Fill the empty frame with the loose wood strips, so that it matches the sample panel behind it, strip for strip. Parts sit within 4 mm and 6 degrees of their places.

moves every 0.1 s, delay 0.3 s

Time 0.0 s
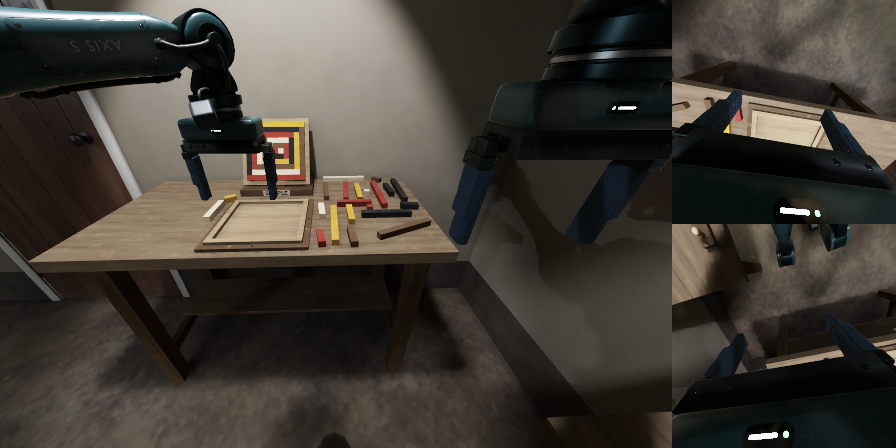C532 R545529297500600501400500500110e610492263 L457539344500600501400500500110e408497288

hold
B503500501
B509501503
B519503506
B528504509
B537505512
B545507515
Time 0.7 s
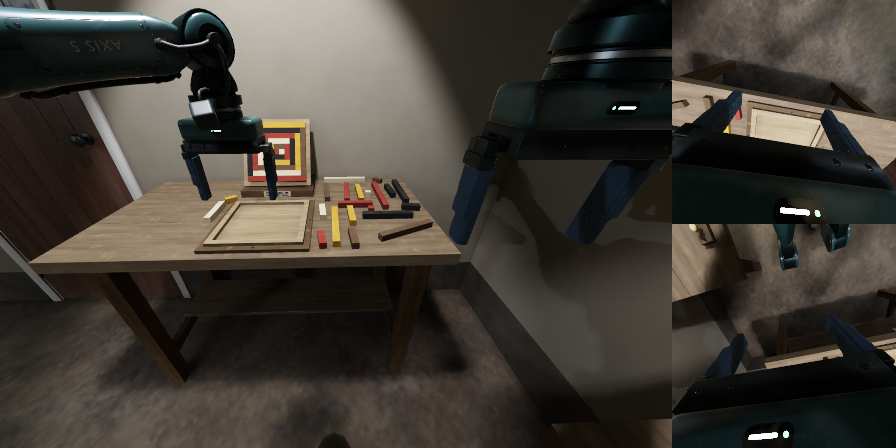C531 R545529297500600501400500500110e610492262 L457539344500600501400500500110e408497288

B552508517
B557509518
B561509520
B564510521
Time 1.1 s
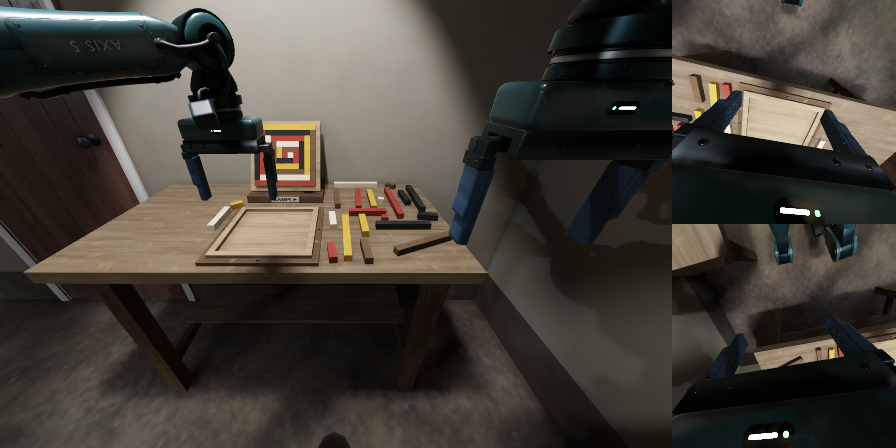C531 R545529297500600501400500500110e610492259 L457539344500600501400500500110e409497286

B566510522
B567511522
B567511522
B564510521
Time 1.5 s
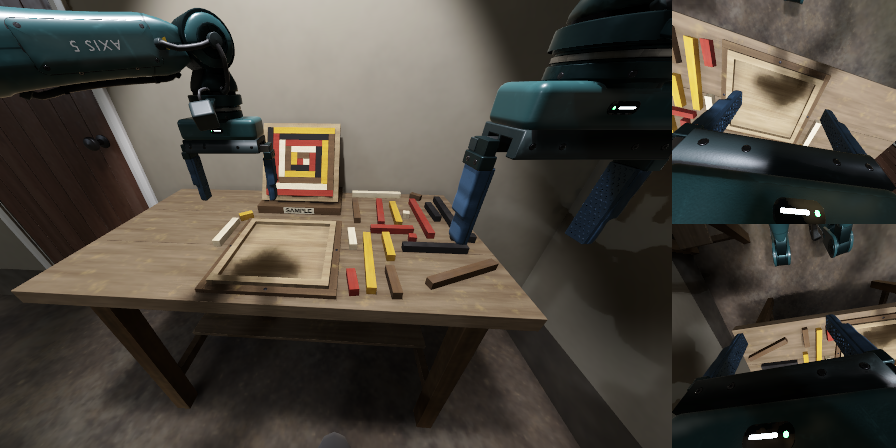C532 R545529297500600501400500500110e611492258 L457539344500600501400500500110e409497285

B562509520
B557509518
B551508517
B544507515
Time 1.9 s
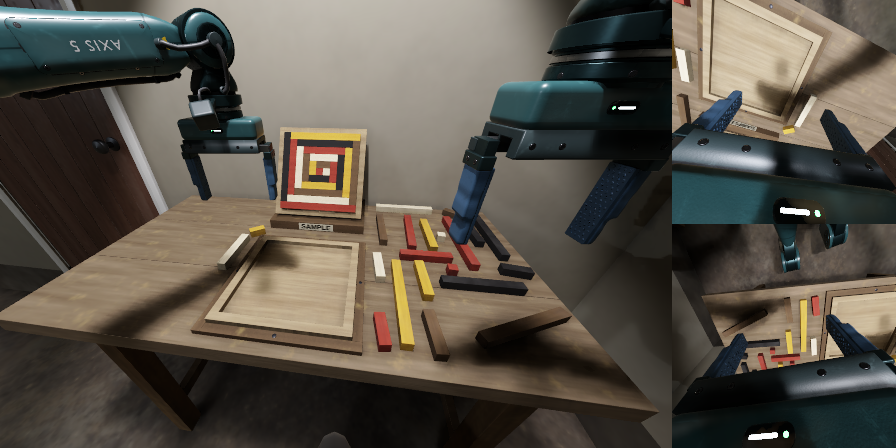C532 R545529297500600500400500500110e611492258 L457539344500600501400500500110e409497285

B536505512
B528504509
B520503506
B511501503
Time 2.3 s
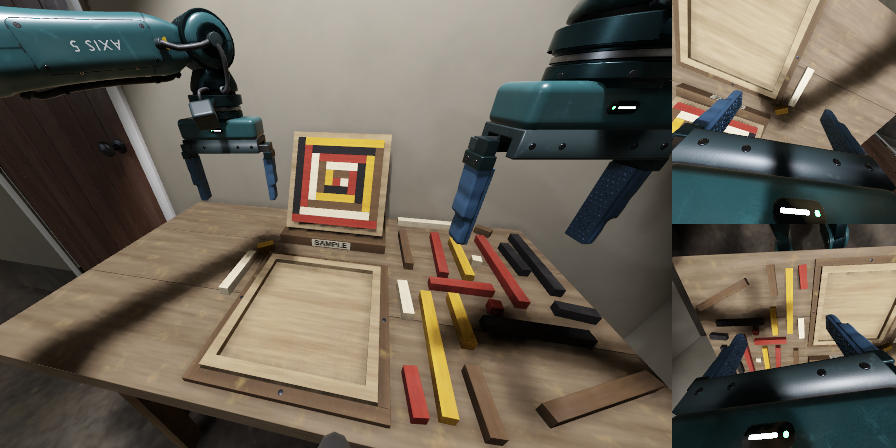C532 R545529296500600500400500500110e610492260 L457539344500600500400500500110e409497286

hold
hold
hold
hold
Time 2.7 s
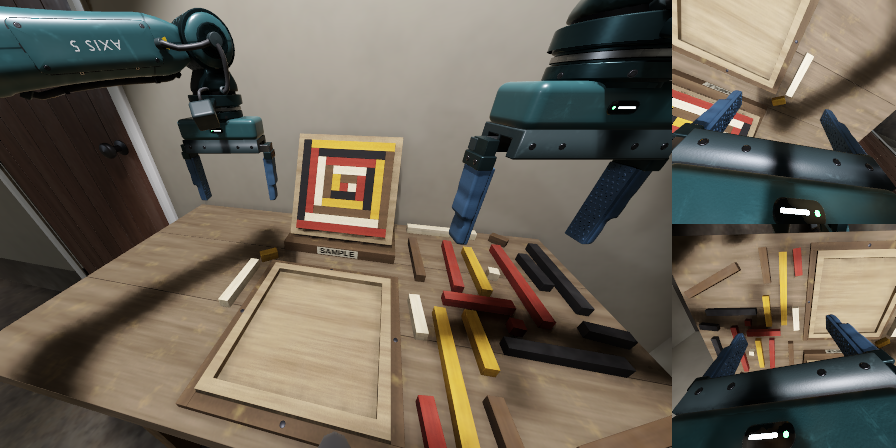C532 R545529296501600500400501500110e610492262 L457539344500600500400500500110e408497288

hold
hold
R505501503500500500460 L495500494500496500460
R512503508500501500460 L489501487500490500460
R522509515500502500460 L478503476500482500460
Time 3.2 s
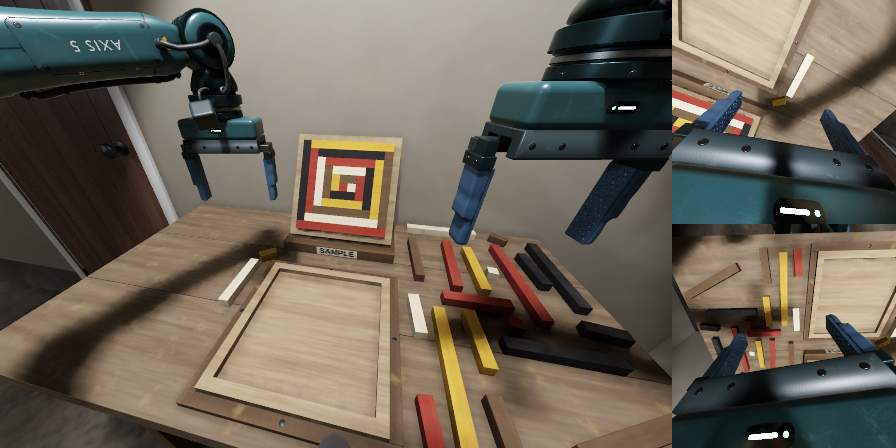C532 R545529297500600501400500500110e610492263 L457539344500600501400500500110e408497288

R531516521500503500460 L470506467500474500460
R535525523500504500460e518522497 L466510462500471500460e463503465
R536533523500504499460e517523496 L465513461499470500460
R535539523500503499464e517526498 L465516461499470500464
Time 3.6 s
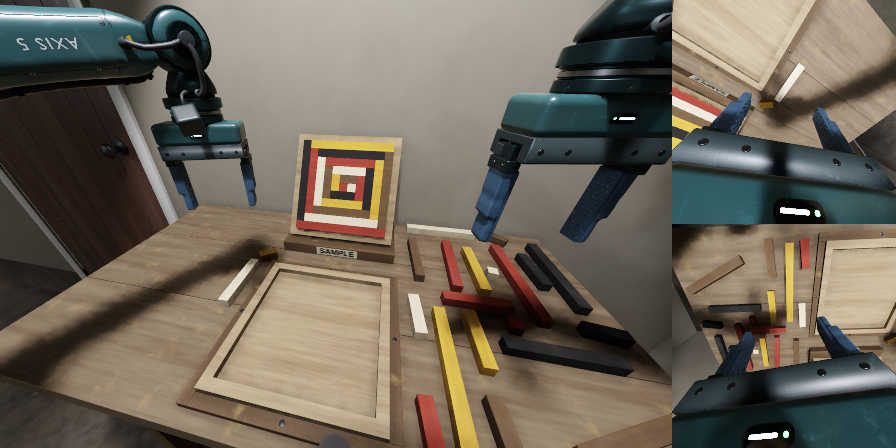C532 R552532301500600500400500502082e613495263 L450540336500600501402500479082e402497283

R535543524500503500500e516527498 L465519461499470500500
R536545524501503500500e514526497 L466521461499470500500e465530465
R536546524501503499500 L465522461499471501500e466541466
R535545524500503499500 L465522461499471501500e470548466
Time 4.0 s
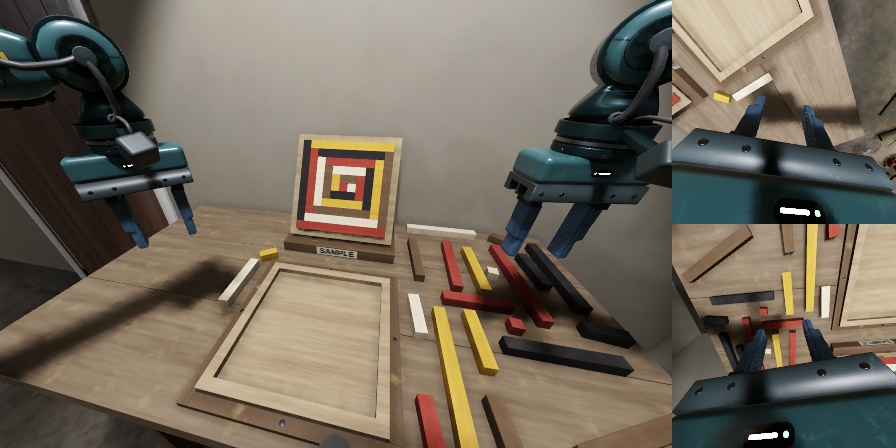C532 R568547312500600500400500507046e621506262 L435547319500600501421501439046e385500267

R535542524500504500500 L465523461499470500500e475554464
R535537524501504500500e506521502 L465523461499470500500e481558463
R534531522501503499500e504518504 L467521463499472501500
R523519515 L477514474499480501500
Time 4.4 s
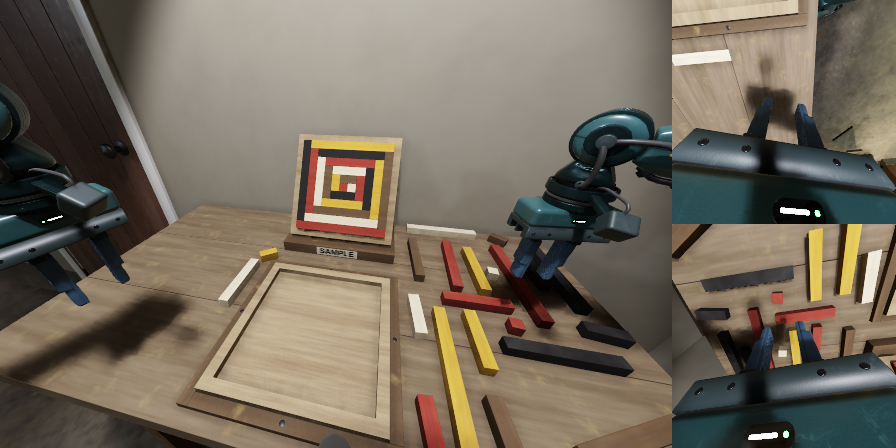C532 R583567322500600499401500512033e626516261 L420556302500600501455501411033e371517252

R511507508 L487507486499489501500
R506502505501501500500 L492504491499493501500
R505501504e500502500 L493504492499494500500e500506490
R504502504e499500501 L493503493500495500500e500501487
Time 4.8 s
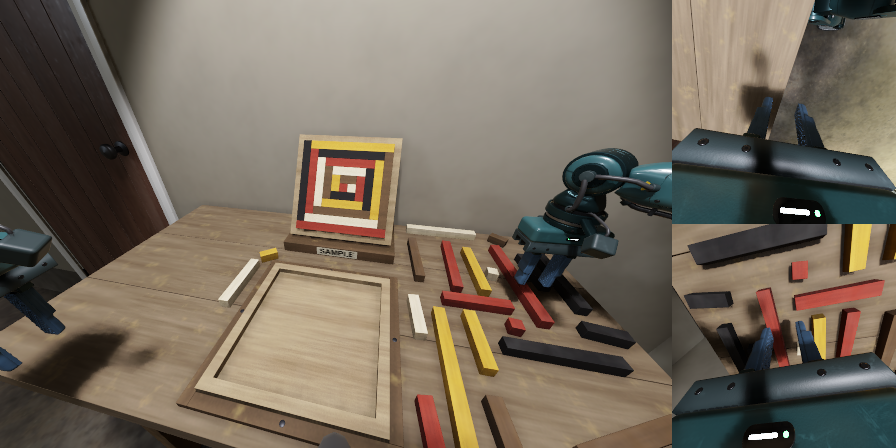C532 R595578330500600499401500516033e627524262 L408564289500600501489501401033e365540237

R504502504 L492503492500494500500e500501486
R505501504 L492503492500494501500
R505502503500501499500 L493503492500494501500
R505503503 L494504492500494500500
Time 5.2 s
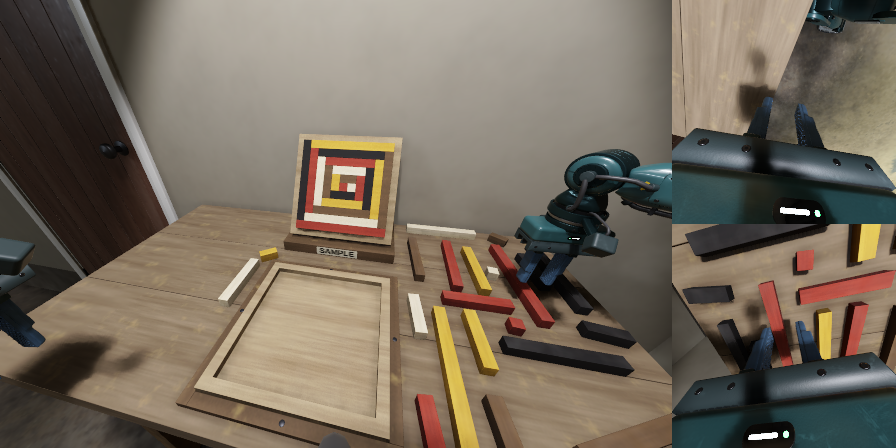C532 R597578332500600500401500516033e627524263 L405565286500600500498500400033e365543232

R505502504 L493504491500494500500e501503484
R507501505 L484507482500486500500e505504469
R508501505500501500500 L473510470499477500500e510508449
R505501503 L469509465500474500500e516508446
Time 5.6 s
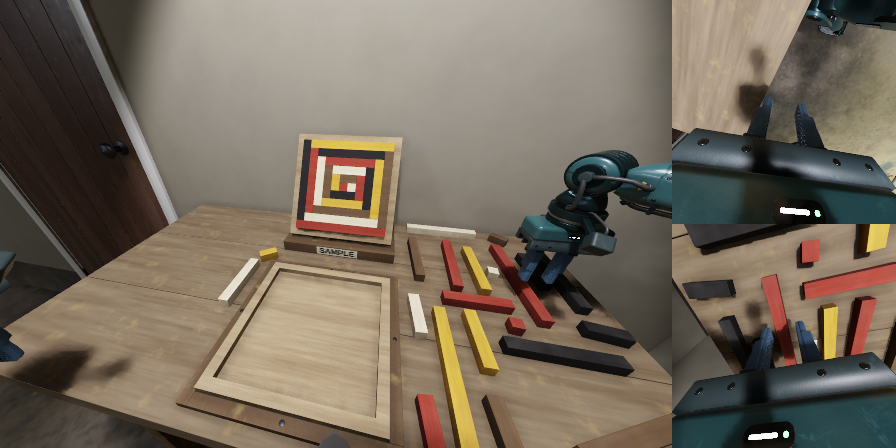C532 R600579333501600500402501517033e627523263 L402567282500600500507500400033e365545227

R502500501e501504500 L472506468500476500500e518503452
L480503478500483500500e514500467
L488501486500490500500e510496480
L494500493499495500500
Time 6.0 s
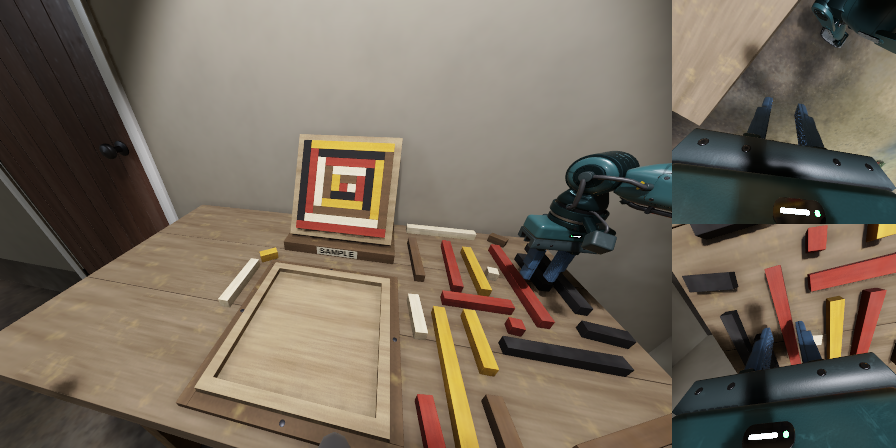C532 R602580335501600500402501518033e627524264 L391571270500600500539500408033e370548208

L498500498
hold
hold
R499517501501500501500
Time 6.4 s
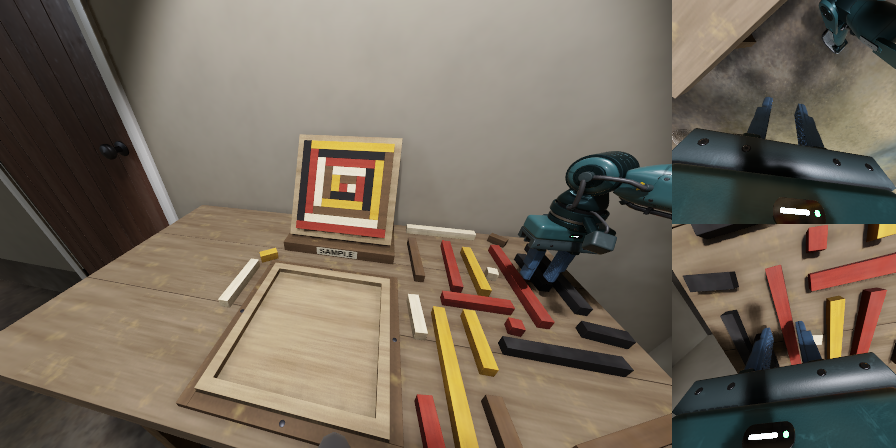C532 R602580335501600500402501518033e627525264 L386571265501600500552500414033e374548198

R499533502
R500529501500500501500
R499515501500500501477
R499506500
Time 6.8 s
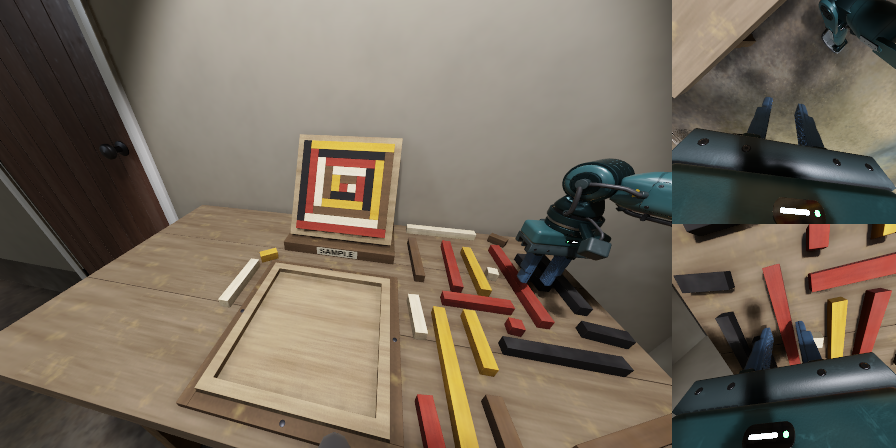C532 R602585335500600501402500518033e627526264 L386572265500600500552499414033e374548198

hold
hold
R500498500
R500489500
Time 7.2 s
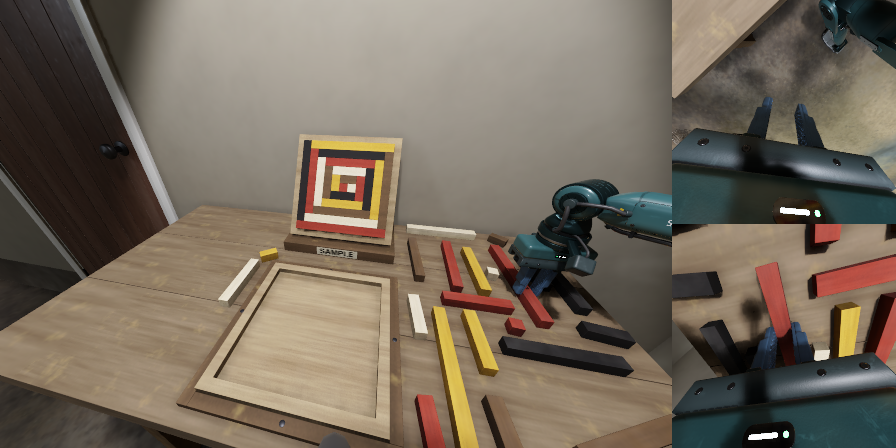C532 R602591336499600501402499518021e627528265 L386572265500600500551499414033e374548198

R499478500
R492474498500503500500
R482476494500507500500
R465482489500512500500e497489501
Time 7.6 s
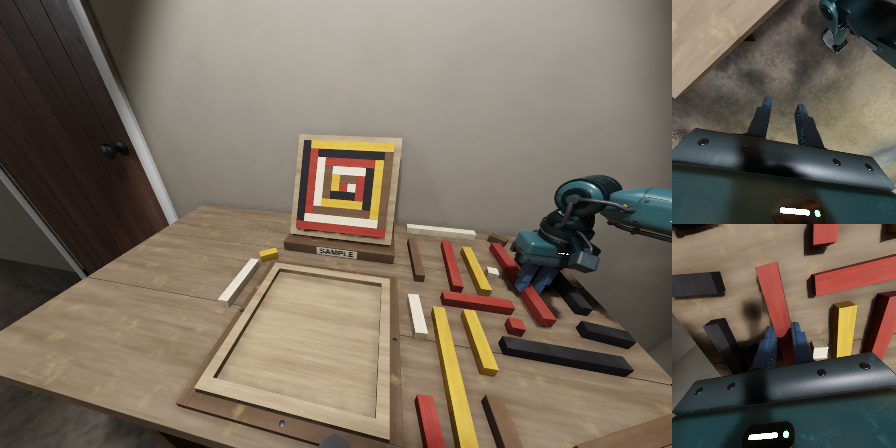C532 R602588335499600501402499518021e627528265 L386571265500600500551499414033e374548198

R451488484500517500500e494487506
R444493481500520500500e492488510
R443498481500520500500e489487514
R443500481500520500500e486485518
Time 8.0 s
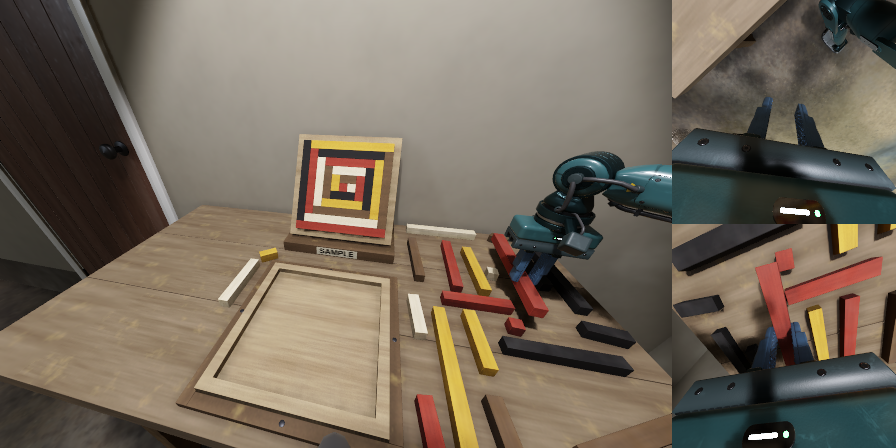C532 R591579332500600501405499532021e626524265 L386571265500600500551499414033e374548198

R444500481500520500500e483483520
R443500481501520501500e478482523
R443499481501520501500e473481525
R443499481500520501500e467480527
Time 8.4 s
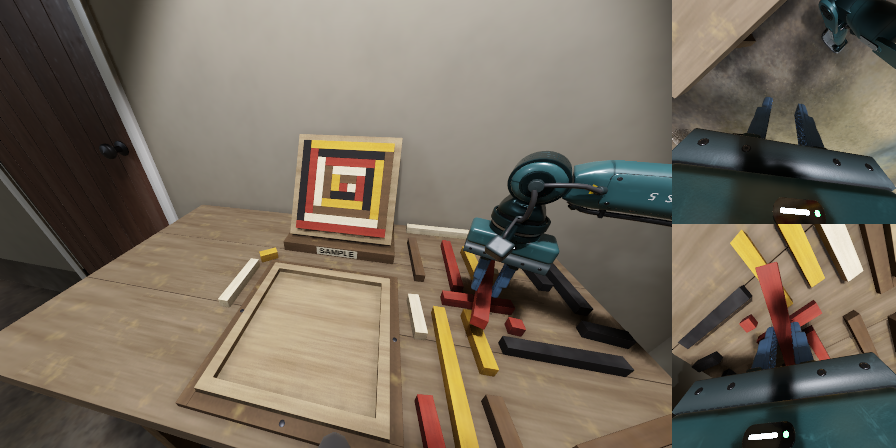C532 R566578323501600501419500559021e621518271 L386571265500600500551499414033e374548198

R443500481500520501500e462479526
R443500481500520500500e456479526
R443499481500520500500e452480524
R443499481500520501500e449482521
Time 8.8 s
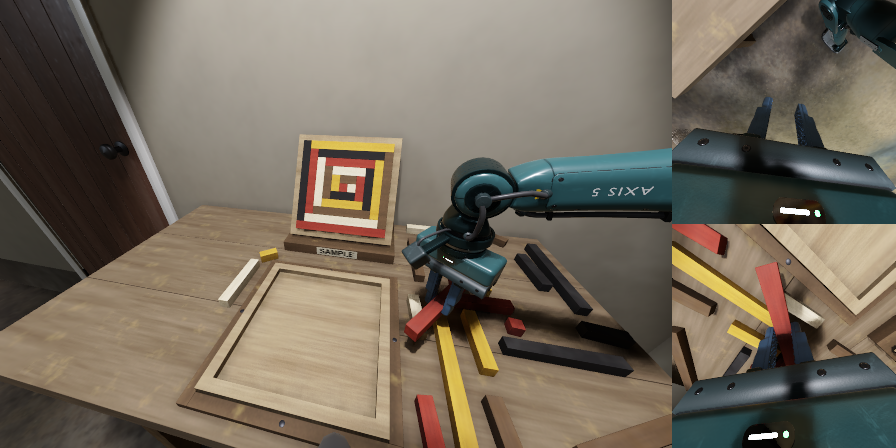C532 R541578315501600501441500581021e610509282 L386572265500600500551499414033e374548198

R443500481500521501500e445484517
R442499481500521500500e442485513
R442499482500520500500e441488508
R442500481500520501500e441490503
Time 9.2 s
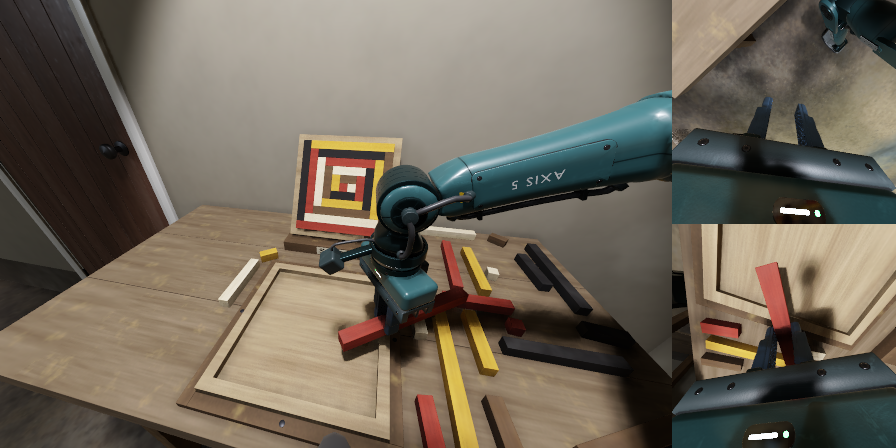C532 R517578306502600501468500595021e589500292 L386571265500600500551499414033e374548198

R443501481500520501500
R448503483500518501500
R456505486500515500500
R469504490500511500500
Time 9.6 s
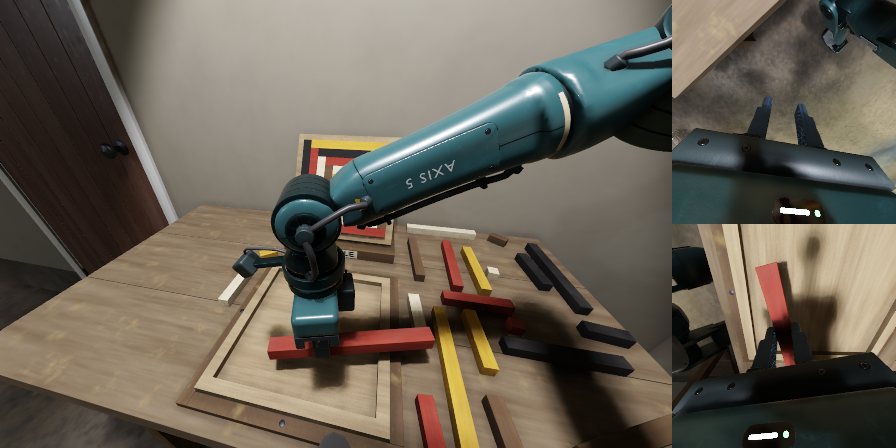C532 R492578298503600500499500600021e563494296 L386571265500600499551499414033e374548198

R481501494500506501500
R491500498501503501500
hold
R500499500500500500500
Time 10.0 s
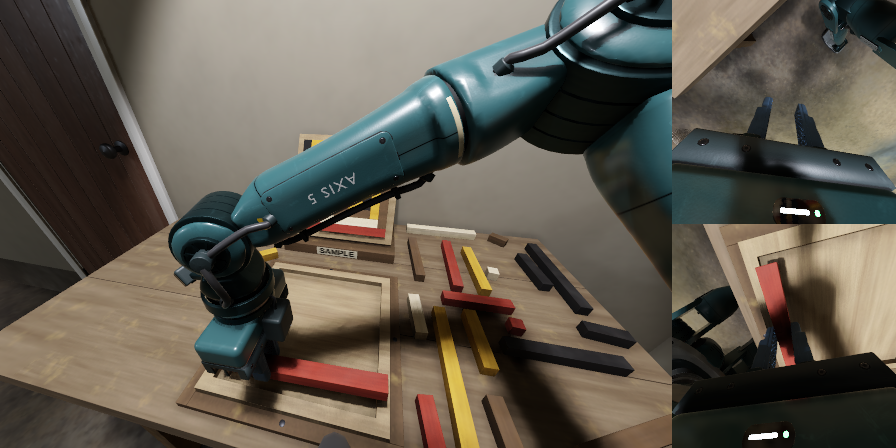C532 R476580292503600500519500598021e543494295 L386571265500600500551499414033e374548198

hold
hold
hold
hold
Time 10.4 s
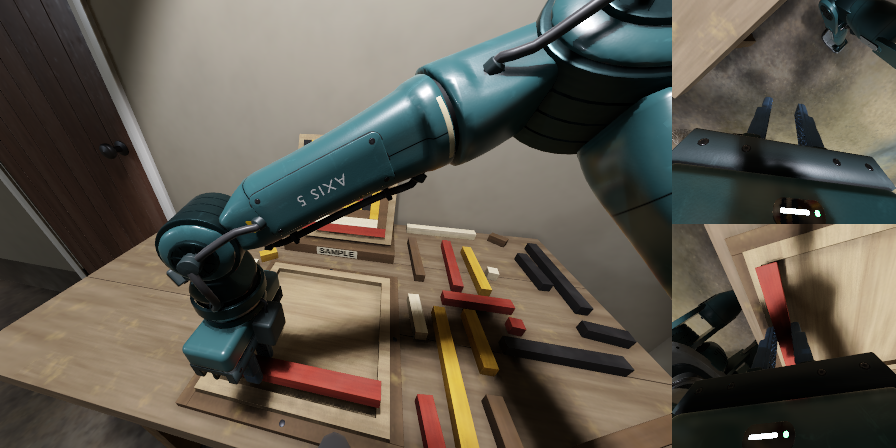C532 R474580292503600500520499598021e541494294 L386571265500600500551499414033e374548198

R500513502
R500524503
R498518502
R497505501
R498501500501500501500
R499503500501500503500
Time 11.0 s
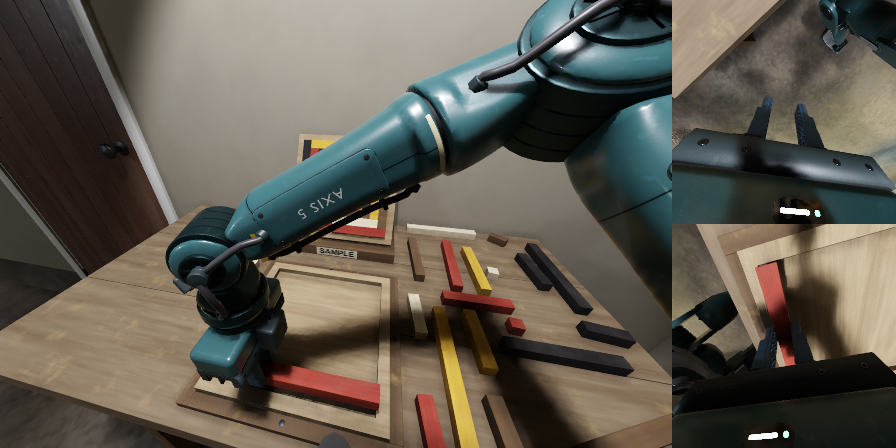C532 R474585292503600500520500598021e540497296 L386571265500600500551499414033e374548198

R499505499
R500506498
R500505498
hold
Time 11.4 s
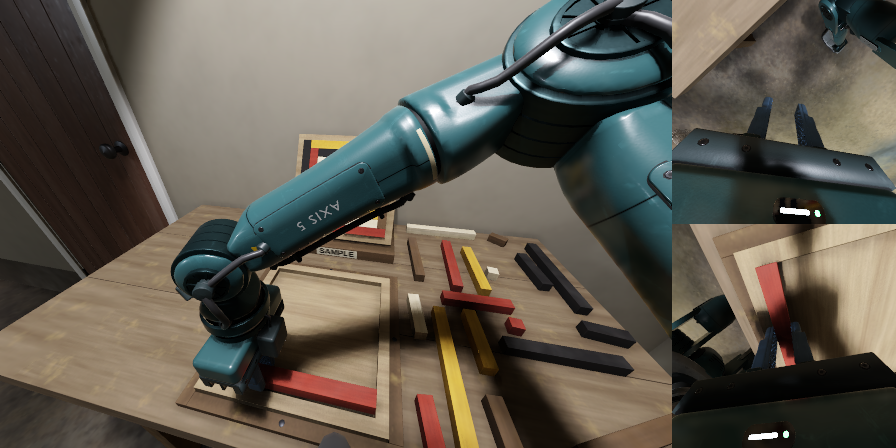C532 R473587292501600501520499598021e539497296 L386571265500600500551499414033e374548198

hold
hold
R500500500500500500510
R500500500500500500509
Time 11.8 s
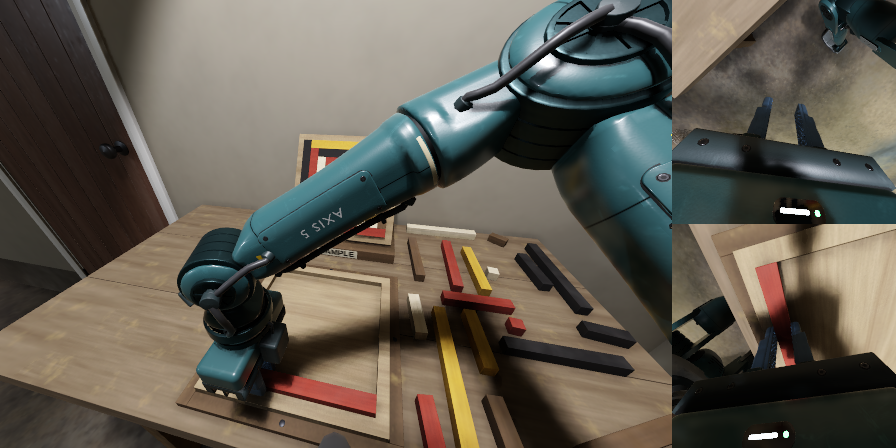C532 R474589292501600501520499598021e539498296 L386571265500600500551499414033e374548198

hold
hold
R500495500
R500485500
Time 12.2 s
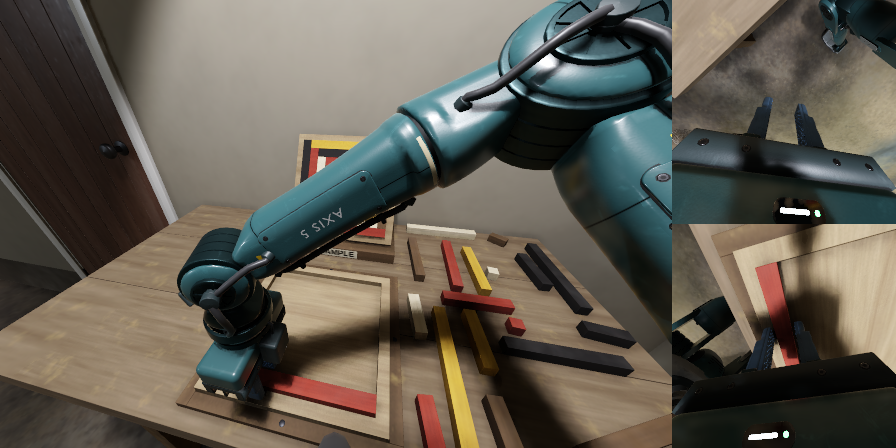C532 R473589292500600501520499598030e539498296 L386571265500600500551499414033e374548198

R505480502500501501503e510489495
R513483505500503500500
R527488511500507500500
R544493519499513500500
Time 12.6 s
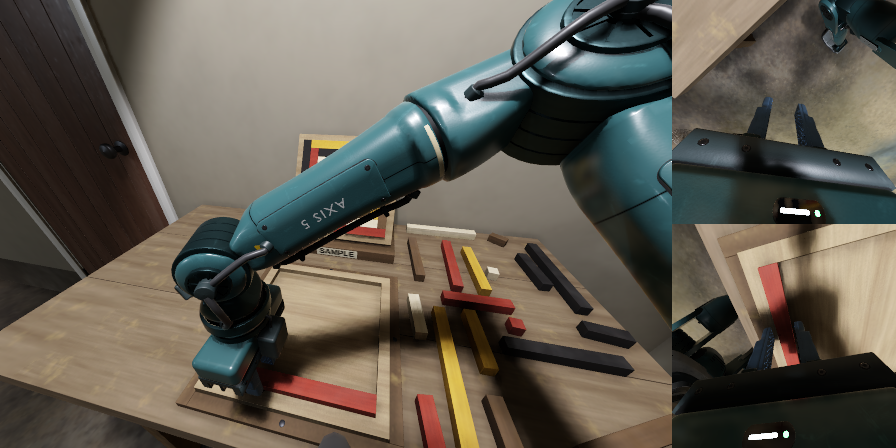C532 R474585292500600501520499598031e540497296 L386571265500600500551499414033e374548198

R555496524499516500500
R559499524500517500500
R559500524500517499500e550496490
R558500525500517499500
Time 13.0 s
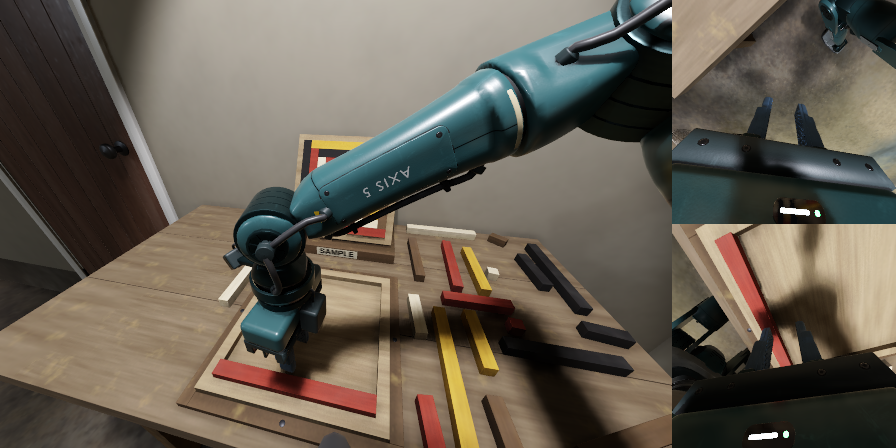C532 R488580298500600500534500594033e553492295 L386571265500600500551499414033e374548198

R558500525500517499500
R559501524500517499500
R559501524500517499500e551520487
R558500525500517499500e554531488
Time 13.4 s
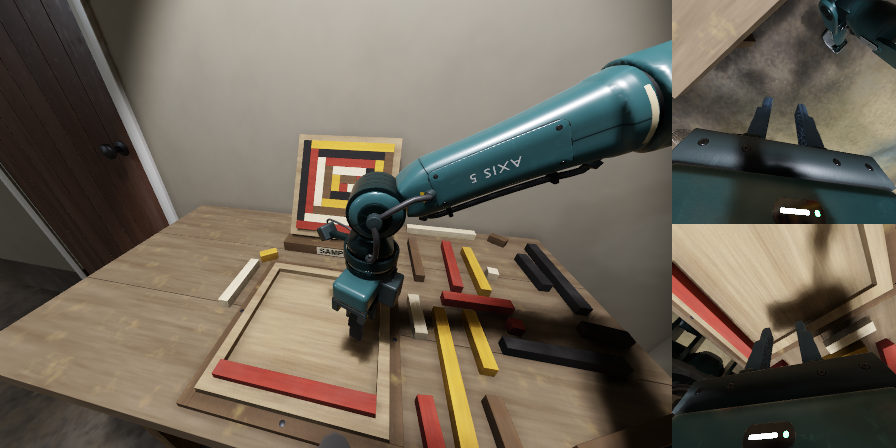C532 R514580309499600500557500582033e576491291 L386572265501600500551499414033e374548198

R559500526500517499500e550535487
R559500525500517499500e544535484
R558501525500517499500e536529482
R559501526500517499500e529527483
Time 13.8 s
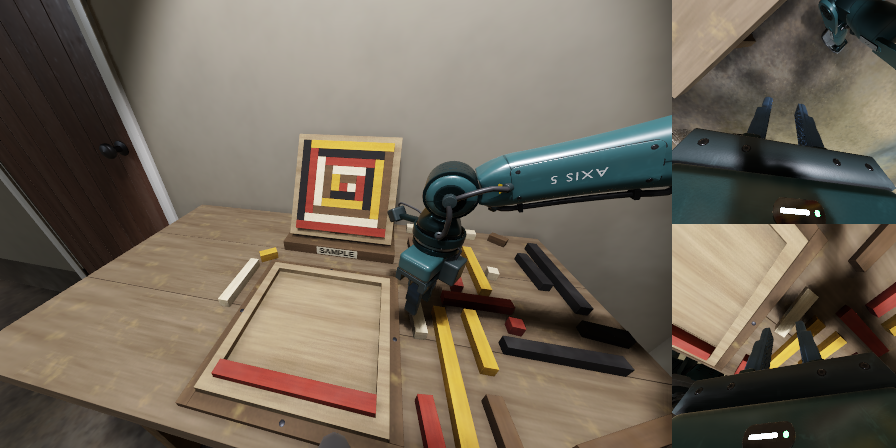C532 R539580319500600500577500564033e599500285 L386571265500600500551499414033e374548198

R559500526500517499500e522522485
R559500525500517499500e516515486
R559500525501517499500e511512490
R558500525501517499500e509515494
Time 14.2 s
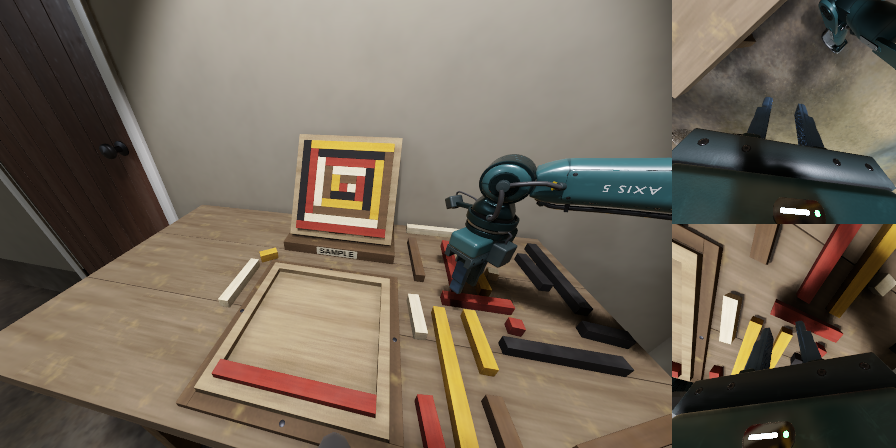C532 R565580330499600500590501543033e615513277 L386571265500600500551499414033e374548198

R559500525500517499500
R559500525500516499500
R558499526500516499500
R558498526501517499500
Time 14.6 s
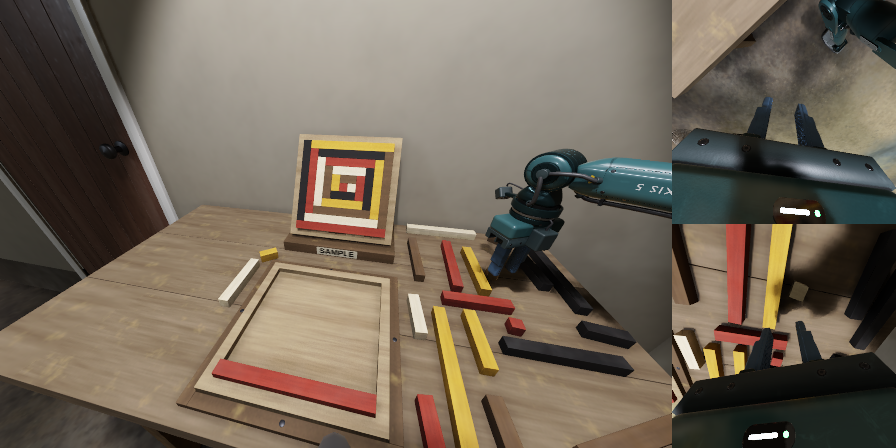C532 R591580341499600500598501518033e621520272 L386571265500600500551499414033e374548198

R554498525501516499500
R549499522501514499500
R538499517501511499500
R524499512500507499500
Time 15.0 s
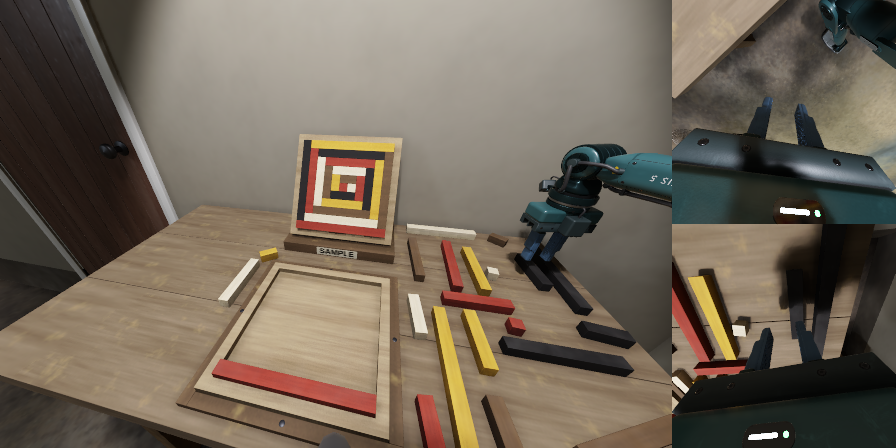C532 R616580351499600500600501492033e620523276 L386571265500600500551499414033e374548198

R512499508500504499500
R504500504
hold
hold
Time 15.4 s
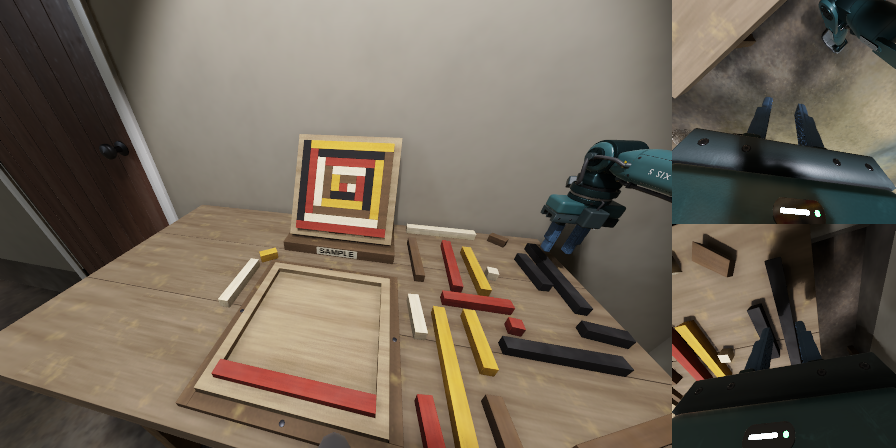C532 R631580358499600500598501478033e615526284 L386571265500600500551499414033e374548198

hold
hold
R500517501501500500500
R500533502
R501529501
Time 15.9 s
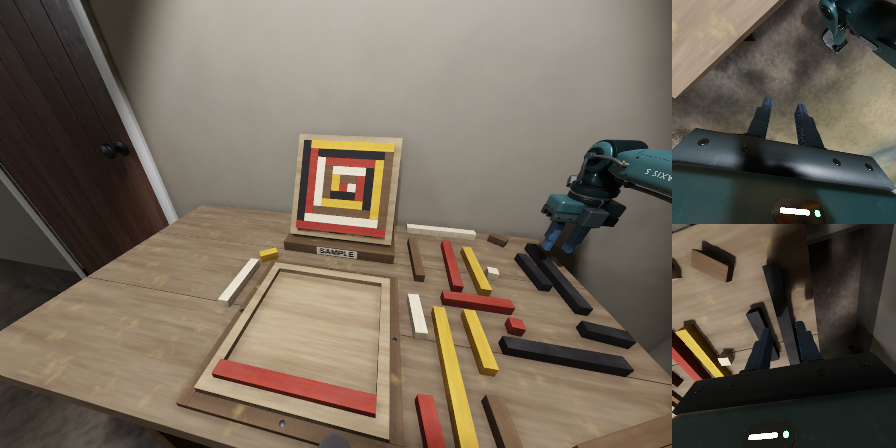C532 R631580358500600500597500477033e614526285 L386571265500600500551499414033e374548198

R500515501500500500477
R500505500
R500502500
hold
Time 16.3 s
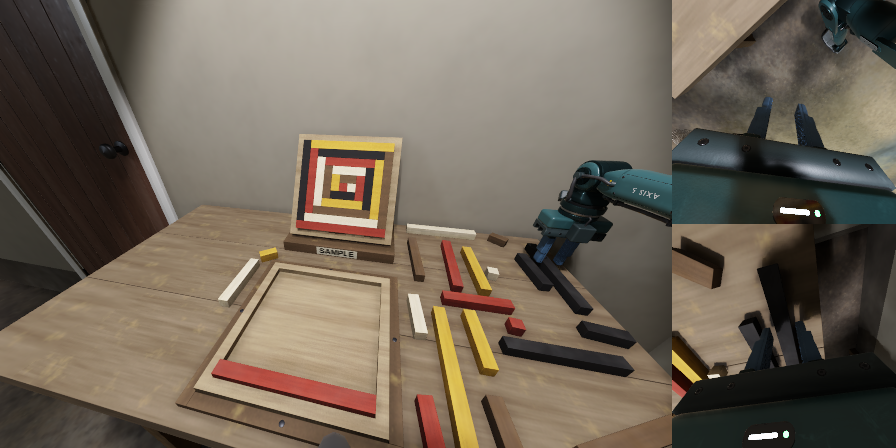C532 R631590359500600501597500477033e614530285 L386571265500600499551499414033e374548198

R500499500
R500490500e498491500
R499479499e499488499
R491473498
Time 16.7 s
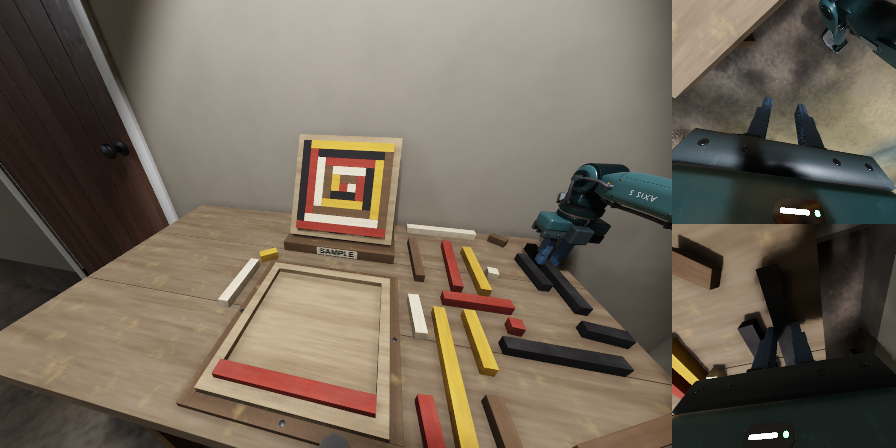C532 R631591359500600501597500477021e615531285 L386571265500600500551499414033e374548198

R481476495
R464482490
R448488485
R440494483
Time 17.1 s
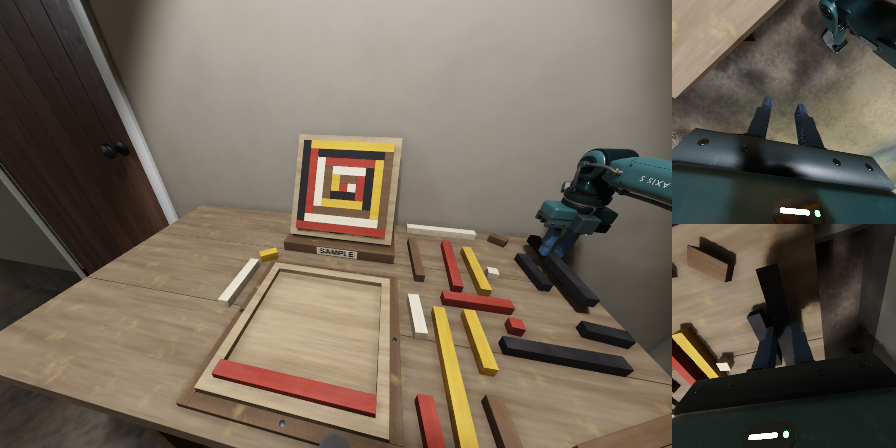C532 R629582358500600501597500477021e615526284 L386571265500600500551499414033e374548198

R439498484e503492491
R439500485e498491498
R439500486499499501500e494491504
R438500486e491492508
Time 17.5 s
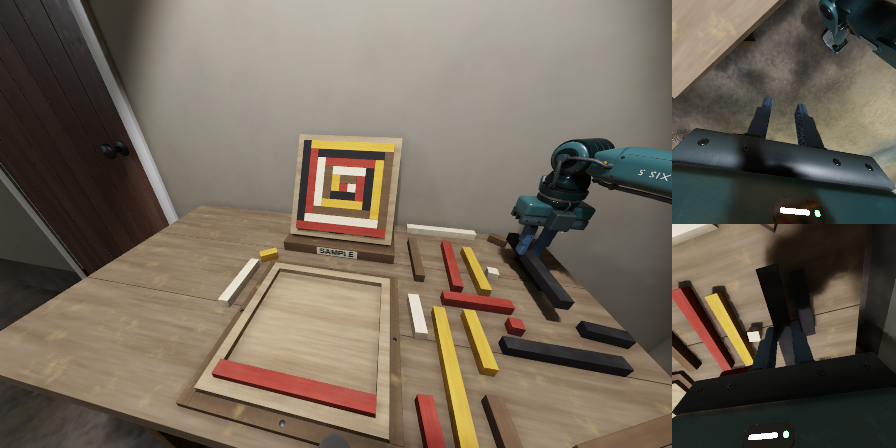C532 R606578351501600501597499477021e619522277 L386571265500600499551499414033e374548198

R438500487500500501500e487491512
R439500488e483489515
R438499489
R438499489
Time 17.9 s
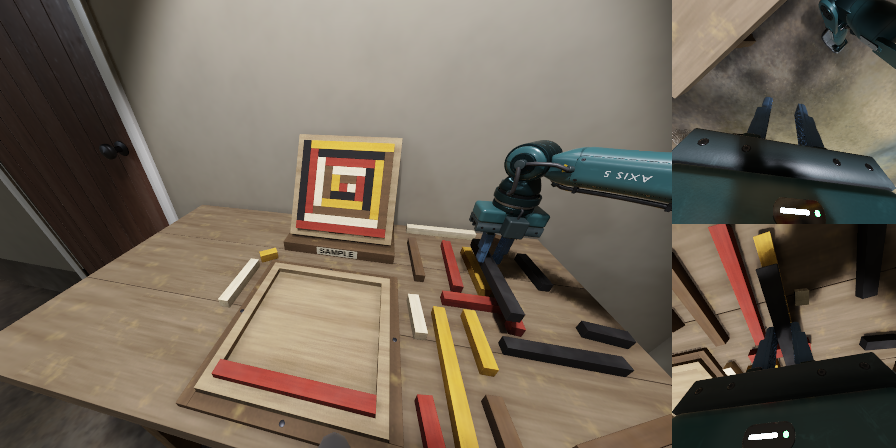C532 R580578345501600501598500478021e616518279 L386571265500600499551499414033e374547198

R438500490500499501500
R438500490
R439500491e462489522
R439500492e457489521
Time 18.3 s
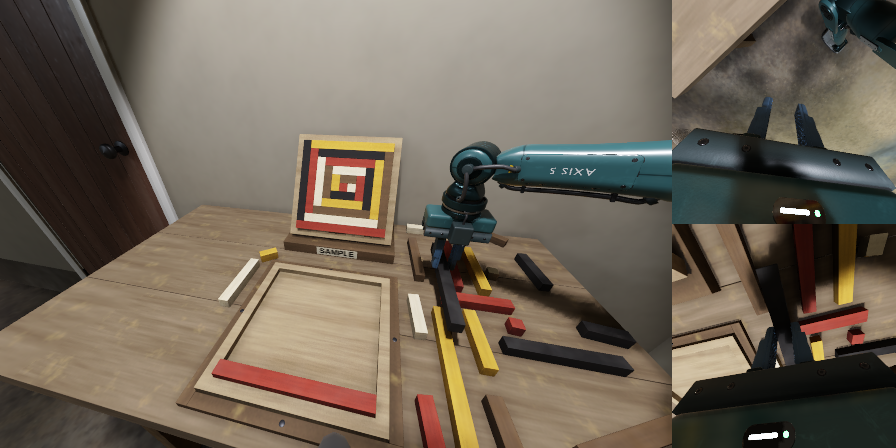C532 R553578340500600501598500478021e607513286 L386571265500600500551499414033e374548198

R438499493
R438499494
R439500495500499500500
R439500495
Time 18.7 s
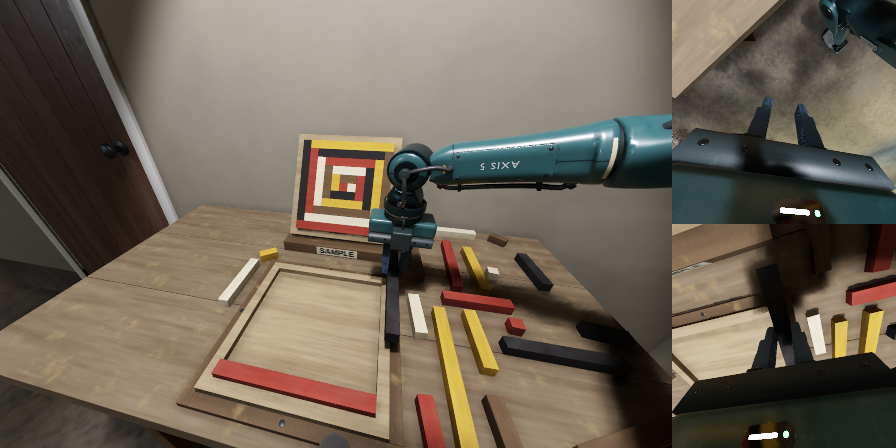C532 R525578336500600501598500478021e591509296 L386571265500600500551499414033e374547198

R438500496
R438500496
R439501497
R445504498
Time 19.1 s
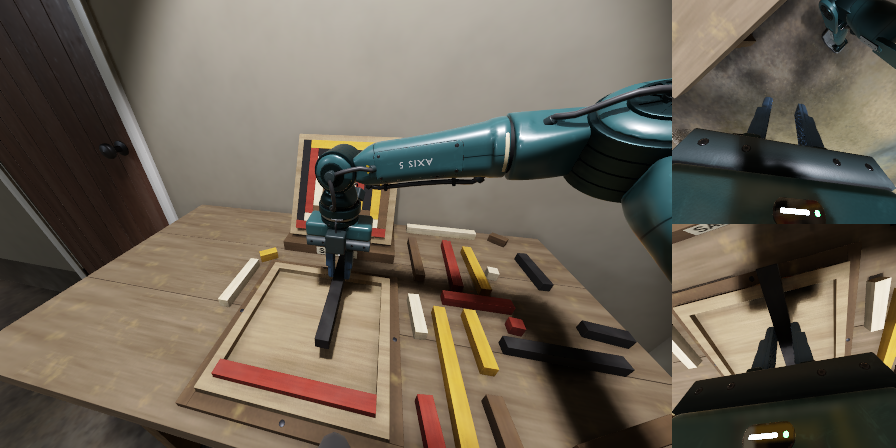C532 R498578334501600501598499479021e569508304 L386571265500600500551499414033e374548198

R453506499
R468505500
R481502501
R492500501500499501500
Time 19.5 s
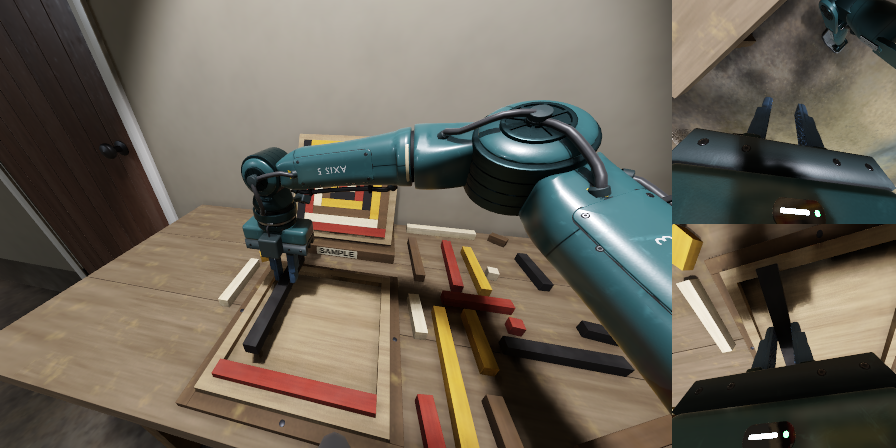C532 R473579333501600500598499479021e544512305 L386571265500600500551499414033e374548198

hold
hold
hold
hold
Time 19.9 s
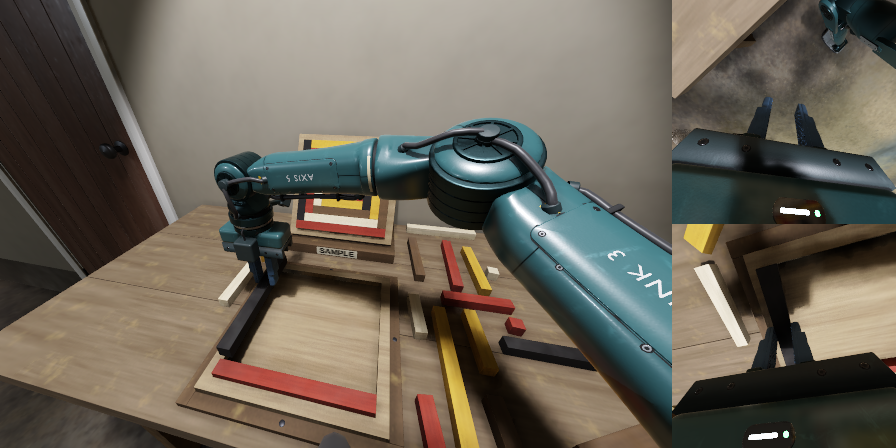C532 R465580333500600501598500480021e534516304 L386571265500600500551499414033e374548198

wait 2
R500507502
R500514502500501499500
R500511499
R499504497
R499505498
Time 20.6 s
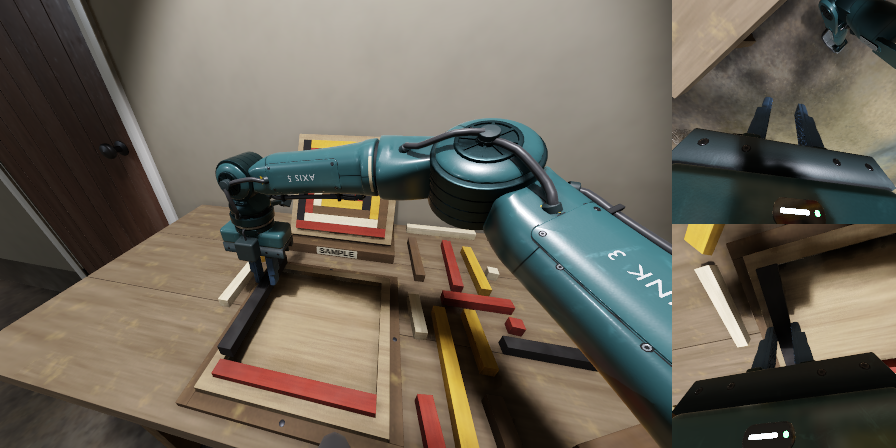C532 R465581333500600501598500480021e534516304 L386571265500600500551499414033e374548198

R500509499
R499509500
R498507501
R498505501
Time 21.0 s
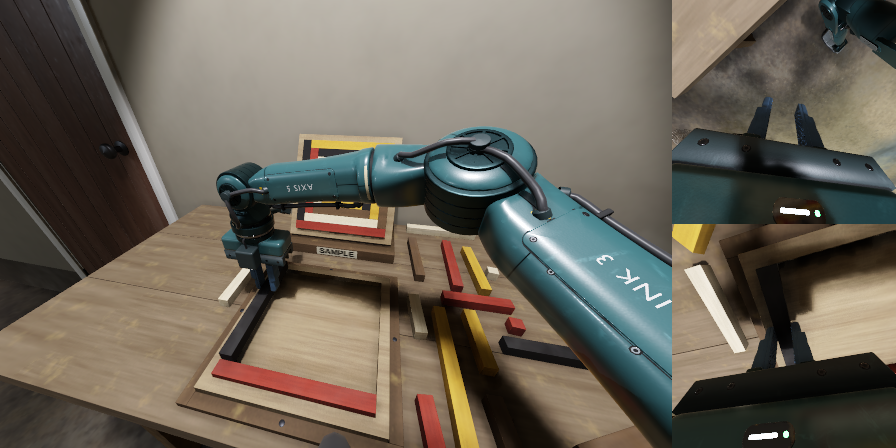C532 R465585333501600501598499479021e533518305 L386571265500600500551499414033e374548198

hold
hold
hold
R500500500500500501510
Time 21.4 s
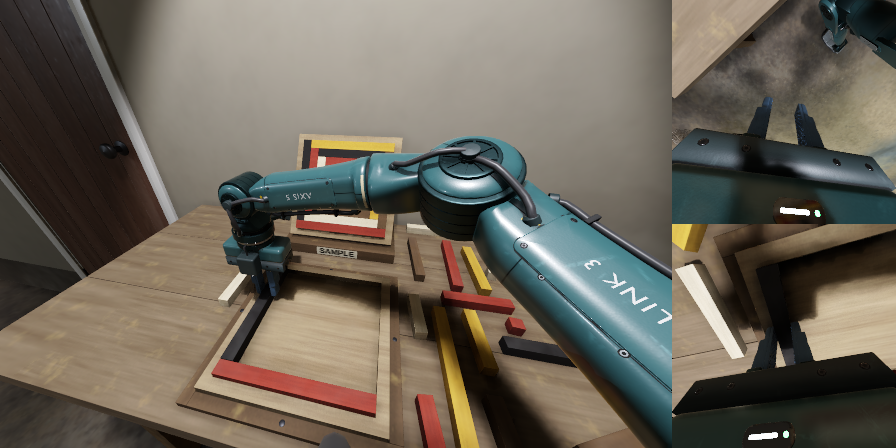C532 R465588333501600501598499479021e533520305 L386571265500600500551499414033e374548198

R500500500500500501509
R500499500500500500500
hold
R500495500
R500486500
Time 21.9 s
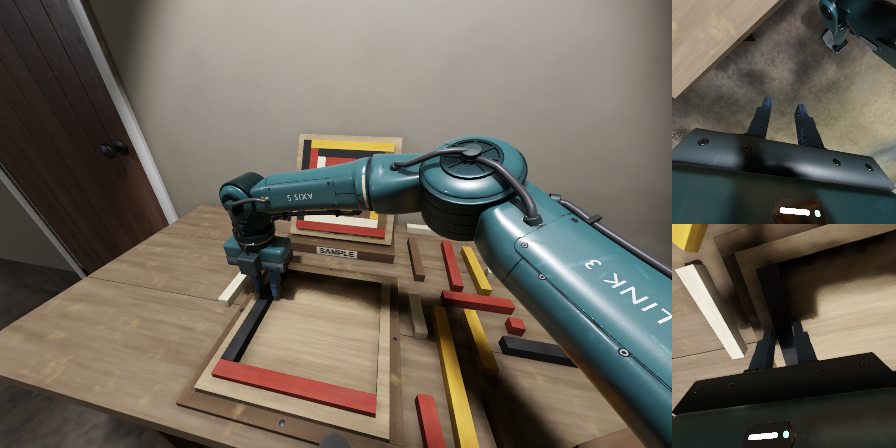C532 R465588333500600501598500479030e533520305 L386571265500600500551499414033e374548198

R504482499
R512484496e513484499
R528489491
R545493486
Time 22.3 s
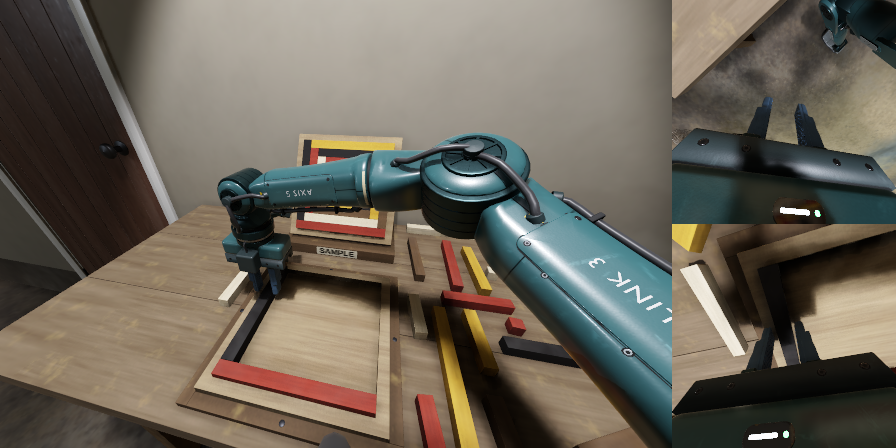C532 R465585333500600501598500479030e533518305 L386571265500600500551499414033e374548198

R556496482
R559498480
R560500480
R560501480
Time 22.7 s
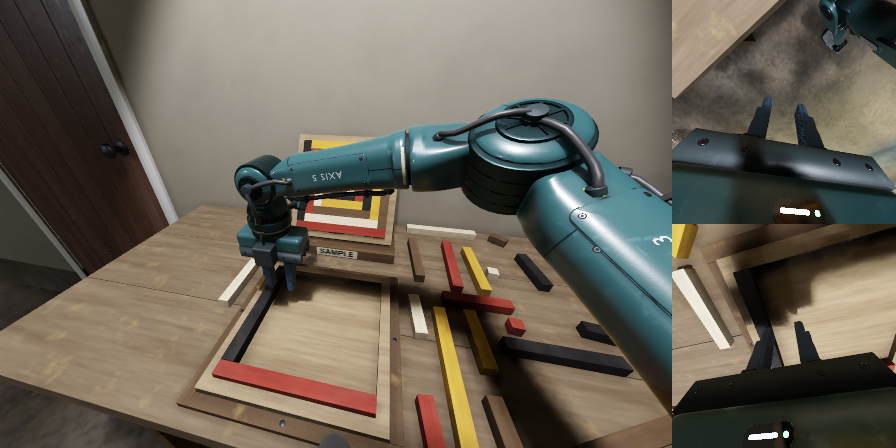C532 R476580329500600501598500479030e546511305 L386572265501600500551499414033e374548198

R560501480
R560500480e557495477
R561500480
R560500480
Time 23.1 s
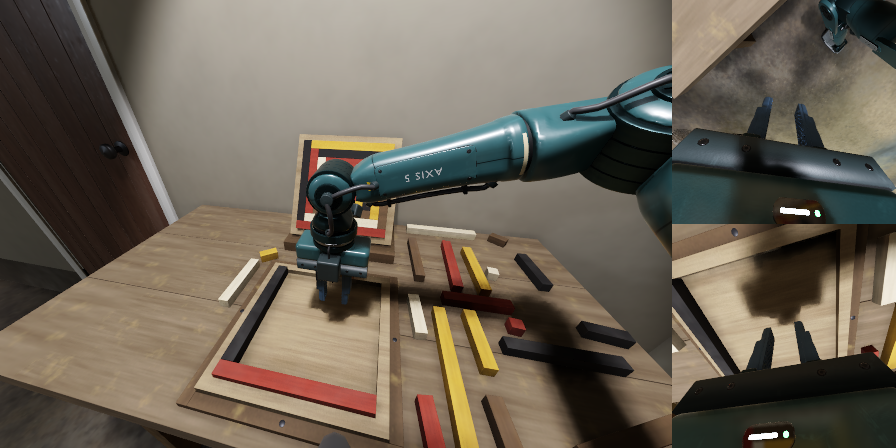C532 R502580320500600501598500479030e572505301 L386572265501600500551499414033e374548198

R556500481
R550500483
R540500487
R526500492
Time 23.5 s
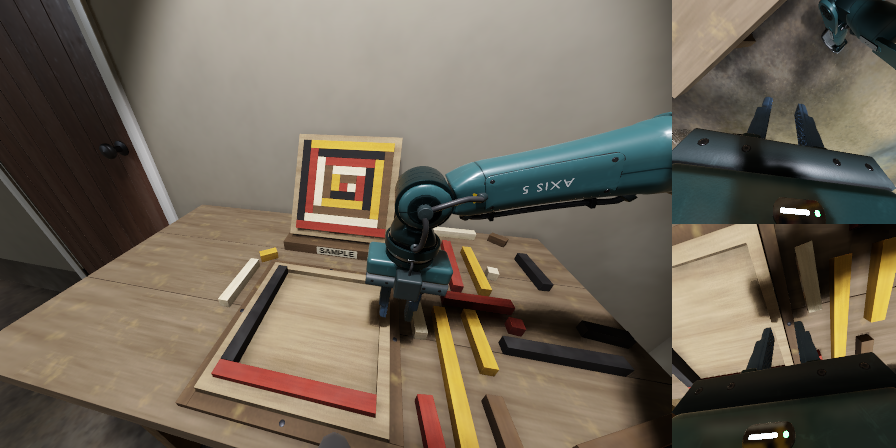C532 R528580311500600501598501479030e598505290 L386571265500600500551499414033e374548198

R514500496e510502489
hold
hold
R500500500500500500500
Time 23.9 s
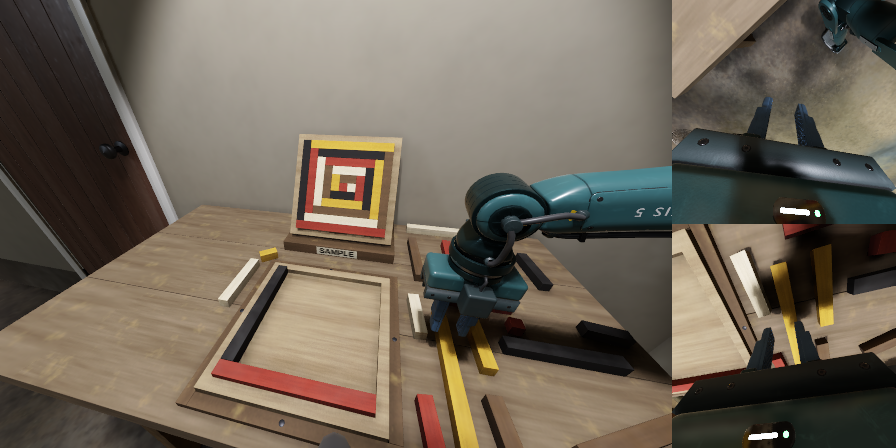C532 R545580306500600501598501479030e614510277 L386571265500600500551499414033e374548198

hold
hold
R501518500
R501534500
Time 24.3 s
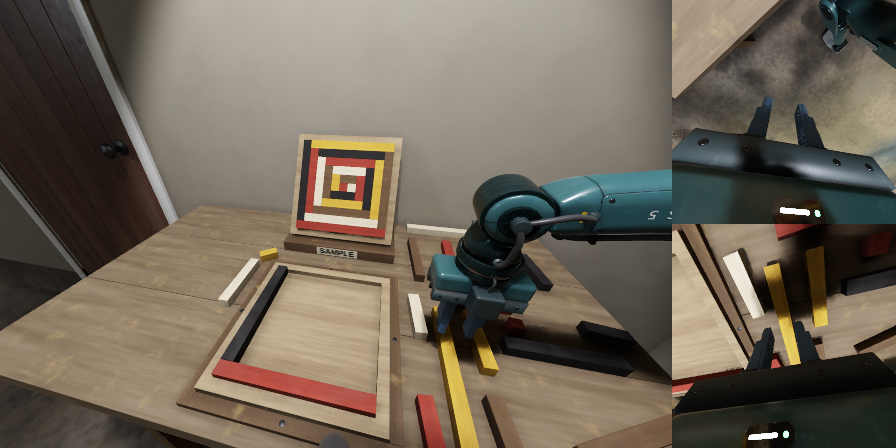C532 R547580305500600501598500479030e614510276 L386571265500600500551499414033e374548198

R501529500499500500500
R500515500500500500480
R499506500
hold
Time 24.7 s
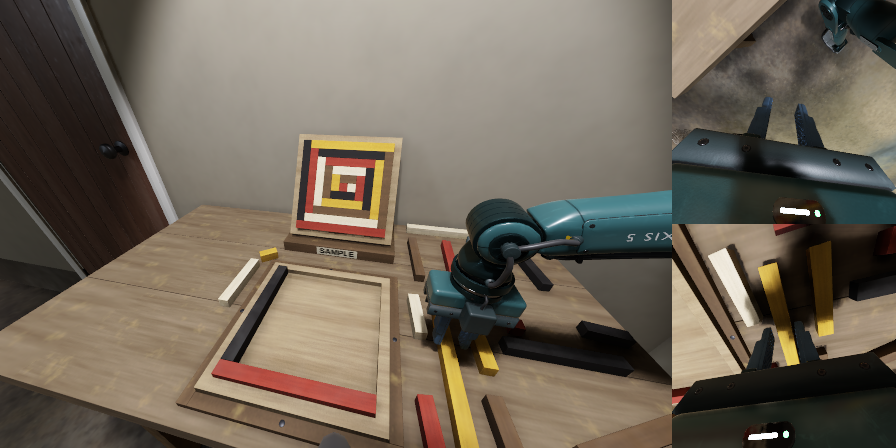C532 R547589305500600500598500479030e614513278 L386571265500600499551499414033e374548198

hold
R500498500
R500489500
R499479501500499500500e500490494
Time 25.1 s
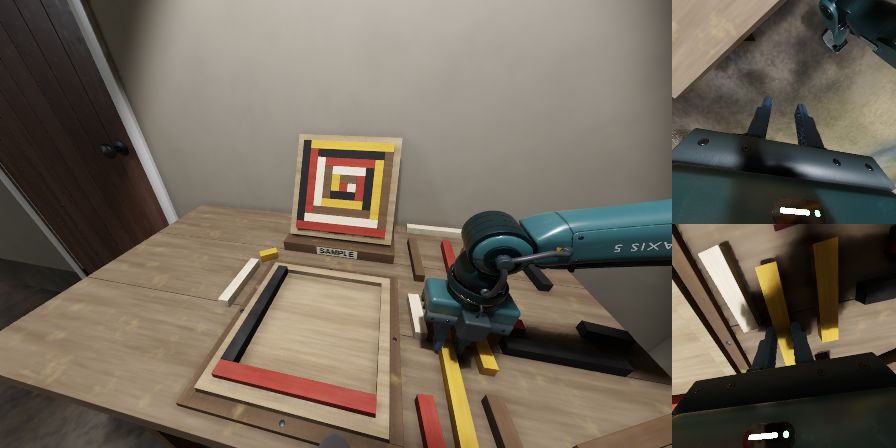C532 R547591305500600501598500479021e614514280 L386571265500600500551499414033e374548198

R494477504499495500500e495488499
R487479509499490500500e488488507
R475482517500481500500
R464485524500472500500
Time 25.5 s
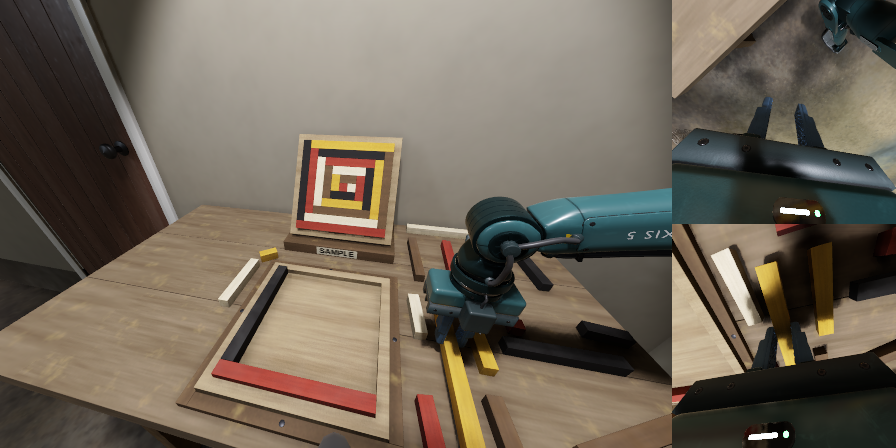C532 R546585306500600501598500481021e614512278 L386571265500600500551499414033e374548198

R459492527500468500500
R459498528500468501500
R460500527501468501500
R459500527501467501500
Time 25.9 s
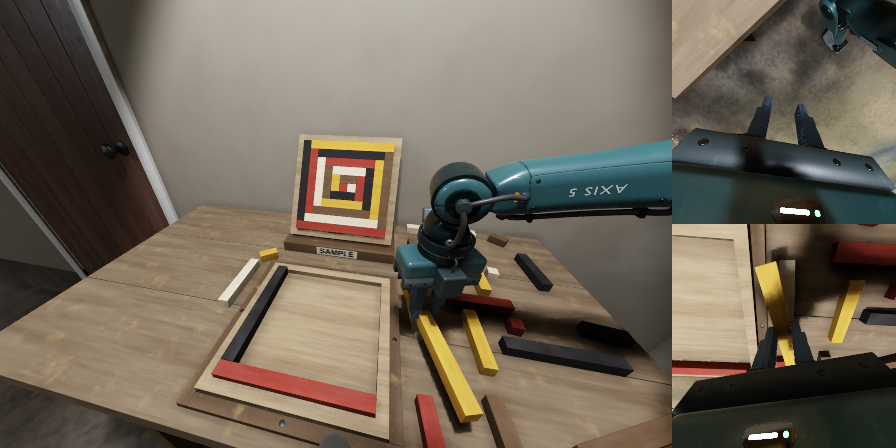C532 R534578314501600500599499515021e605508286 L386571265500600500551499414033e374548198

R459500528501467500500e459507522
R459501528501468500500e458508519
R460502528501468500500e458511517
R461504527500469500500e458514515
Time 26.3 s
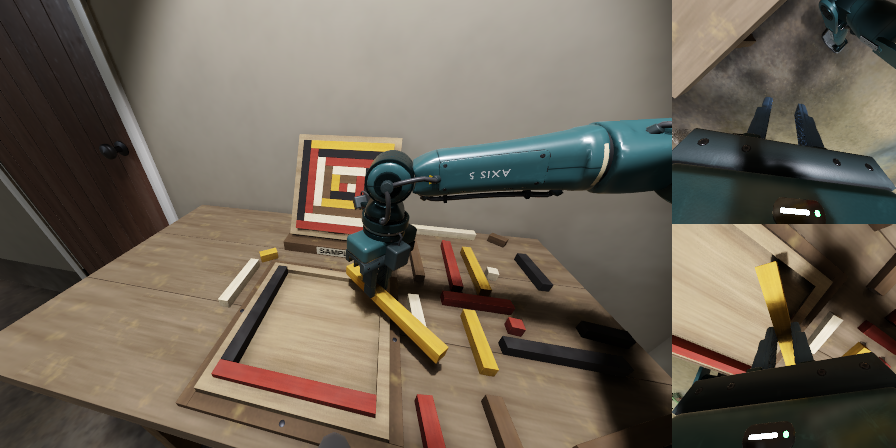C532 R516578326500600500580500560021e588510298 L386571265500600500551499414033e374548198

R464505525500471500500e460515512
R469506522501475501500e466514508
R479505516501483501500
R488502510501490500500
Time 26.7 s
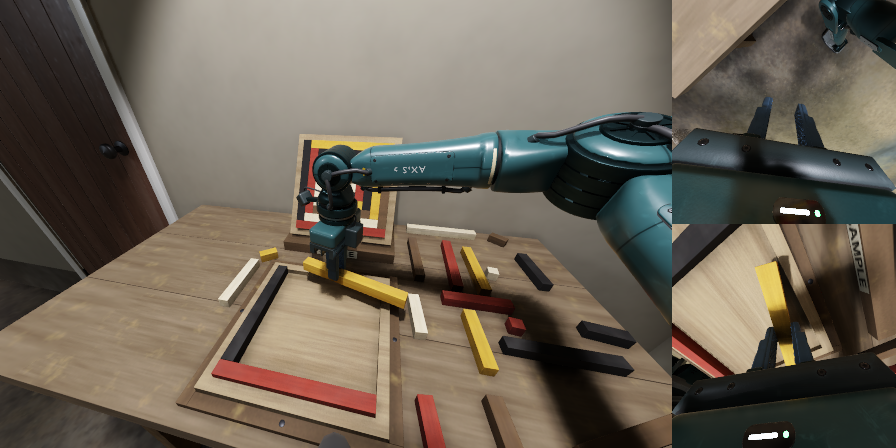C532 R499579337501600500543500590021e568514306 L386571265500600500551499414033e374548198

R495500505501495500500
hold
R500500500
hold
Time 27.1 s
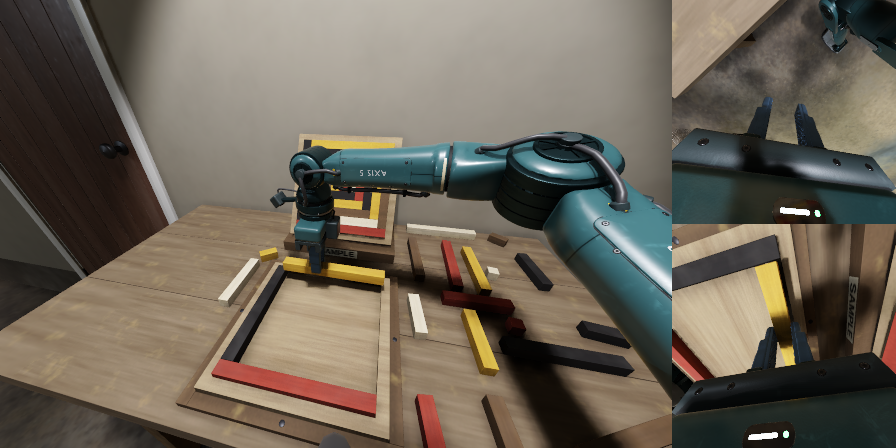C532 R490580343500600500521500598021e557519309 L386571265500600500551499414033e374548198

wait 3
R501508501499500500500
R500514501
R498511501
R497504500
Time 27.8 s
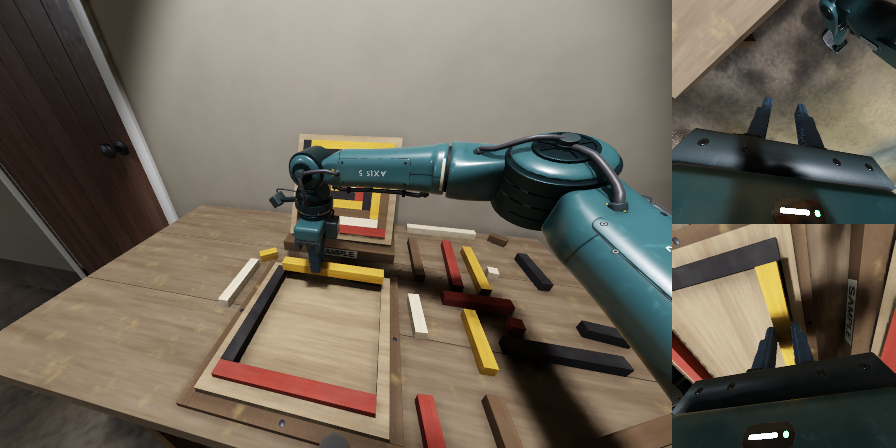C532 R490580343500600501520499598021e556519309 L386571265500600500551499414033e374548198

R498504500
R498508501
R500510502
R501509502
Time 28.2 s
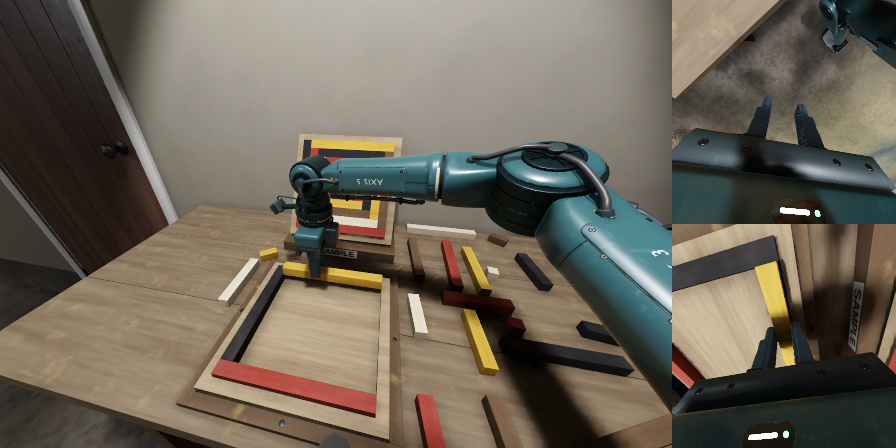C532 R490584344500600500521500598021e556521309 L386571265500600500551499414033e374548198

hold
R500501501
hold
hold
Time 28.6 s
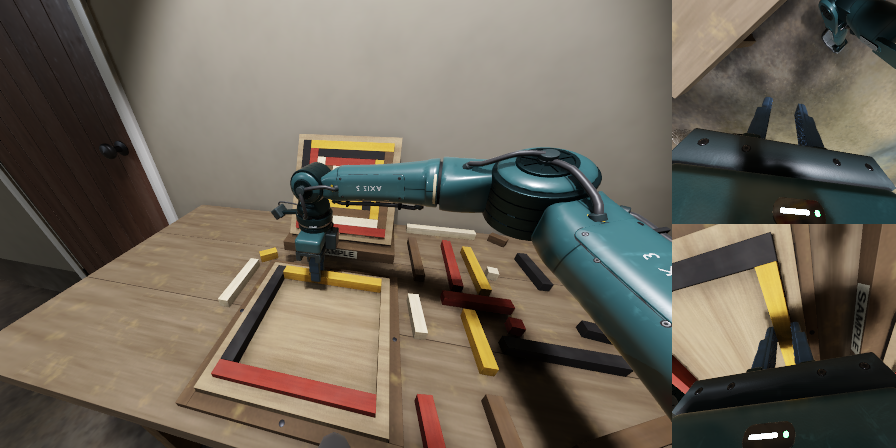C532 R490588344500600500520500598021e556523310 L386571265500600500551499414033e374548198

R500500500500500500510
R500500500500500500509
hold
hold
R500495500
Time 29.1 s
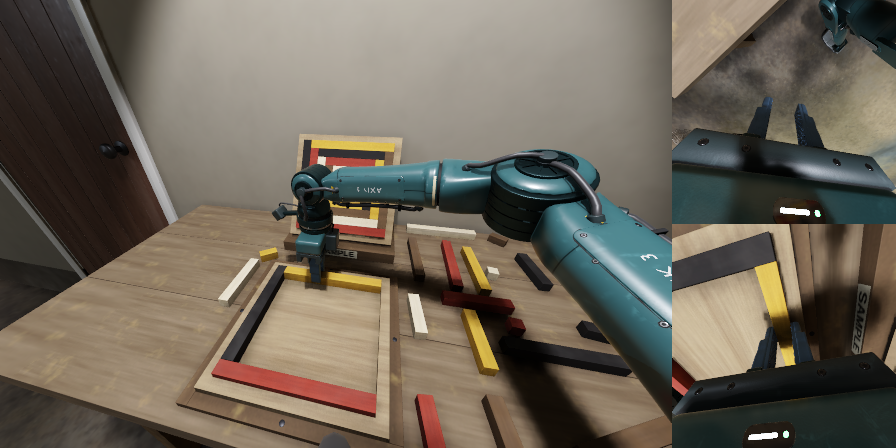C532 R490588345500600500521500598023e556524310 L386571265500600500551499414033e374548198

R500486500
R504481499500502500503
R511485496500507500500
R523490491500515500500
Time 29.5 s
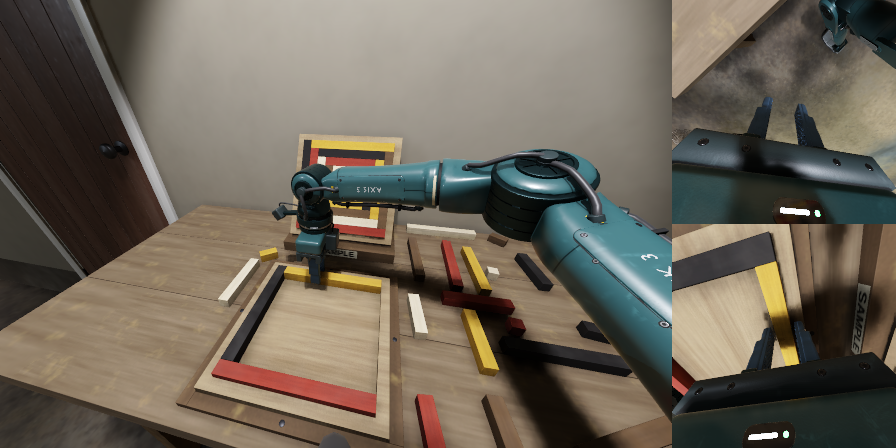C532 R490588344500600500521500598030e556523310 L386571265500600500551499414033e374548198

R538493486500524500500
R548495482500529500500
R550498479499531500500e549486484
R549500478499532500500
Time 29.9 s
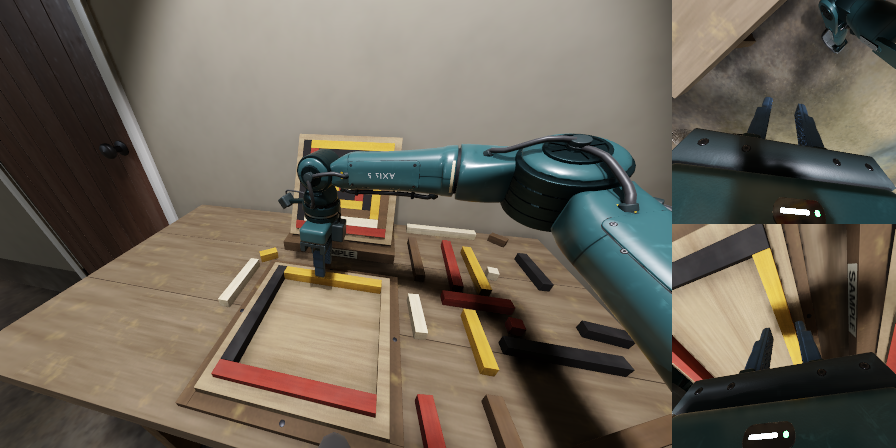C532 R495581342500600500532500595033e562519309 L386571265500600500551499414033e374548198

R549500478499532499500
R549500477499532499500
R548500477499531500500
R548500476500532500500
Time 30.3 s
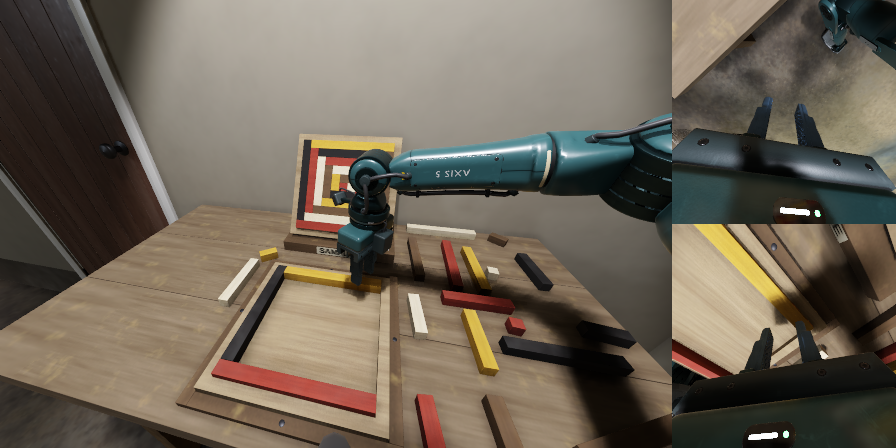C532 R516580334499600500571500571033e583513302 L386571265501600500551499414033e374548198

R548500475500532499500e541499465
R547500474499532499500e539502462
R547500473499532500500e537508459
R547500473499531499500
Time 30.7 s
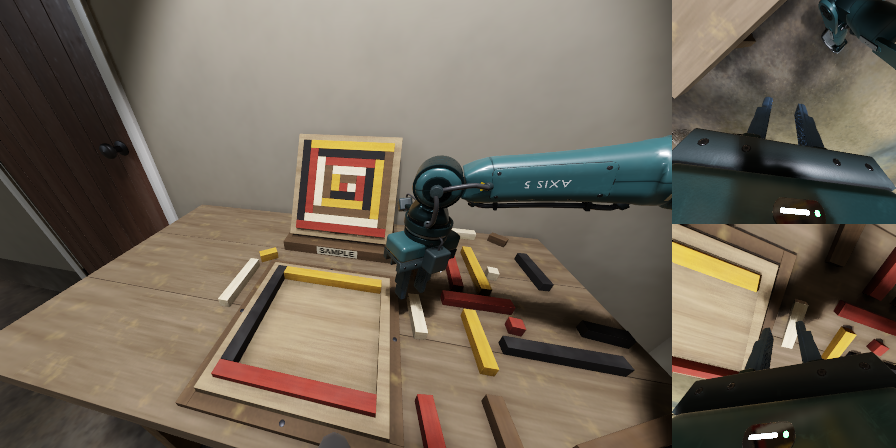C532 R537580324499600501596501529033e603512289 L386571265500600500551499414033e374548198

R547500472499531499500
R546500471499532499500
R545500470499532499500
R545500469500532499500
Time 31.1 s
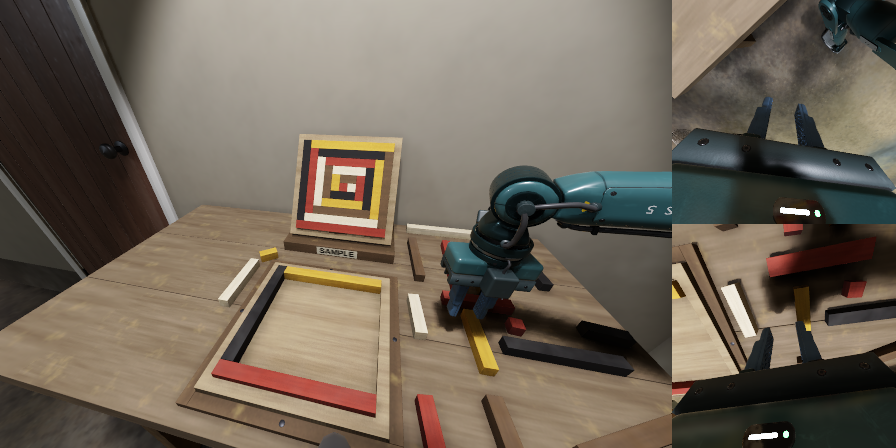C532 R558580312499600501598501482033e620515271 L386571265500600500551499414033e374548198

R545500469500532499500
R544500468499531499500
R543501468499531499500e499549451
R541501468499530499500e494538451
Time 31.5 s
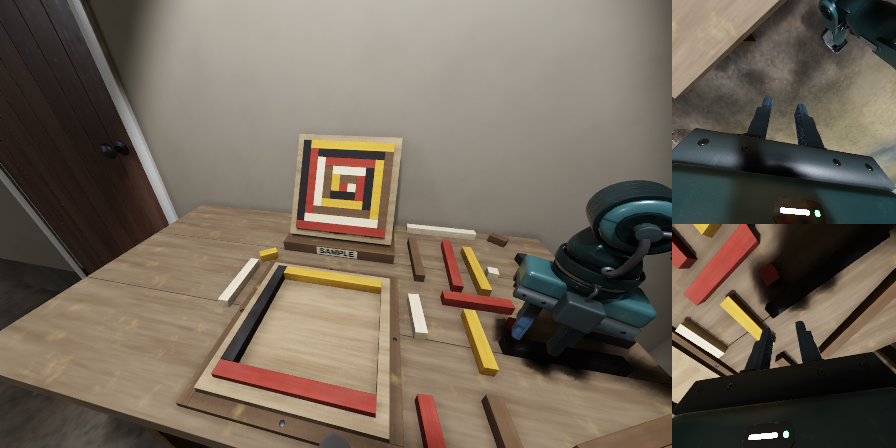C532 R577580299499600501578501438033e633531248 L386571265501600500551499414033e374548198

R537500470499527499500e491524456
R529500477499521499500e491513468
R519500485499514499500e494506479
R511500492499508499500e497501489
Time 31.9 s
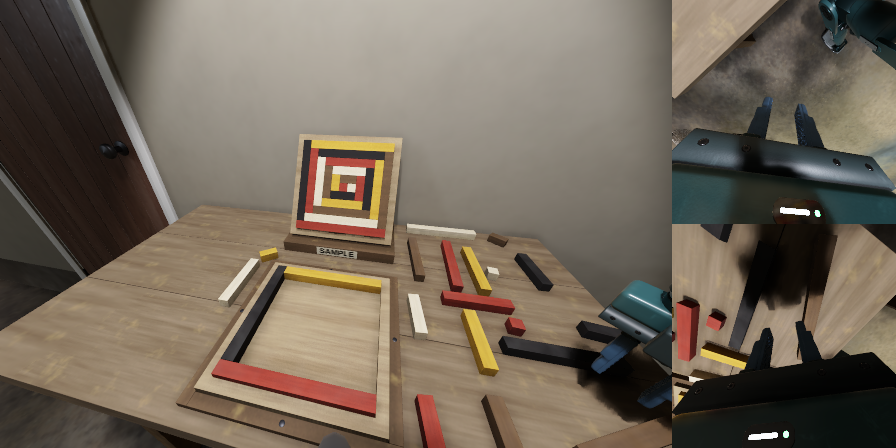C532 R595580285499600502542502409033e633553225 L386571265500600500551499414033e374548198

R505500497
hold
hold
hold
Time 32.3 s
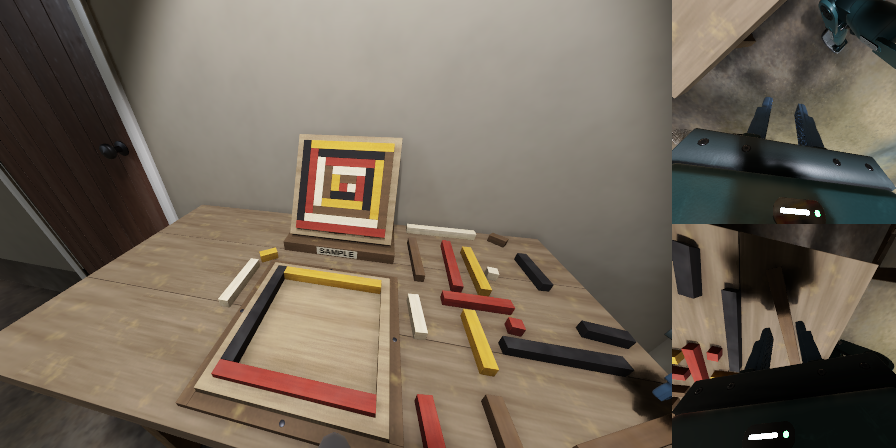C532 R604580278500600501520501402033e630557214 L386571265500600500551499414033e374548198

hold
R500517500e498496490
R500533500e496491484
R500529500e497492487
R500515500500500500477e499493493
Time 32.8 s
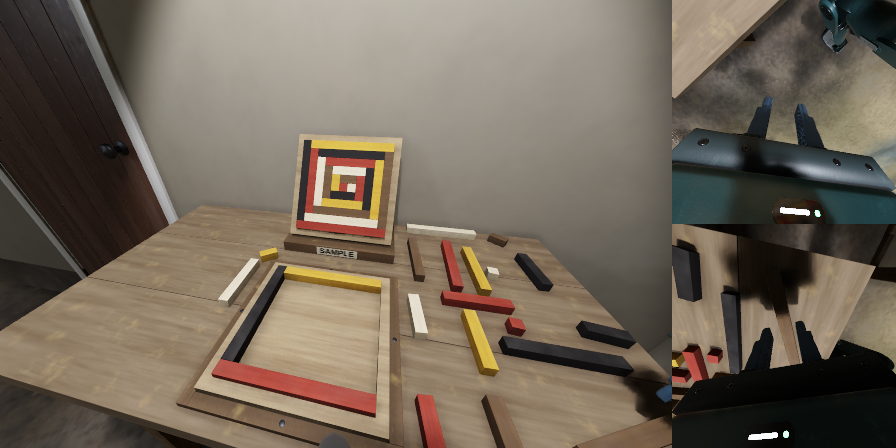C532 R605581278500600501519501402033e630557214 L386571265500600500551499414033e374548198

R499506500e500496497
hold
R500500500
R500498500
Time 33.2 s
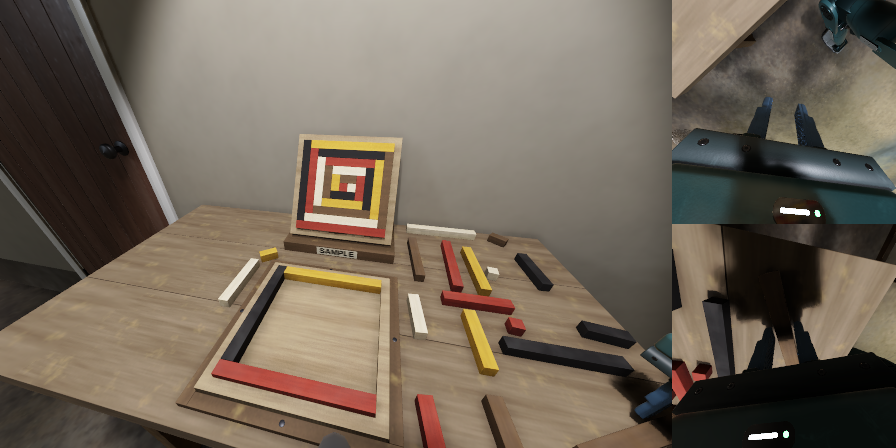C532 R604591278500600500519500402023e629553209 L386571265500600500551499414033e374548198

R500489500
R499479501e503490506
R494475506500497500500e506481514
R485476512500493500500
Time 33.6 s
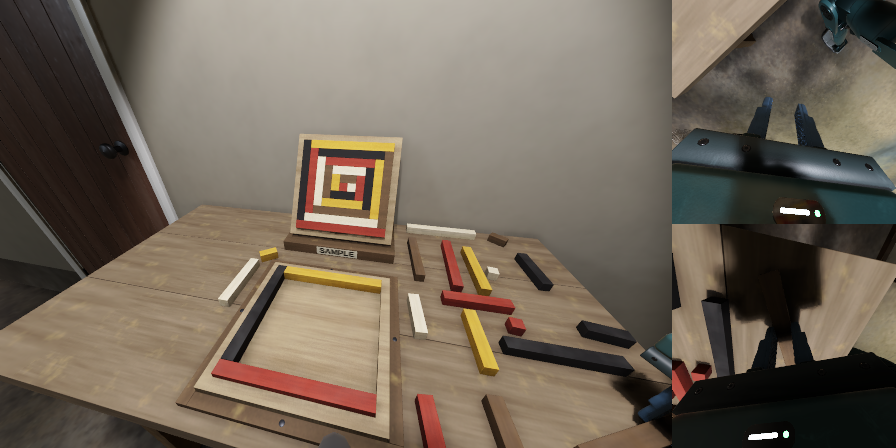C532 R604590278500600500519500402021e629553209 L386571265500600500551499414033e374548198

R470481523500487500500
R457488531500482501500
R450494533499480501500
R449498532499480501500
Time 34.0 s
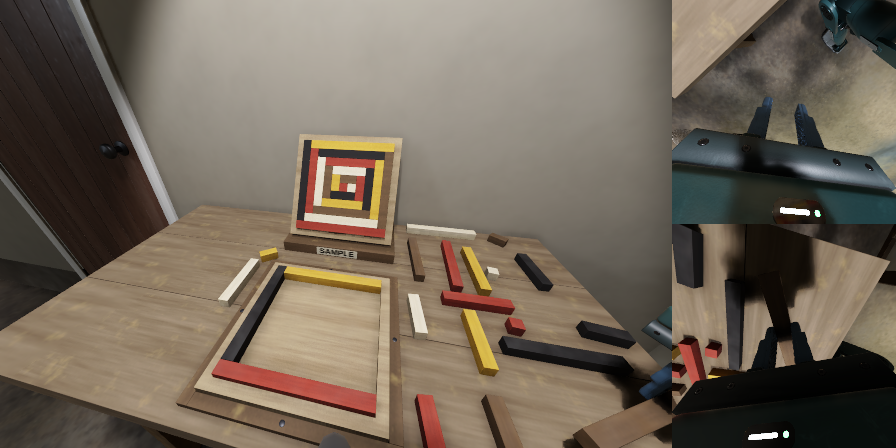C532 R600580282501600501527501404021e632547215 L386571265500600500551499414033e374548198

R448500531500479502500
R447501529500479502500e483481565
R446501526500479501500e476479563
R445500525500479501500
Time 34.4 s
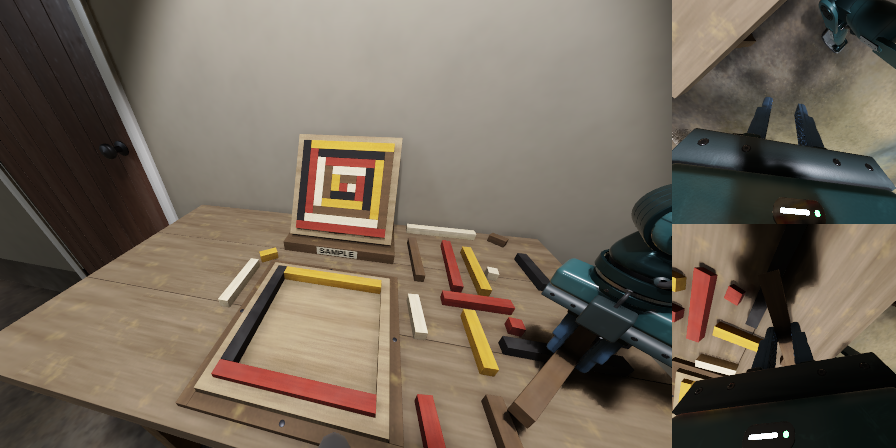C532 R578578296500600499555499416021e634538244 L386571265500600500551499414033e374548198

R444500523500479501500
R444500521500479501500
R443501519500479501500
R443502516500480501500e454494542
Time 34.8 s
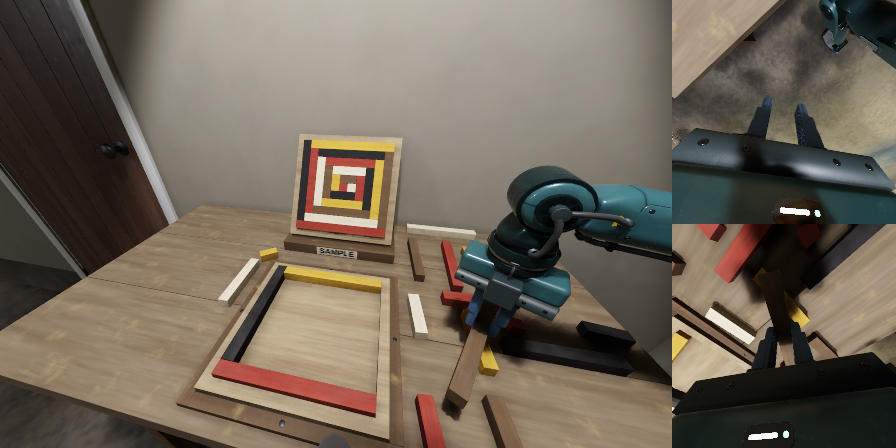C532 R554578307500600498578499438021e624530272 L386571265500600500551499414033e374548198

R448504514500482501500e456495534
R456505511500484501500e460498526
R469504508500488501500
R481502505500493501500
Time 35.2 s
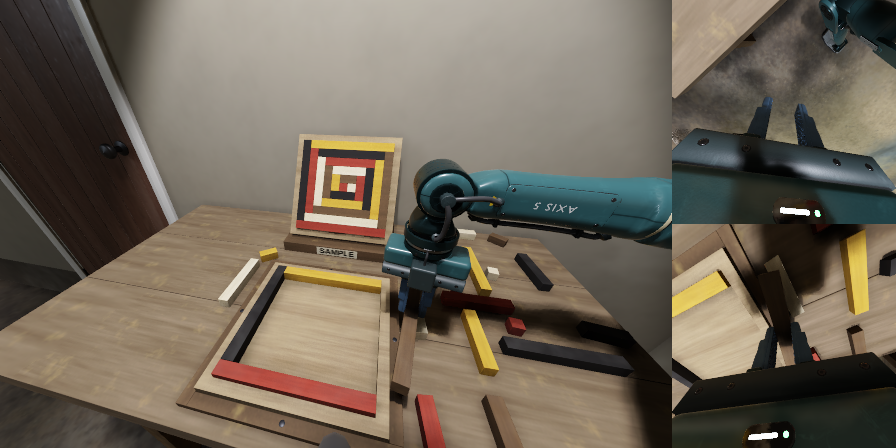C532 R529578314500600497594499465021e604527294 L386571265500600500551499414033e374548198

R492500502
R498500501
hold
hold
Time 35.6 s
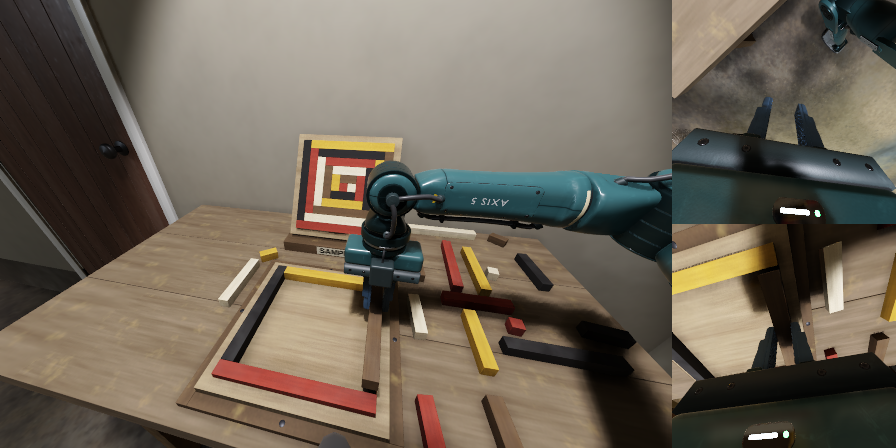C532 R517580317500600496598500480021e591527302 L386571265500600500551499414033e374548198

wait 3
R501507500
R501513501
R501509502
R500503504501499500500
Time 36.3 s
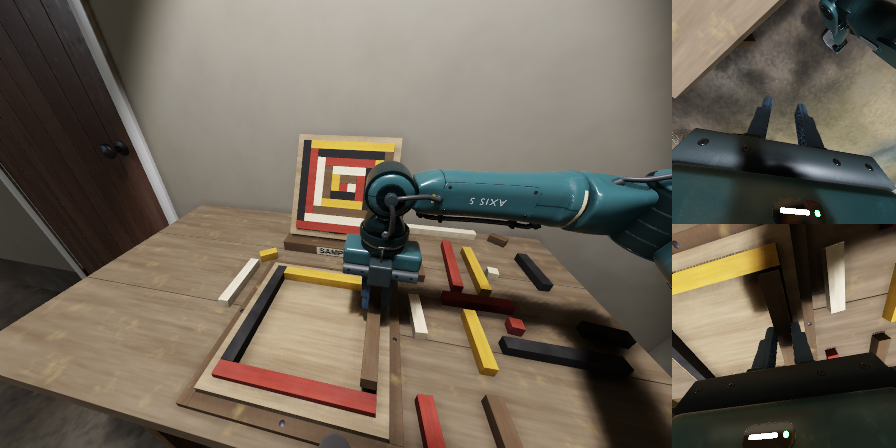C532 R517580317499600497598500479021e591527303 L386571265500600500551499414033e374548198

R500502503502499500500
R500504501503500499500
R501510499503500500500
R502515499
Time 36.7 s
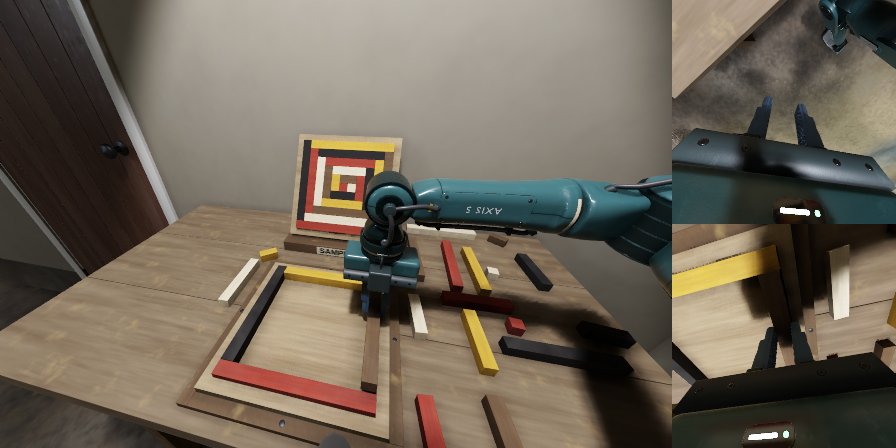C532 R517584318500600497598500480021e591528303 L386571265500600500551499414033e374548198

R502511499
hold
hold
hold
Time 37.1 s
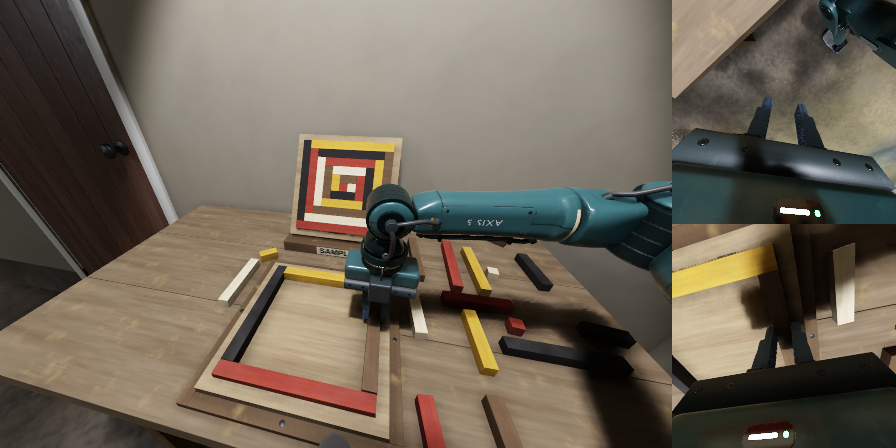C532 R518588318500600500598501480021e592530303 L386571265500600500551499414033e374548198

hold
R501500500500500499510
R501500500500500499509
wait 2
R499495500
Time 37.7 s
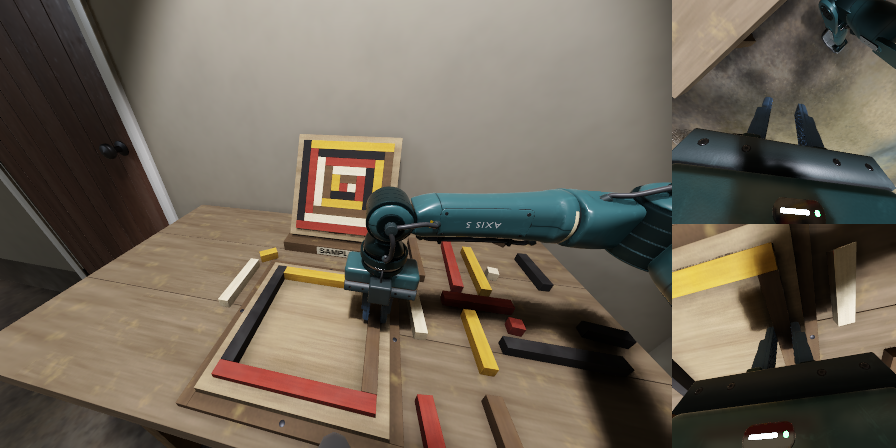C532 R518588318500600500598500480025e592530303 L386571265500600500551499414033e374548198

R499486500
R503482503500498500503
R510484508500494499500
R520489518500487497500
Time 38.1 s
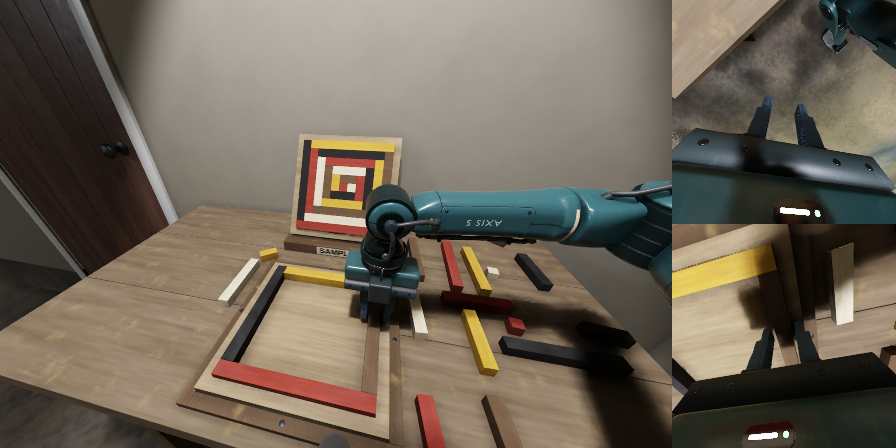C532 R518587318500600500598500480030e591530303 L386571265500600500551499414033e374548198

R532493531500479495500
R540496539500474494500
R542499542500472494500
R542500543501471494500
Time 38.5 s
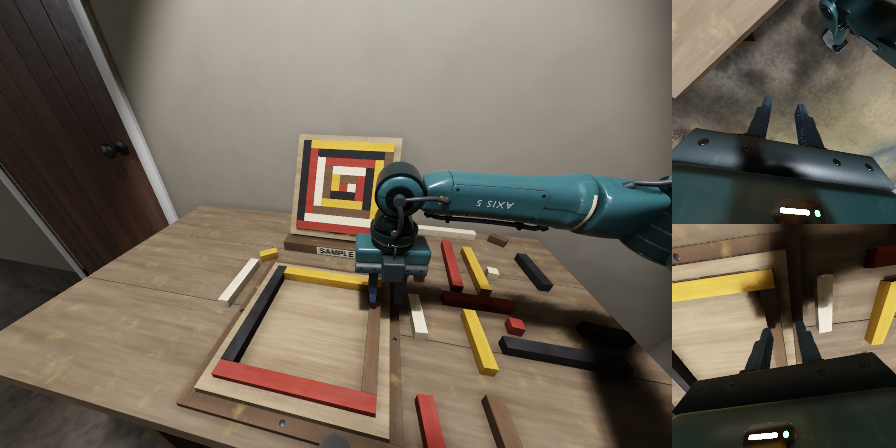C532 R524580324503600501600497494033e594527301 L386571265500600500551499414033e374548198

R541500543503472494500
R540501544504472494500
R539501545504472494500e504498497
R538500547504471494500
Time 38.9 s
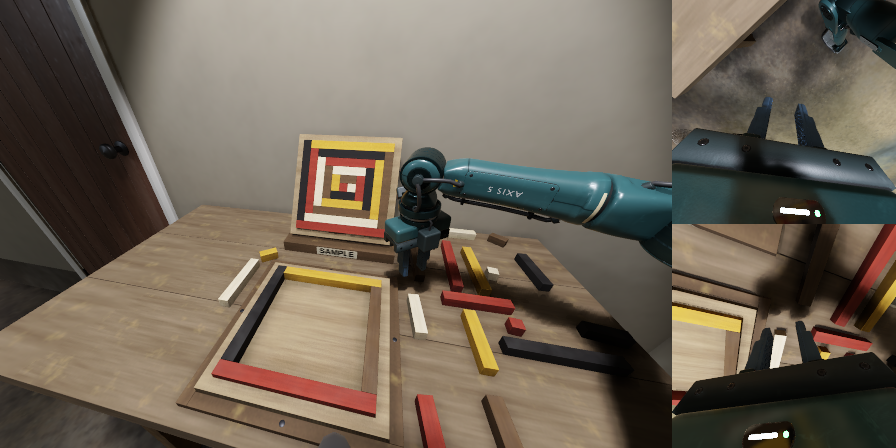C532 R543580342511599504593488536033e598529299 L386571265500600500551499414033e374548198

R536499548505471495500
R533500549506472496500
R530501551506472496500
R525502550506473497500
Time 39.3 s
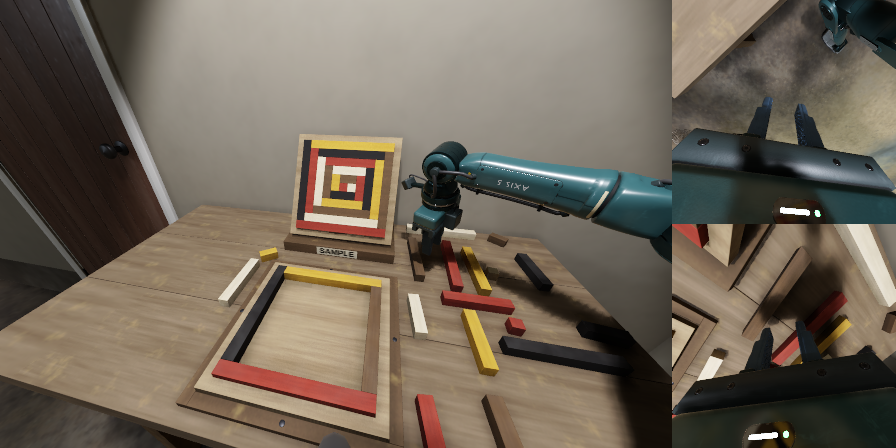C532 R559579362515598515568478570033e601529297 L386571265500600500551499414033e374548198

R518502547506476498500
R510502538505481498500
R503502526504487499500
R499501515503493500500
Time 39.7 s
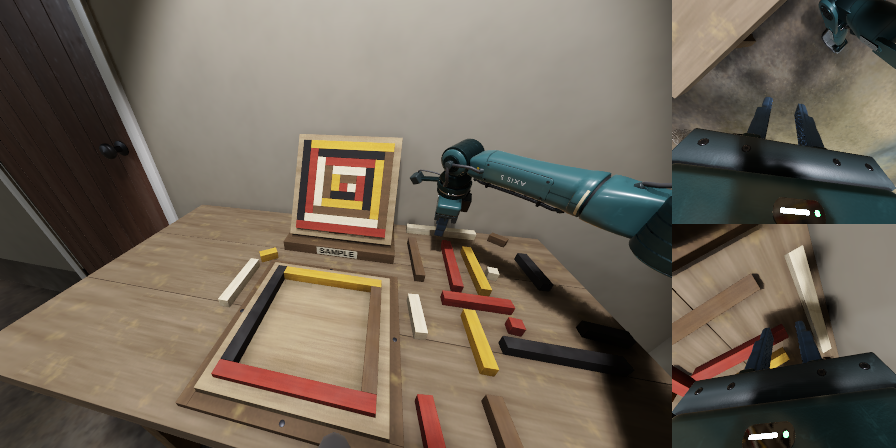C532 R572580383511595528535470589033e598531299 L386571265500600500551499414033e374548198

hold
hold
hold
hold
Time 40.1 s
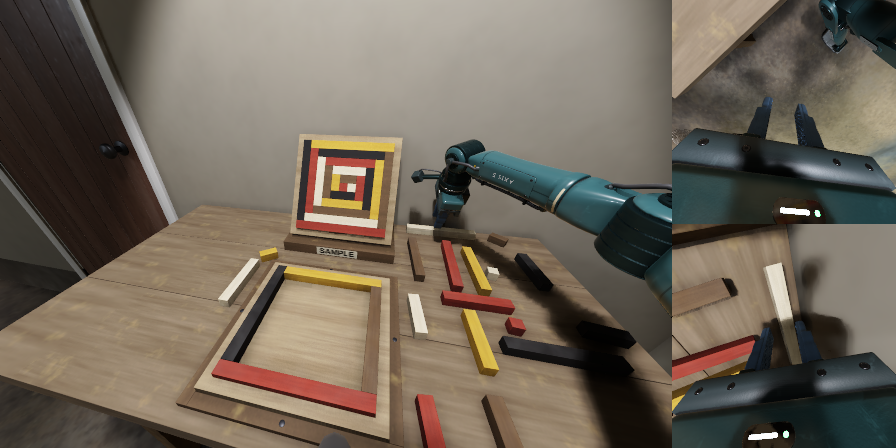C532 R573580393507594534519466592033e592533303 L386571265500600500551499414033e374548198

hold
R502516506
R503531511
R502528510
R501514505501500499477
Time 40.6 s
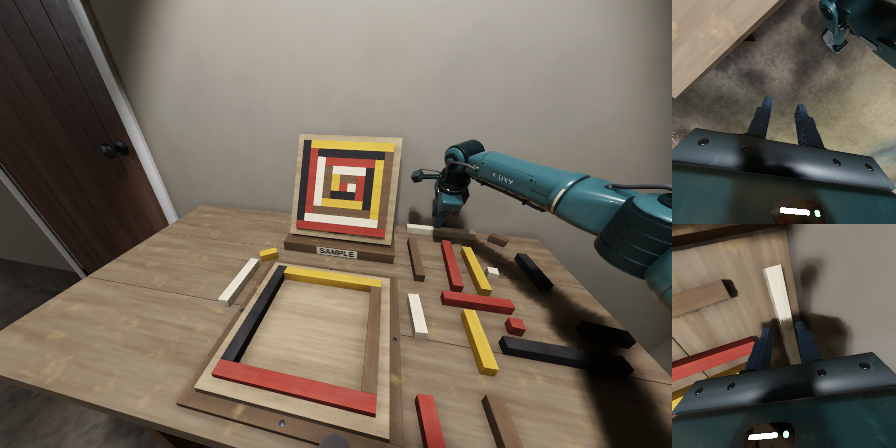C532 R573581394507594534519465592033e592533303 L386571265500600500551499414033e374548198

R500505502
R501502501500500500500
hold
R500500500
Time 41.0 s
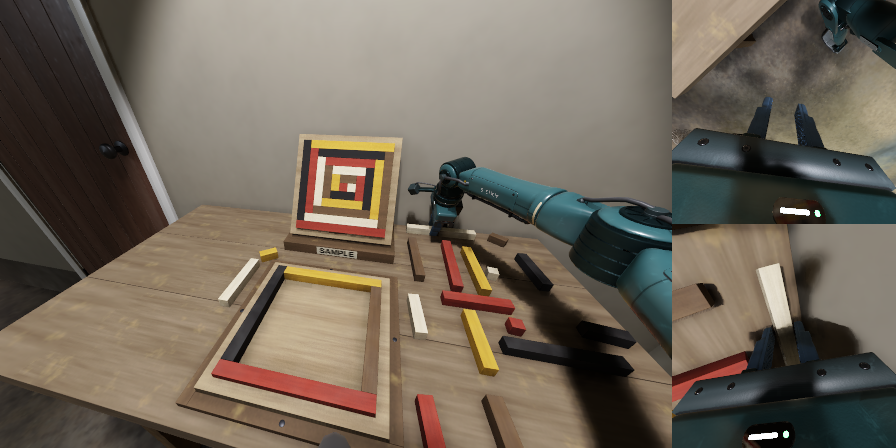C532 R574591397507594535519465592025e589539305 L386571265500600500551499414033e374548198

R500490500
R500480499
R499476493500496500500
R496478486500490500500
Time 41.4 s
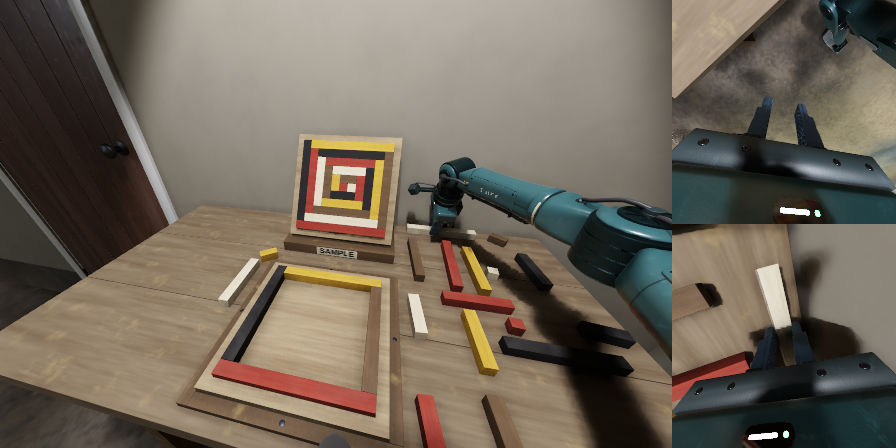C532 R574590397507594534519465592022e588539305 L386571265500600500551499414033e374548198

R493481473499481500500
R490485460498473500500
R488491454498470500500
R485497454498469500500
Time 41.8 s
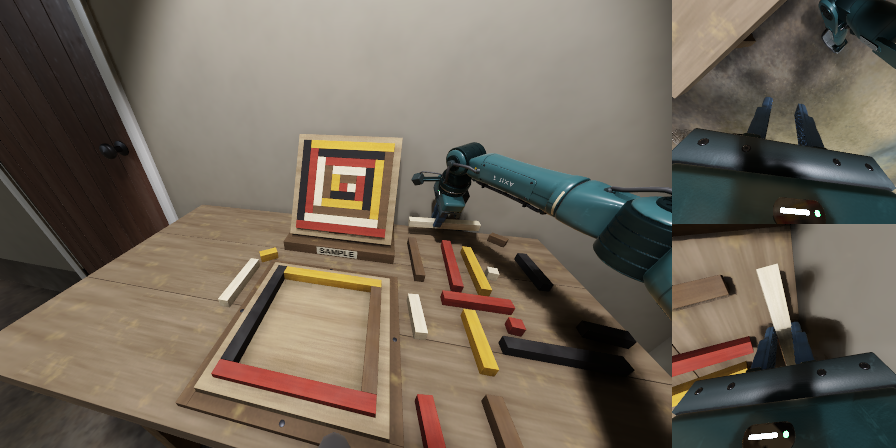C532 R573580393503594535509465593022e593534303 L386571265500600499551499414033e374548198

R483500455497469499500
R482500454497469499500e521500479
R480501454498469500500e517499482
R479501455498469500500
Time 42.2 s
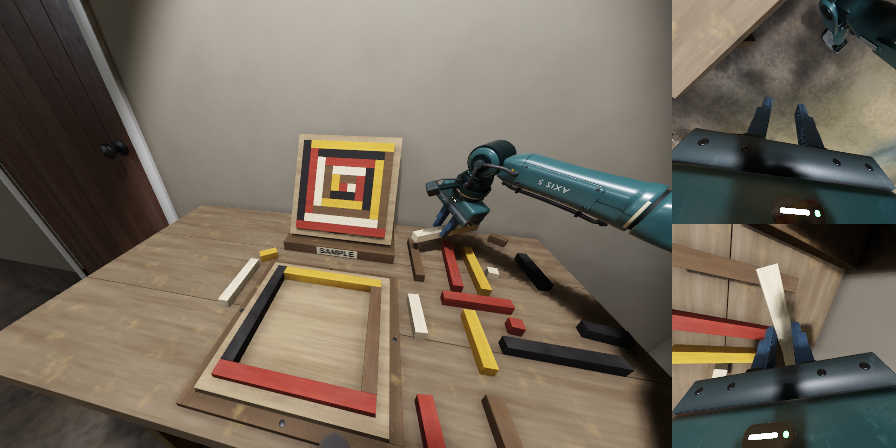C532 R567577373489594532467467588022e609534292 L386571265500600499551499414033e374548198

R477500457498468499500
R475500458499469499500
R474500459499469499500
R472500459499469499500
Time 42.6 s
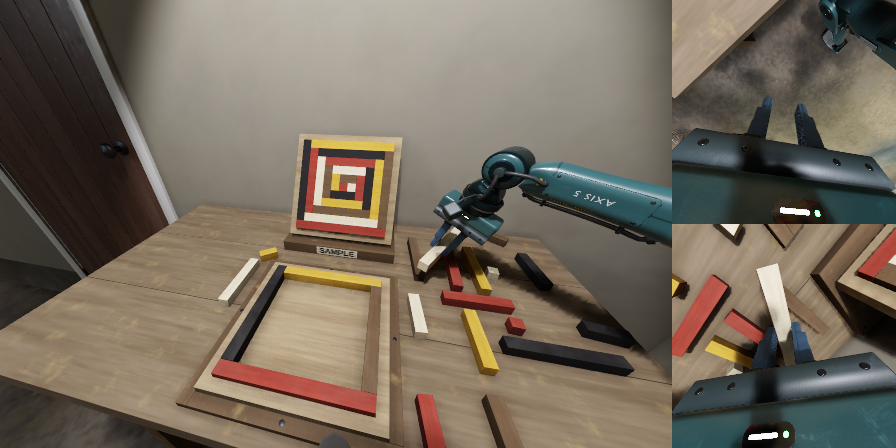C532 R559577353478595522430469564022e617534283 L386571265500600499551499414033e374548198

R470500461499469499500
R469500463499469498500
R468500465500469498500e490496512
R467500466500469499500e486494515
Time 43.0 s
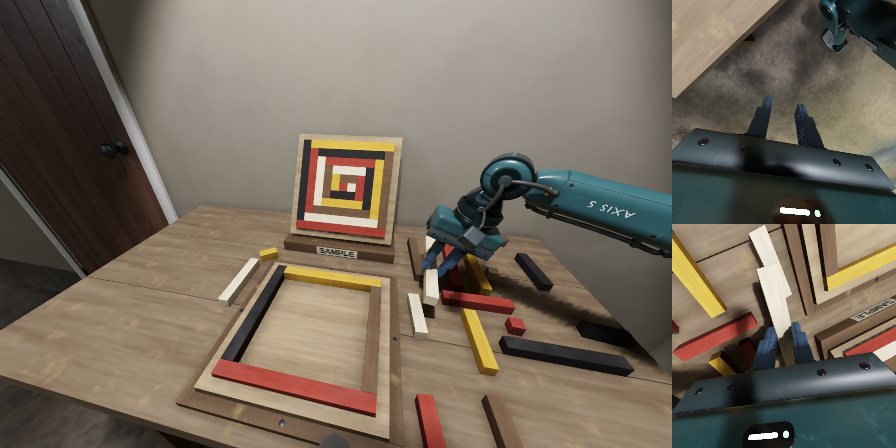C532 R547577335473596509407472525022e619535281 L386571265500600500551499414033e374548198

R465499467500469499500
R464500469500469499500
R462500471500469500500
R462500473501470500500
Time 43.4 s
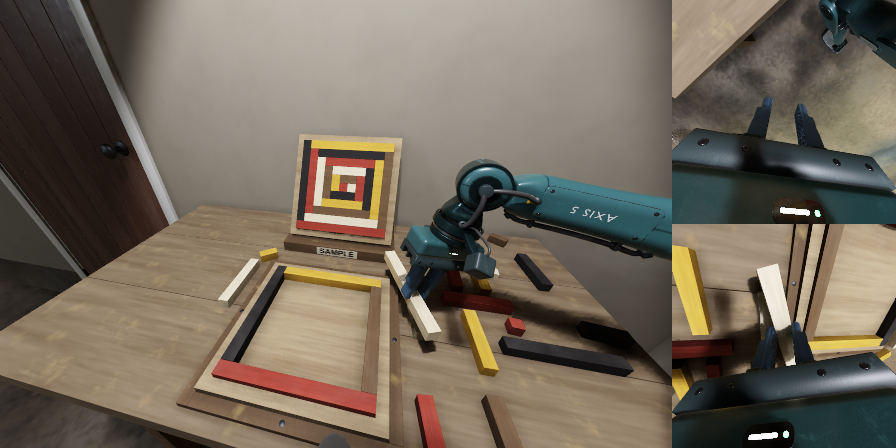C532 R533578320475597497405475480022e614534286 L386571265500600500551499414033e374548198

R461500475501470499500
R460500477501469499500
R460501479501469500500e457496522
R460503481502471501500
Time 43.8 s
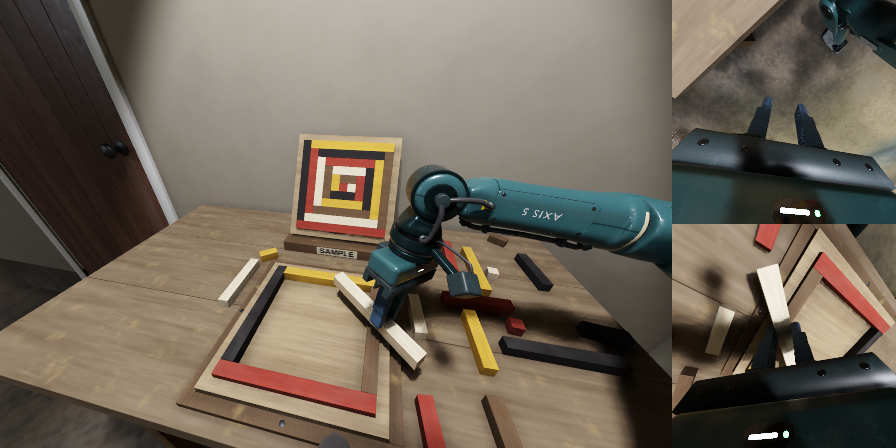C532 R517578307480597487425476439022e603533297 L386571265500600499551499414033e374548198

R463504484502474500500
R468505486501477500500
R478504491500483501500
R487501495500490501500
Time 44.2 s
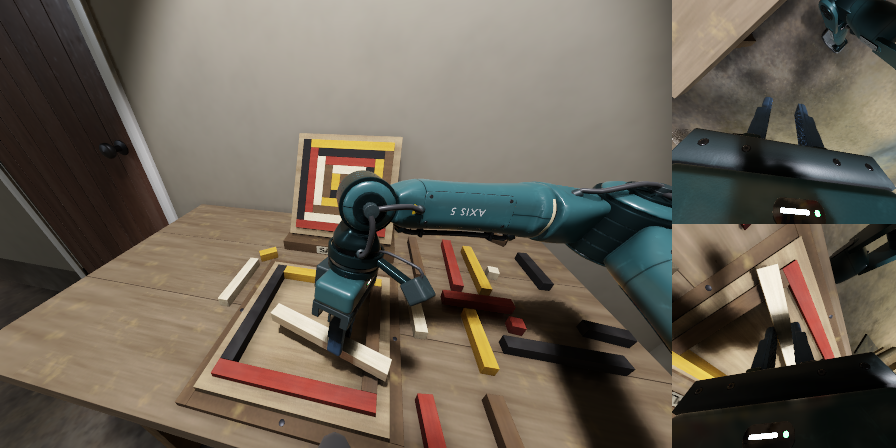C532 R499578298488598482460479411022e583532307 L386571265500600500551499414033e374548198

R494500498
R498500500501499500500
hold
R500500500500500500500
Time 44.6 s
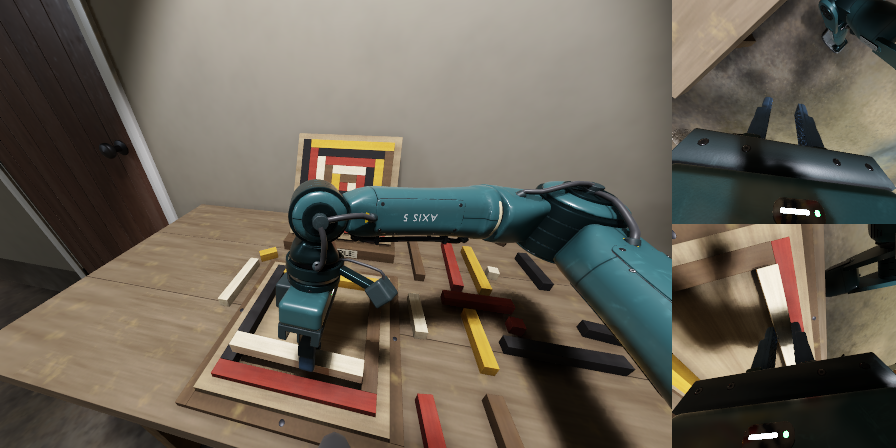C532 R490579295493598480481479404022e570533310 L386571265500600500551499414033e374547198

hold
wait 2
R501506500502500500500
R501512500503500501500
R503509499502500501500
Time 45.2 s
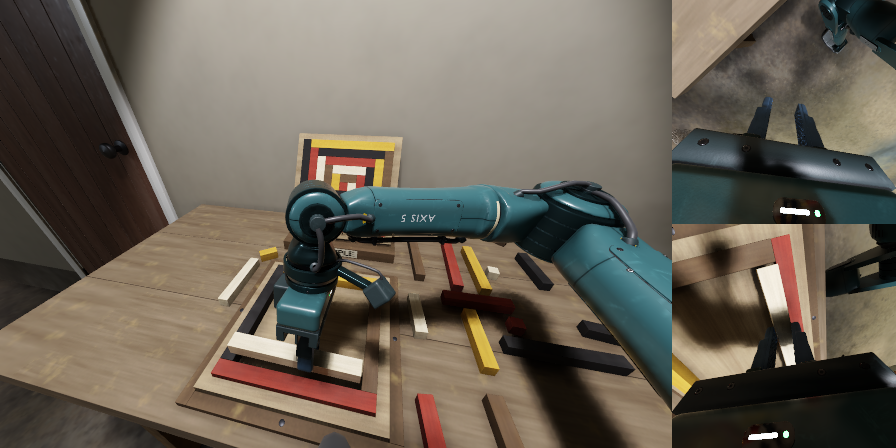C532 R490580295493598480481479404022e569533311 L386571265500600500551499414033e374548198

R504503499501500500500
R502502500500500498500
R501504500499500496500
R500508498
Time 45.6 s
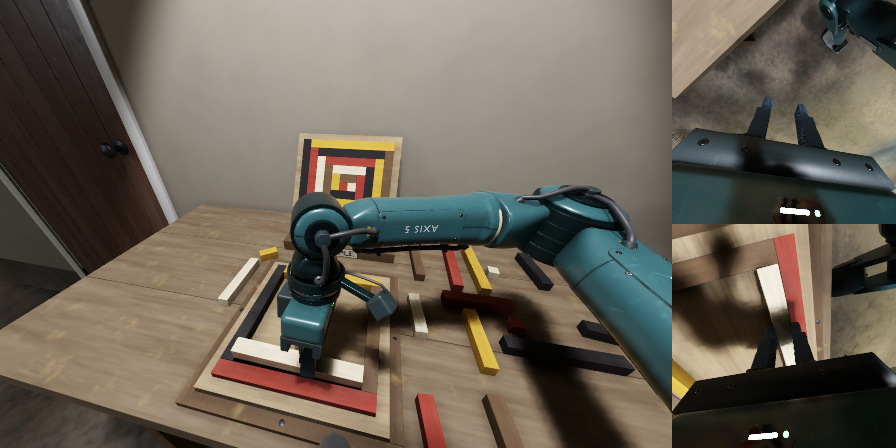C532 R491583295492598483481482403022e570534310 L386571265500600500551499414033e374548198

R499511497
R499508497
R500503499
hold
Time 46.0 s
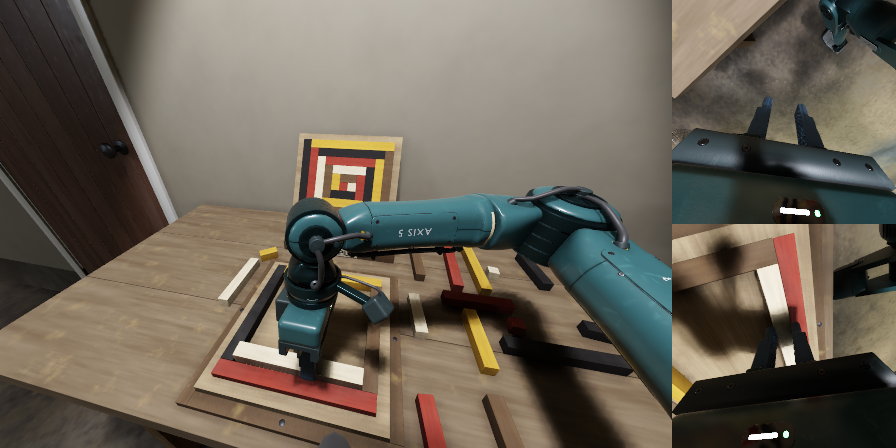C532 R491585294495598483480482404022e569534311 L386571265500600500551499414033e374548198

hold
R500500500500500499510
R500500500500500500508
hold
R500500500500500500500
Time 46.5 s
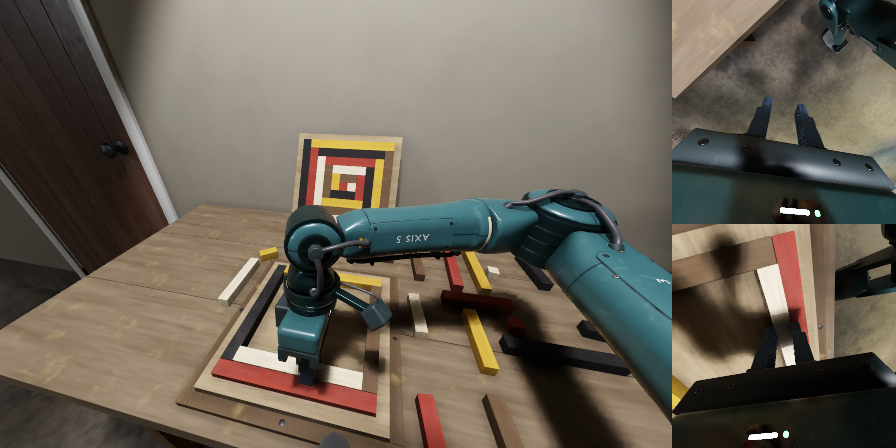C532 R491587294495598483480482404022e568536311 L386571265500600500551499414033e374548198

R500495500
R500485500
R504482503501502500503
R511486508501506500500e513489497
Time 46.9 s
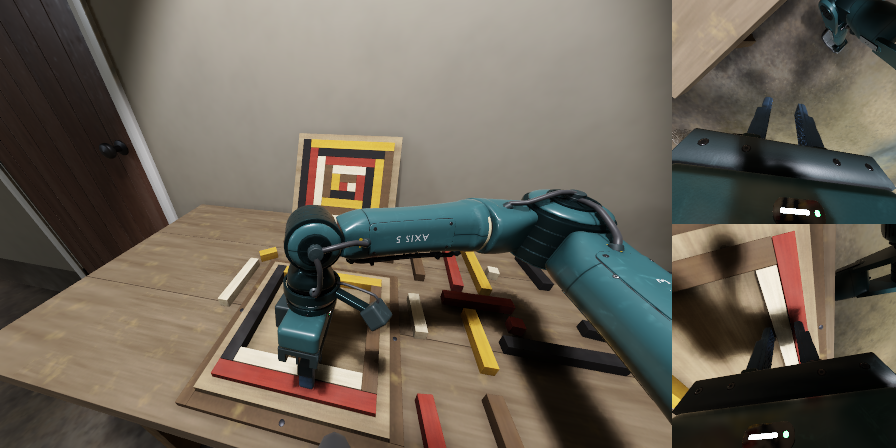C532 R491587294495598483480482404030e568536311 L386571265500600500551499414033e374548198

R522491518501513499500e528490494
R537495531502522499500
R547498538502528499500
R550499539503529498500
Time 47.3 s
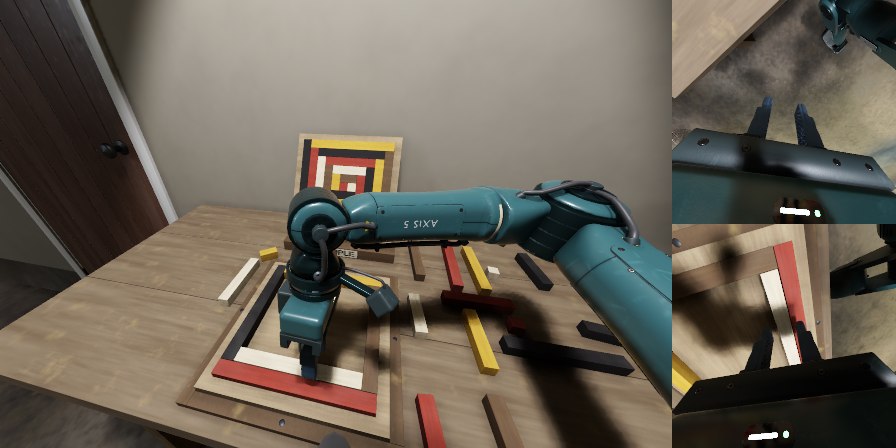C532 R493581295495599484476483404033e571532310 L386571265500600500551499414033e374548198

R550500539503529497500
R549500540502529497500
R550500540502528497500
R551501539502528497500e525499482
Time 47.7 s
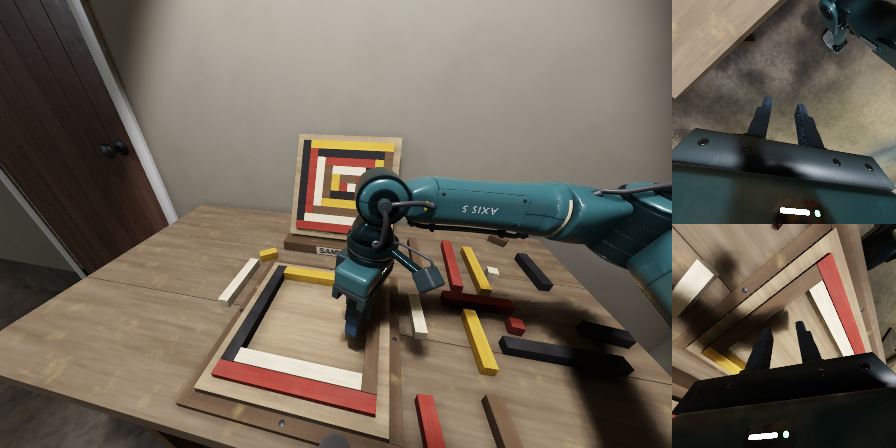C532 R511580310491599490442487420033e590531304 L386571265500600500551499414033e374548198

R550500539502529496500e520496484
R550499539501529496500
R550499539501529496500
R551499538501529496500
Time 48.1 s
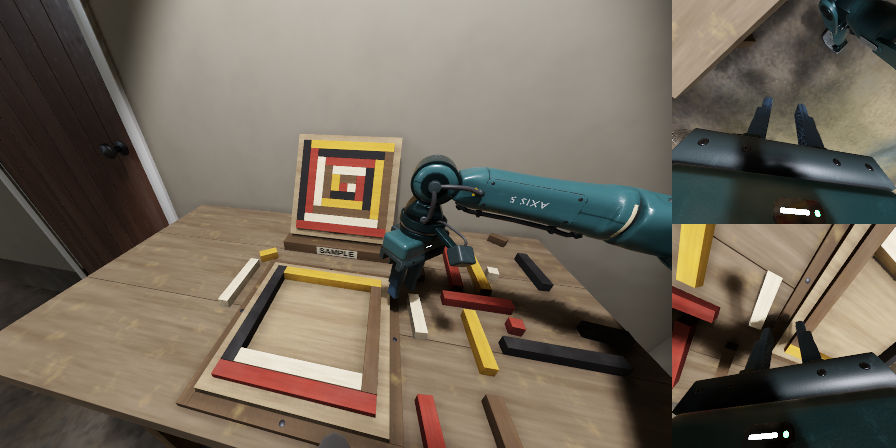C532 R534580328492600496413491452033e604532295 L386571265500600500551499414033e374548198

R548499536501527497500
R542499532500524497500
R532499525500518497500
R520500517500512498500
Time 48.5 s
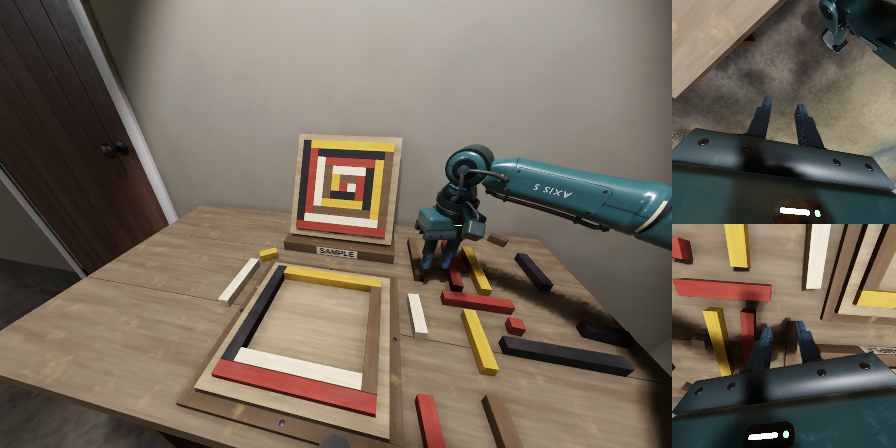C532 R556579345496600500400496495033e609531291 L386571265500600500551499414033e374548198

R511500509500507499500
R504500504
hold
hold
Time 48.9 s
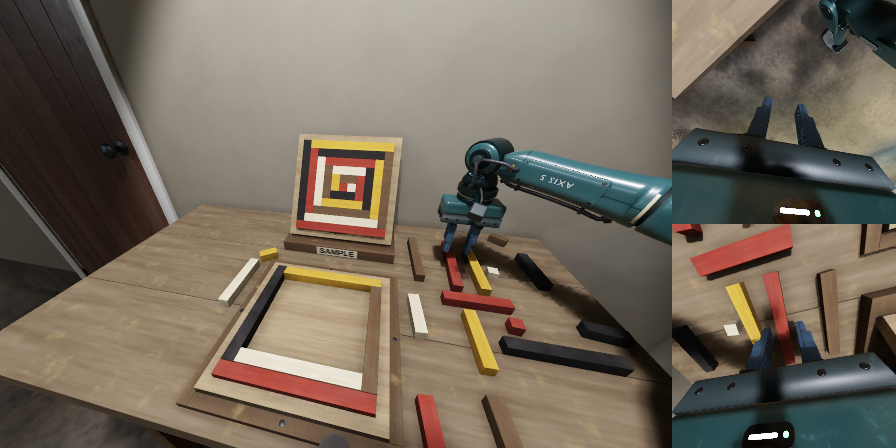C532 R570579356499600500403499523033e609531291 L386571265500600500551499414033e374548198

hold
hold
R500518500
R500533500501499500500
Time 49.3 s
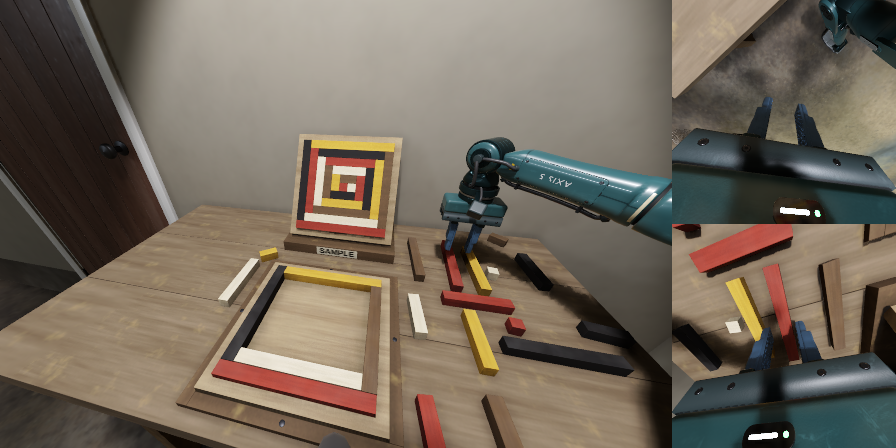C532 R572579357500600500403500526033e608531292 L386571265500600500551499414033e374548198

R501529500
R501516500500500500477e501501499
Re499498501
R499501500
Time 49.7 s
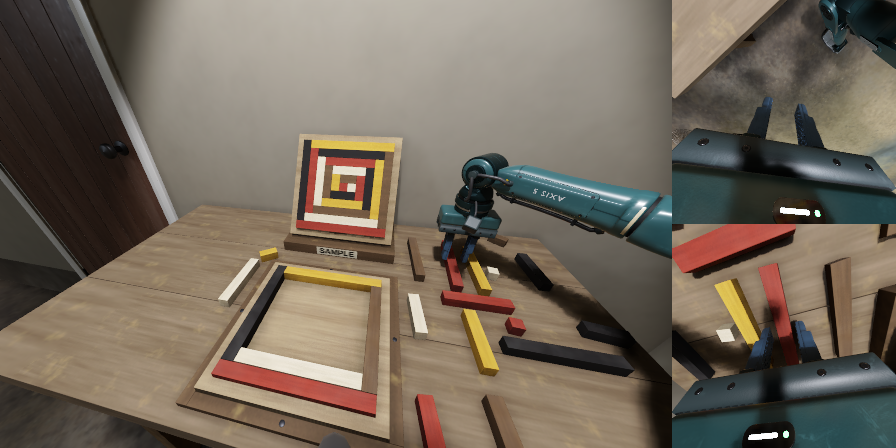C532 R572588357500600501403500525033e609535291 L386571265500600499551499414033e374548198

hold
R500498500
R500489500
R499479499
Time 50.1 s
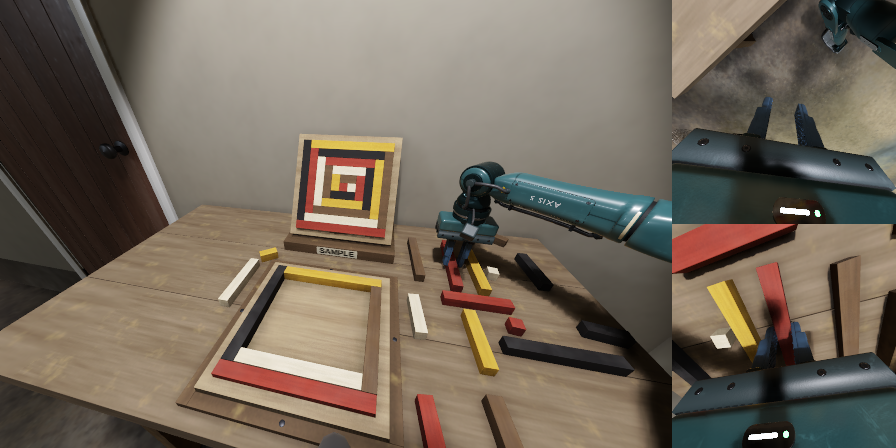C532 R572590357500600501403500525021e609535292 L386571265500600500551499414033e374548198

R494475494
R485478487
R471483476500499500500
R458489467
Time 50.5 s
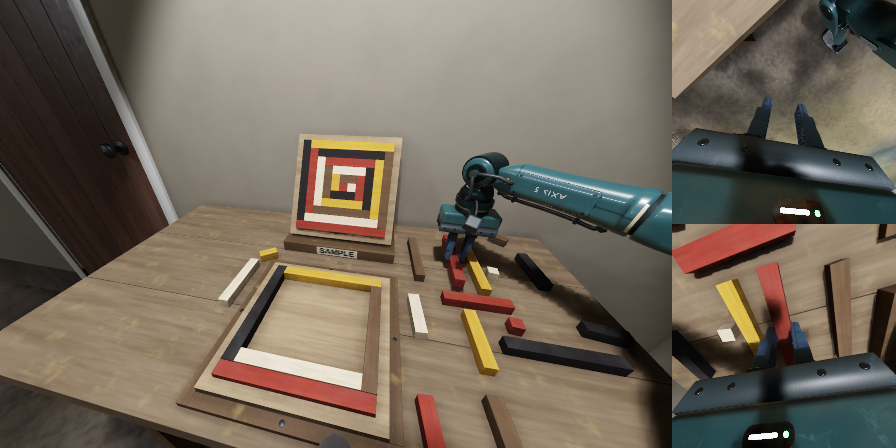C532 R571584356500600501403500525021e609533291 L386571265500600500551499414033e374548198

R451495464501499500500
R449499465
R448500468500499500500e483493513
R445500471e476490517
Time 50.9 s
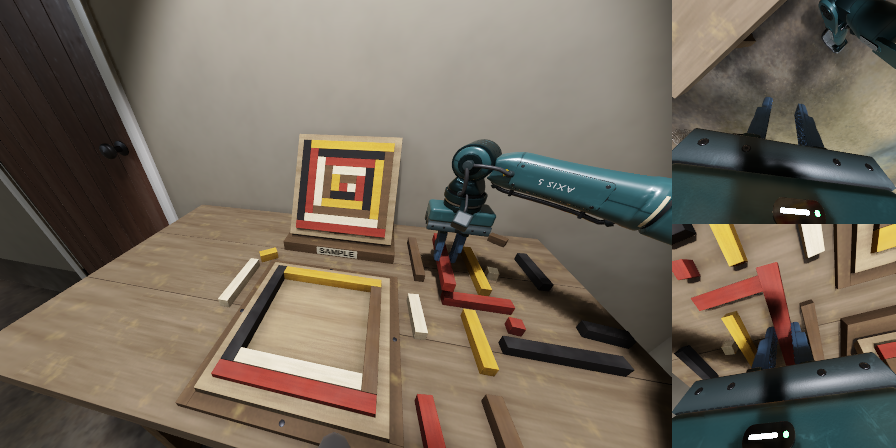C532 R557578345500600502403500524021e609530291 L386571265500600500551499414033e374548198

R444500474500499500500
R442500477
R441500481
R441500484501499500500
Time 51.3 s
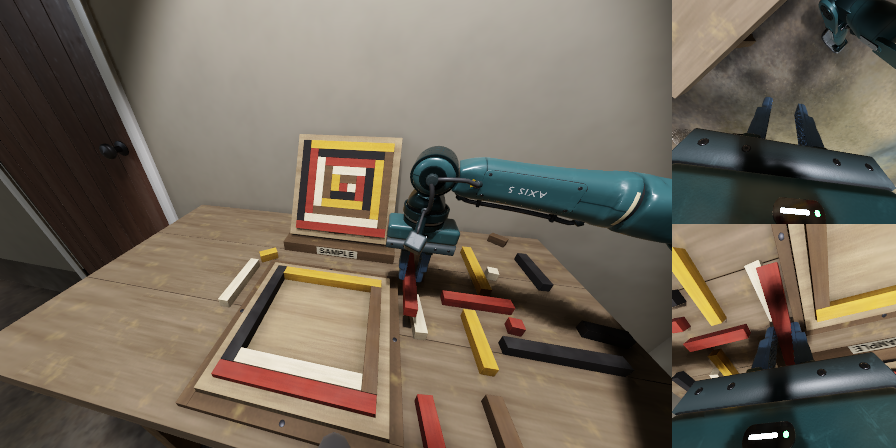C532 R534578331501600502403500523021e602527296 L386571265500600500551499414033e374548198

R440500487
R440500490501499501500
R439500493
R440501497501499501500e441497505
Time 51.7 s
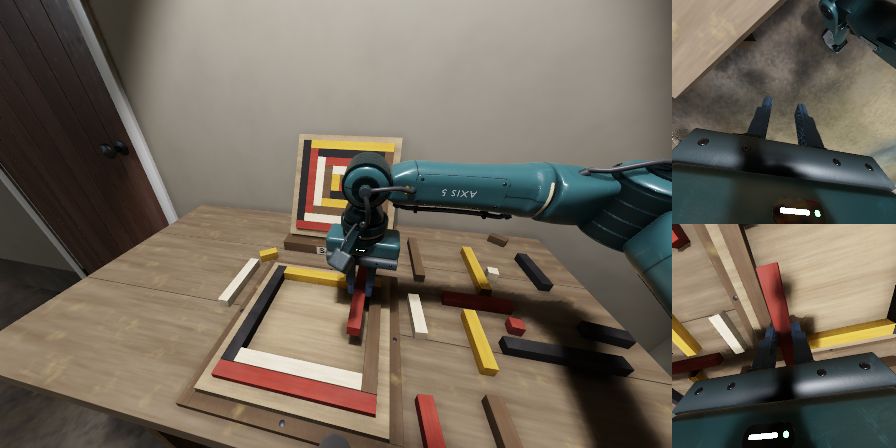C532 R508578323502600503402501522021e583525306 L386571265500600499551499414033e374548198

R445502500e448497500
R454503501
R468503502
R481501503501499500500
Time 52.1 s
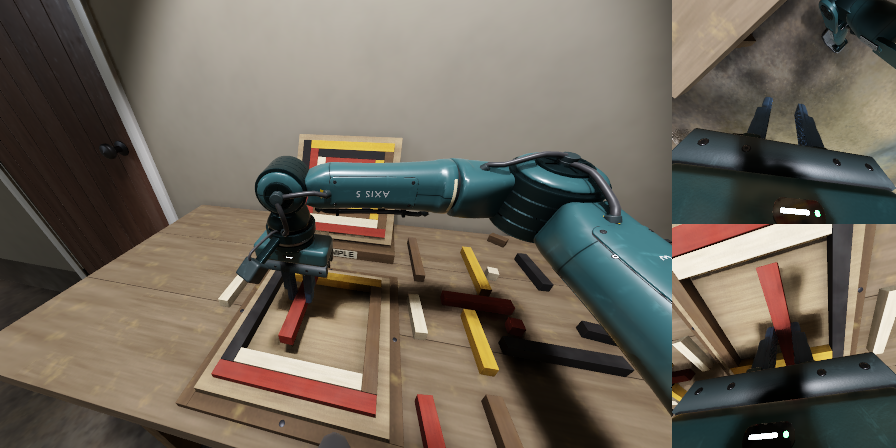C532 R481578321501600504402501521021e558524310 L386571265500600500551499414033e374548198

R492500502
R498500501
hold
hold
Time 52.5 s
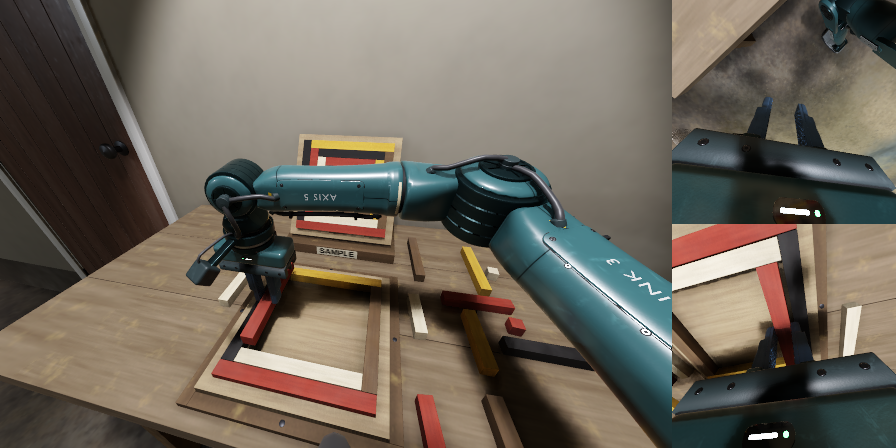C532 R469579321501600504402500520021e543525309 L386571265500600500551499414033e374548198

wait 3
R500506500
R500512500
R499509498
R499503497
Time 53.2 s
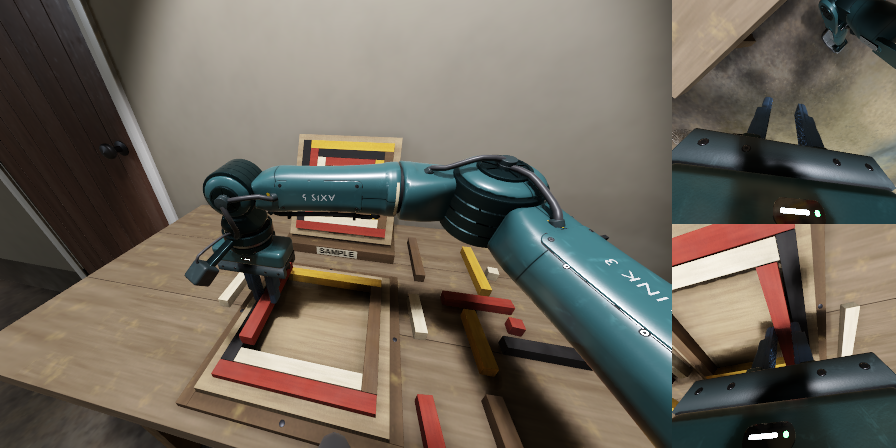C532 R469580321501600505402500520021e542525309 L386571265500600500551499414033e374548198

R500502497498500501500
R500504499496500501500
R499508501
R498511501499500500500
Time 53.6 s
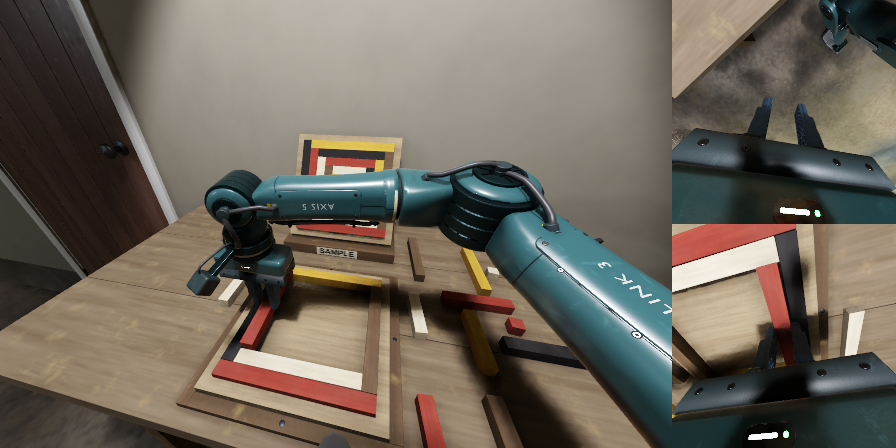C532 R468583321501600505402500520021e542526309 L386571265500600500551499414033e374548198

R498508501
hold
hold
R500500501500500500510
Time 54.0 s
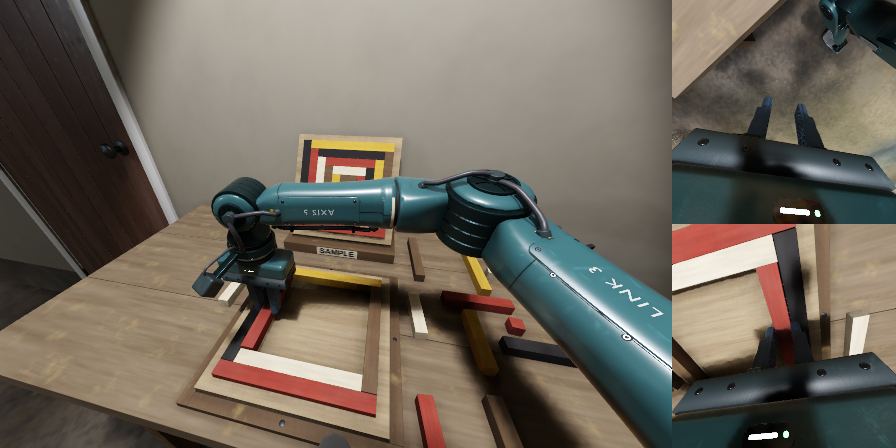C532 R468587321500600501402500520021e542529310 L386571265500600500551499414033e374548198

hold
hold
hold
R500499499
R500491499
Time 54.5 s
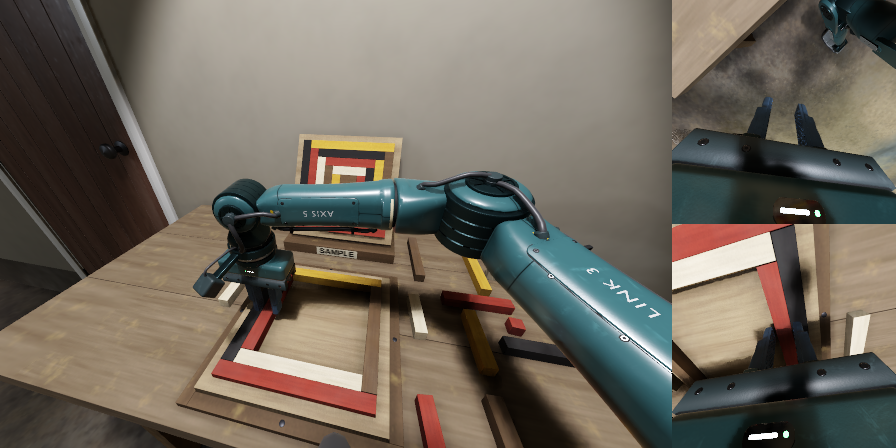C532 R468587321500600501402500520030e542529310 L386571265500600500551499414033e374548198

R502482500500501500500
R509484500500504500503
R518491498500508500500
R535495496499515500500
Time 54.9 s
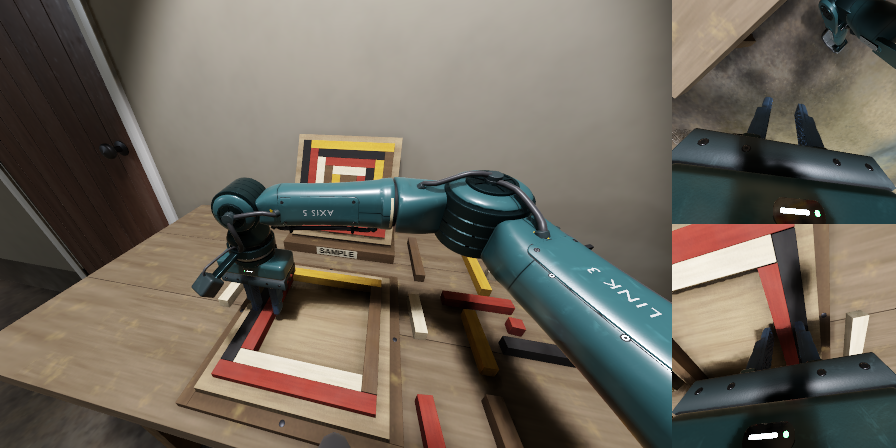C532 R468585321500600501402500520031e542529309 L386571265500600500551499414033e374548198

R550496494499521500500
R556498493500524500500
R557500492500525500500
R558500492499525500500
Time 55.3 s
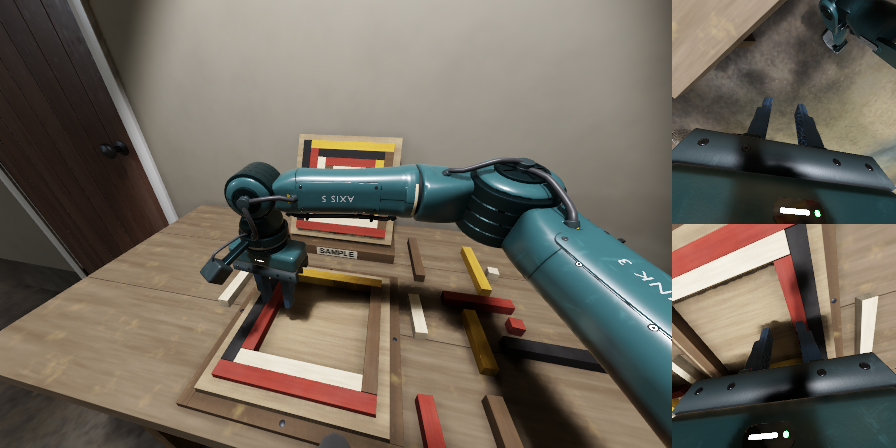C532 R477580320500600501406500533034e551525310 L386571265501600500551499414033e374548198

R558500493499525499500
R558500493500525499500e553497480
R558500492500525499500e555496474
R558500492499525500500
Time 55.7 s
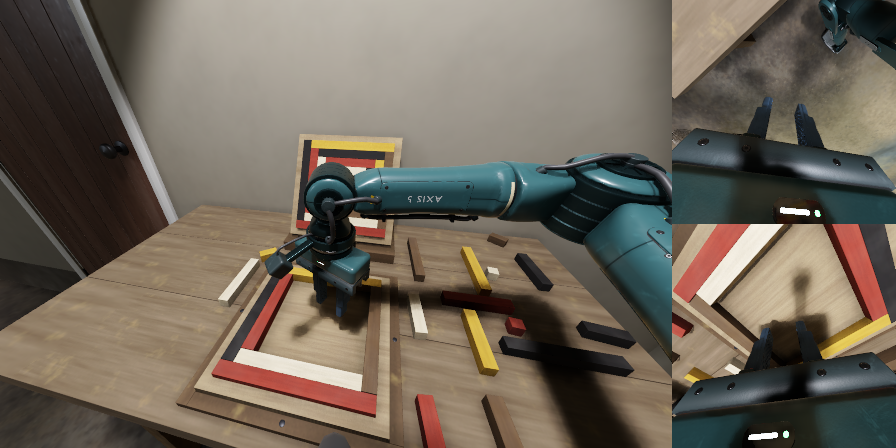C532 R501580317499600501424499565034e576524308 L386571265501600500551499414033e374548198

R558500493499525500500
R558500493499525499500
R558499492500525499500
R557499493500525499500
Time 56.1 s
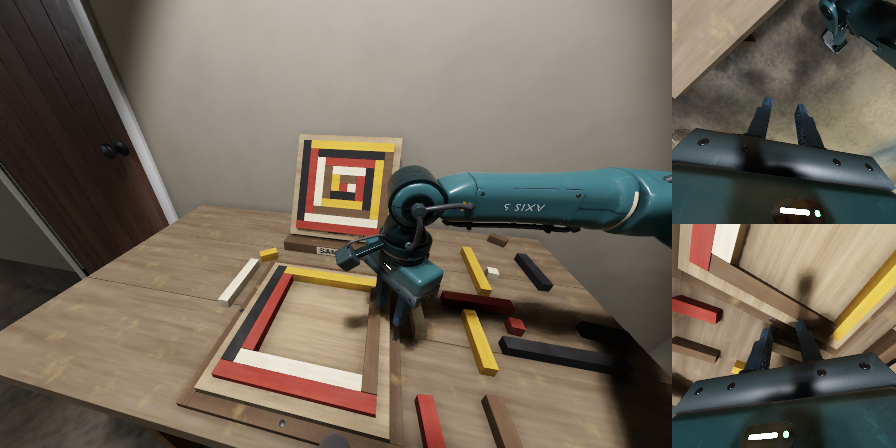C532 R526580314499600501453499588034e600524297 L386571265501600500551499414033e374548198

R557499493499524499500
R551499493499522500500e528510455
R544499494500519500500e521509460
R531500496500514499500e512505473
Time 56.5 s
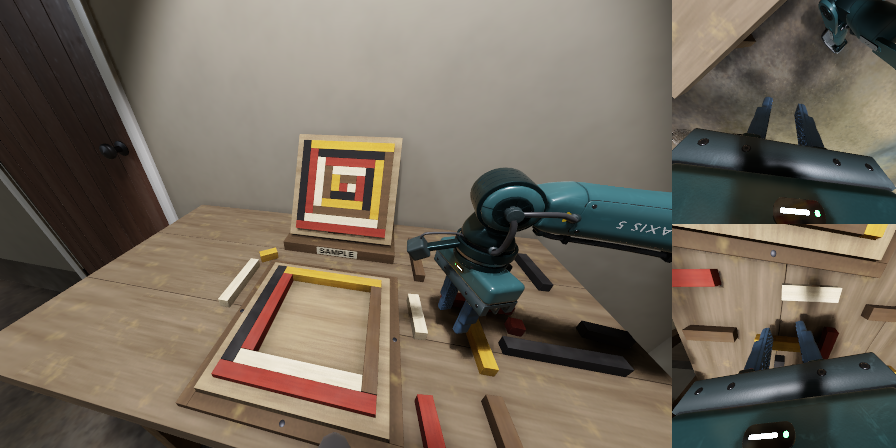C532 R551579310500600501490499599034e620528278 L386571265501600500551499414033e374548198

R519500498500508499500e506504485
R509500500500503499500
hold
hold
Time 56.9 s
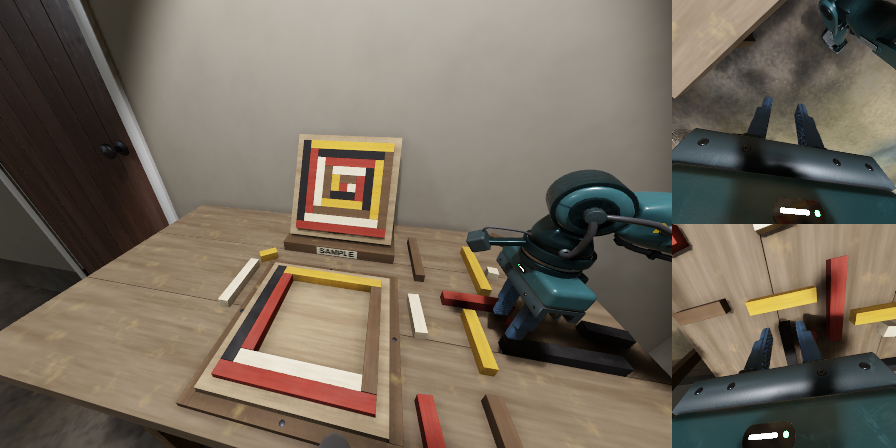C532 R570579308499600501518499598034e629532261 L386571265500600500551499414033e374548198

hold
B499498500
B497492500
B495484501
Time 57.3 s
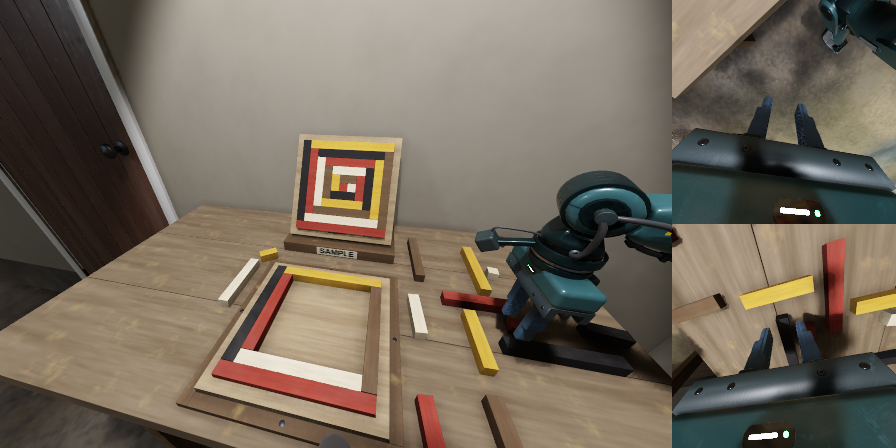C532 R573579308500600501521499598034e630533259 L386571265500600500551499414033e374548198

B494476501
B493472501
B492471501
B492473501
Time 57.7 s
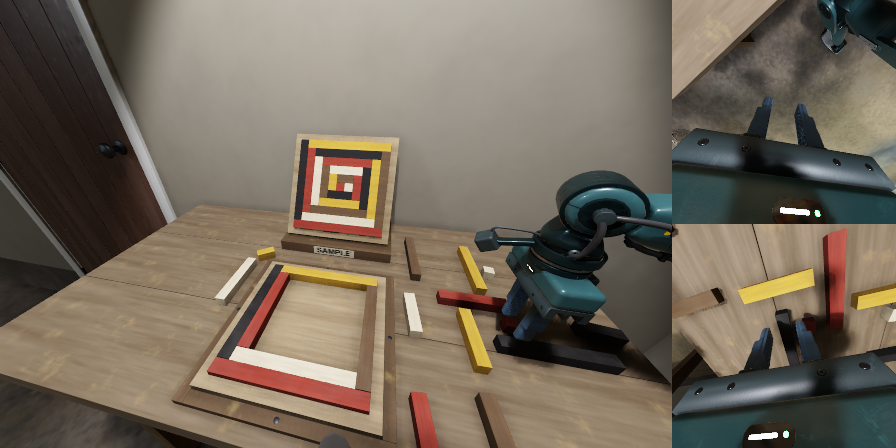C532 R573579308500600501521499598034e630533259 L386572265501600500551499414033e374548198

B494478500
B496485500
hold
hold
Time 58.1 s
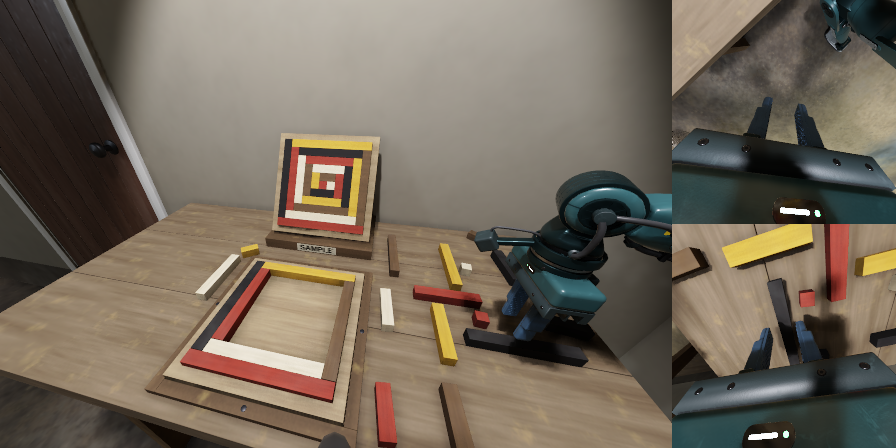C532 R573579308500600501521499598034e630533260 L386571265500600500551499414033e374548198

hold
hold
hold
hold
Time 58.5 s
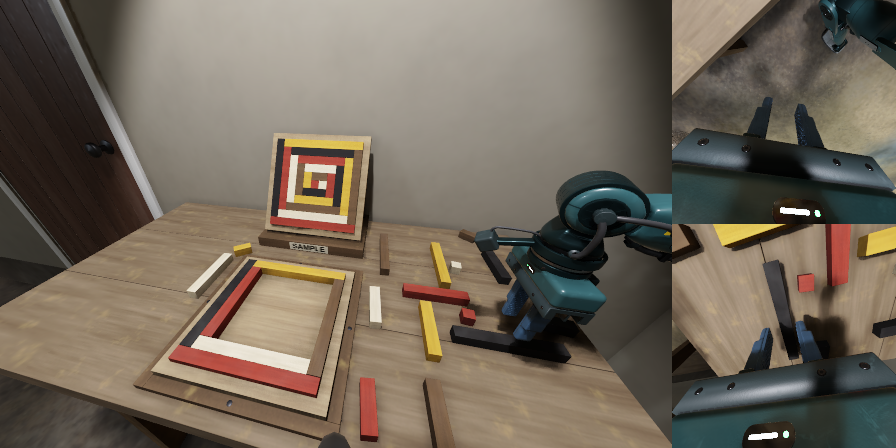C532 R573579308500600501521499598034e630533259 L386571265500600500551499414033e374548198

R499518500
R499533500
R500528500
R500515500500500500476
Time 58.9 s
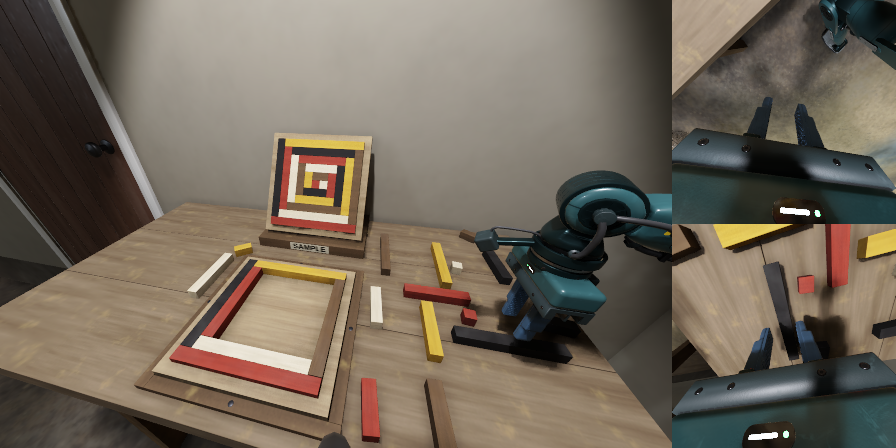C532 R573579308500600501521499598034e630533259 L386571265500600500551499414033e374548198

R500506500
R500502500
hold
R500498500 L501500501
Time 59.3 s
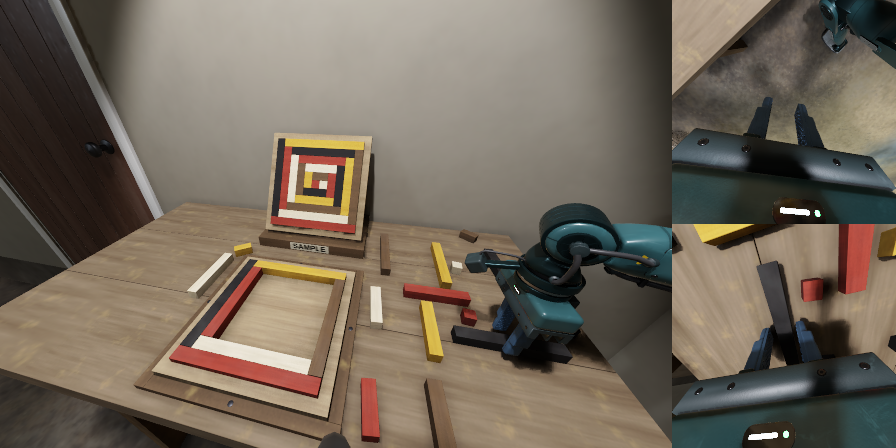C532 R572590308500600500521500598030e630536260 L386571265500600500551499414033e374548198

R500489500 L504500507500498500500e497492505
R499479501 L508500517500495500500e492488516
R492477503 L515502533500491500500e484488535
R483479507 L521504547500487500500e480489552
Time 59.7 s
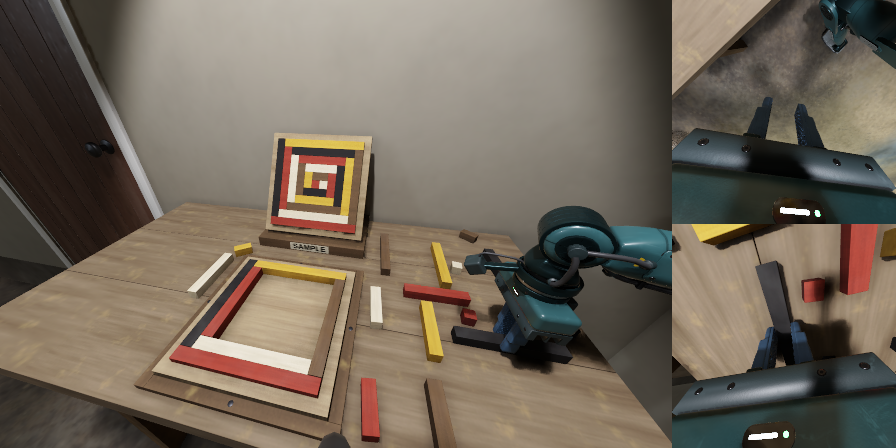C532 R572590308500600500521500598021e630536260 L386571265500600500551499414033e374548198

R467483513 L525505553500486500500e482491562
R454487518 L525505553501486500500
R448494519e465483549 L524506553501485500500
R447499519500500500500e462486546 L525507553501485500500
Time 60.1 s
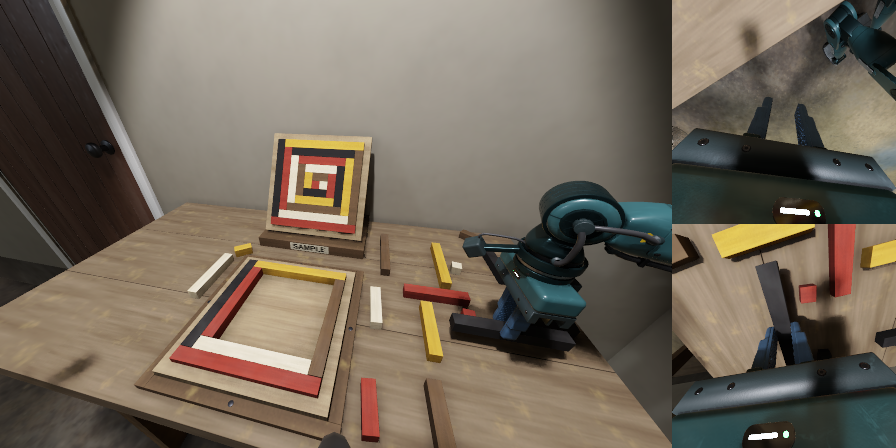C532 R569581309500600501521499598021e628532264 L392572278500600499562499422033e368542213

R447500519e457488543 L525507553501485500500
R447500519501500500500 L525507553501485500500
R447501519 L525507553501486501500
R447501519500500500500 L524507553501486501500
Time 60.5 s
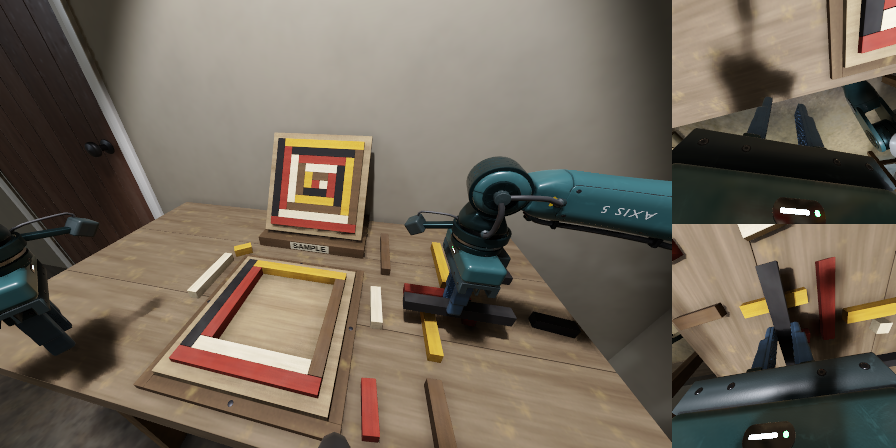C532 R547578317501600500521500598021e614525284 L404574302501600500578499437033e365539240

R447500519 L524506553501485500500
R447500519500500500500 L524505552501485500500
R448500520501500499500 L522503548501487500500
R448500520 L518502541501489501500
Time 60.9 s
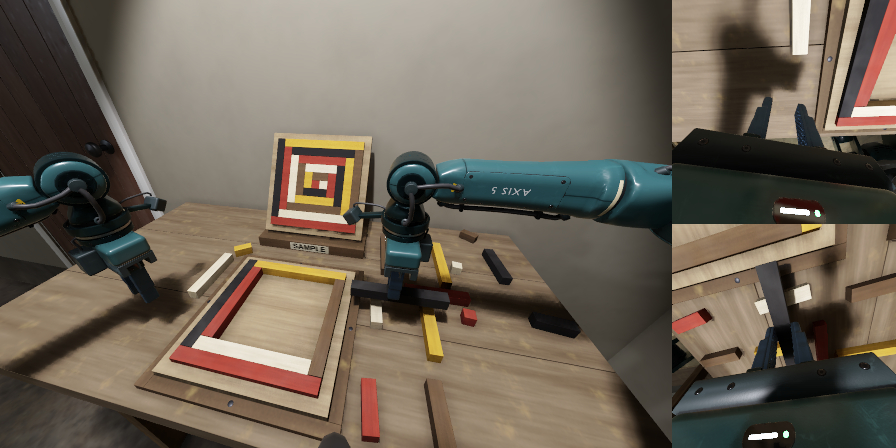C532 R524578325502600500521500598021e593522300 L415577325500600500590500456033e372539266

R448500519e443500509 L512501529501492501500
R449501519e444501504 L507500518501495500500
R453502518501500500500 L502500508
R460503516
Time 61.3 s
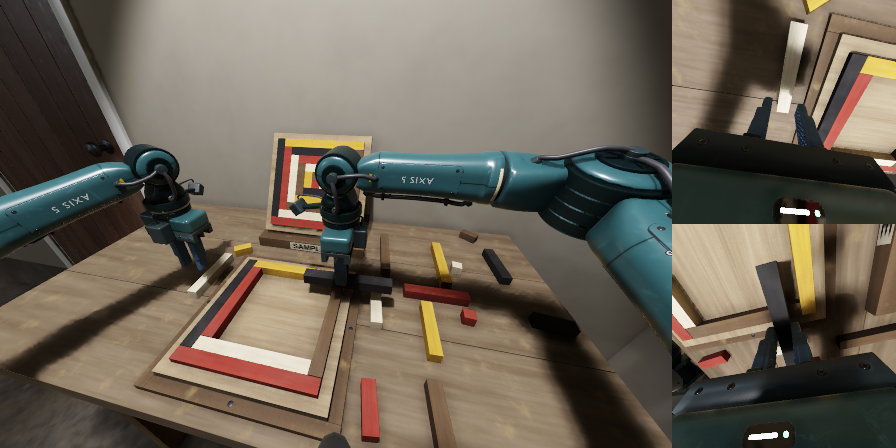C532 R500578334504600500521500598021e569522309 L425579345500600500597500475033e384540285

R472502512
R484501508
R494501505
R499500502500500500500
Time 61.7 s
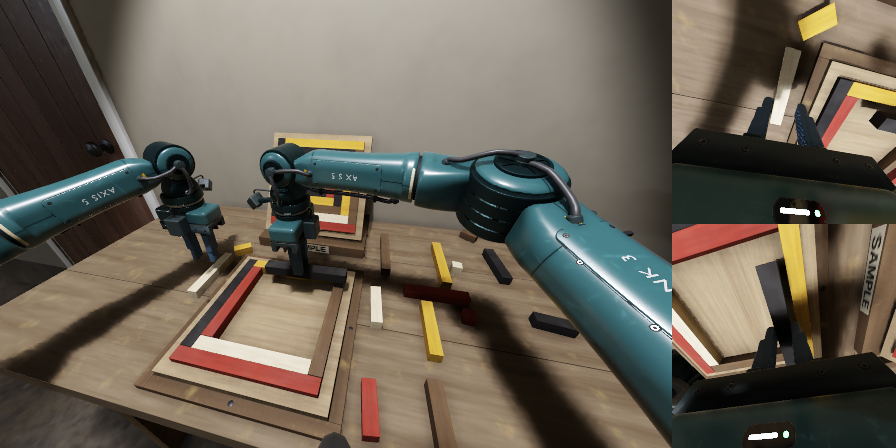C532 R480579341504600499521500598021e545524309 L427579350500600500598500479033e387539288

hold
hold
hold
hold
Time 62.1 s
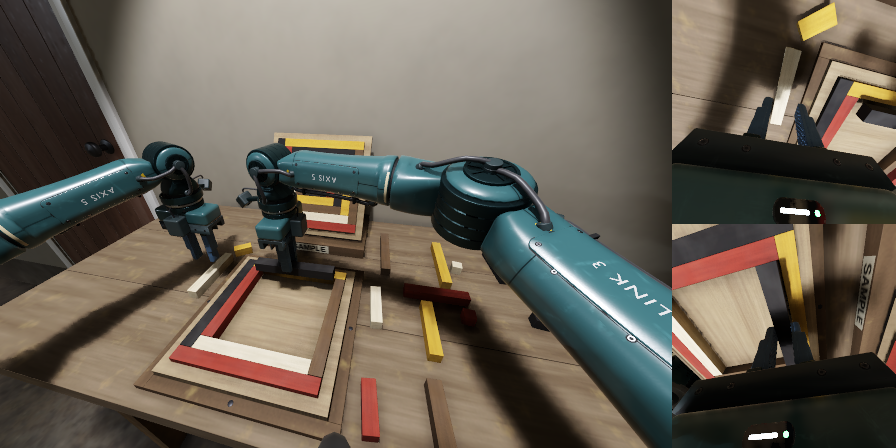C532 R475579343504600500521499598021e540525308 L427579350500600501598500479033e387539288

hold
R501507500
R501513500499500500500
R499510500
R497503501
R497502500501500502500
R500504500501500504500
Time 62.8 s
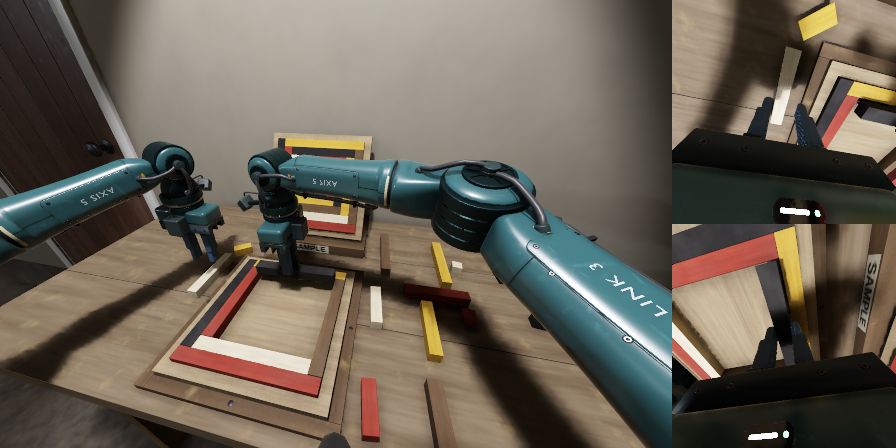C532 R475582343504600499521500598021e540527309 L427579350500600501598500479033e387539288

R501509501
R501512502
R501508501
hold
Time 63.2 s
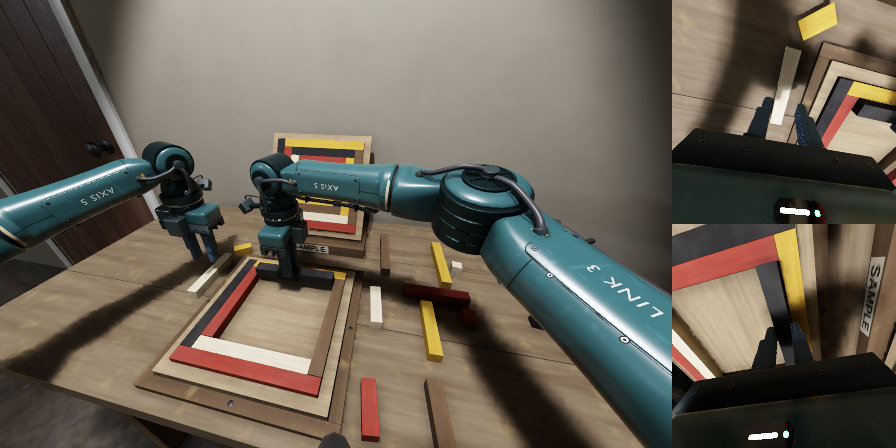C532 R475583343501600500521500598021e541528309 L427579350500600501598500479033e387539288

hold
hold
R500500500500500500510
hold
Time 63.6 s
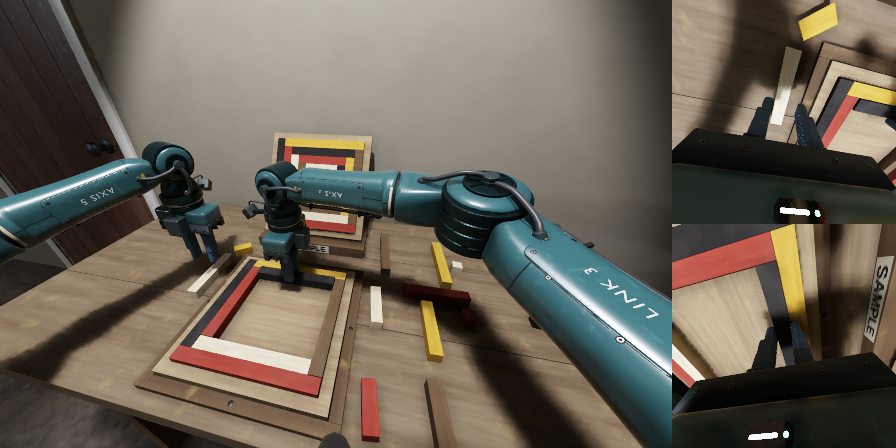C532 R475587343500600500521500598021e542529310 L427579350500600501598500479033e387539288

hold
hold
R500498500
R500490500
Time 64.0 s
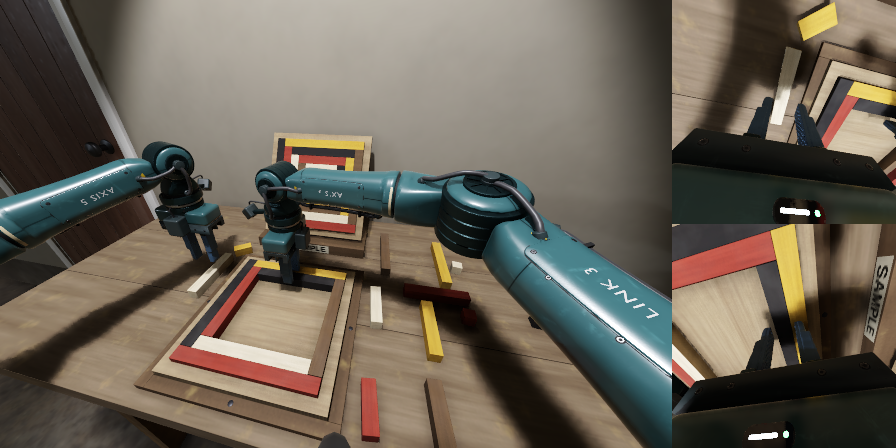C532 R475587343500600500521500598031e542529310 L427579350500600501598500479033e387539288

R501483500500499500494
R508485501500496500500
R518491503500491500500
R534495505500483500500
R548497506500476500500
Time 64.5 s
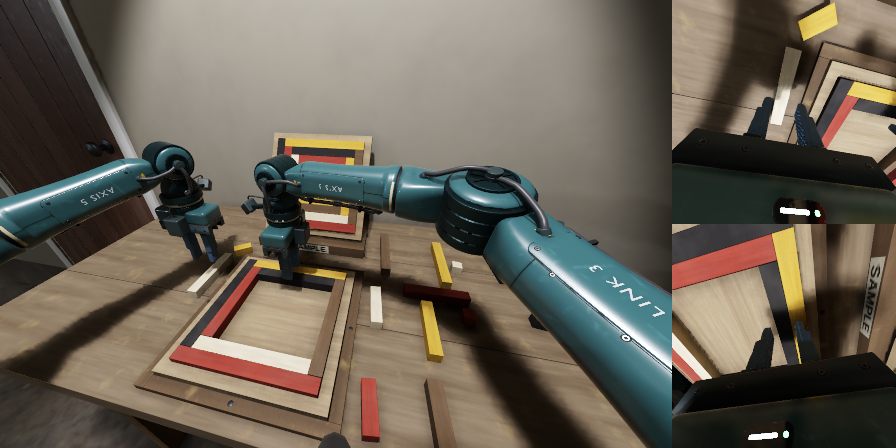C532 R475583343500600500520500598029e542527309 L427579350500600501598500479033e387539288

R555499507500473500500
R556500507499472500500
R556500506499472500500
R556500506500472500500
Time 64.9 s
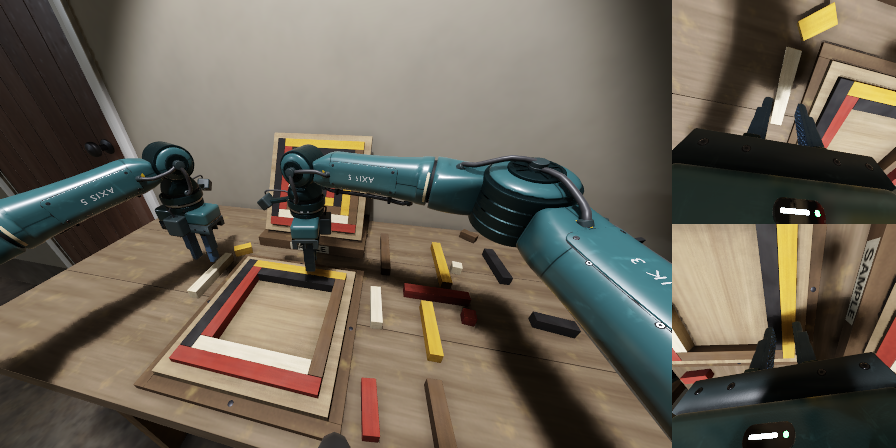C532 R489580345500600500496500600025e556526310 L427579350501600501598500479033e387539288

R555500507500472500500
R555500507499472499500
R555499507500472499500
R555499507500472500500e535500483
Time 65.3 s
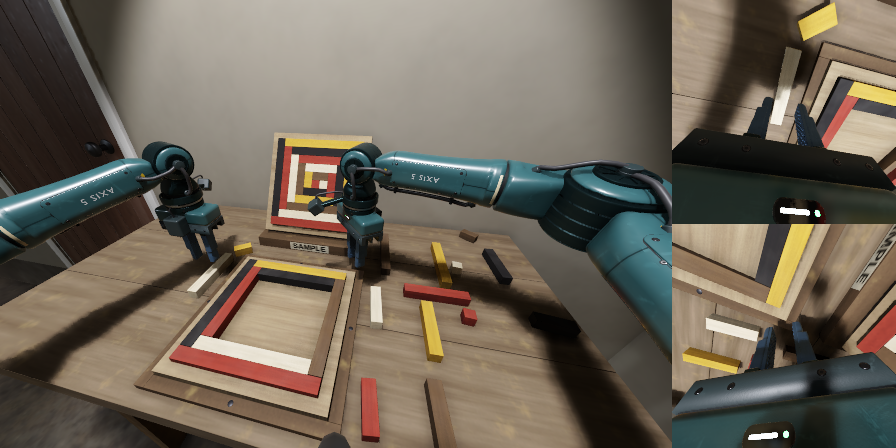C532 R514580348500600501455499589025e578527308 L427579350501600501598500479033e387539288

R556498507500472500500
R554498506500472500500
R549499505500475499500
R542500505500479499500
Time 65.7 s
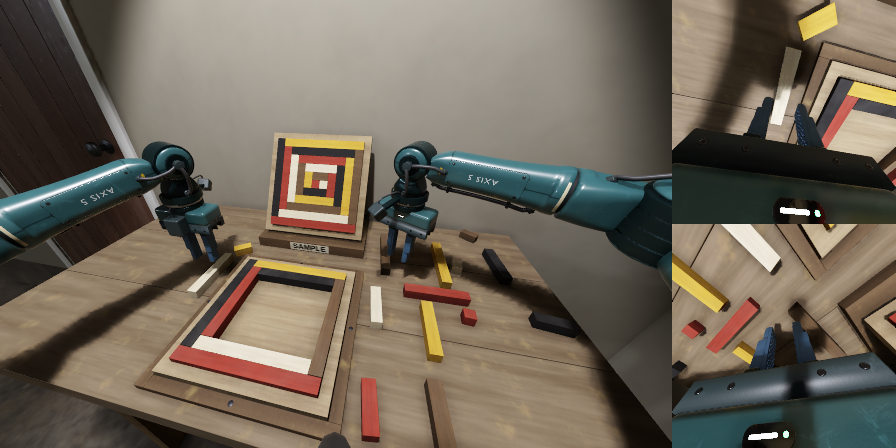C532 R538580351500600501422500563025e594529301 L427579350501600501598500479033e387539288

R530500504500485500500
R518500503500490500500
R508500501
hold
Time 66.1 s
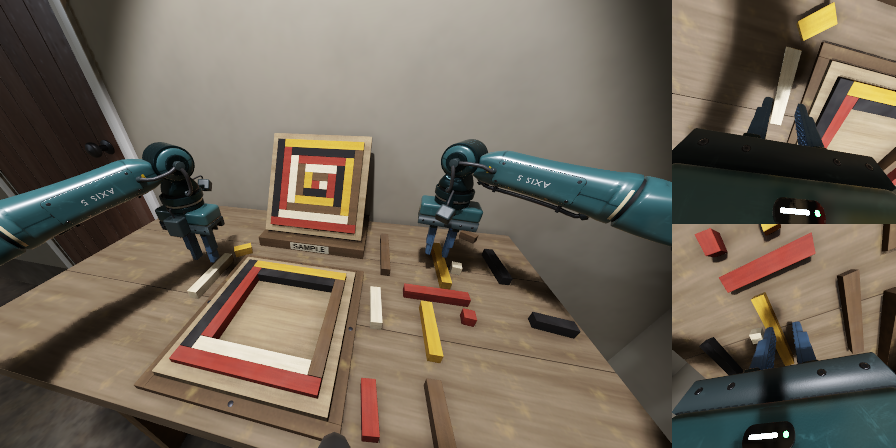C532 R560579354500600501404500530025e605530294 L427579350500600501598500479033e387539288

R500500500
hold
hold
hold
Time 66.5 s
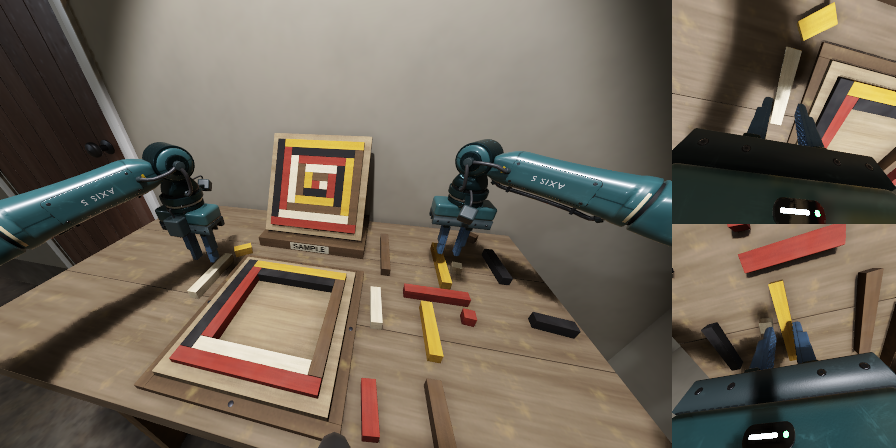C532 R565579354500600501402500521025e608531292 L427579350500600501598500479033e387539288

hold
R500517501
R500533501
R500529500
R500515500500500500485
R500506500
hold
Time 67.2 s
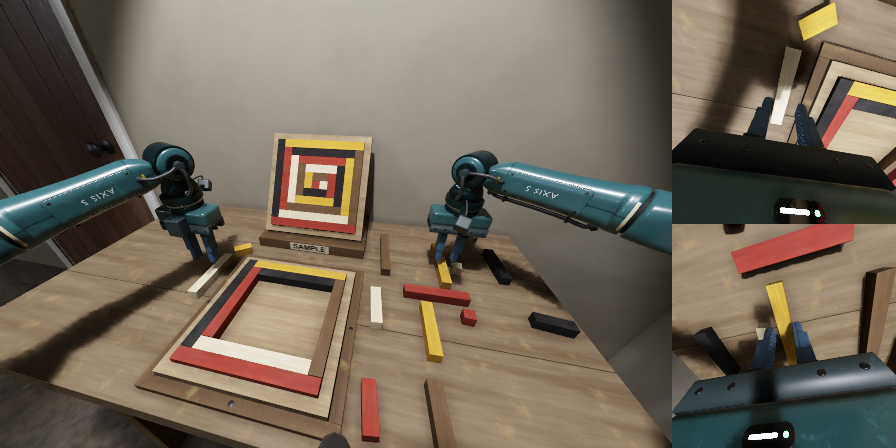C532 R565586355500600501402500521025e608534293 L427579350500600501598500479033e387539288

hold
R500501500
R500492500
R499481499
R492475496
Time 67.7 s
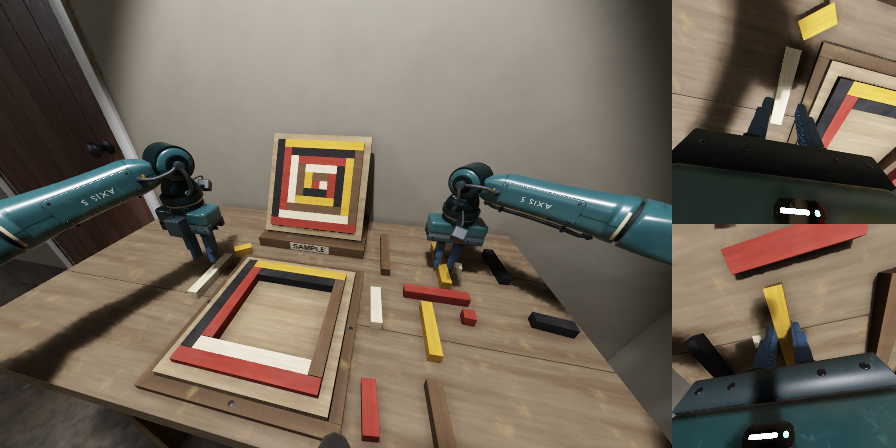C532 R565590355500600501402500521021e608535293 L427579350500600501598500479033e387539288

R482477491
R467483482e493488504
R454489474e490489506
R447494470501500500500
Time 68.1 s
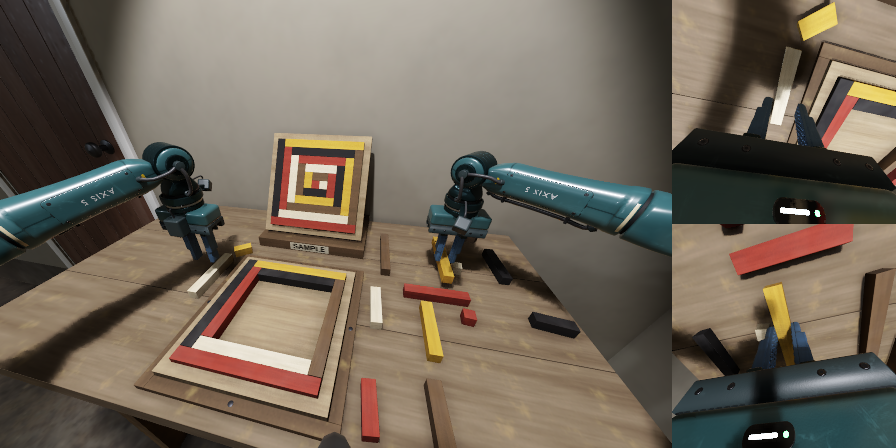C532 R563583354500600501402500521021e607533293 L427579350500600501598500479033e387539288

R446498470501500500500
R446500470
R447500470501499500500
R446500470
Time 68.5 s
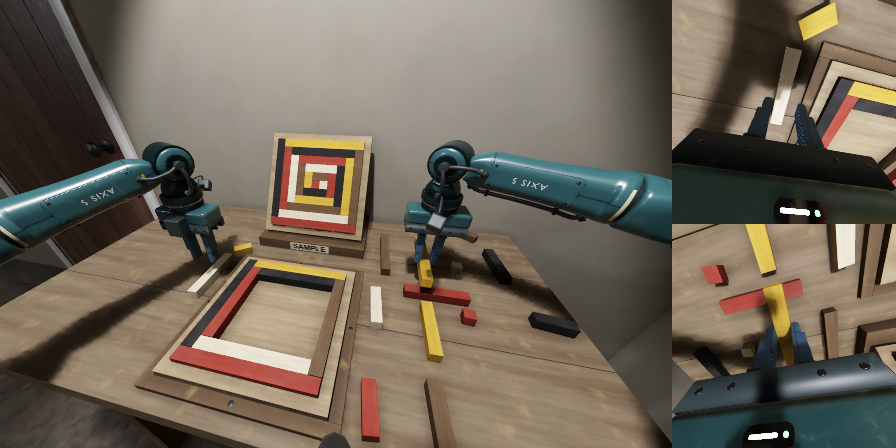C532 R545578344501600502402500521021e603529296 L427579350500600501598500479033e387539288

R446499470e466491515
R447500470
R448501471501500500500
R452502473
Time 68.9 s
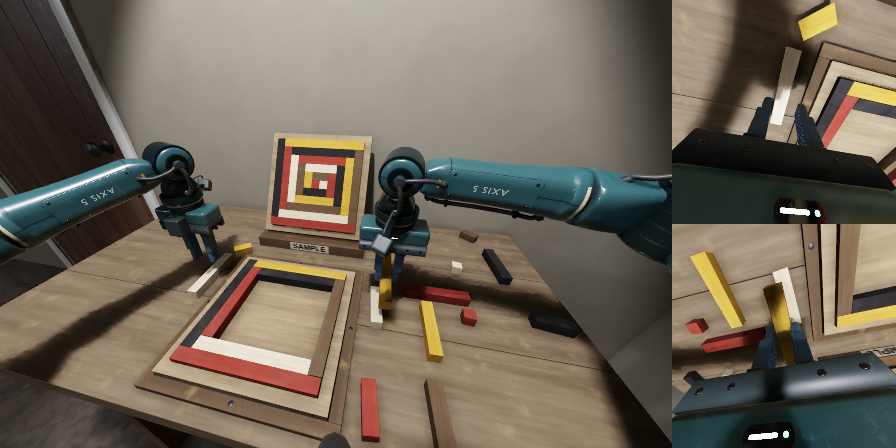C532 R522578331501600503402501520021e591527302 L427579350500600501598500479033e387539288

R460503477
R472503484
R483501491501500501500
R492500496
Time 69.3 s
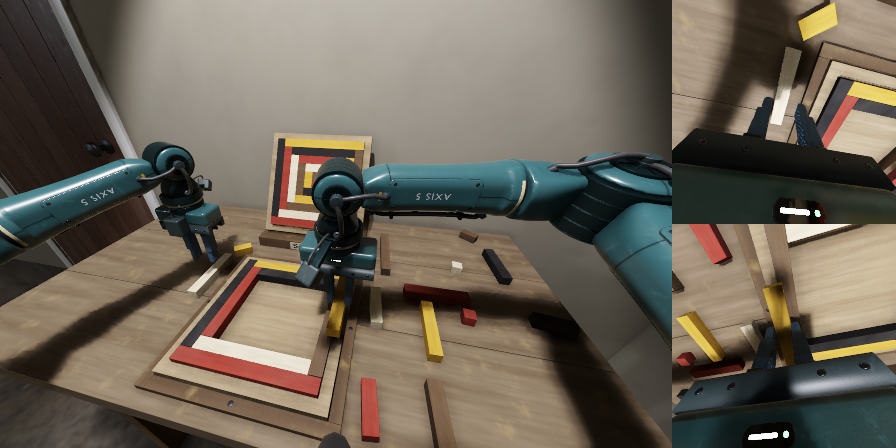C532 R499578318502600504402501520021e573524308 L427579350500600501598500479033e387539288

hold
hold
hold
hold
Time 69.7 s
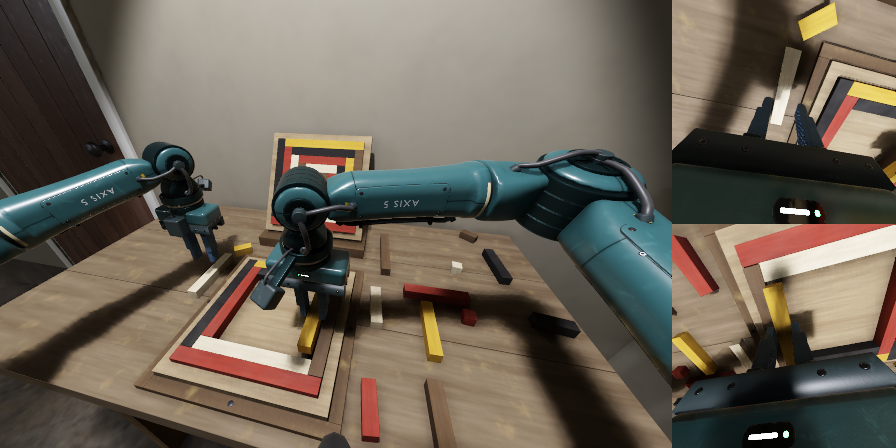C532 R491579313501600505402500521021e565523309 L427579350500600501598500479033e387539288

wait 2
R500506500
R500511500
R499508498
R499503496
R500502498498501500500
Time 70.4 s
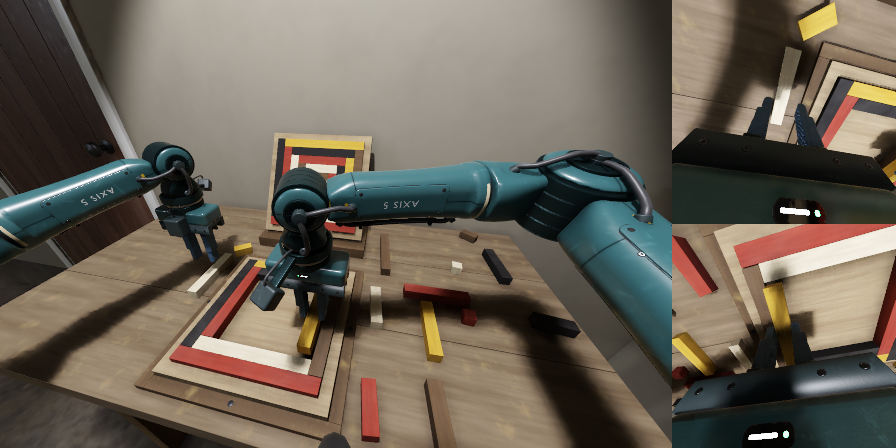C532 R491580313501600505402500520021e565524310 L427579350500600501598500479033e387539288

R500504499495500501500
R501510500
R502514500498500500500
R502510500
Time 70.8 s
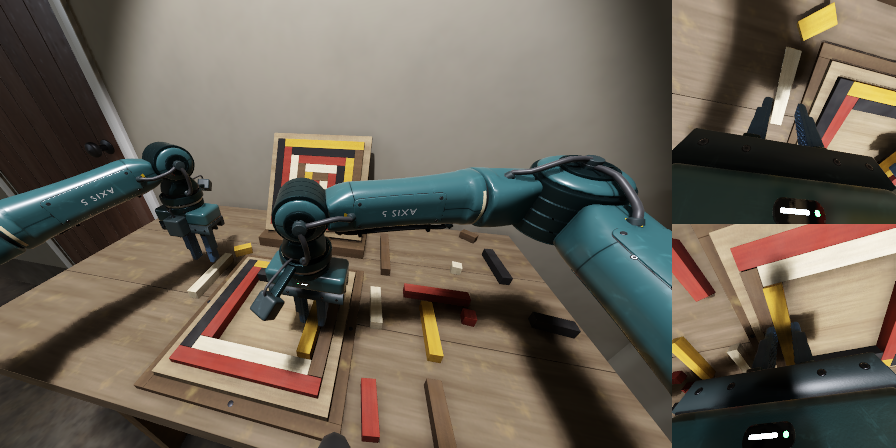C532 R490583312501600504402500521021e565525310 L427579350500600501598500479033e387539288

hold
hold
hold
R500500500500500500510
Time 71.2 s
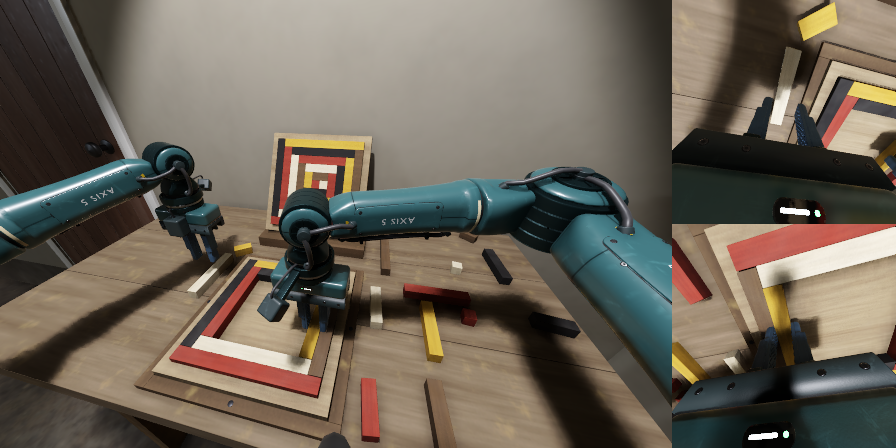C532 R491587313500600500402500521021e566529310 L427579350500600501598500479033e387539288

hold
hold
hold
R500498500
R500490500
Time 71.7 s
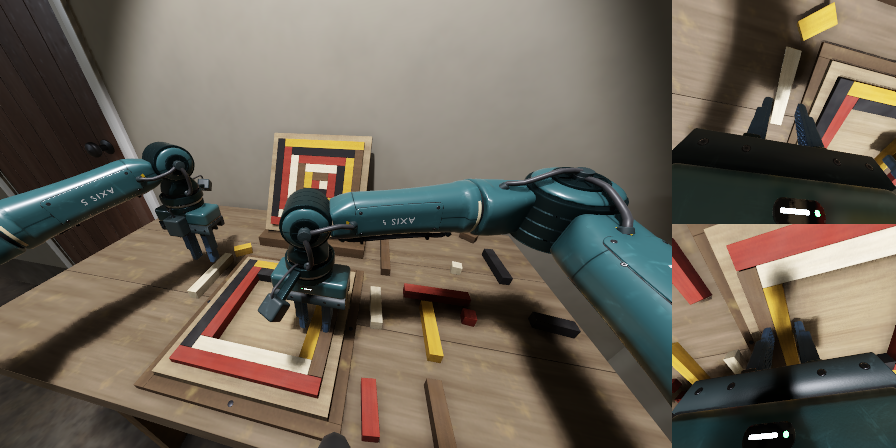C532 R491587313500600500402500521031e566529310 L427579350500600501598500479033e387539288

R501483501
R505485507500500500503
R511491515
R521495529500499500500e517498497
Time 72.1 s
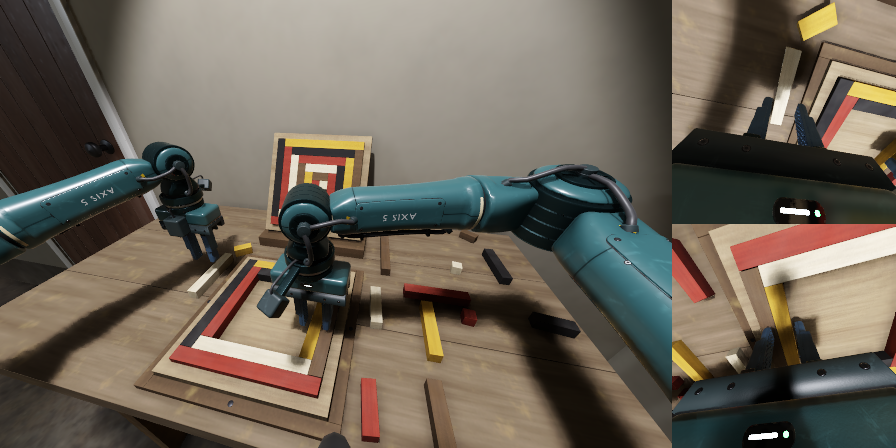C532 R491584313500600500402500521031e566528310 L427579350500600501598500479033e387539288

R531497541e525499495
R536499546500499500500
R536500547
R535500547500499500500
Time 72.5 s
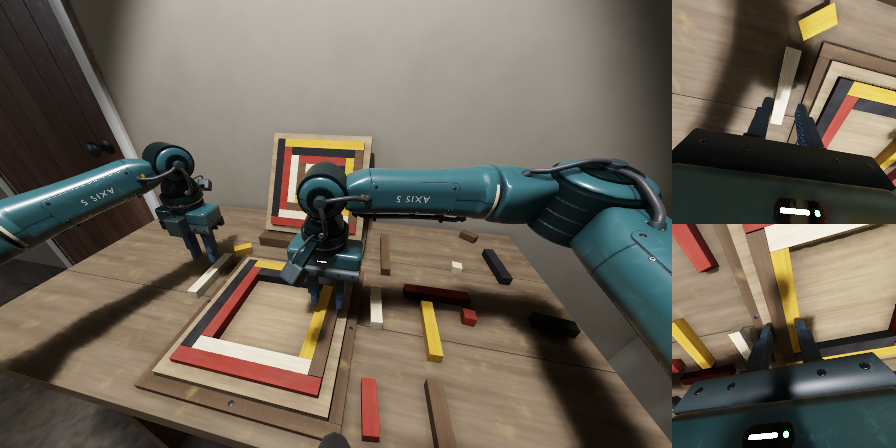C532 R498580322500600500402500520034e571526309 L427579350500600501598500479033e387539288

R535500547500498500500
R535499546
R535498546501499499500
R532498542
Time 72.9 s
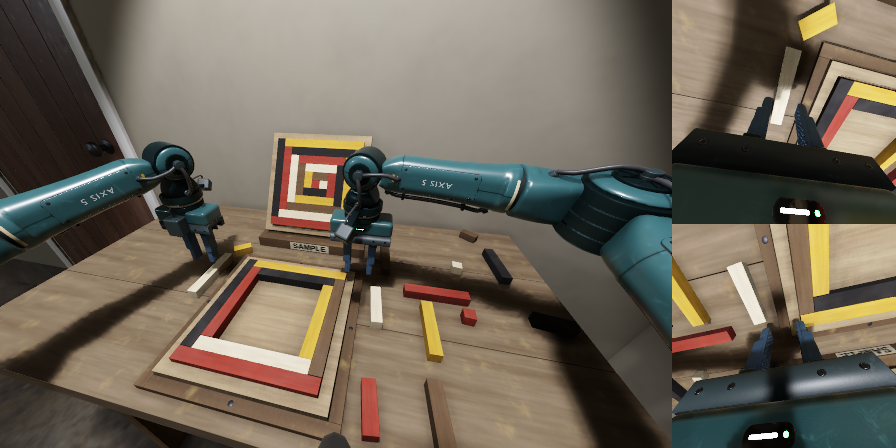C532 R514580343500600500402500518034e579528307 L427579350500600501598500479033e387539288

R526499535
R518499525501499500500
R511500515
R505500507
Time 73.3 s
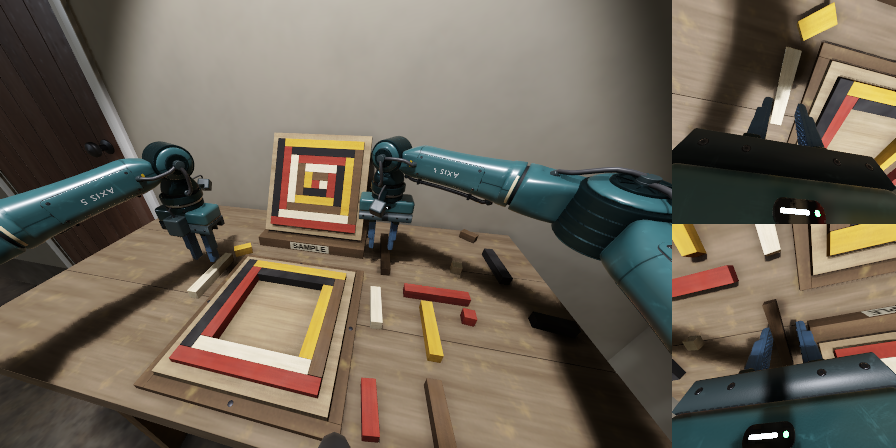C532 R528579362500600500401500517034e580529307 L427579350500600501598500479033e387539288

hold
hold
hold
hold
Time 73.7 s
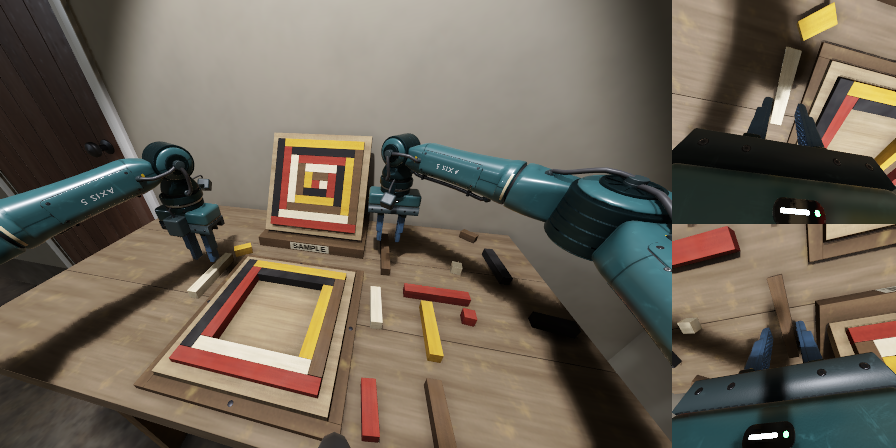C532 R533579367500600500401500516034e578530308 L427579350500600501598500479033e387539288

hold
R500518500
R500533500
R500530500
R500515500500500500476
R500506500
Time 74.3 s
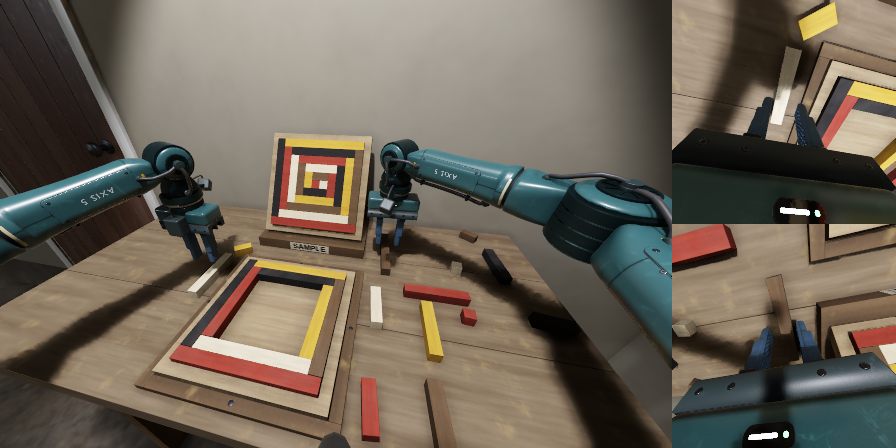C532 R532584367500600500401500516034e579531308 L427579350500600501598500479033e387539288

hold
hold
R500498500
R500489500
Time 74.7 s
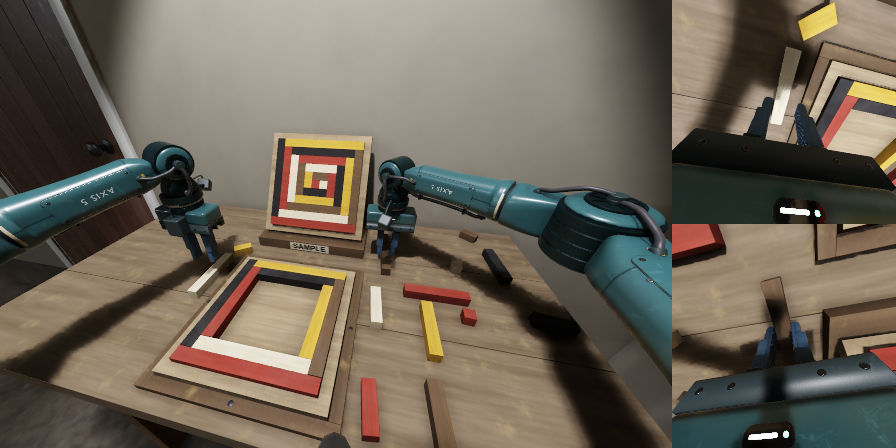C532 R532590368500600500401500516021e579535309 L427579350500600501598500479033e387539288

R499479499
R494476495500504500500
R486479489500509500500
R473484478500517499500
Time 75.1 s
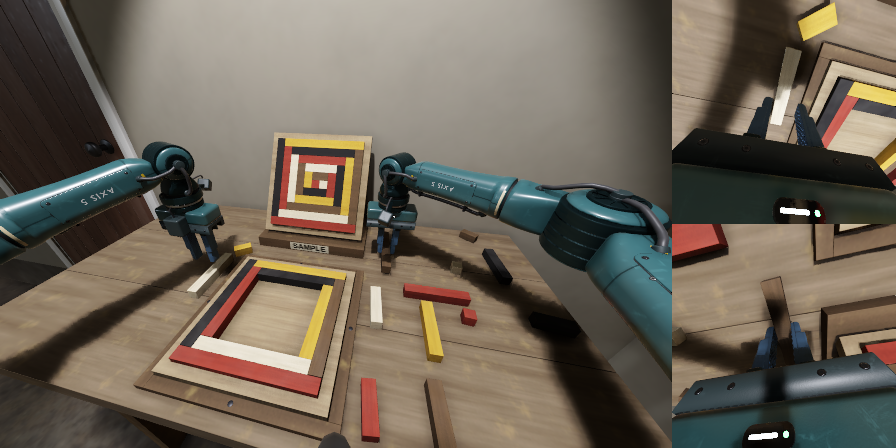C532 R532587367500600500401500516021e579535308 L427579350500600501598500479033e387539288

R462489467500525499500e493488500
R458493463501528500500e492487500
R458498463501529500500
R458500463500529500500
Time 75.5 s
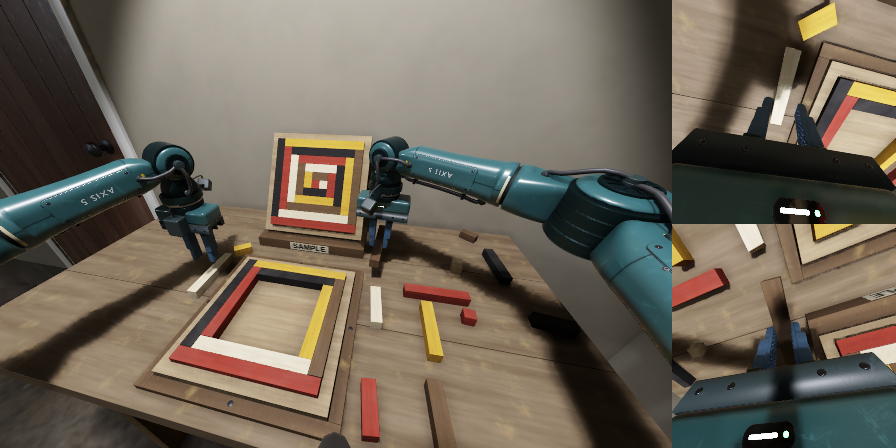C532 R524579360501600501406500535021e578530308 L427579350500600501598500479033e387539288

R458500463500529500500
R458499462500530500500
R458499462500530500500
R458500463501529499500
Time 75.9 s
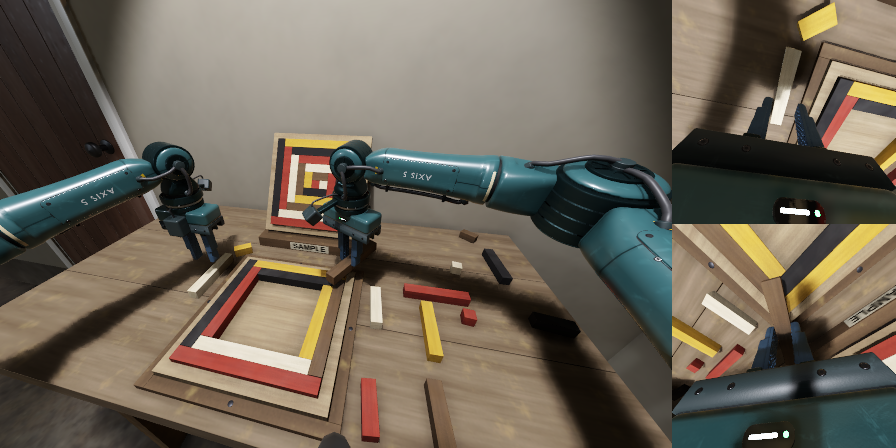C532 R505578344502600501430500571021e572525309 L427579350500600501598500479033e387539288

R457500463501529499500
R457500462500529500500
R459500463500529500500
R463502467500526500500
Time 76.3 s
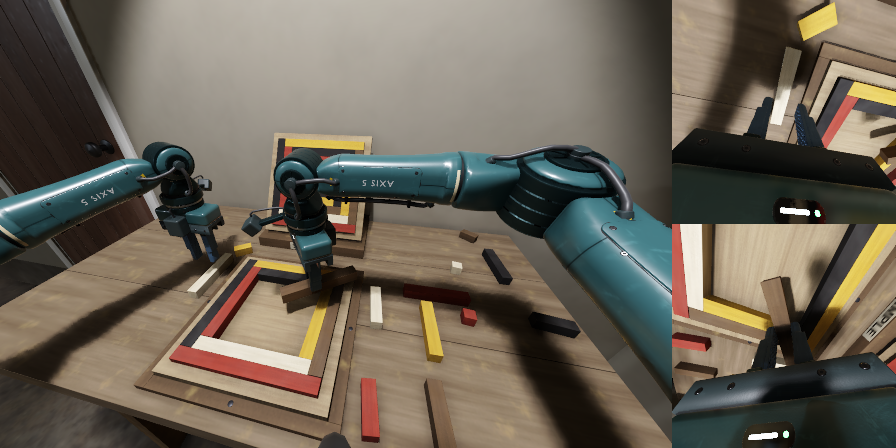C532 R487578327504600502468500595021e560522310 L427579350500600501598500479033e387539288

R468503472500522500500
R478503480500516500500
R487501488500510500500
R494500494
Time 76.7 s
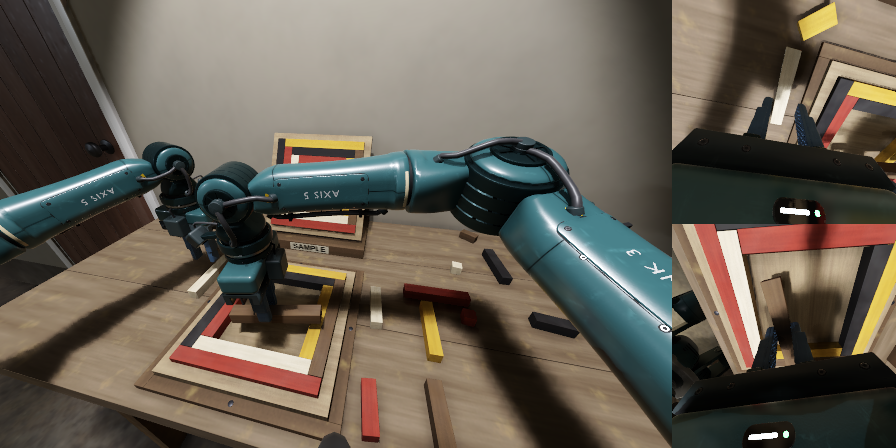C532 R470579312504600500508500600021e544520308 L427579350500600501598500479033e387539288

R498500498500501500500
hold
hold
hold
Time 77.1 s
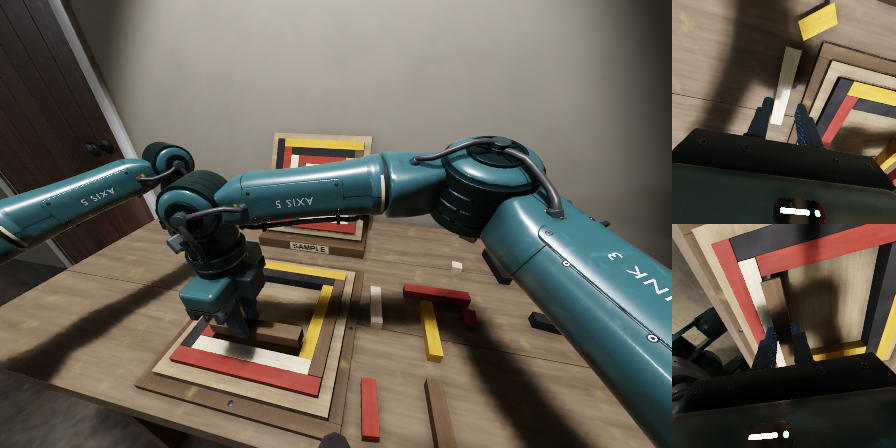C532 R464579307505600500521499598021e537519306 L427579350500600501598500479033e387539288

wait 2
R499506500
R499512500499500500500
R498510500
R497504500 L500502501
R498502500501500502500 L500516501
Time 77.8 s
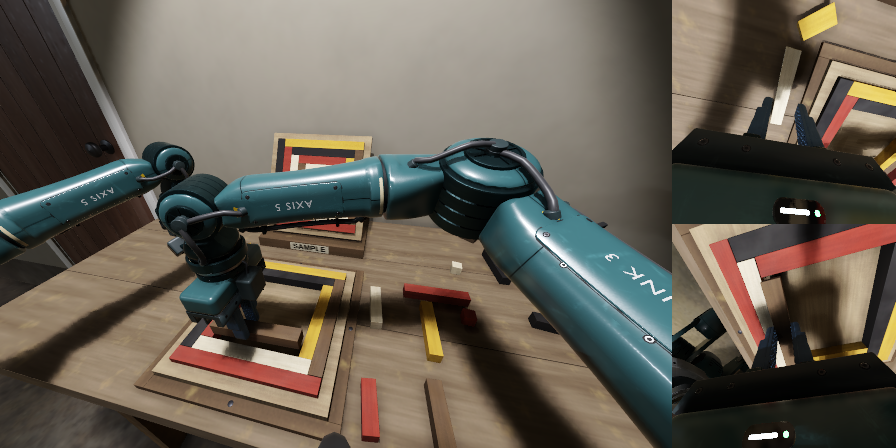C532 R464581307505600500521500598021e537520306 L427579350500600501598500479033e387539288

R499504500501500504500 L500530502e498508498
R500509499500500504500 L499527502
R500511498500500502500 L499515501
R500508498 L500506500
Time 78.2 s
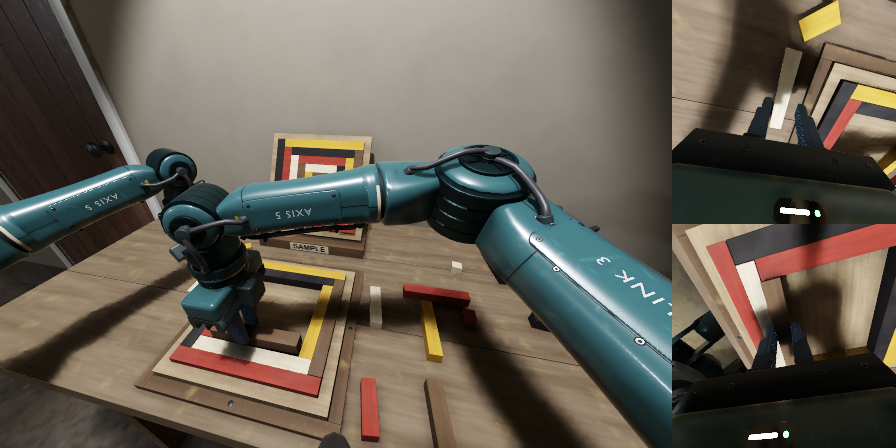C532 R464583307503600500521500598021e536522307 L427584351500600500598500479033e387540288

L500502499
hold
hold
R500500500500500500510 L500499500500500500477
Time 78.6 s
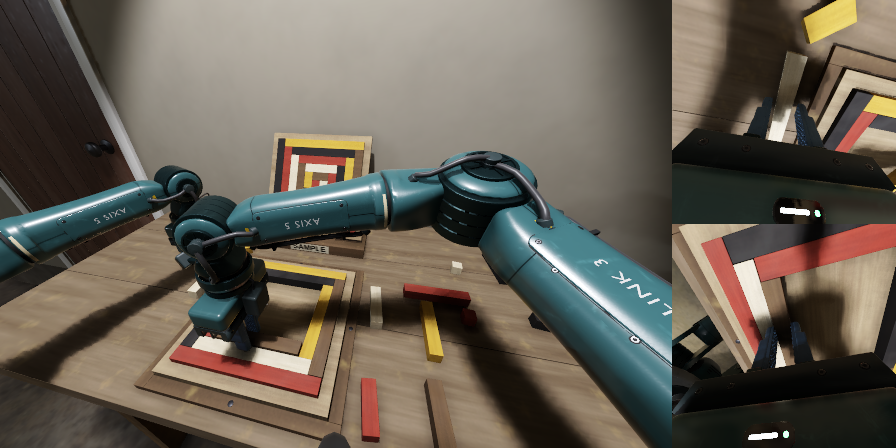C532 R464587306500600500521500598021e538523308 L427590351500600501598500479033e386543288

hold
hold
hold
R500498500 L500498500
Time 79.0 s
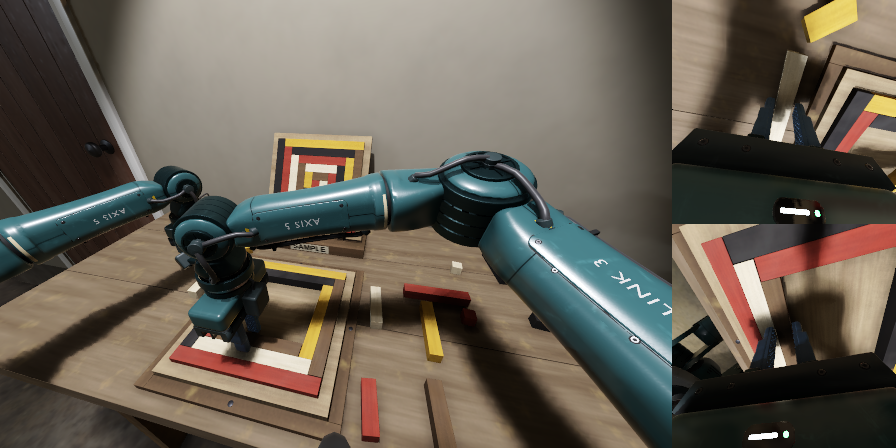C532 R464587306500600500521500598029e538523308 L427590351500600501598500479022e386543287

R500490500 L500489500
R502483501 L500481501
R508484503500500500503 L501485501
R518490505e517490501 L501493499
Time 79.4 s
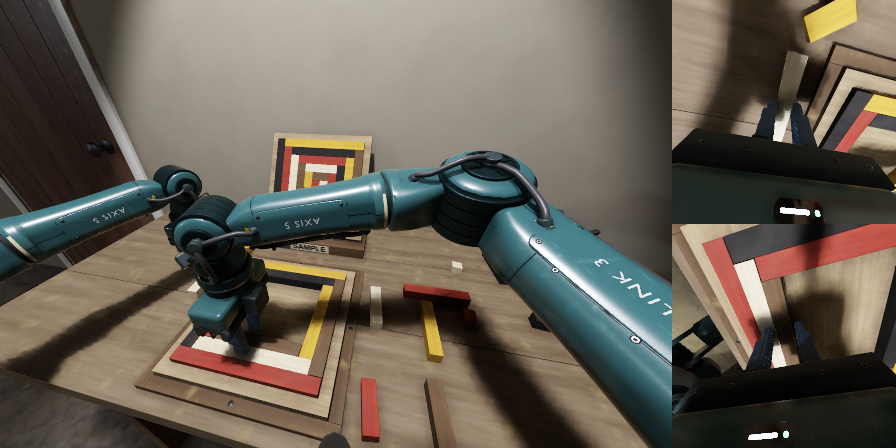C532 R464586306500600500521500598031e538523307 L426589351500600500598500479021e386542287

R534495511 L505492496
R548497515 L512486491
R555498517 L525485481499500501500
R556499517 L535488473498500501500
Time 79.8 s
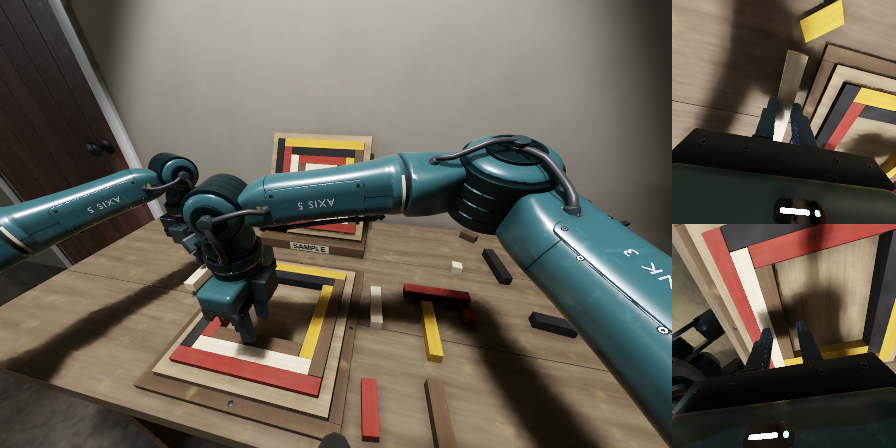C532 R470580308500600500521500598034e542519307 L427584350500600501598500479021e387540288

R556500517 L539494470498500500500
R556501517 L539499469497500500500
R555501517 L535501472
R555500518 L530502477498500500500
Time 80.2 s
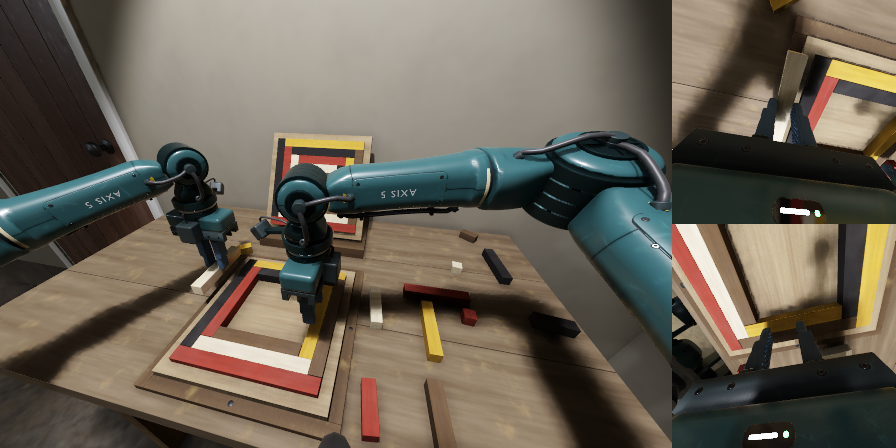C532 R493580316500600500521500598034e565519308 L439578341499600500598501479021e387538289

R555500518 L521502483
R555500517e541503479 L513501490
R556499517 L506500495
R554497517501499500500
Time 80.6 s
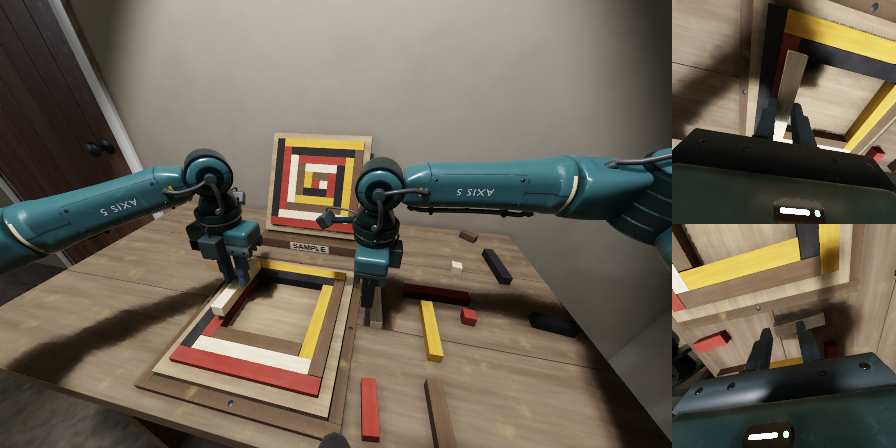C532 R518580323500600500521500598034e587521303 L453579330499600497598500479021e391539292

R550498515
R542499513500500499500
R529500509
R518500506
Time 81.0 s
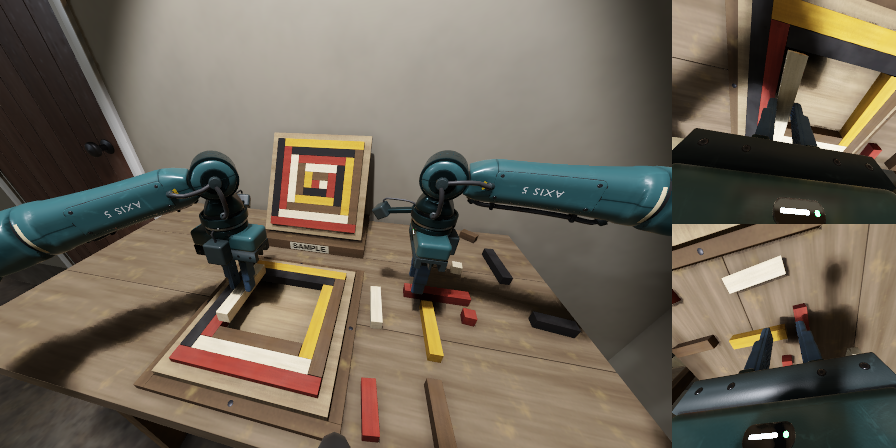C532 R542579331499600500520500598034e605524293 L455579328499600496598500479021e392539293

R508500503
R502500501
hold
hold
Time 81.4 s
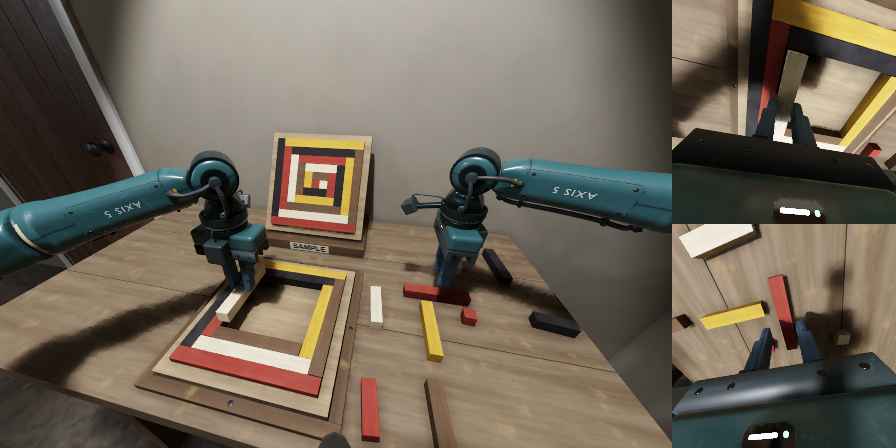C532 R553579334500600500520500598034e612526287 L455579328499600496598500479021e392539293

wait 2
L500506500499500500500
L500512500
L500509502
R500503500 L500503503
R500518500 L501502502503500499500
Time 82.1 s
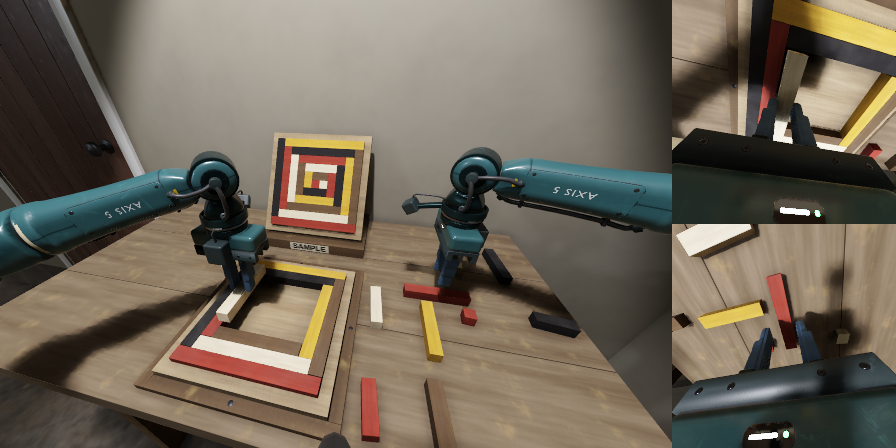C532 R553579334500600500520500598034e612526287 L455579328499600496598500479021e392539293

R500532500e502510501 L500505500505500499500
R500528500e501507501 L499509500504500499500
R500516500 L498512500
R500506500 L498509500
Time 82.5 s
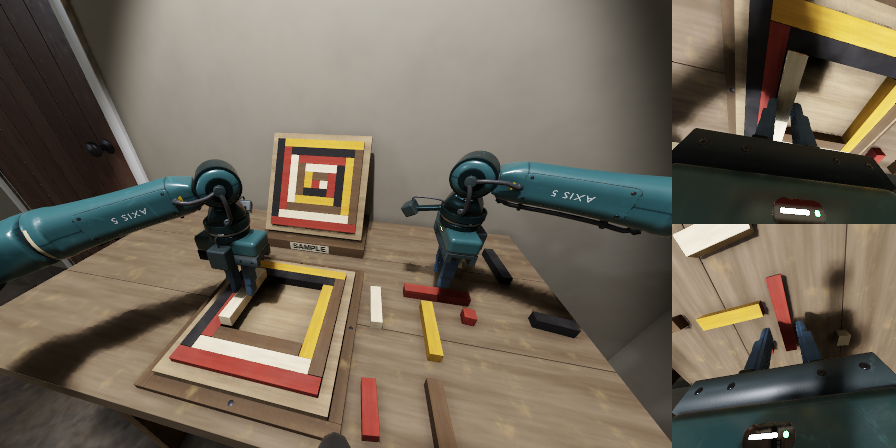C532 R553582334500600500520500598034e612527288 L455582329500600497598500479021e392540293

R500502500
hold
hold
R500500500500500500476 L500500500500500500510
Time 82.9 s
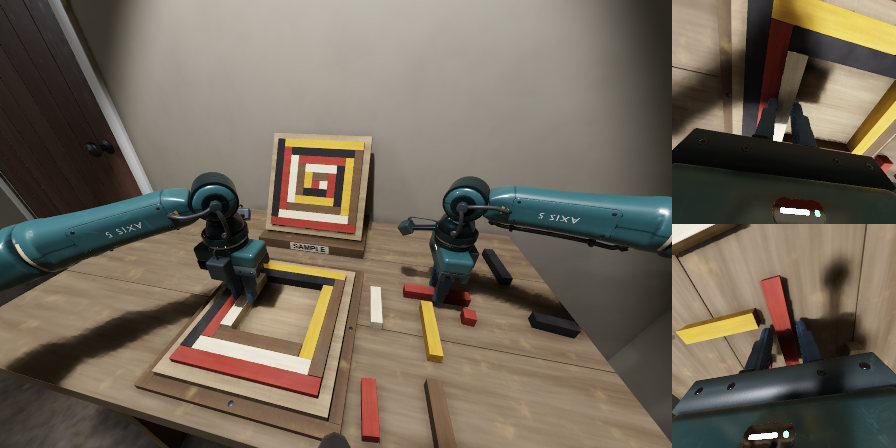C532 R553590334500600500520500598034e612530288 L455587329500600500598500479021e390542291

hold
hold
hold
R500498500 L500498500
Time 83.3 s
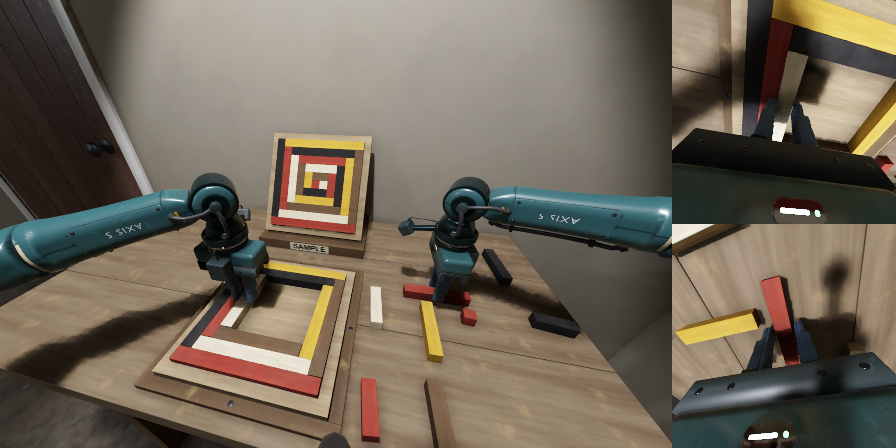C532 R553591334500600500520500598025e612530288 L455587329501600500598500479027e390542291

R500489500 L500490500
R499479500 L499483499
R492476500 L494485494500498500503
R482479500 L486491488500495500500e487494487
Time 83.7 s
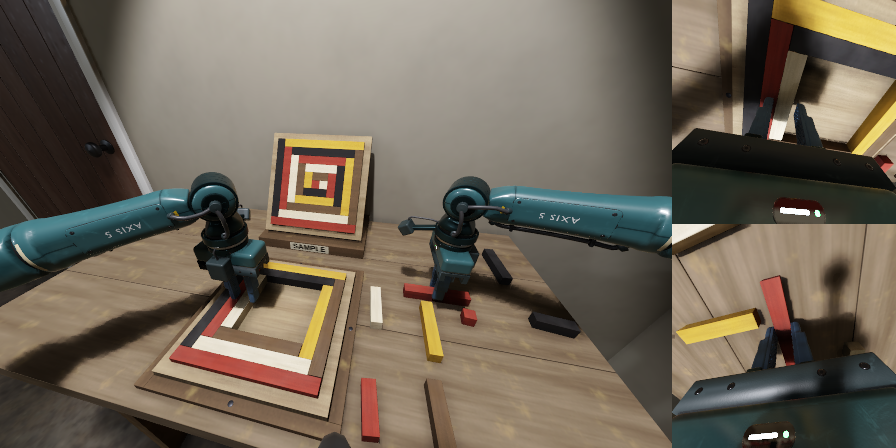C532 R553590334500600500520500598021e612530288 L455586328500600500598500479031e390542291

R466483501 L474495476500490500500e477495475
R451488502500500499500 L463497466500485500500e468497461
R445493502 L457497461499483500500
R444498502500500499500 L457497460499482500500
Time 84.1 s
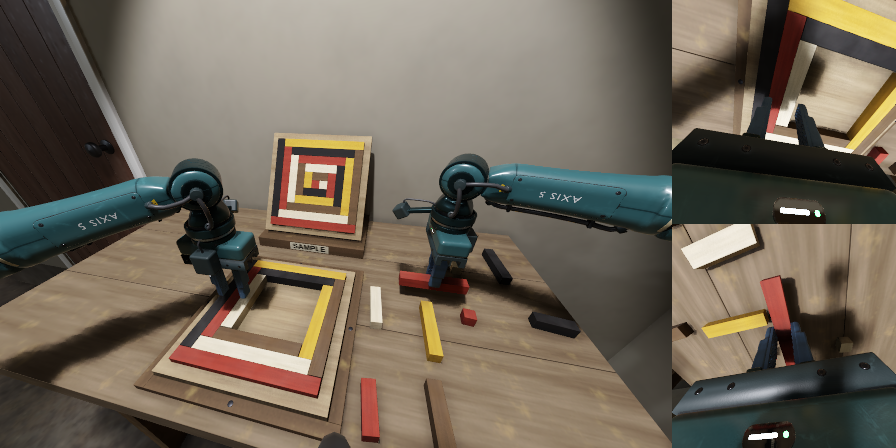C532 R548580334500600500520500598021e609526289 L450580325500600501599500485034e387539289

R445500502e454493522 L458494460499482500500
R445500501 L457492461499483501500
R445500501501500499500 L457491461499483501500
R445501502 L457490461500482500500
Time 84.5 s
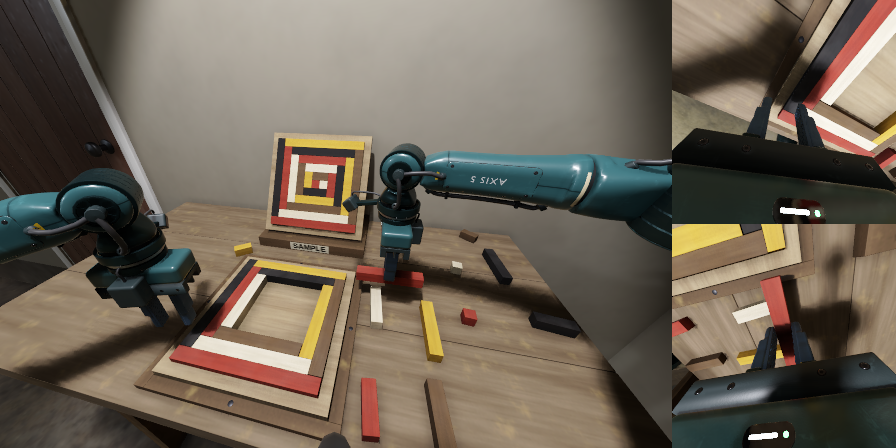C532 R524578335502600500520500598022e592522301 L432579308500600501599499511034e373539268

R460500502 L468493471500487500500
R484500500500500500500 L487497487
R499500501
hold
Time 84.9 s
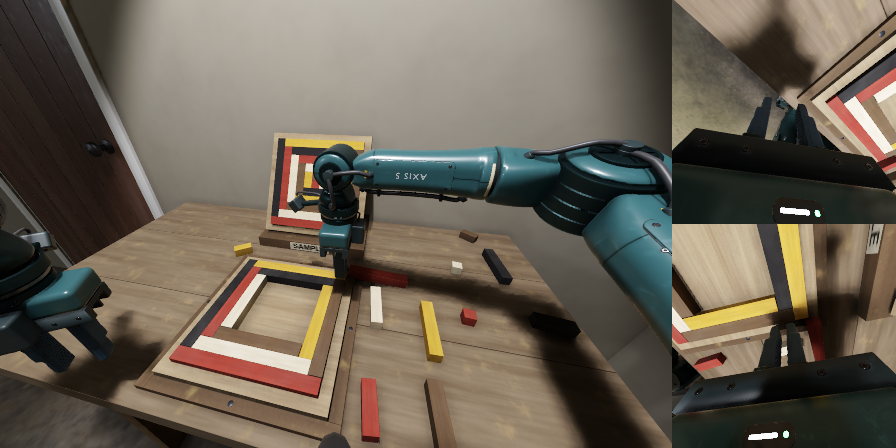C532 R500578336504600500520499598009e570521308 L414575291500600501593499536034e365539240

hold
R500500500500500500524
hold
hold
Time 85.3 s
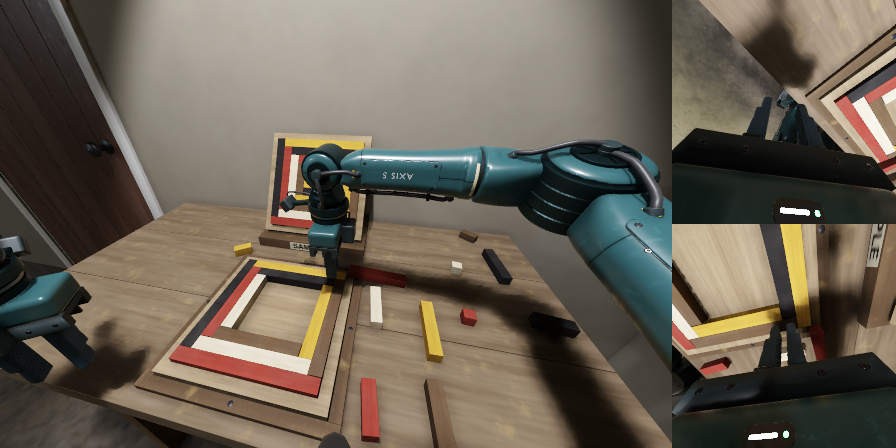C532 R498578336504600500520499598009e566521309 L412575289500600501593500538034e365540234

hold
hold
hold
hold
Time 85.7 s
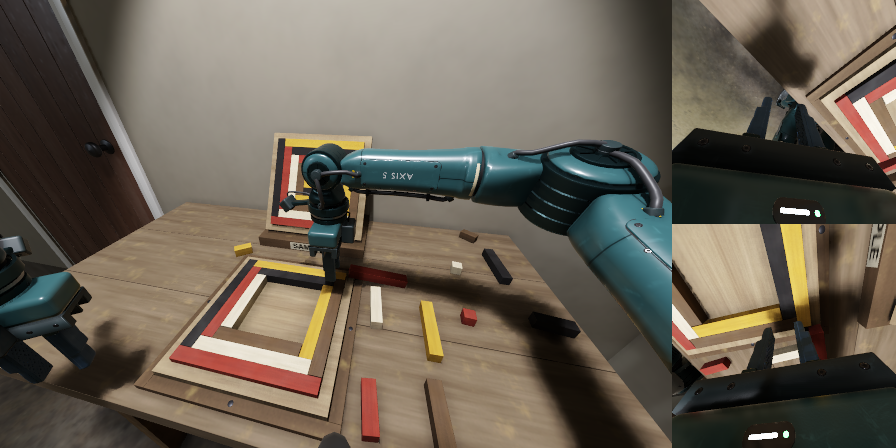C532 R498578336504600500520499598033e566521309 L412575289500600500593500538034e365540235

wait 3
R508500502501499502500 L495500495500498500500
R518499505501498504500 L488499489500495500500
R534498510502496507500 L478497479500491500500
R546497514503495510500 L469496471500487500500
R548496514503495511500 L465494466500485500500
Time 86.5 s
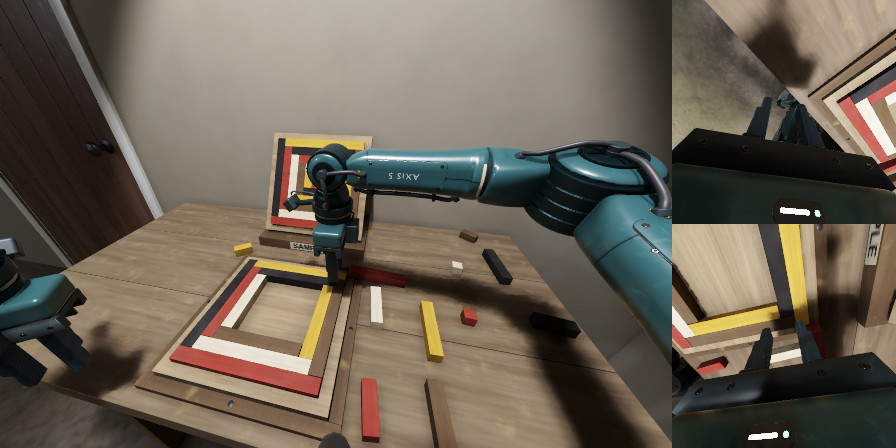C532 R501578337502600501519499598033e568521308 L411575288500600500592500540034e365540233

R542497512502495509500e528506491 L465494466500485500500e517495443
R530499508501496506500e529506486 L467496470499486500500e520485449
R518499505502498504500 L472497475499488501500e520481460
R509500502 L481498482500492501500e516486473
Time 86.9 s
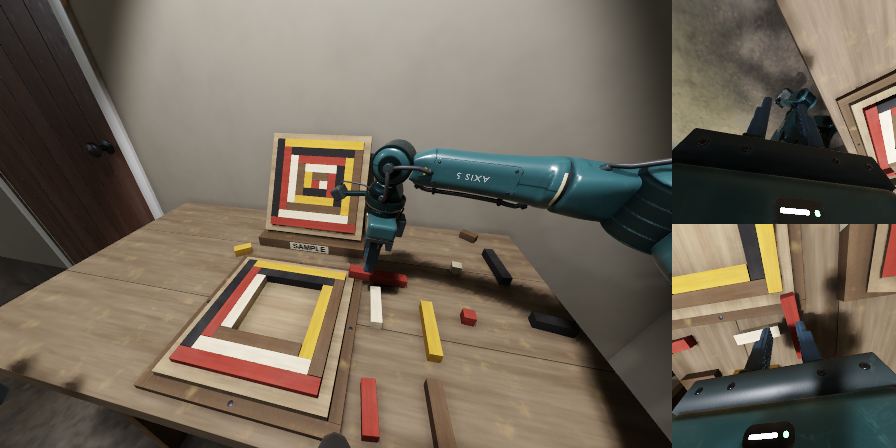C532 R519576342488599504512497599033e589524303 L397573275501600501582499557034e368541212

R502500501500500500500 L488499489500496500500e511490483
L493500495500498500500
hold
hold
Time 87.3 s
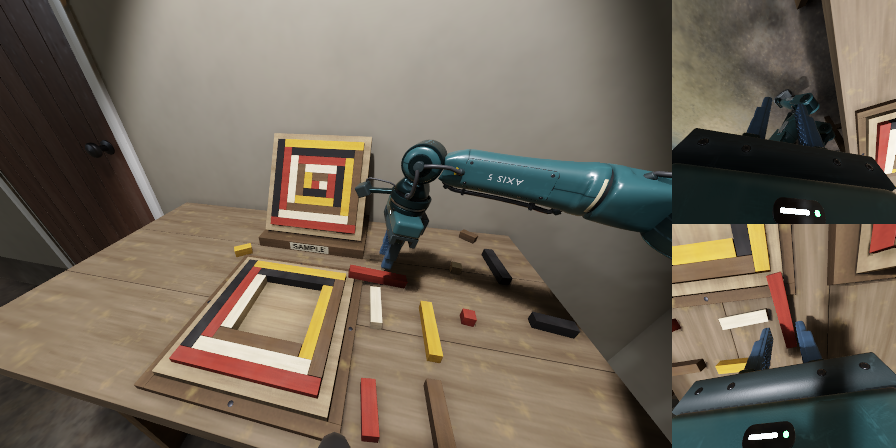C532 R526576344483598505509496599033e597526299 L387572265500600500573499569034e376535194

hold
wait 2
R497517501498499500500
R494531502496498500500
R495528502
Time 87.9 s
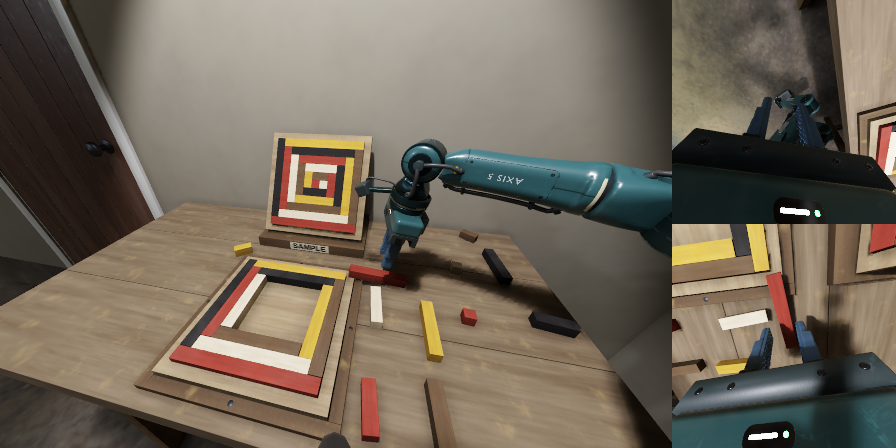C532 R526576344483598505509496599033e597526299 L386571265500600500572500570034e378533192

R497515501499500500500
R499506500
hold
hold
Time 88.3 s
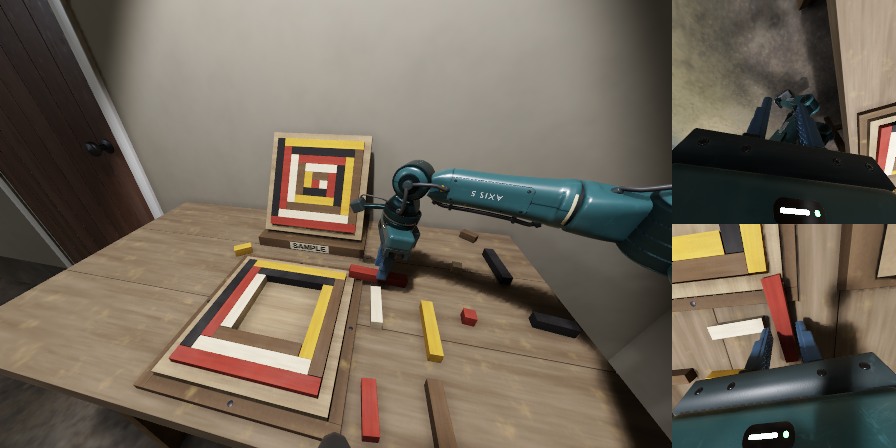C532 R524586345483599501508500600033e595531301 L386571265500600500572500570034e378533192

R500500500500500500477
hold
hold
hold
hold
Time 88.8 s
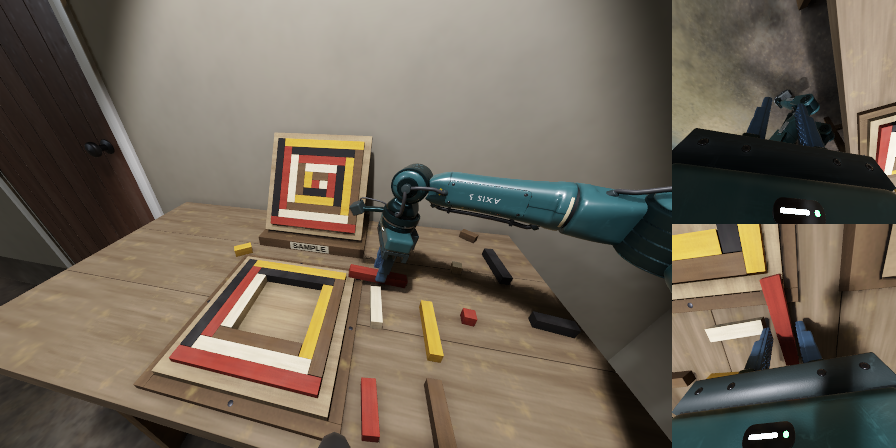C532 R524587345483599501508500600033e595531301 L386571265500600500572500570034e378533192

hold
R500498500
R500488500
R499479500
R493481498500500499500
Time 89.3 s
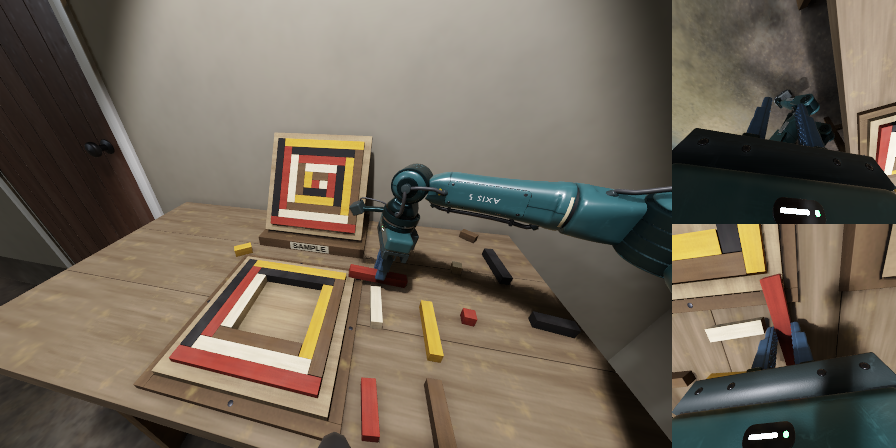C532 R524587345483599501508501600021e595531301 L386571265500600500572500570034e378533192

R484488497500501498500
R468492495500502496500
R456494493500504494500
R450496492500504493500
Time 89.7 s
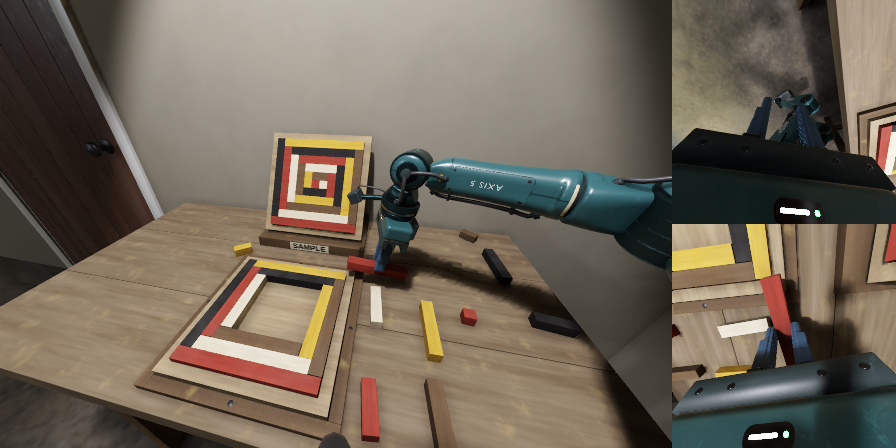C532 R522580344484599501508500600021e594528301 L386571265500600500572500570034e377533192

R450499492499504493500
R450501492499504494500
R451501492500504494500e444493504
R455502492500503494500
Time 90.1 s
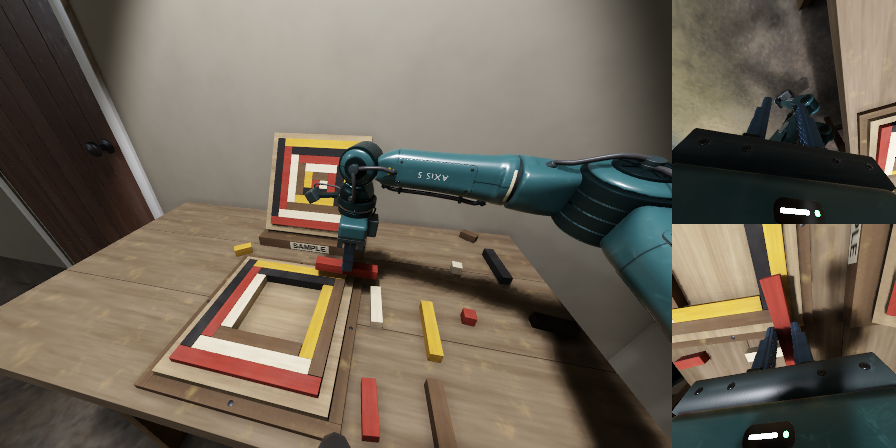C532 R503578341493600501514500599021e577525307 L386571265500600500572500570034e378533192

R462502493500503495500
R473502495500502497500
R484501497500501499500
R493500499
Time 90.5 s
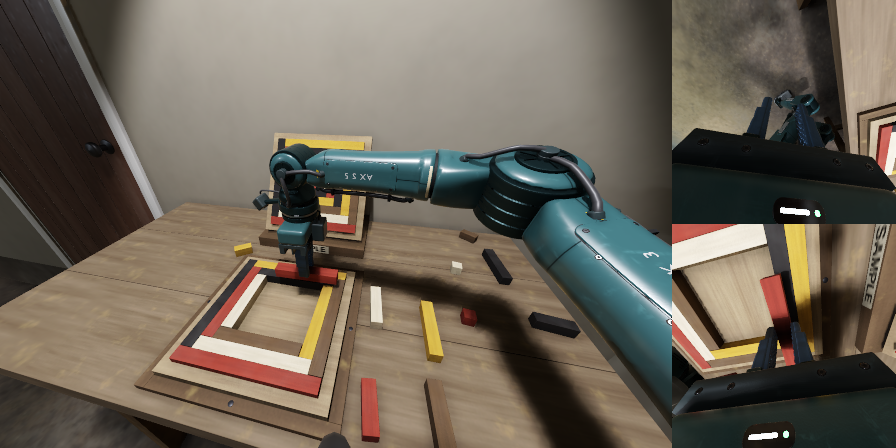C532 R483579338503600500519500598021e553522310 L386572265500600500572500570034e378533192

R498500500500500500500
hold
hold
hold
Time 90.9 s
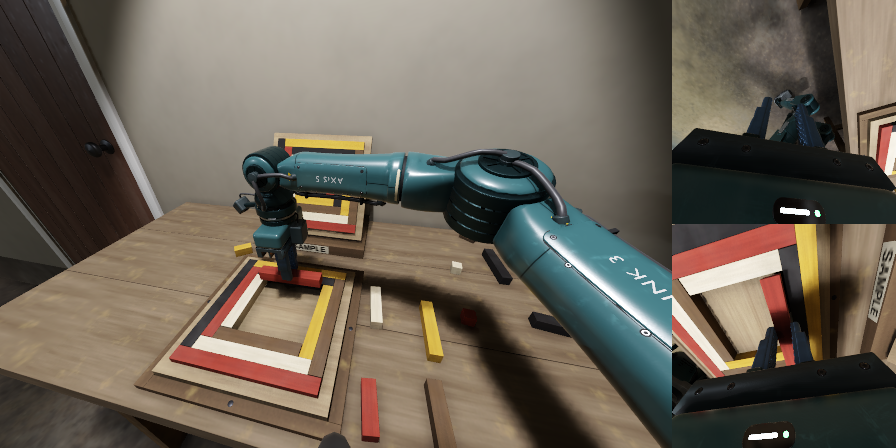C532 R476579337505600500521499598021e543523309 L386572265500600500572500570034e378533192

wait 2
R501506500499500500500
R501511500
R499509501499500499500
R497503501500500500500
R498502500501500503500
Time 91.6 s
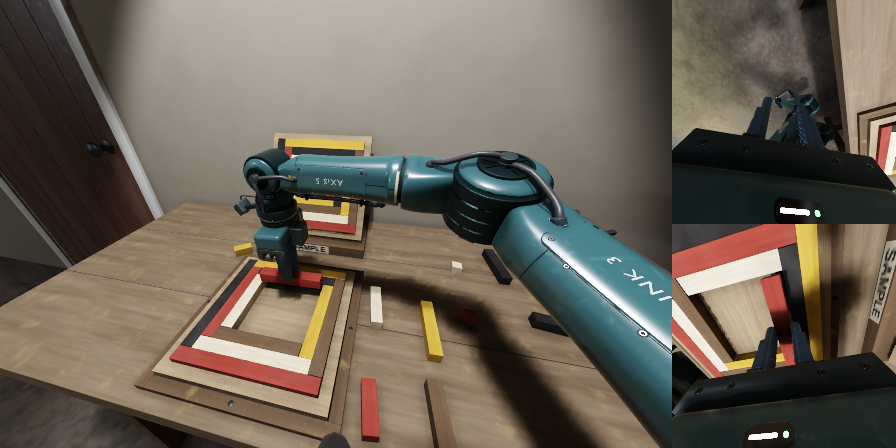C532 R477581337505600499521500598021e543524309 L386572265500600500572500570034e378533192

R500505500501500505500
R500510501500500504500
R501512501
R501508501
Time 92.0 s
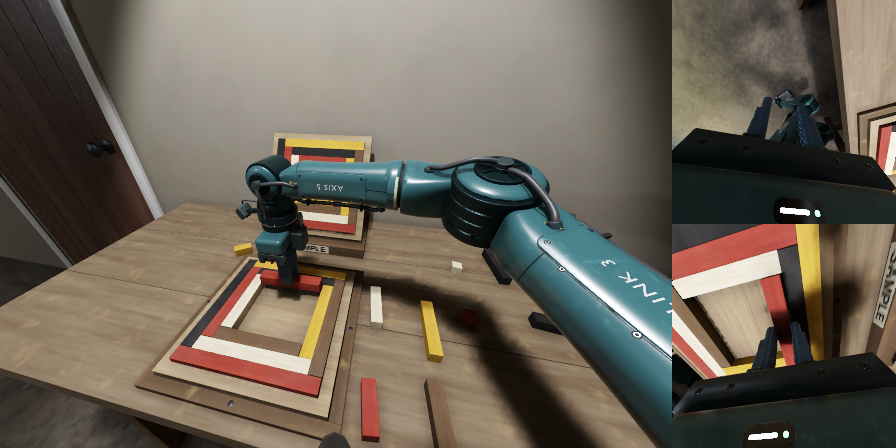C532 R476583337503600499521500598021e543525309 L386572265500600500572500570034e377533192

hold
hold
hold
R500500500500500500510
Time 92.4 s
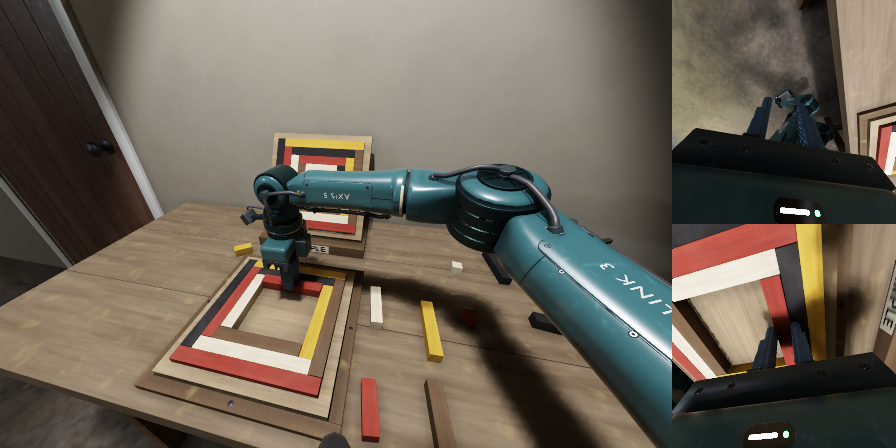C532 R476587338500600499521501598021e546527310 L386572265500600500572500570034e378533192

hold
hold
hold
R500495500
R500486500
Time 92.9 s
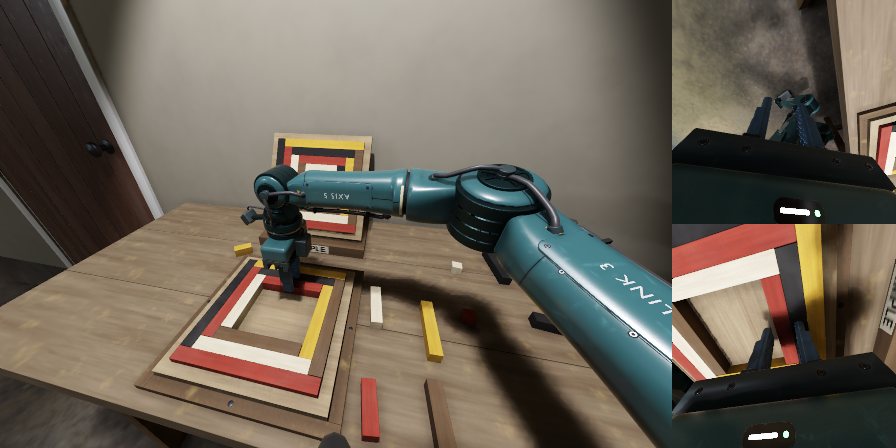C532 R476587338500600499521501598031e546528310 L386572265500600500572500570034e378533192

R505482501500502500500
R513487502500505500503
R528494505500510500500
R546497508500516500500
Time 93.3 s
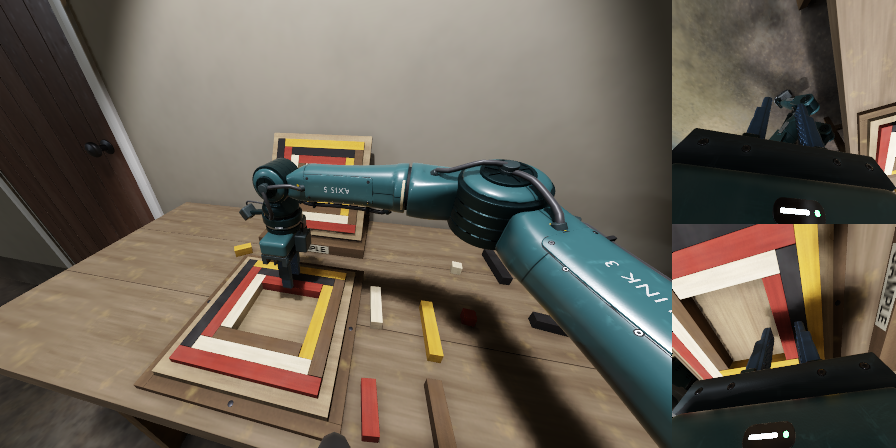C532 R477583338500600499521501598031e546526310 L386572265500600500572500570034e378533192

R557498510500520500500
R560499509500521500500
R560500509500522500500
R560500510500522499500e547496487
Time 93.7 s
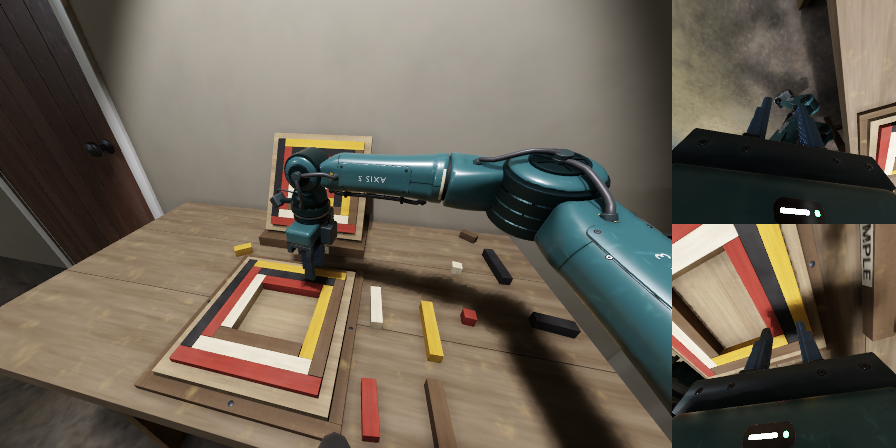C532 R492580340500600499539501592034e557523310 L386572265500600500572500570034e378533192

R560500510499521499500e543497485
R560500510499521500500e542499483
R560501509500521500500
R560500509500521499500
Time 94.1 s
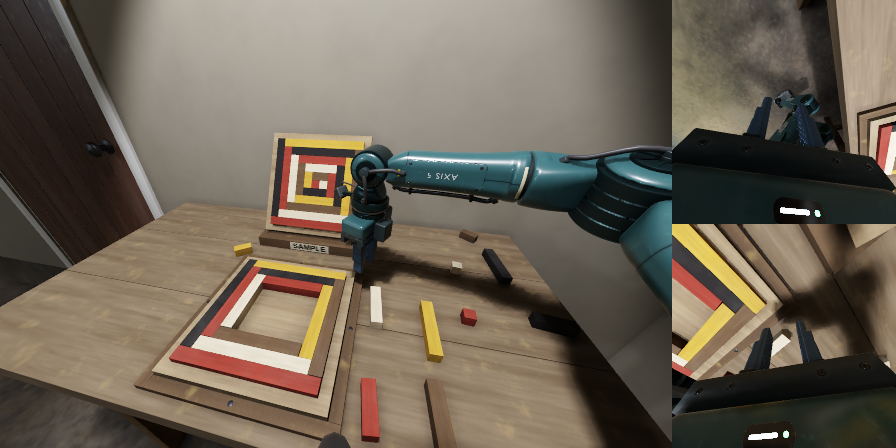C532 R518580344500600500567500574034e580522306 L386572265500600500572500570034e378533192

R560500510500521499500
R560499510500521499500
R560499510500521499500
R560498510500521499500
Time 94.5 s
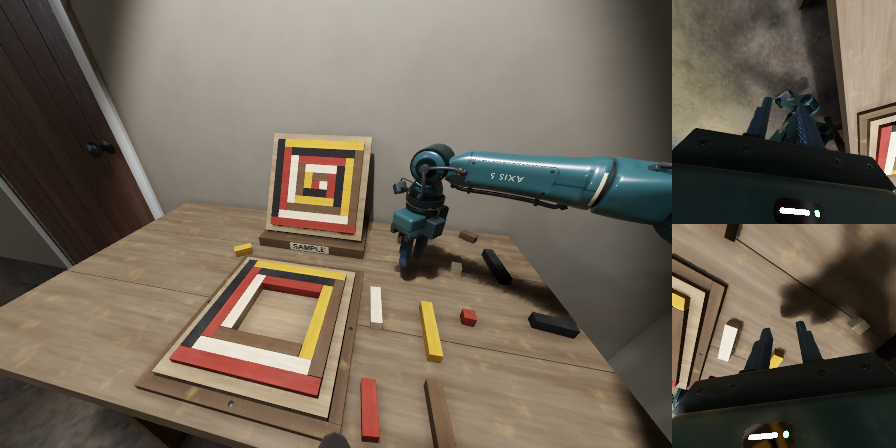C532 R545580349499600500587501549034e598523298 L386572265500600500572500570034e378533192

R560499510500521500500
R560499509500521500500e515501485
R557499508500520499500
R550499508501518499500
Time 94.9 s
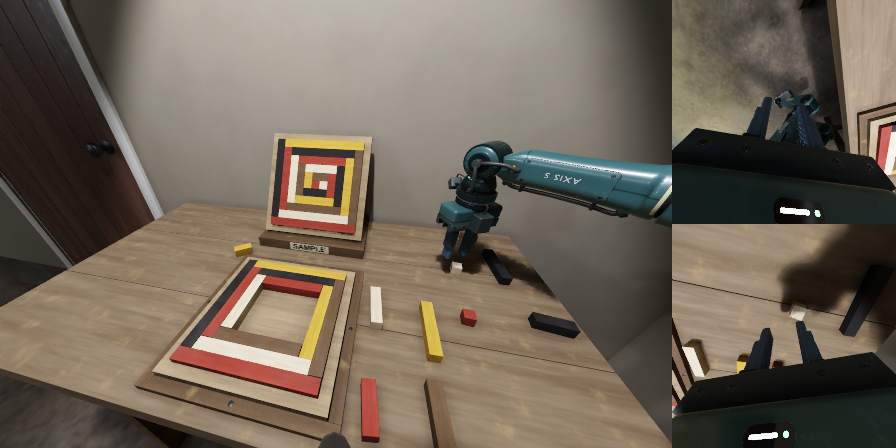C532 R571579353500600500598500519034e609525290 L386572265500600500572500570034e378533192

R539500506500514499500
R526500504500509499500
R513500503500505499500
R505500501
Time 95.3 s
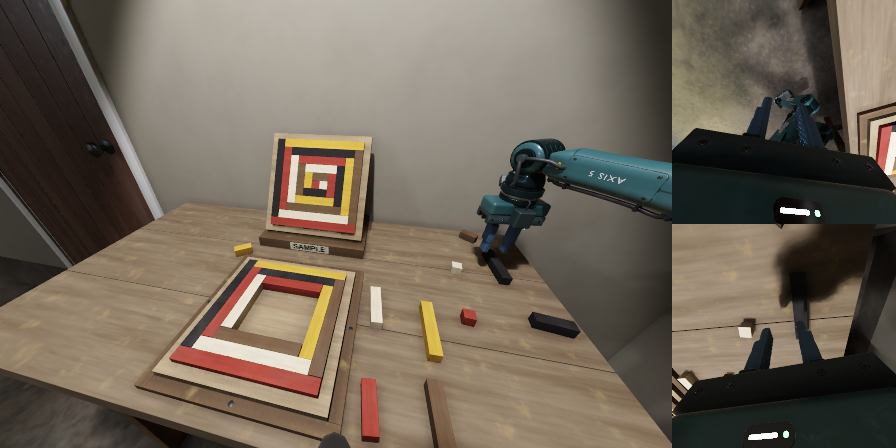C532 R595579357499600500599501489034e614526284 L386572265500600500572500570034e378533192

hold
R500500500
hold
hold
R499518500
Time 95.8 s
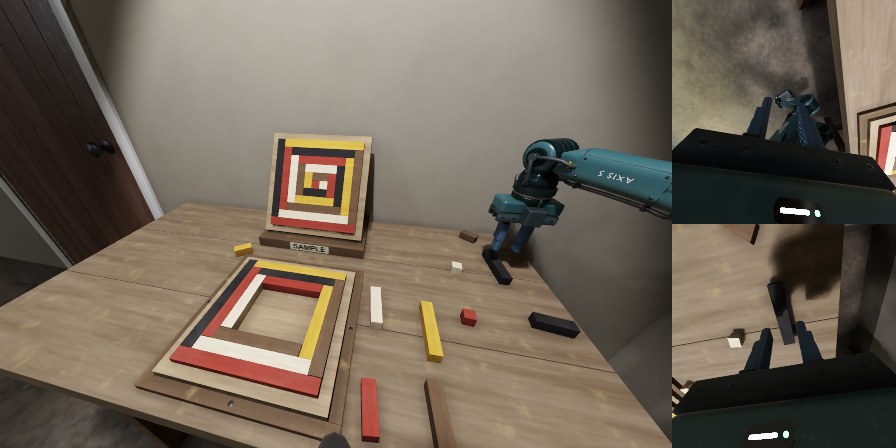C532 R600579357500600500599500483034e615526284 L386572265500600500572500570034e378533192

R499534500501500501500
R500530500
R500515500500500500476
R500505500
hold
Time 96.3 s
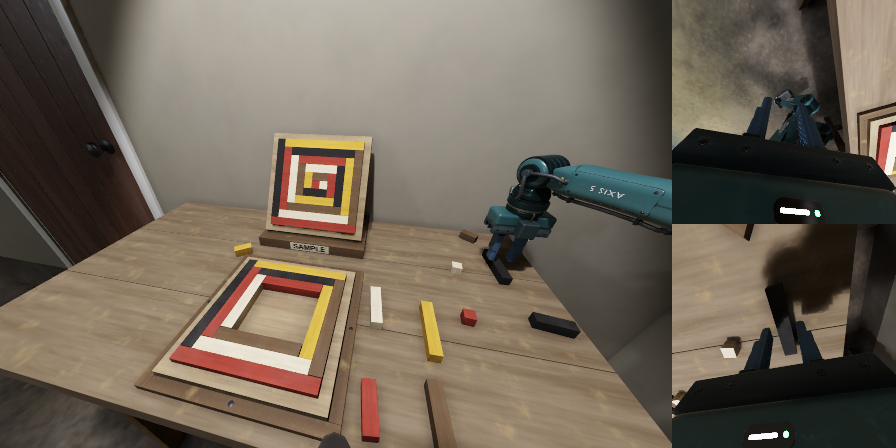C532 R600588357500600500599501483034e615529284 L386572265500600500572500570034e378533192

R500501500
R500499500
R500489500
R499479500
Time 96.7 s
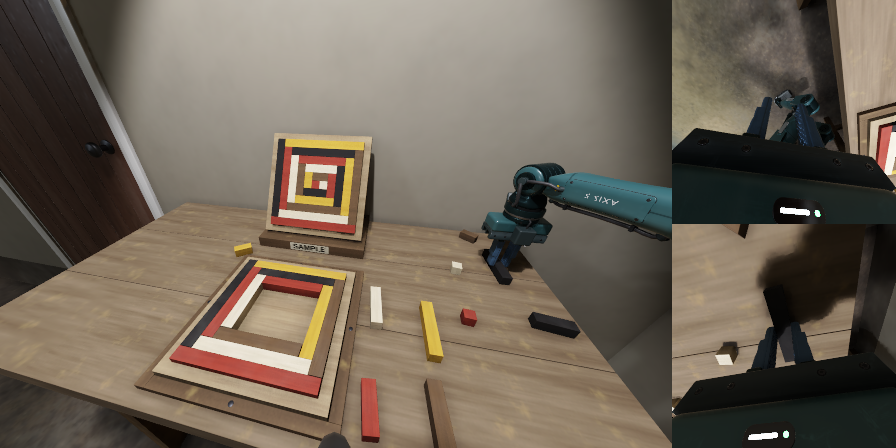C532 R600591358500600500599500483021e616531284 L386572265500600500572500570034e378533192

R492475497
R482478494
R466483489e498489499
R451489484499500501500e496489501
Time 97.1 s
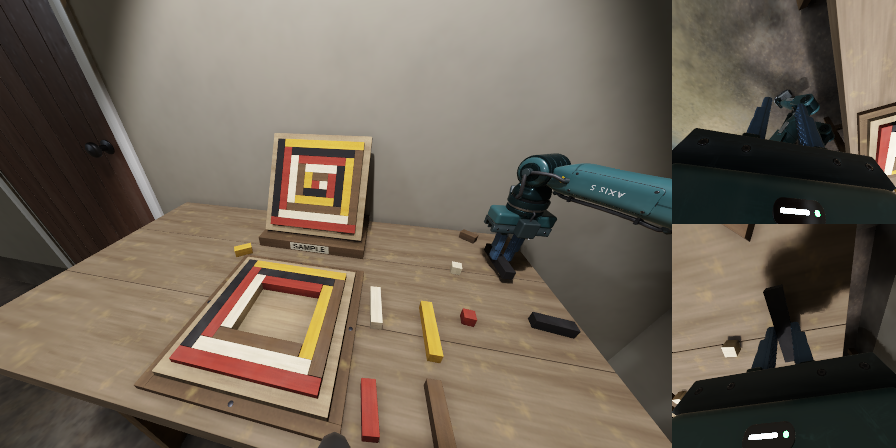C532 R600585357500600501599500483021e616529284 L386572265500600500572500570034e378533192

R445494481 L500500500
R444498481499501500500
R444500481499501500500
R444500481498500501500
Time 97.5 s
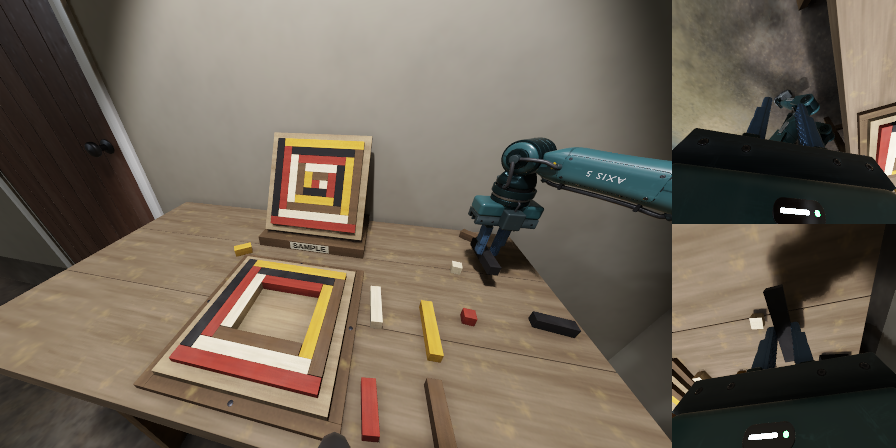C532 R583578352500600500599500483021e615525283 L386571265500600500572500570034e378533192

R445500481
R444500481499501501500e479490516
R444499481
R445499481
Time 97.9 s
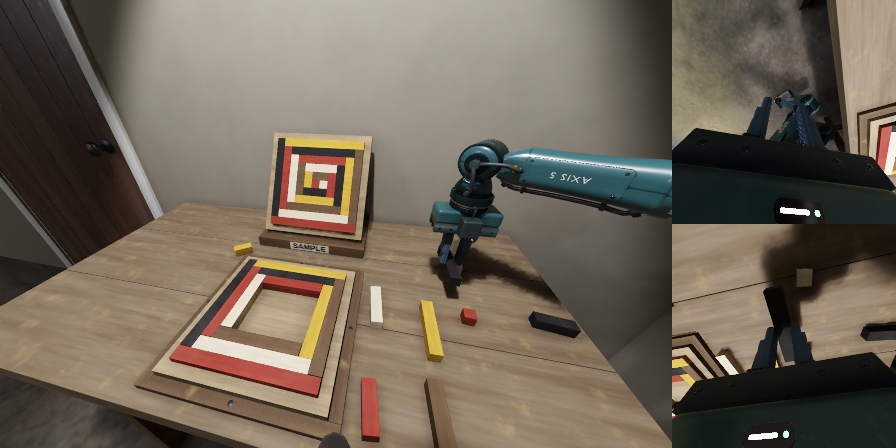C532 R558578343500600498598500482021e610522288 L386571265500600500572500570034e378533192

R445500481499500500500
R445500482498501501500
R445500481
R445499481e460491514
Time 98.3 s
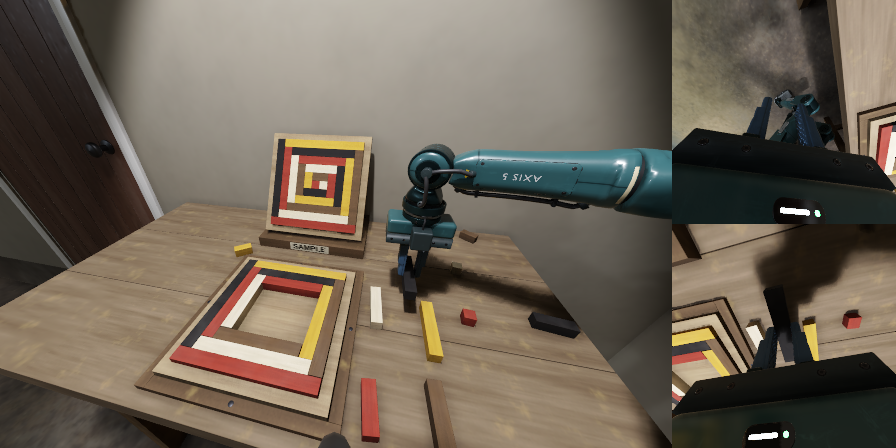C532 R534578335500600498598500481021e599519295 L386572265500600500572500570034e378533192

R445500481499500500500
R446500482
R451502483499501501500
R458503486
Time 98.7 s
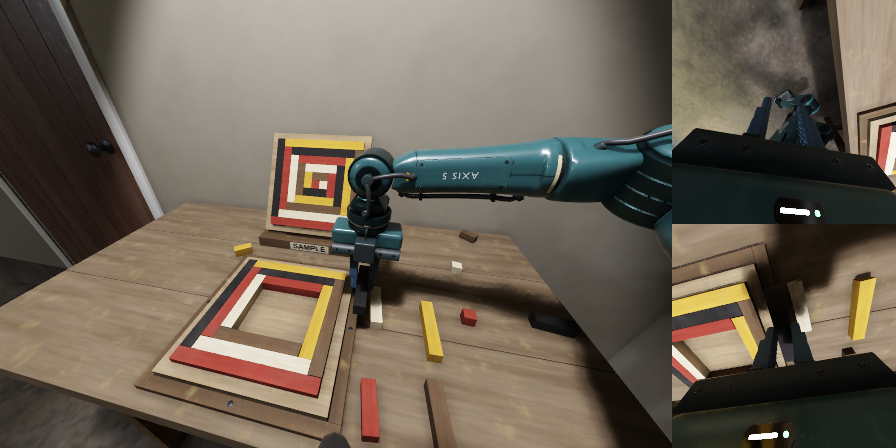C532 R509578326499600496598500480021e583516303 L386572265500600500572500570034e377533192

R470502490
R482501494
R492500497
hold
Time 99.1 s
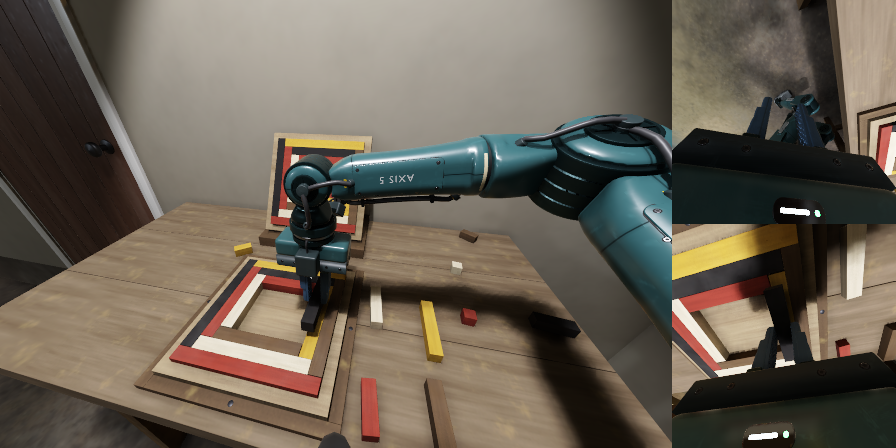C532 R489579320499600495598500480021e565515307 L386572265500600500572500570034e378533192

R500500500
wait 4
R500507500
R500512500
R500510502
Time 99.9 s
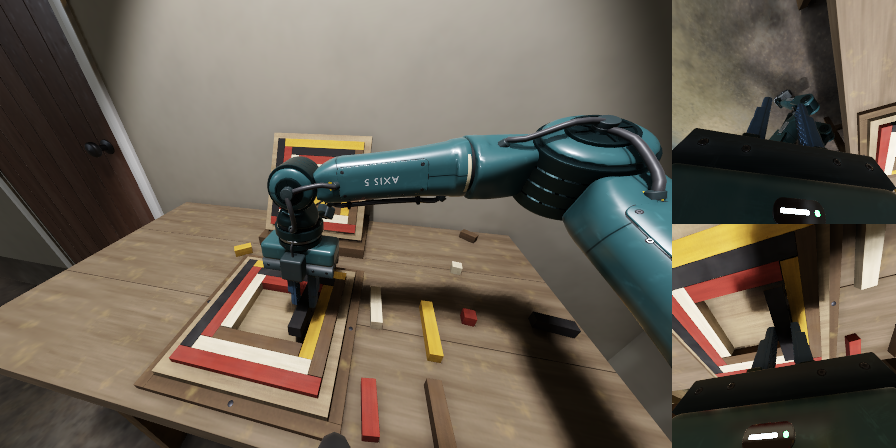C532 R486579318499600495598500479021e560515307 L386572265500600500572500570034e378533192

R500503503
R500502502503500499500
R500504500506500498500
R501509499505500499500
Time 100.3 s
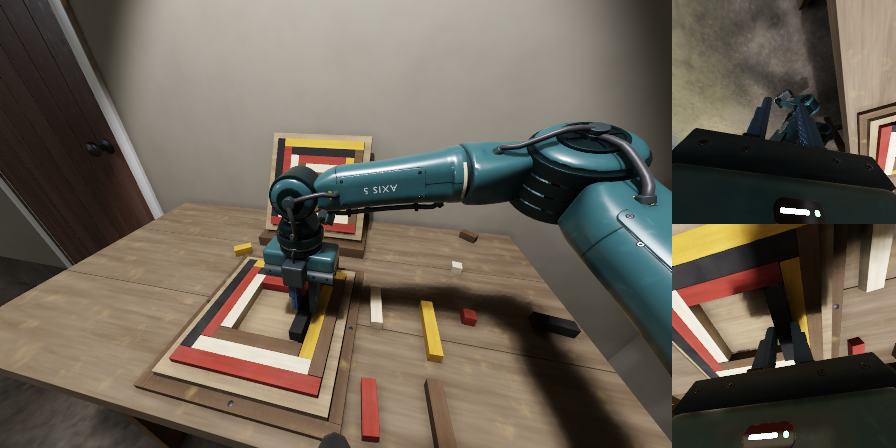C532 R486582319499600495598500479021e560517308 L386572265500600500572500570034e378533192

R502513499
R502510499
hold
hold
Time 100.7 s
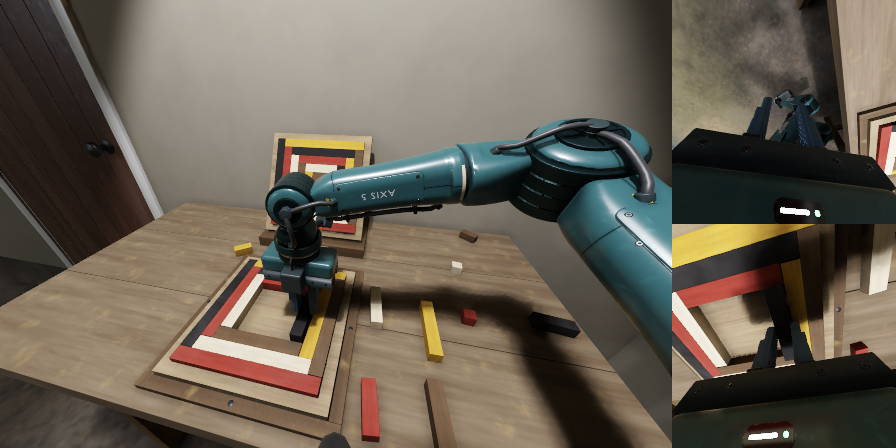C532 R486584319500600500598500479021e559516308 L386572265500600500572500570034e378533192

R500500500500500500510
hold
hold
hold
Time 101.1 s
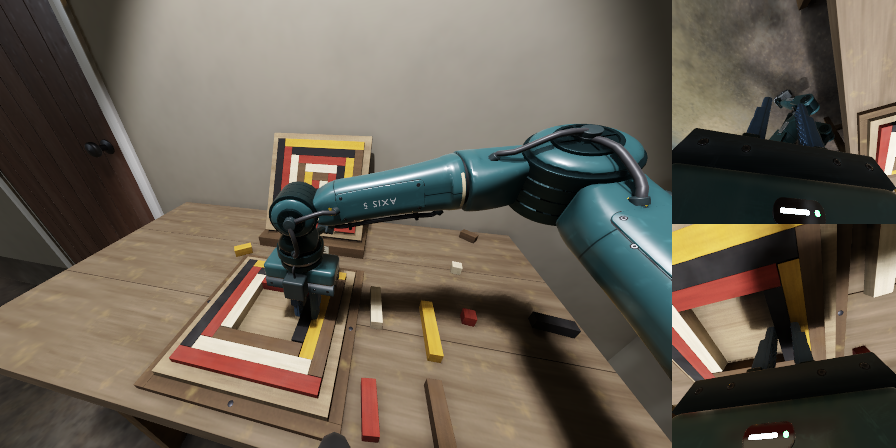C532 R487587319500600501598500479021e560517308 L386572265500600500572500570034e378533192

R500495500
R500486500
R504482500
R512487499500500500503
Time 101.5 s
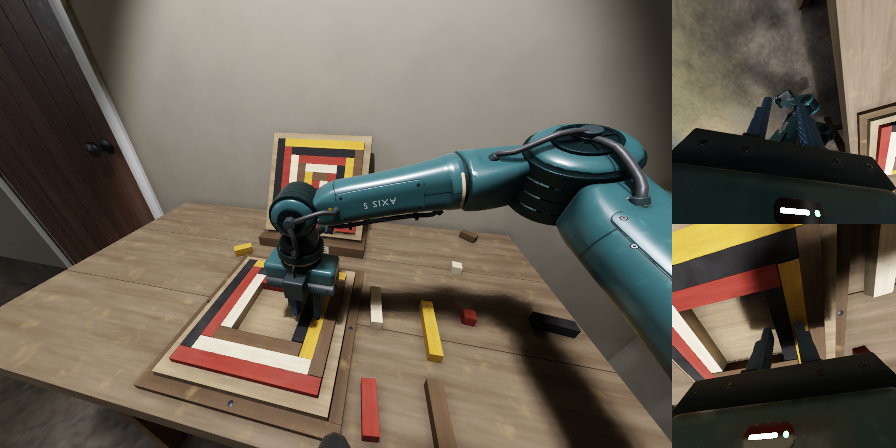C532 R487587319500600500598500479031e560517308 L386572265500600500572500570034e378533192

R528493498
R546496497
R557497496
R560499496500499500500
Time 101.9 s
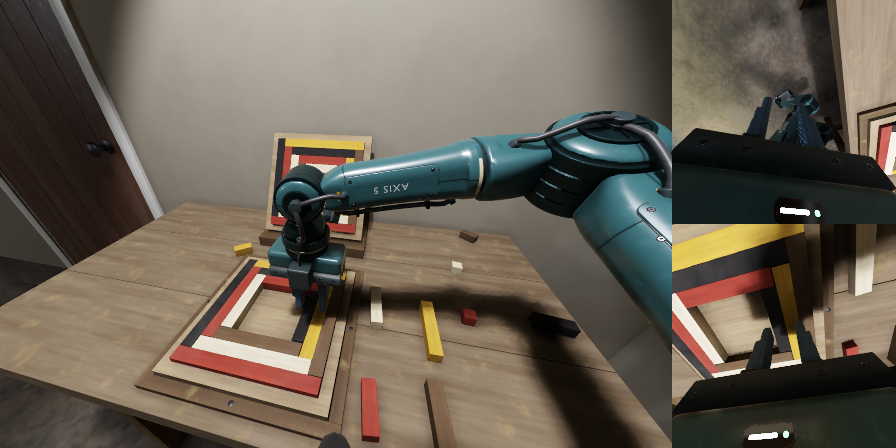C532 R491581318500600501598500480034e562514307 L386572265500600500572500570034e378533192

R560500496e555501477
R560500495e552503473
R556499495499499499500e548506471
R551498496
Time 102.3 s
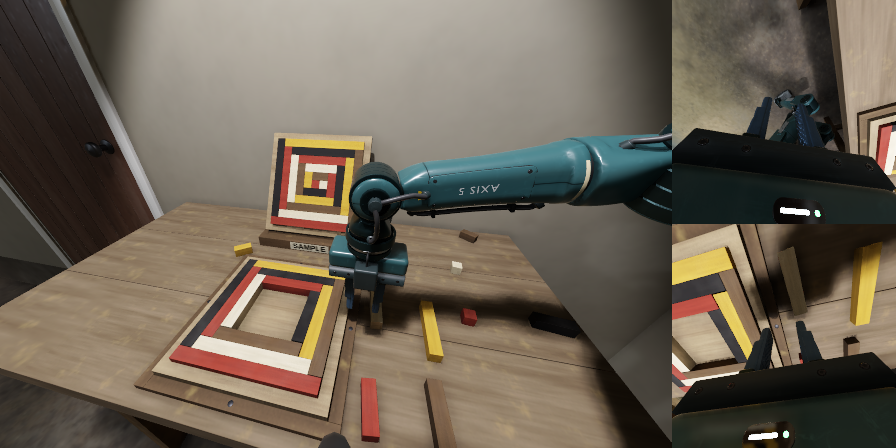C532 R515580317499600501598501480034e585514301 L386572265500600500572500570034e378533192

R539499498
R526500499
R514500499
hold
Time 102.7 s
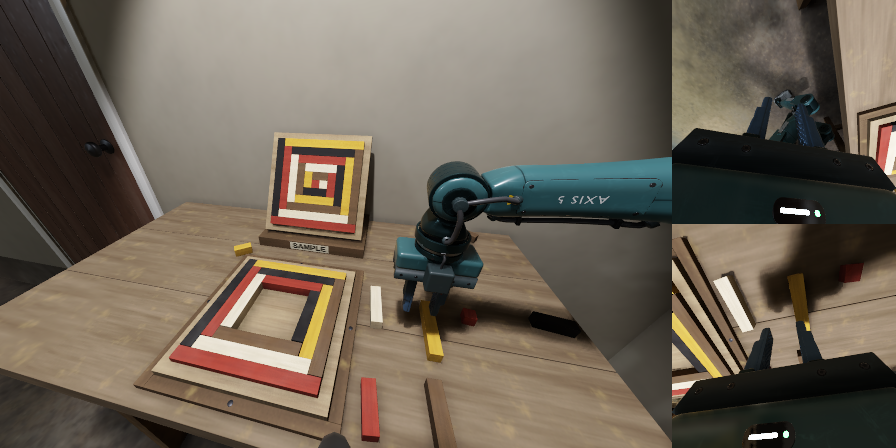C532 R538579315499600501598501481034e606516289 L386571265500600500572500570034e378533192

R501500500
hold
hold
hold
R500518501
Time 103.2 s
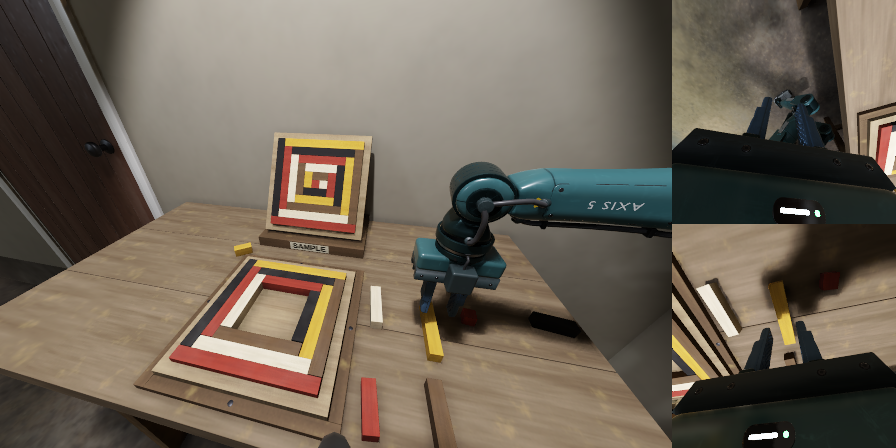C532 R544579314500600500598500481034e612518284 L386571265500600500572500570034e378533192

R500533501
R500529500
R500515499500500500476
R500506499
R500502500
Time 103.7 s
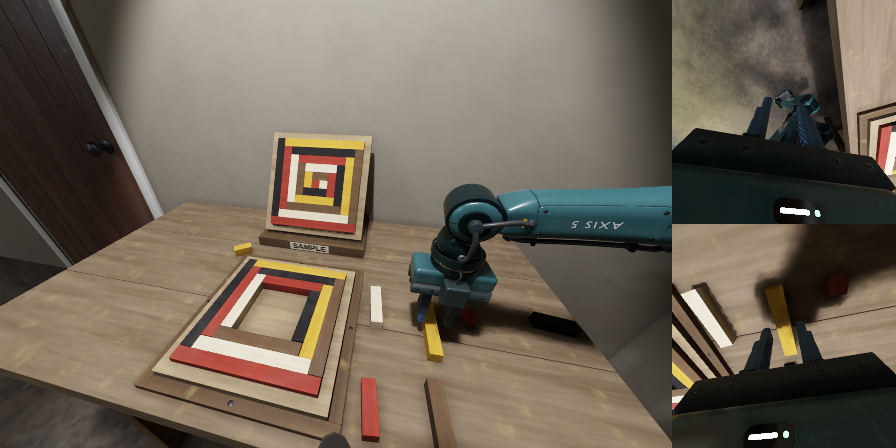C532 R543588314500600500598500481034e612521285 L386571265500600500572500570034e377533192

hold
R500499500
R500490501
R498479501501499500500e499488497
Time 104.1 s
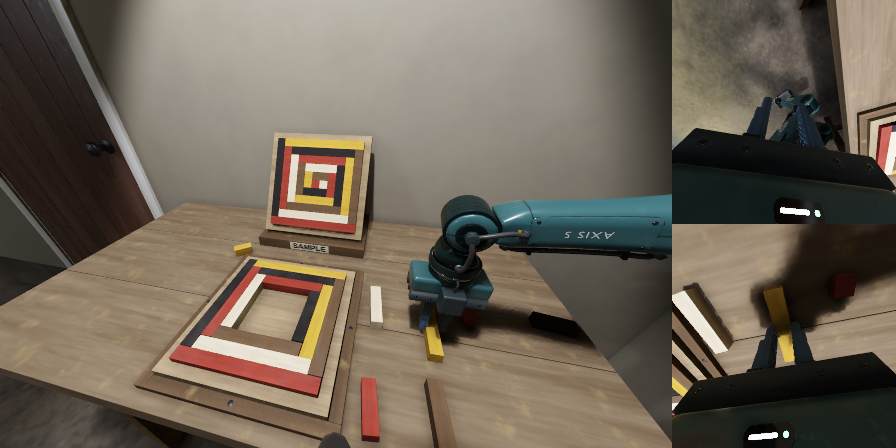C532 R544590314500600500598500481021e612523286 L386571265500600500572500570034e378533192

R492476499500495500500
R483479499499490500500
R466483499499481500500
R452487498499472500500
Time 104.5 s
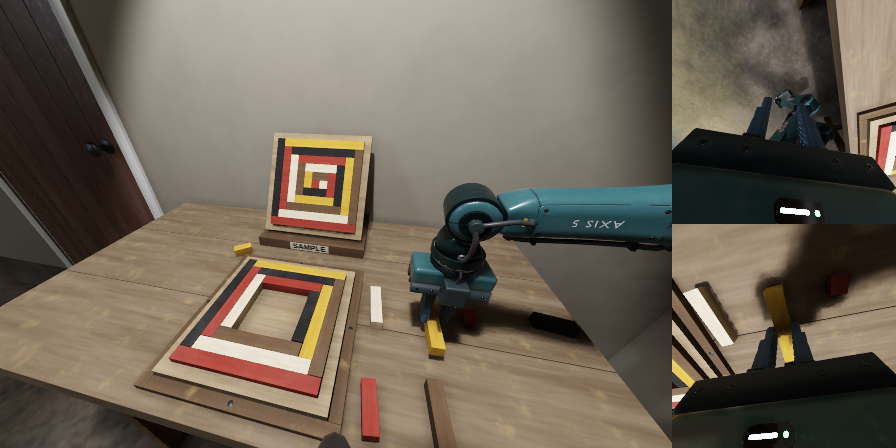C532 R543585315500600501598500482021e612521285 L386572265500600500572500570034e377533192

R446493497499468500500
R445498497499468501500e452495527
R446500498499469500500e450496523
R446500498499468500500
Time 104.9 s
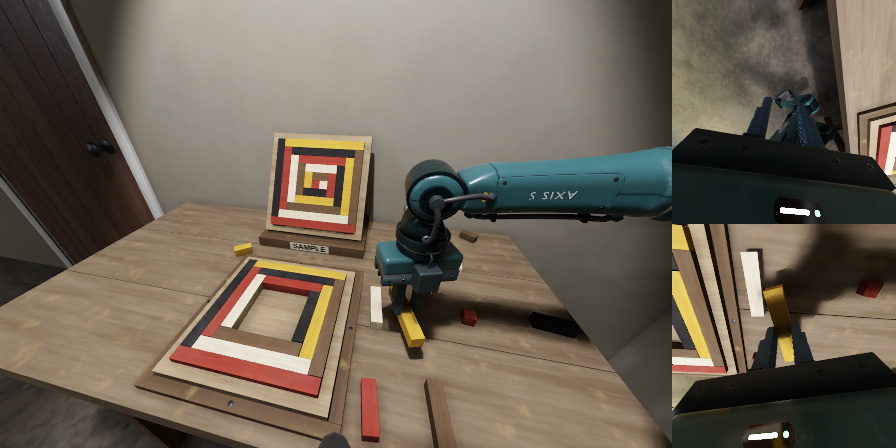C532 R527578314501600499599499516021e601516293 L386572265500600500572500570034e378533192

R446500498499468500500
R446500498499468500500
R446501498499468500500
R447502498500469500500
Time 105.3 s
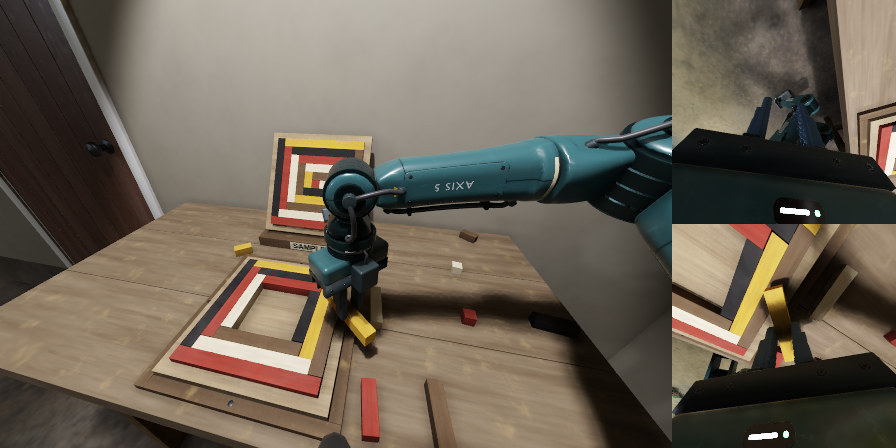C532 R503578313503600498580499560021e578515304 L386572265500600500572500570034e378533192

R453503498500472500500
R459503499500476499500
R471502500501483500500
R483501500501490500500
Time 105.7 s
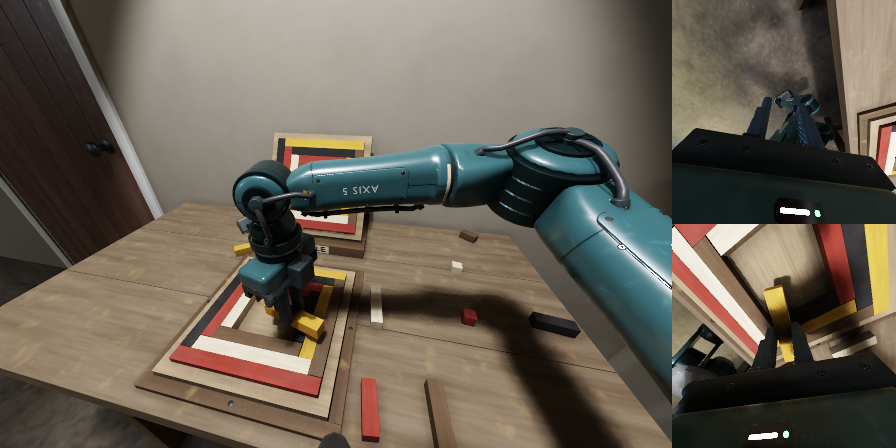C532 R479578312505600498543500590021e554518308 L386572265500600500572500570034e378533192

R493500500500495500500
hold
hold
hold
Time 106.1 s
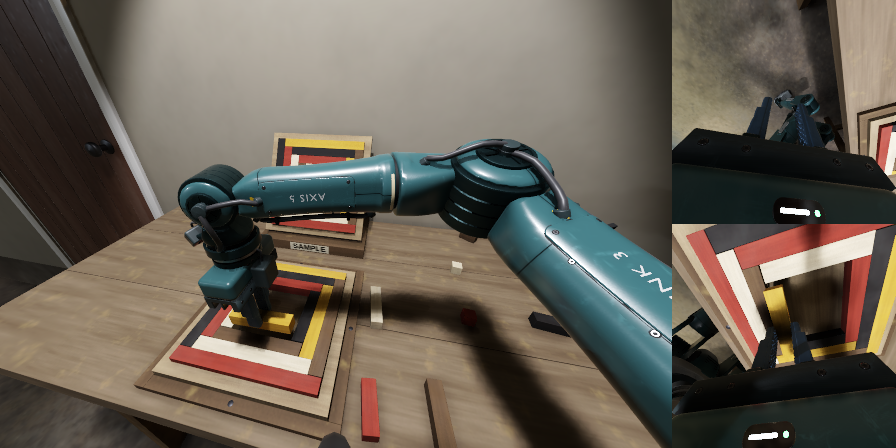C532 R468579311506600499521499598021e540520307 L386572265500600500572500570034e377533192

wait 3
R500507501
R500513502
R499510501
R497503500501500501500
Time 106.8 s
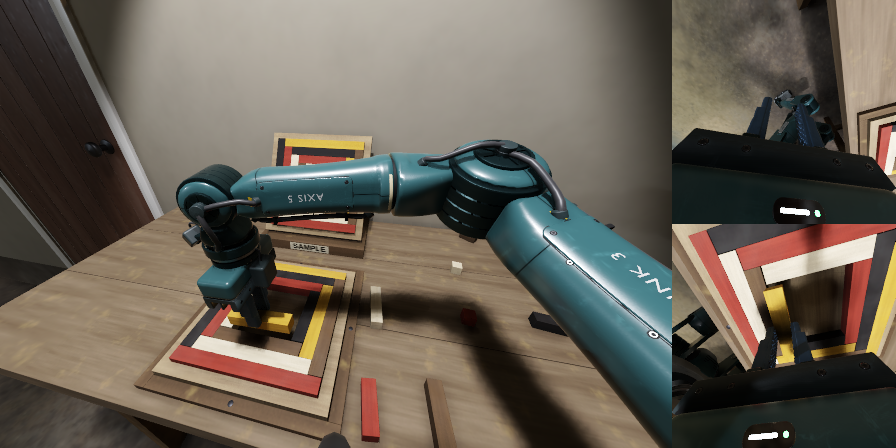C532 R468579311506600499521499598021e539521307 L386572265500600500572500570034e378533192

R498502500501500504500
R500505500501500506500
R500509499501500505500
R500512498
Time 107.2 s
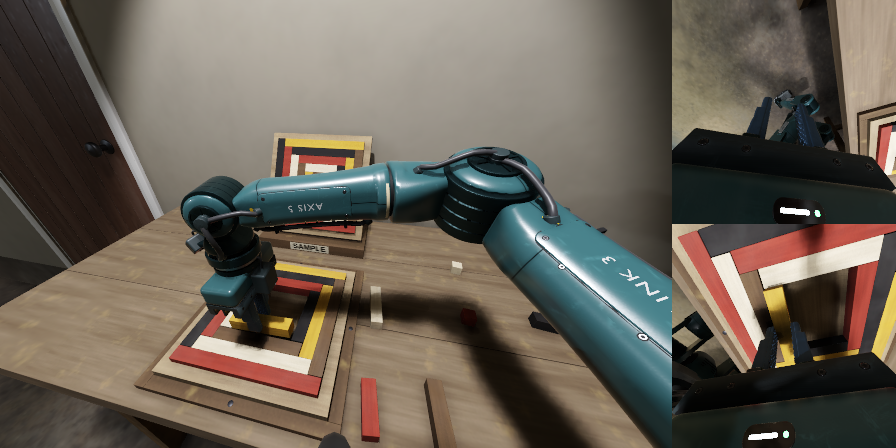C532 R468583312506600500521499598021e539522308 L386572265500600500572500570034e377533192

R500508498
hold
R500500500
hold
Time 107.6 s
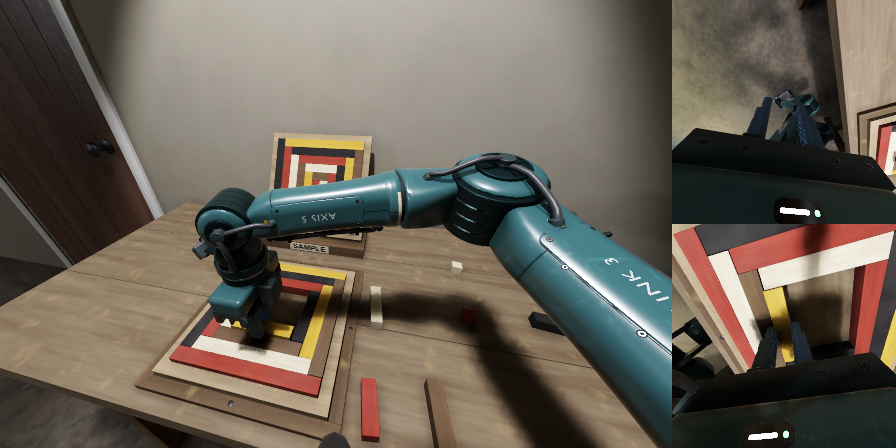C532 R468587311500600501521499598021e543524309 L386572265500600500572500570034e378533192

R500500500500500500510
hold
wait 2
R500499500 L501500501
R500491500 L503500508500501500500e496493510
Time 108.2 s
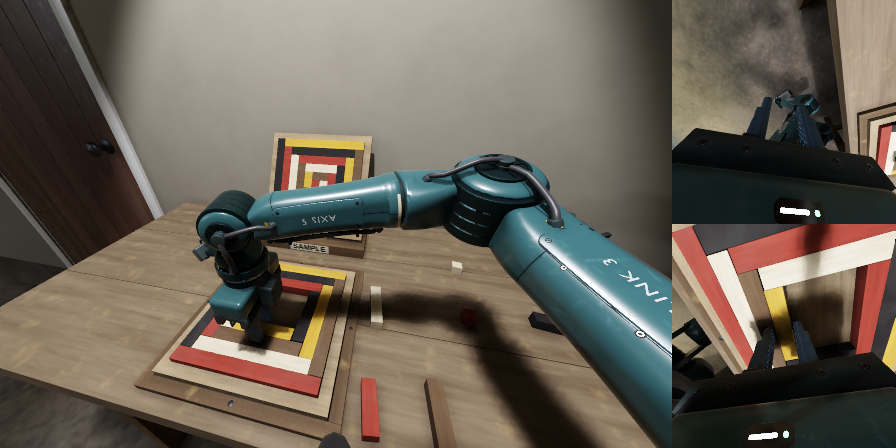C532 R468587311500600501521499598031e543524309 L386572265500600500572500570034e378533192

R502483500 L506500519500503500500e490489520
R509484502500502500503 L515501534500506500500e481492539
R518490504499505500500 L526502546500509500500e474503559
R535495506499510500500 L537502548500510500500e475514571
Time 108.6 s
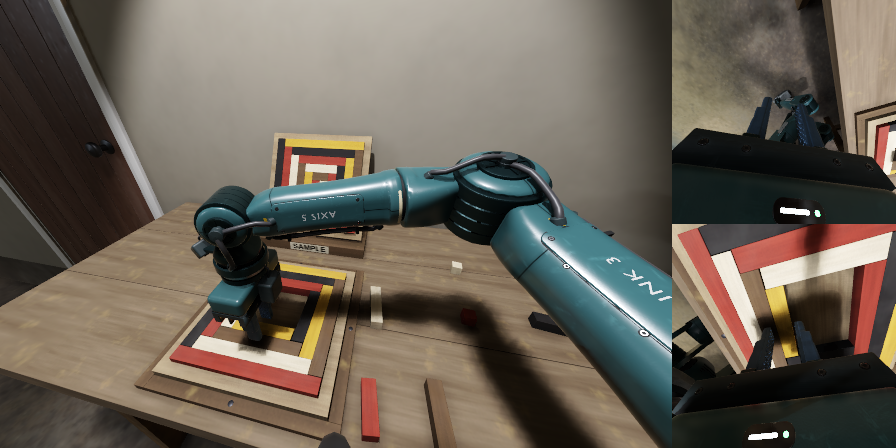C532 R468584311500600501521499598031e543524309 L387572267500600500573500569034e377532193

R551497507500514500500 L544502543500509500500
R558498505500516500500 L550502534500509500500
R559500503500516500500e557494492 L554503527500510500500
R559501501499515499500 L557504521501510500500
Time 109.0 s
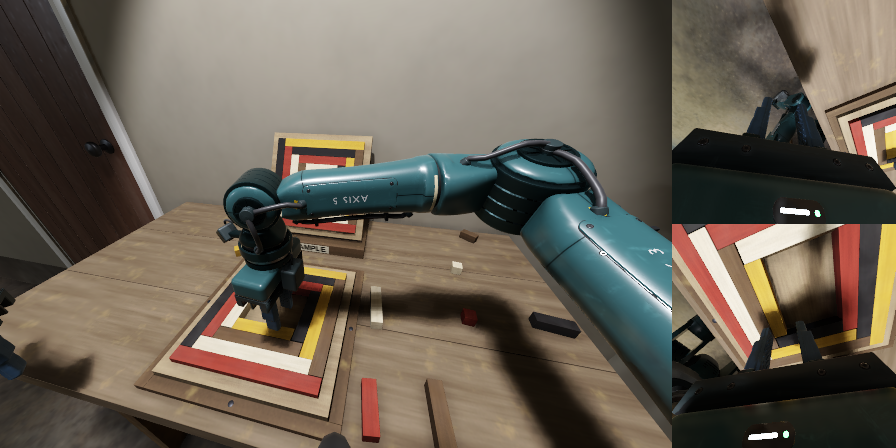C532 R480580313500600501531499595034e552521309 L400572286500600500581500559034e367533217

R559500500499515499500 L560503515501510500500
R559498497499516500500 L561503509500510499500e524508567
R559497494500516500500 L561504505500510499500e527491559
R558496492500516499500 L561504501500510499500e530483554
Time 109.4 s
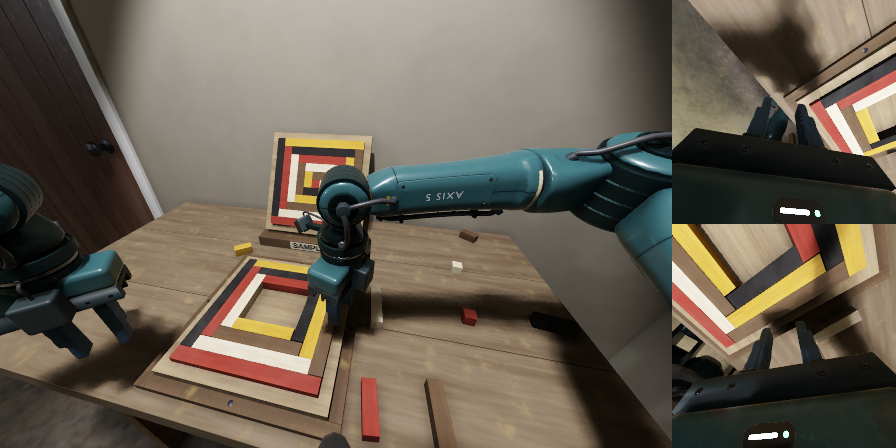C532 R505580314500600501553500585034e577518306 L424573297500600500589500546034e367543250

R558495490499516499500 L561504498500510499500
R558495487499515499500 L561504496500510499500
R557495485499515499500 L561504493500510500500
R556494482500516499500 L561504491500509500500e553482541
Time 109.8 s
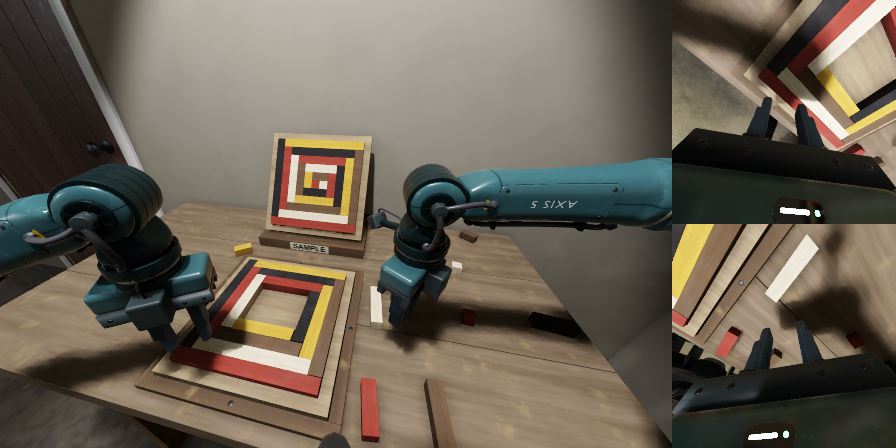C532 R531579311500600501572500569034e601519294 L450575299500600500595500532034e378542278

R555494480500516500500 L561503490500509499500
R554494477499516500500 L560503489501510499500
R554495475499516499500 L560503488500510499500
R553495473499515499500 L560503486500510499500
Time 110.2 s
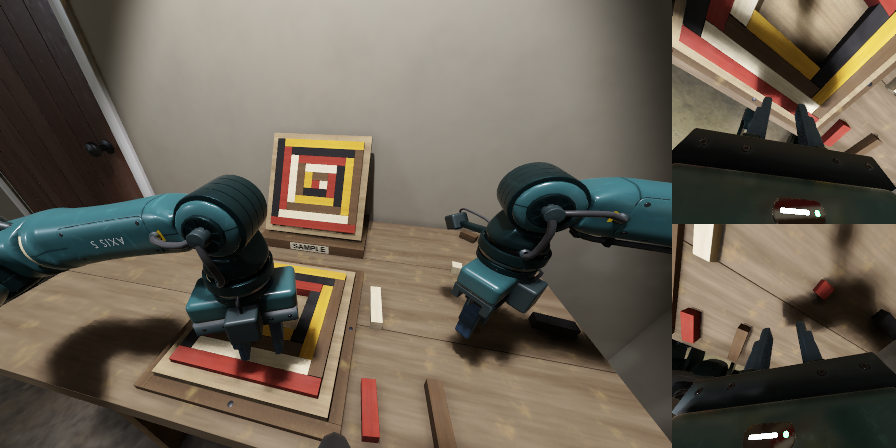C532 R556576304500600501586500550034e621524274 L477577296499600500598501518034e401539299

R552495471500515499500 L560502485500510499500
R550496469500516499500 L560502485500510499500
R549496467499516499500 L559502484500510499500
R547497464499515500500 L553501485500509499500
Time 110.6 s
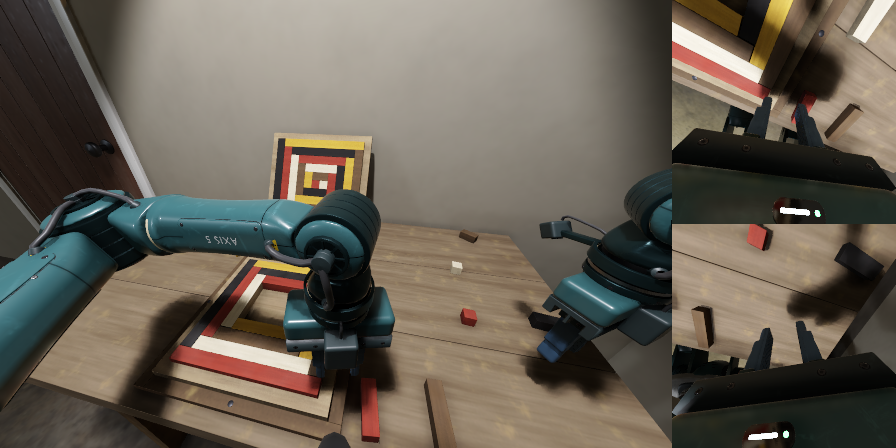C532 R579574293499600500596501529034e633535247 L503578290499600500600501503034e429536310

R545497464499515500500e488519443 L544500487500507499500
R541498466499514499500e485505445 L531500491500505498500
R535498470499512499500e484496451 L519500495500504499500
R524498478499509499500e486490464 L509499498
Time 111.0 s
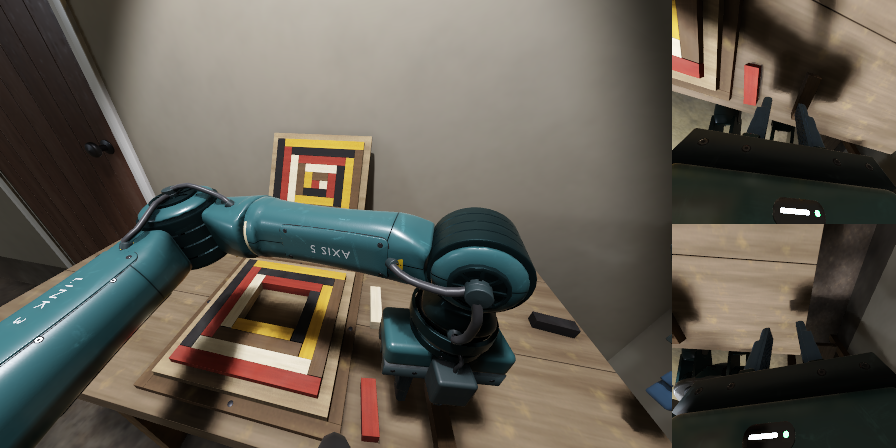C532 R599573278498600501600501505034e633549221 L528579283499600500599501489034e456534310

R515499487500505499500e490489478
R507500494500502499500
hold
hold
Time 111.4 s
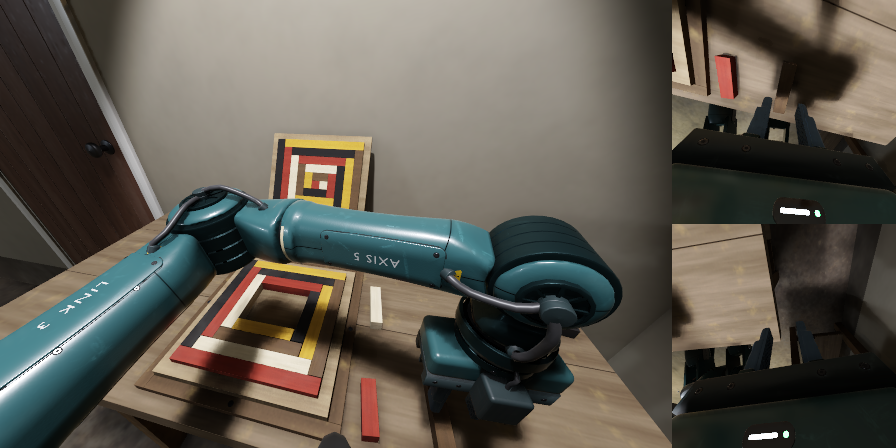C532 R612573266499600500599501489034e626549200 L535579281500600500599500485034e466534308

hold
L499519502
L499536504501500500500
L499530503
L499515501500500500476
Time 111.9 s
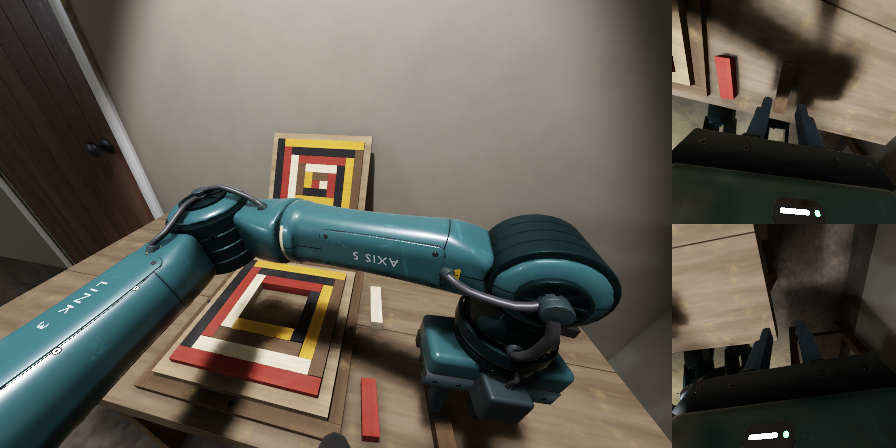C532 R613572265500600500599500488034e625547197 L535579281500600500599500485034e465533308

L500506500
L500502500
hold
R500500501 L500498500
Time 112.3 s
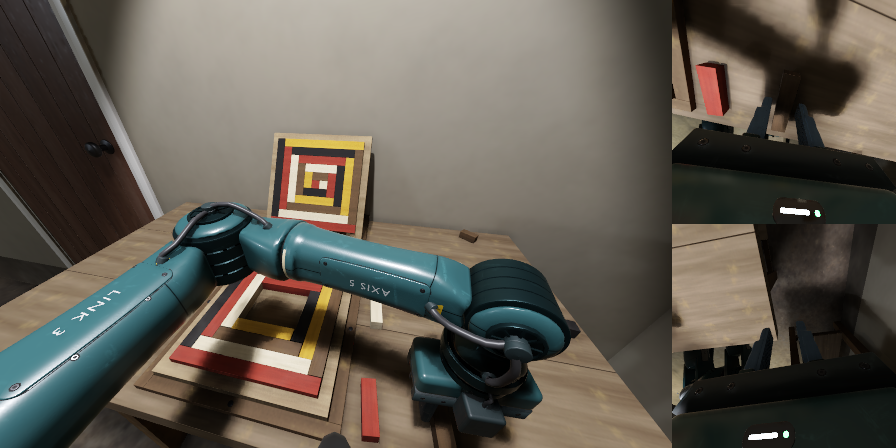C532 R613572265500600500599500488034e625547197 L535590282500600501599500485031e465539308

R494500506e503493505 L500489500
R486500514 L499479501
R473501526 L492476504
R462502537 L483477510
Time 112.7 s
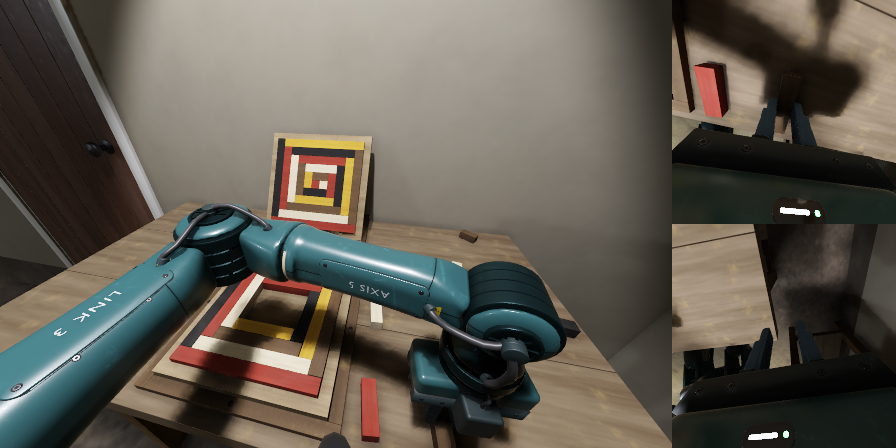C532 R613572265500600500599500488034e625547198 L535591282500600500599500485020e465539308

R455503541 L468483521499501500500
R453504541 L453490529498502500500
R452504539 L447495532
R451505538 L446499532498501501500
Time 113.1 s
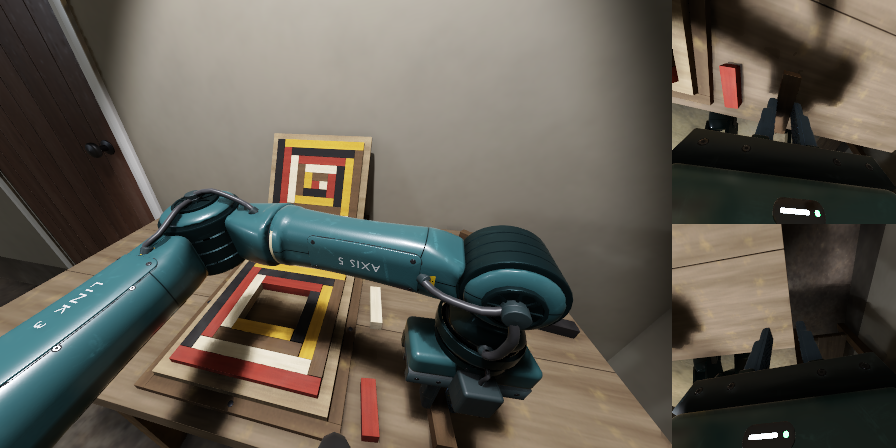C532 R602573276500600500599500488034e631542212 L531581284500600501599500485020e460534309

R451506536 L447500532e444509495
R450506535e483497570 L447501533499501501500e444502490
R449505533 L446500533499502501500e445493485
R448505532 L446500532498502501500e451497483
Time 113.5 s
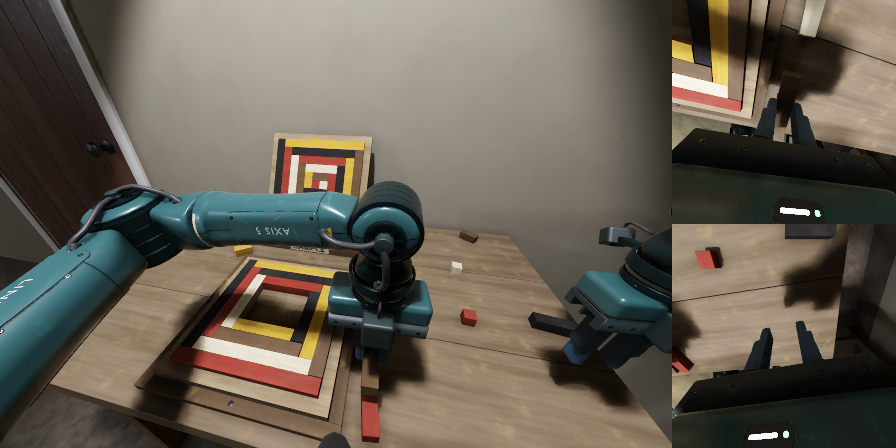C532 R581575294500600500599500488034e634539244 L509578297501600498599499483020e436535311

R447506530 L447501532e455504481
R446505530 L448501533499501501500
R446505528 L452502529499501501500
R447504526501501500500 L460502524
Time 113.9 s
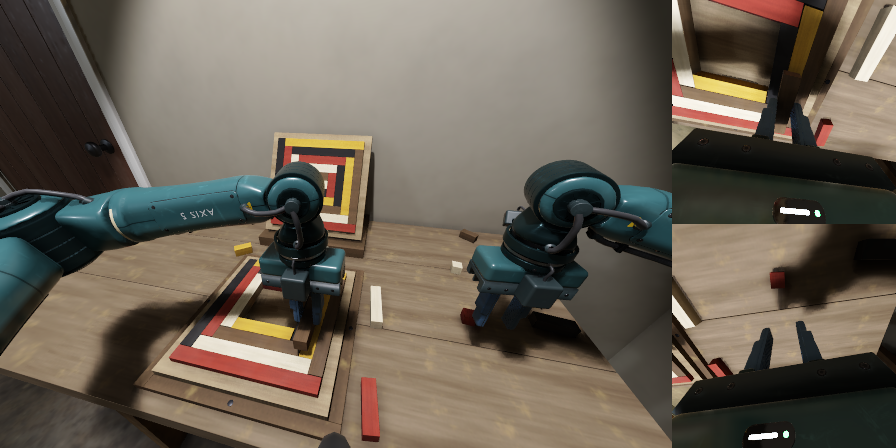C532 R559577308500600500599500488034e624538274 L486578312500600496598499480020e412536305

R451503523 L472501517
R457501519 L483501511500501500500
R470500513 L492500505
R482500508
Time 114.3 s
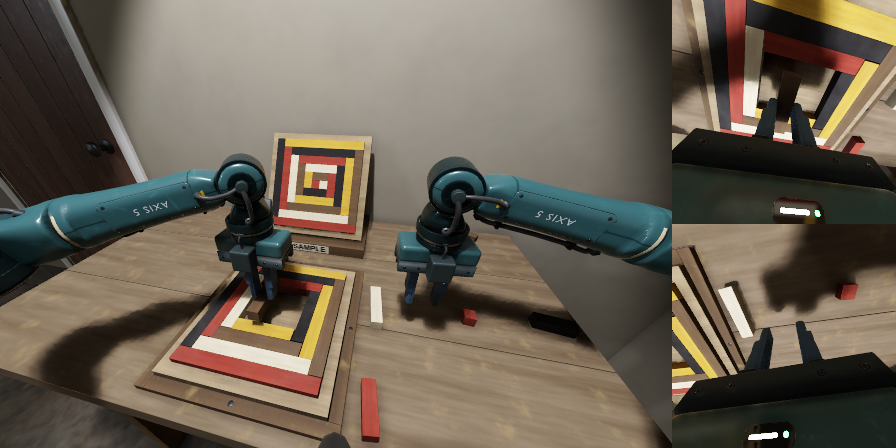C532 R535579320500600500599500487034e604538296 L465579324499600494598499480020e398537297

R493500504
L501500500
hold
R500500500
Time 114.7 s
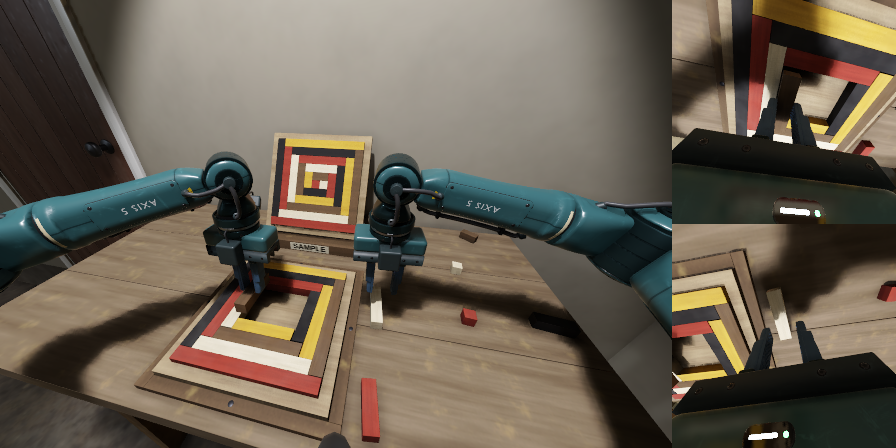C532 R521579326500600500599500487034e591537304 L460579327499600494598499479020e396538296

hold
hold
hold
L500507500499499500500
L500513500
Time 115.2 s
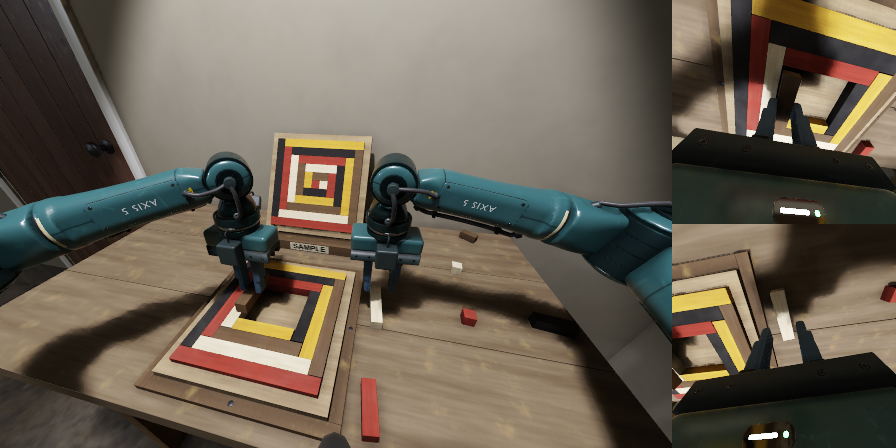C532 R520579327500600501599500487034e591537304 L460579327499600494598499479020e396538296

L501510502
R500503500 L501503503501500500500
R500517500 L500502502504500500500
R499531501 L500504500507500499500
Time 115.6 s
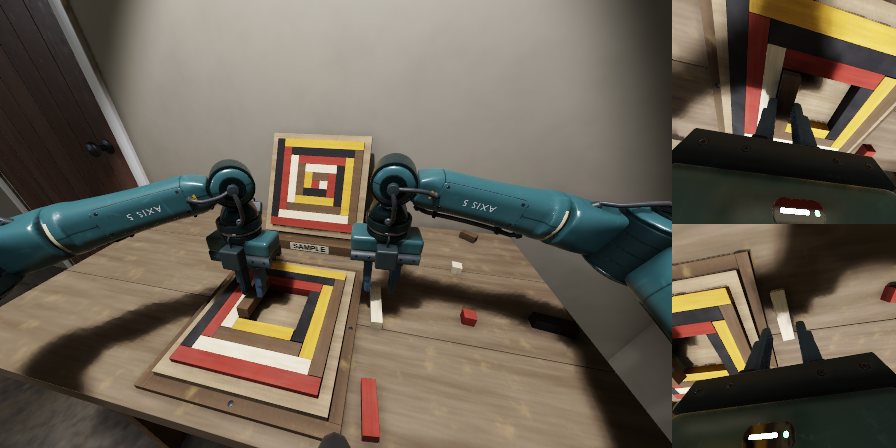C532 R520579327500600501599500487034e591537304 L460582327499600493598499480020e396539296

R499528501 L499509500506500499500
R500516500 L497512500
R500506500 L498508500
hold
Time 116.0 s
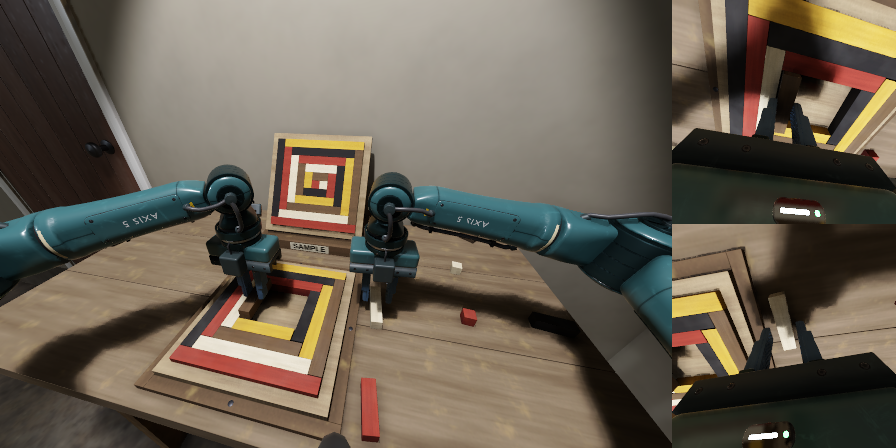C532 R520588327500600500599500487034e591541304 L460584328500600500598500479020e395540295

hold
R500500500500499500476 L500500500500500500510
hold
hold
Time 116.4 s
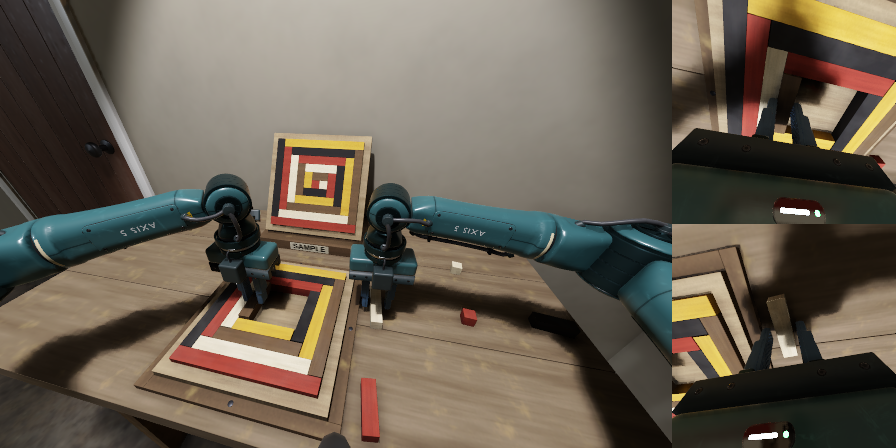C532 R520590327500600501599500487034e591543304 L460587328500600501598500479020e393541294

hold
hold
hold
R500498500 L500499499
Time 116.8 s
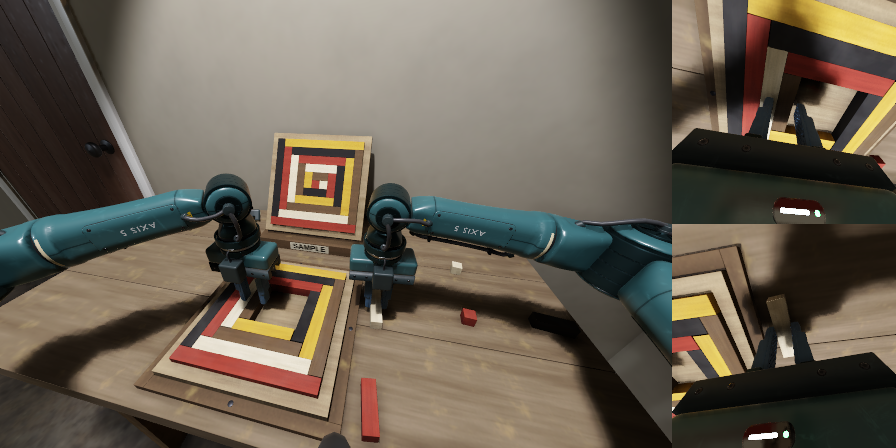C532 R520590327500600501599500488021e591543304 L460587328500600501598500479030e393541294

R500489500 L500491500
R499479500 L498483500500499500503
R495480500500496500500 L492484496500497500500
R490485501500490500500 L483491491500495500500
R480485502499481500500 L467496482500490500500
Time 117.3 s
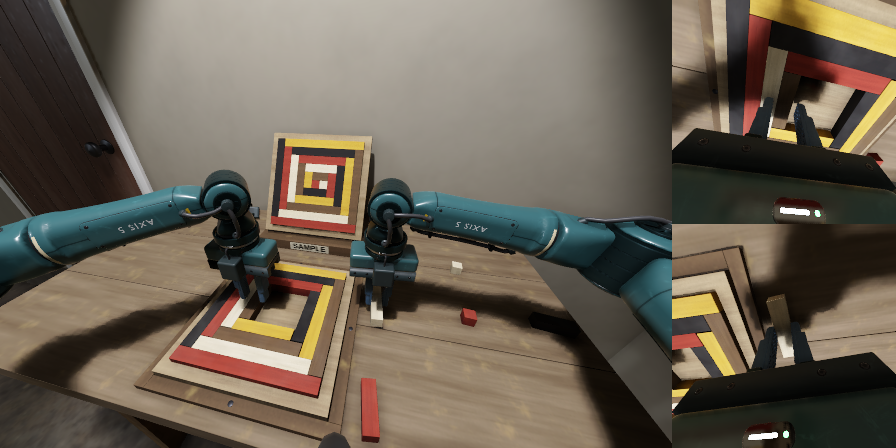C532 R520587327500600501599500488021e591542304 L460584328500600501598500479030e393541294

R471483503499474500500 L454497475500485500500
R466489503499470500500 L448497469499483500500
R467497503499469500500 L449496467499483500500
R468500503499469499500 L450494466500482500500
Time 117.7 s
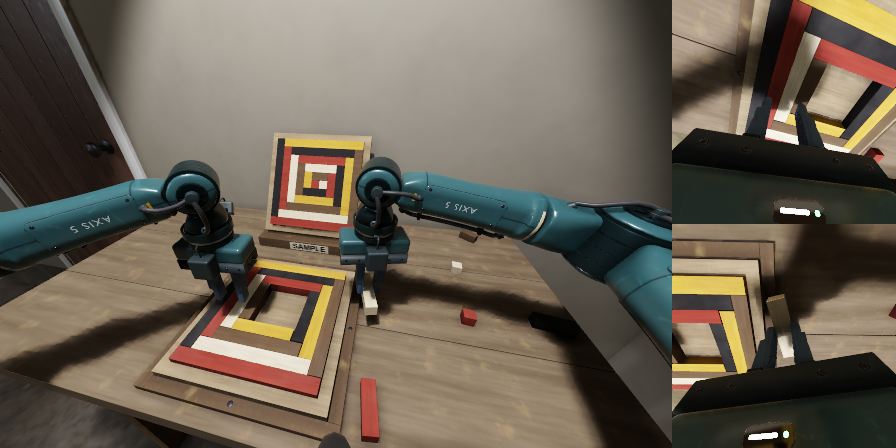C532 R514580328500600500600500509021e586538306 L449580322500600501600500491033e386539288

R468500503499470499500 L451492464499482500500
R468500503499470499500 L453491462499483501500
R468500504499470499500 L454491461499483501500
R468501504500469499500 L455491459499482500500
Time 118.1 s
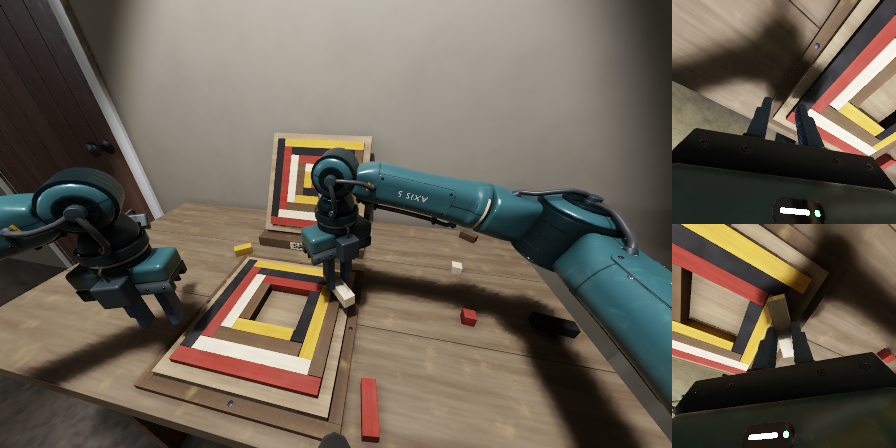C532 R499578329502600498585499553021e571536310 L427578307501600501598499518033e371539264

R468502503500469500500 L456491457499482500500e499504431
R471502503500472500500 L459492455499483501500e507507431
R476502503500477499500 L461494455500483500500e514504433
R483501502500484499500 L465495459500485500500
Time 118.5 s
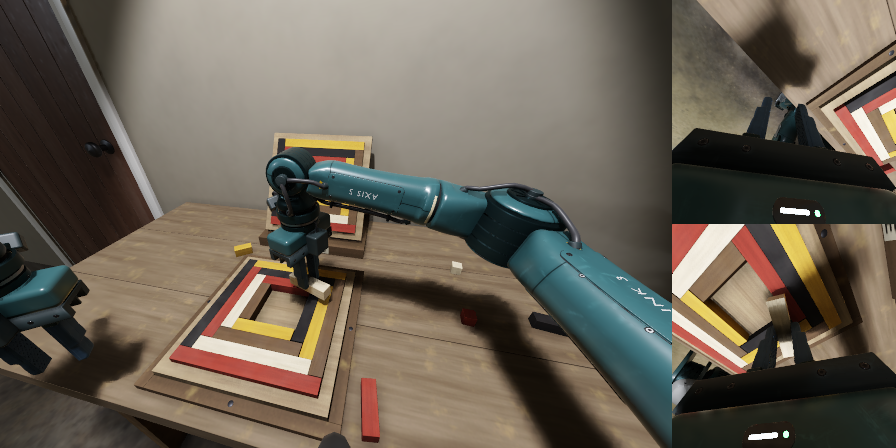C532 R485578331505600498552499586021e555535312 L407574290500600501590499544033e365539234

R489500501500490500500 L471497463499487500500
R495500501500495500500 L480498474499491501500e521475460
L488499485499494501500e517466472
L495499493
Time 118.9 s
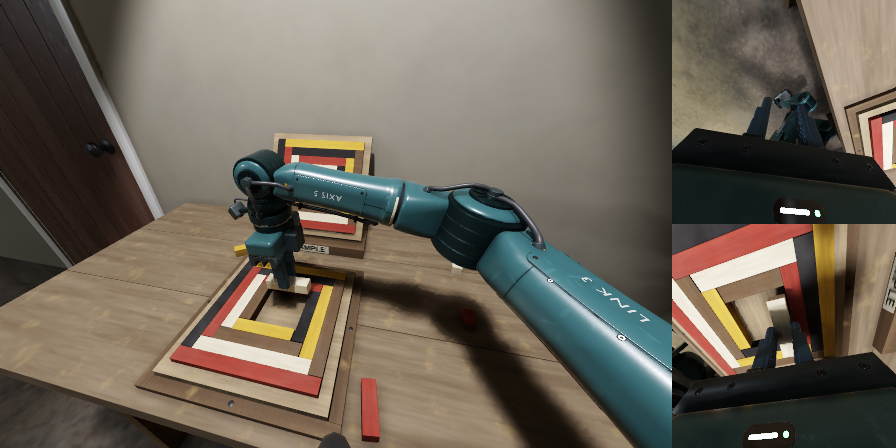C532 R475579332507600499523499597021e543535311 L391572271501600501577499564033e370542205

L498500498
hold
hold
hold
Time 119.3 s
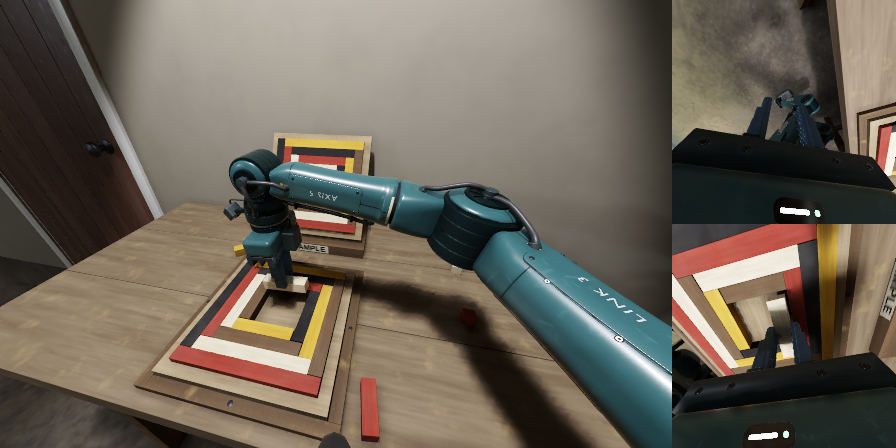C532 R475579332507600499520499598021e542534310 L386571265500600500572500570033e377533193

R501507500
R501513500500500501500
R499510501
R497504501500500501500
R498502500501500504500
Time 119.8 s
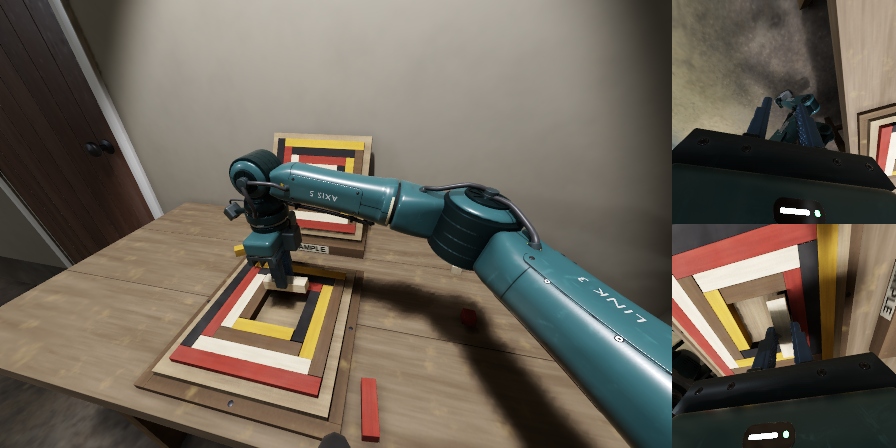C532 R475580332507600499521499598021e542535310 L386572265500600500572500570033e377533193

R500504500501500507500
R500509501501500506500
R501512502
R501508501
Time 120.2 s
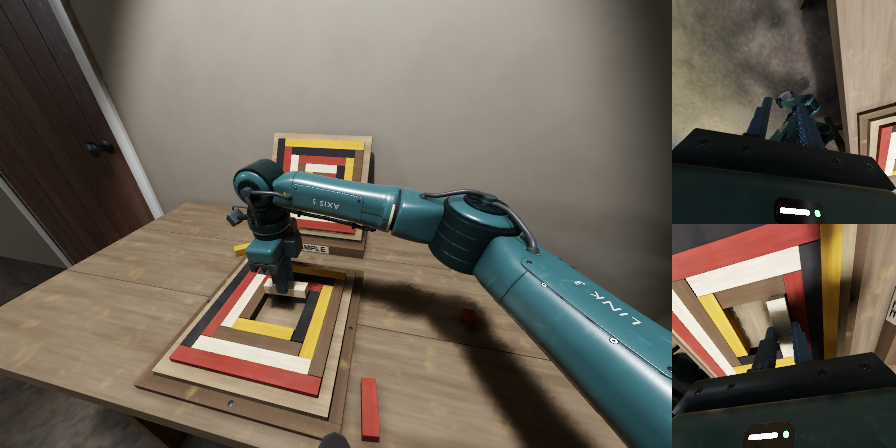C532 R475583332505600500521499598021e544537311 L386572265500600500572500570033e377533193

hold
R500500500
hold
R500500500500500500510
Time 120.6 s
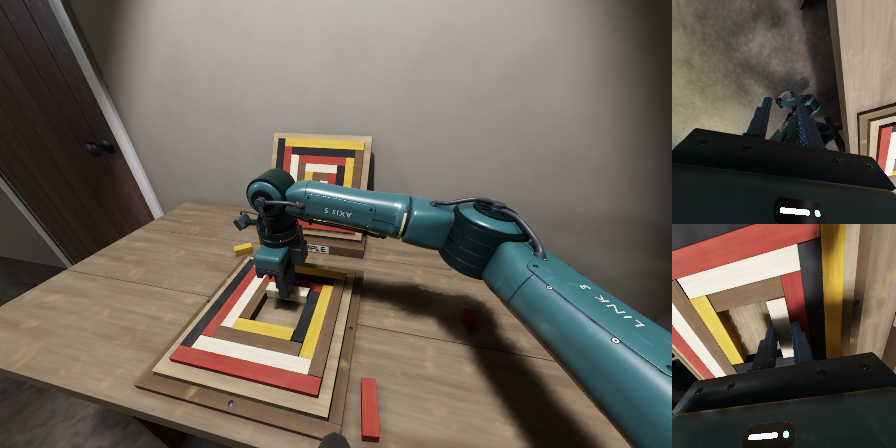C532 R475586332499600501521499598021e547540311 L386572265500600500572500570033e377533193

hold
hold
hold
R500498500 L501500501
R500490500 L505500507500501500500e497493506
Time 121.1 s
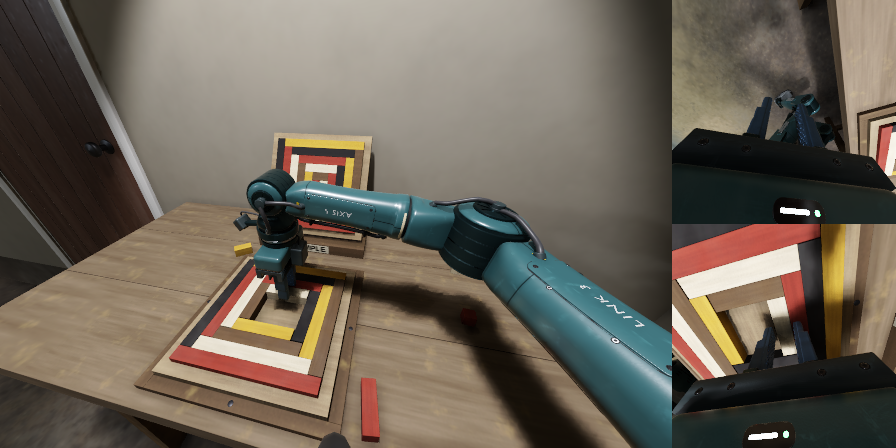C532 R475587332499600501521499598031e547540311 L386572265500600500572500570033e377533193

R501483500 L512500515500503500500e492489515
R509485499500500500503 L526501529500507500500e482492537
R520492498 L538502541500510500500e473504559
R538496496499501500500 L545503544500510500500
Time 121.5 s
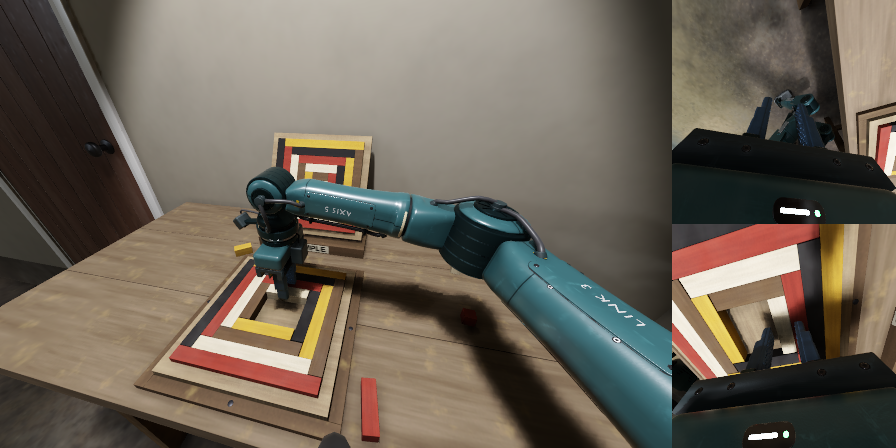C532 R475585332499600501521499598031e547539311 L387571266500600500572500569033e377532194

R554497494499502500500 L547503541501510500500
R562499492500502500500 L551504538501511499500
R563501492500502500500 L553504535500511499500
R562501492499502499500 L555504531500511500500
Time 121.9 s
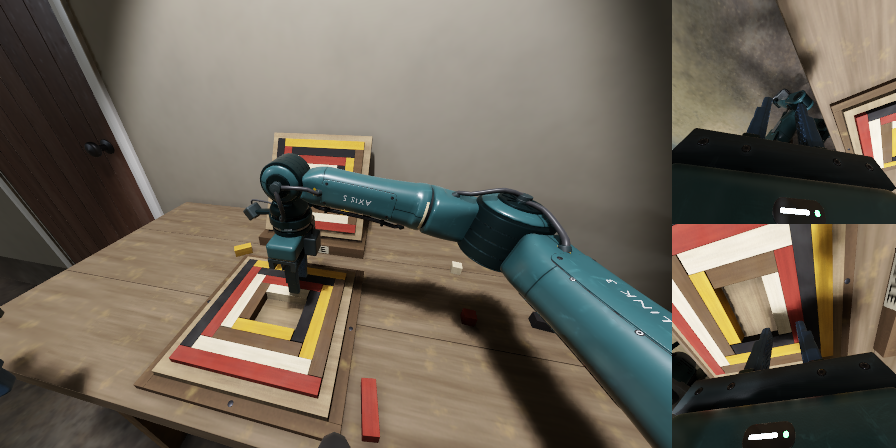C532 R484580331499600501521499598034e557537312 L402572282499600499580501560033e367533218

R562500492499502499500 L557504526501511500500e523515577
R562500492499502500500 L559505520501511499500e527499565
R563500492499502500500 L561505515500511499500e531487559
R563501492499502499500 L562505509500511500500e535481555
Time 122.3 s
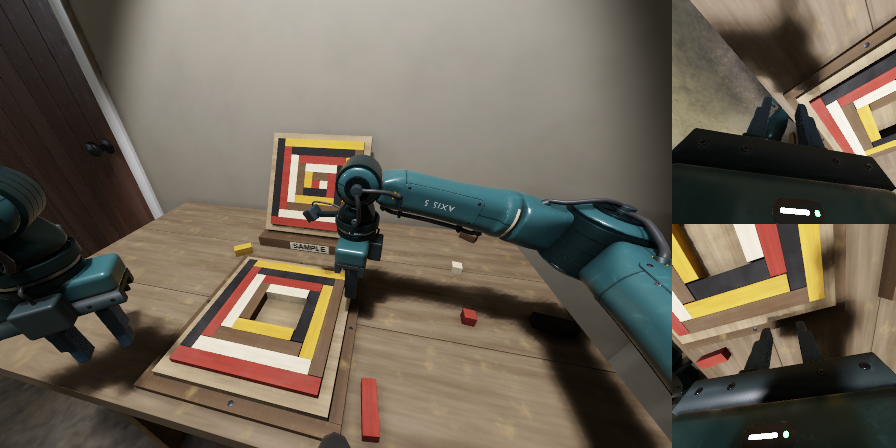C532 R511580328499600501524499597034e583539307 L425574297500600500589501546033e368545255

R562501492500502499500 L562505503500511500500e542486551
R562500492500502500500 L563505497500511499500e546488546
R562500493 L563505492500510499500e550487541
R562498493500502499500 L561503486501510499500e555489536
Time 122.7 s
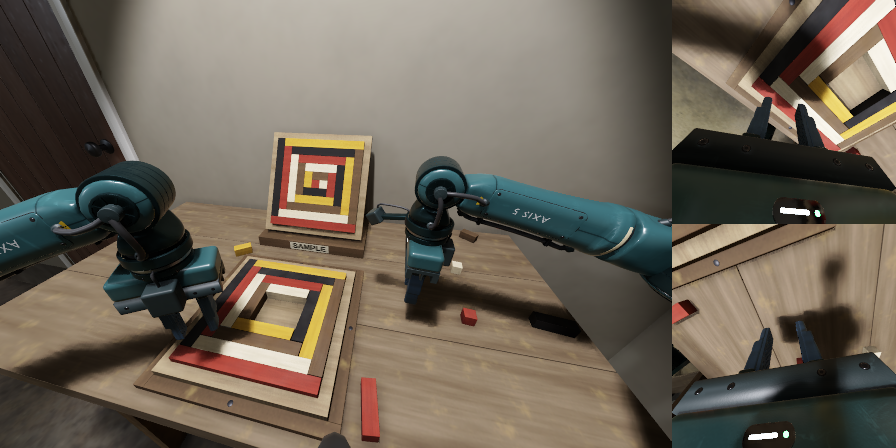C532 R538580324499600501527500596034e606540294 L451576304499600500595501530033e382541283

R562498492500502499500 L560503482500511499500e558493531
R562499492499502499500 L559503478500511499500e560493525
R561500493499502499500 L556503475500511499500e560496519
R555499493500502500500 L550501474500510499500e555497513
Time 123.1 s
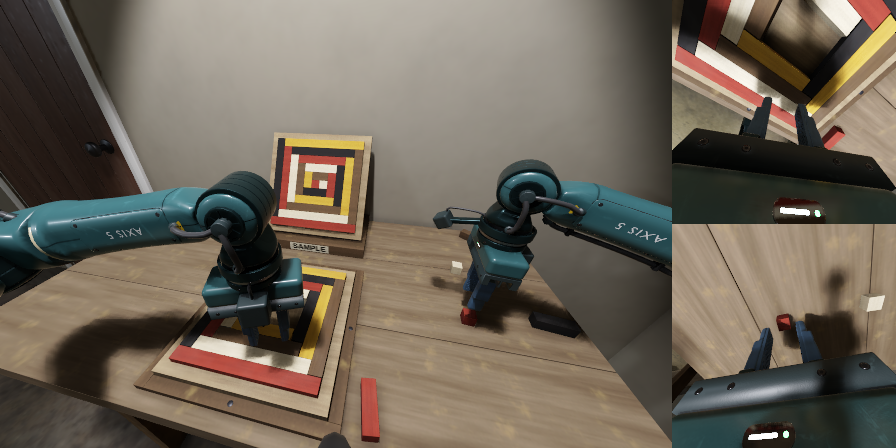C532 R566580321499600501530499595034e623541274 L478578301499600500599501515033e405536301

R546499494 L542500477500508499500
R533500496500501499500 L530501483500506499500
R520501498500501499500 L517501489500503499500
R509500499 L507500495
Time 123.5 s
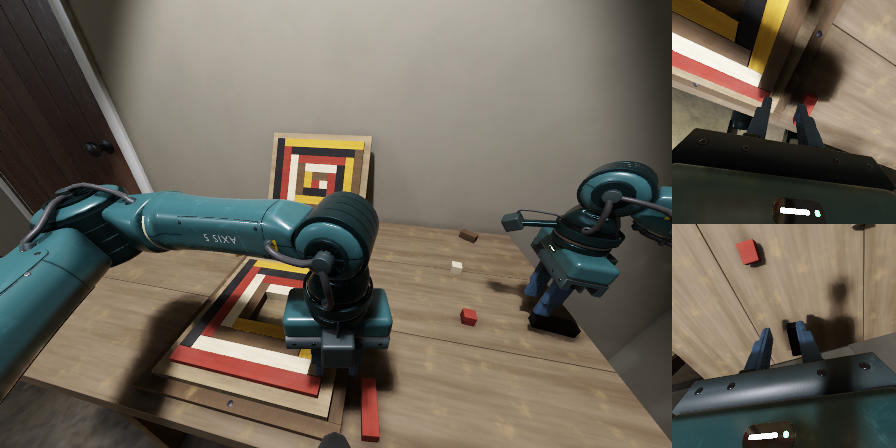C532 R592579318499600501533500594034e632540255 L502579290499600501600501499033e431533310

hold
hold
hold
L500500500500501500500
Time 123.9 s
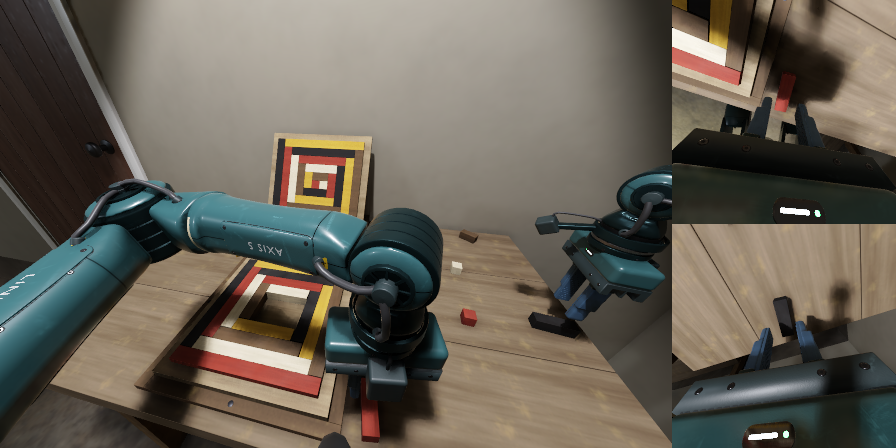C532 R602580316500600501534499594034e633540249 L511579285500600501600500493033e442533311

hold
hold
L499518500
L499533500499501500500
L500528501
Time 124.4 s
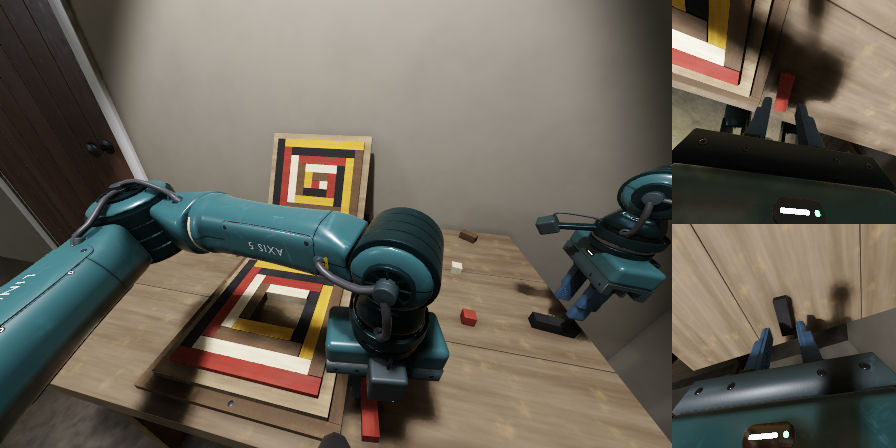C532 R602580316500600501534499594034e633540249 L511579285500600501600500492033e442533311

L500515501
L500506500
hold
hold
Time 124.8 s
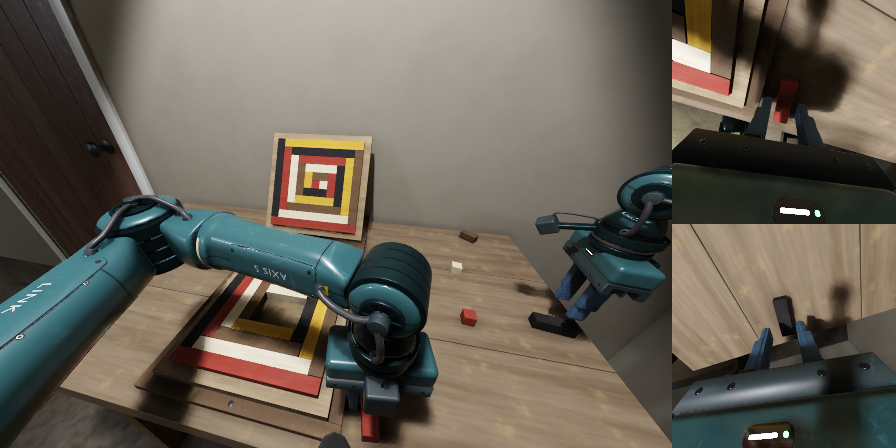C532 R602580316500600501534499594034e633540249 L511589285500600500600500491033e441538311

L500500500500500499476
hold
hold
hold
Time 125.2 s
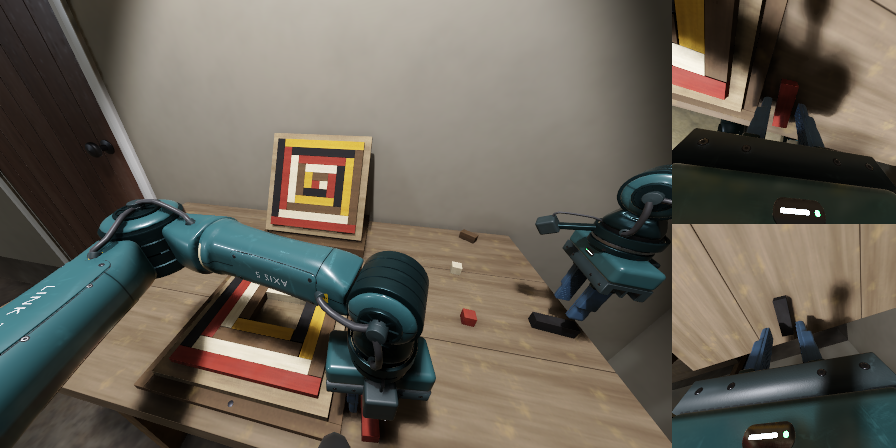C532 R602580316500600501534499594034e633540249 L511591285500600500600500492033e441539311

L500498500
L500489500
L499479501
L495478505500501501500
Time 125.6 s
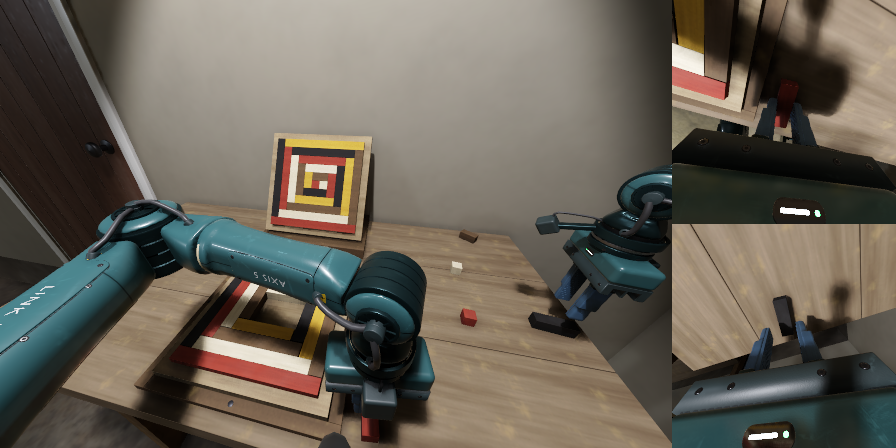C532 R602580316500600501534499594034e633540249 L511591285501600500600499491021e441539311

L490481512499501501500
L481484523498502500500
L472488533497503500500
L468493537497504501500
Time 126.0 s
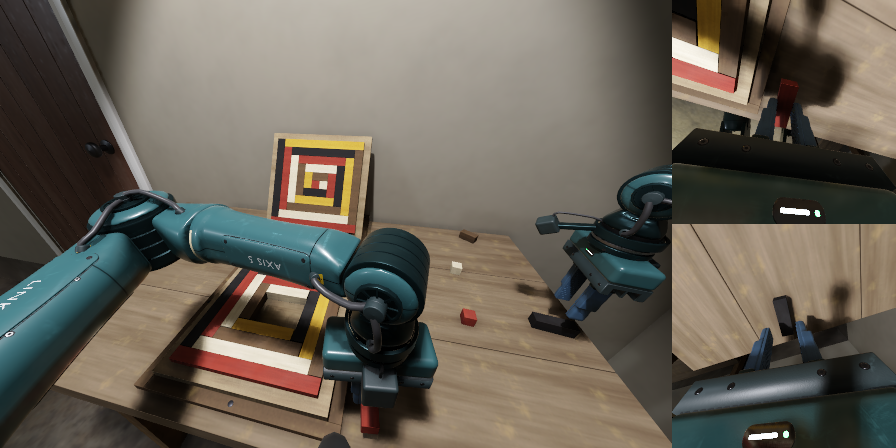C532 R602580316500600501534499594034e633540249 L510584286500600500600500491020e440536311

L468498537498504501500
L468501536498504501500
L468502537498504500500
L471502533498503500500
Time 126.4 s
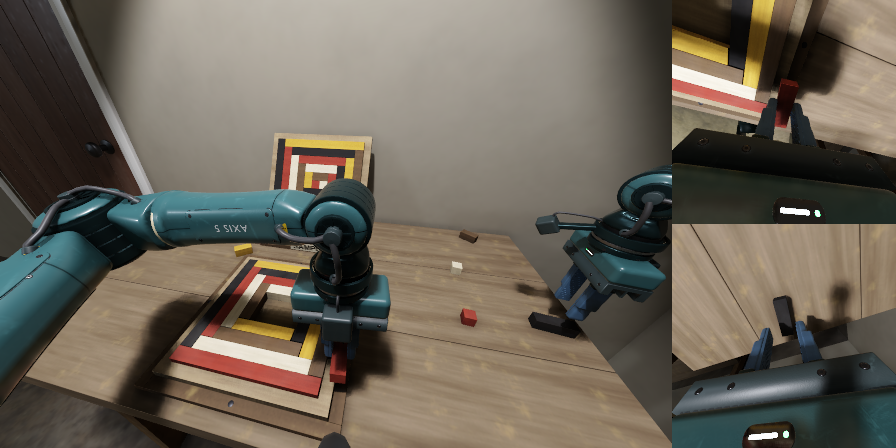C532 R602580316500600501534499594034e633540249 L500578299500600496599499487020e426535309

L475502528498503501500e483497493
L483502520e489493495
L490501512499501501500e494493497
L496500506e496494498
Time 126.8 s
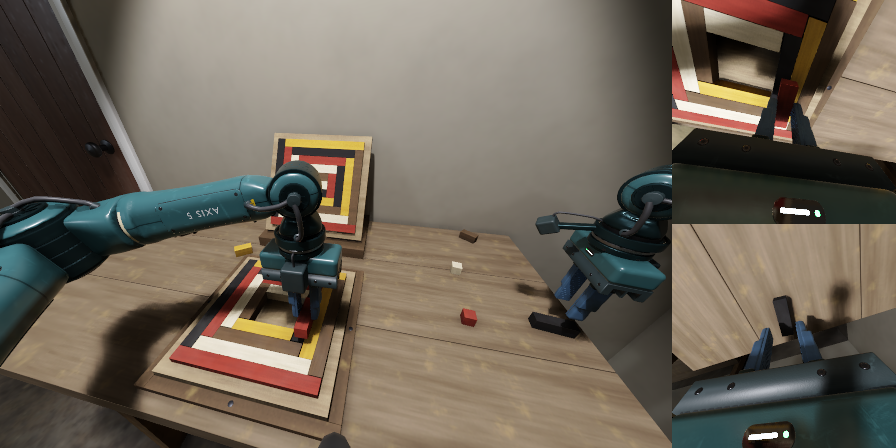C532 R602580316500600501534499594034e633540249 L486579314500600492598499481020e414538306

L499500502500500500500e498498499
hold
hold
hold
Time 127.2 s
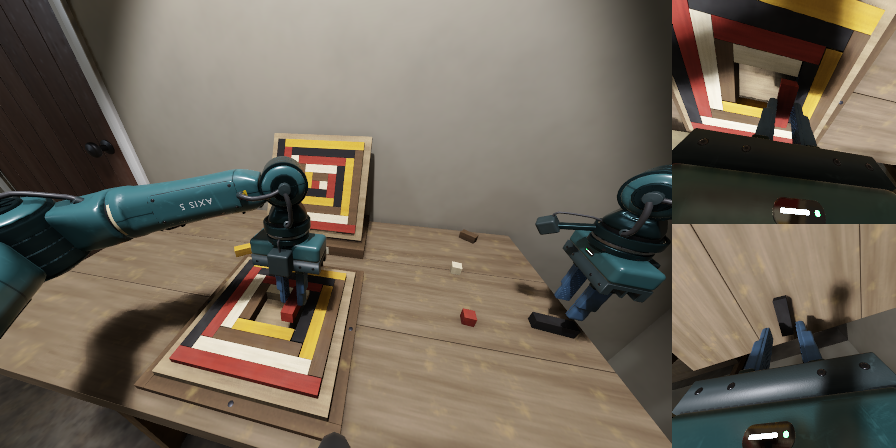C532 R602580316500600501534499594034e633540249 L481579320498600490598500479020e411535304

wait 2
L500506499
L500512500
L500510502
R500503500 L501504503501500500500
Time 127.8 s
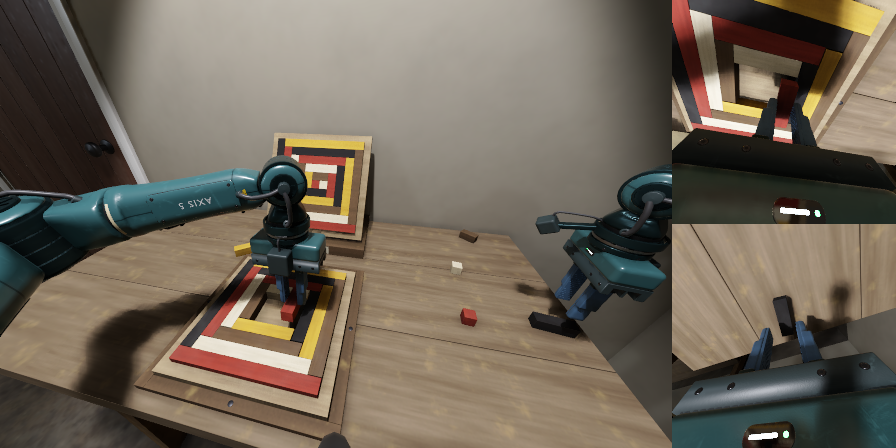C532 R602579316500600501534499594034e633540249 L481579320498600491598500479020e410535304

R500517500 L501502501505500499500
R500531500 L500504500509500498500
R501528500 L501508499507500498500
R501516500 L502512498503500499500
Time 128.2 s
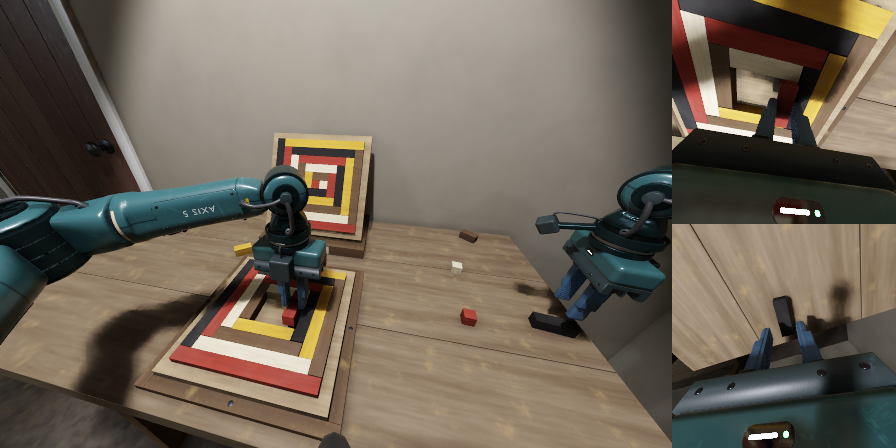C532 R602580317500600501534499594034e633540249 L481582321498600491598500479020e411537304

L501509499
R500501500
hold
R500500500
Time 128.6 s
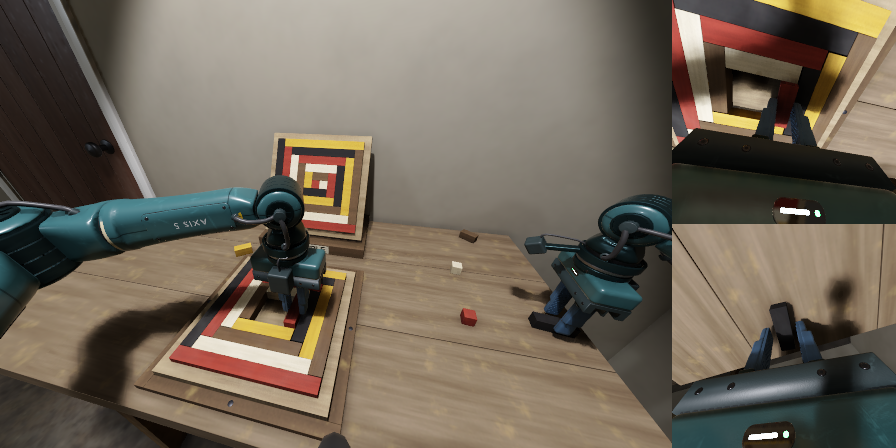C532 R602590317500600501534499594034e633542248 L481586320500600500598500479020e408538303

R500500500500500500476 L500500499500500500510
hold
L500500500
hold
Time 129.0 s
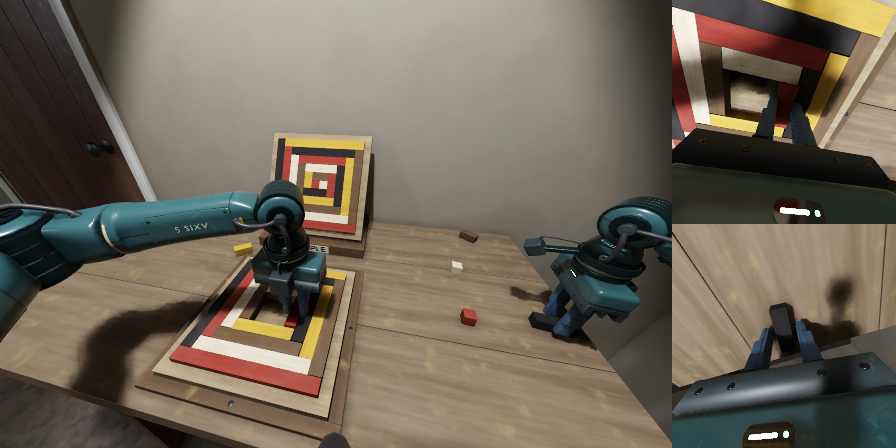C532 R602591317500600501534499594033e633542248 L481587320500600500598500479020e408538303

R500498500 L500498500
R500489500 L500490500
R498479500 L499483501
R491476500 L495485507500503500503
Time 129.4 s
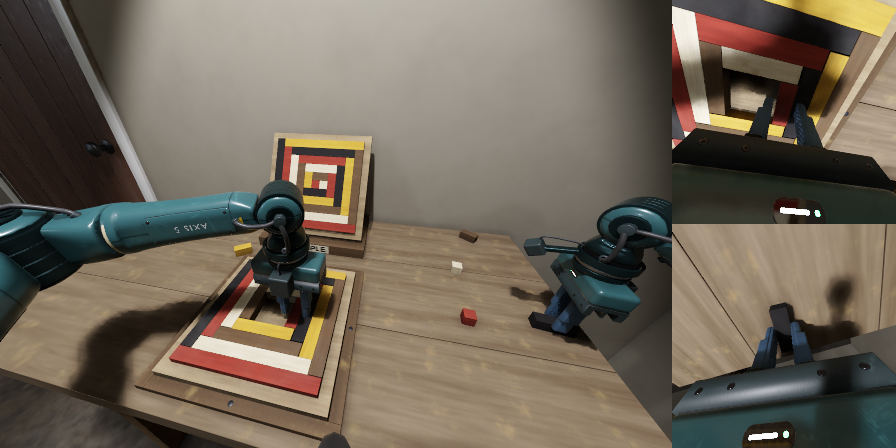C532 R602591317500600501534499594021e633542248 L481587320500600500598500479030e408538303

R481478500 L488492515500508500500
R464483501499499499500 L476496528500514500500
R449488500499498499500e491496533 L466498540500520500500e492501495
R442494501500498499500 L462500545500522500500e488500493
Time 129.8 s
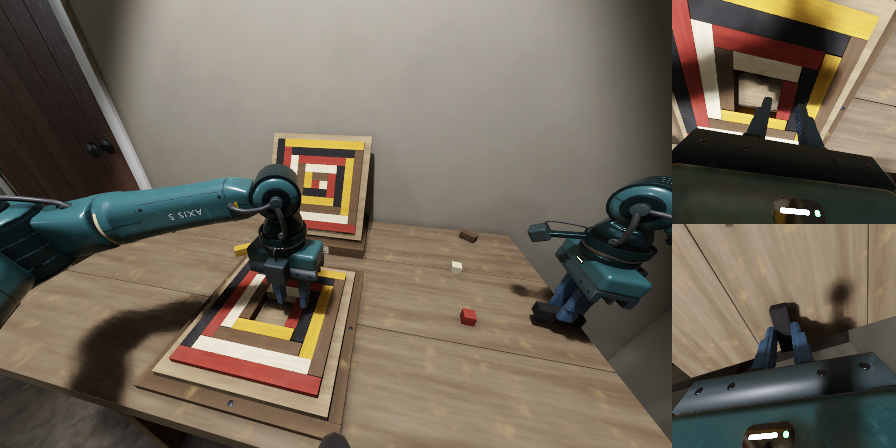C532 R599582317500600501534499594021e633541250 L480581322500600500597500476033e408536303

R441498500500499499500 L462500545501523500500e490501494
R441501500499499499500 L461499546501523500500
R441500501499498499500 L461499546501523500500
R442500500 L462498546501523500500
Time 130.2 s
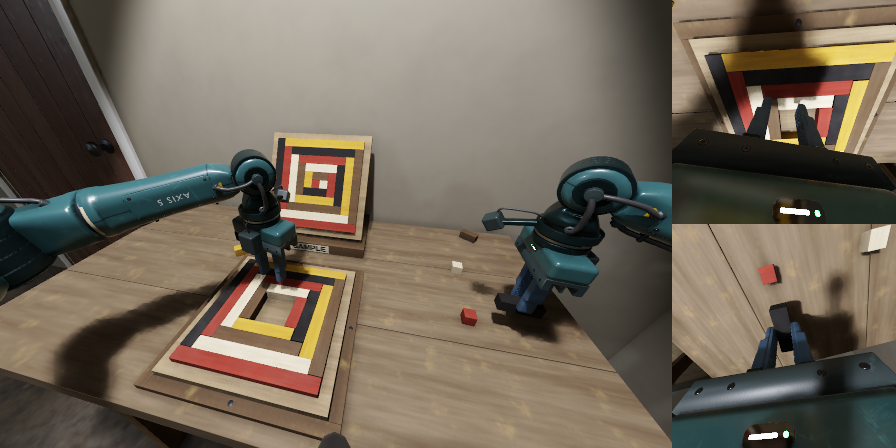C532 R577578317502600501532499595021e629540262 L465580339500600500586500449033e403536300

R442500500500498500500 L463498545501523501500
R441500500500498499500e460490541 L466498541501521501500
R441500500500498499500e457483537 L471499536501518500500
R442500500500498499500e454485533 L480499525501513500500
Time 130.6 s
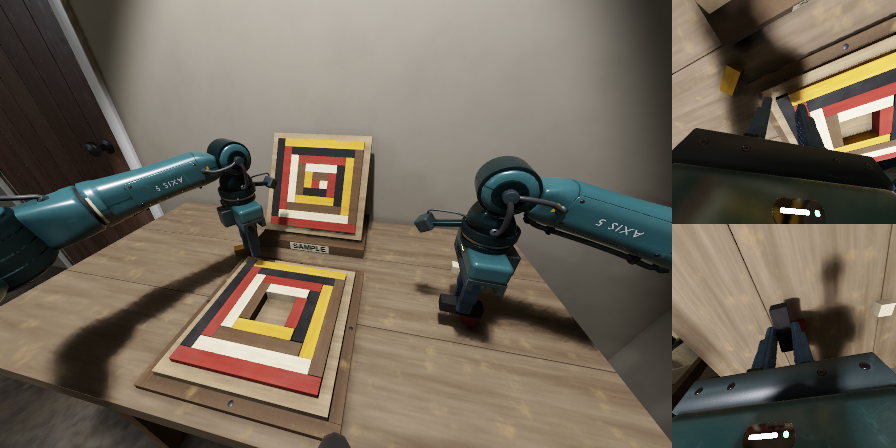C532 R552578317504600500530499595021e618539283 L448579360501600500563500422033e402536300

R443500501 L488499515501508501500
R442500501500498500500 L495500508501504501500
R442500500500498499500
R441500500500498499500
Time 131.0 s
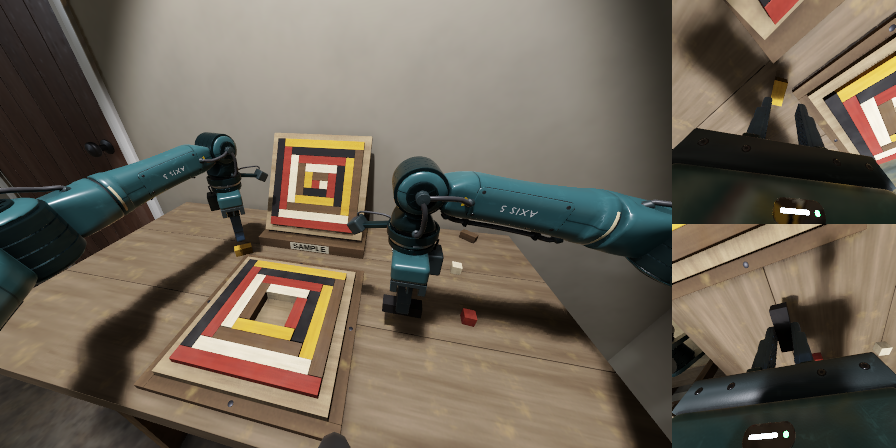C532 R526578317506600499527499596021e598534300 L437578373501600500543500410033e409535304

R442500501
R442500501500498500500
R443500501500498499500
R448502501
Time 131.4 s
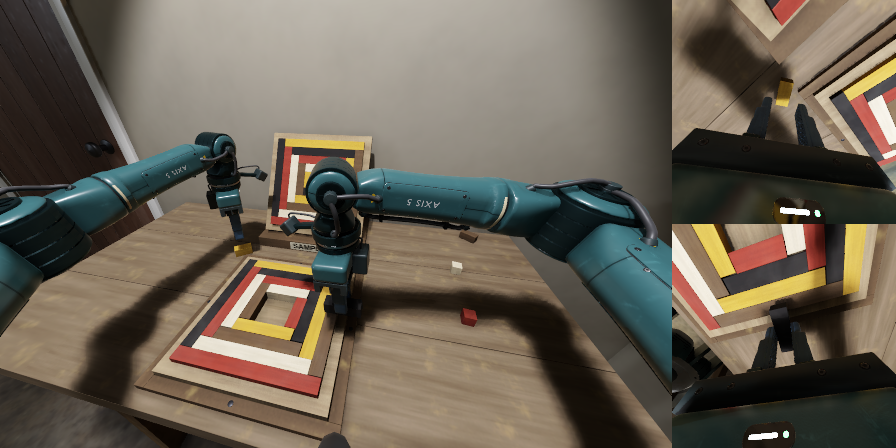C532 R500578317508600499524499597021e573532310 L437579374500600501541501409033e410535304

R456503501500499500500
R469502501
R482501501501499500500
R492500501
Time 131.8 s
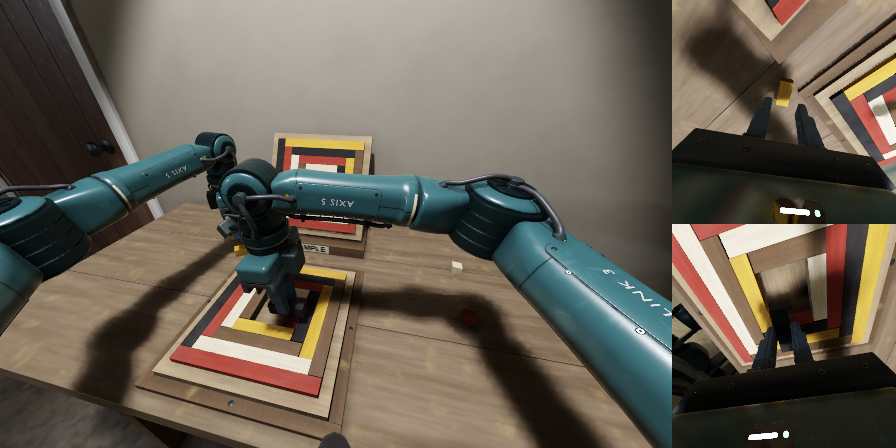C532 R476579317510600498522500597021e548531311 L437579374500600501541501409033e410535304

R498500501
hold
hold
hold
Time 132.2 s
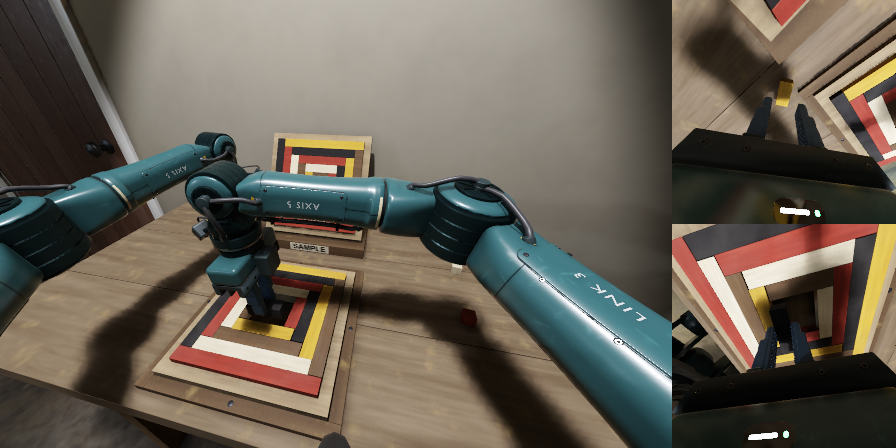C532 R469579317510599499521499598021e538531309 L437579374500600501541501409033e410535304

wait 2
R500507500499500500500
R500513500
R498510500
R497504500500500501500 L500503500
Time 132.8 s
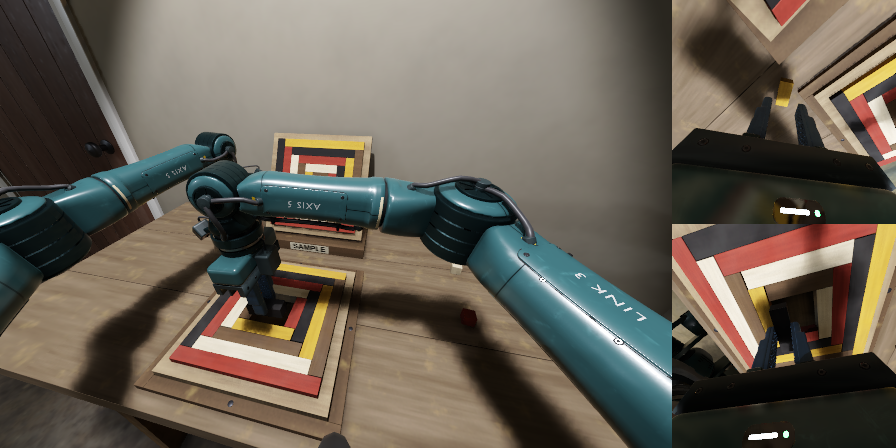C532 R469579317510600499521499598021e538531309 L437579374500600501541501409033e410535304

R499502500501500505500 L500517500
R500505500502500510500 L499531500
R500509499 L499528500499499499500
R500511497501500503500 L500516500
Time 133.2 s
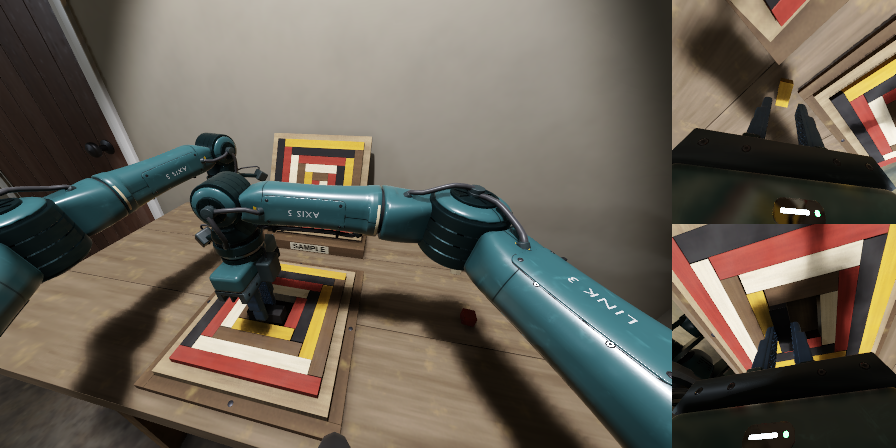C532 R469583317509600498521500598021e537533309 L437580374500600501541501409033e410535304

R500508497 L501506500
hold
L500500500
hold
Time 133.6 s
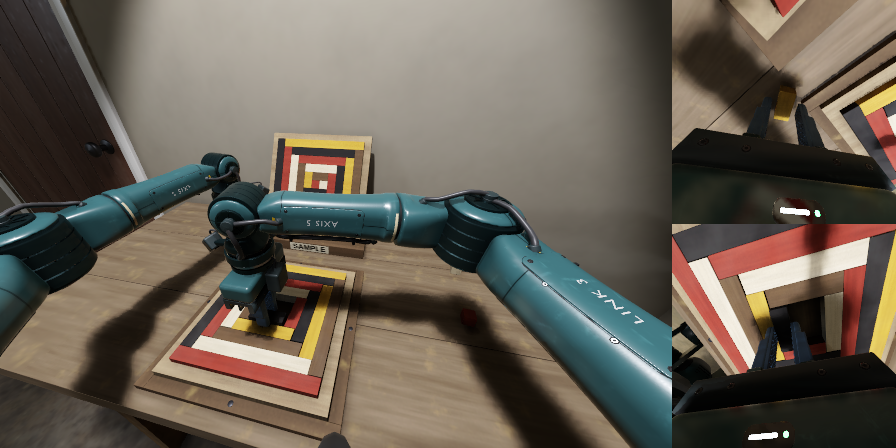C532 R469587316500600501521499598021e543536311 L437590374501600500542500409033e409540304

R500500500499500500510 L500500500500500500476
hold
hold
hold
hold
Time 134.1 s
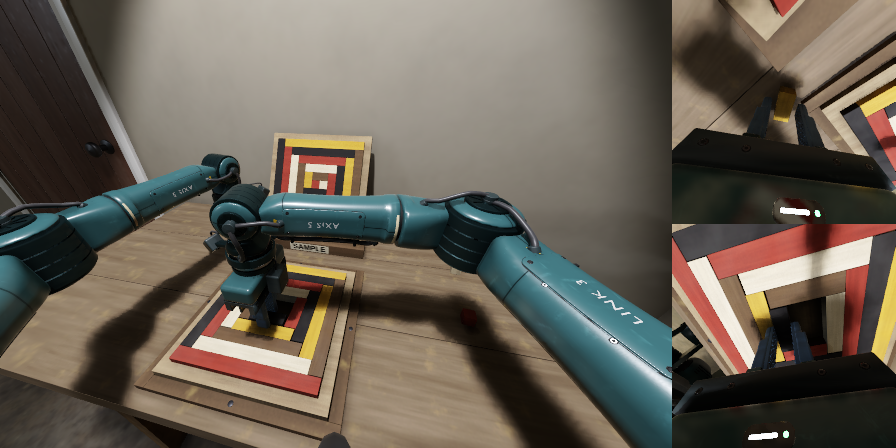C532 R469587317500600500521500598026e544536311 L437590374501600500542500409029e409540304

hold
R500499500 L500498500
R500491500 L500489500
R501482501500500500503 L500480500
R508484504501501500500 L500485500
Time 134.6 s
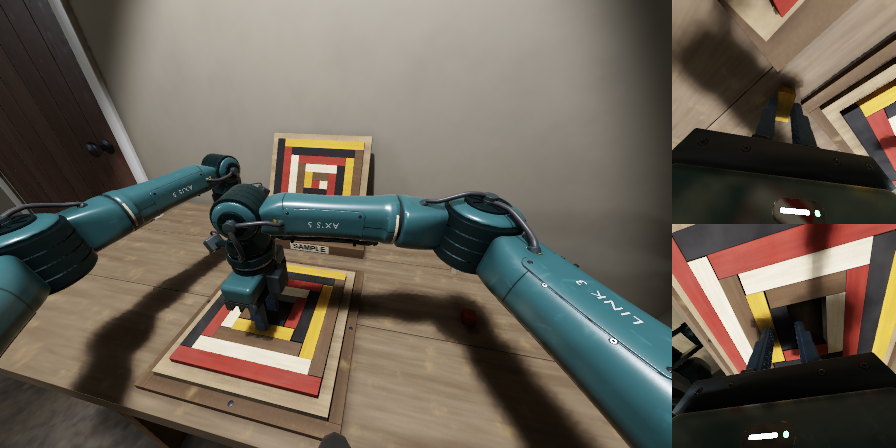C532 R469587316500600500521500598031e544536311 L437590374501600500542500409020e409540304

R517491509501503501500 L501493499
R532496517500505503500 L504492493500496501500
R546497524500507504500 L509486485500491502500
R553499527501507504500 L519485470498483502500
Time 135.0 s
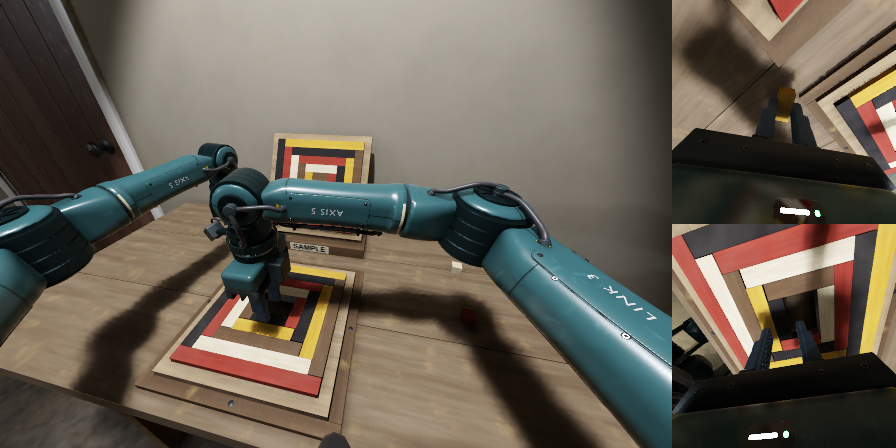C532 R471581318500600501522499598034e545534311 L437584374501600500542500409020e410538304

R554500527502507504500 L527489457497476503500
R554500527502508504500 L530495451497473503500
R553500527501508504500 L531499449496472503500
R553501528501508504500 L530501449495471502500
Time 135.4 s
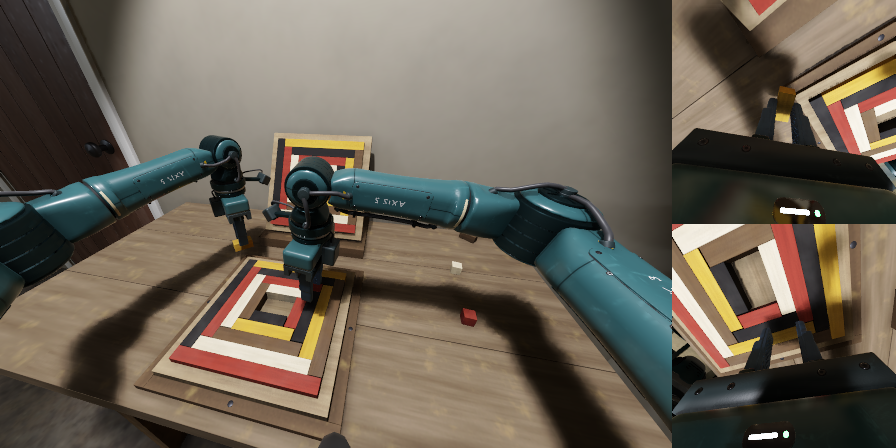C532 R491580328494600502532500595034e564534311 L443579364498600499559500419020e406536302

R553501528502508504500 L530501450495472502500
R553500528502508503500 L528502455495475502500e500499500
R553500528502508503500 L525502462496479501500e502497501
R554500528502508504500 L518502473497484500500
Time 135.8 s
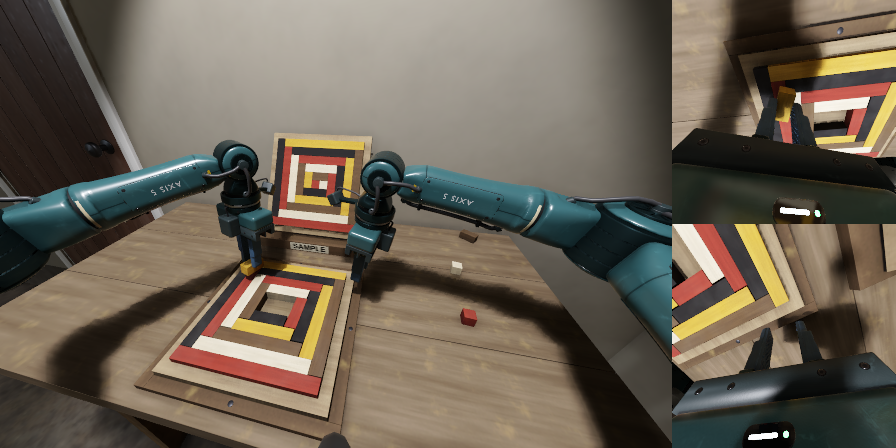C532 R515580340488599506543500590034e586537306 L456578342496600493587500450020e401536299

R554500527503508504500 L511501483498490500500
R553500527503508503500 L505500492
R553501528503508503500 L502500498499499500500
R554500528503508503500
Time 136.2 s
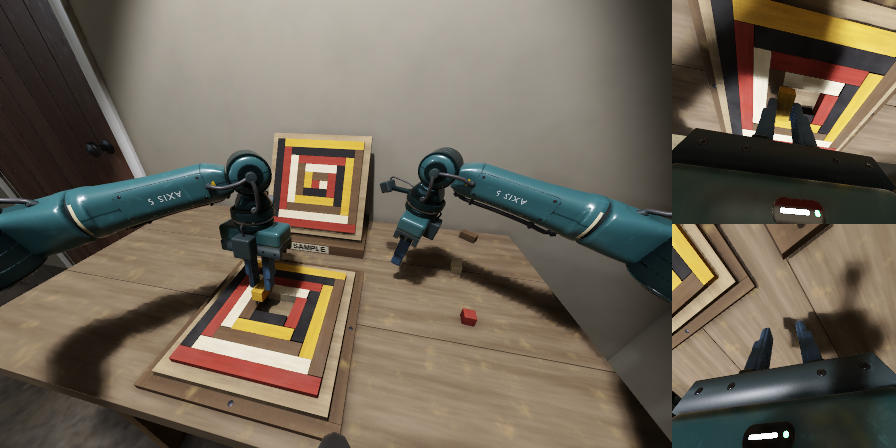C532 R539580352482598510554501584034e601539298 L465579328497599488597500477020e401535299

R554499528503508503500 L500501500
R553499528503508503500
R553499528503508503500
R554499528503508503500
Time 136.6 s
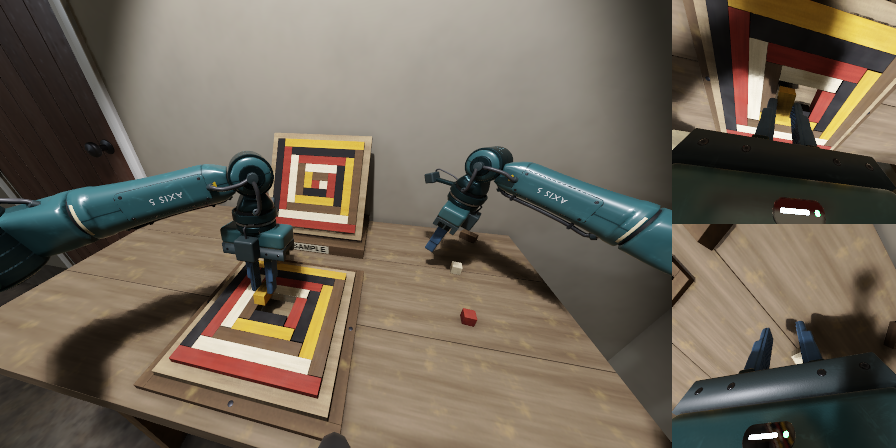C532 R562580365479596517564500577034e609541291 L466579327497599486598500479020e402535300

R553499527504508502500
R548500525504507502500
R540500521503506502500
R528499516502504501500
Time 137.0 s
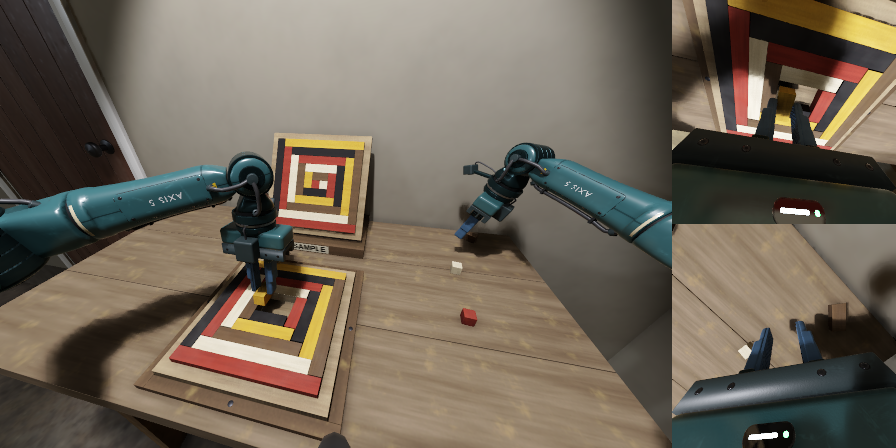C532 R586579377476594524572501569034e610541291 L466579326497599486598500479020e401535300

R516499510501503500500
R506499505
hold
R500500501
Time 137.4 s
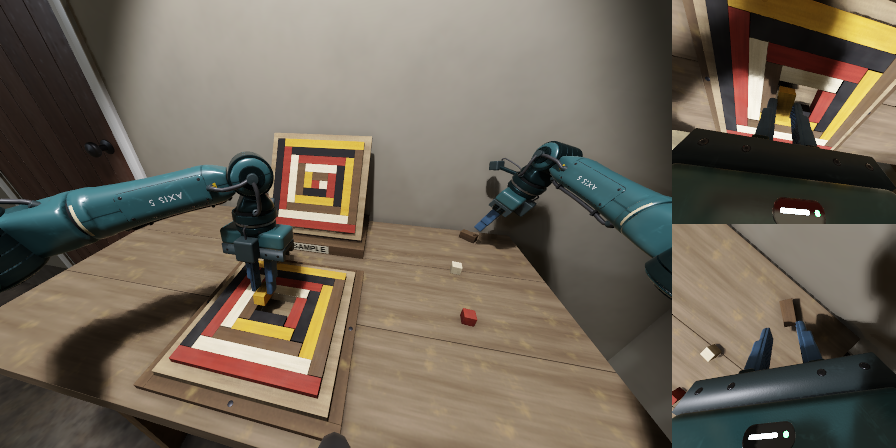C532 R602579385475593528577501563034e605540295 L466579326497599486598500479020e401535300

hold
hold
hold
L500506500
L501512500
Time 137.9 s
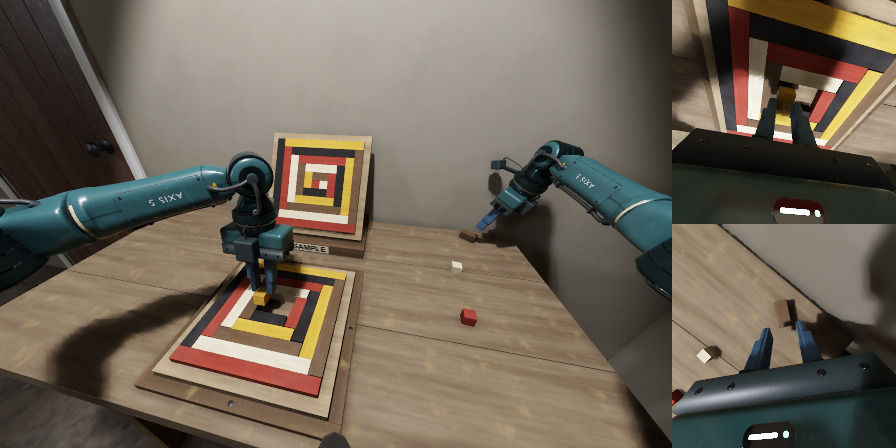C532 R603579386476593529578501562034e603539297 L466579326497599486598500479020e401535300

L501509502
L501503503501500500500
L500501502504500499500
R499503501 L500502500508500498500
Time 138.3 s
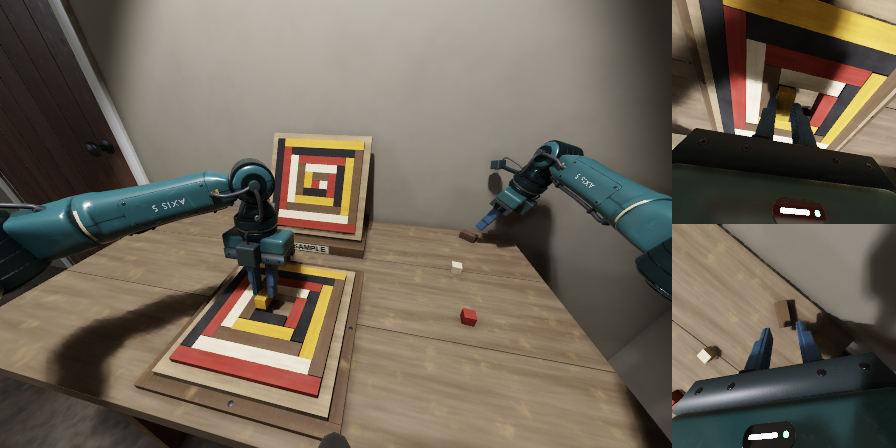C532 R603579386476593529578500562034e603539297 L466582327497599486598500479020e401537300

R496516505501500500500 L500502500510500498500
R493528509 L500503500509500498500
R494525509 L498508500506500498500
R495515506 L497512500
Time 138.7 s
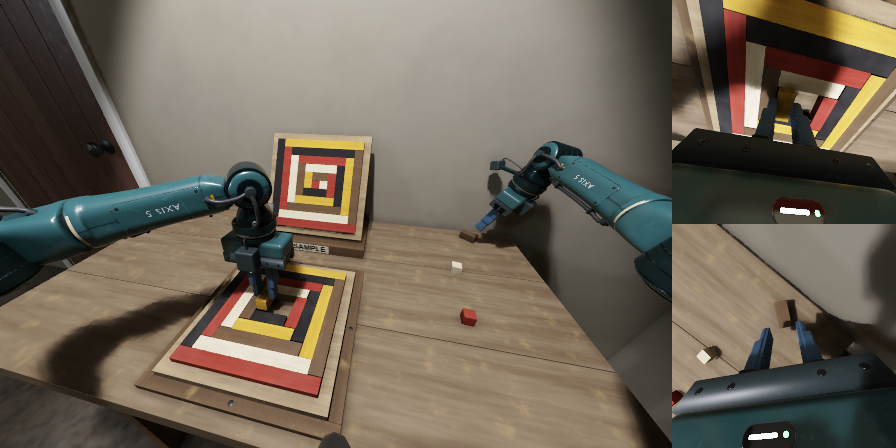C532 R603580386476593529578500562034e603540297 L466583327499600494598500479020e400537299

R498506502 L498509500
hold
hold
hold
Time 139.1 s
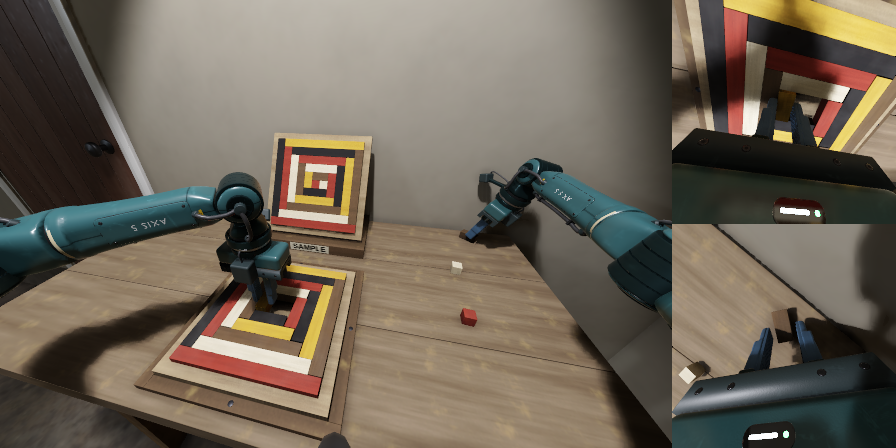C532 R600589389476592530578500563034e600544299 L465586327501600501598499479020e396538296

R500500500500500500476 L500500500500500500510
hold
hold
hold
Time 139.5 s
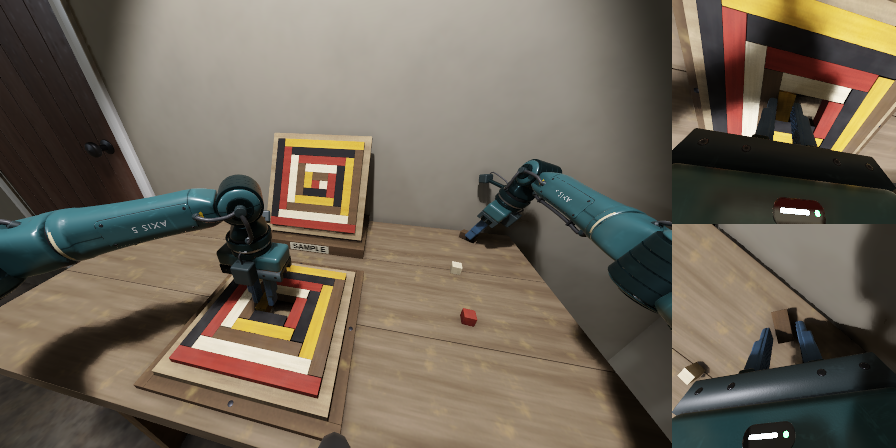C532 R600589389476592530578500562034e600544299 L465587327501600501598500479021e396539296

R500498500 L500498500
R500489500 L500490500
R499479500 L499483500
R492476496500499499500 L492485496500497500503
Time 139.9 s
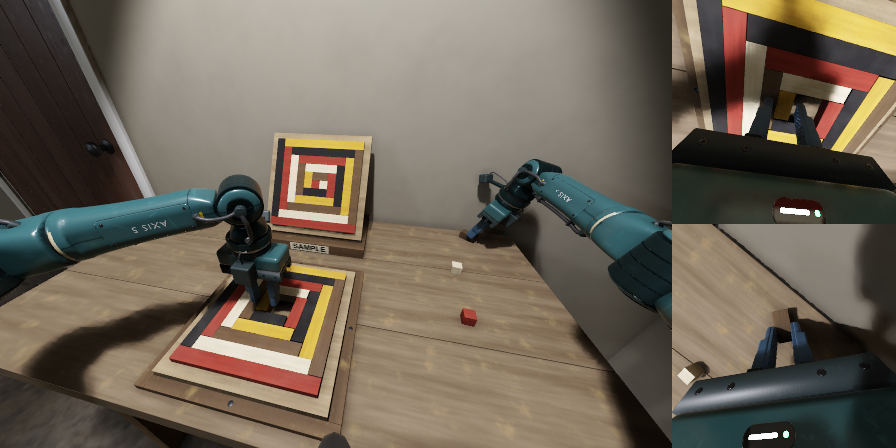C532 R600589389476592530578500562020e600544299 L465586327501600501598500479030e396539296

R482479492500498499500 L482492492500494500500
R467485484499495500500 L466496484500490500500
R453490477498492500500e517499486 L452497476499486501500
R446495473498491499500e514500488 L446497471499483501500
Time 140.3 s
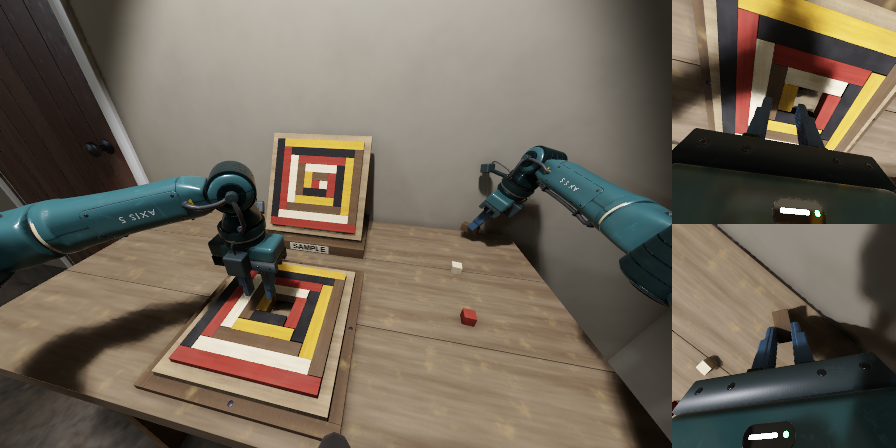C532 R598581388477593530577499563020e601541298 L463581325501600501598500482033e395537295

R445498472499491499500e510500491 L446497469500482500500
R445501472498491499500 L447495466500482500500
R444500472498491499500 L448492464499483500500
R443500473498491499500 L449491463499483500500
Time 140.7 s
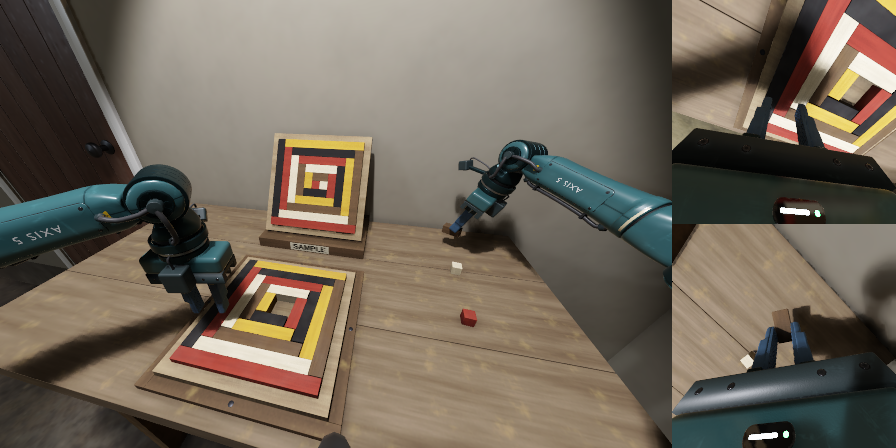C532 R577578378475593526570499571020e608540293 L442580315500600501600500504033e380537280

R444501472498491499500 L450490462499482501500
R445500472499491499500 L451491460499482501500
R445500473499492499500 L452492458499483500500
R445500473499492499500 L454492456499483500500
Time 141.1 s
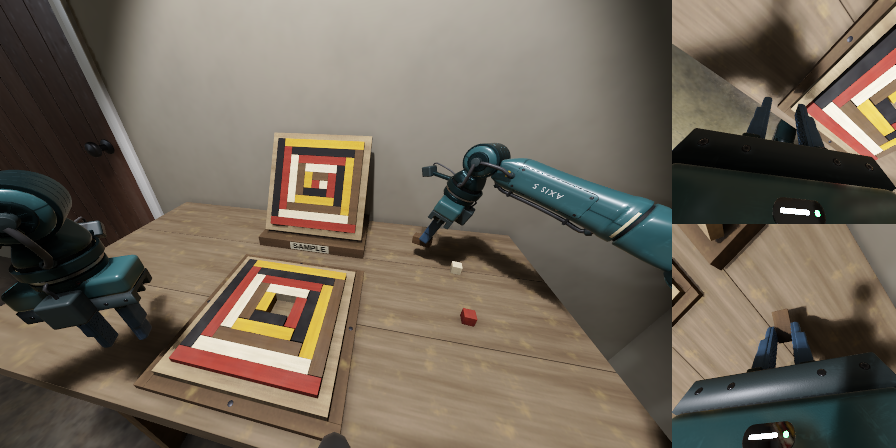C532 R553578366475595520560499580020e608540293 L420576299500600501595499530033e367538252

R445500473498491499500 L457493455499483500500
R445500473498491499500 L462496458499484500500e518499437
R444500472499491499500 L467498463499486501500
R445500472500491498500 L476498473500490501500
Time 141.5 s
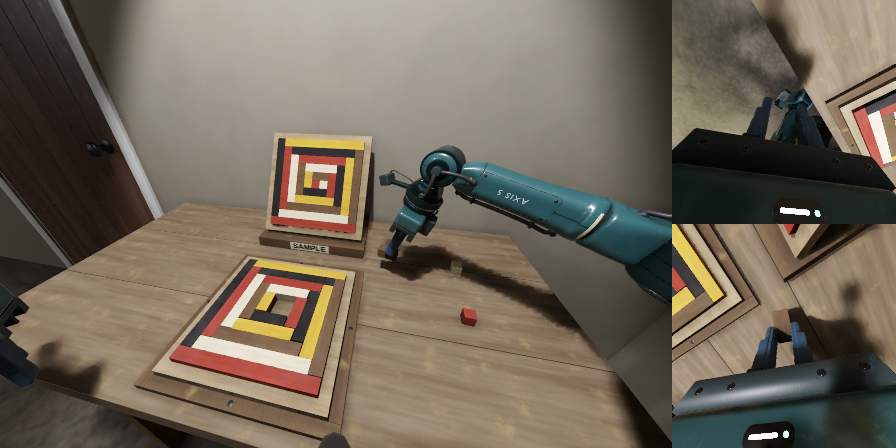C532 R529578353474595516549499587020e602540298 L399573280500600501584499554033e366541220

R446500473499491498500 L485499483500494501500e517478471
R445500473499491499500e460493514 L492499492e511474483
R446500473500492499500 L498499498499499500500e503489496
R450500475500492499500 Le499502500
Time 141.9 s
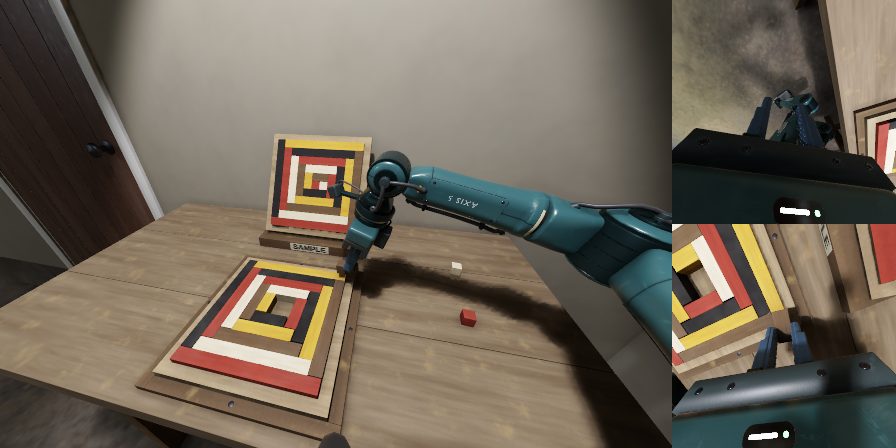C532 R504578341476596511537499593020e588539305 L387572266500600501573499568033e374542197

R457500479499493499500 L500501500500500500500
R470500485499495499500
R482500491500497500500
R492501496
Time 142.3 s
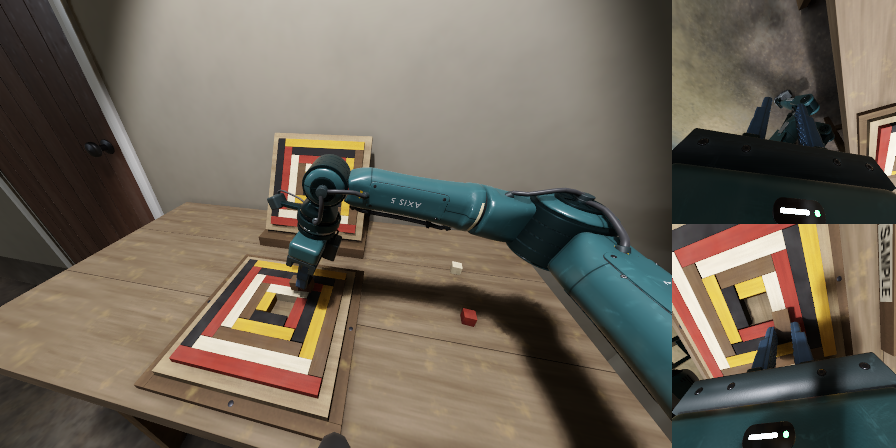C532 R482578330477597507525499597020e570536311 L386572265500600500572500570033e377535193

hold
hold
R500500500
hold
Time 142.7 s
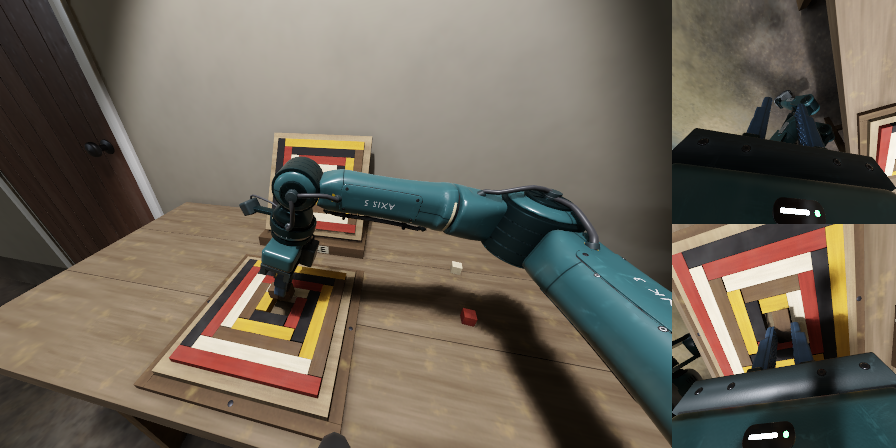C532 R475578326477597506521499598020e561536312 L386572265500600500572500569033e377536193

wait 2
R500507500500500498500
R500512499500500496500
R499509500
R498503501500500500500
R499502500501500504500
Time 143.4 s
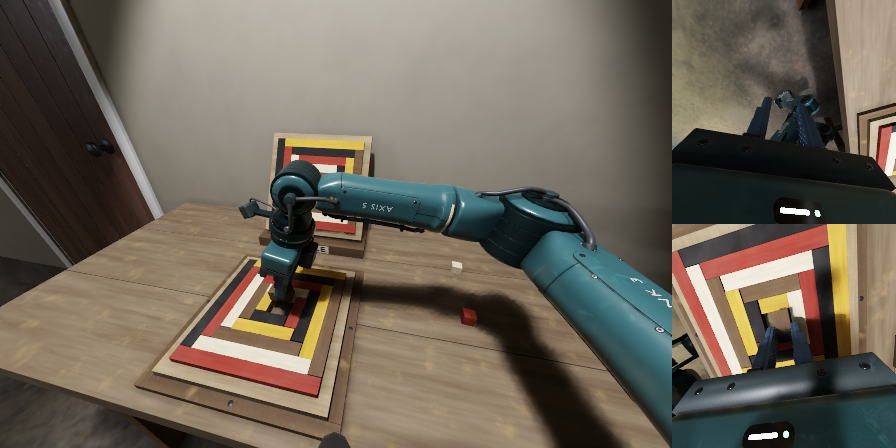C532 R475580326479598505521499598020e560536312 L386572265500600500572500570033e377536193

R500502500502500508500
R500503500502500510500
R500504500501500509500
R501507501501500506500
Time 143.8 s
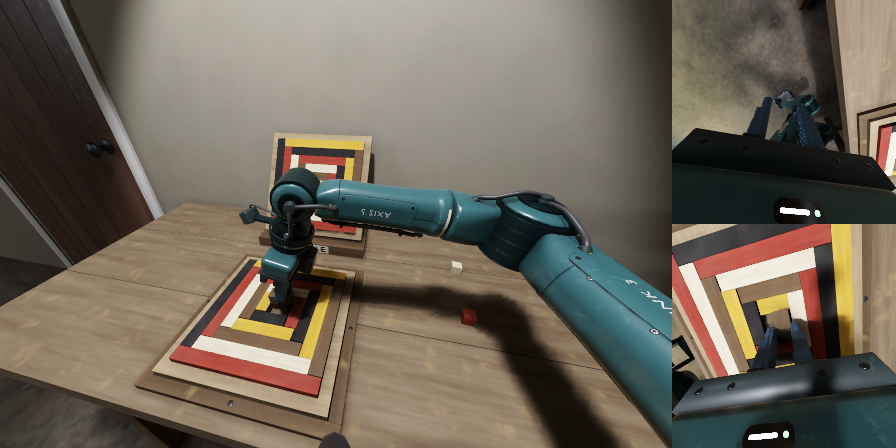C532 R474582326477597506521499598020e560537312 L386572265500600500572500569033e377536193

R501511502
R501508501
hold
hold
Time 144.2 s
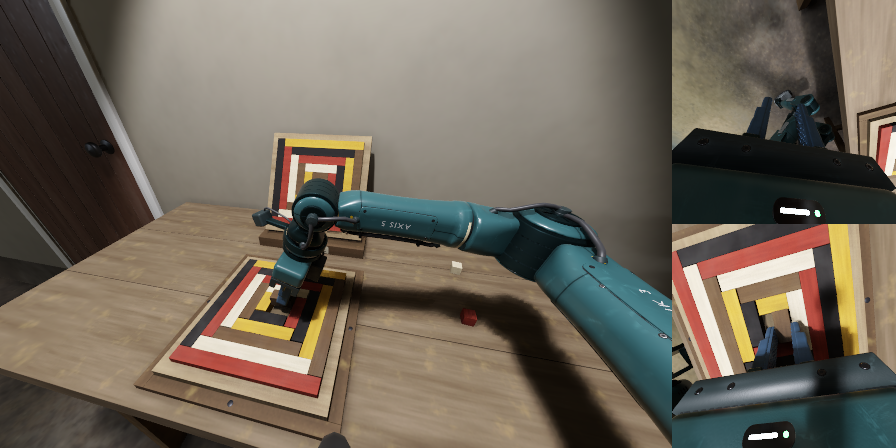C532 R475584327466594508521499598020e567541311 L386572265500600500572500569033e377536193

R500500500500500500510
hold
hold
hold
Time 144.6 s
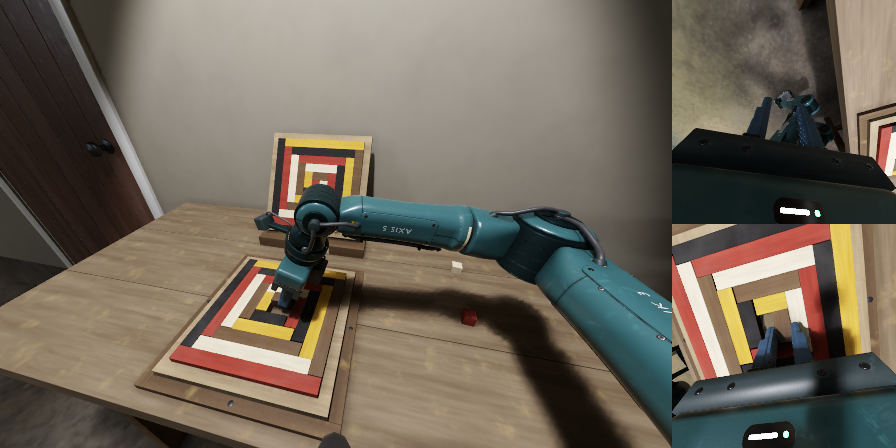C532 R475586327466594508521499598021e568542311 L386572265500600500572500570033e377536193

R500499500
R500491500
R501483501
R509485503500501499503
R520492506499501498500
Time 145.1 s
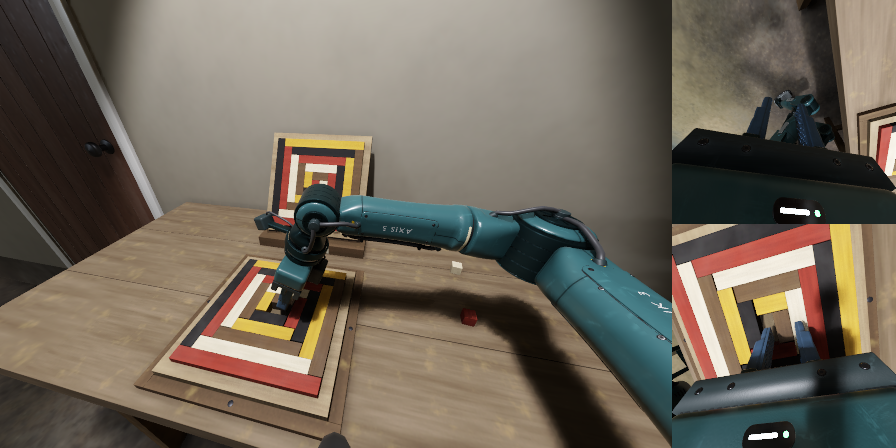C532 R475585327466594508521499598030e568542311 L386572265500600500572500569033e377536193

R537496511499501496500
R553498516499502494500
R560499518498503494500
R561500518498503494500
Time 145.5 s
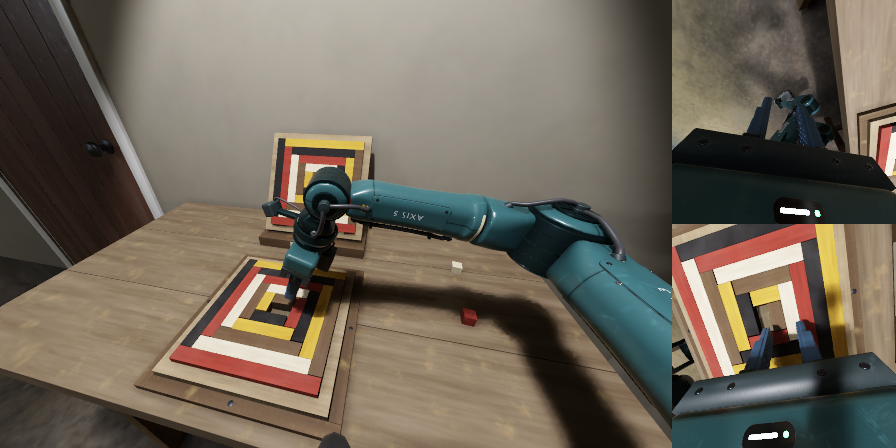C532 R482580329468595508522499598033e571539311 L386572265500600500572500569033e377536193

R561501517498502494500
R561501517498502493500
R561500518498503493500
R561500518498503493500
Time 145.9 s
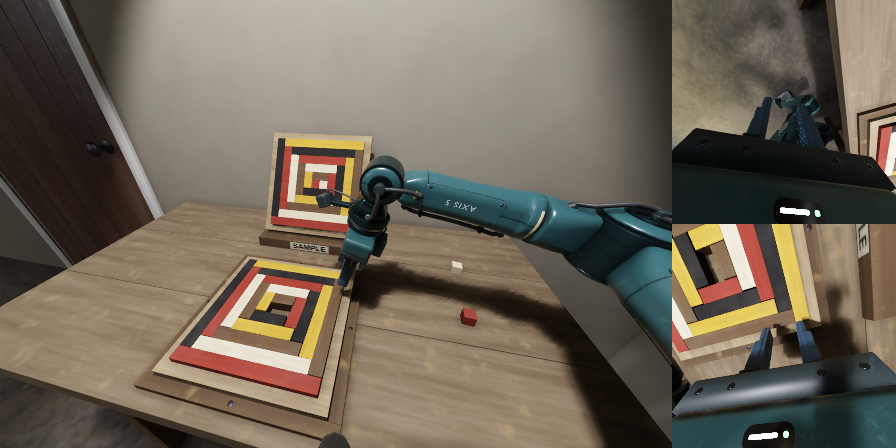C532 R508580336477597507526499597033e587539306 L386572265500600500572500569033e377536193

R561499517498502494500
R561499518498502494500
R561498518498503494500
R560499517498503493500
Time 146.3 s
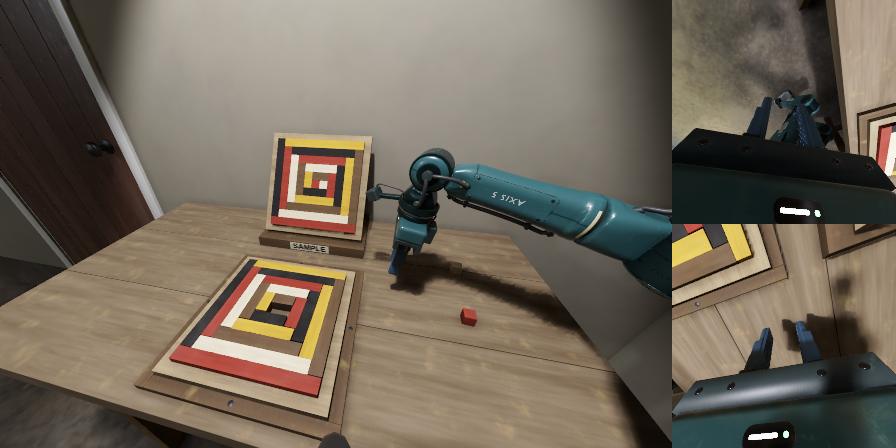C532 R535580344487599505529500596033e600538299 L386572265500600500572500570033e377536193

R554499515499502494500e510493491
R546499513499502495500
R533499509499501496500
R520500506
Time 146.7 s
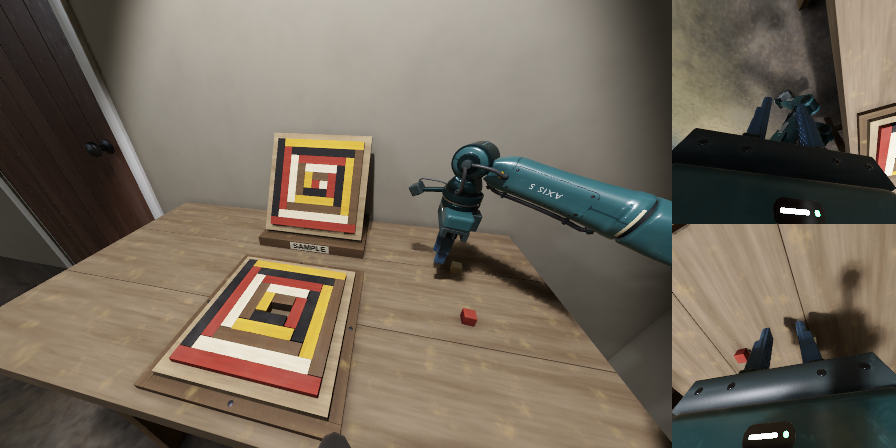C532 R561579352496600502533500594033e608537293 L386572265500600500572500570033e377536193

R508500503500501499500
R502500501500501499500
hold
hold
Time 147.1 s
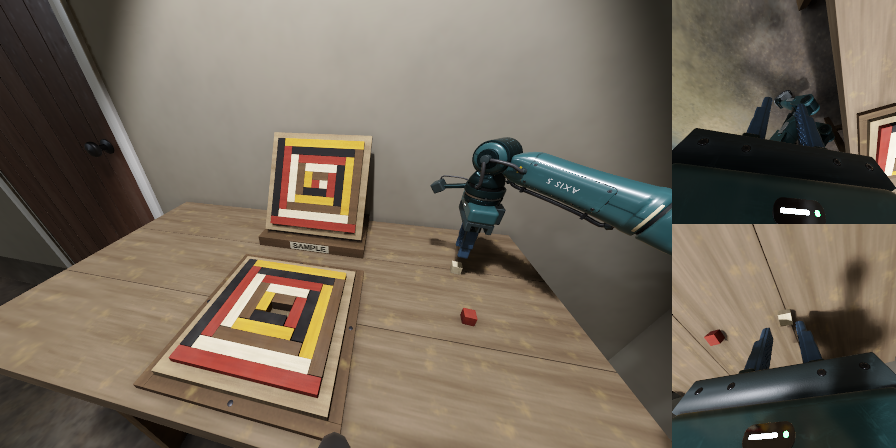C532 R574578355500600501534500594033e610536290 L386571265500600500572500570033e377536193

hold
R500518500
R500534500
R501530500
R501516500500500500477
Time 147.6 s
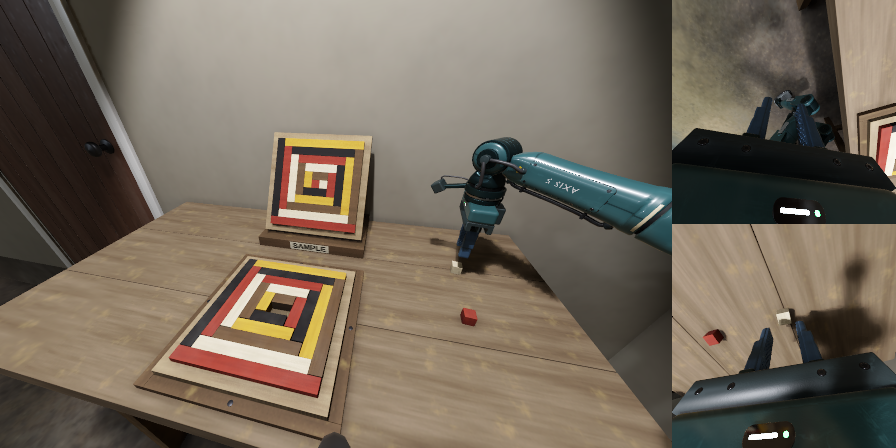C532 R574578355500600501535499594033e610536290 L386571265500600500572500569033e377536193

R500506500
hold
hold
hold
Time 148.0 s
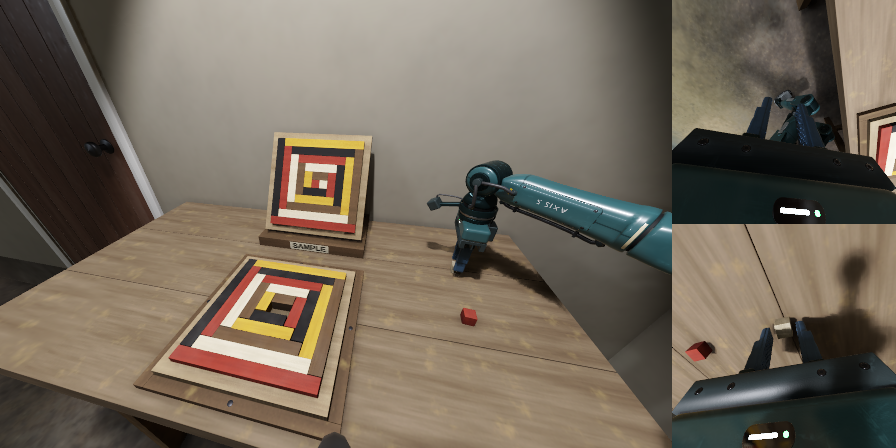C532 R574590355500600500535500594033e611540290 L386571265500600500572500569033e377536193

hold
R500498499
R500489500
R499479500
R492476498500499501500
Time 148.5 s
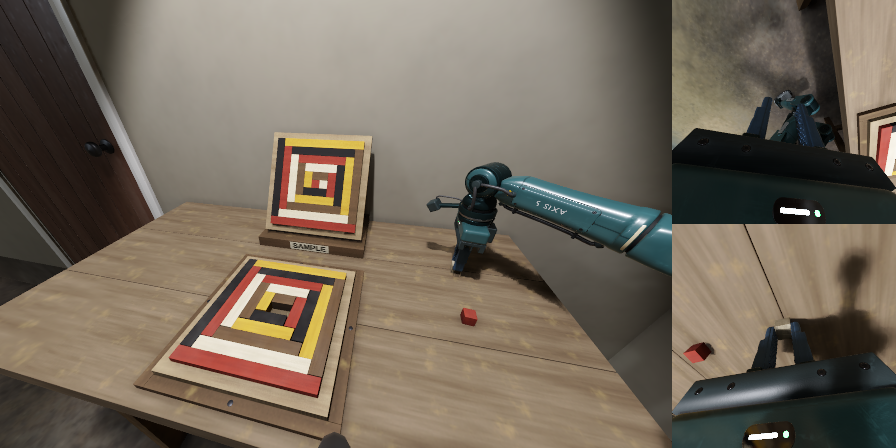C532 R574590355500600500535500594021e611540290 L386572265500600500572500569033e377536193

R483480494499499501500
R467484489497499501500
R452488484496498501500
R446494482496498501500
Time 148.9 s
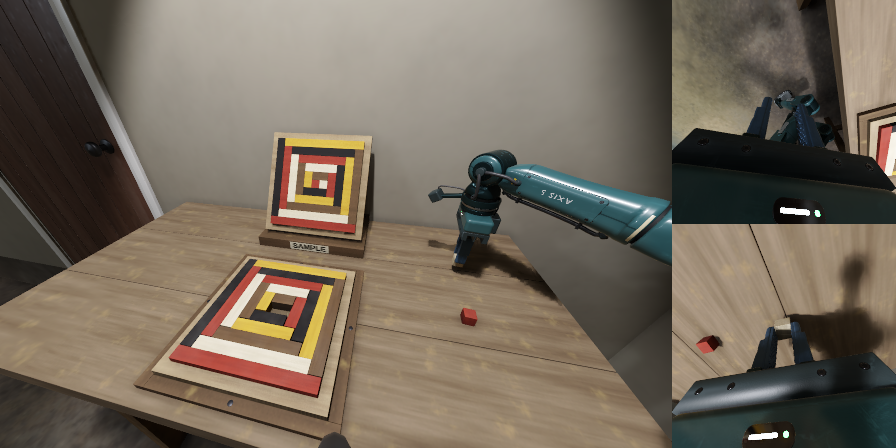C532 R573583355500600500534500594021e611538290 L386572265500600500572500570033e377536193

R446498482495498502500
R446500482495498502500
R447500482496497502500
R446500481496497502500e470497517
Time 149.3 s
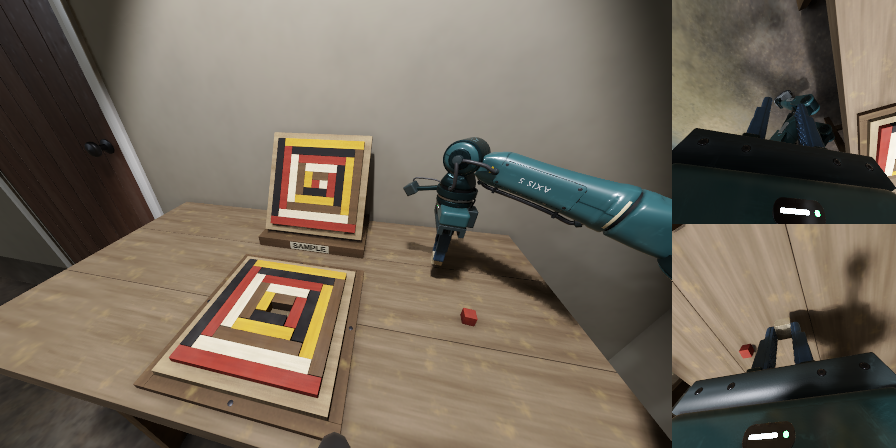C532 R554578349499600496532504595021e604536296 L386572265500600500572500570033e377536193

R446500482495498501500e467495516
R447500482495498501500e465499515
R447500482496498502500e465503513
R446499482496498502500e461501512
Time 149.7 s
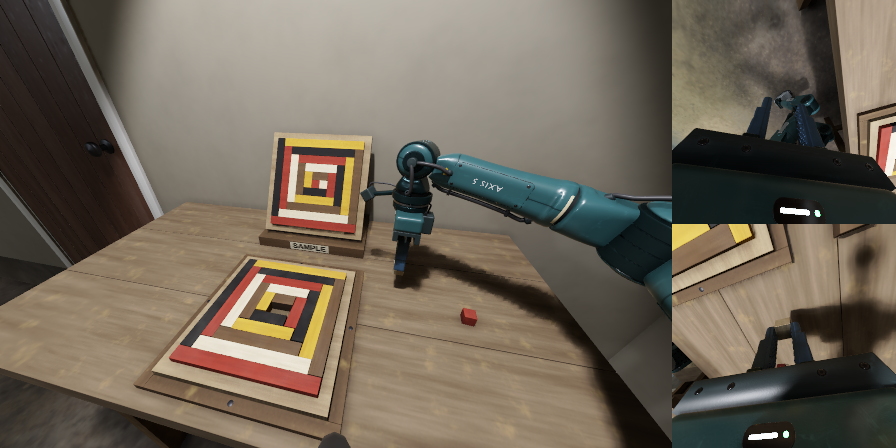C532 R530578340496599489528512595021e592536303 L386572265500600500572500569033e377536193

R447500482495498502500
R447501482495498501500
R447501482496498501500
R452502484497498501500
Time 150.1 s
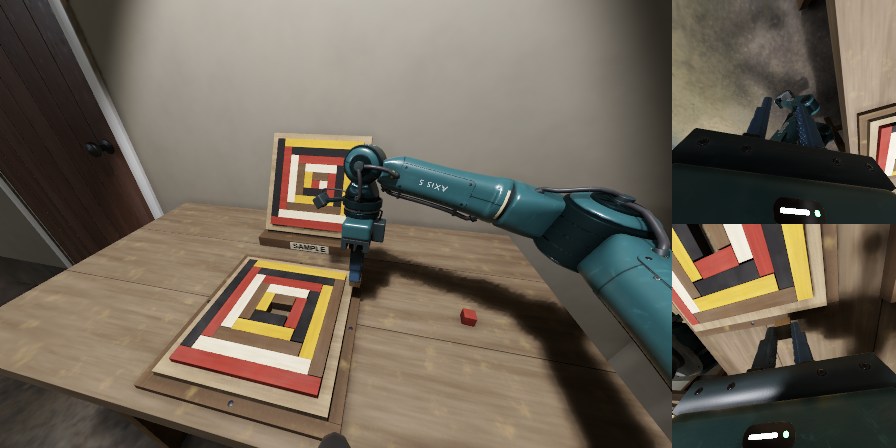C532 R507578333495598482525519595021e576536309 L386572265500600500572500570033e377536193

R460504486497498502500
R472503490
R483501494499500501500
R492500497499500500500
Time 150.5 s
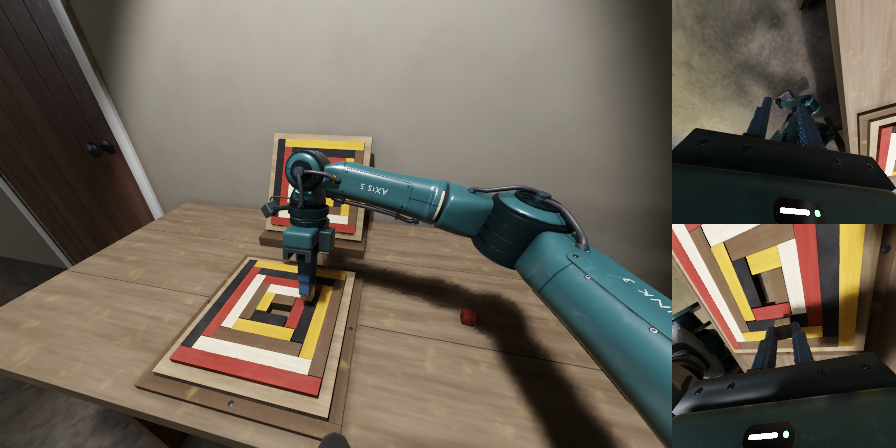C532 R484578325495597475521526594021e556536312 L386572265500600500572500569033e377536193

hold
hold
hold
hold
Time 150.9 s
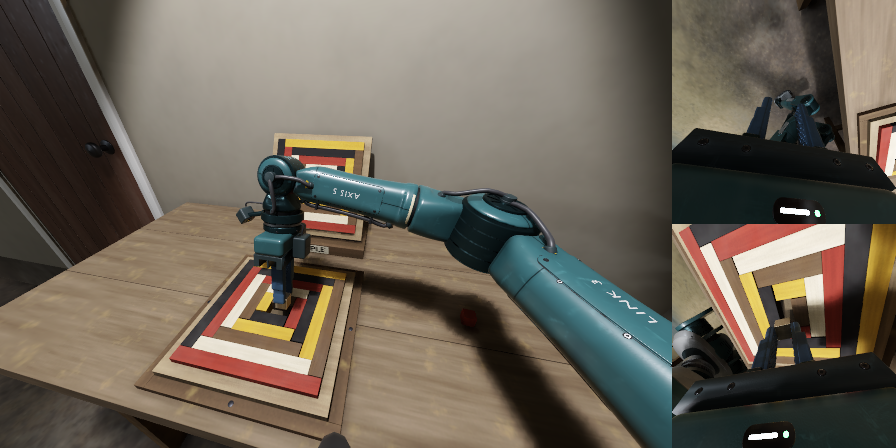C532 R475579322494596472520528594021e549537311 L386572265500600500572500569033e377536193

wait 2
R500507501
R500513502
R501511503
R501504503501499500500
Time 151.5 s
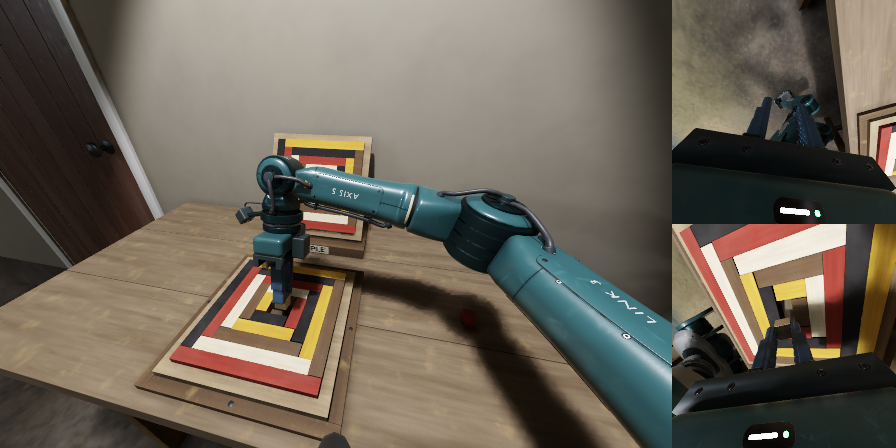C532 R475579322494596472520528594021e548537311 L386572265500600500572500570033e377536193

R500500501506499499500
R500501500511500498500
R500501500513500498500
R500501500513500497500
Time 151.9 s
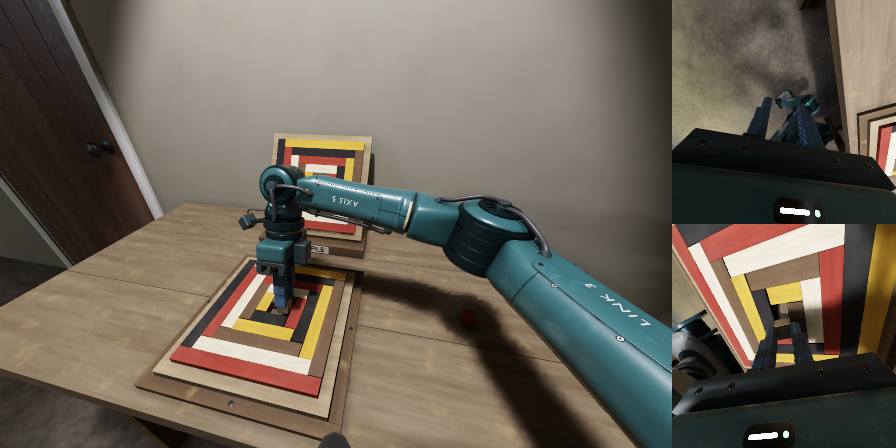C532 R476583323494596472520528594021e549539312 L386572265500600500572500570033e377536193

R500501500513500497500
R500502500512500498500
R501507499508500499500
R502511499
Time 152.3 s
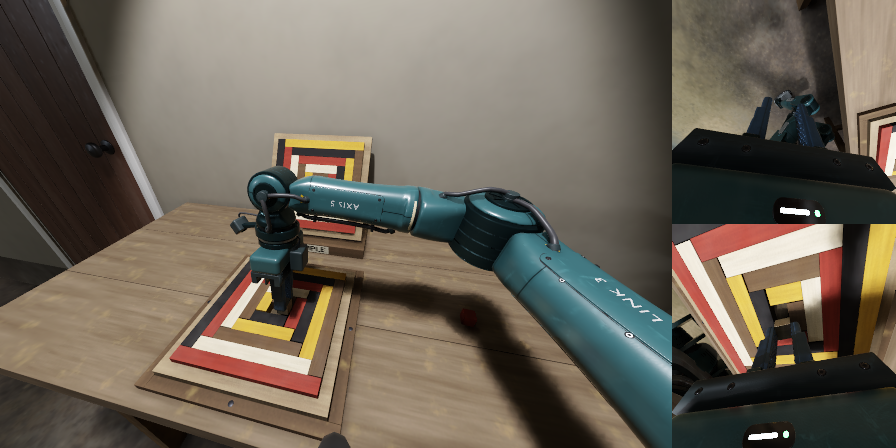C532 R475584322498599489520511597021e550536311 L386572265500600500572500570033e377536193

R502509499
hold
R500500500
hold
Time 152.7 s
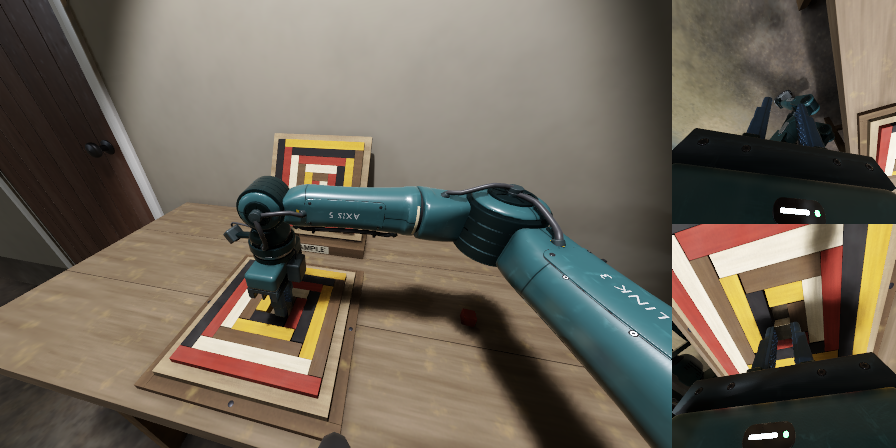C532 R476586321500600501520500598021e550534311 L386572265500600500572500570033e377536193

R500500500500500499510
hold
hold
hold
R500499500
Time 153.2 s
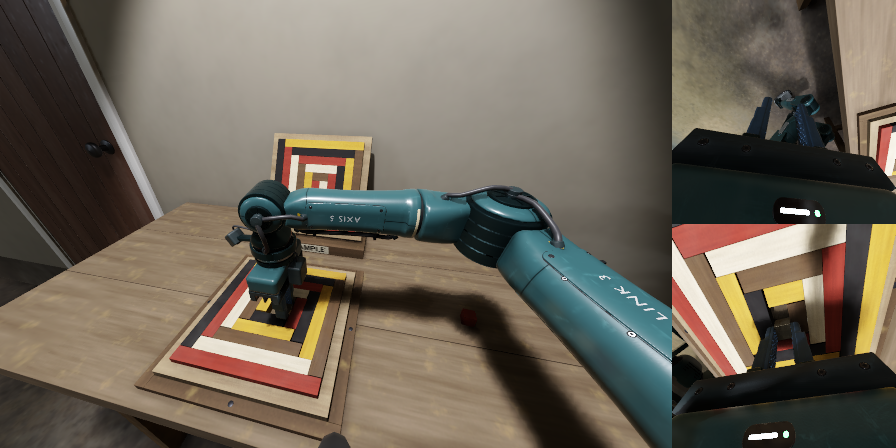C532 R476587321500600501520499598021e550535311 L386572265500600500572500569033e377536193

R500490500
R501482500
R509485500500501500500
R520491500500501500503
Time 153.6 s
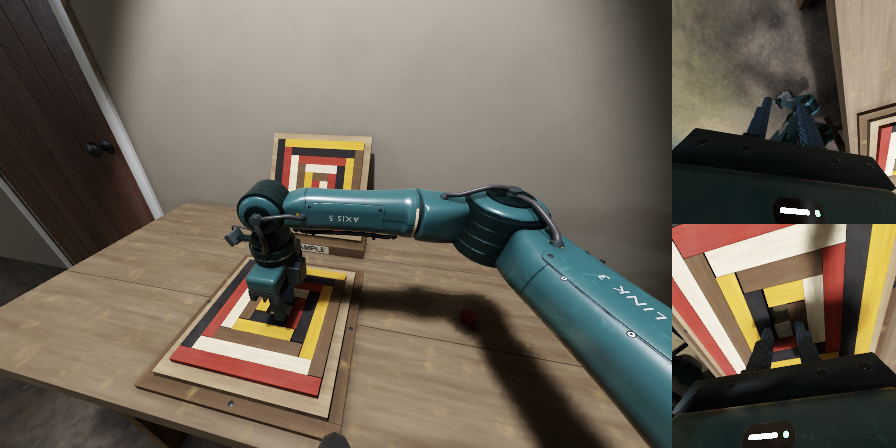C532 R476586321501600501520499598031e550535311 L386572265500600500572500569033e377536193

R539495500500502500500
R555497500
R563499500500502500500
R564500499499502500500
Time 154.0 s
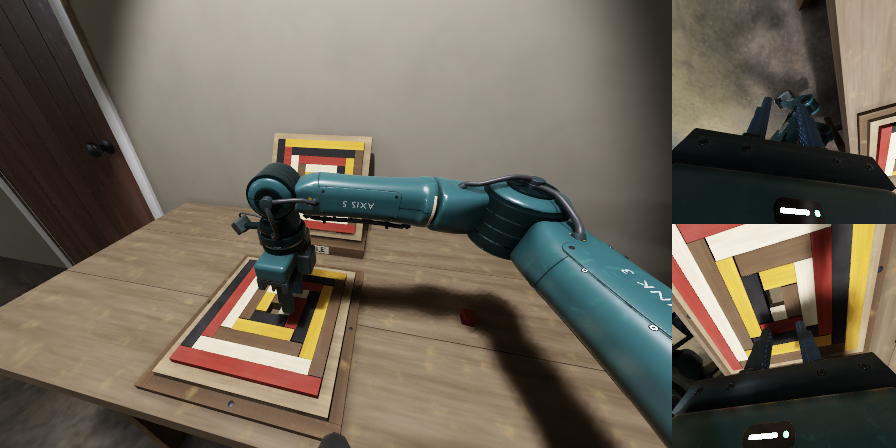C532 R482581321501600501521499598034e554532311 L386572265500600500572500569033e377536193

R563501499499503500500
R563501499
R564500500500502500500
R564499500500502500500
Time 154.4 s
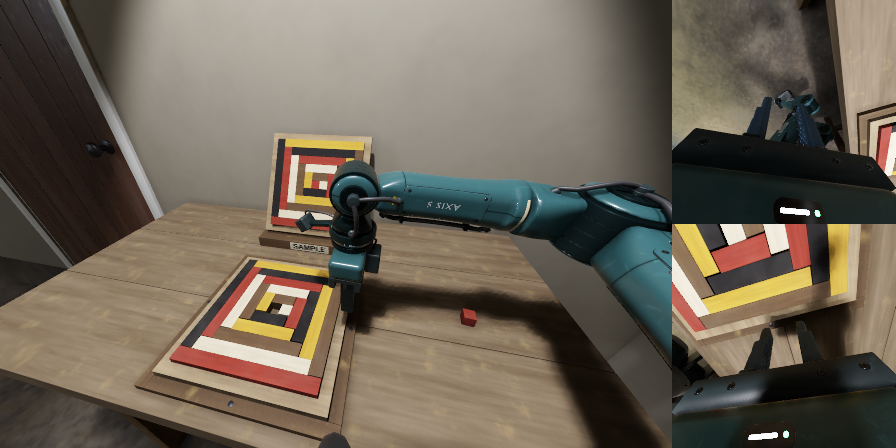C532 R510580321500600501525499597034e580532308 L386572265500600500572500569033e377536193

R564499499499503499500e548500462
R562499499
R556498500500502500500
R549499500500502500500
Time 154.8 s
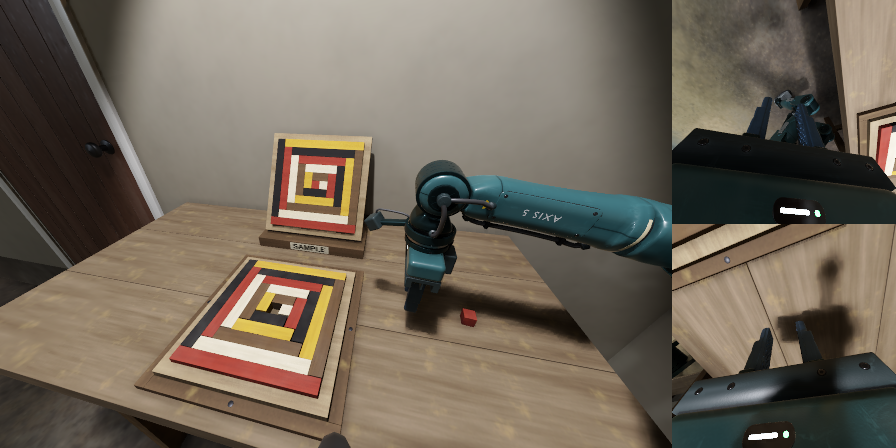C532 R537580321499600502528499596034e605535295 L386572265500600500572500570033e377536193

R535500500
R521500500
R509500500
hold
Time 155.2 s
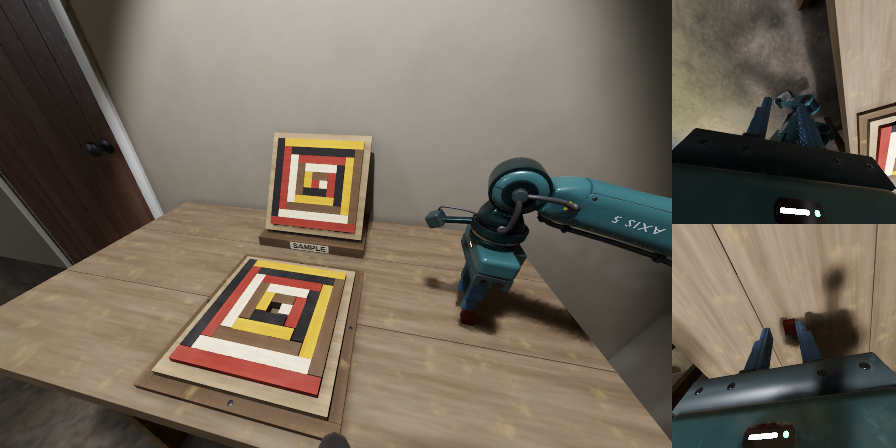C532 R561579320499600501531499595034e621535278 L386571265500600500572500570033e376536193

hold
hold
R500500500500501500500
hold
hold
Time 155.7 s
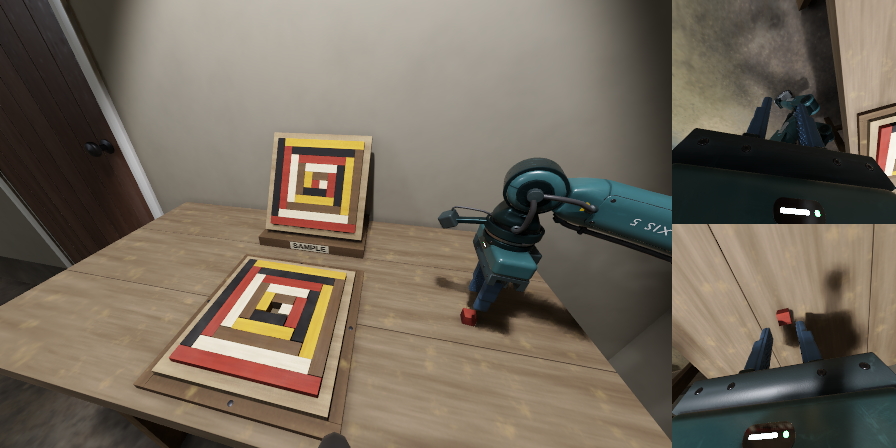C532 R564579320500600501531499595034e623536275 L386572265500600500572500570033e377536193

R500518500
R500533500
R501529500
R500515500500500500476
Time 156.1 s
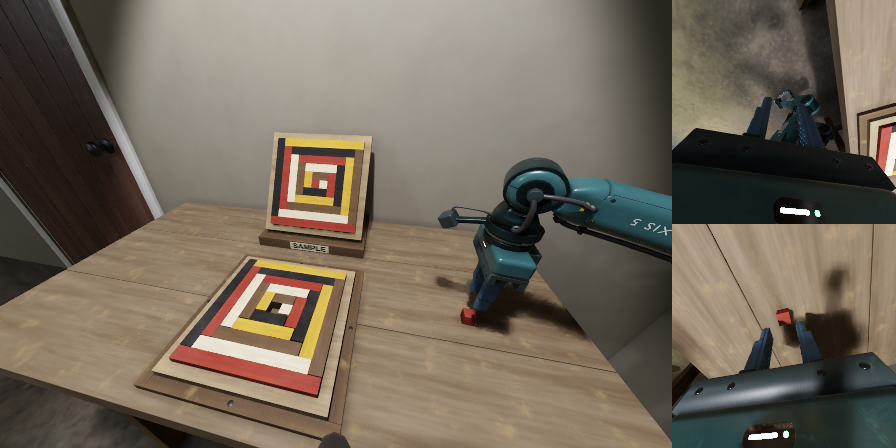C532 R564580321500600501532499595034e623536275 L386572265500600500572500569033e377536193

R500506500
hold
R500500500
hold
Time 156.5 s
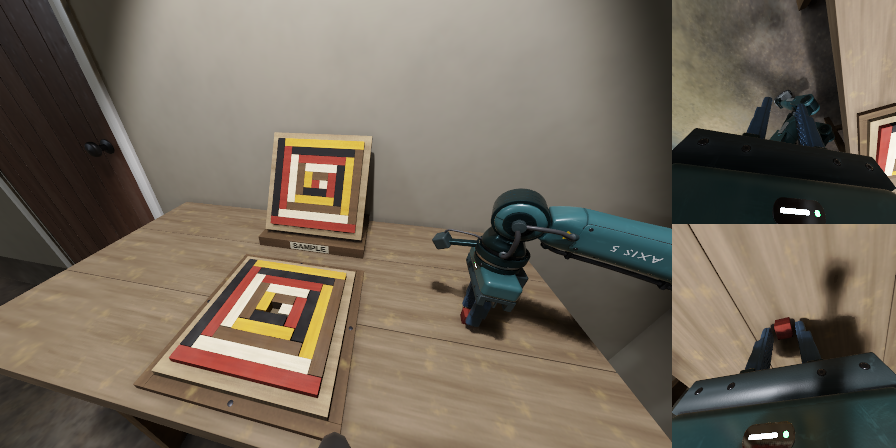C532 R564590320500600501532499595027e624540274 L386572265500600500572500569033e377536193

hold
R500498500
R500489500
R499479500
R492476500
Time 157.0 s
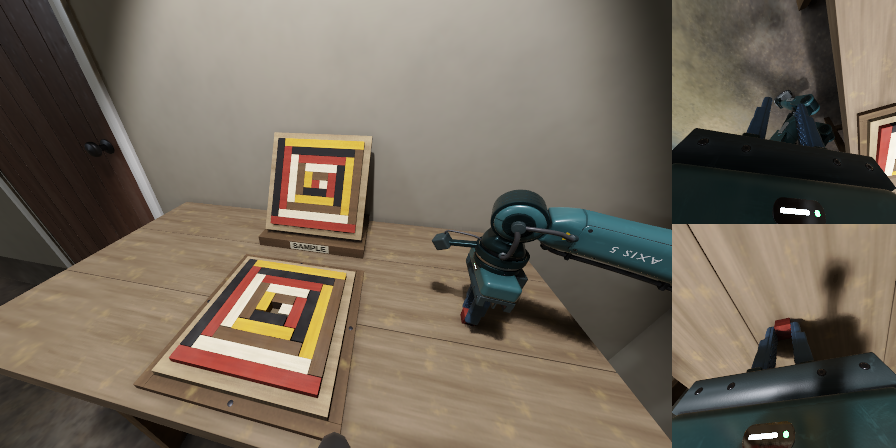C532 R564590320500600501532499595021e624540274 L386572265500600500572500569033e377536193

R481479501500499501500e491488513
R464484501501498503500
R449488501501498505500
R443494501501498505500
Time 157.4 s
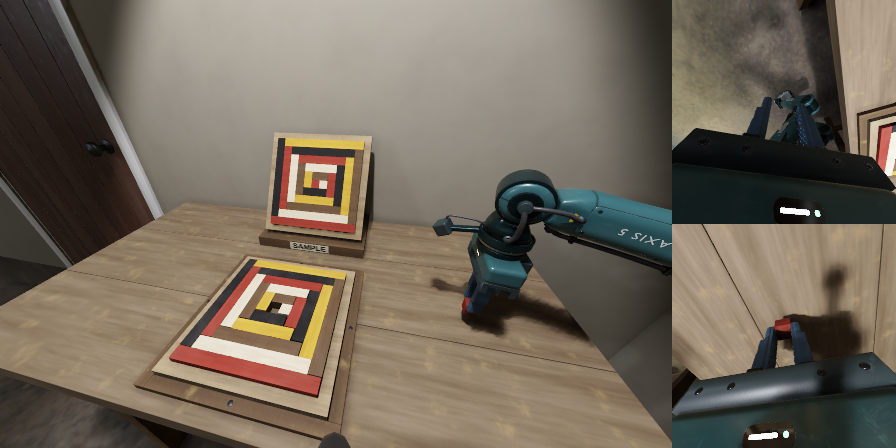C532 R562582321499600501532499595021e623538275 L386572265500600500572500570033e376536193

R442499501501498505500
R443500501502498506500
R443499501502498506500
R442500500502498506500e462498526
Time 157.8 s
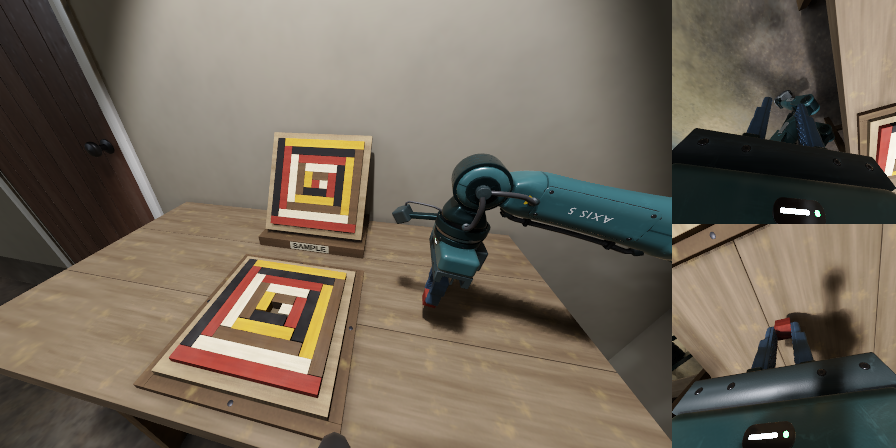C532 R540578321494600502529500596021e613534287 L386571265500600500572500570033e377536193

R442500501502498505500e459496524
R443500501502498505500e459499521
R443500501501498506500e457500518
R443501501501498506500
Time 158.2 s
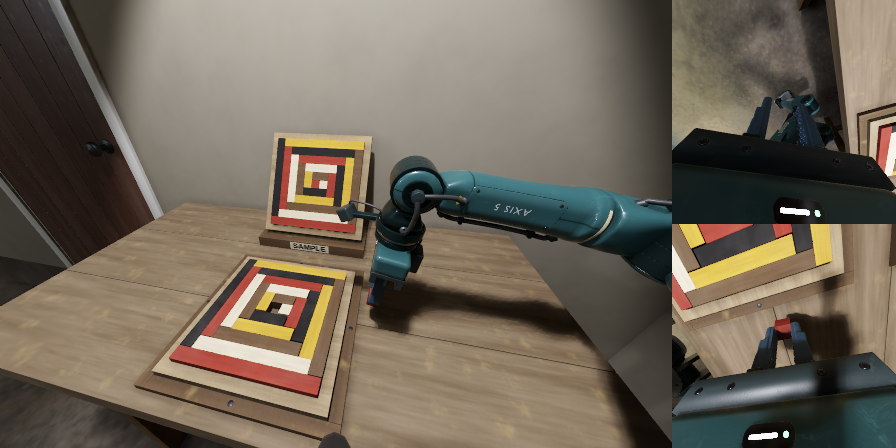C532 R514578321485599504525499597021e597534300 L386572265500600500572500569033e377536193

R444501501502498506500
R449502500502499505500
R456503501501499504500
R469503501501499504500
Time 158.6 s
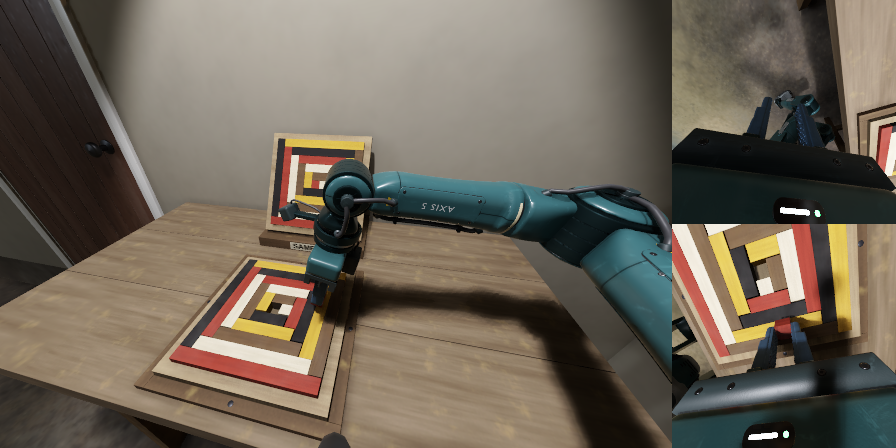C532 R489578321478597505523500597021e578534309 L386572265500600500572500569033e377536193

R482502501
R492500501
R498500500
hold
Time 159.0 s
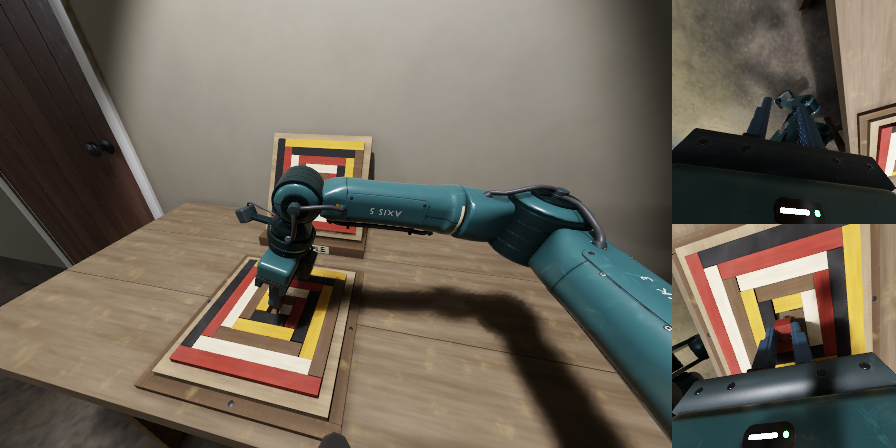C532 R472579322472596506521500598021e563535311 L386572265500600500572500569033e377536193

hold
hold
hold
hold
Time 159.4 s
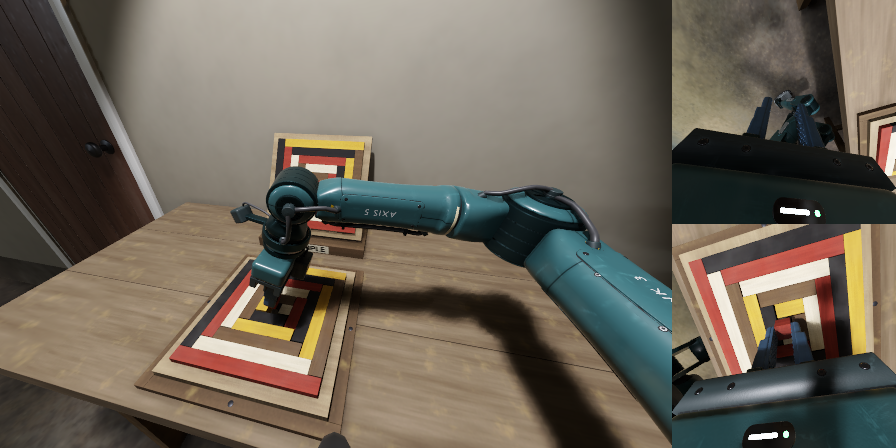C532 R471579322472596507521500598021e561535312 L386572265500600500572500570033e377536193

R500507501
R500513501500499501500
R502510500
R503503499500500499500
R501501499499500494500
R499502500498500490500
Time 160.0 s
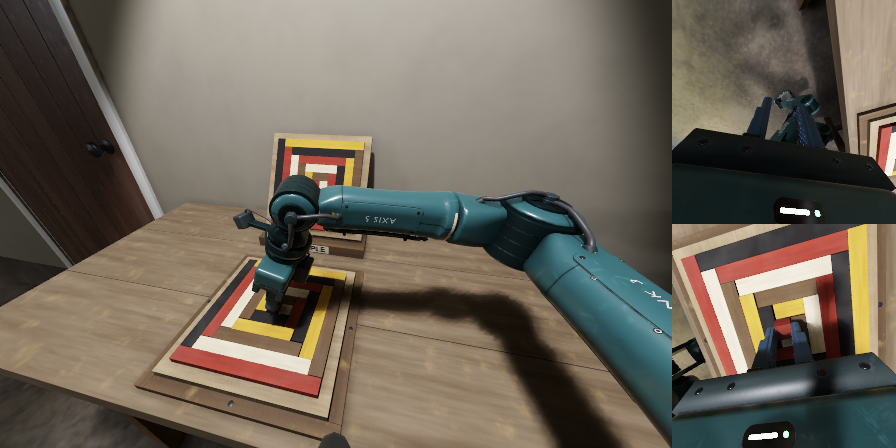C532 R471583322471596506520500598021e561537312 L386572265500600500572500570033e377536193

R499502500498500488500
R499501500498500487500
R499501500497500487500
R499502501497501488500
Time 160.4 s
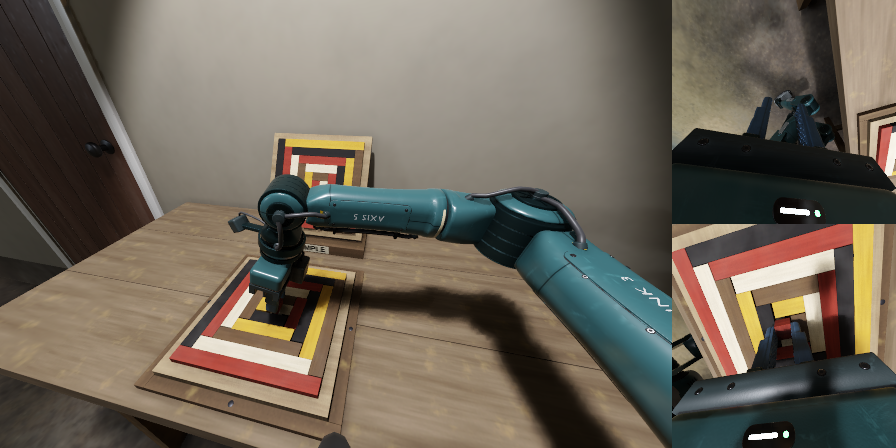C532 R471583322481598504520500598021e558536312 L386572265500600500572500570033e377536193

R499507501499500493500
R499511500500500497500
R499508500
R499503500
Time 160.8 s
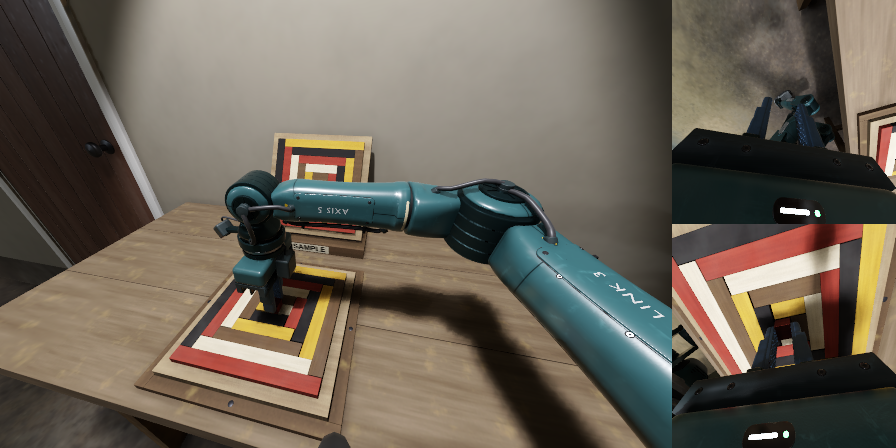C532 R471584322499600500521500598021e547533311 L386572265500600500572500570033e377536193

hold
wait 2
R499500500500500501510
hold
R500500500500500500500
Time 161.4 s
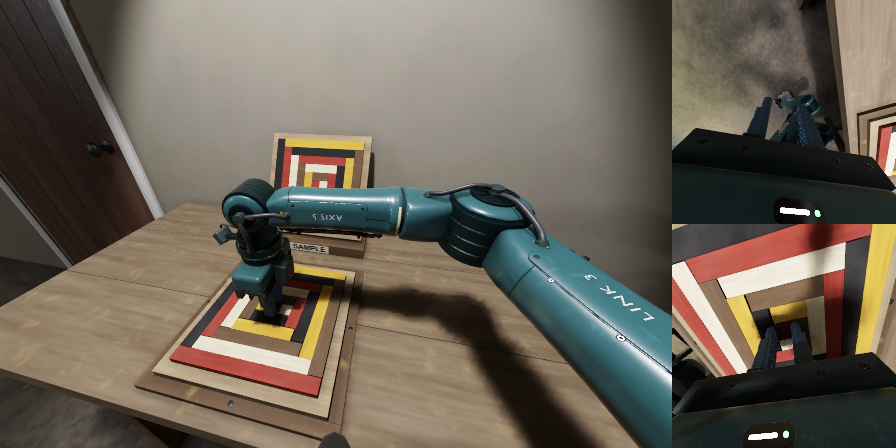C532 R470587322500600501521499598021e545534311 L386572265500600500572500569033e377536193

hold
R500495500
R500486500
R504483500500500500529
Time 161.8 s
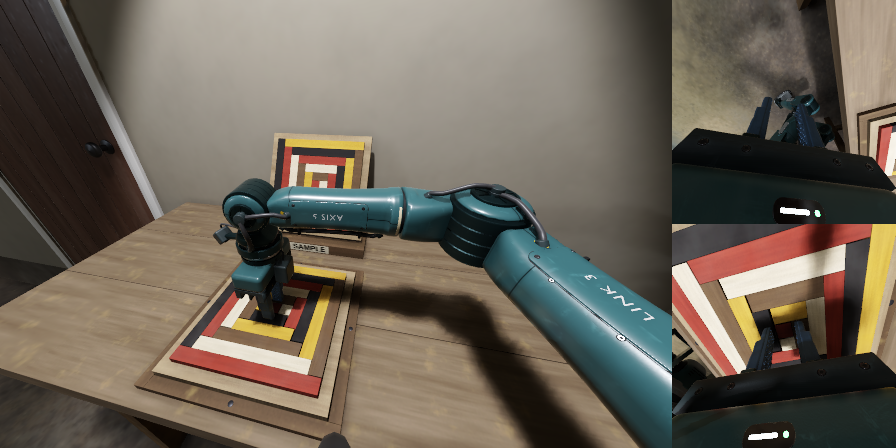C532 R470587322499600501521500598031e545534311 L386572265500600500572500569033e377536193

R511488500
R524489501
R539484501
R549476501
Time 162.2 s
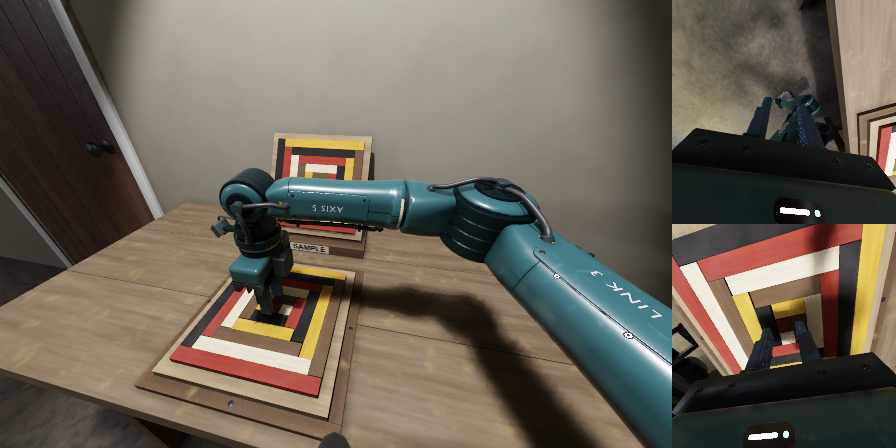C532 R471582322500600501521499598037e545531310 L386572265500600500572500570033e377536193

R551470501
R548471500
R543477500
R534485500
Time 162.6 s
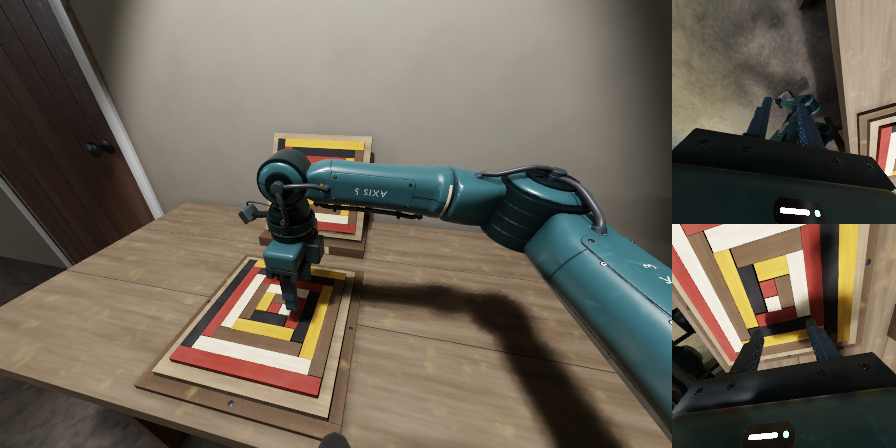C532 R486575322499600501521499598060e560528311 L386572265500600500572500569033e377536193

R522493500
R512498500
hold
hold
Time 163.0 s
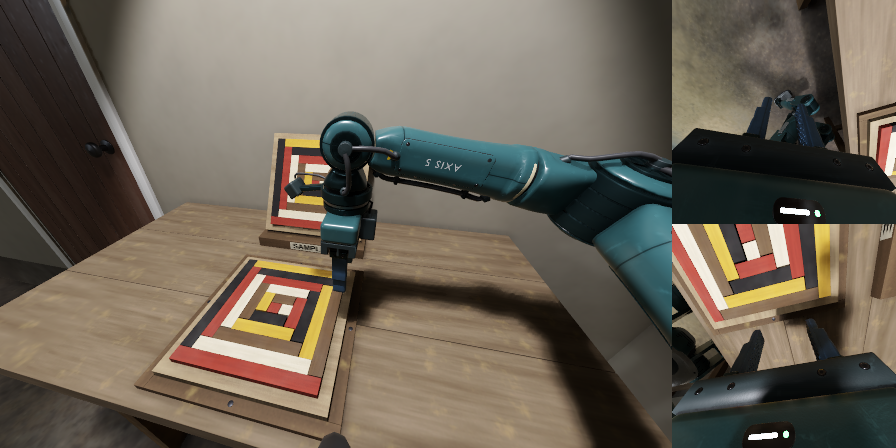C532 R505565322499600501521499598060e577524307 L386572265500600500572500570033e377536193

hold
hold
hold
hold
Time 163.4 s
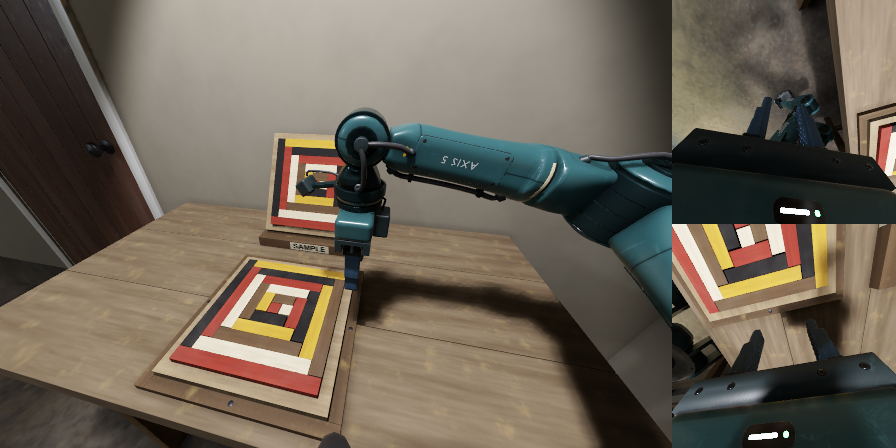C532 R508564322500600501521499598060e580524307 L386572265500600500572500570033e377536193

hold
hold
hold
hold
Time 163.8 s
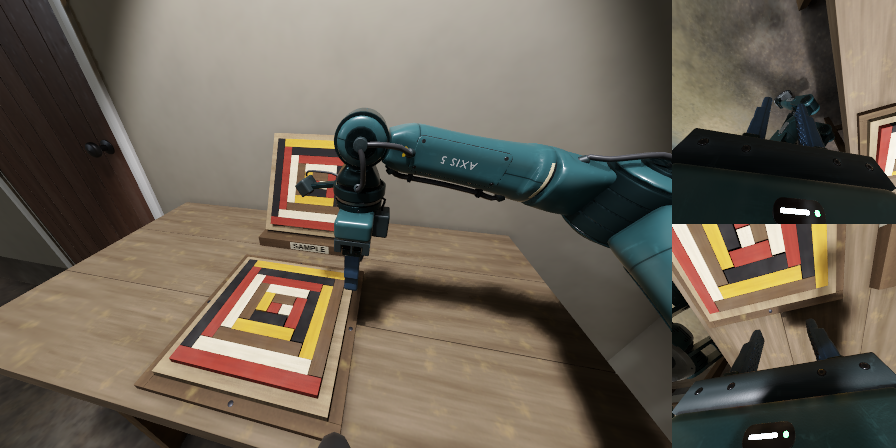C532 R508565322500600501521499598060e580524307 L386572265500600500572500570033e377536193

hold
hold
hold
hold
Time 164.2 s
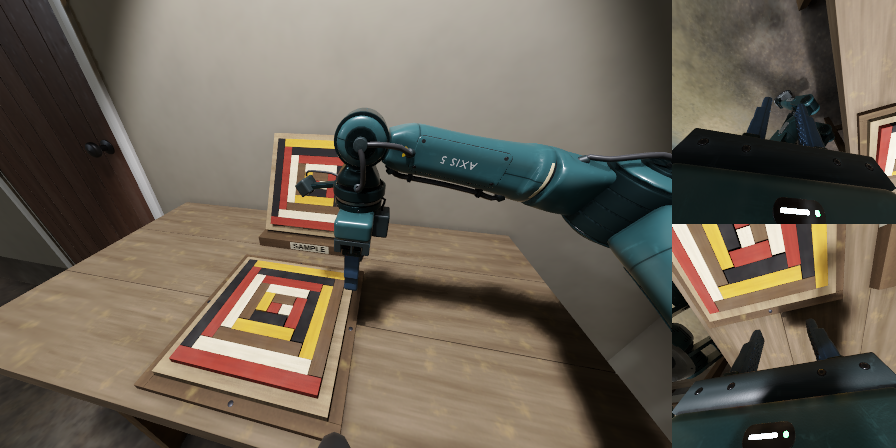C532 R508565322500600501521499598060e580524307 L386572265500600500572500569033e377536193

done
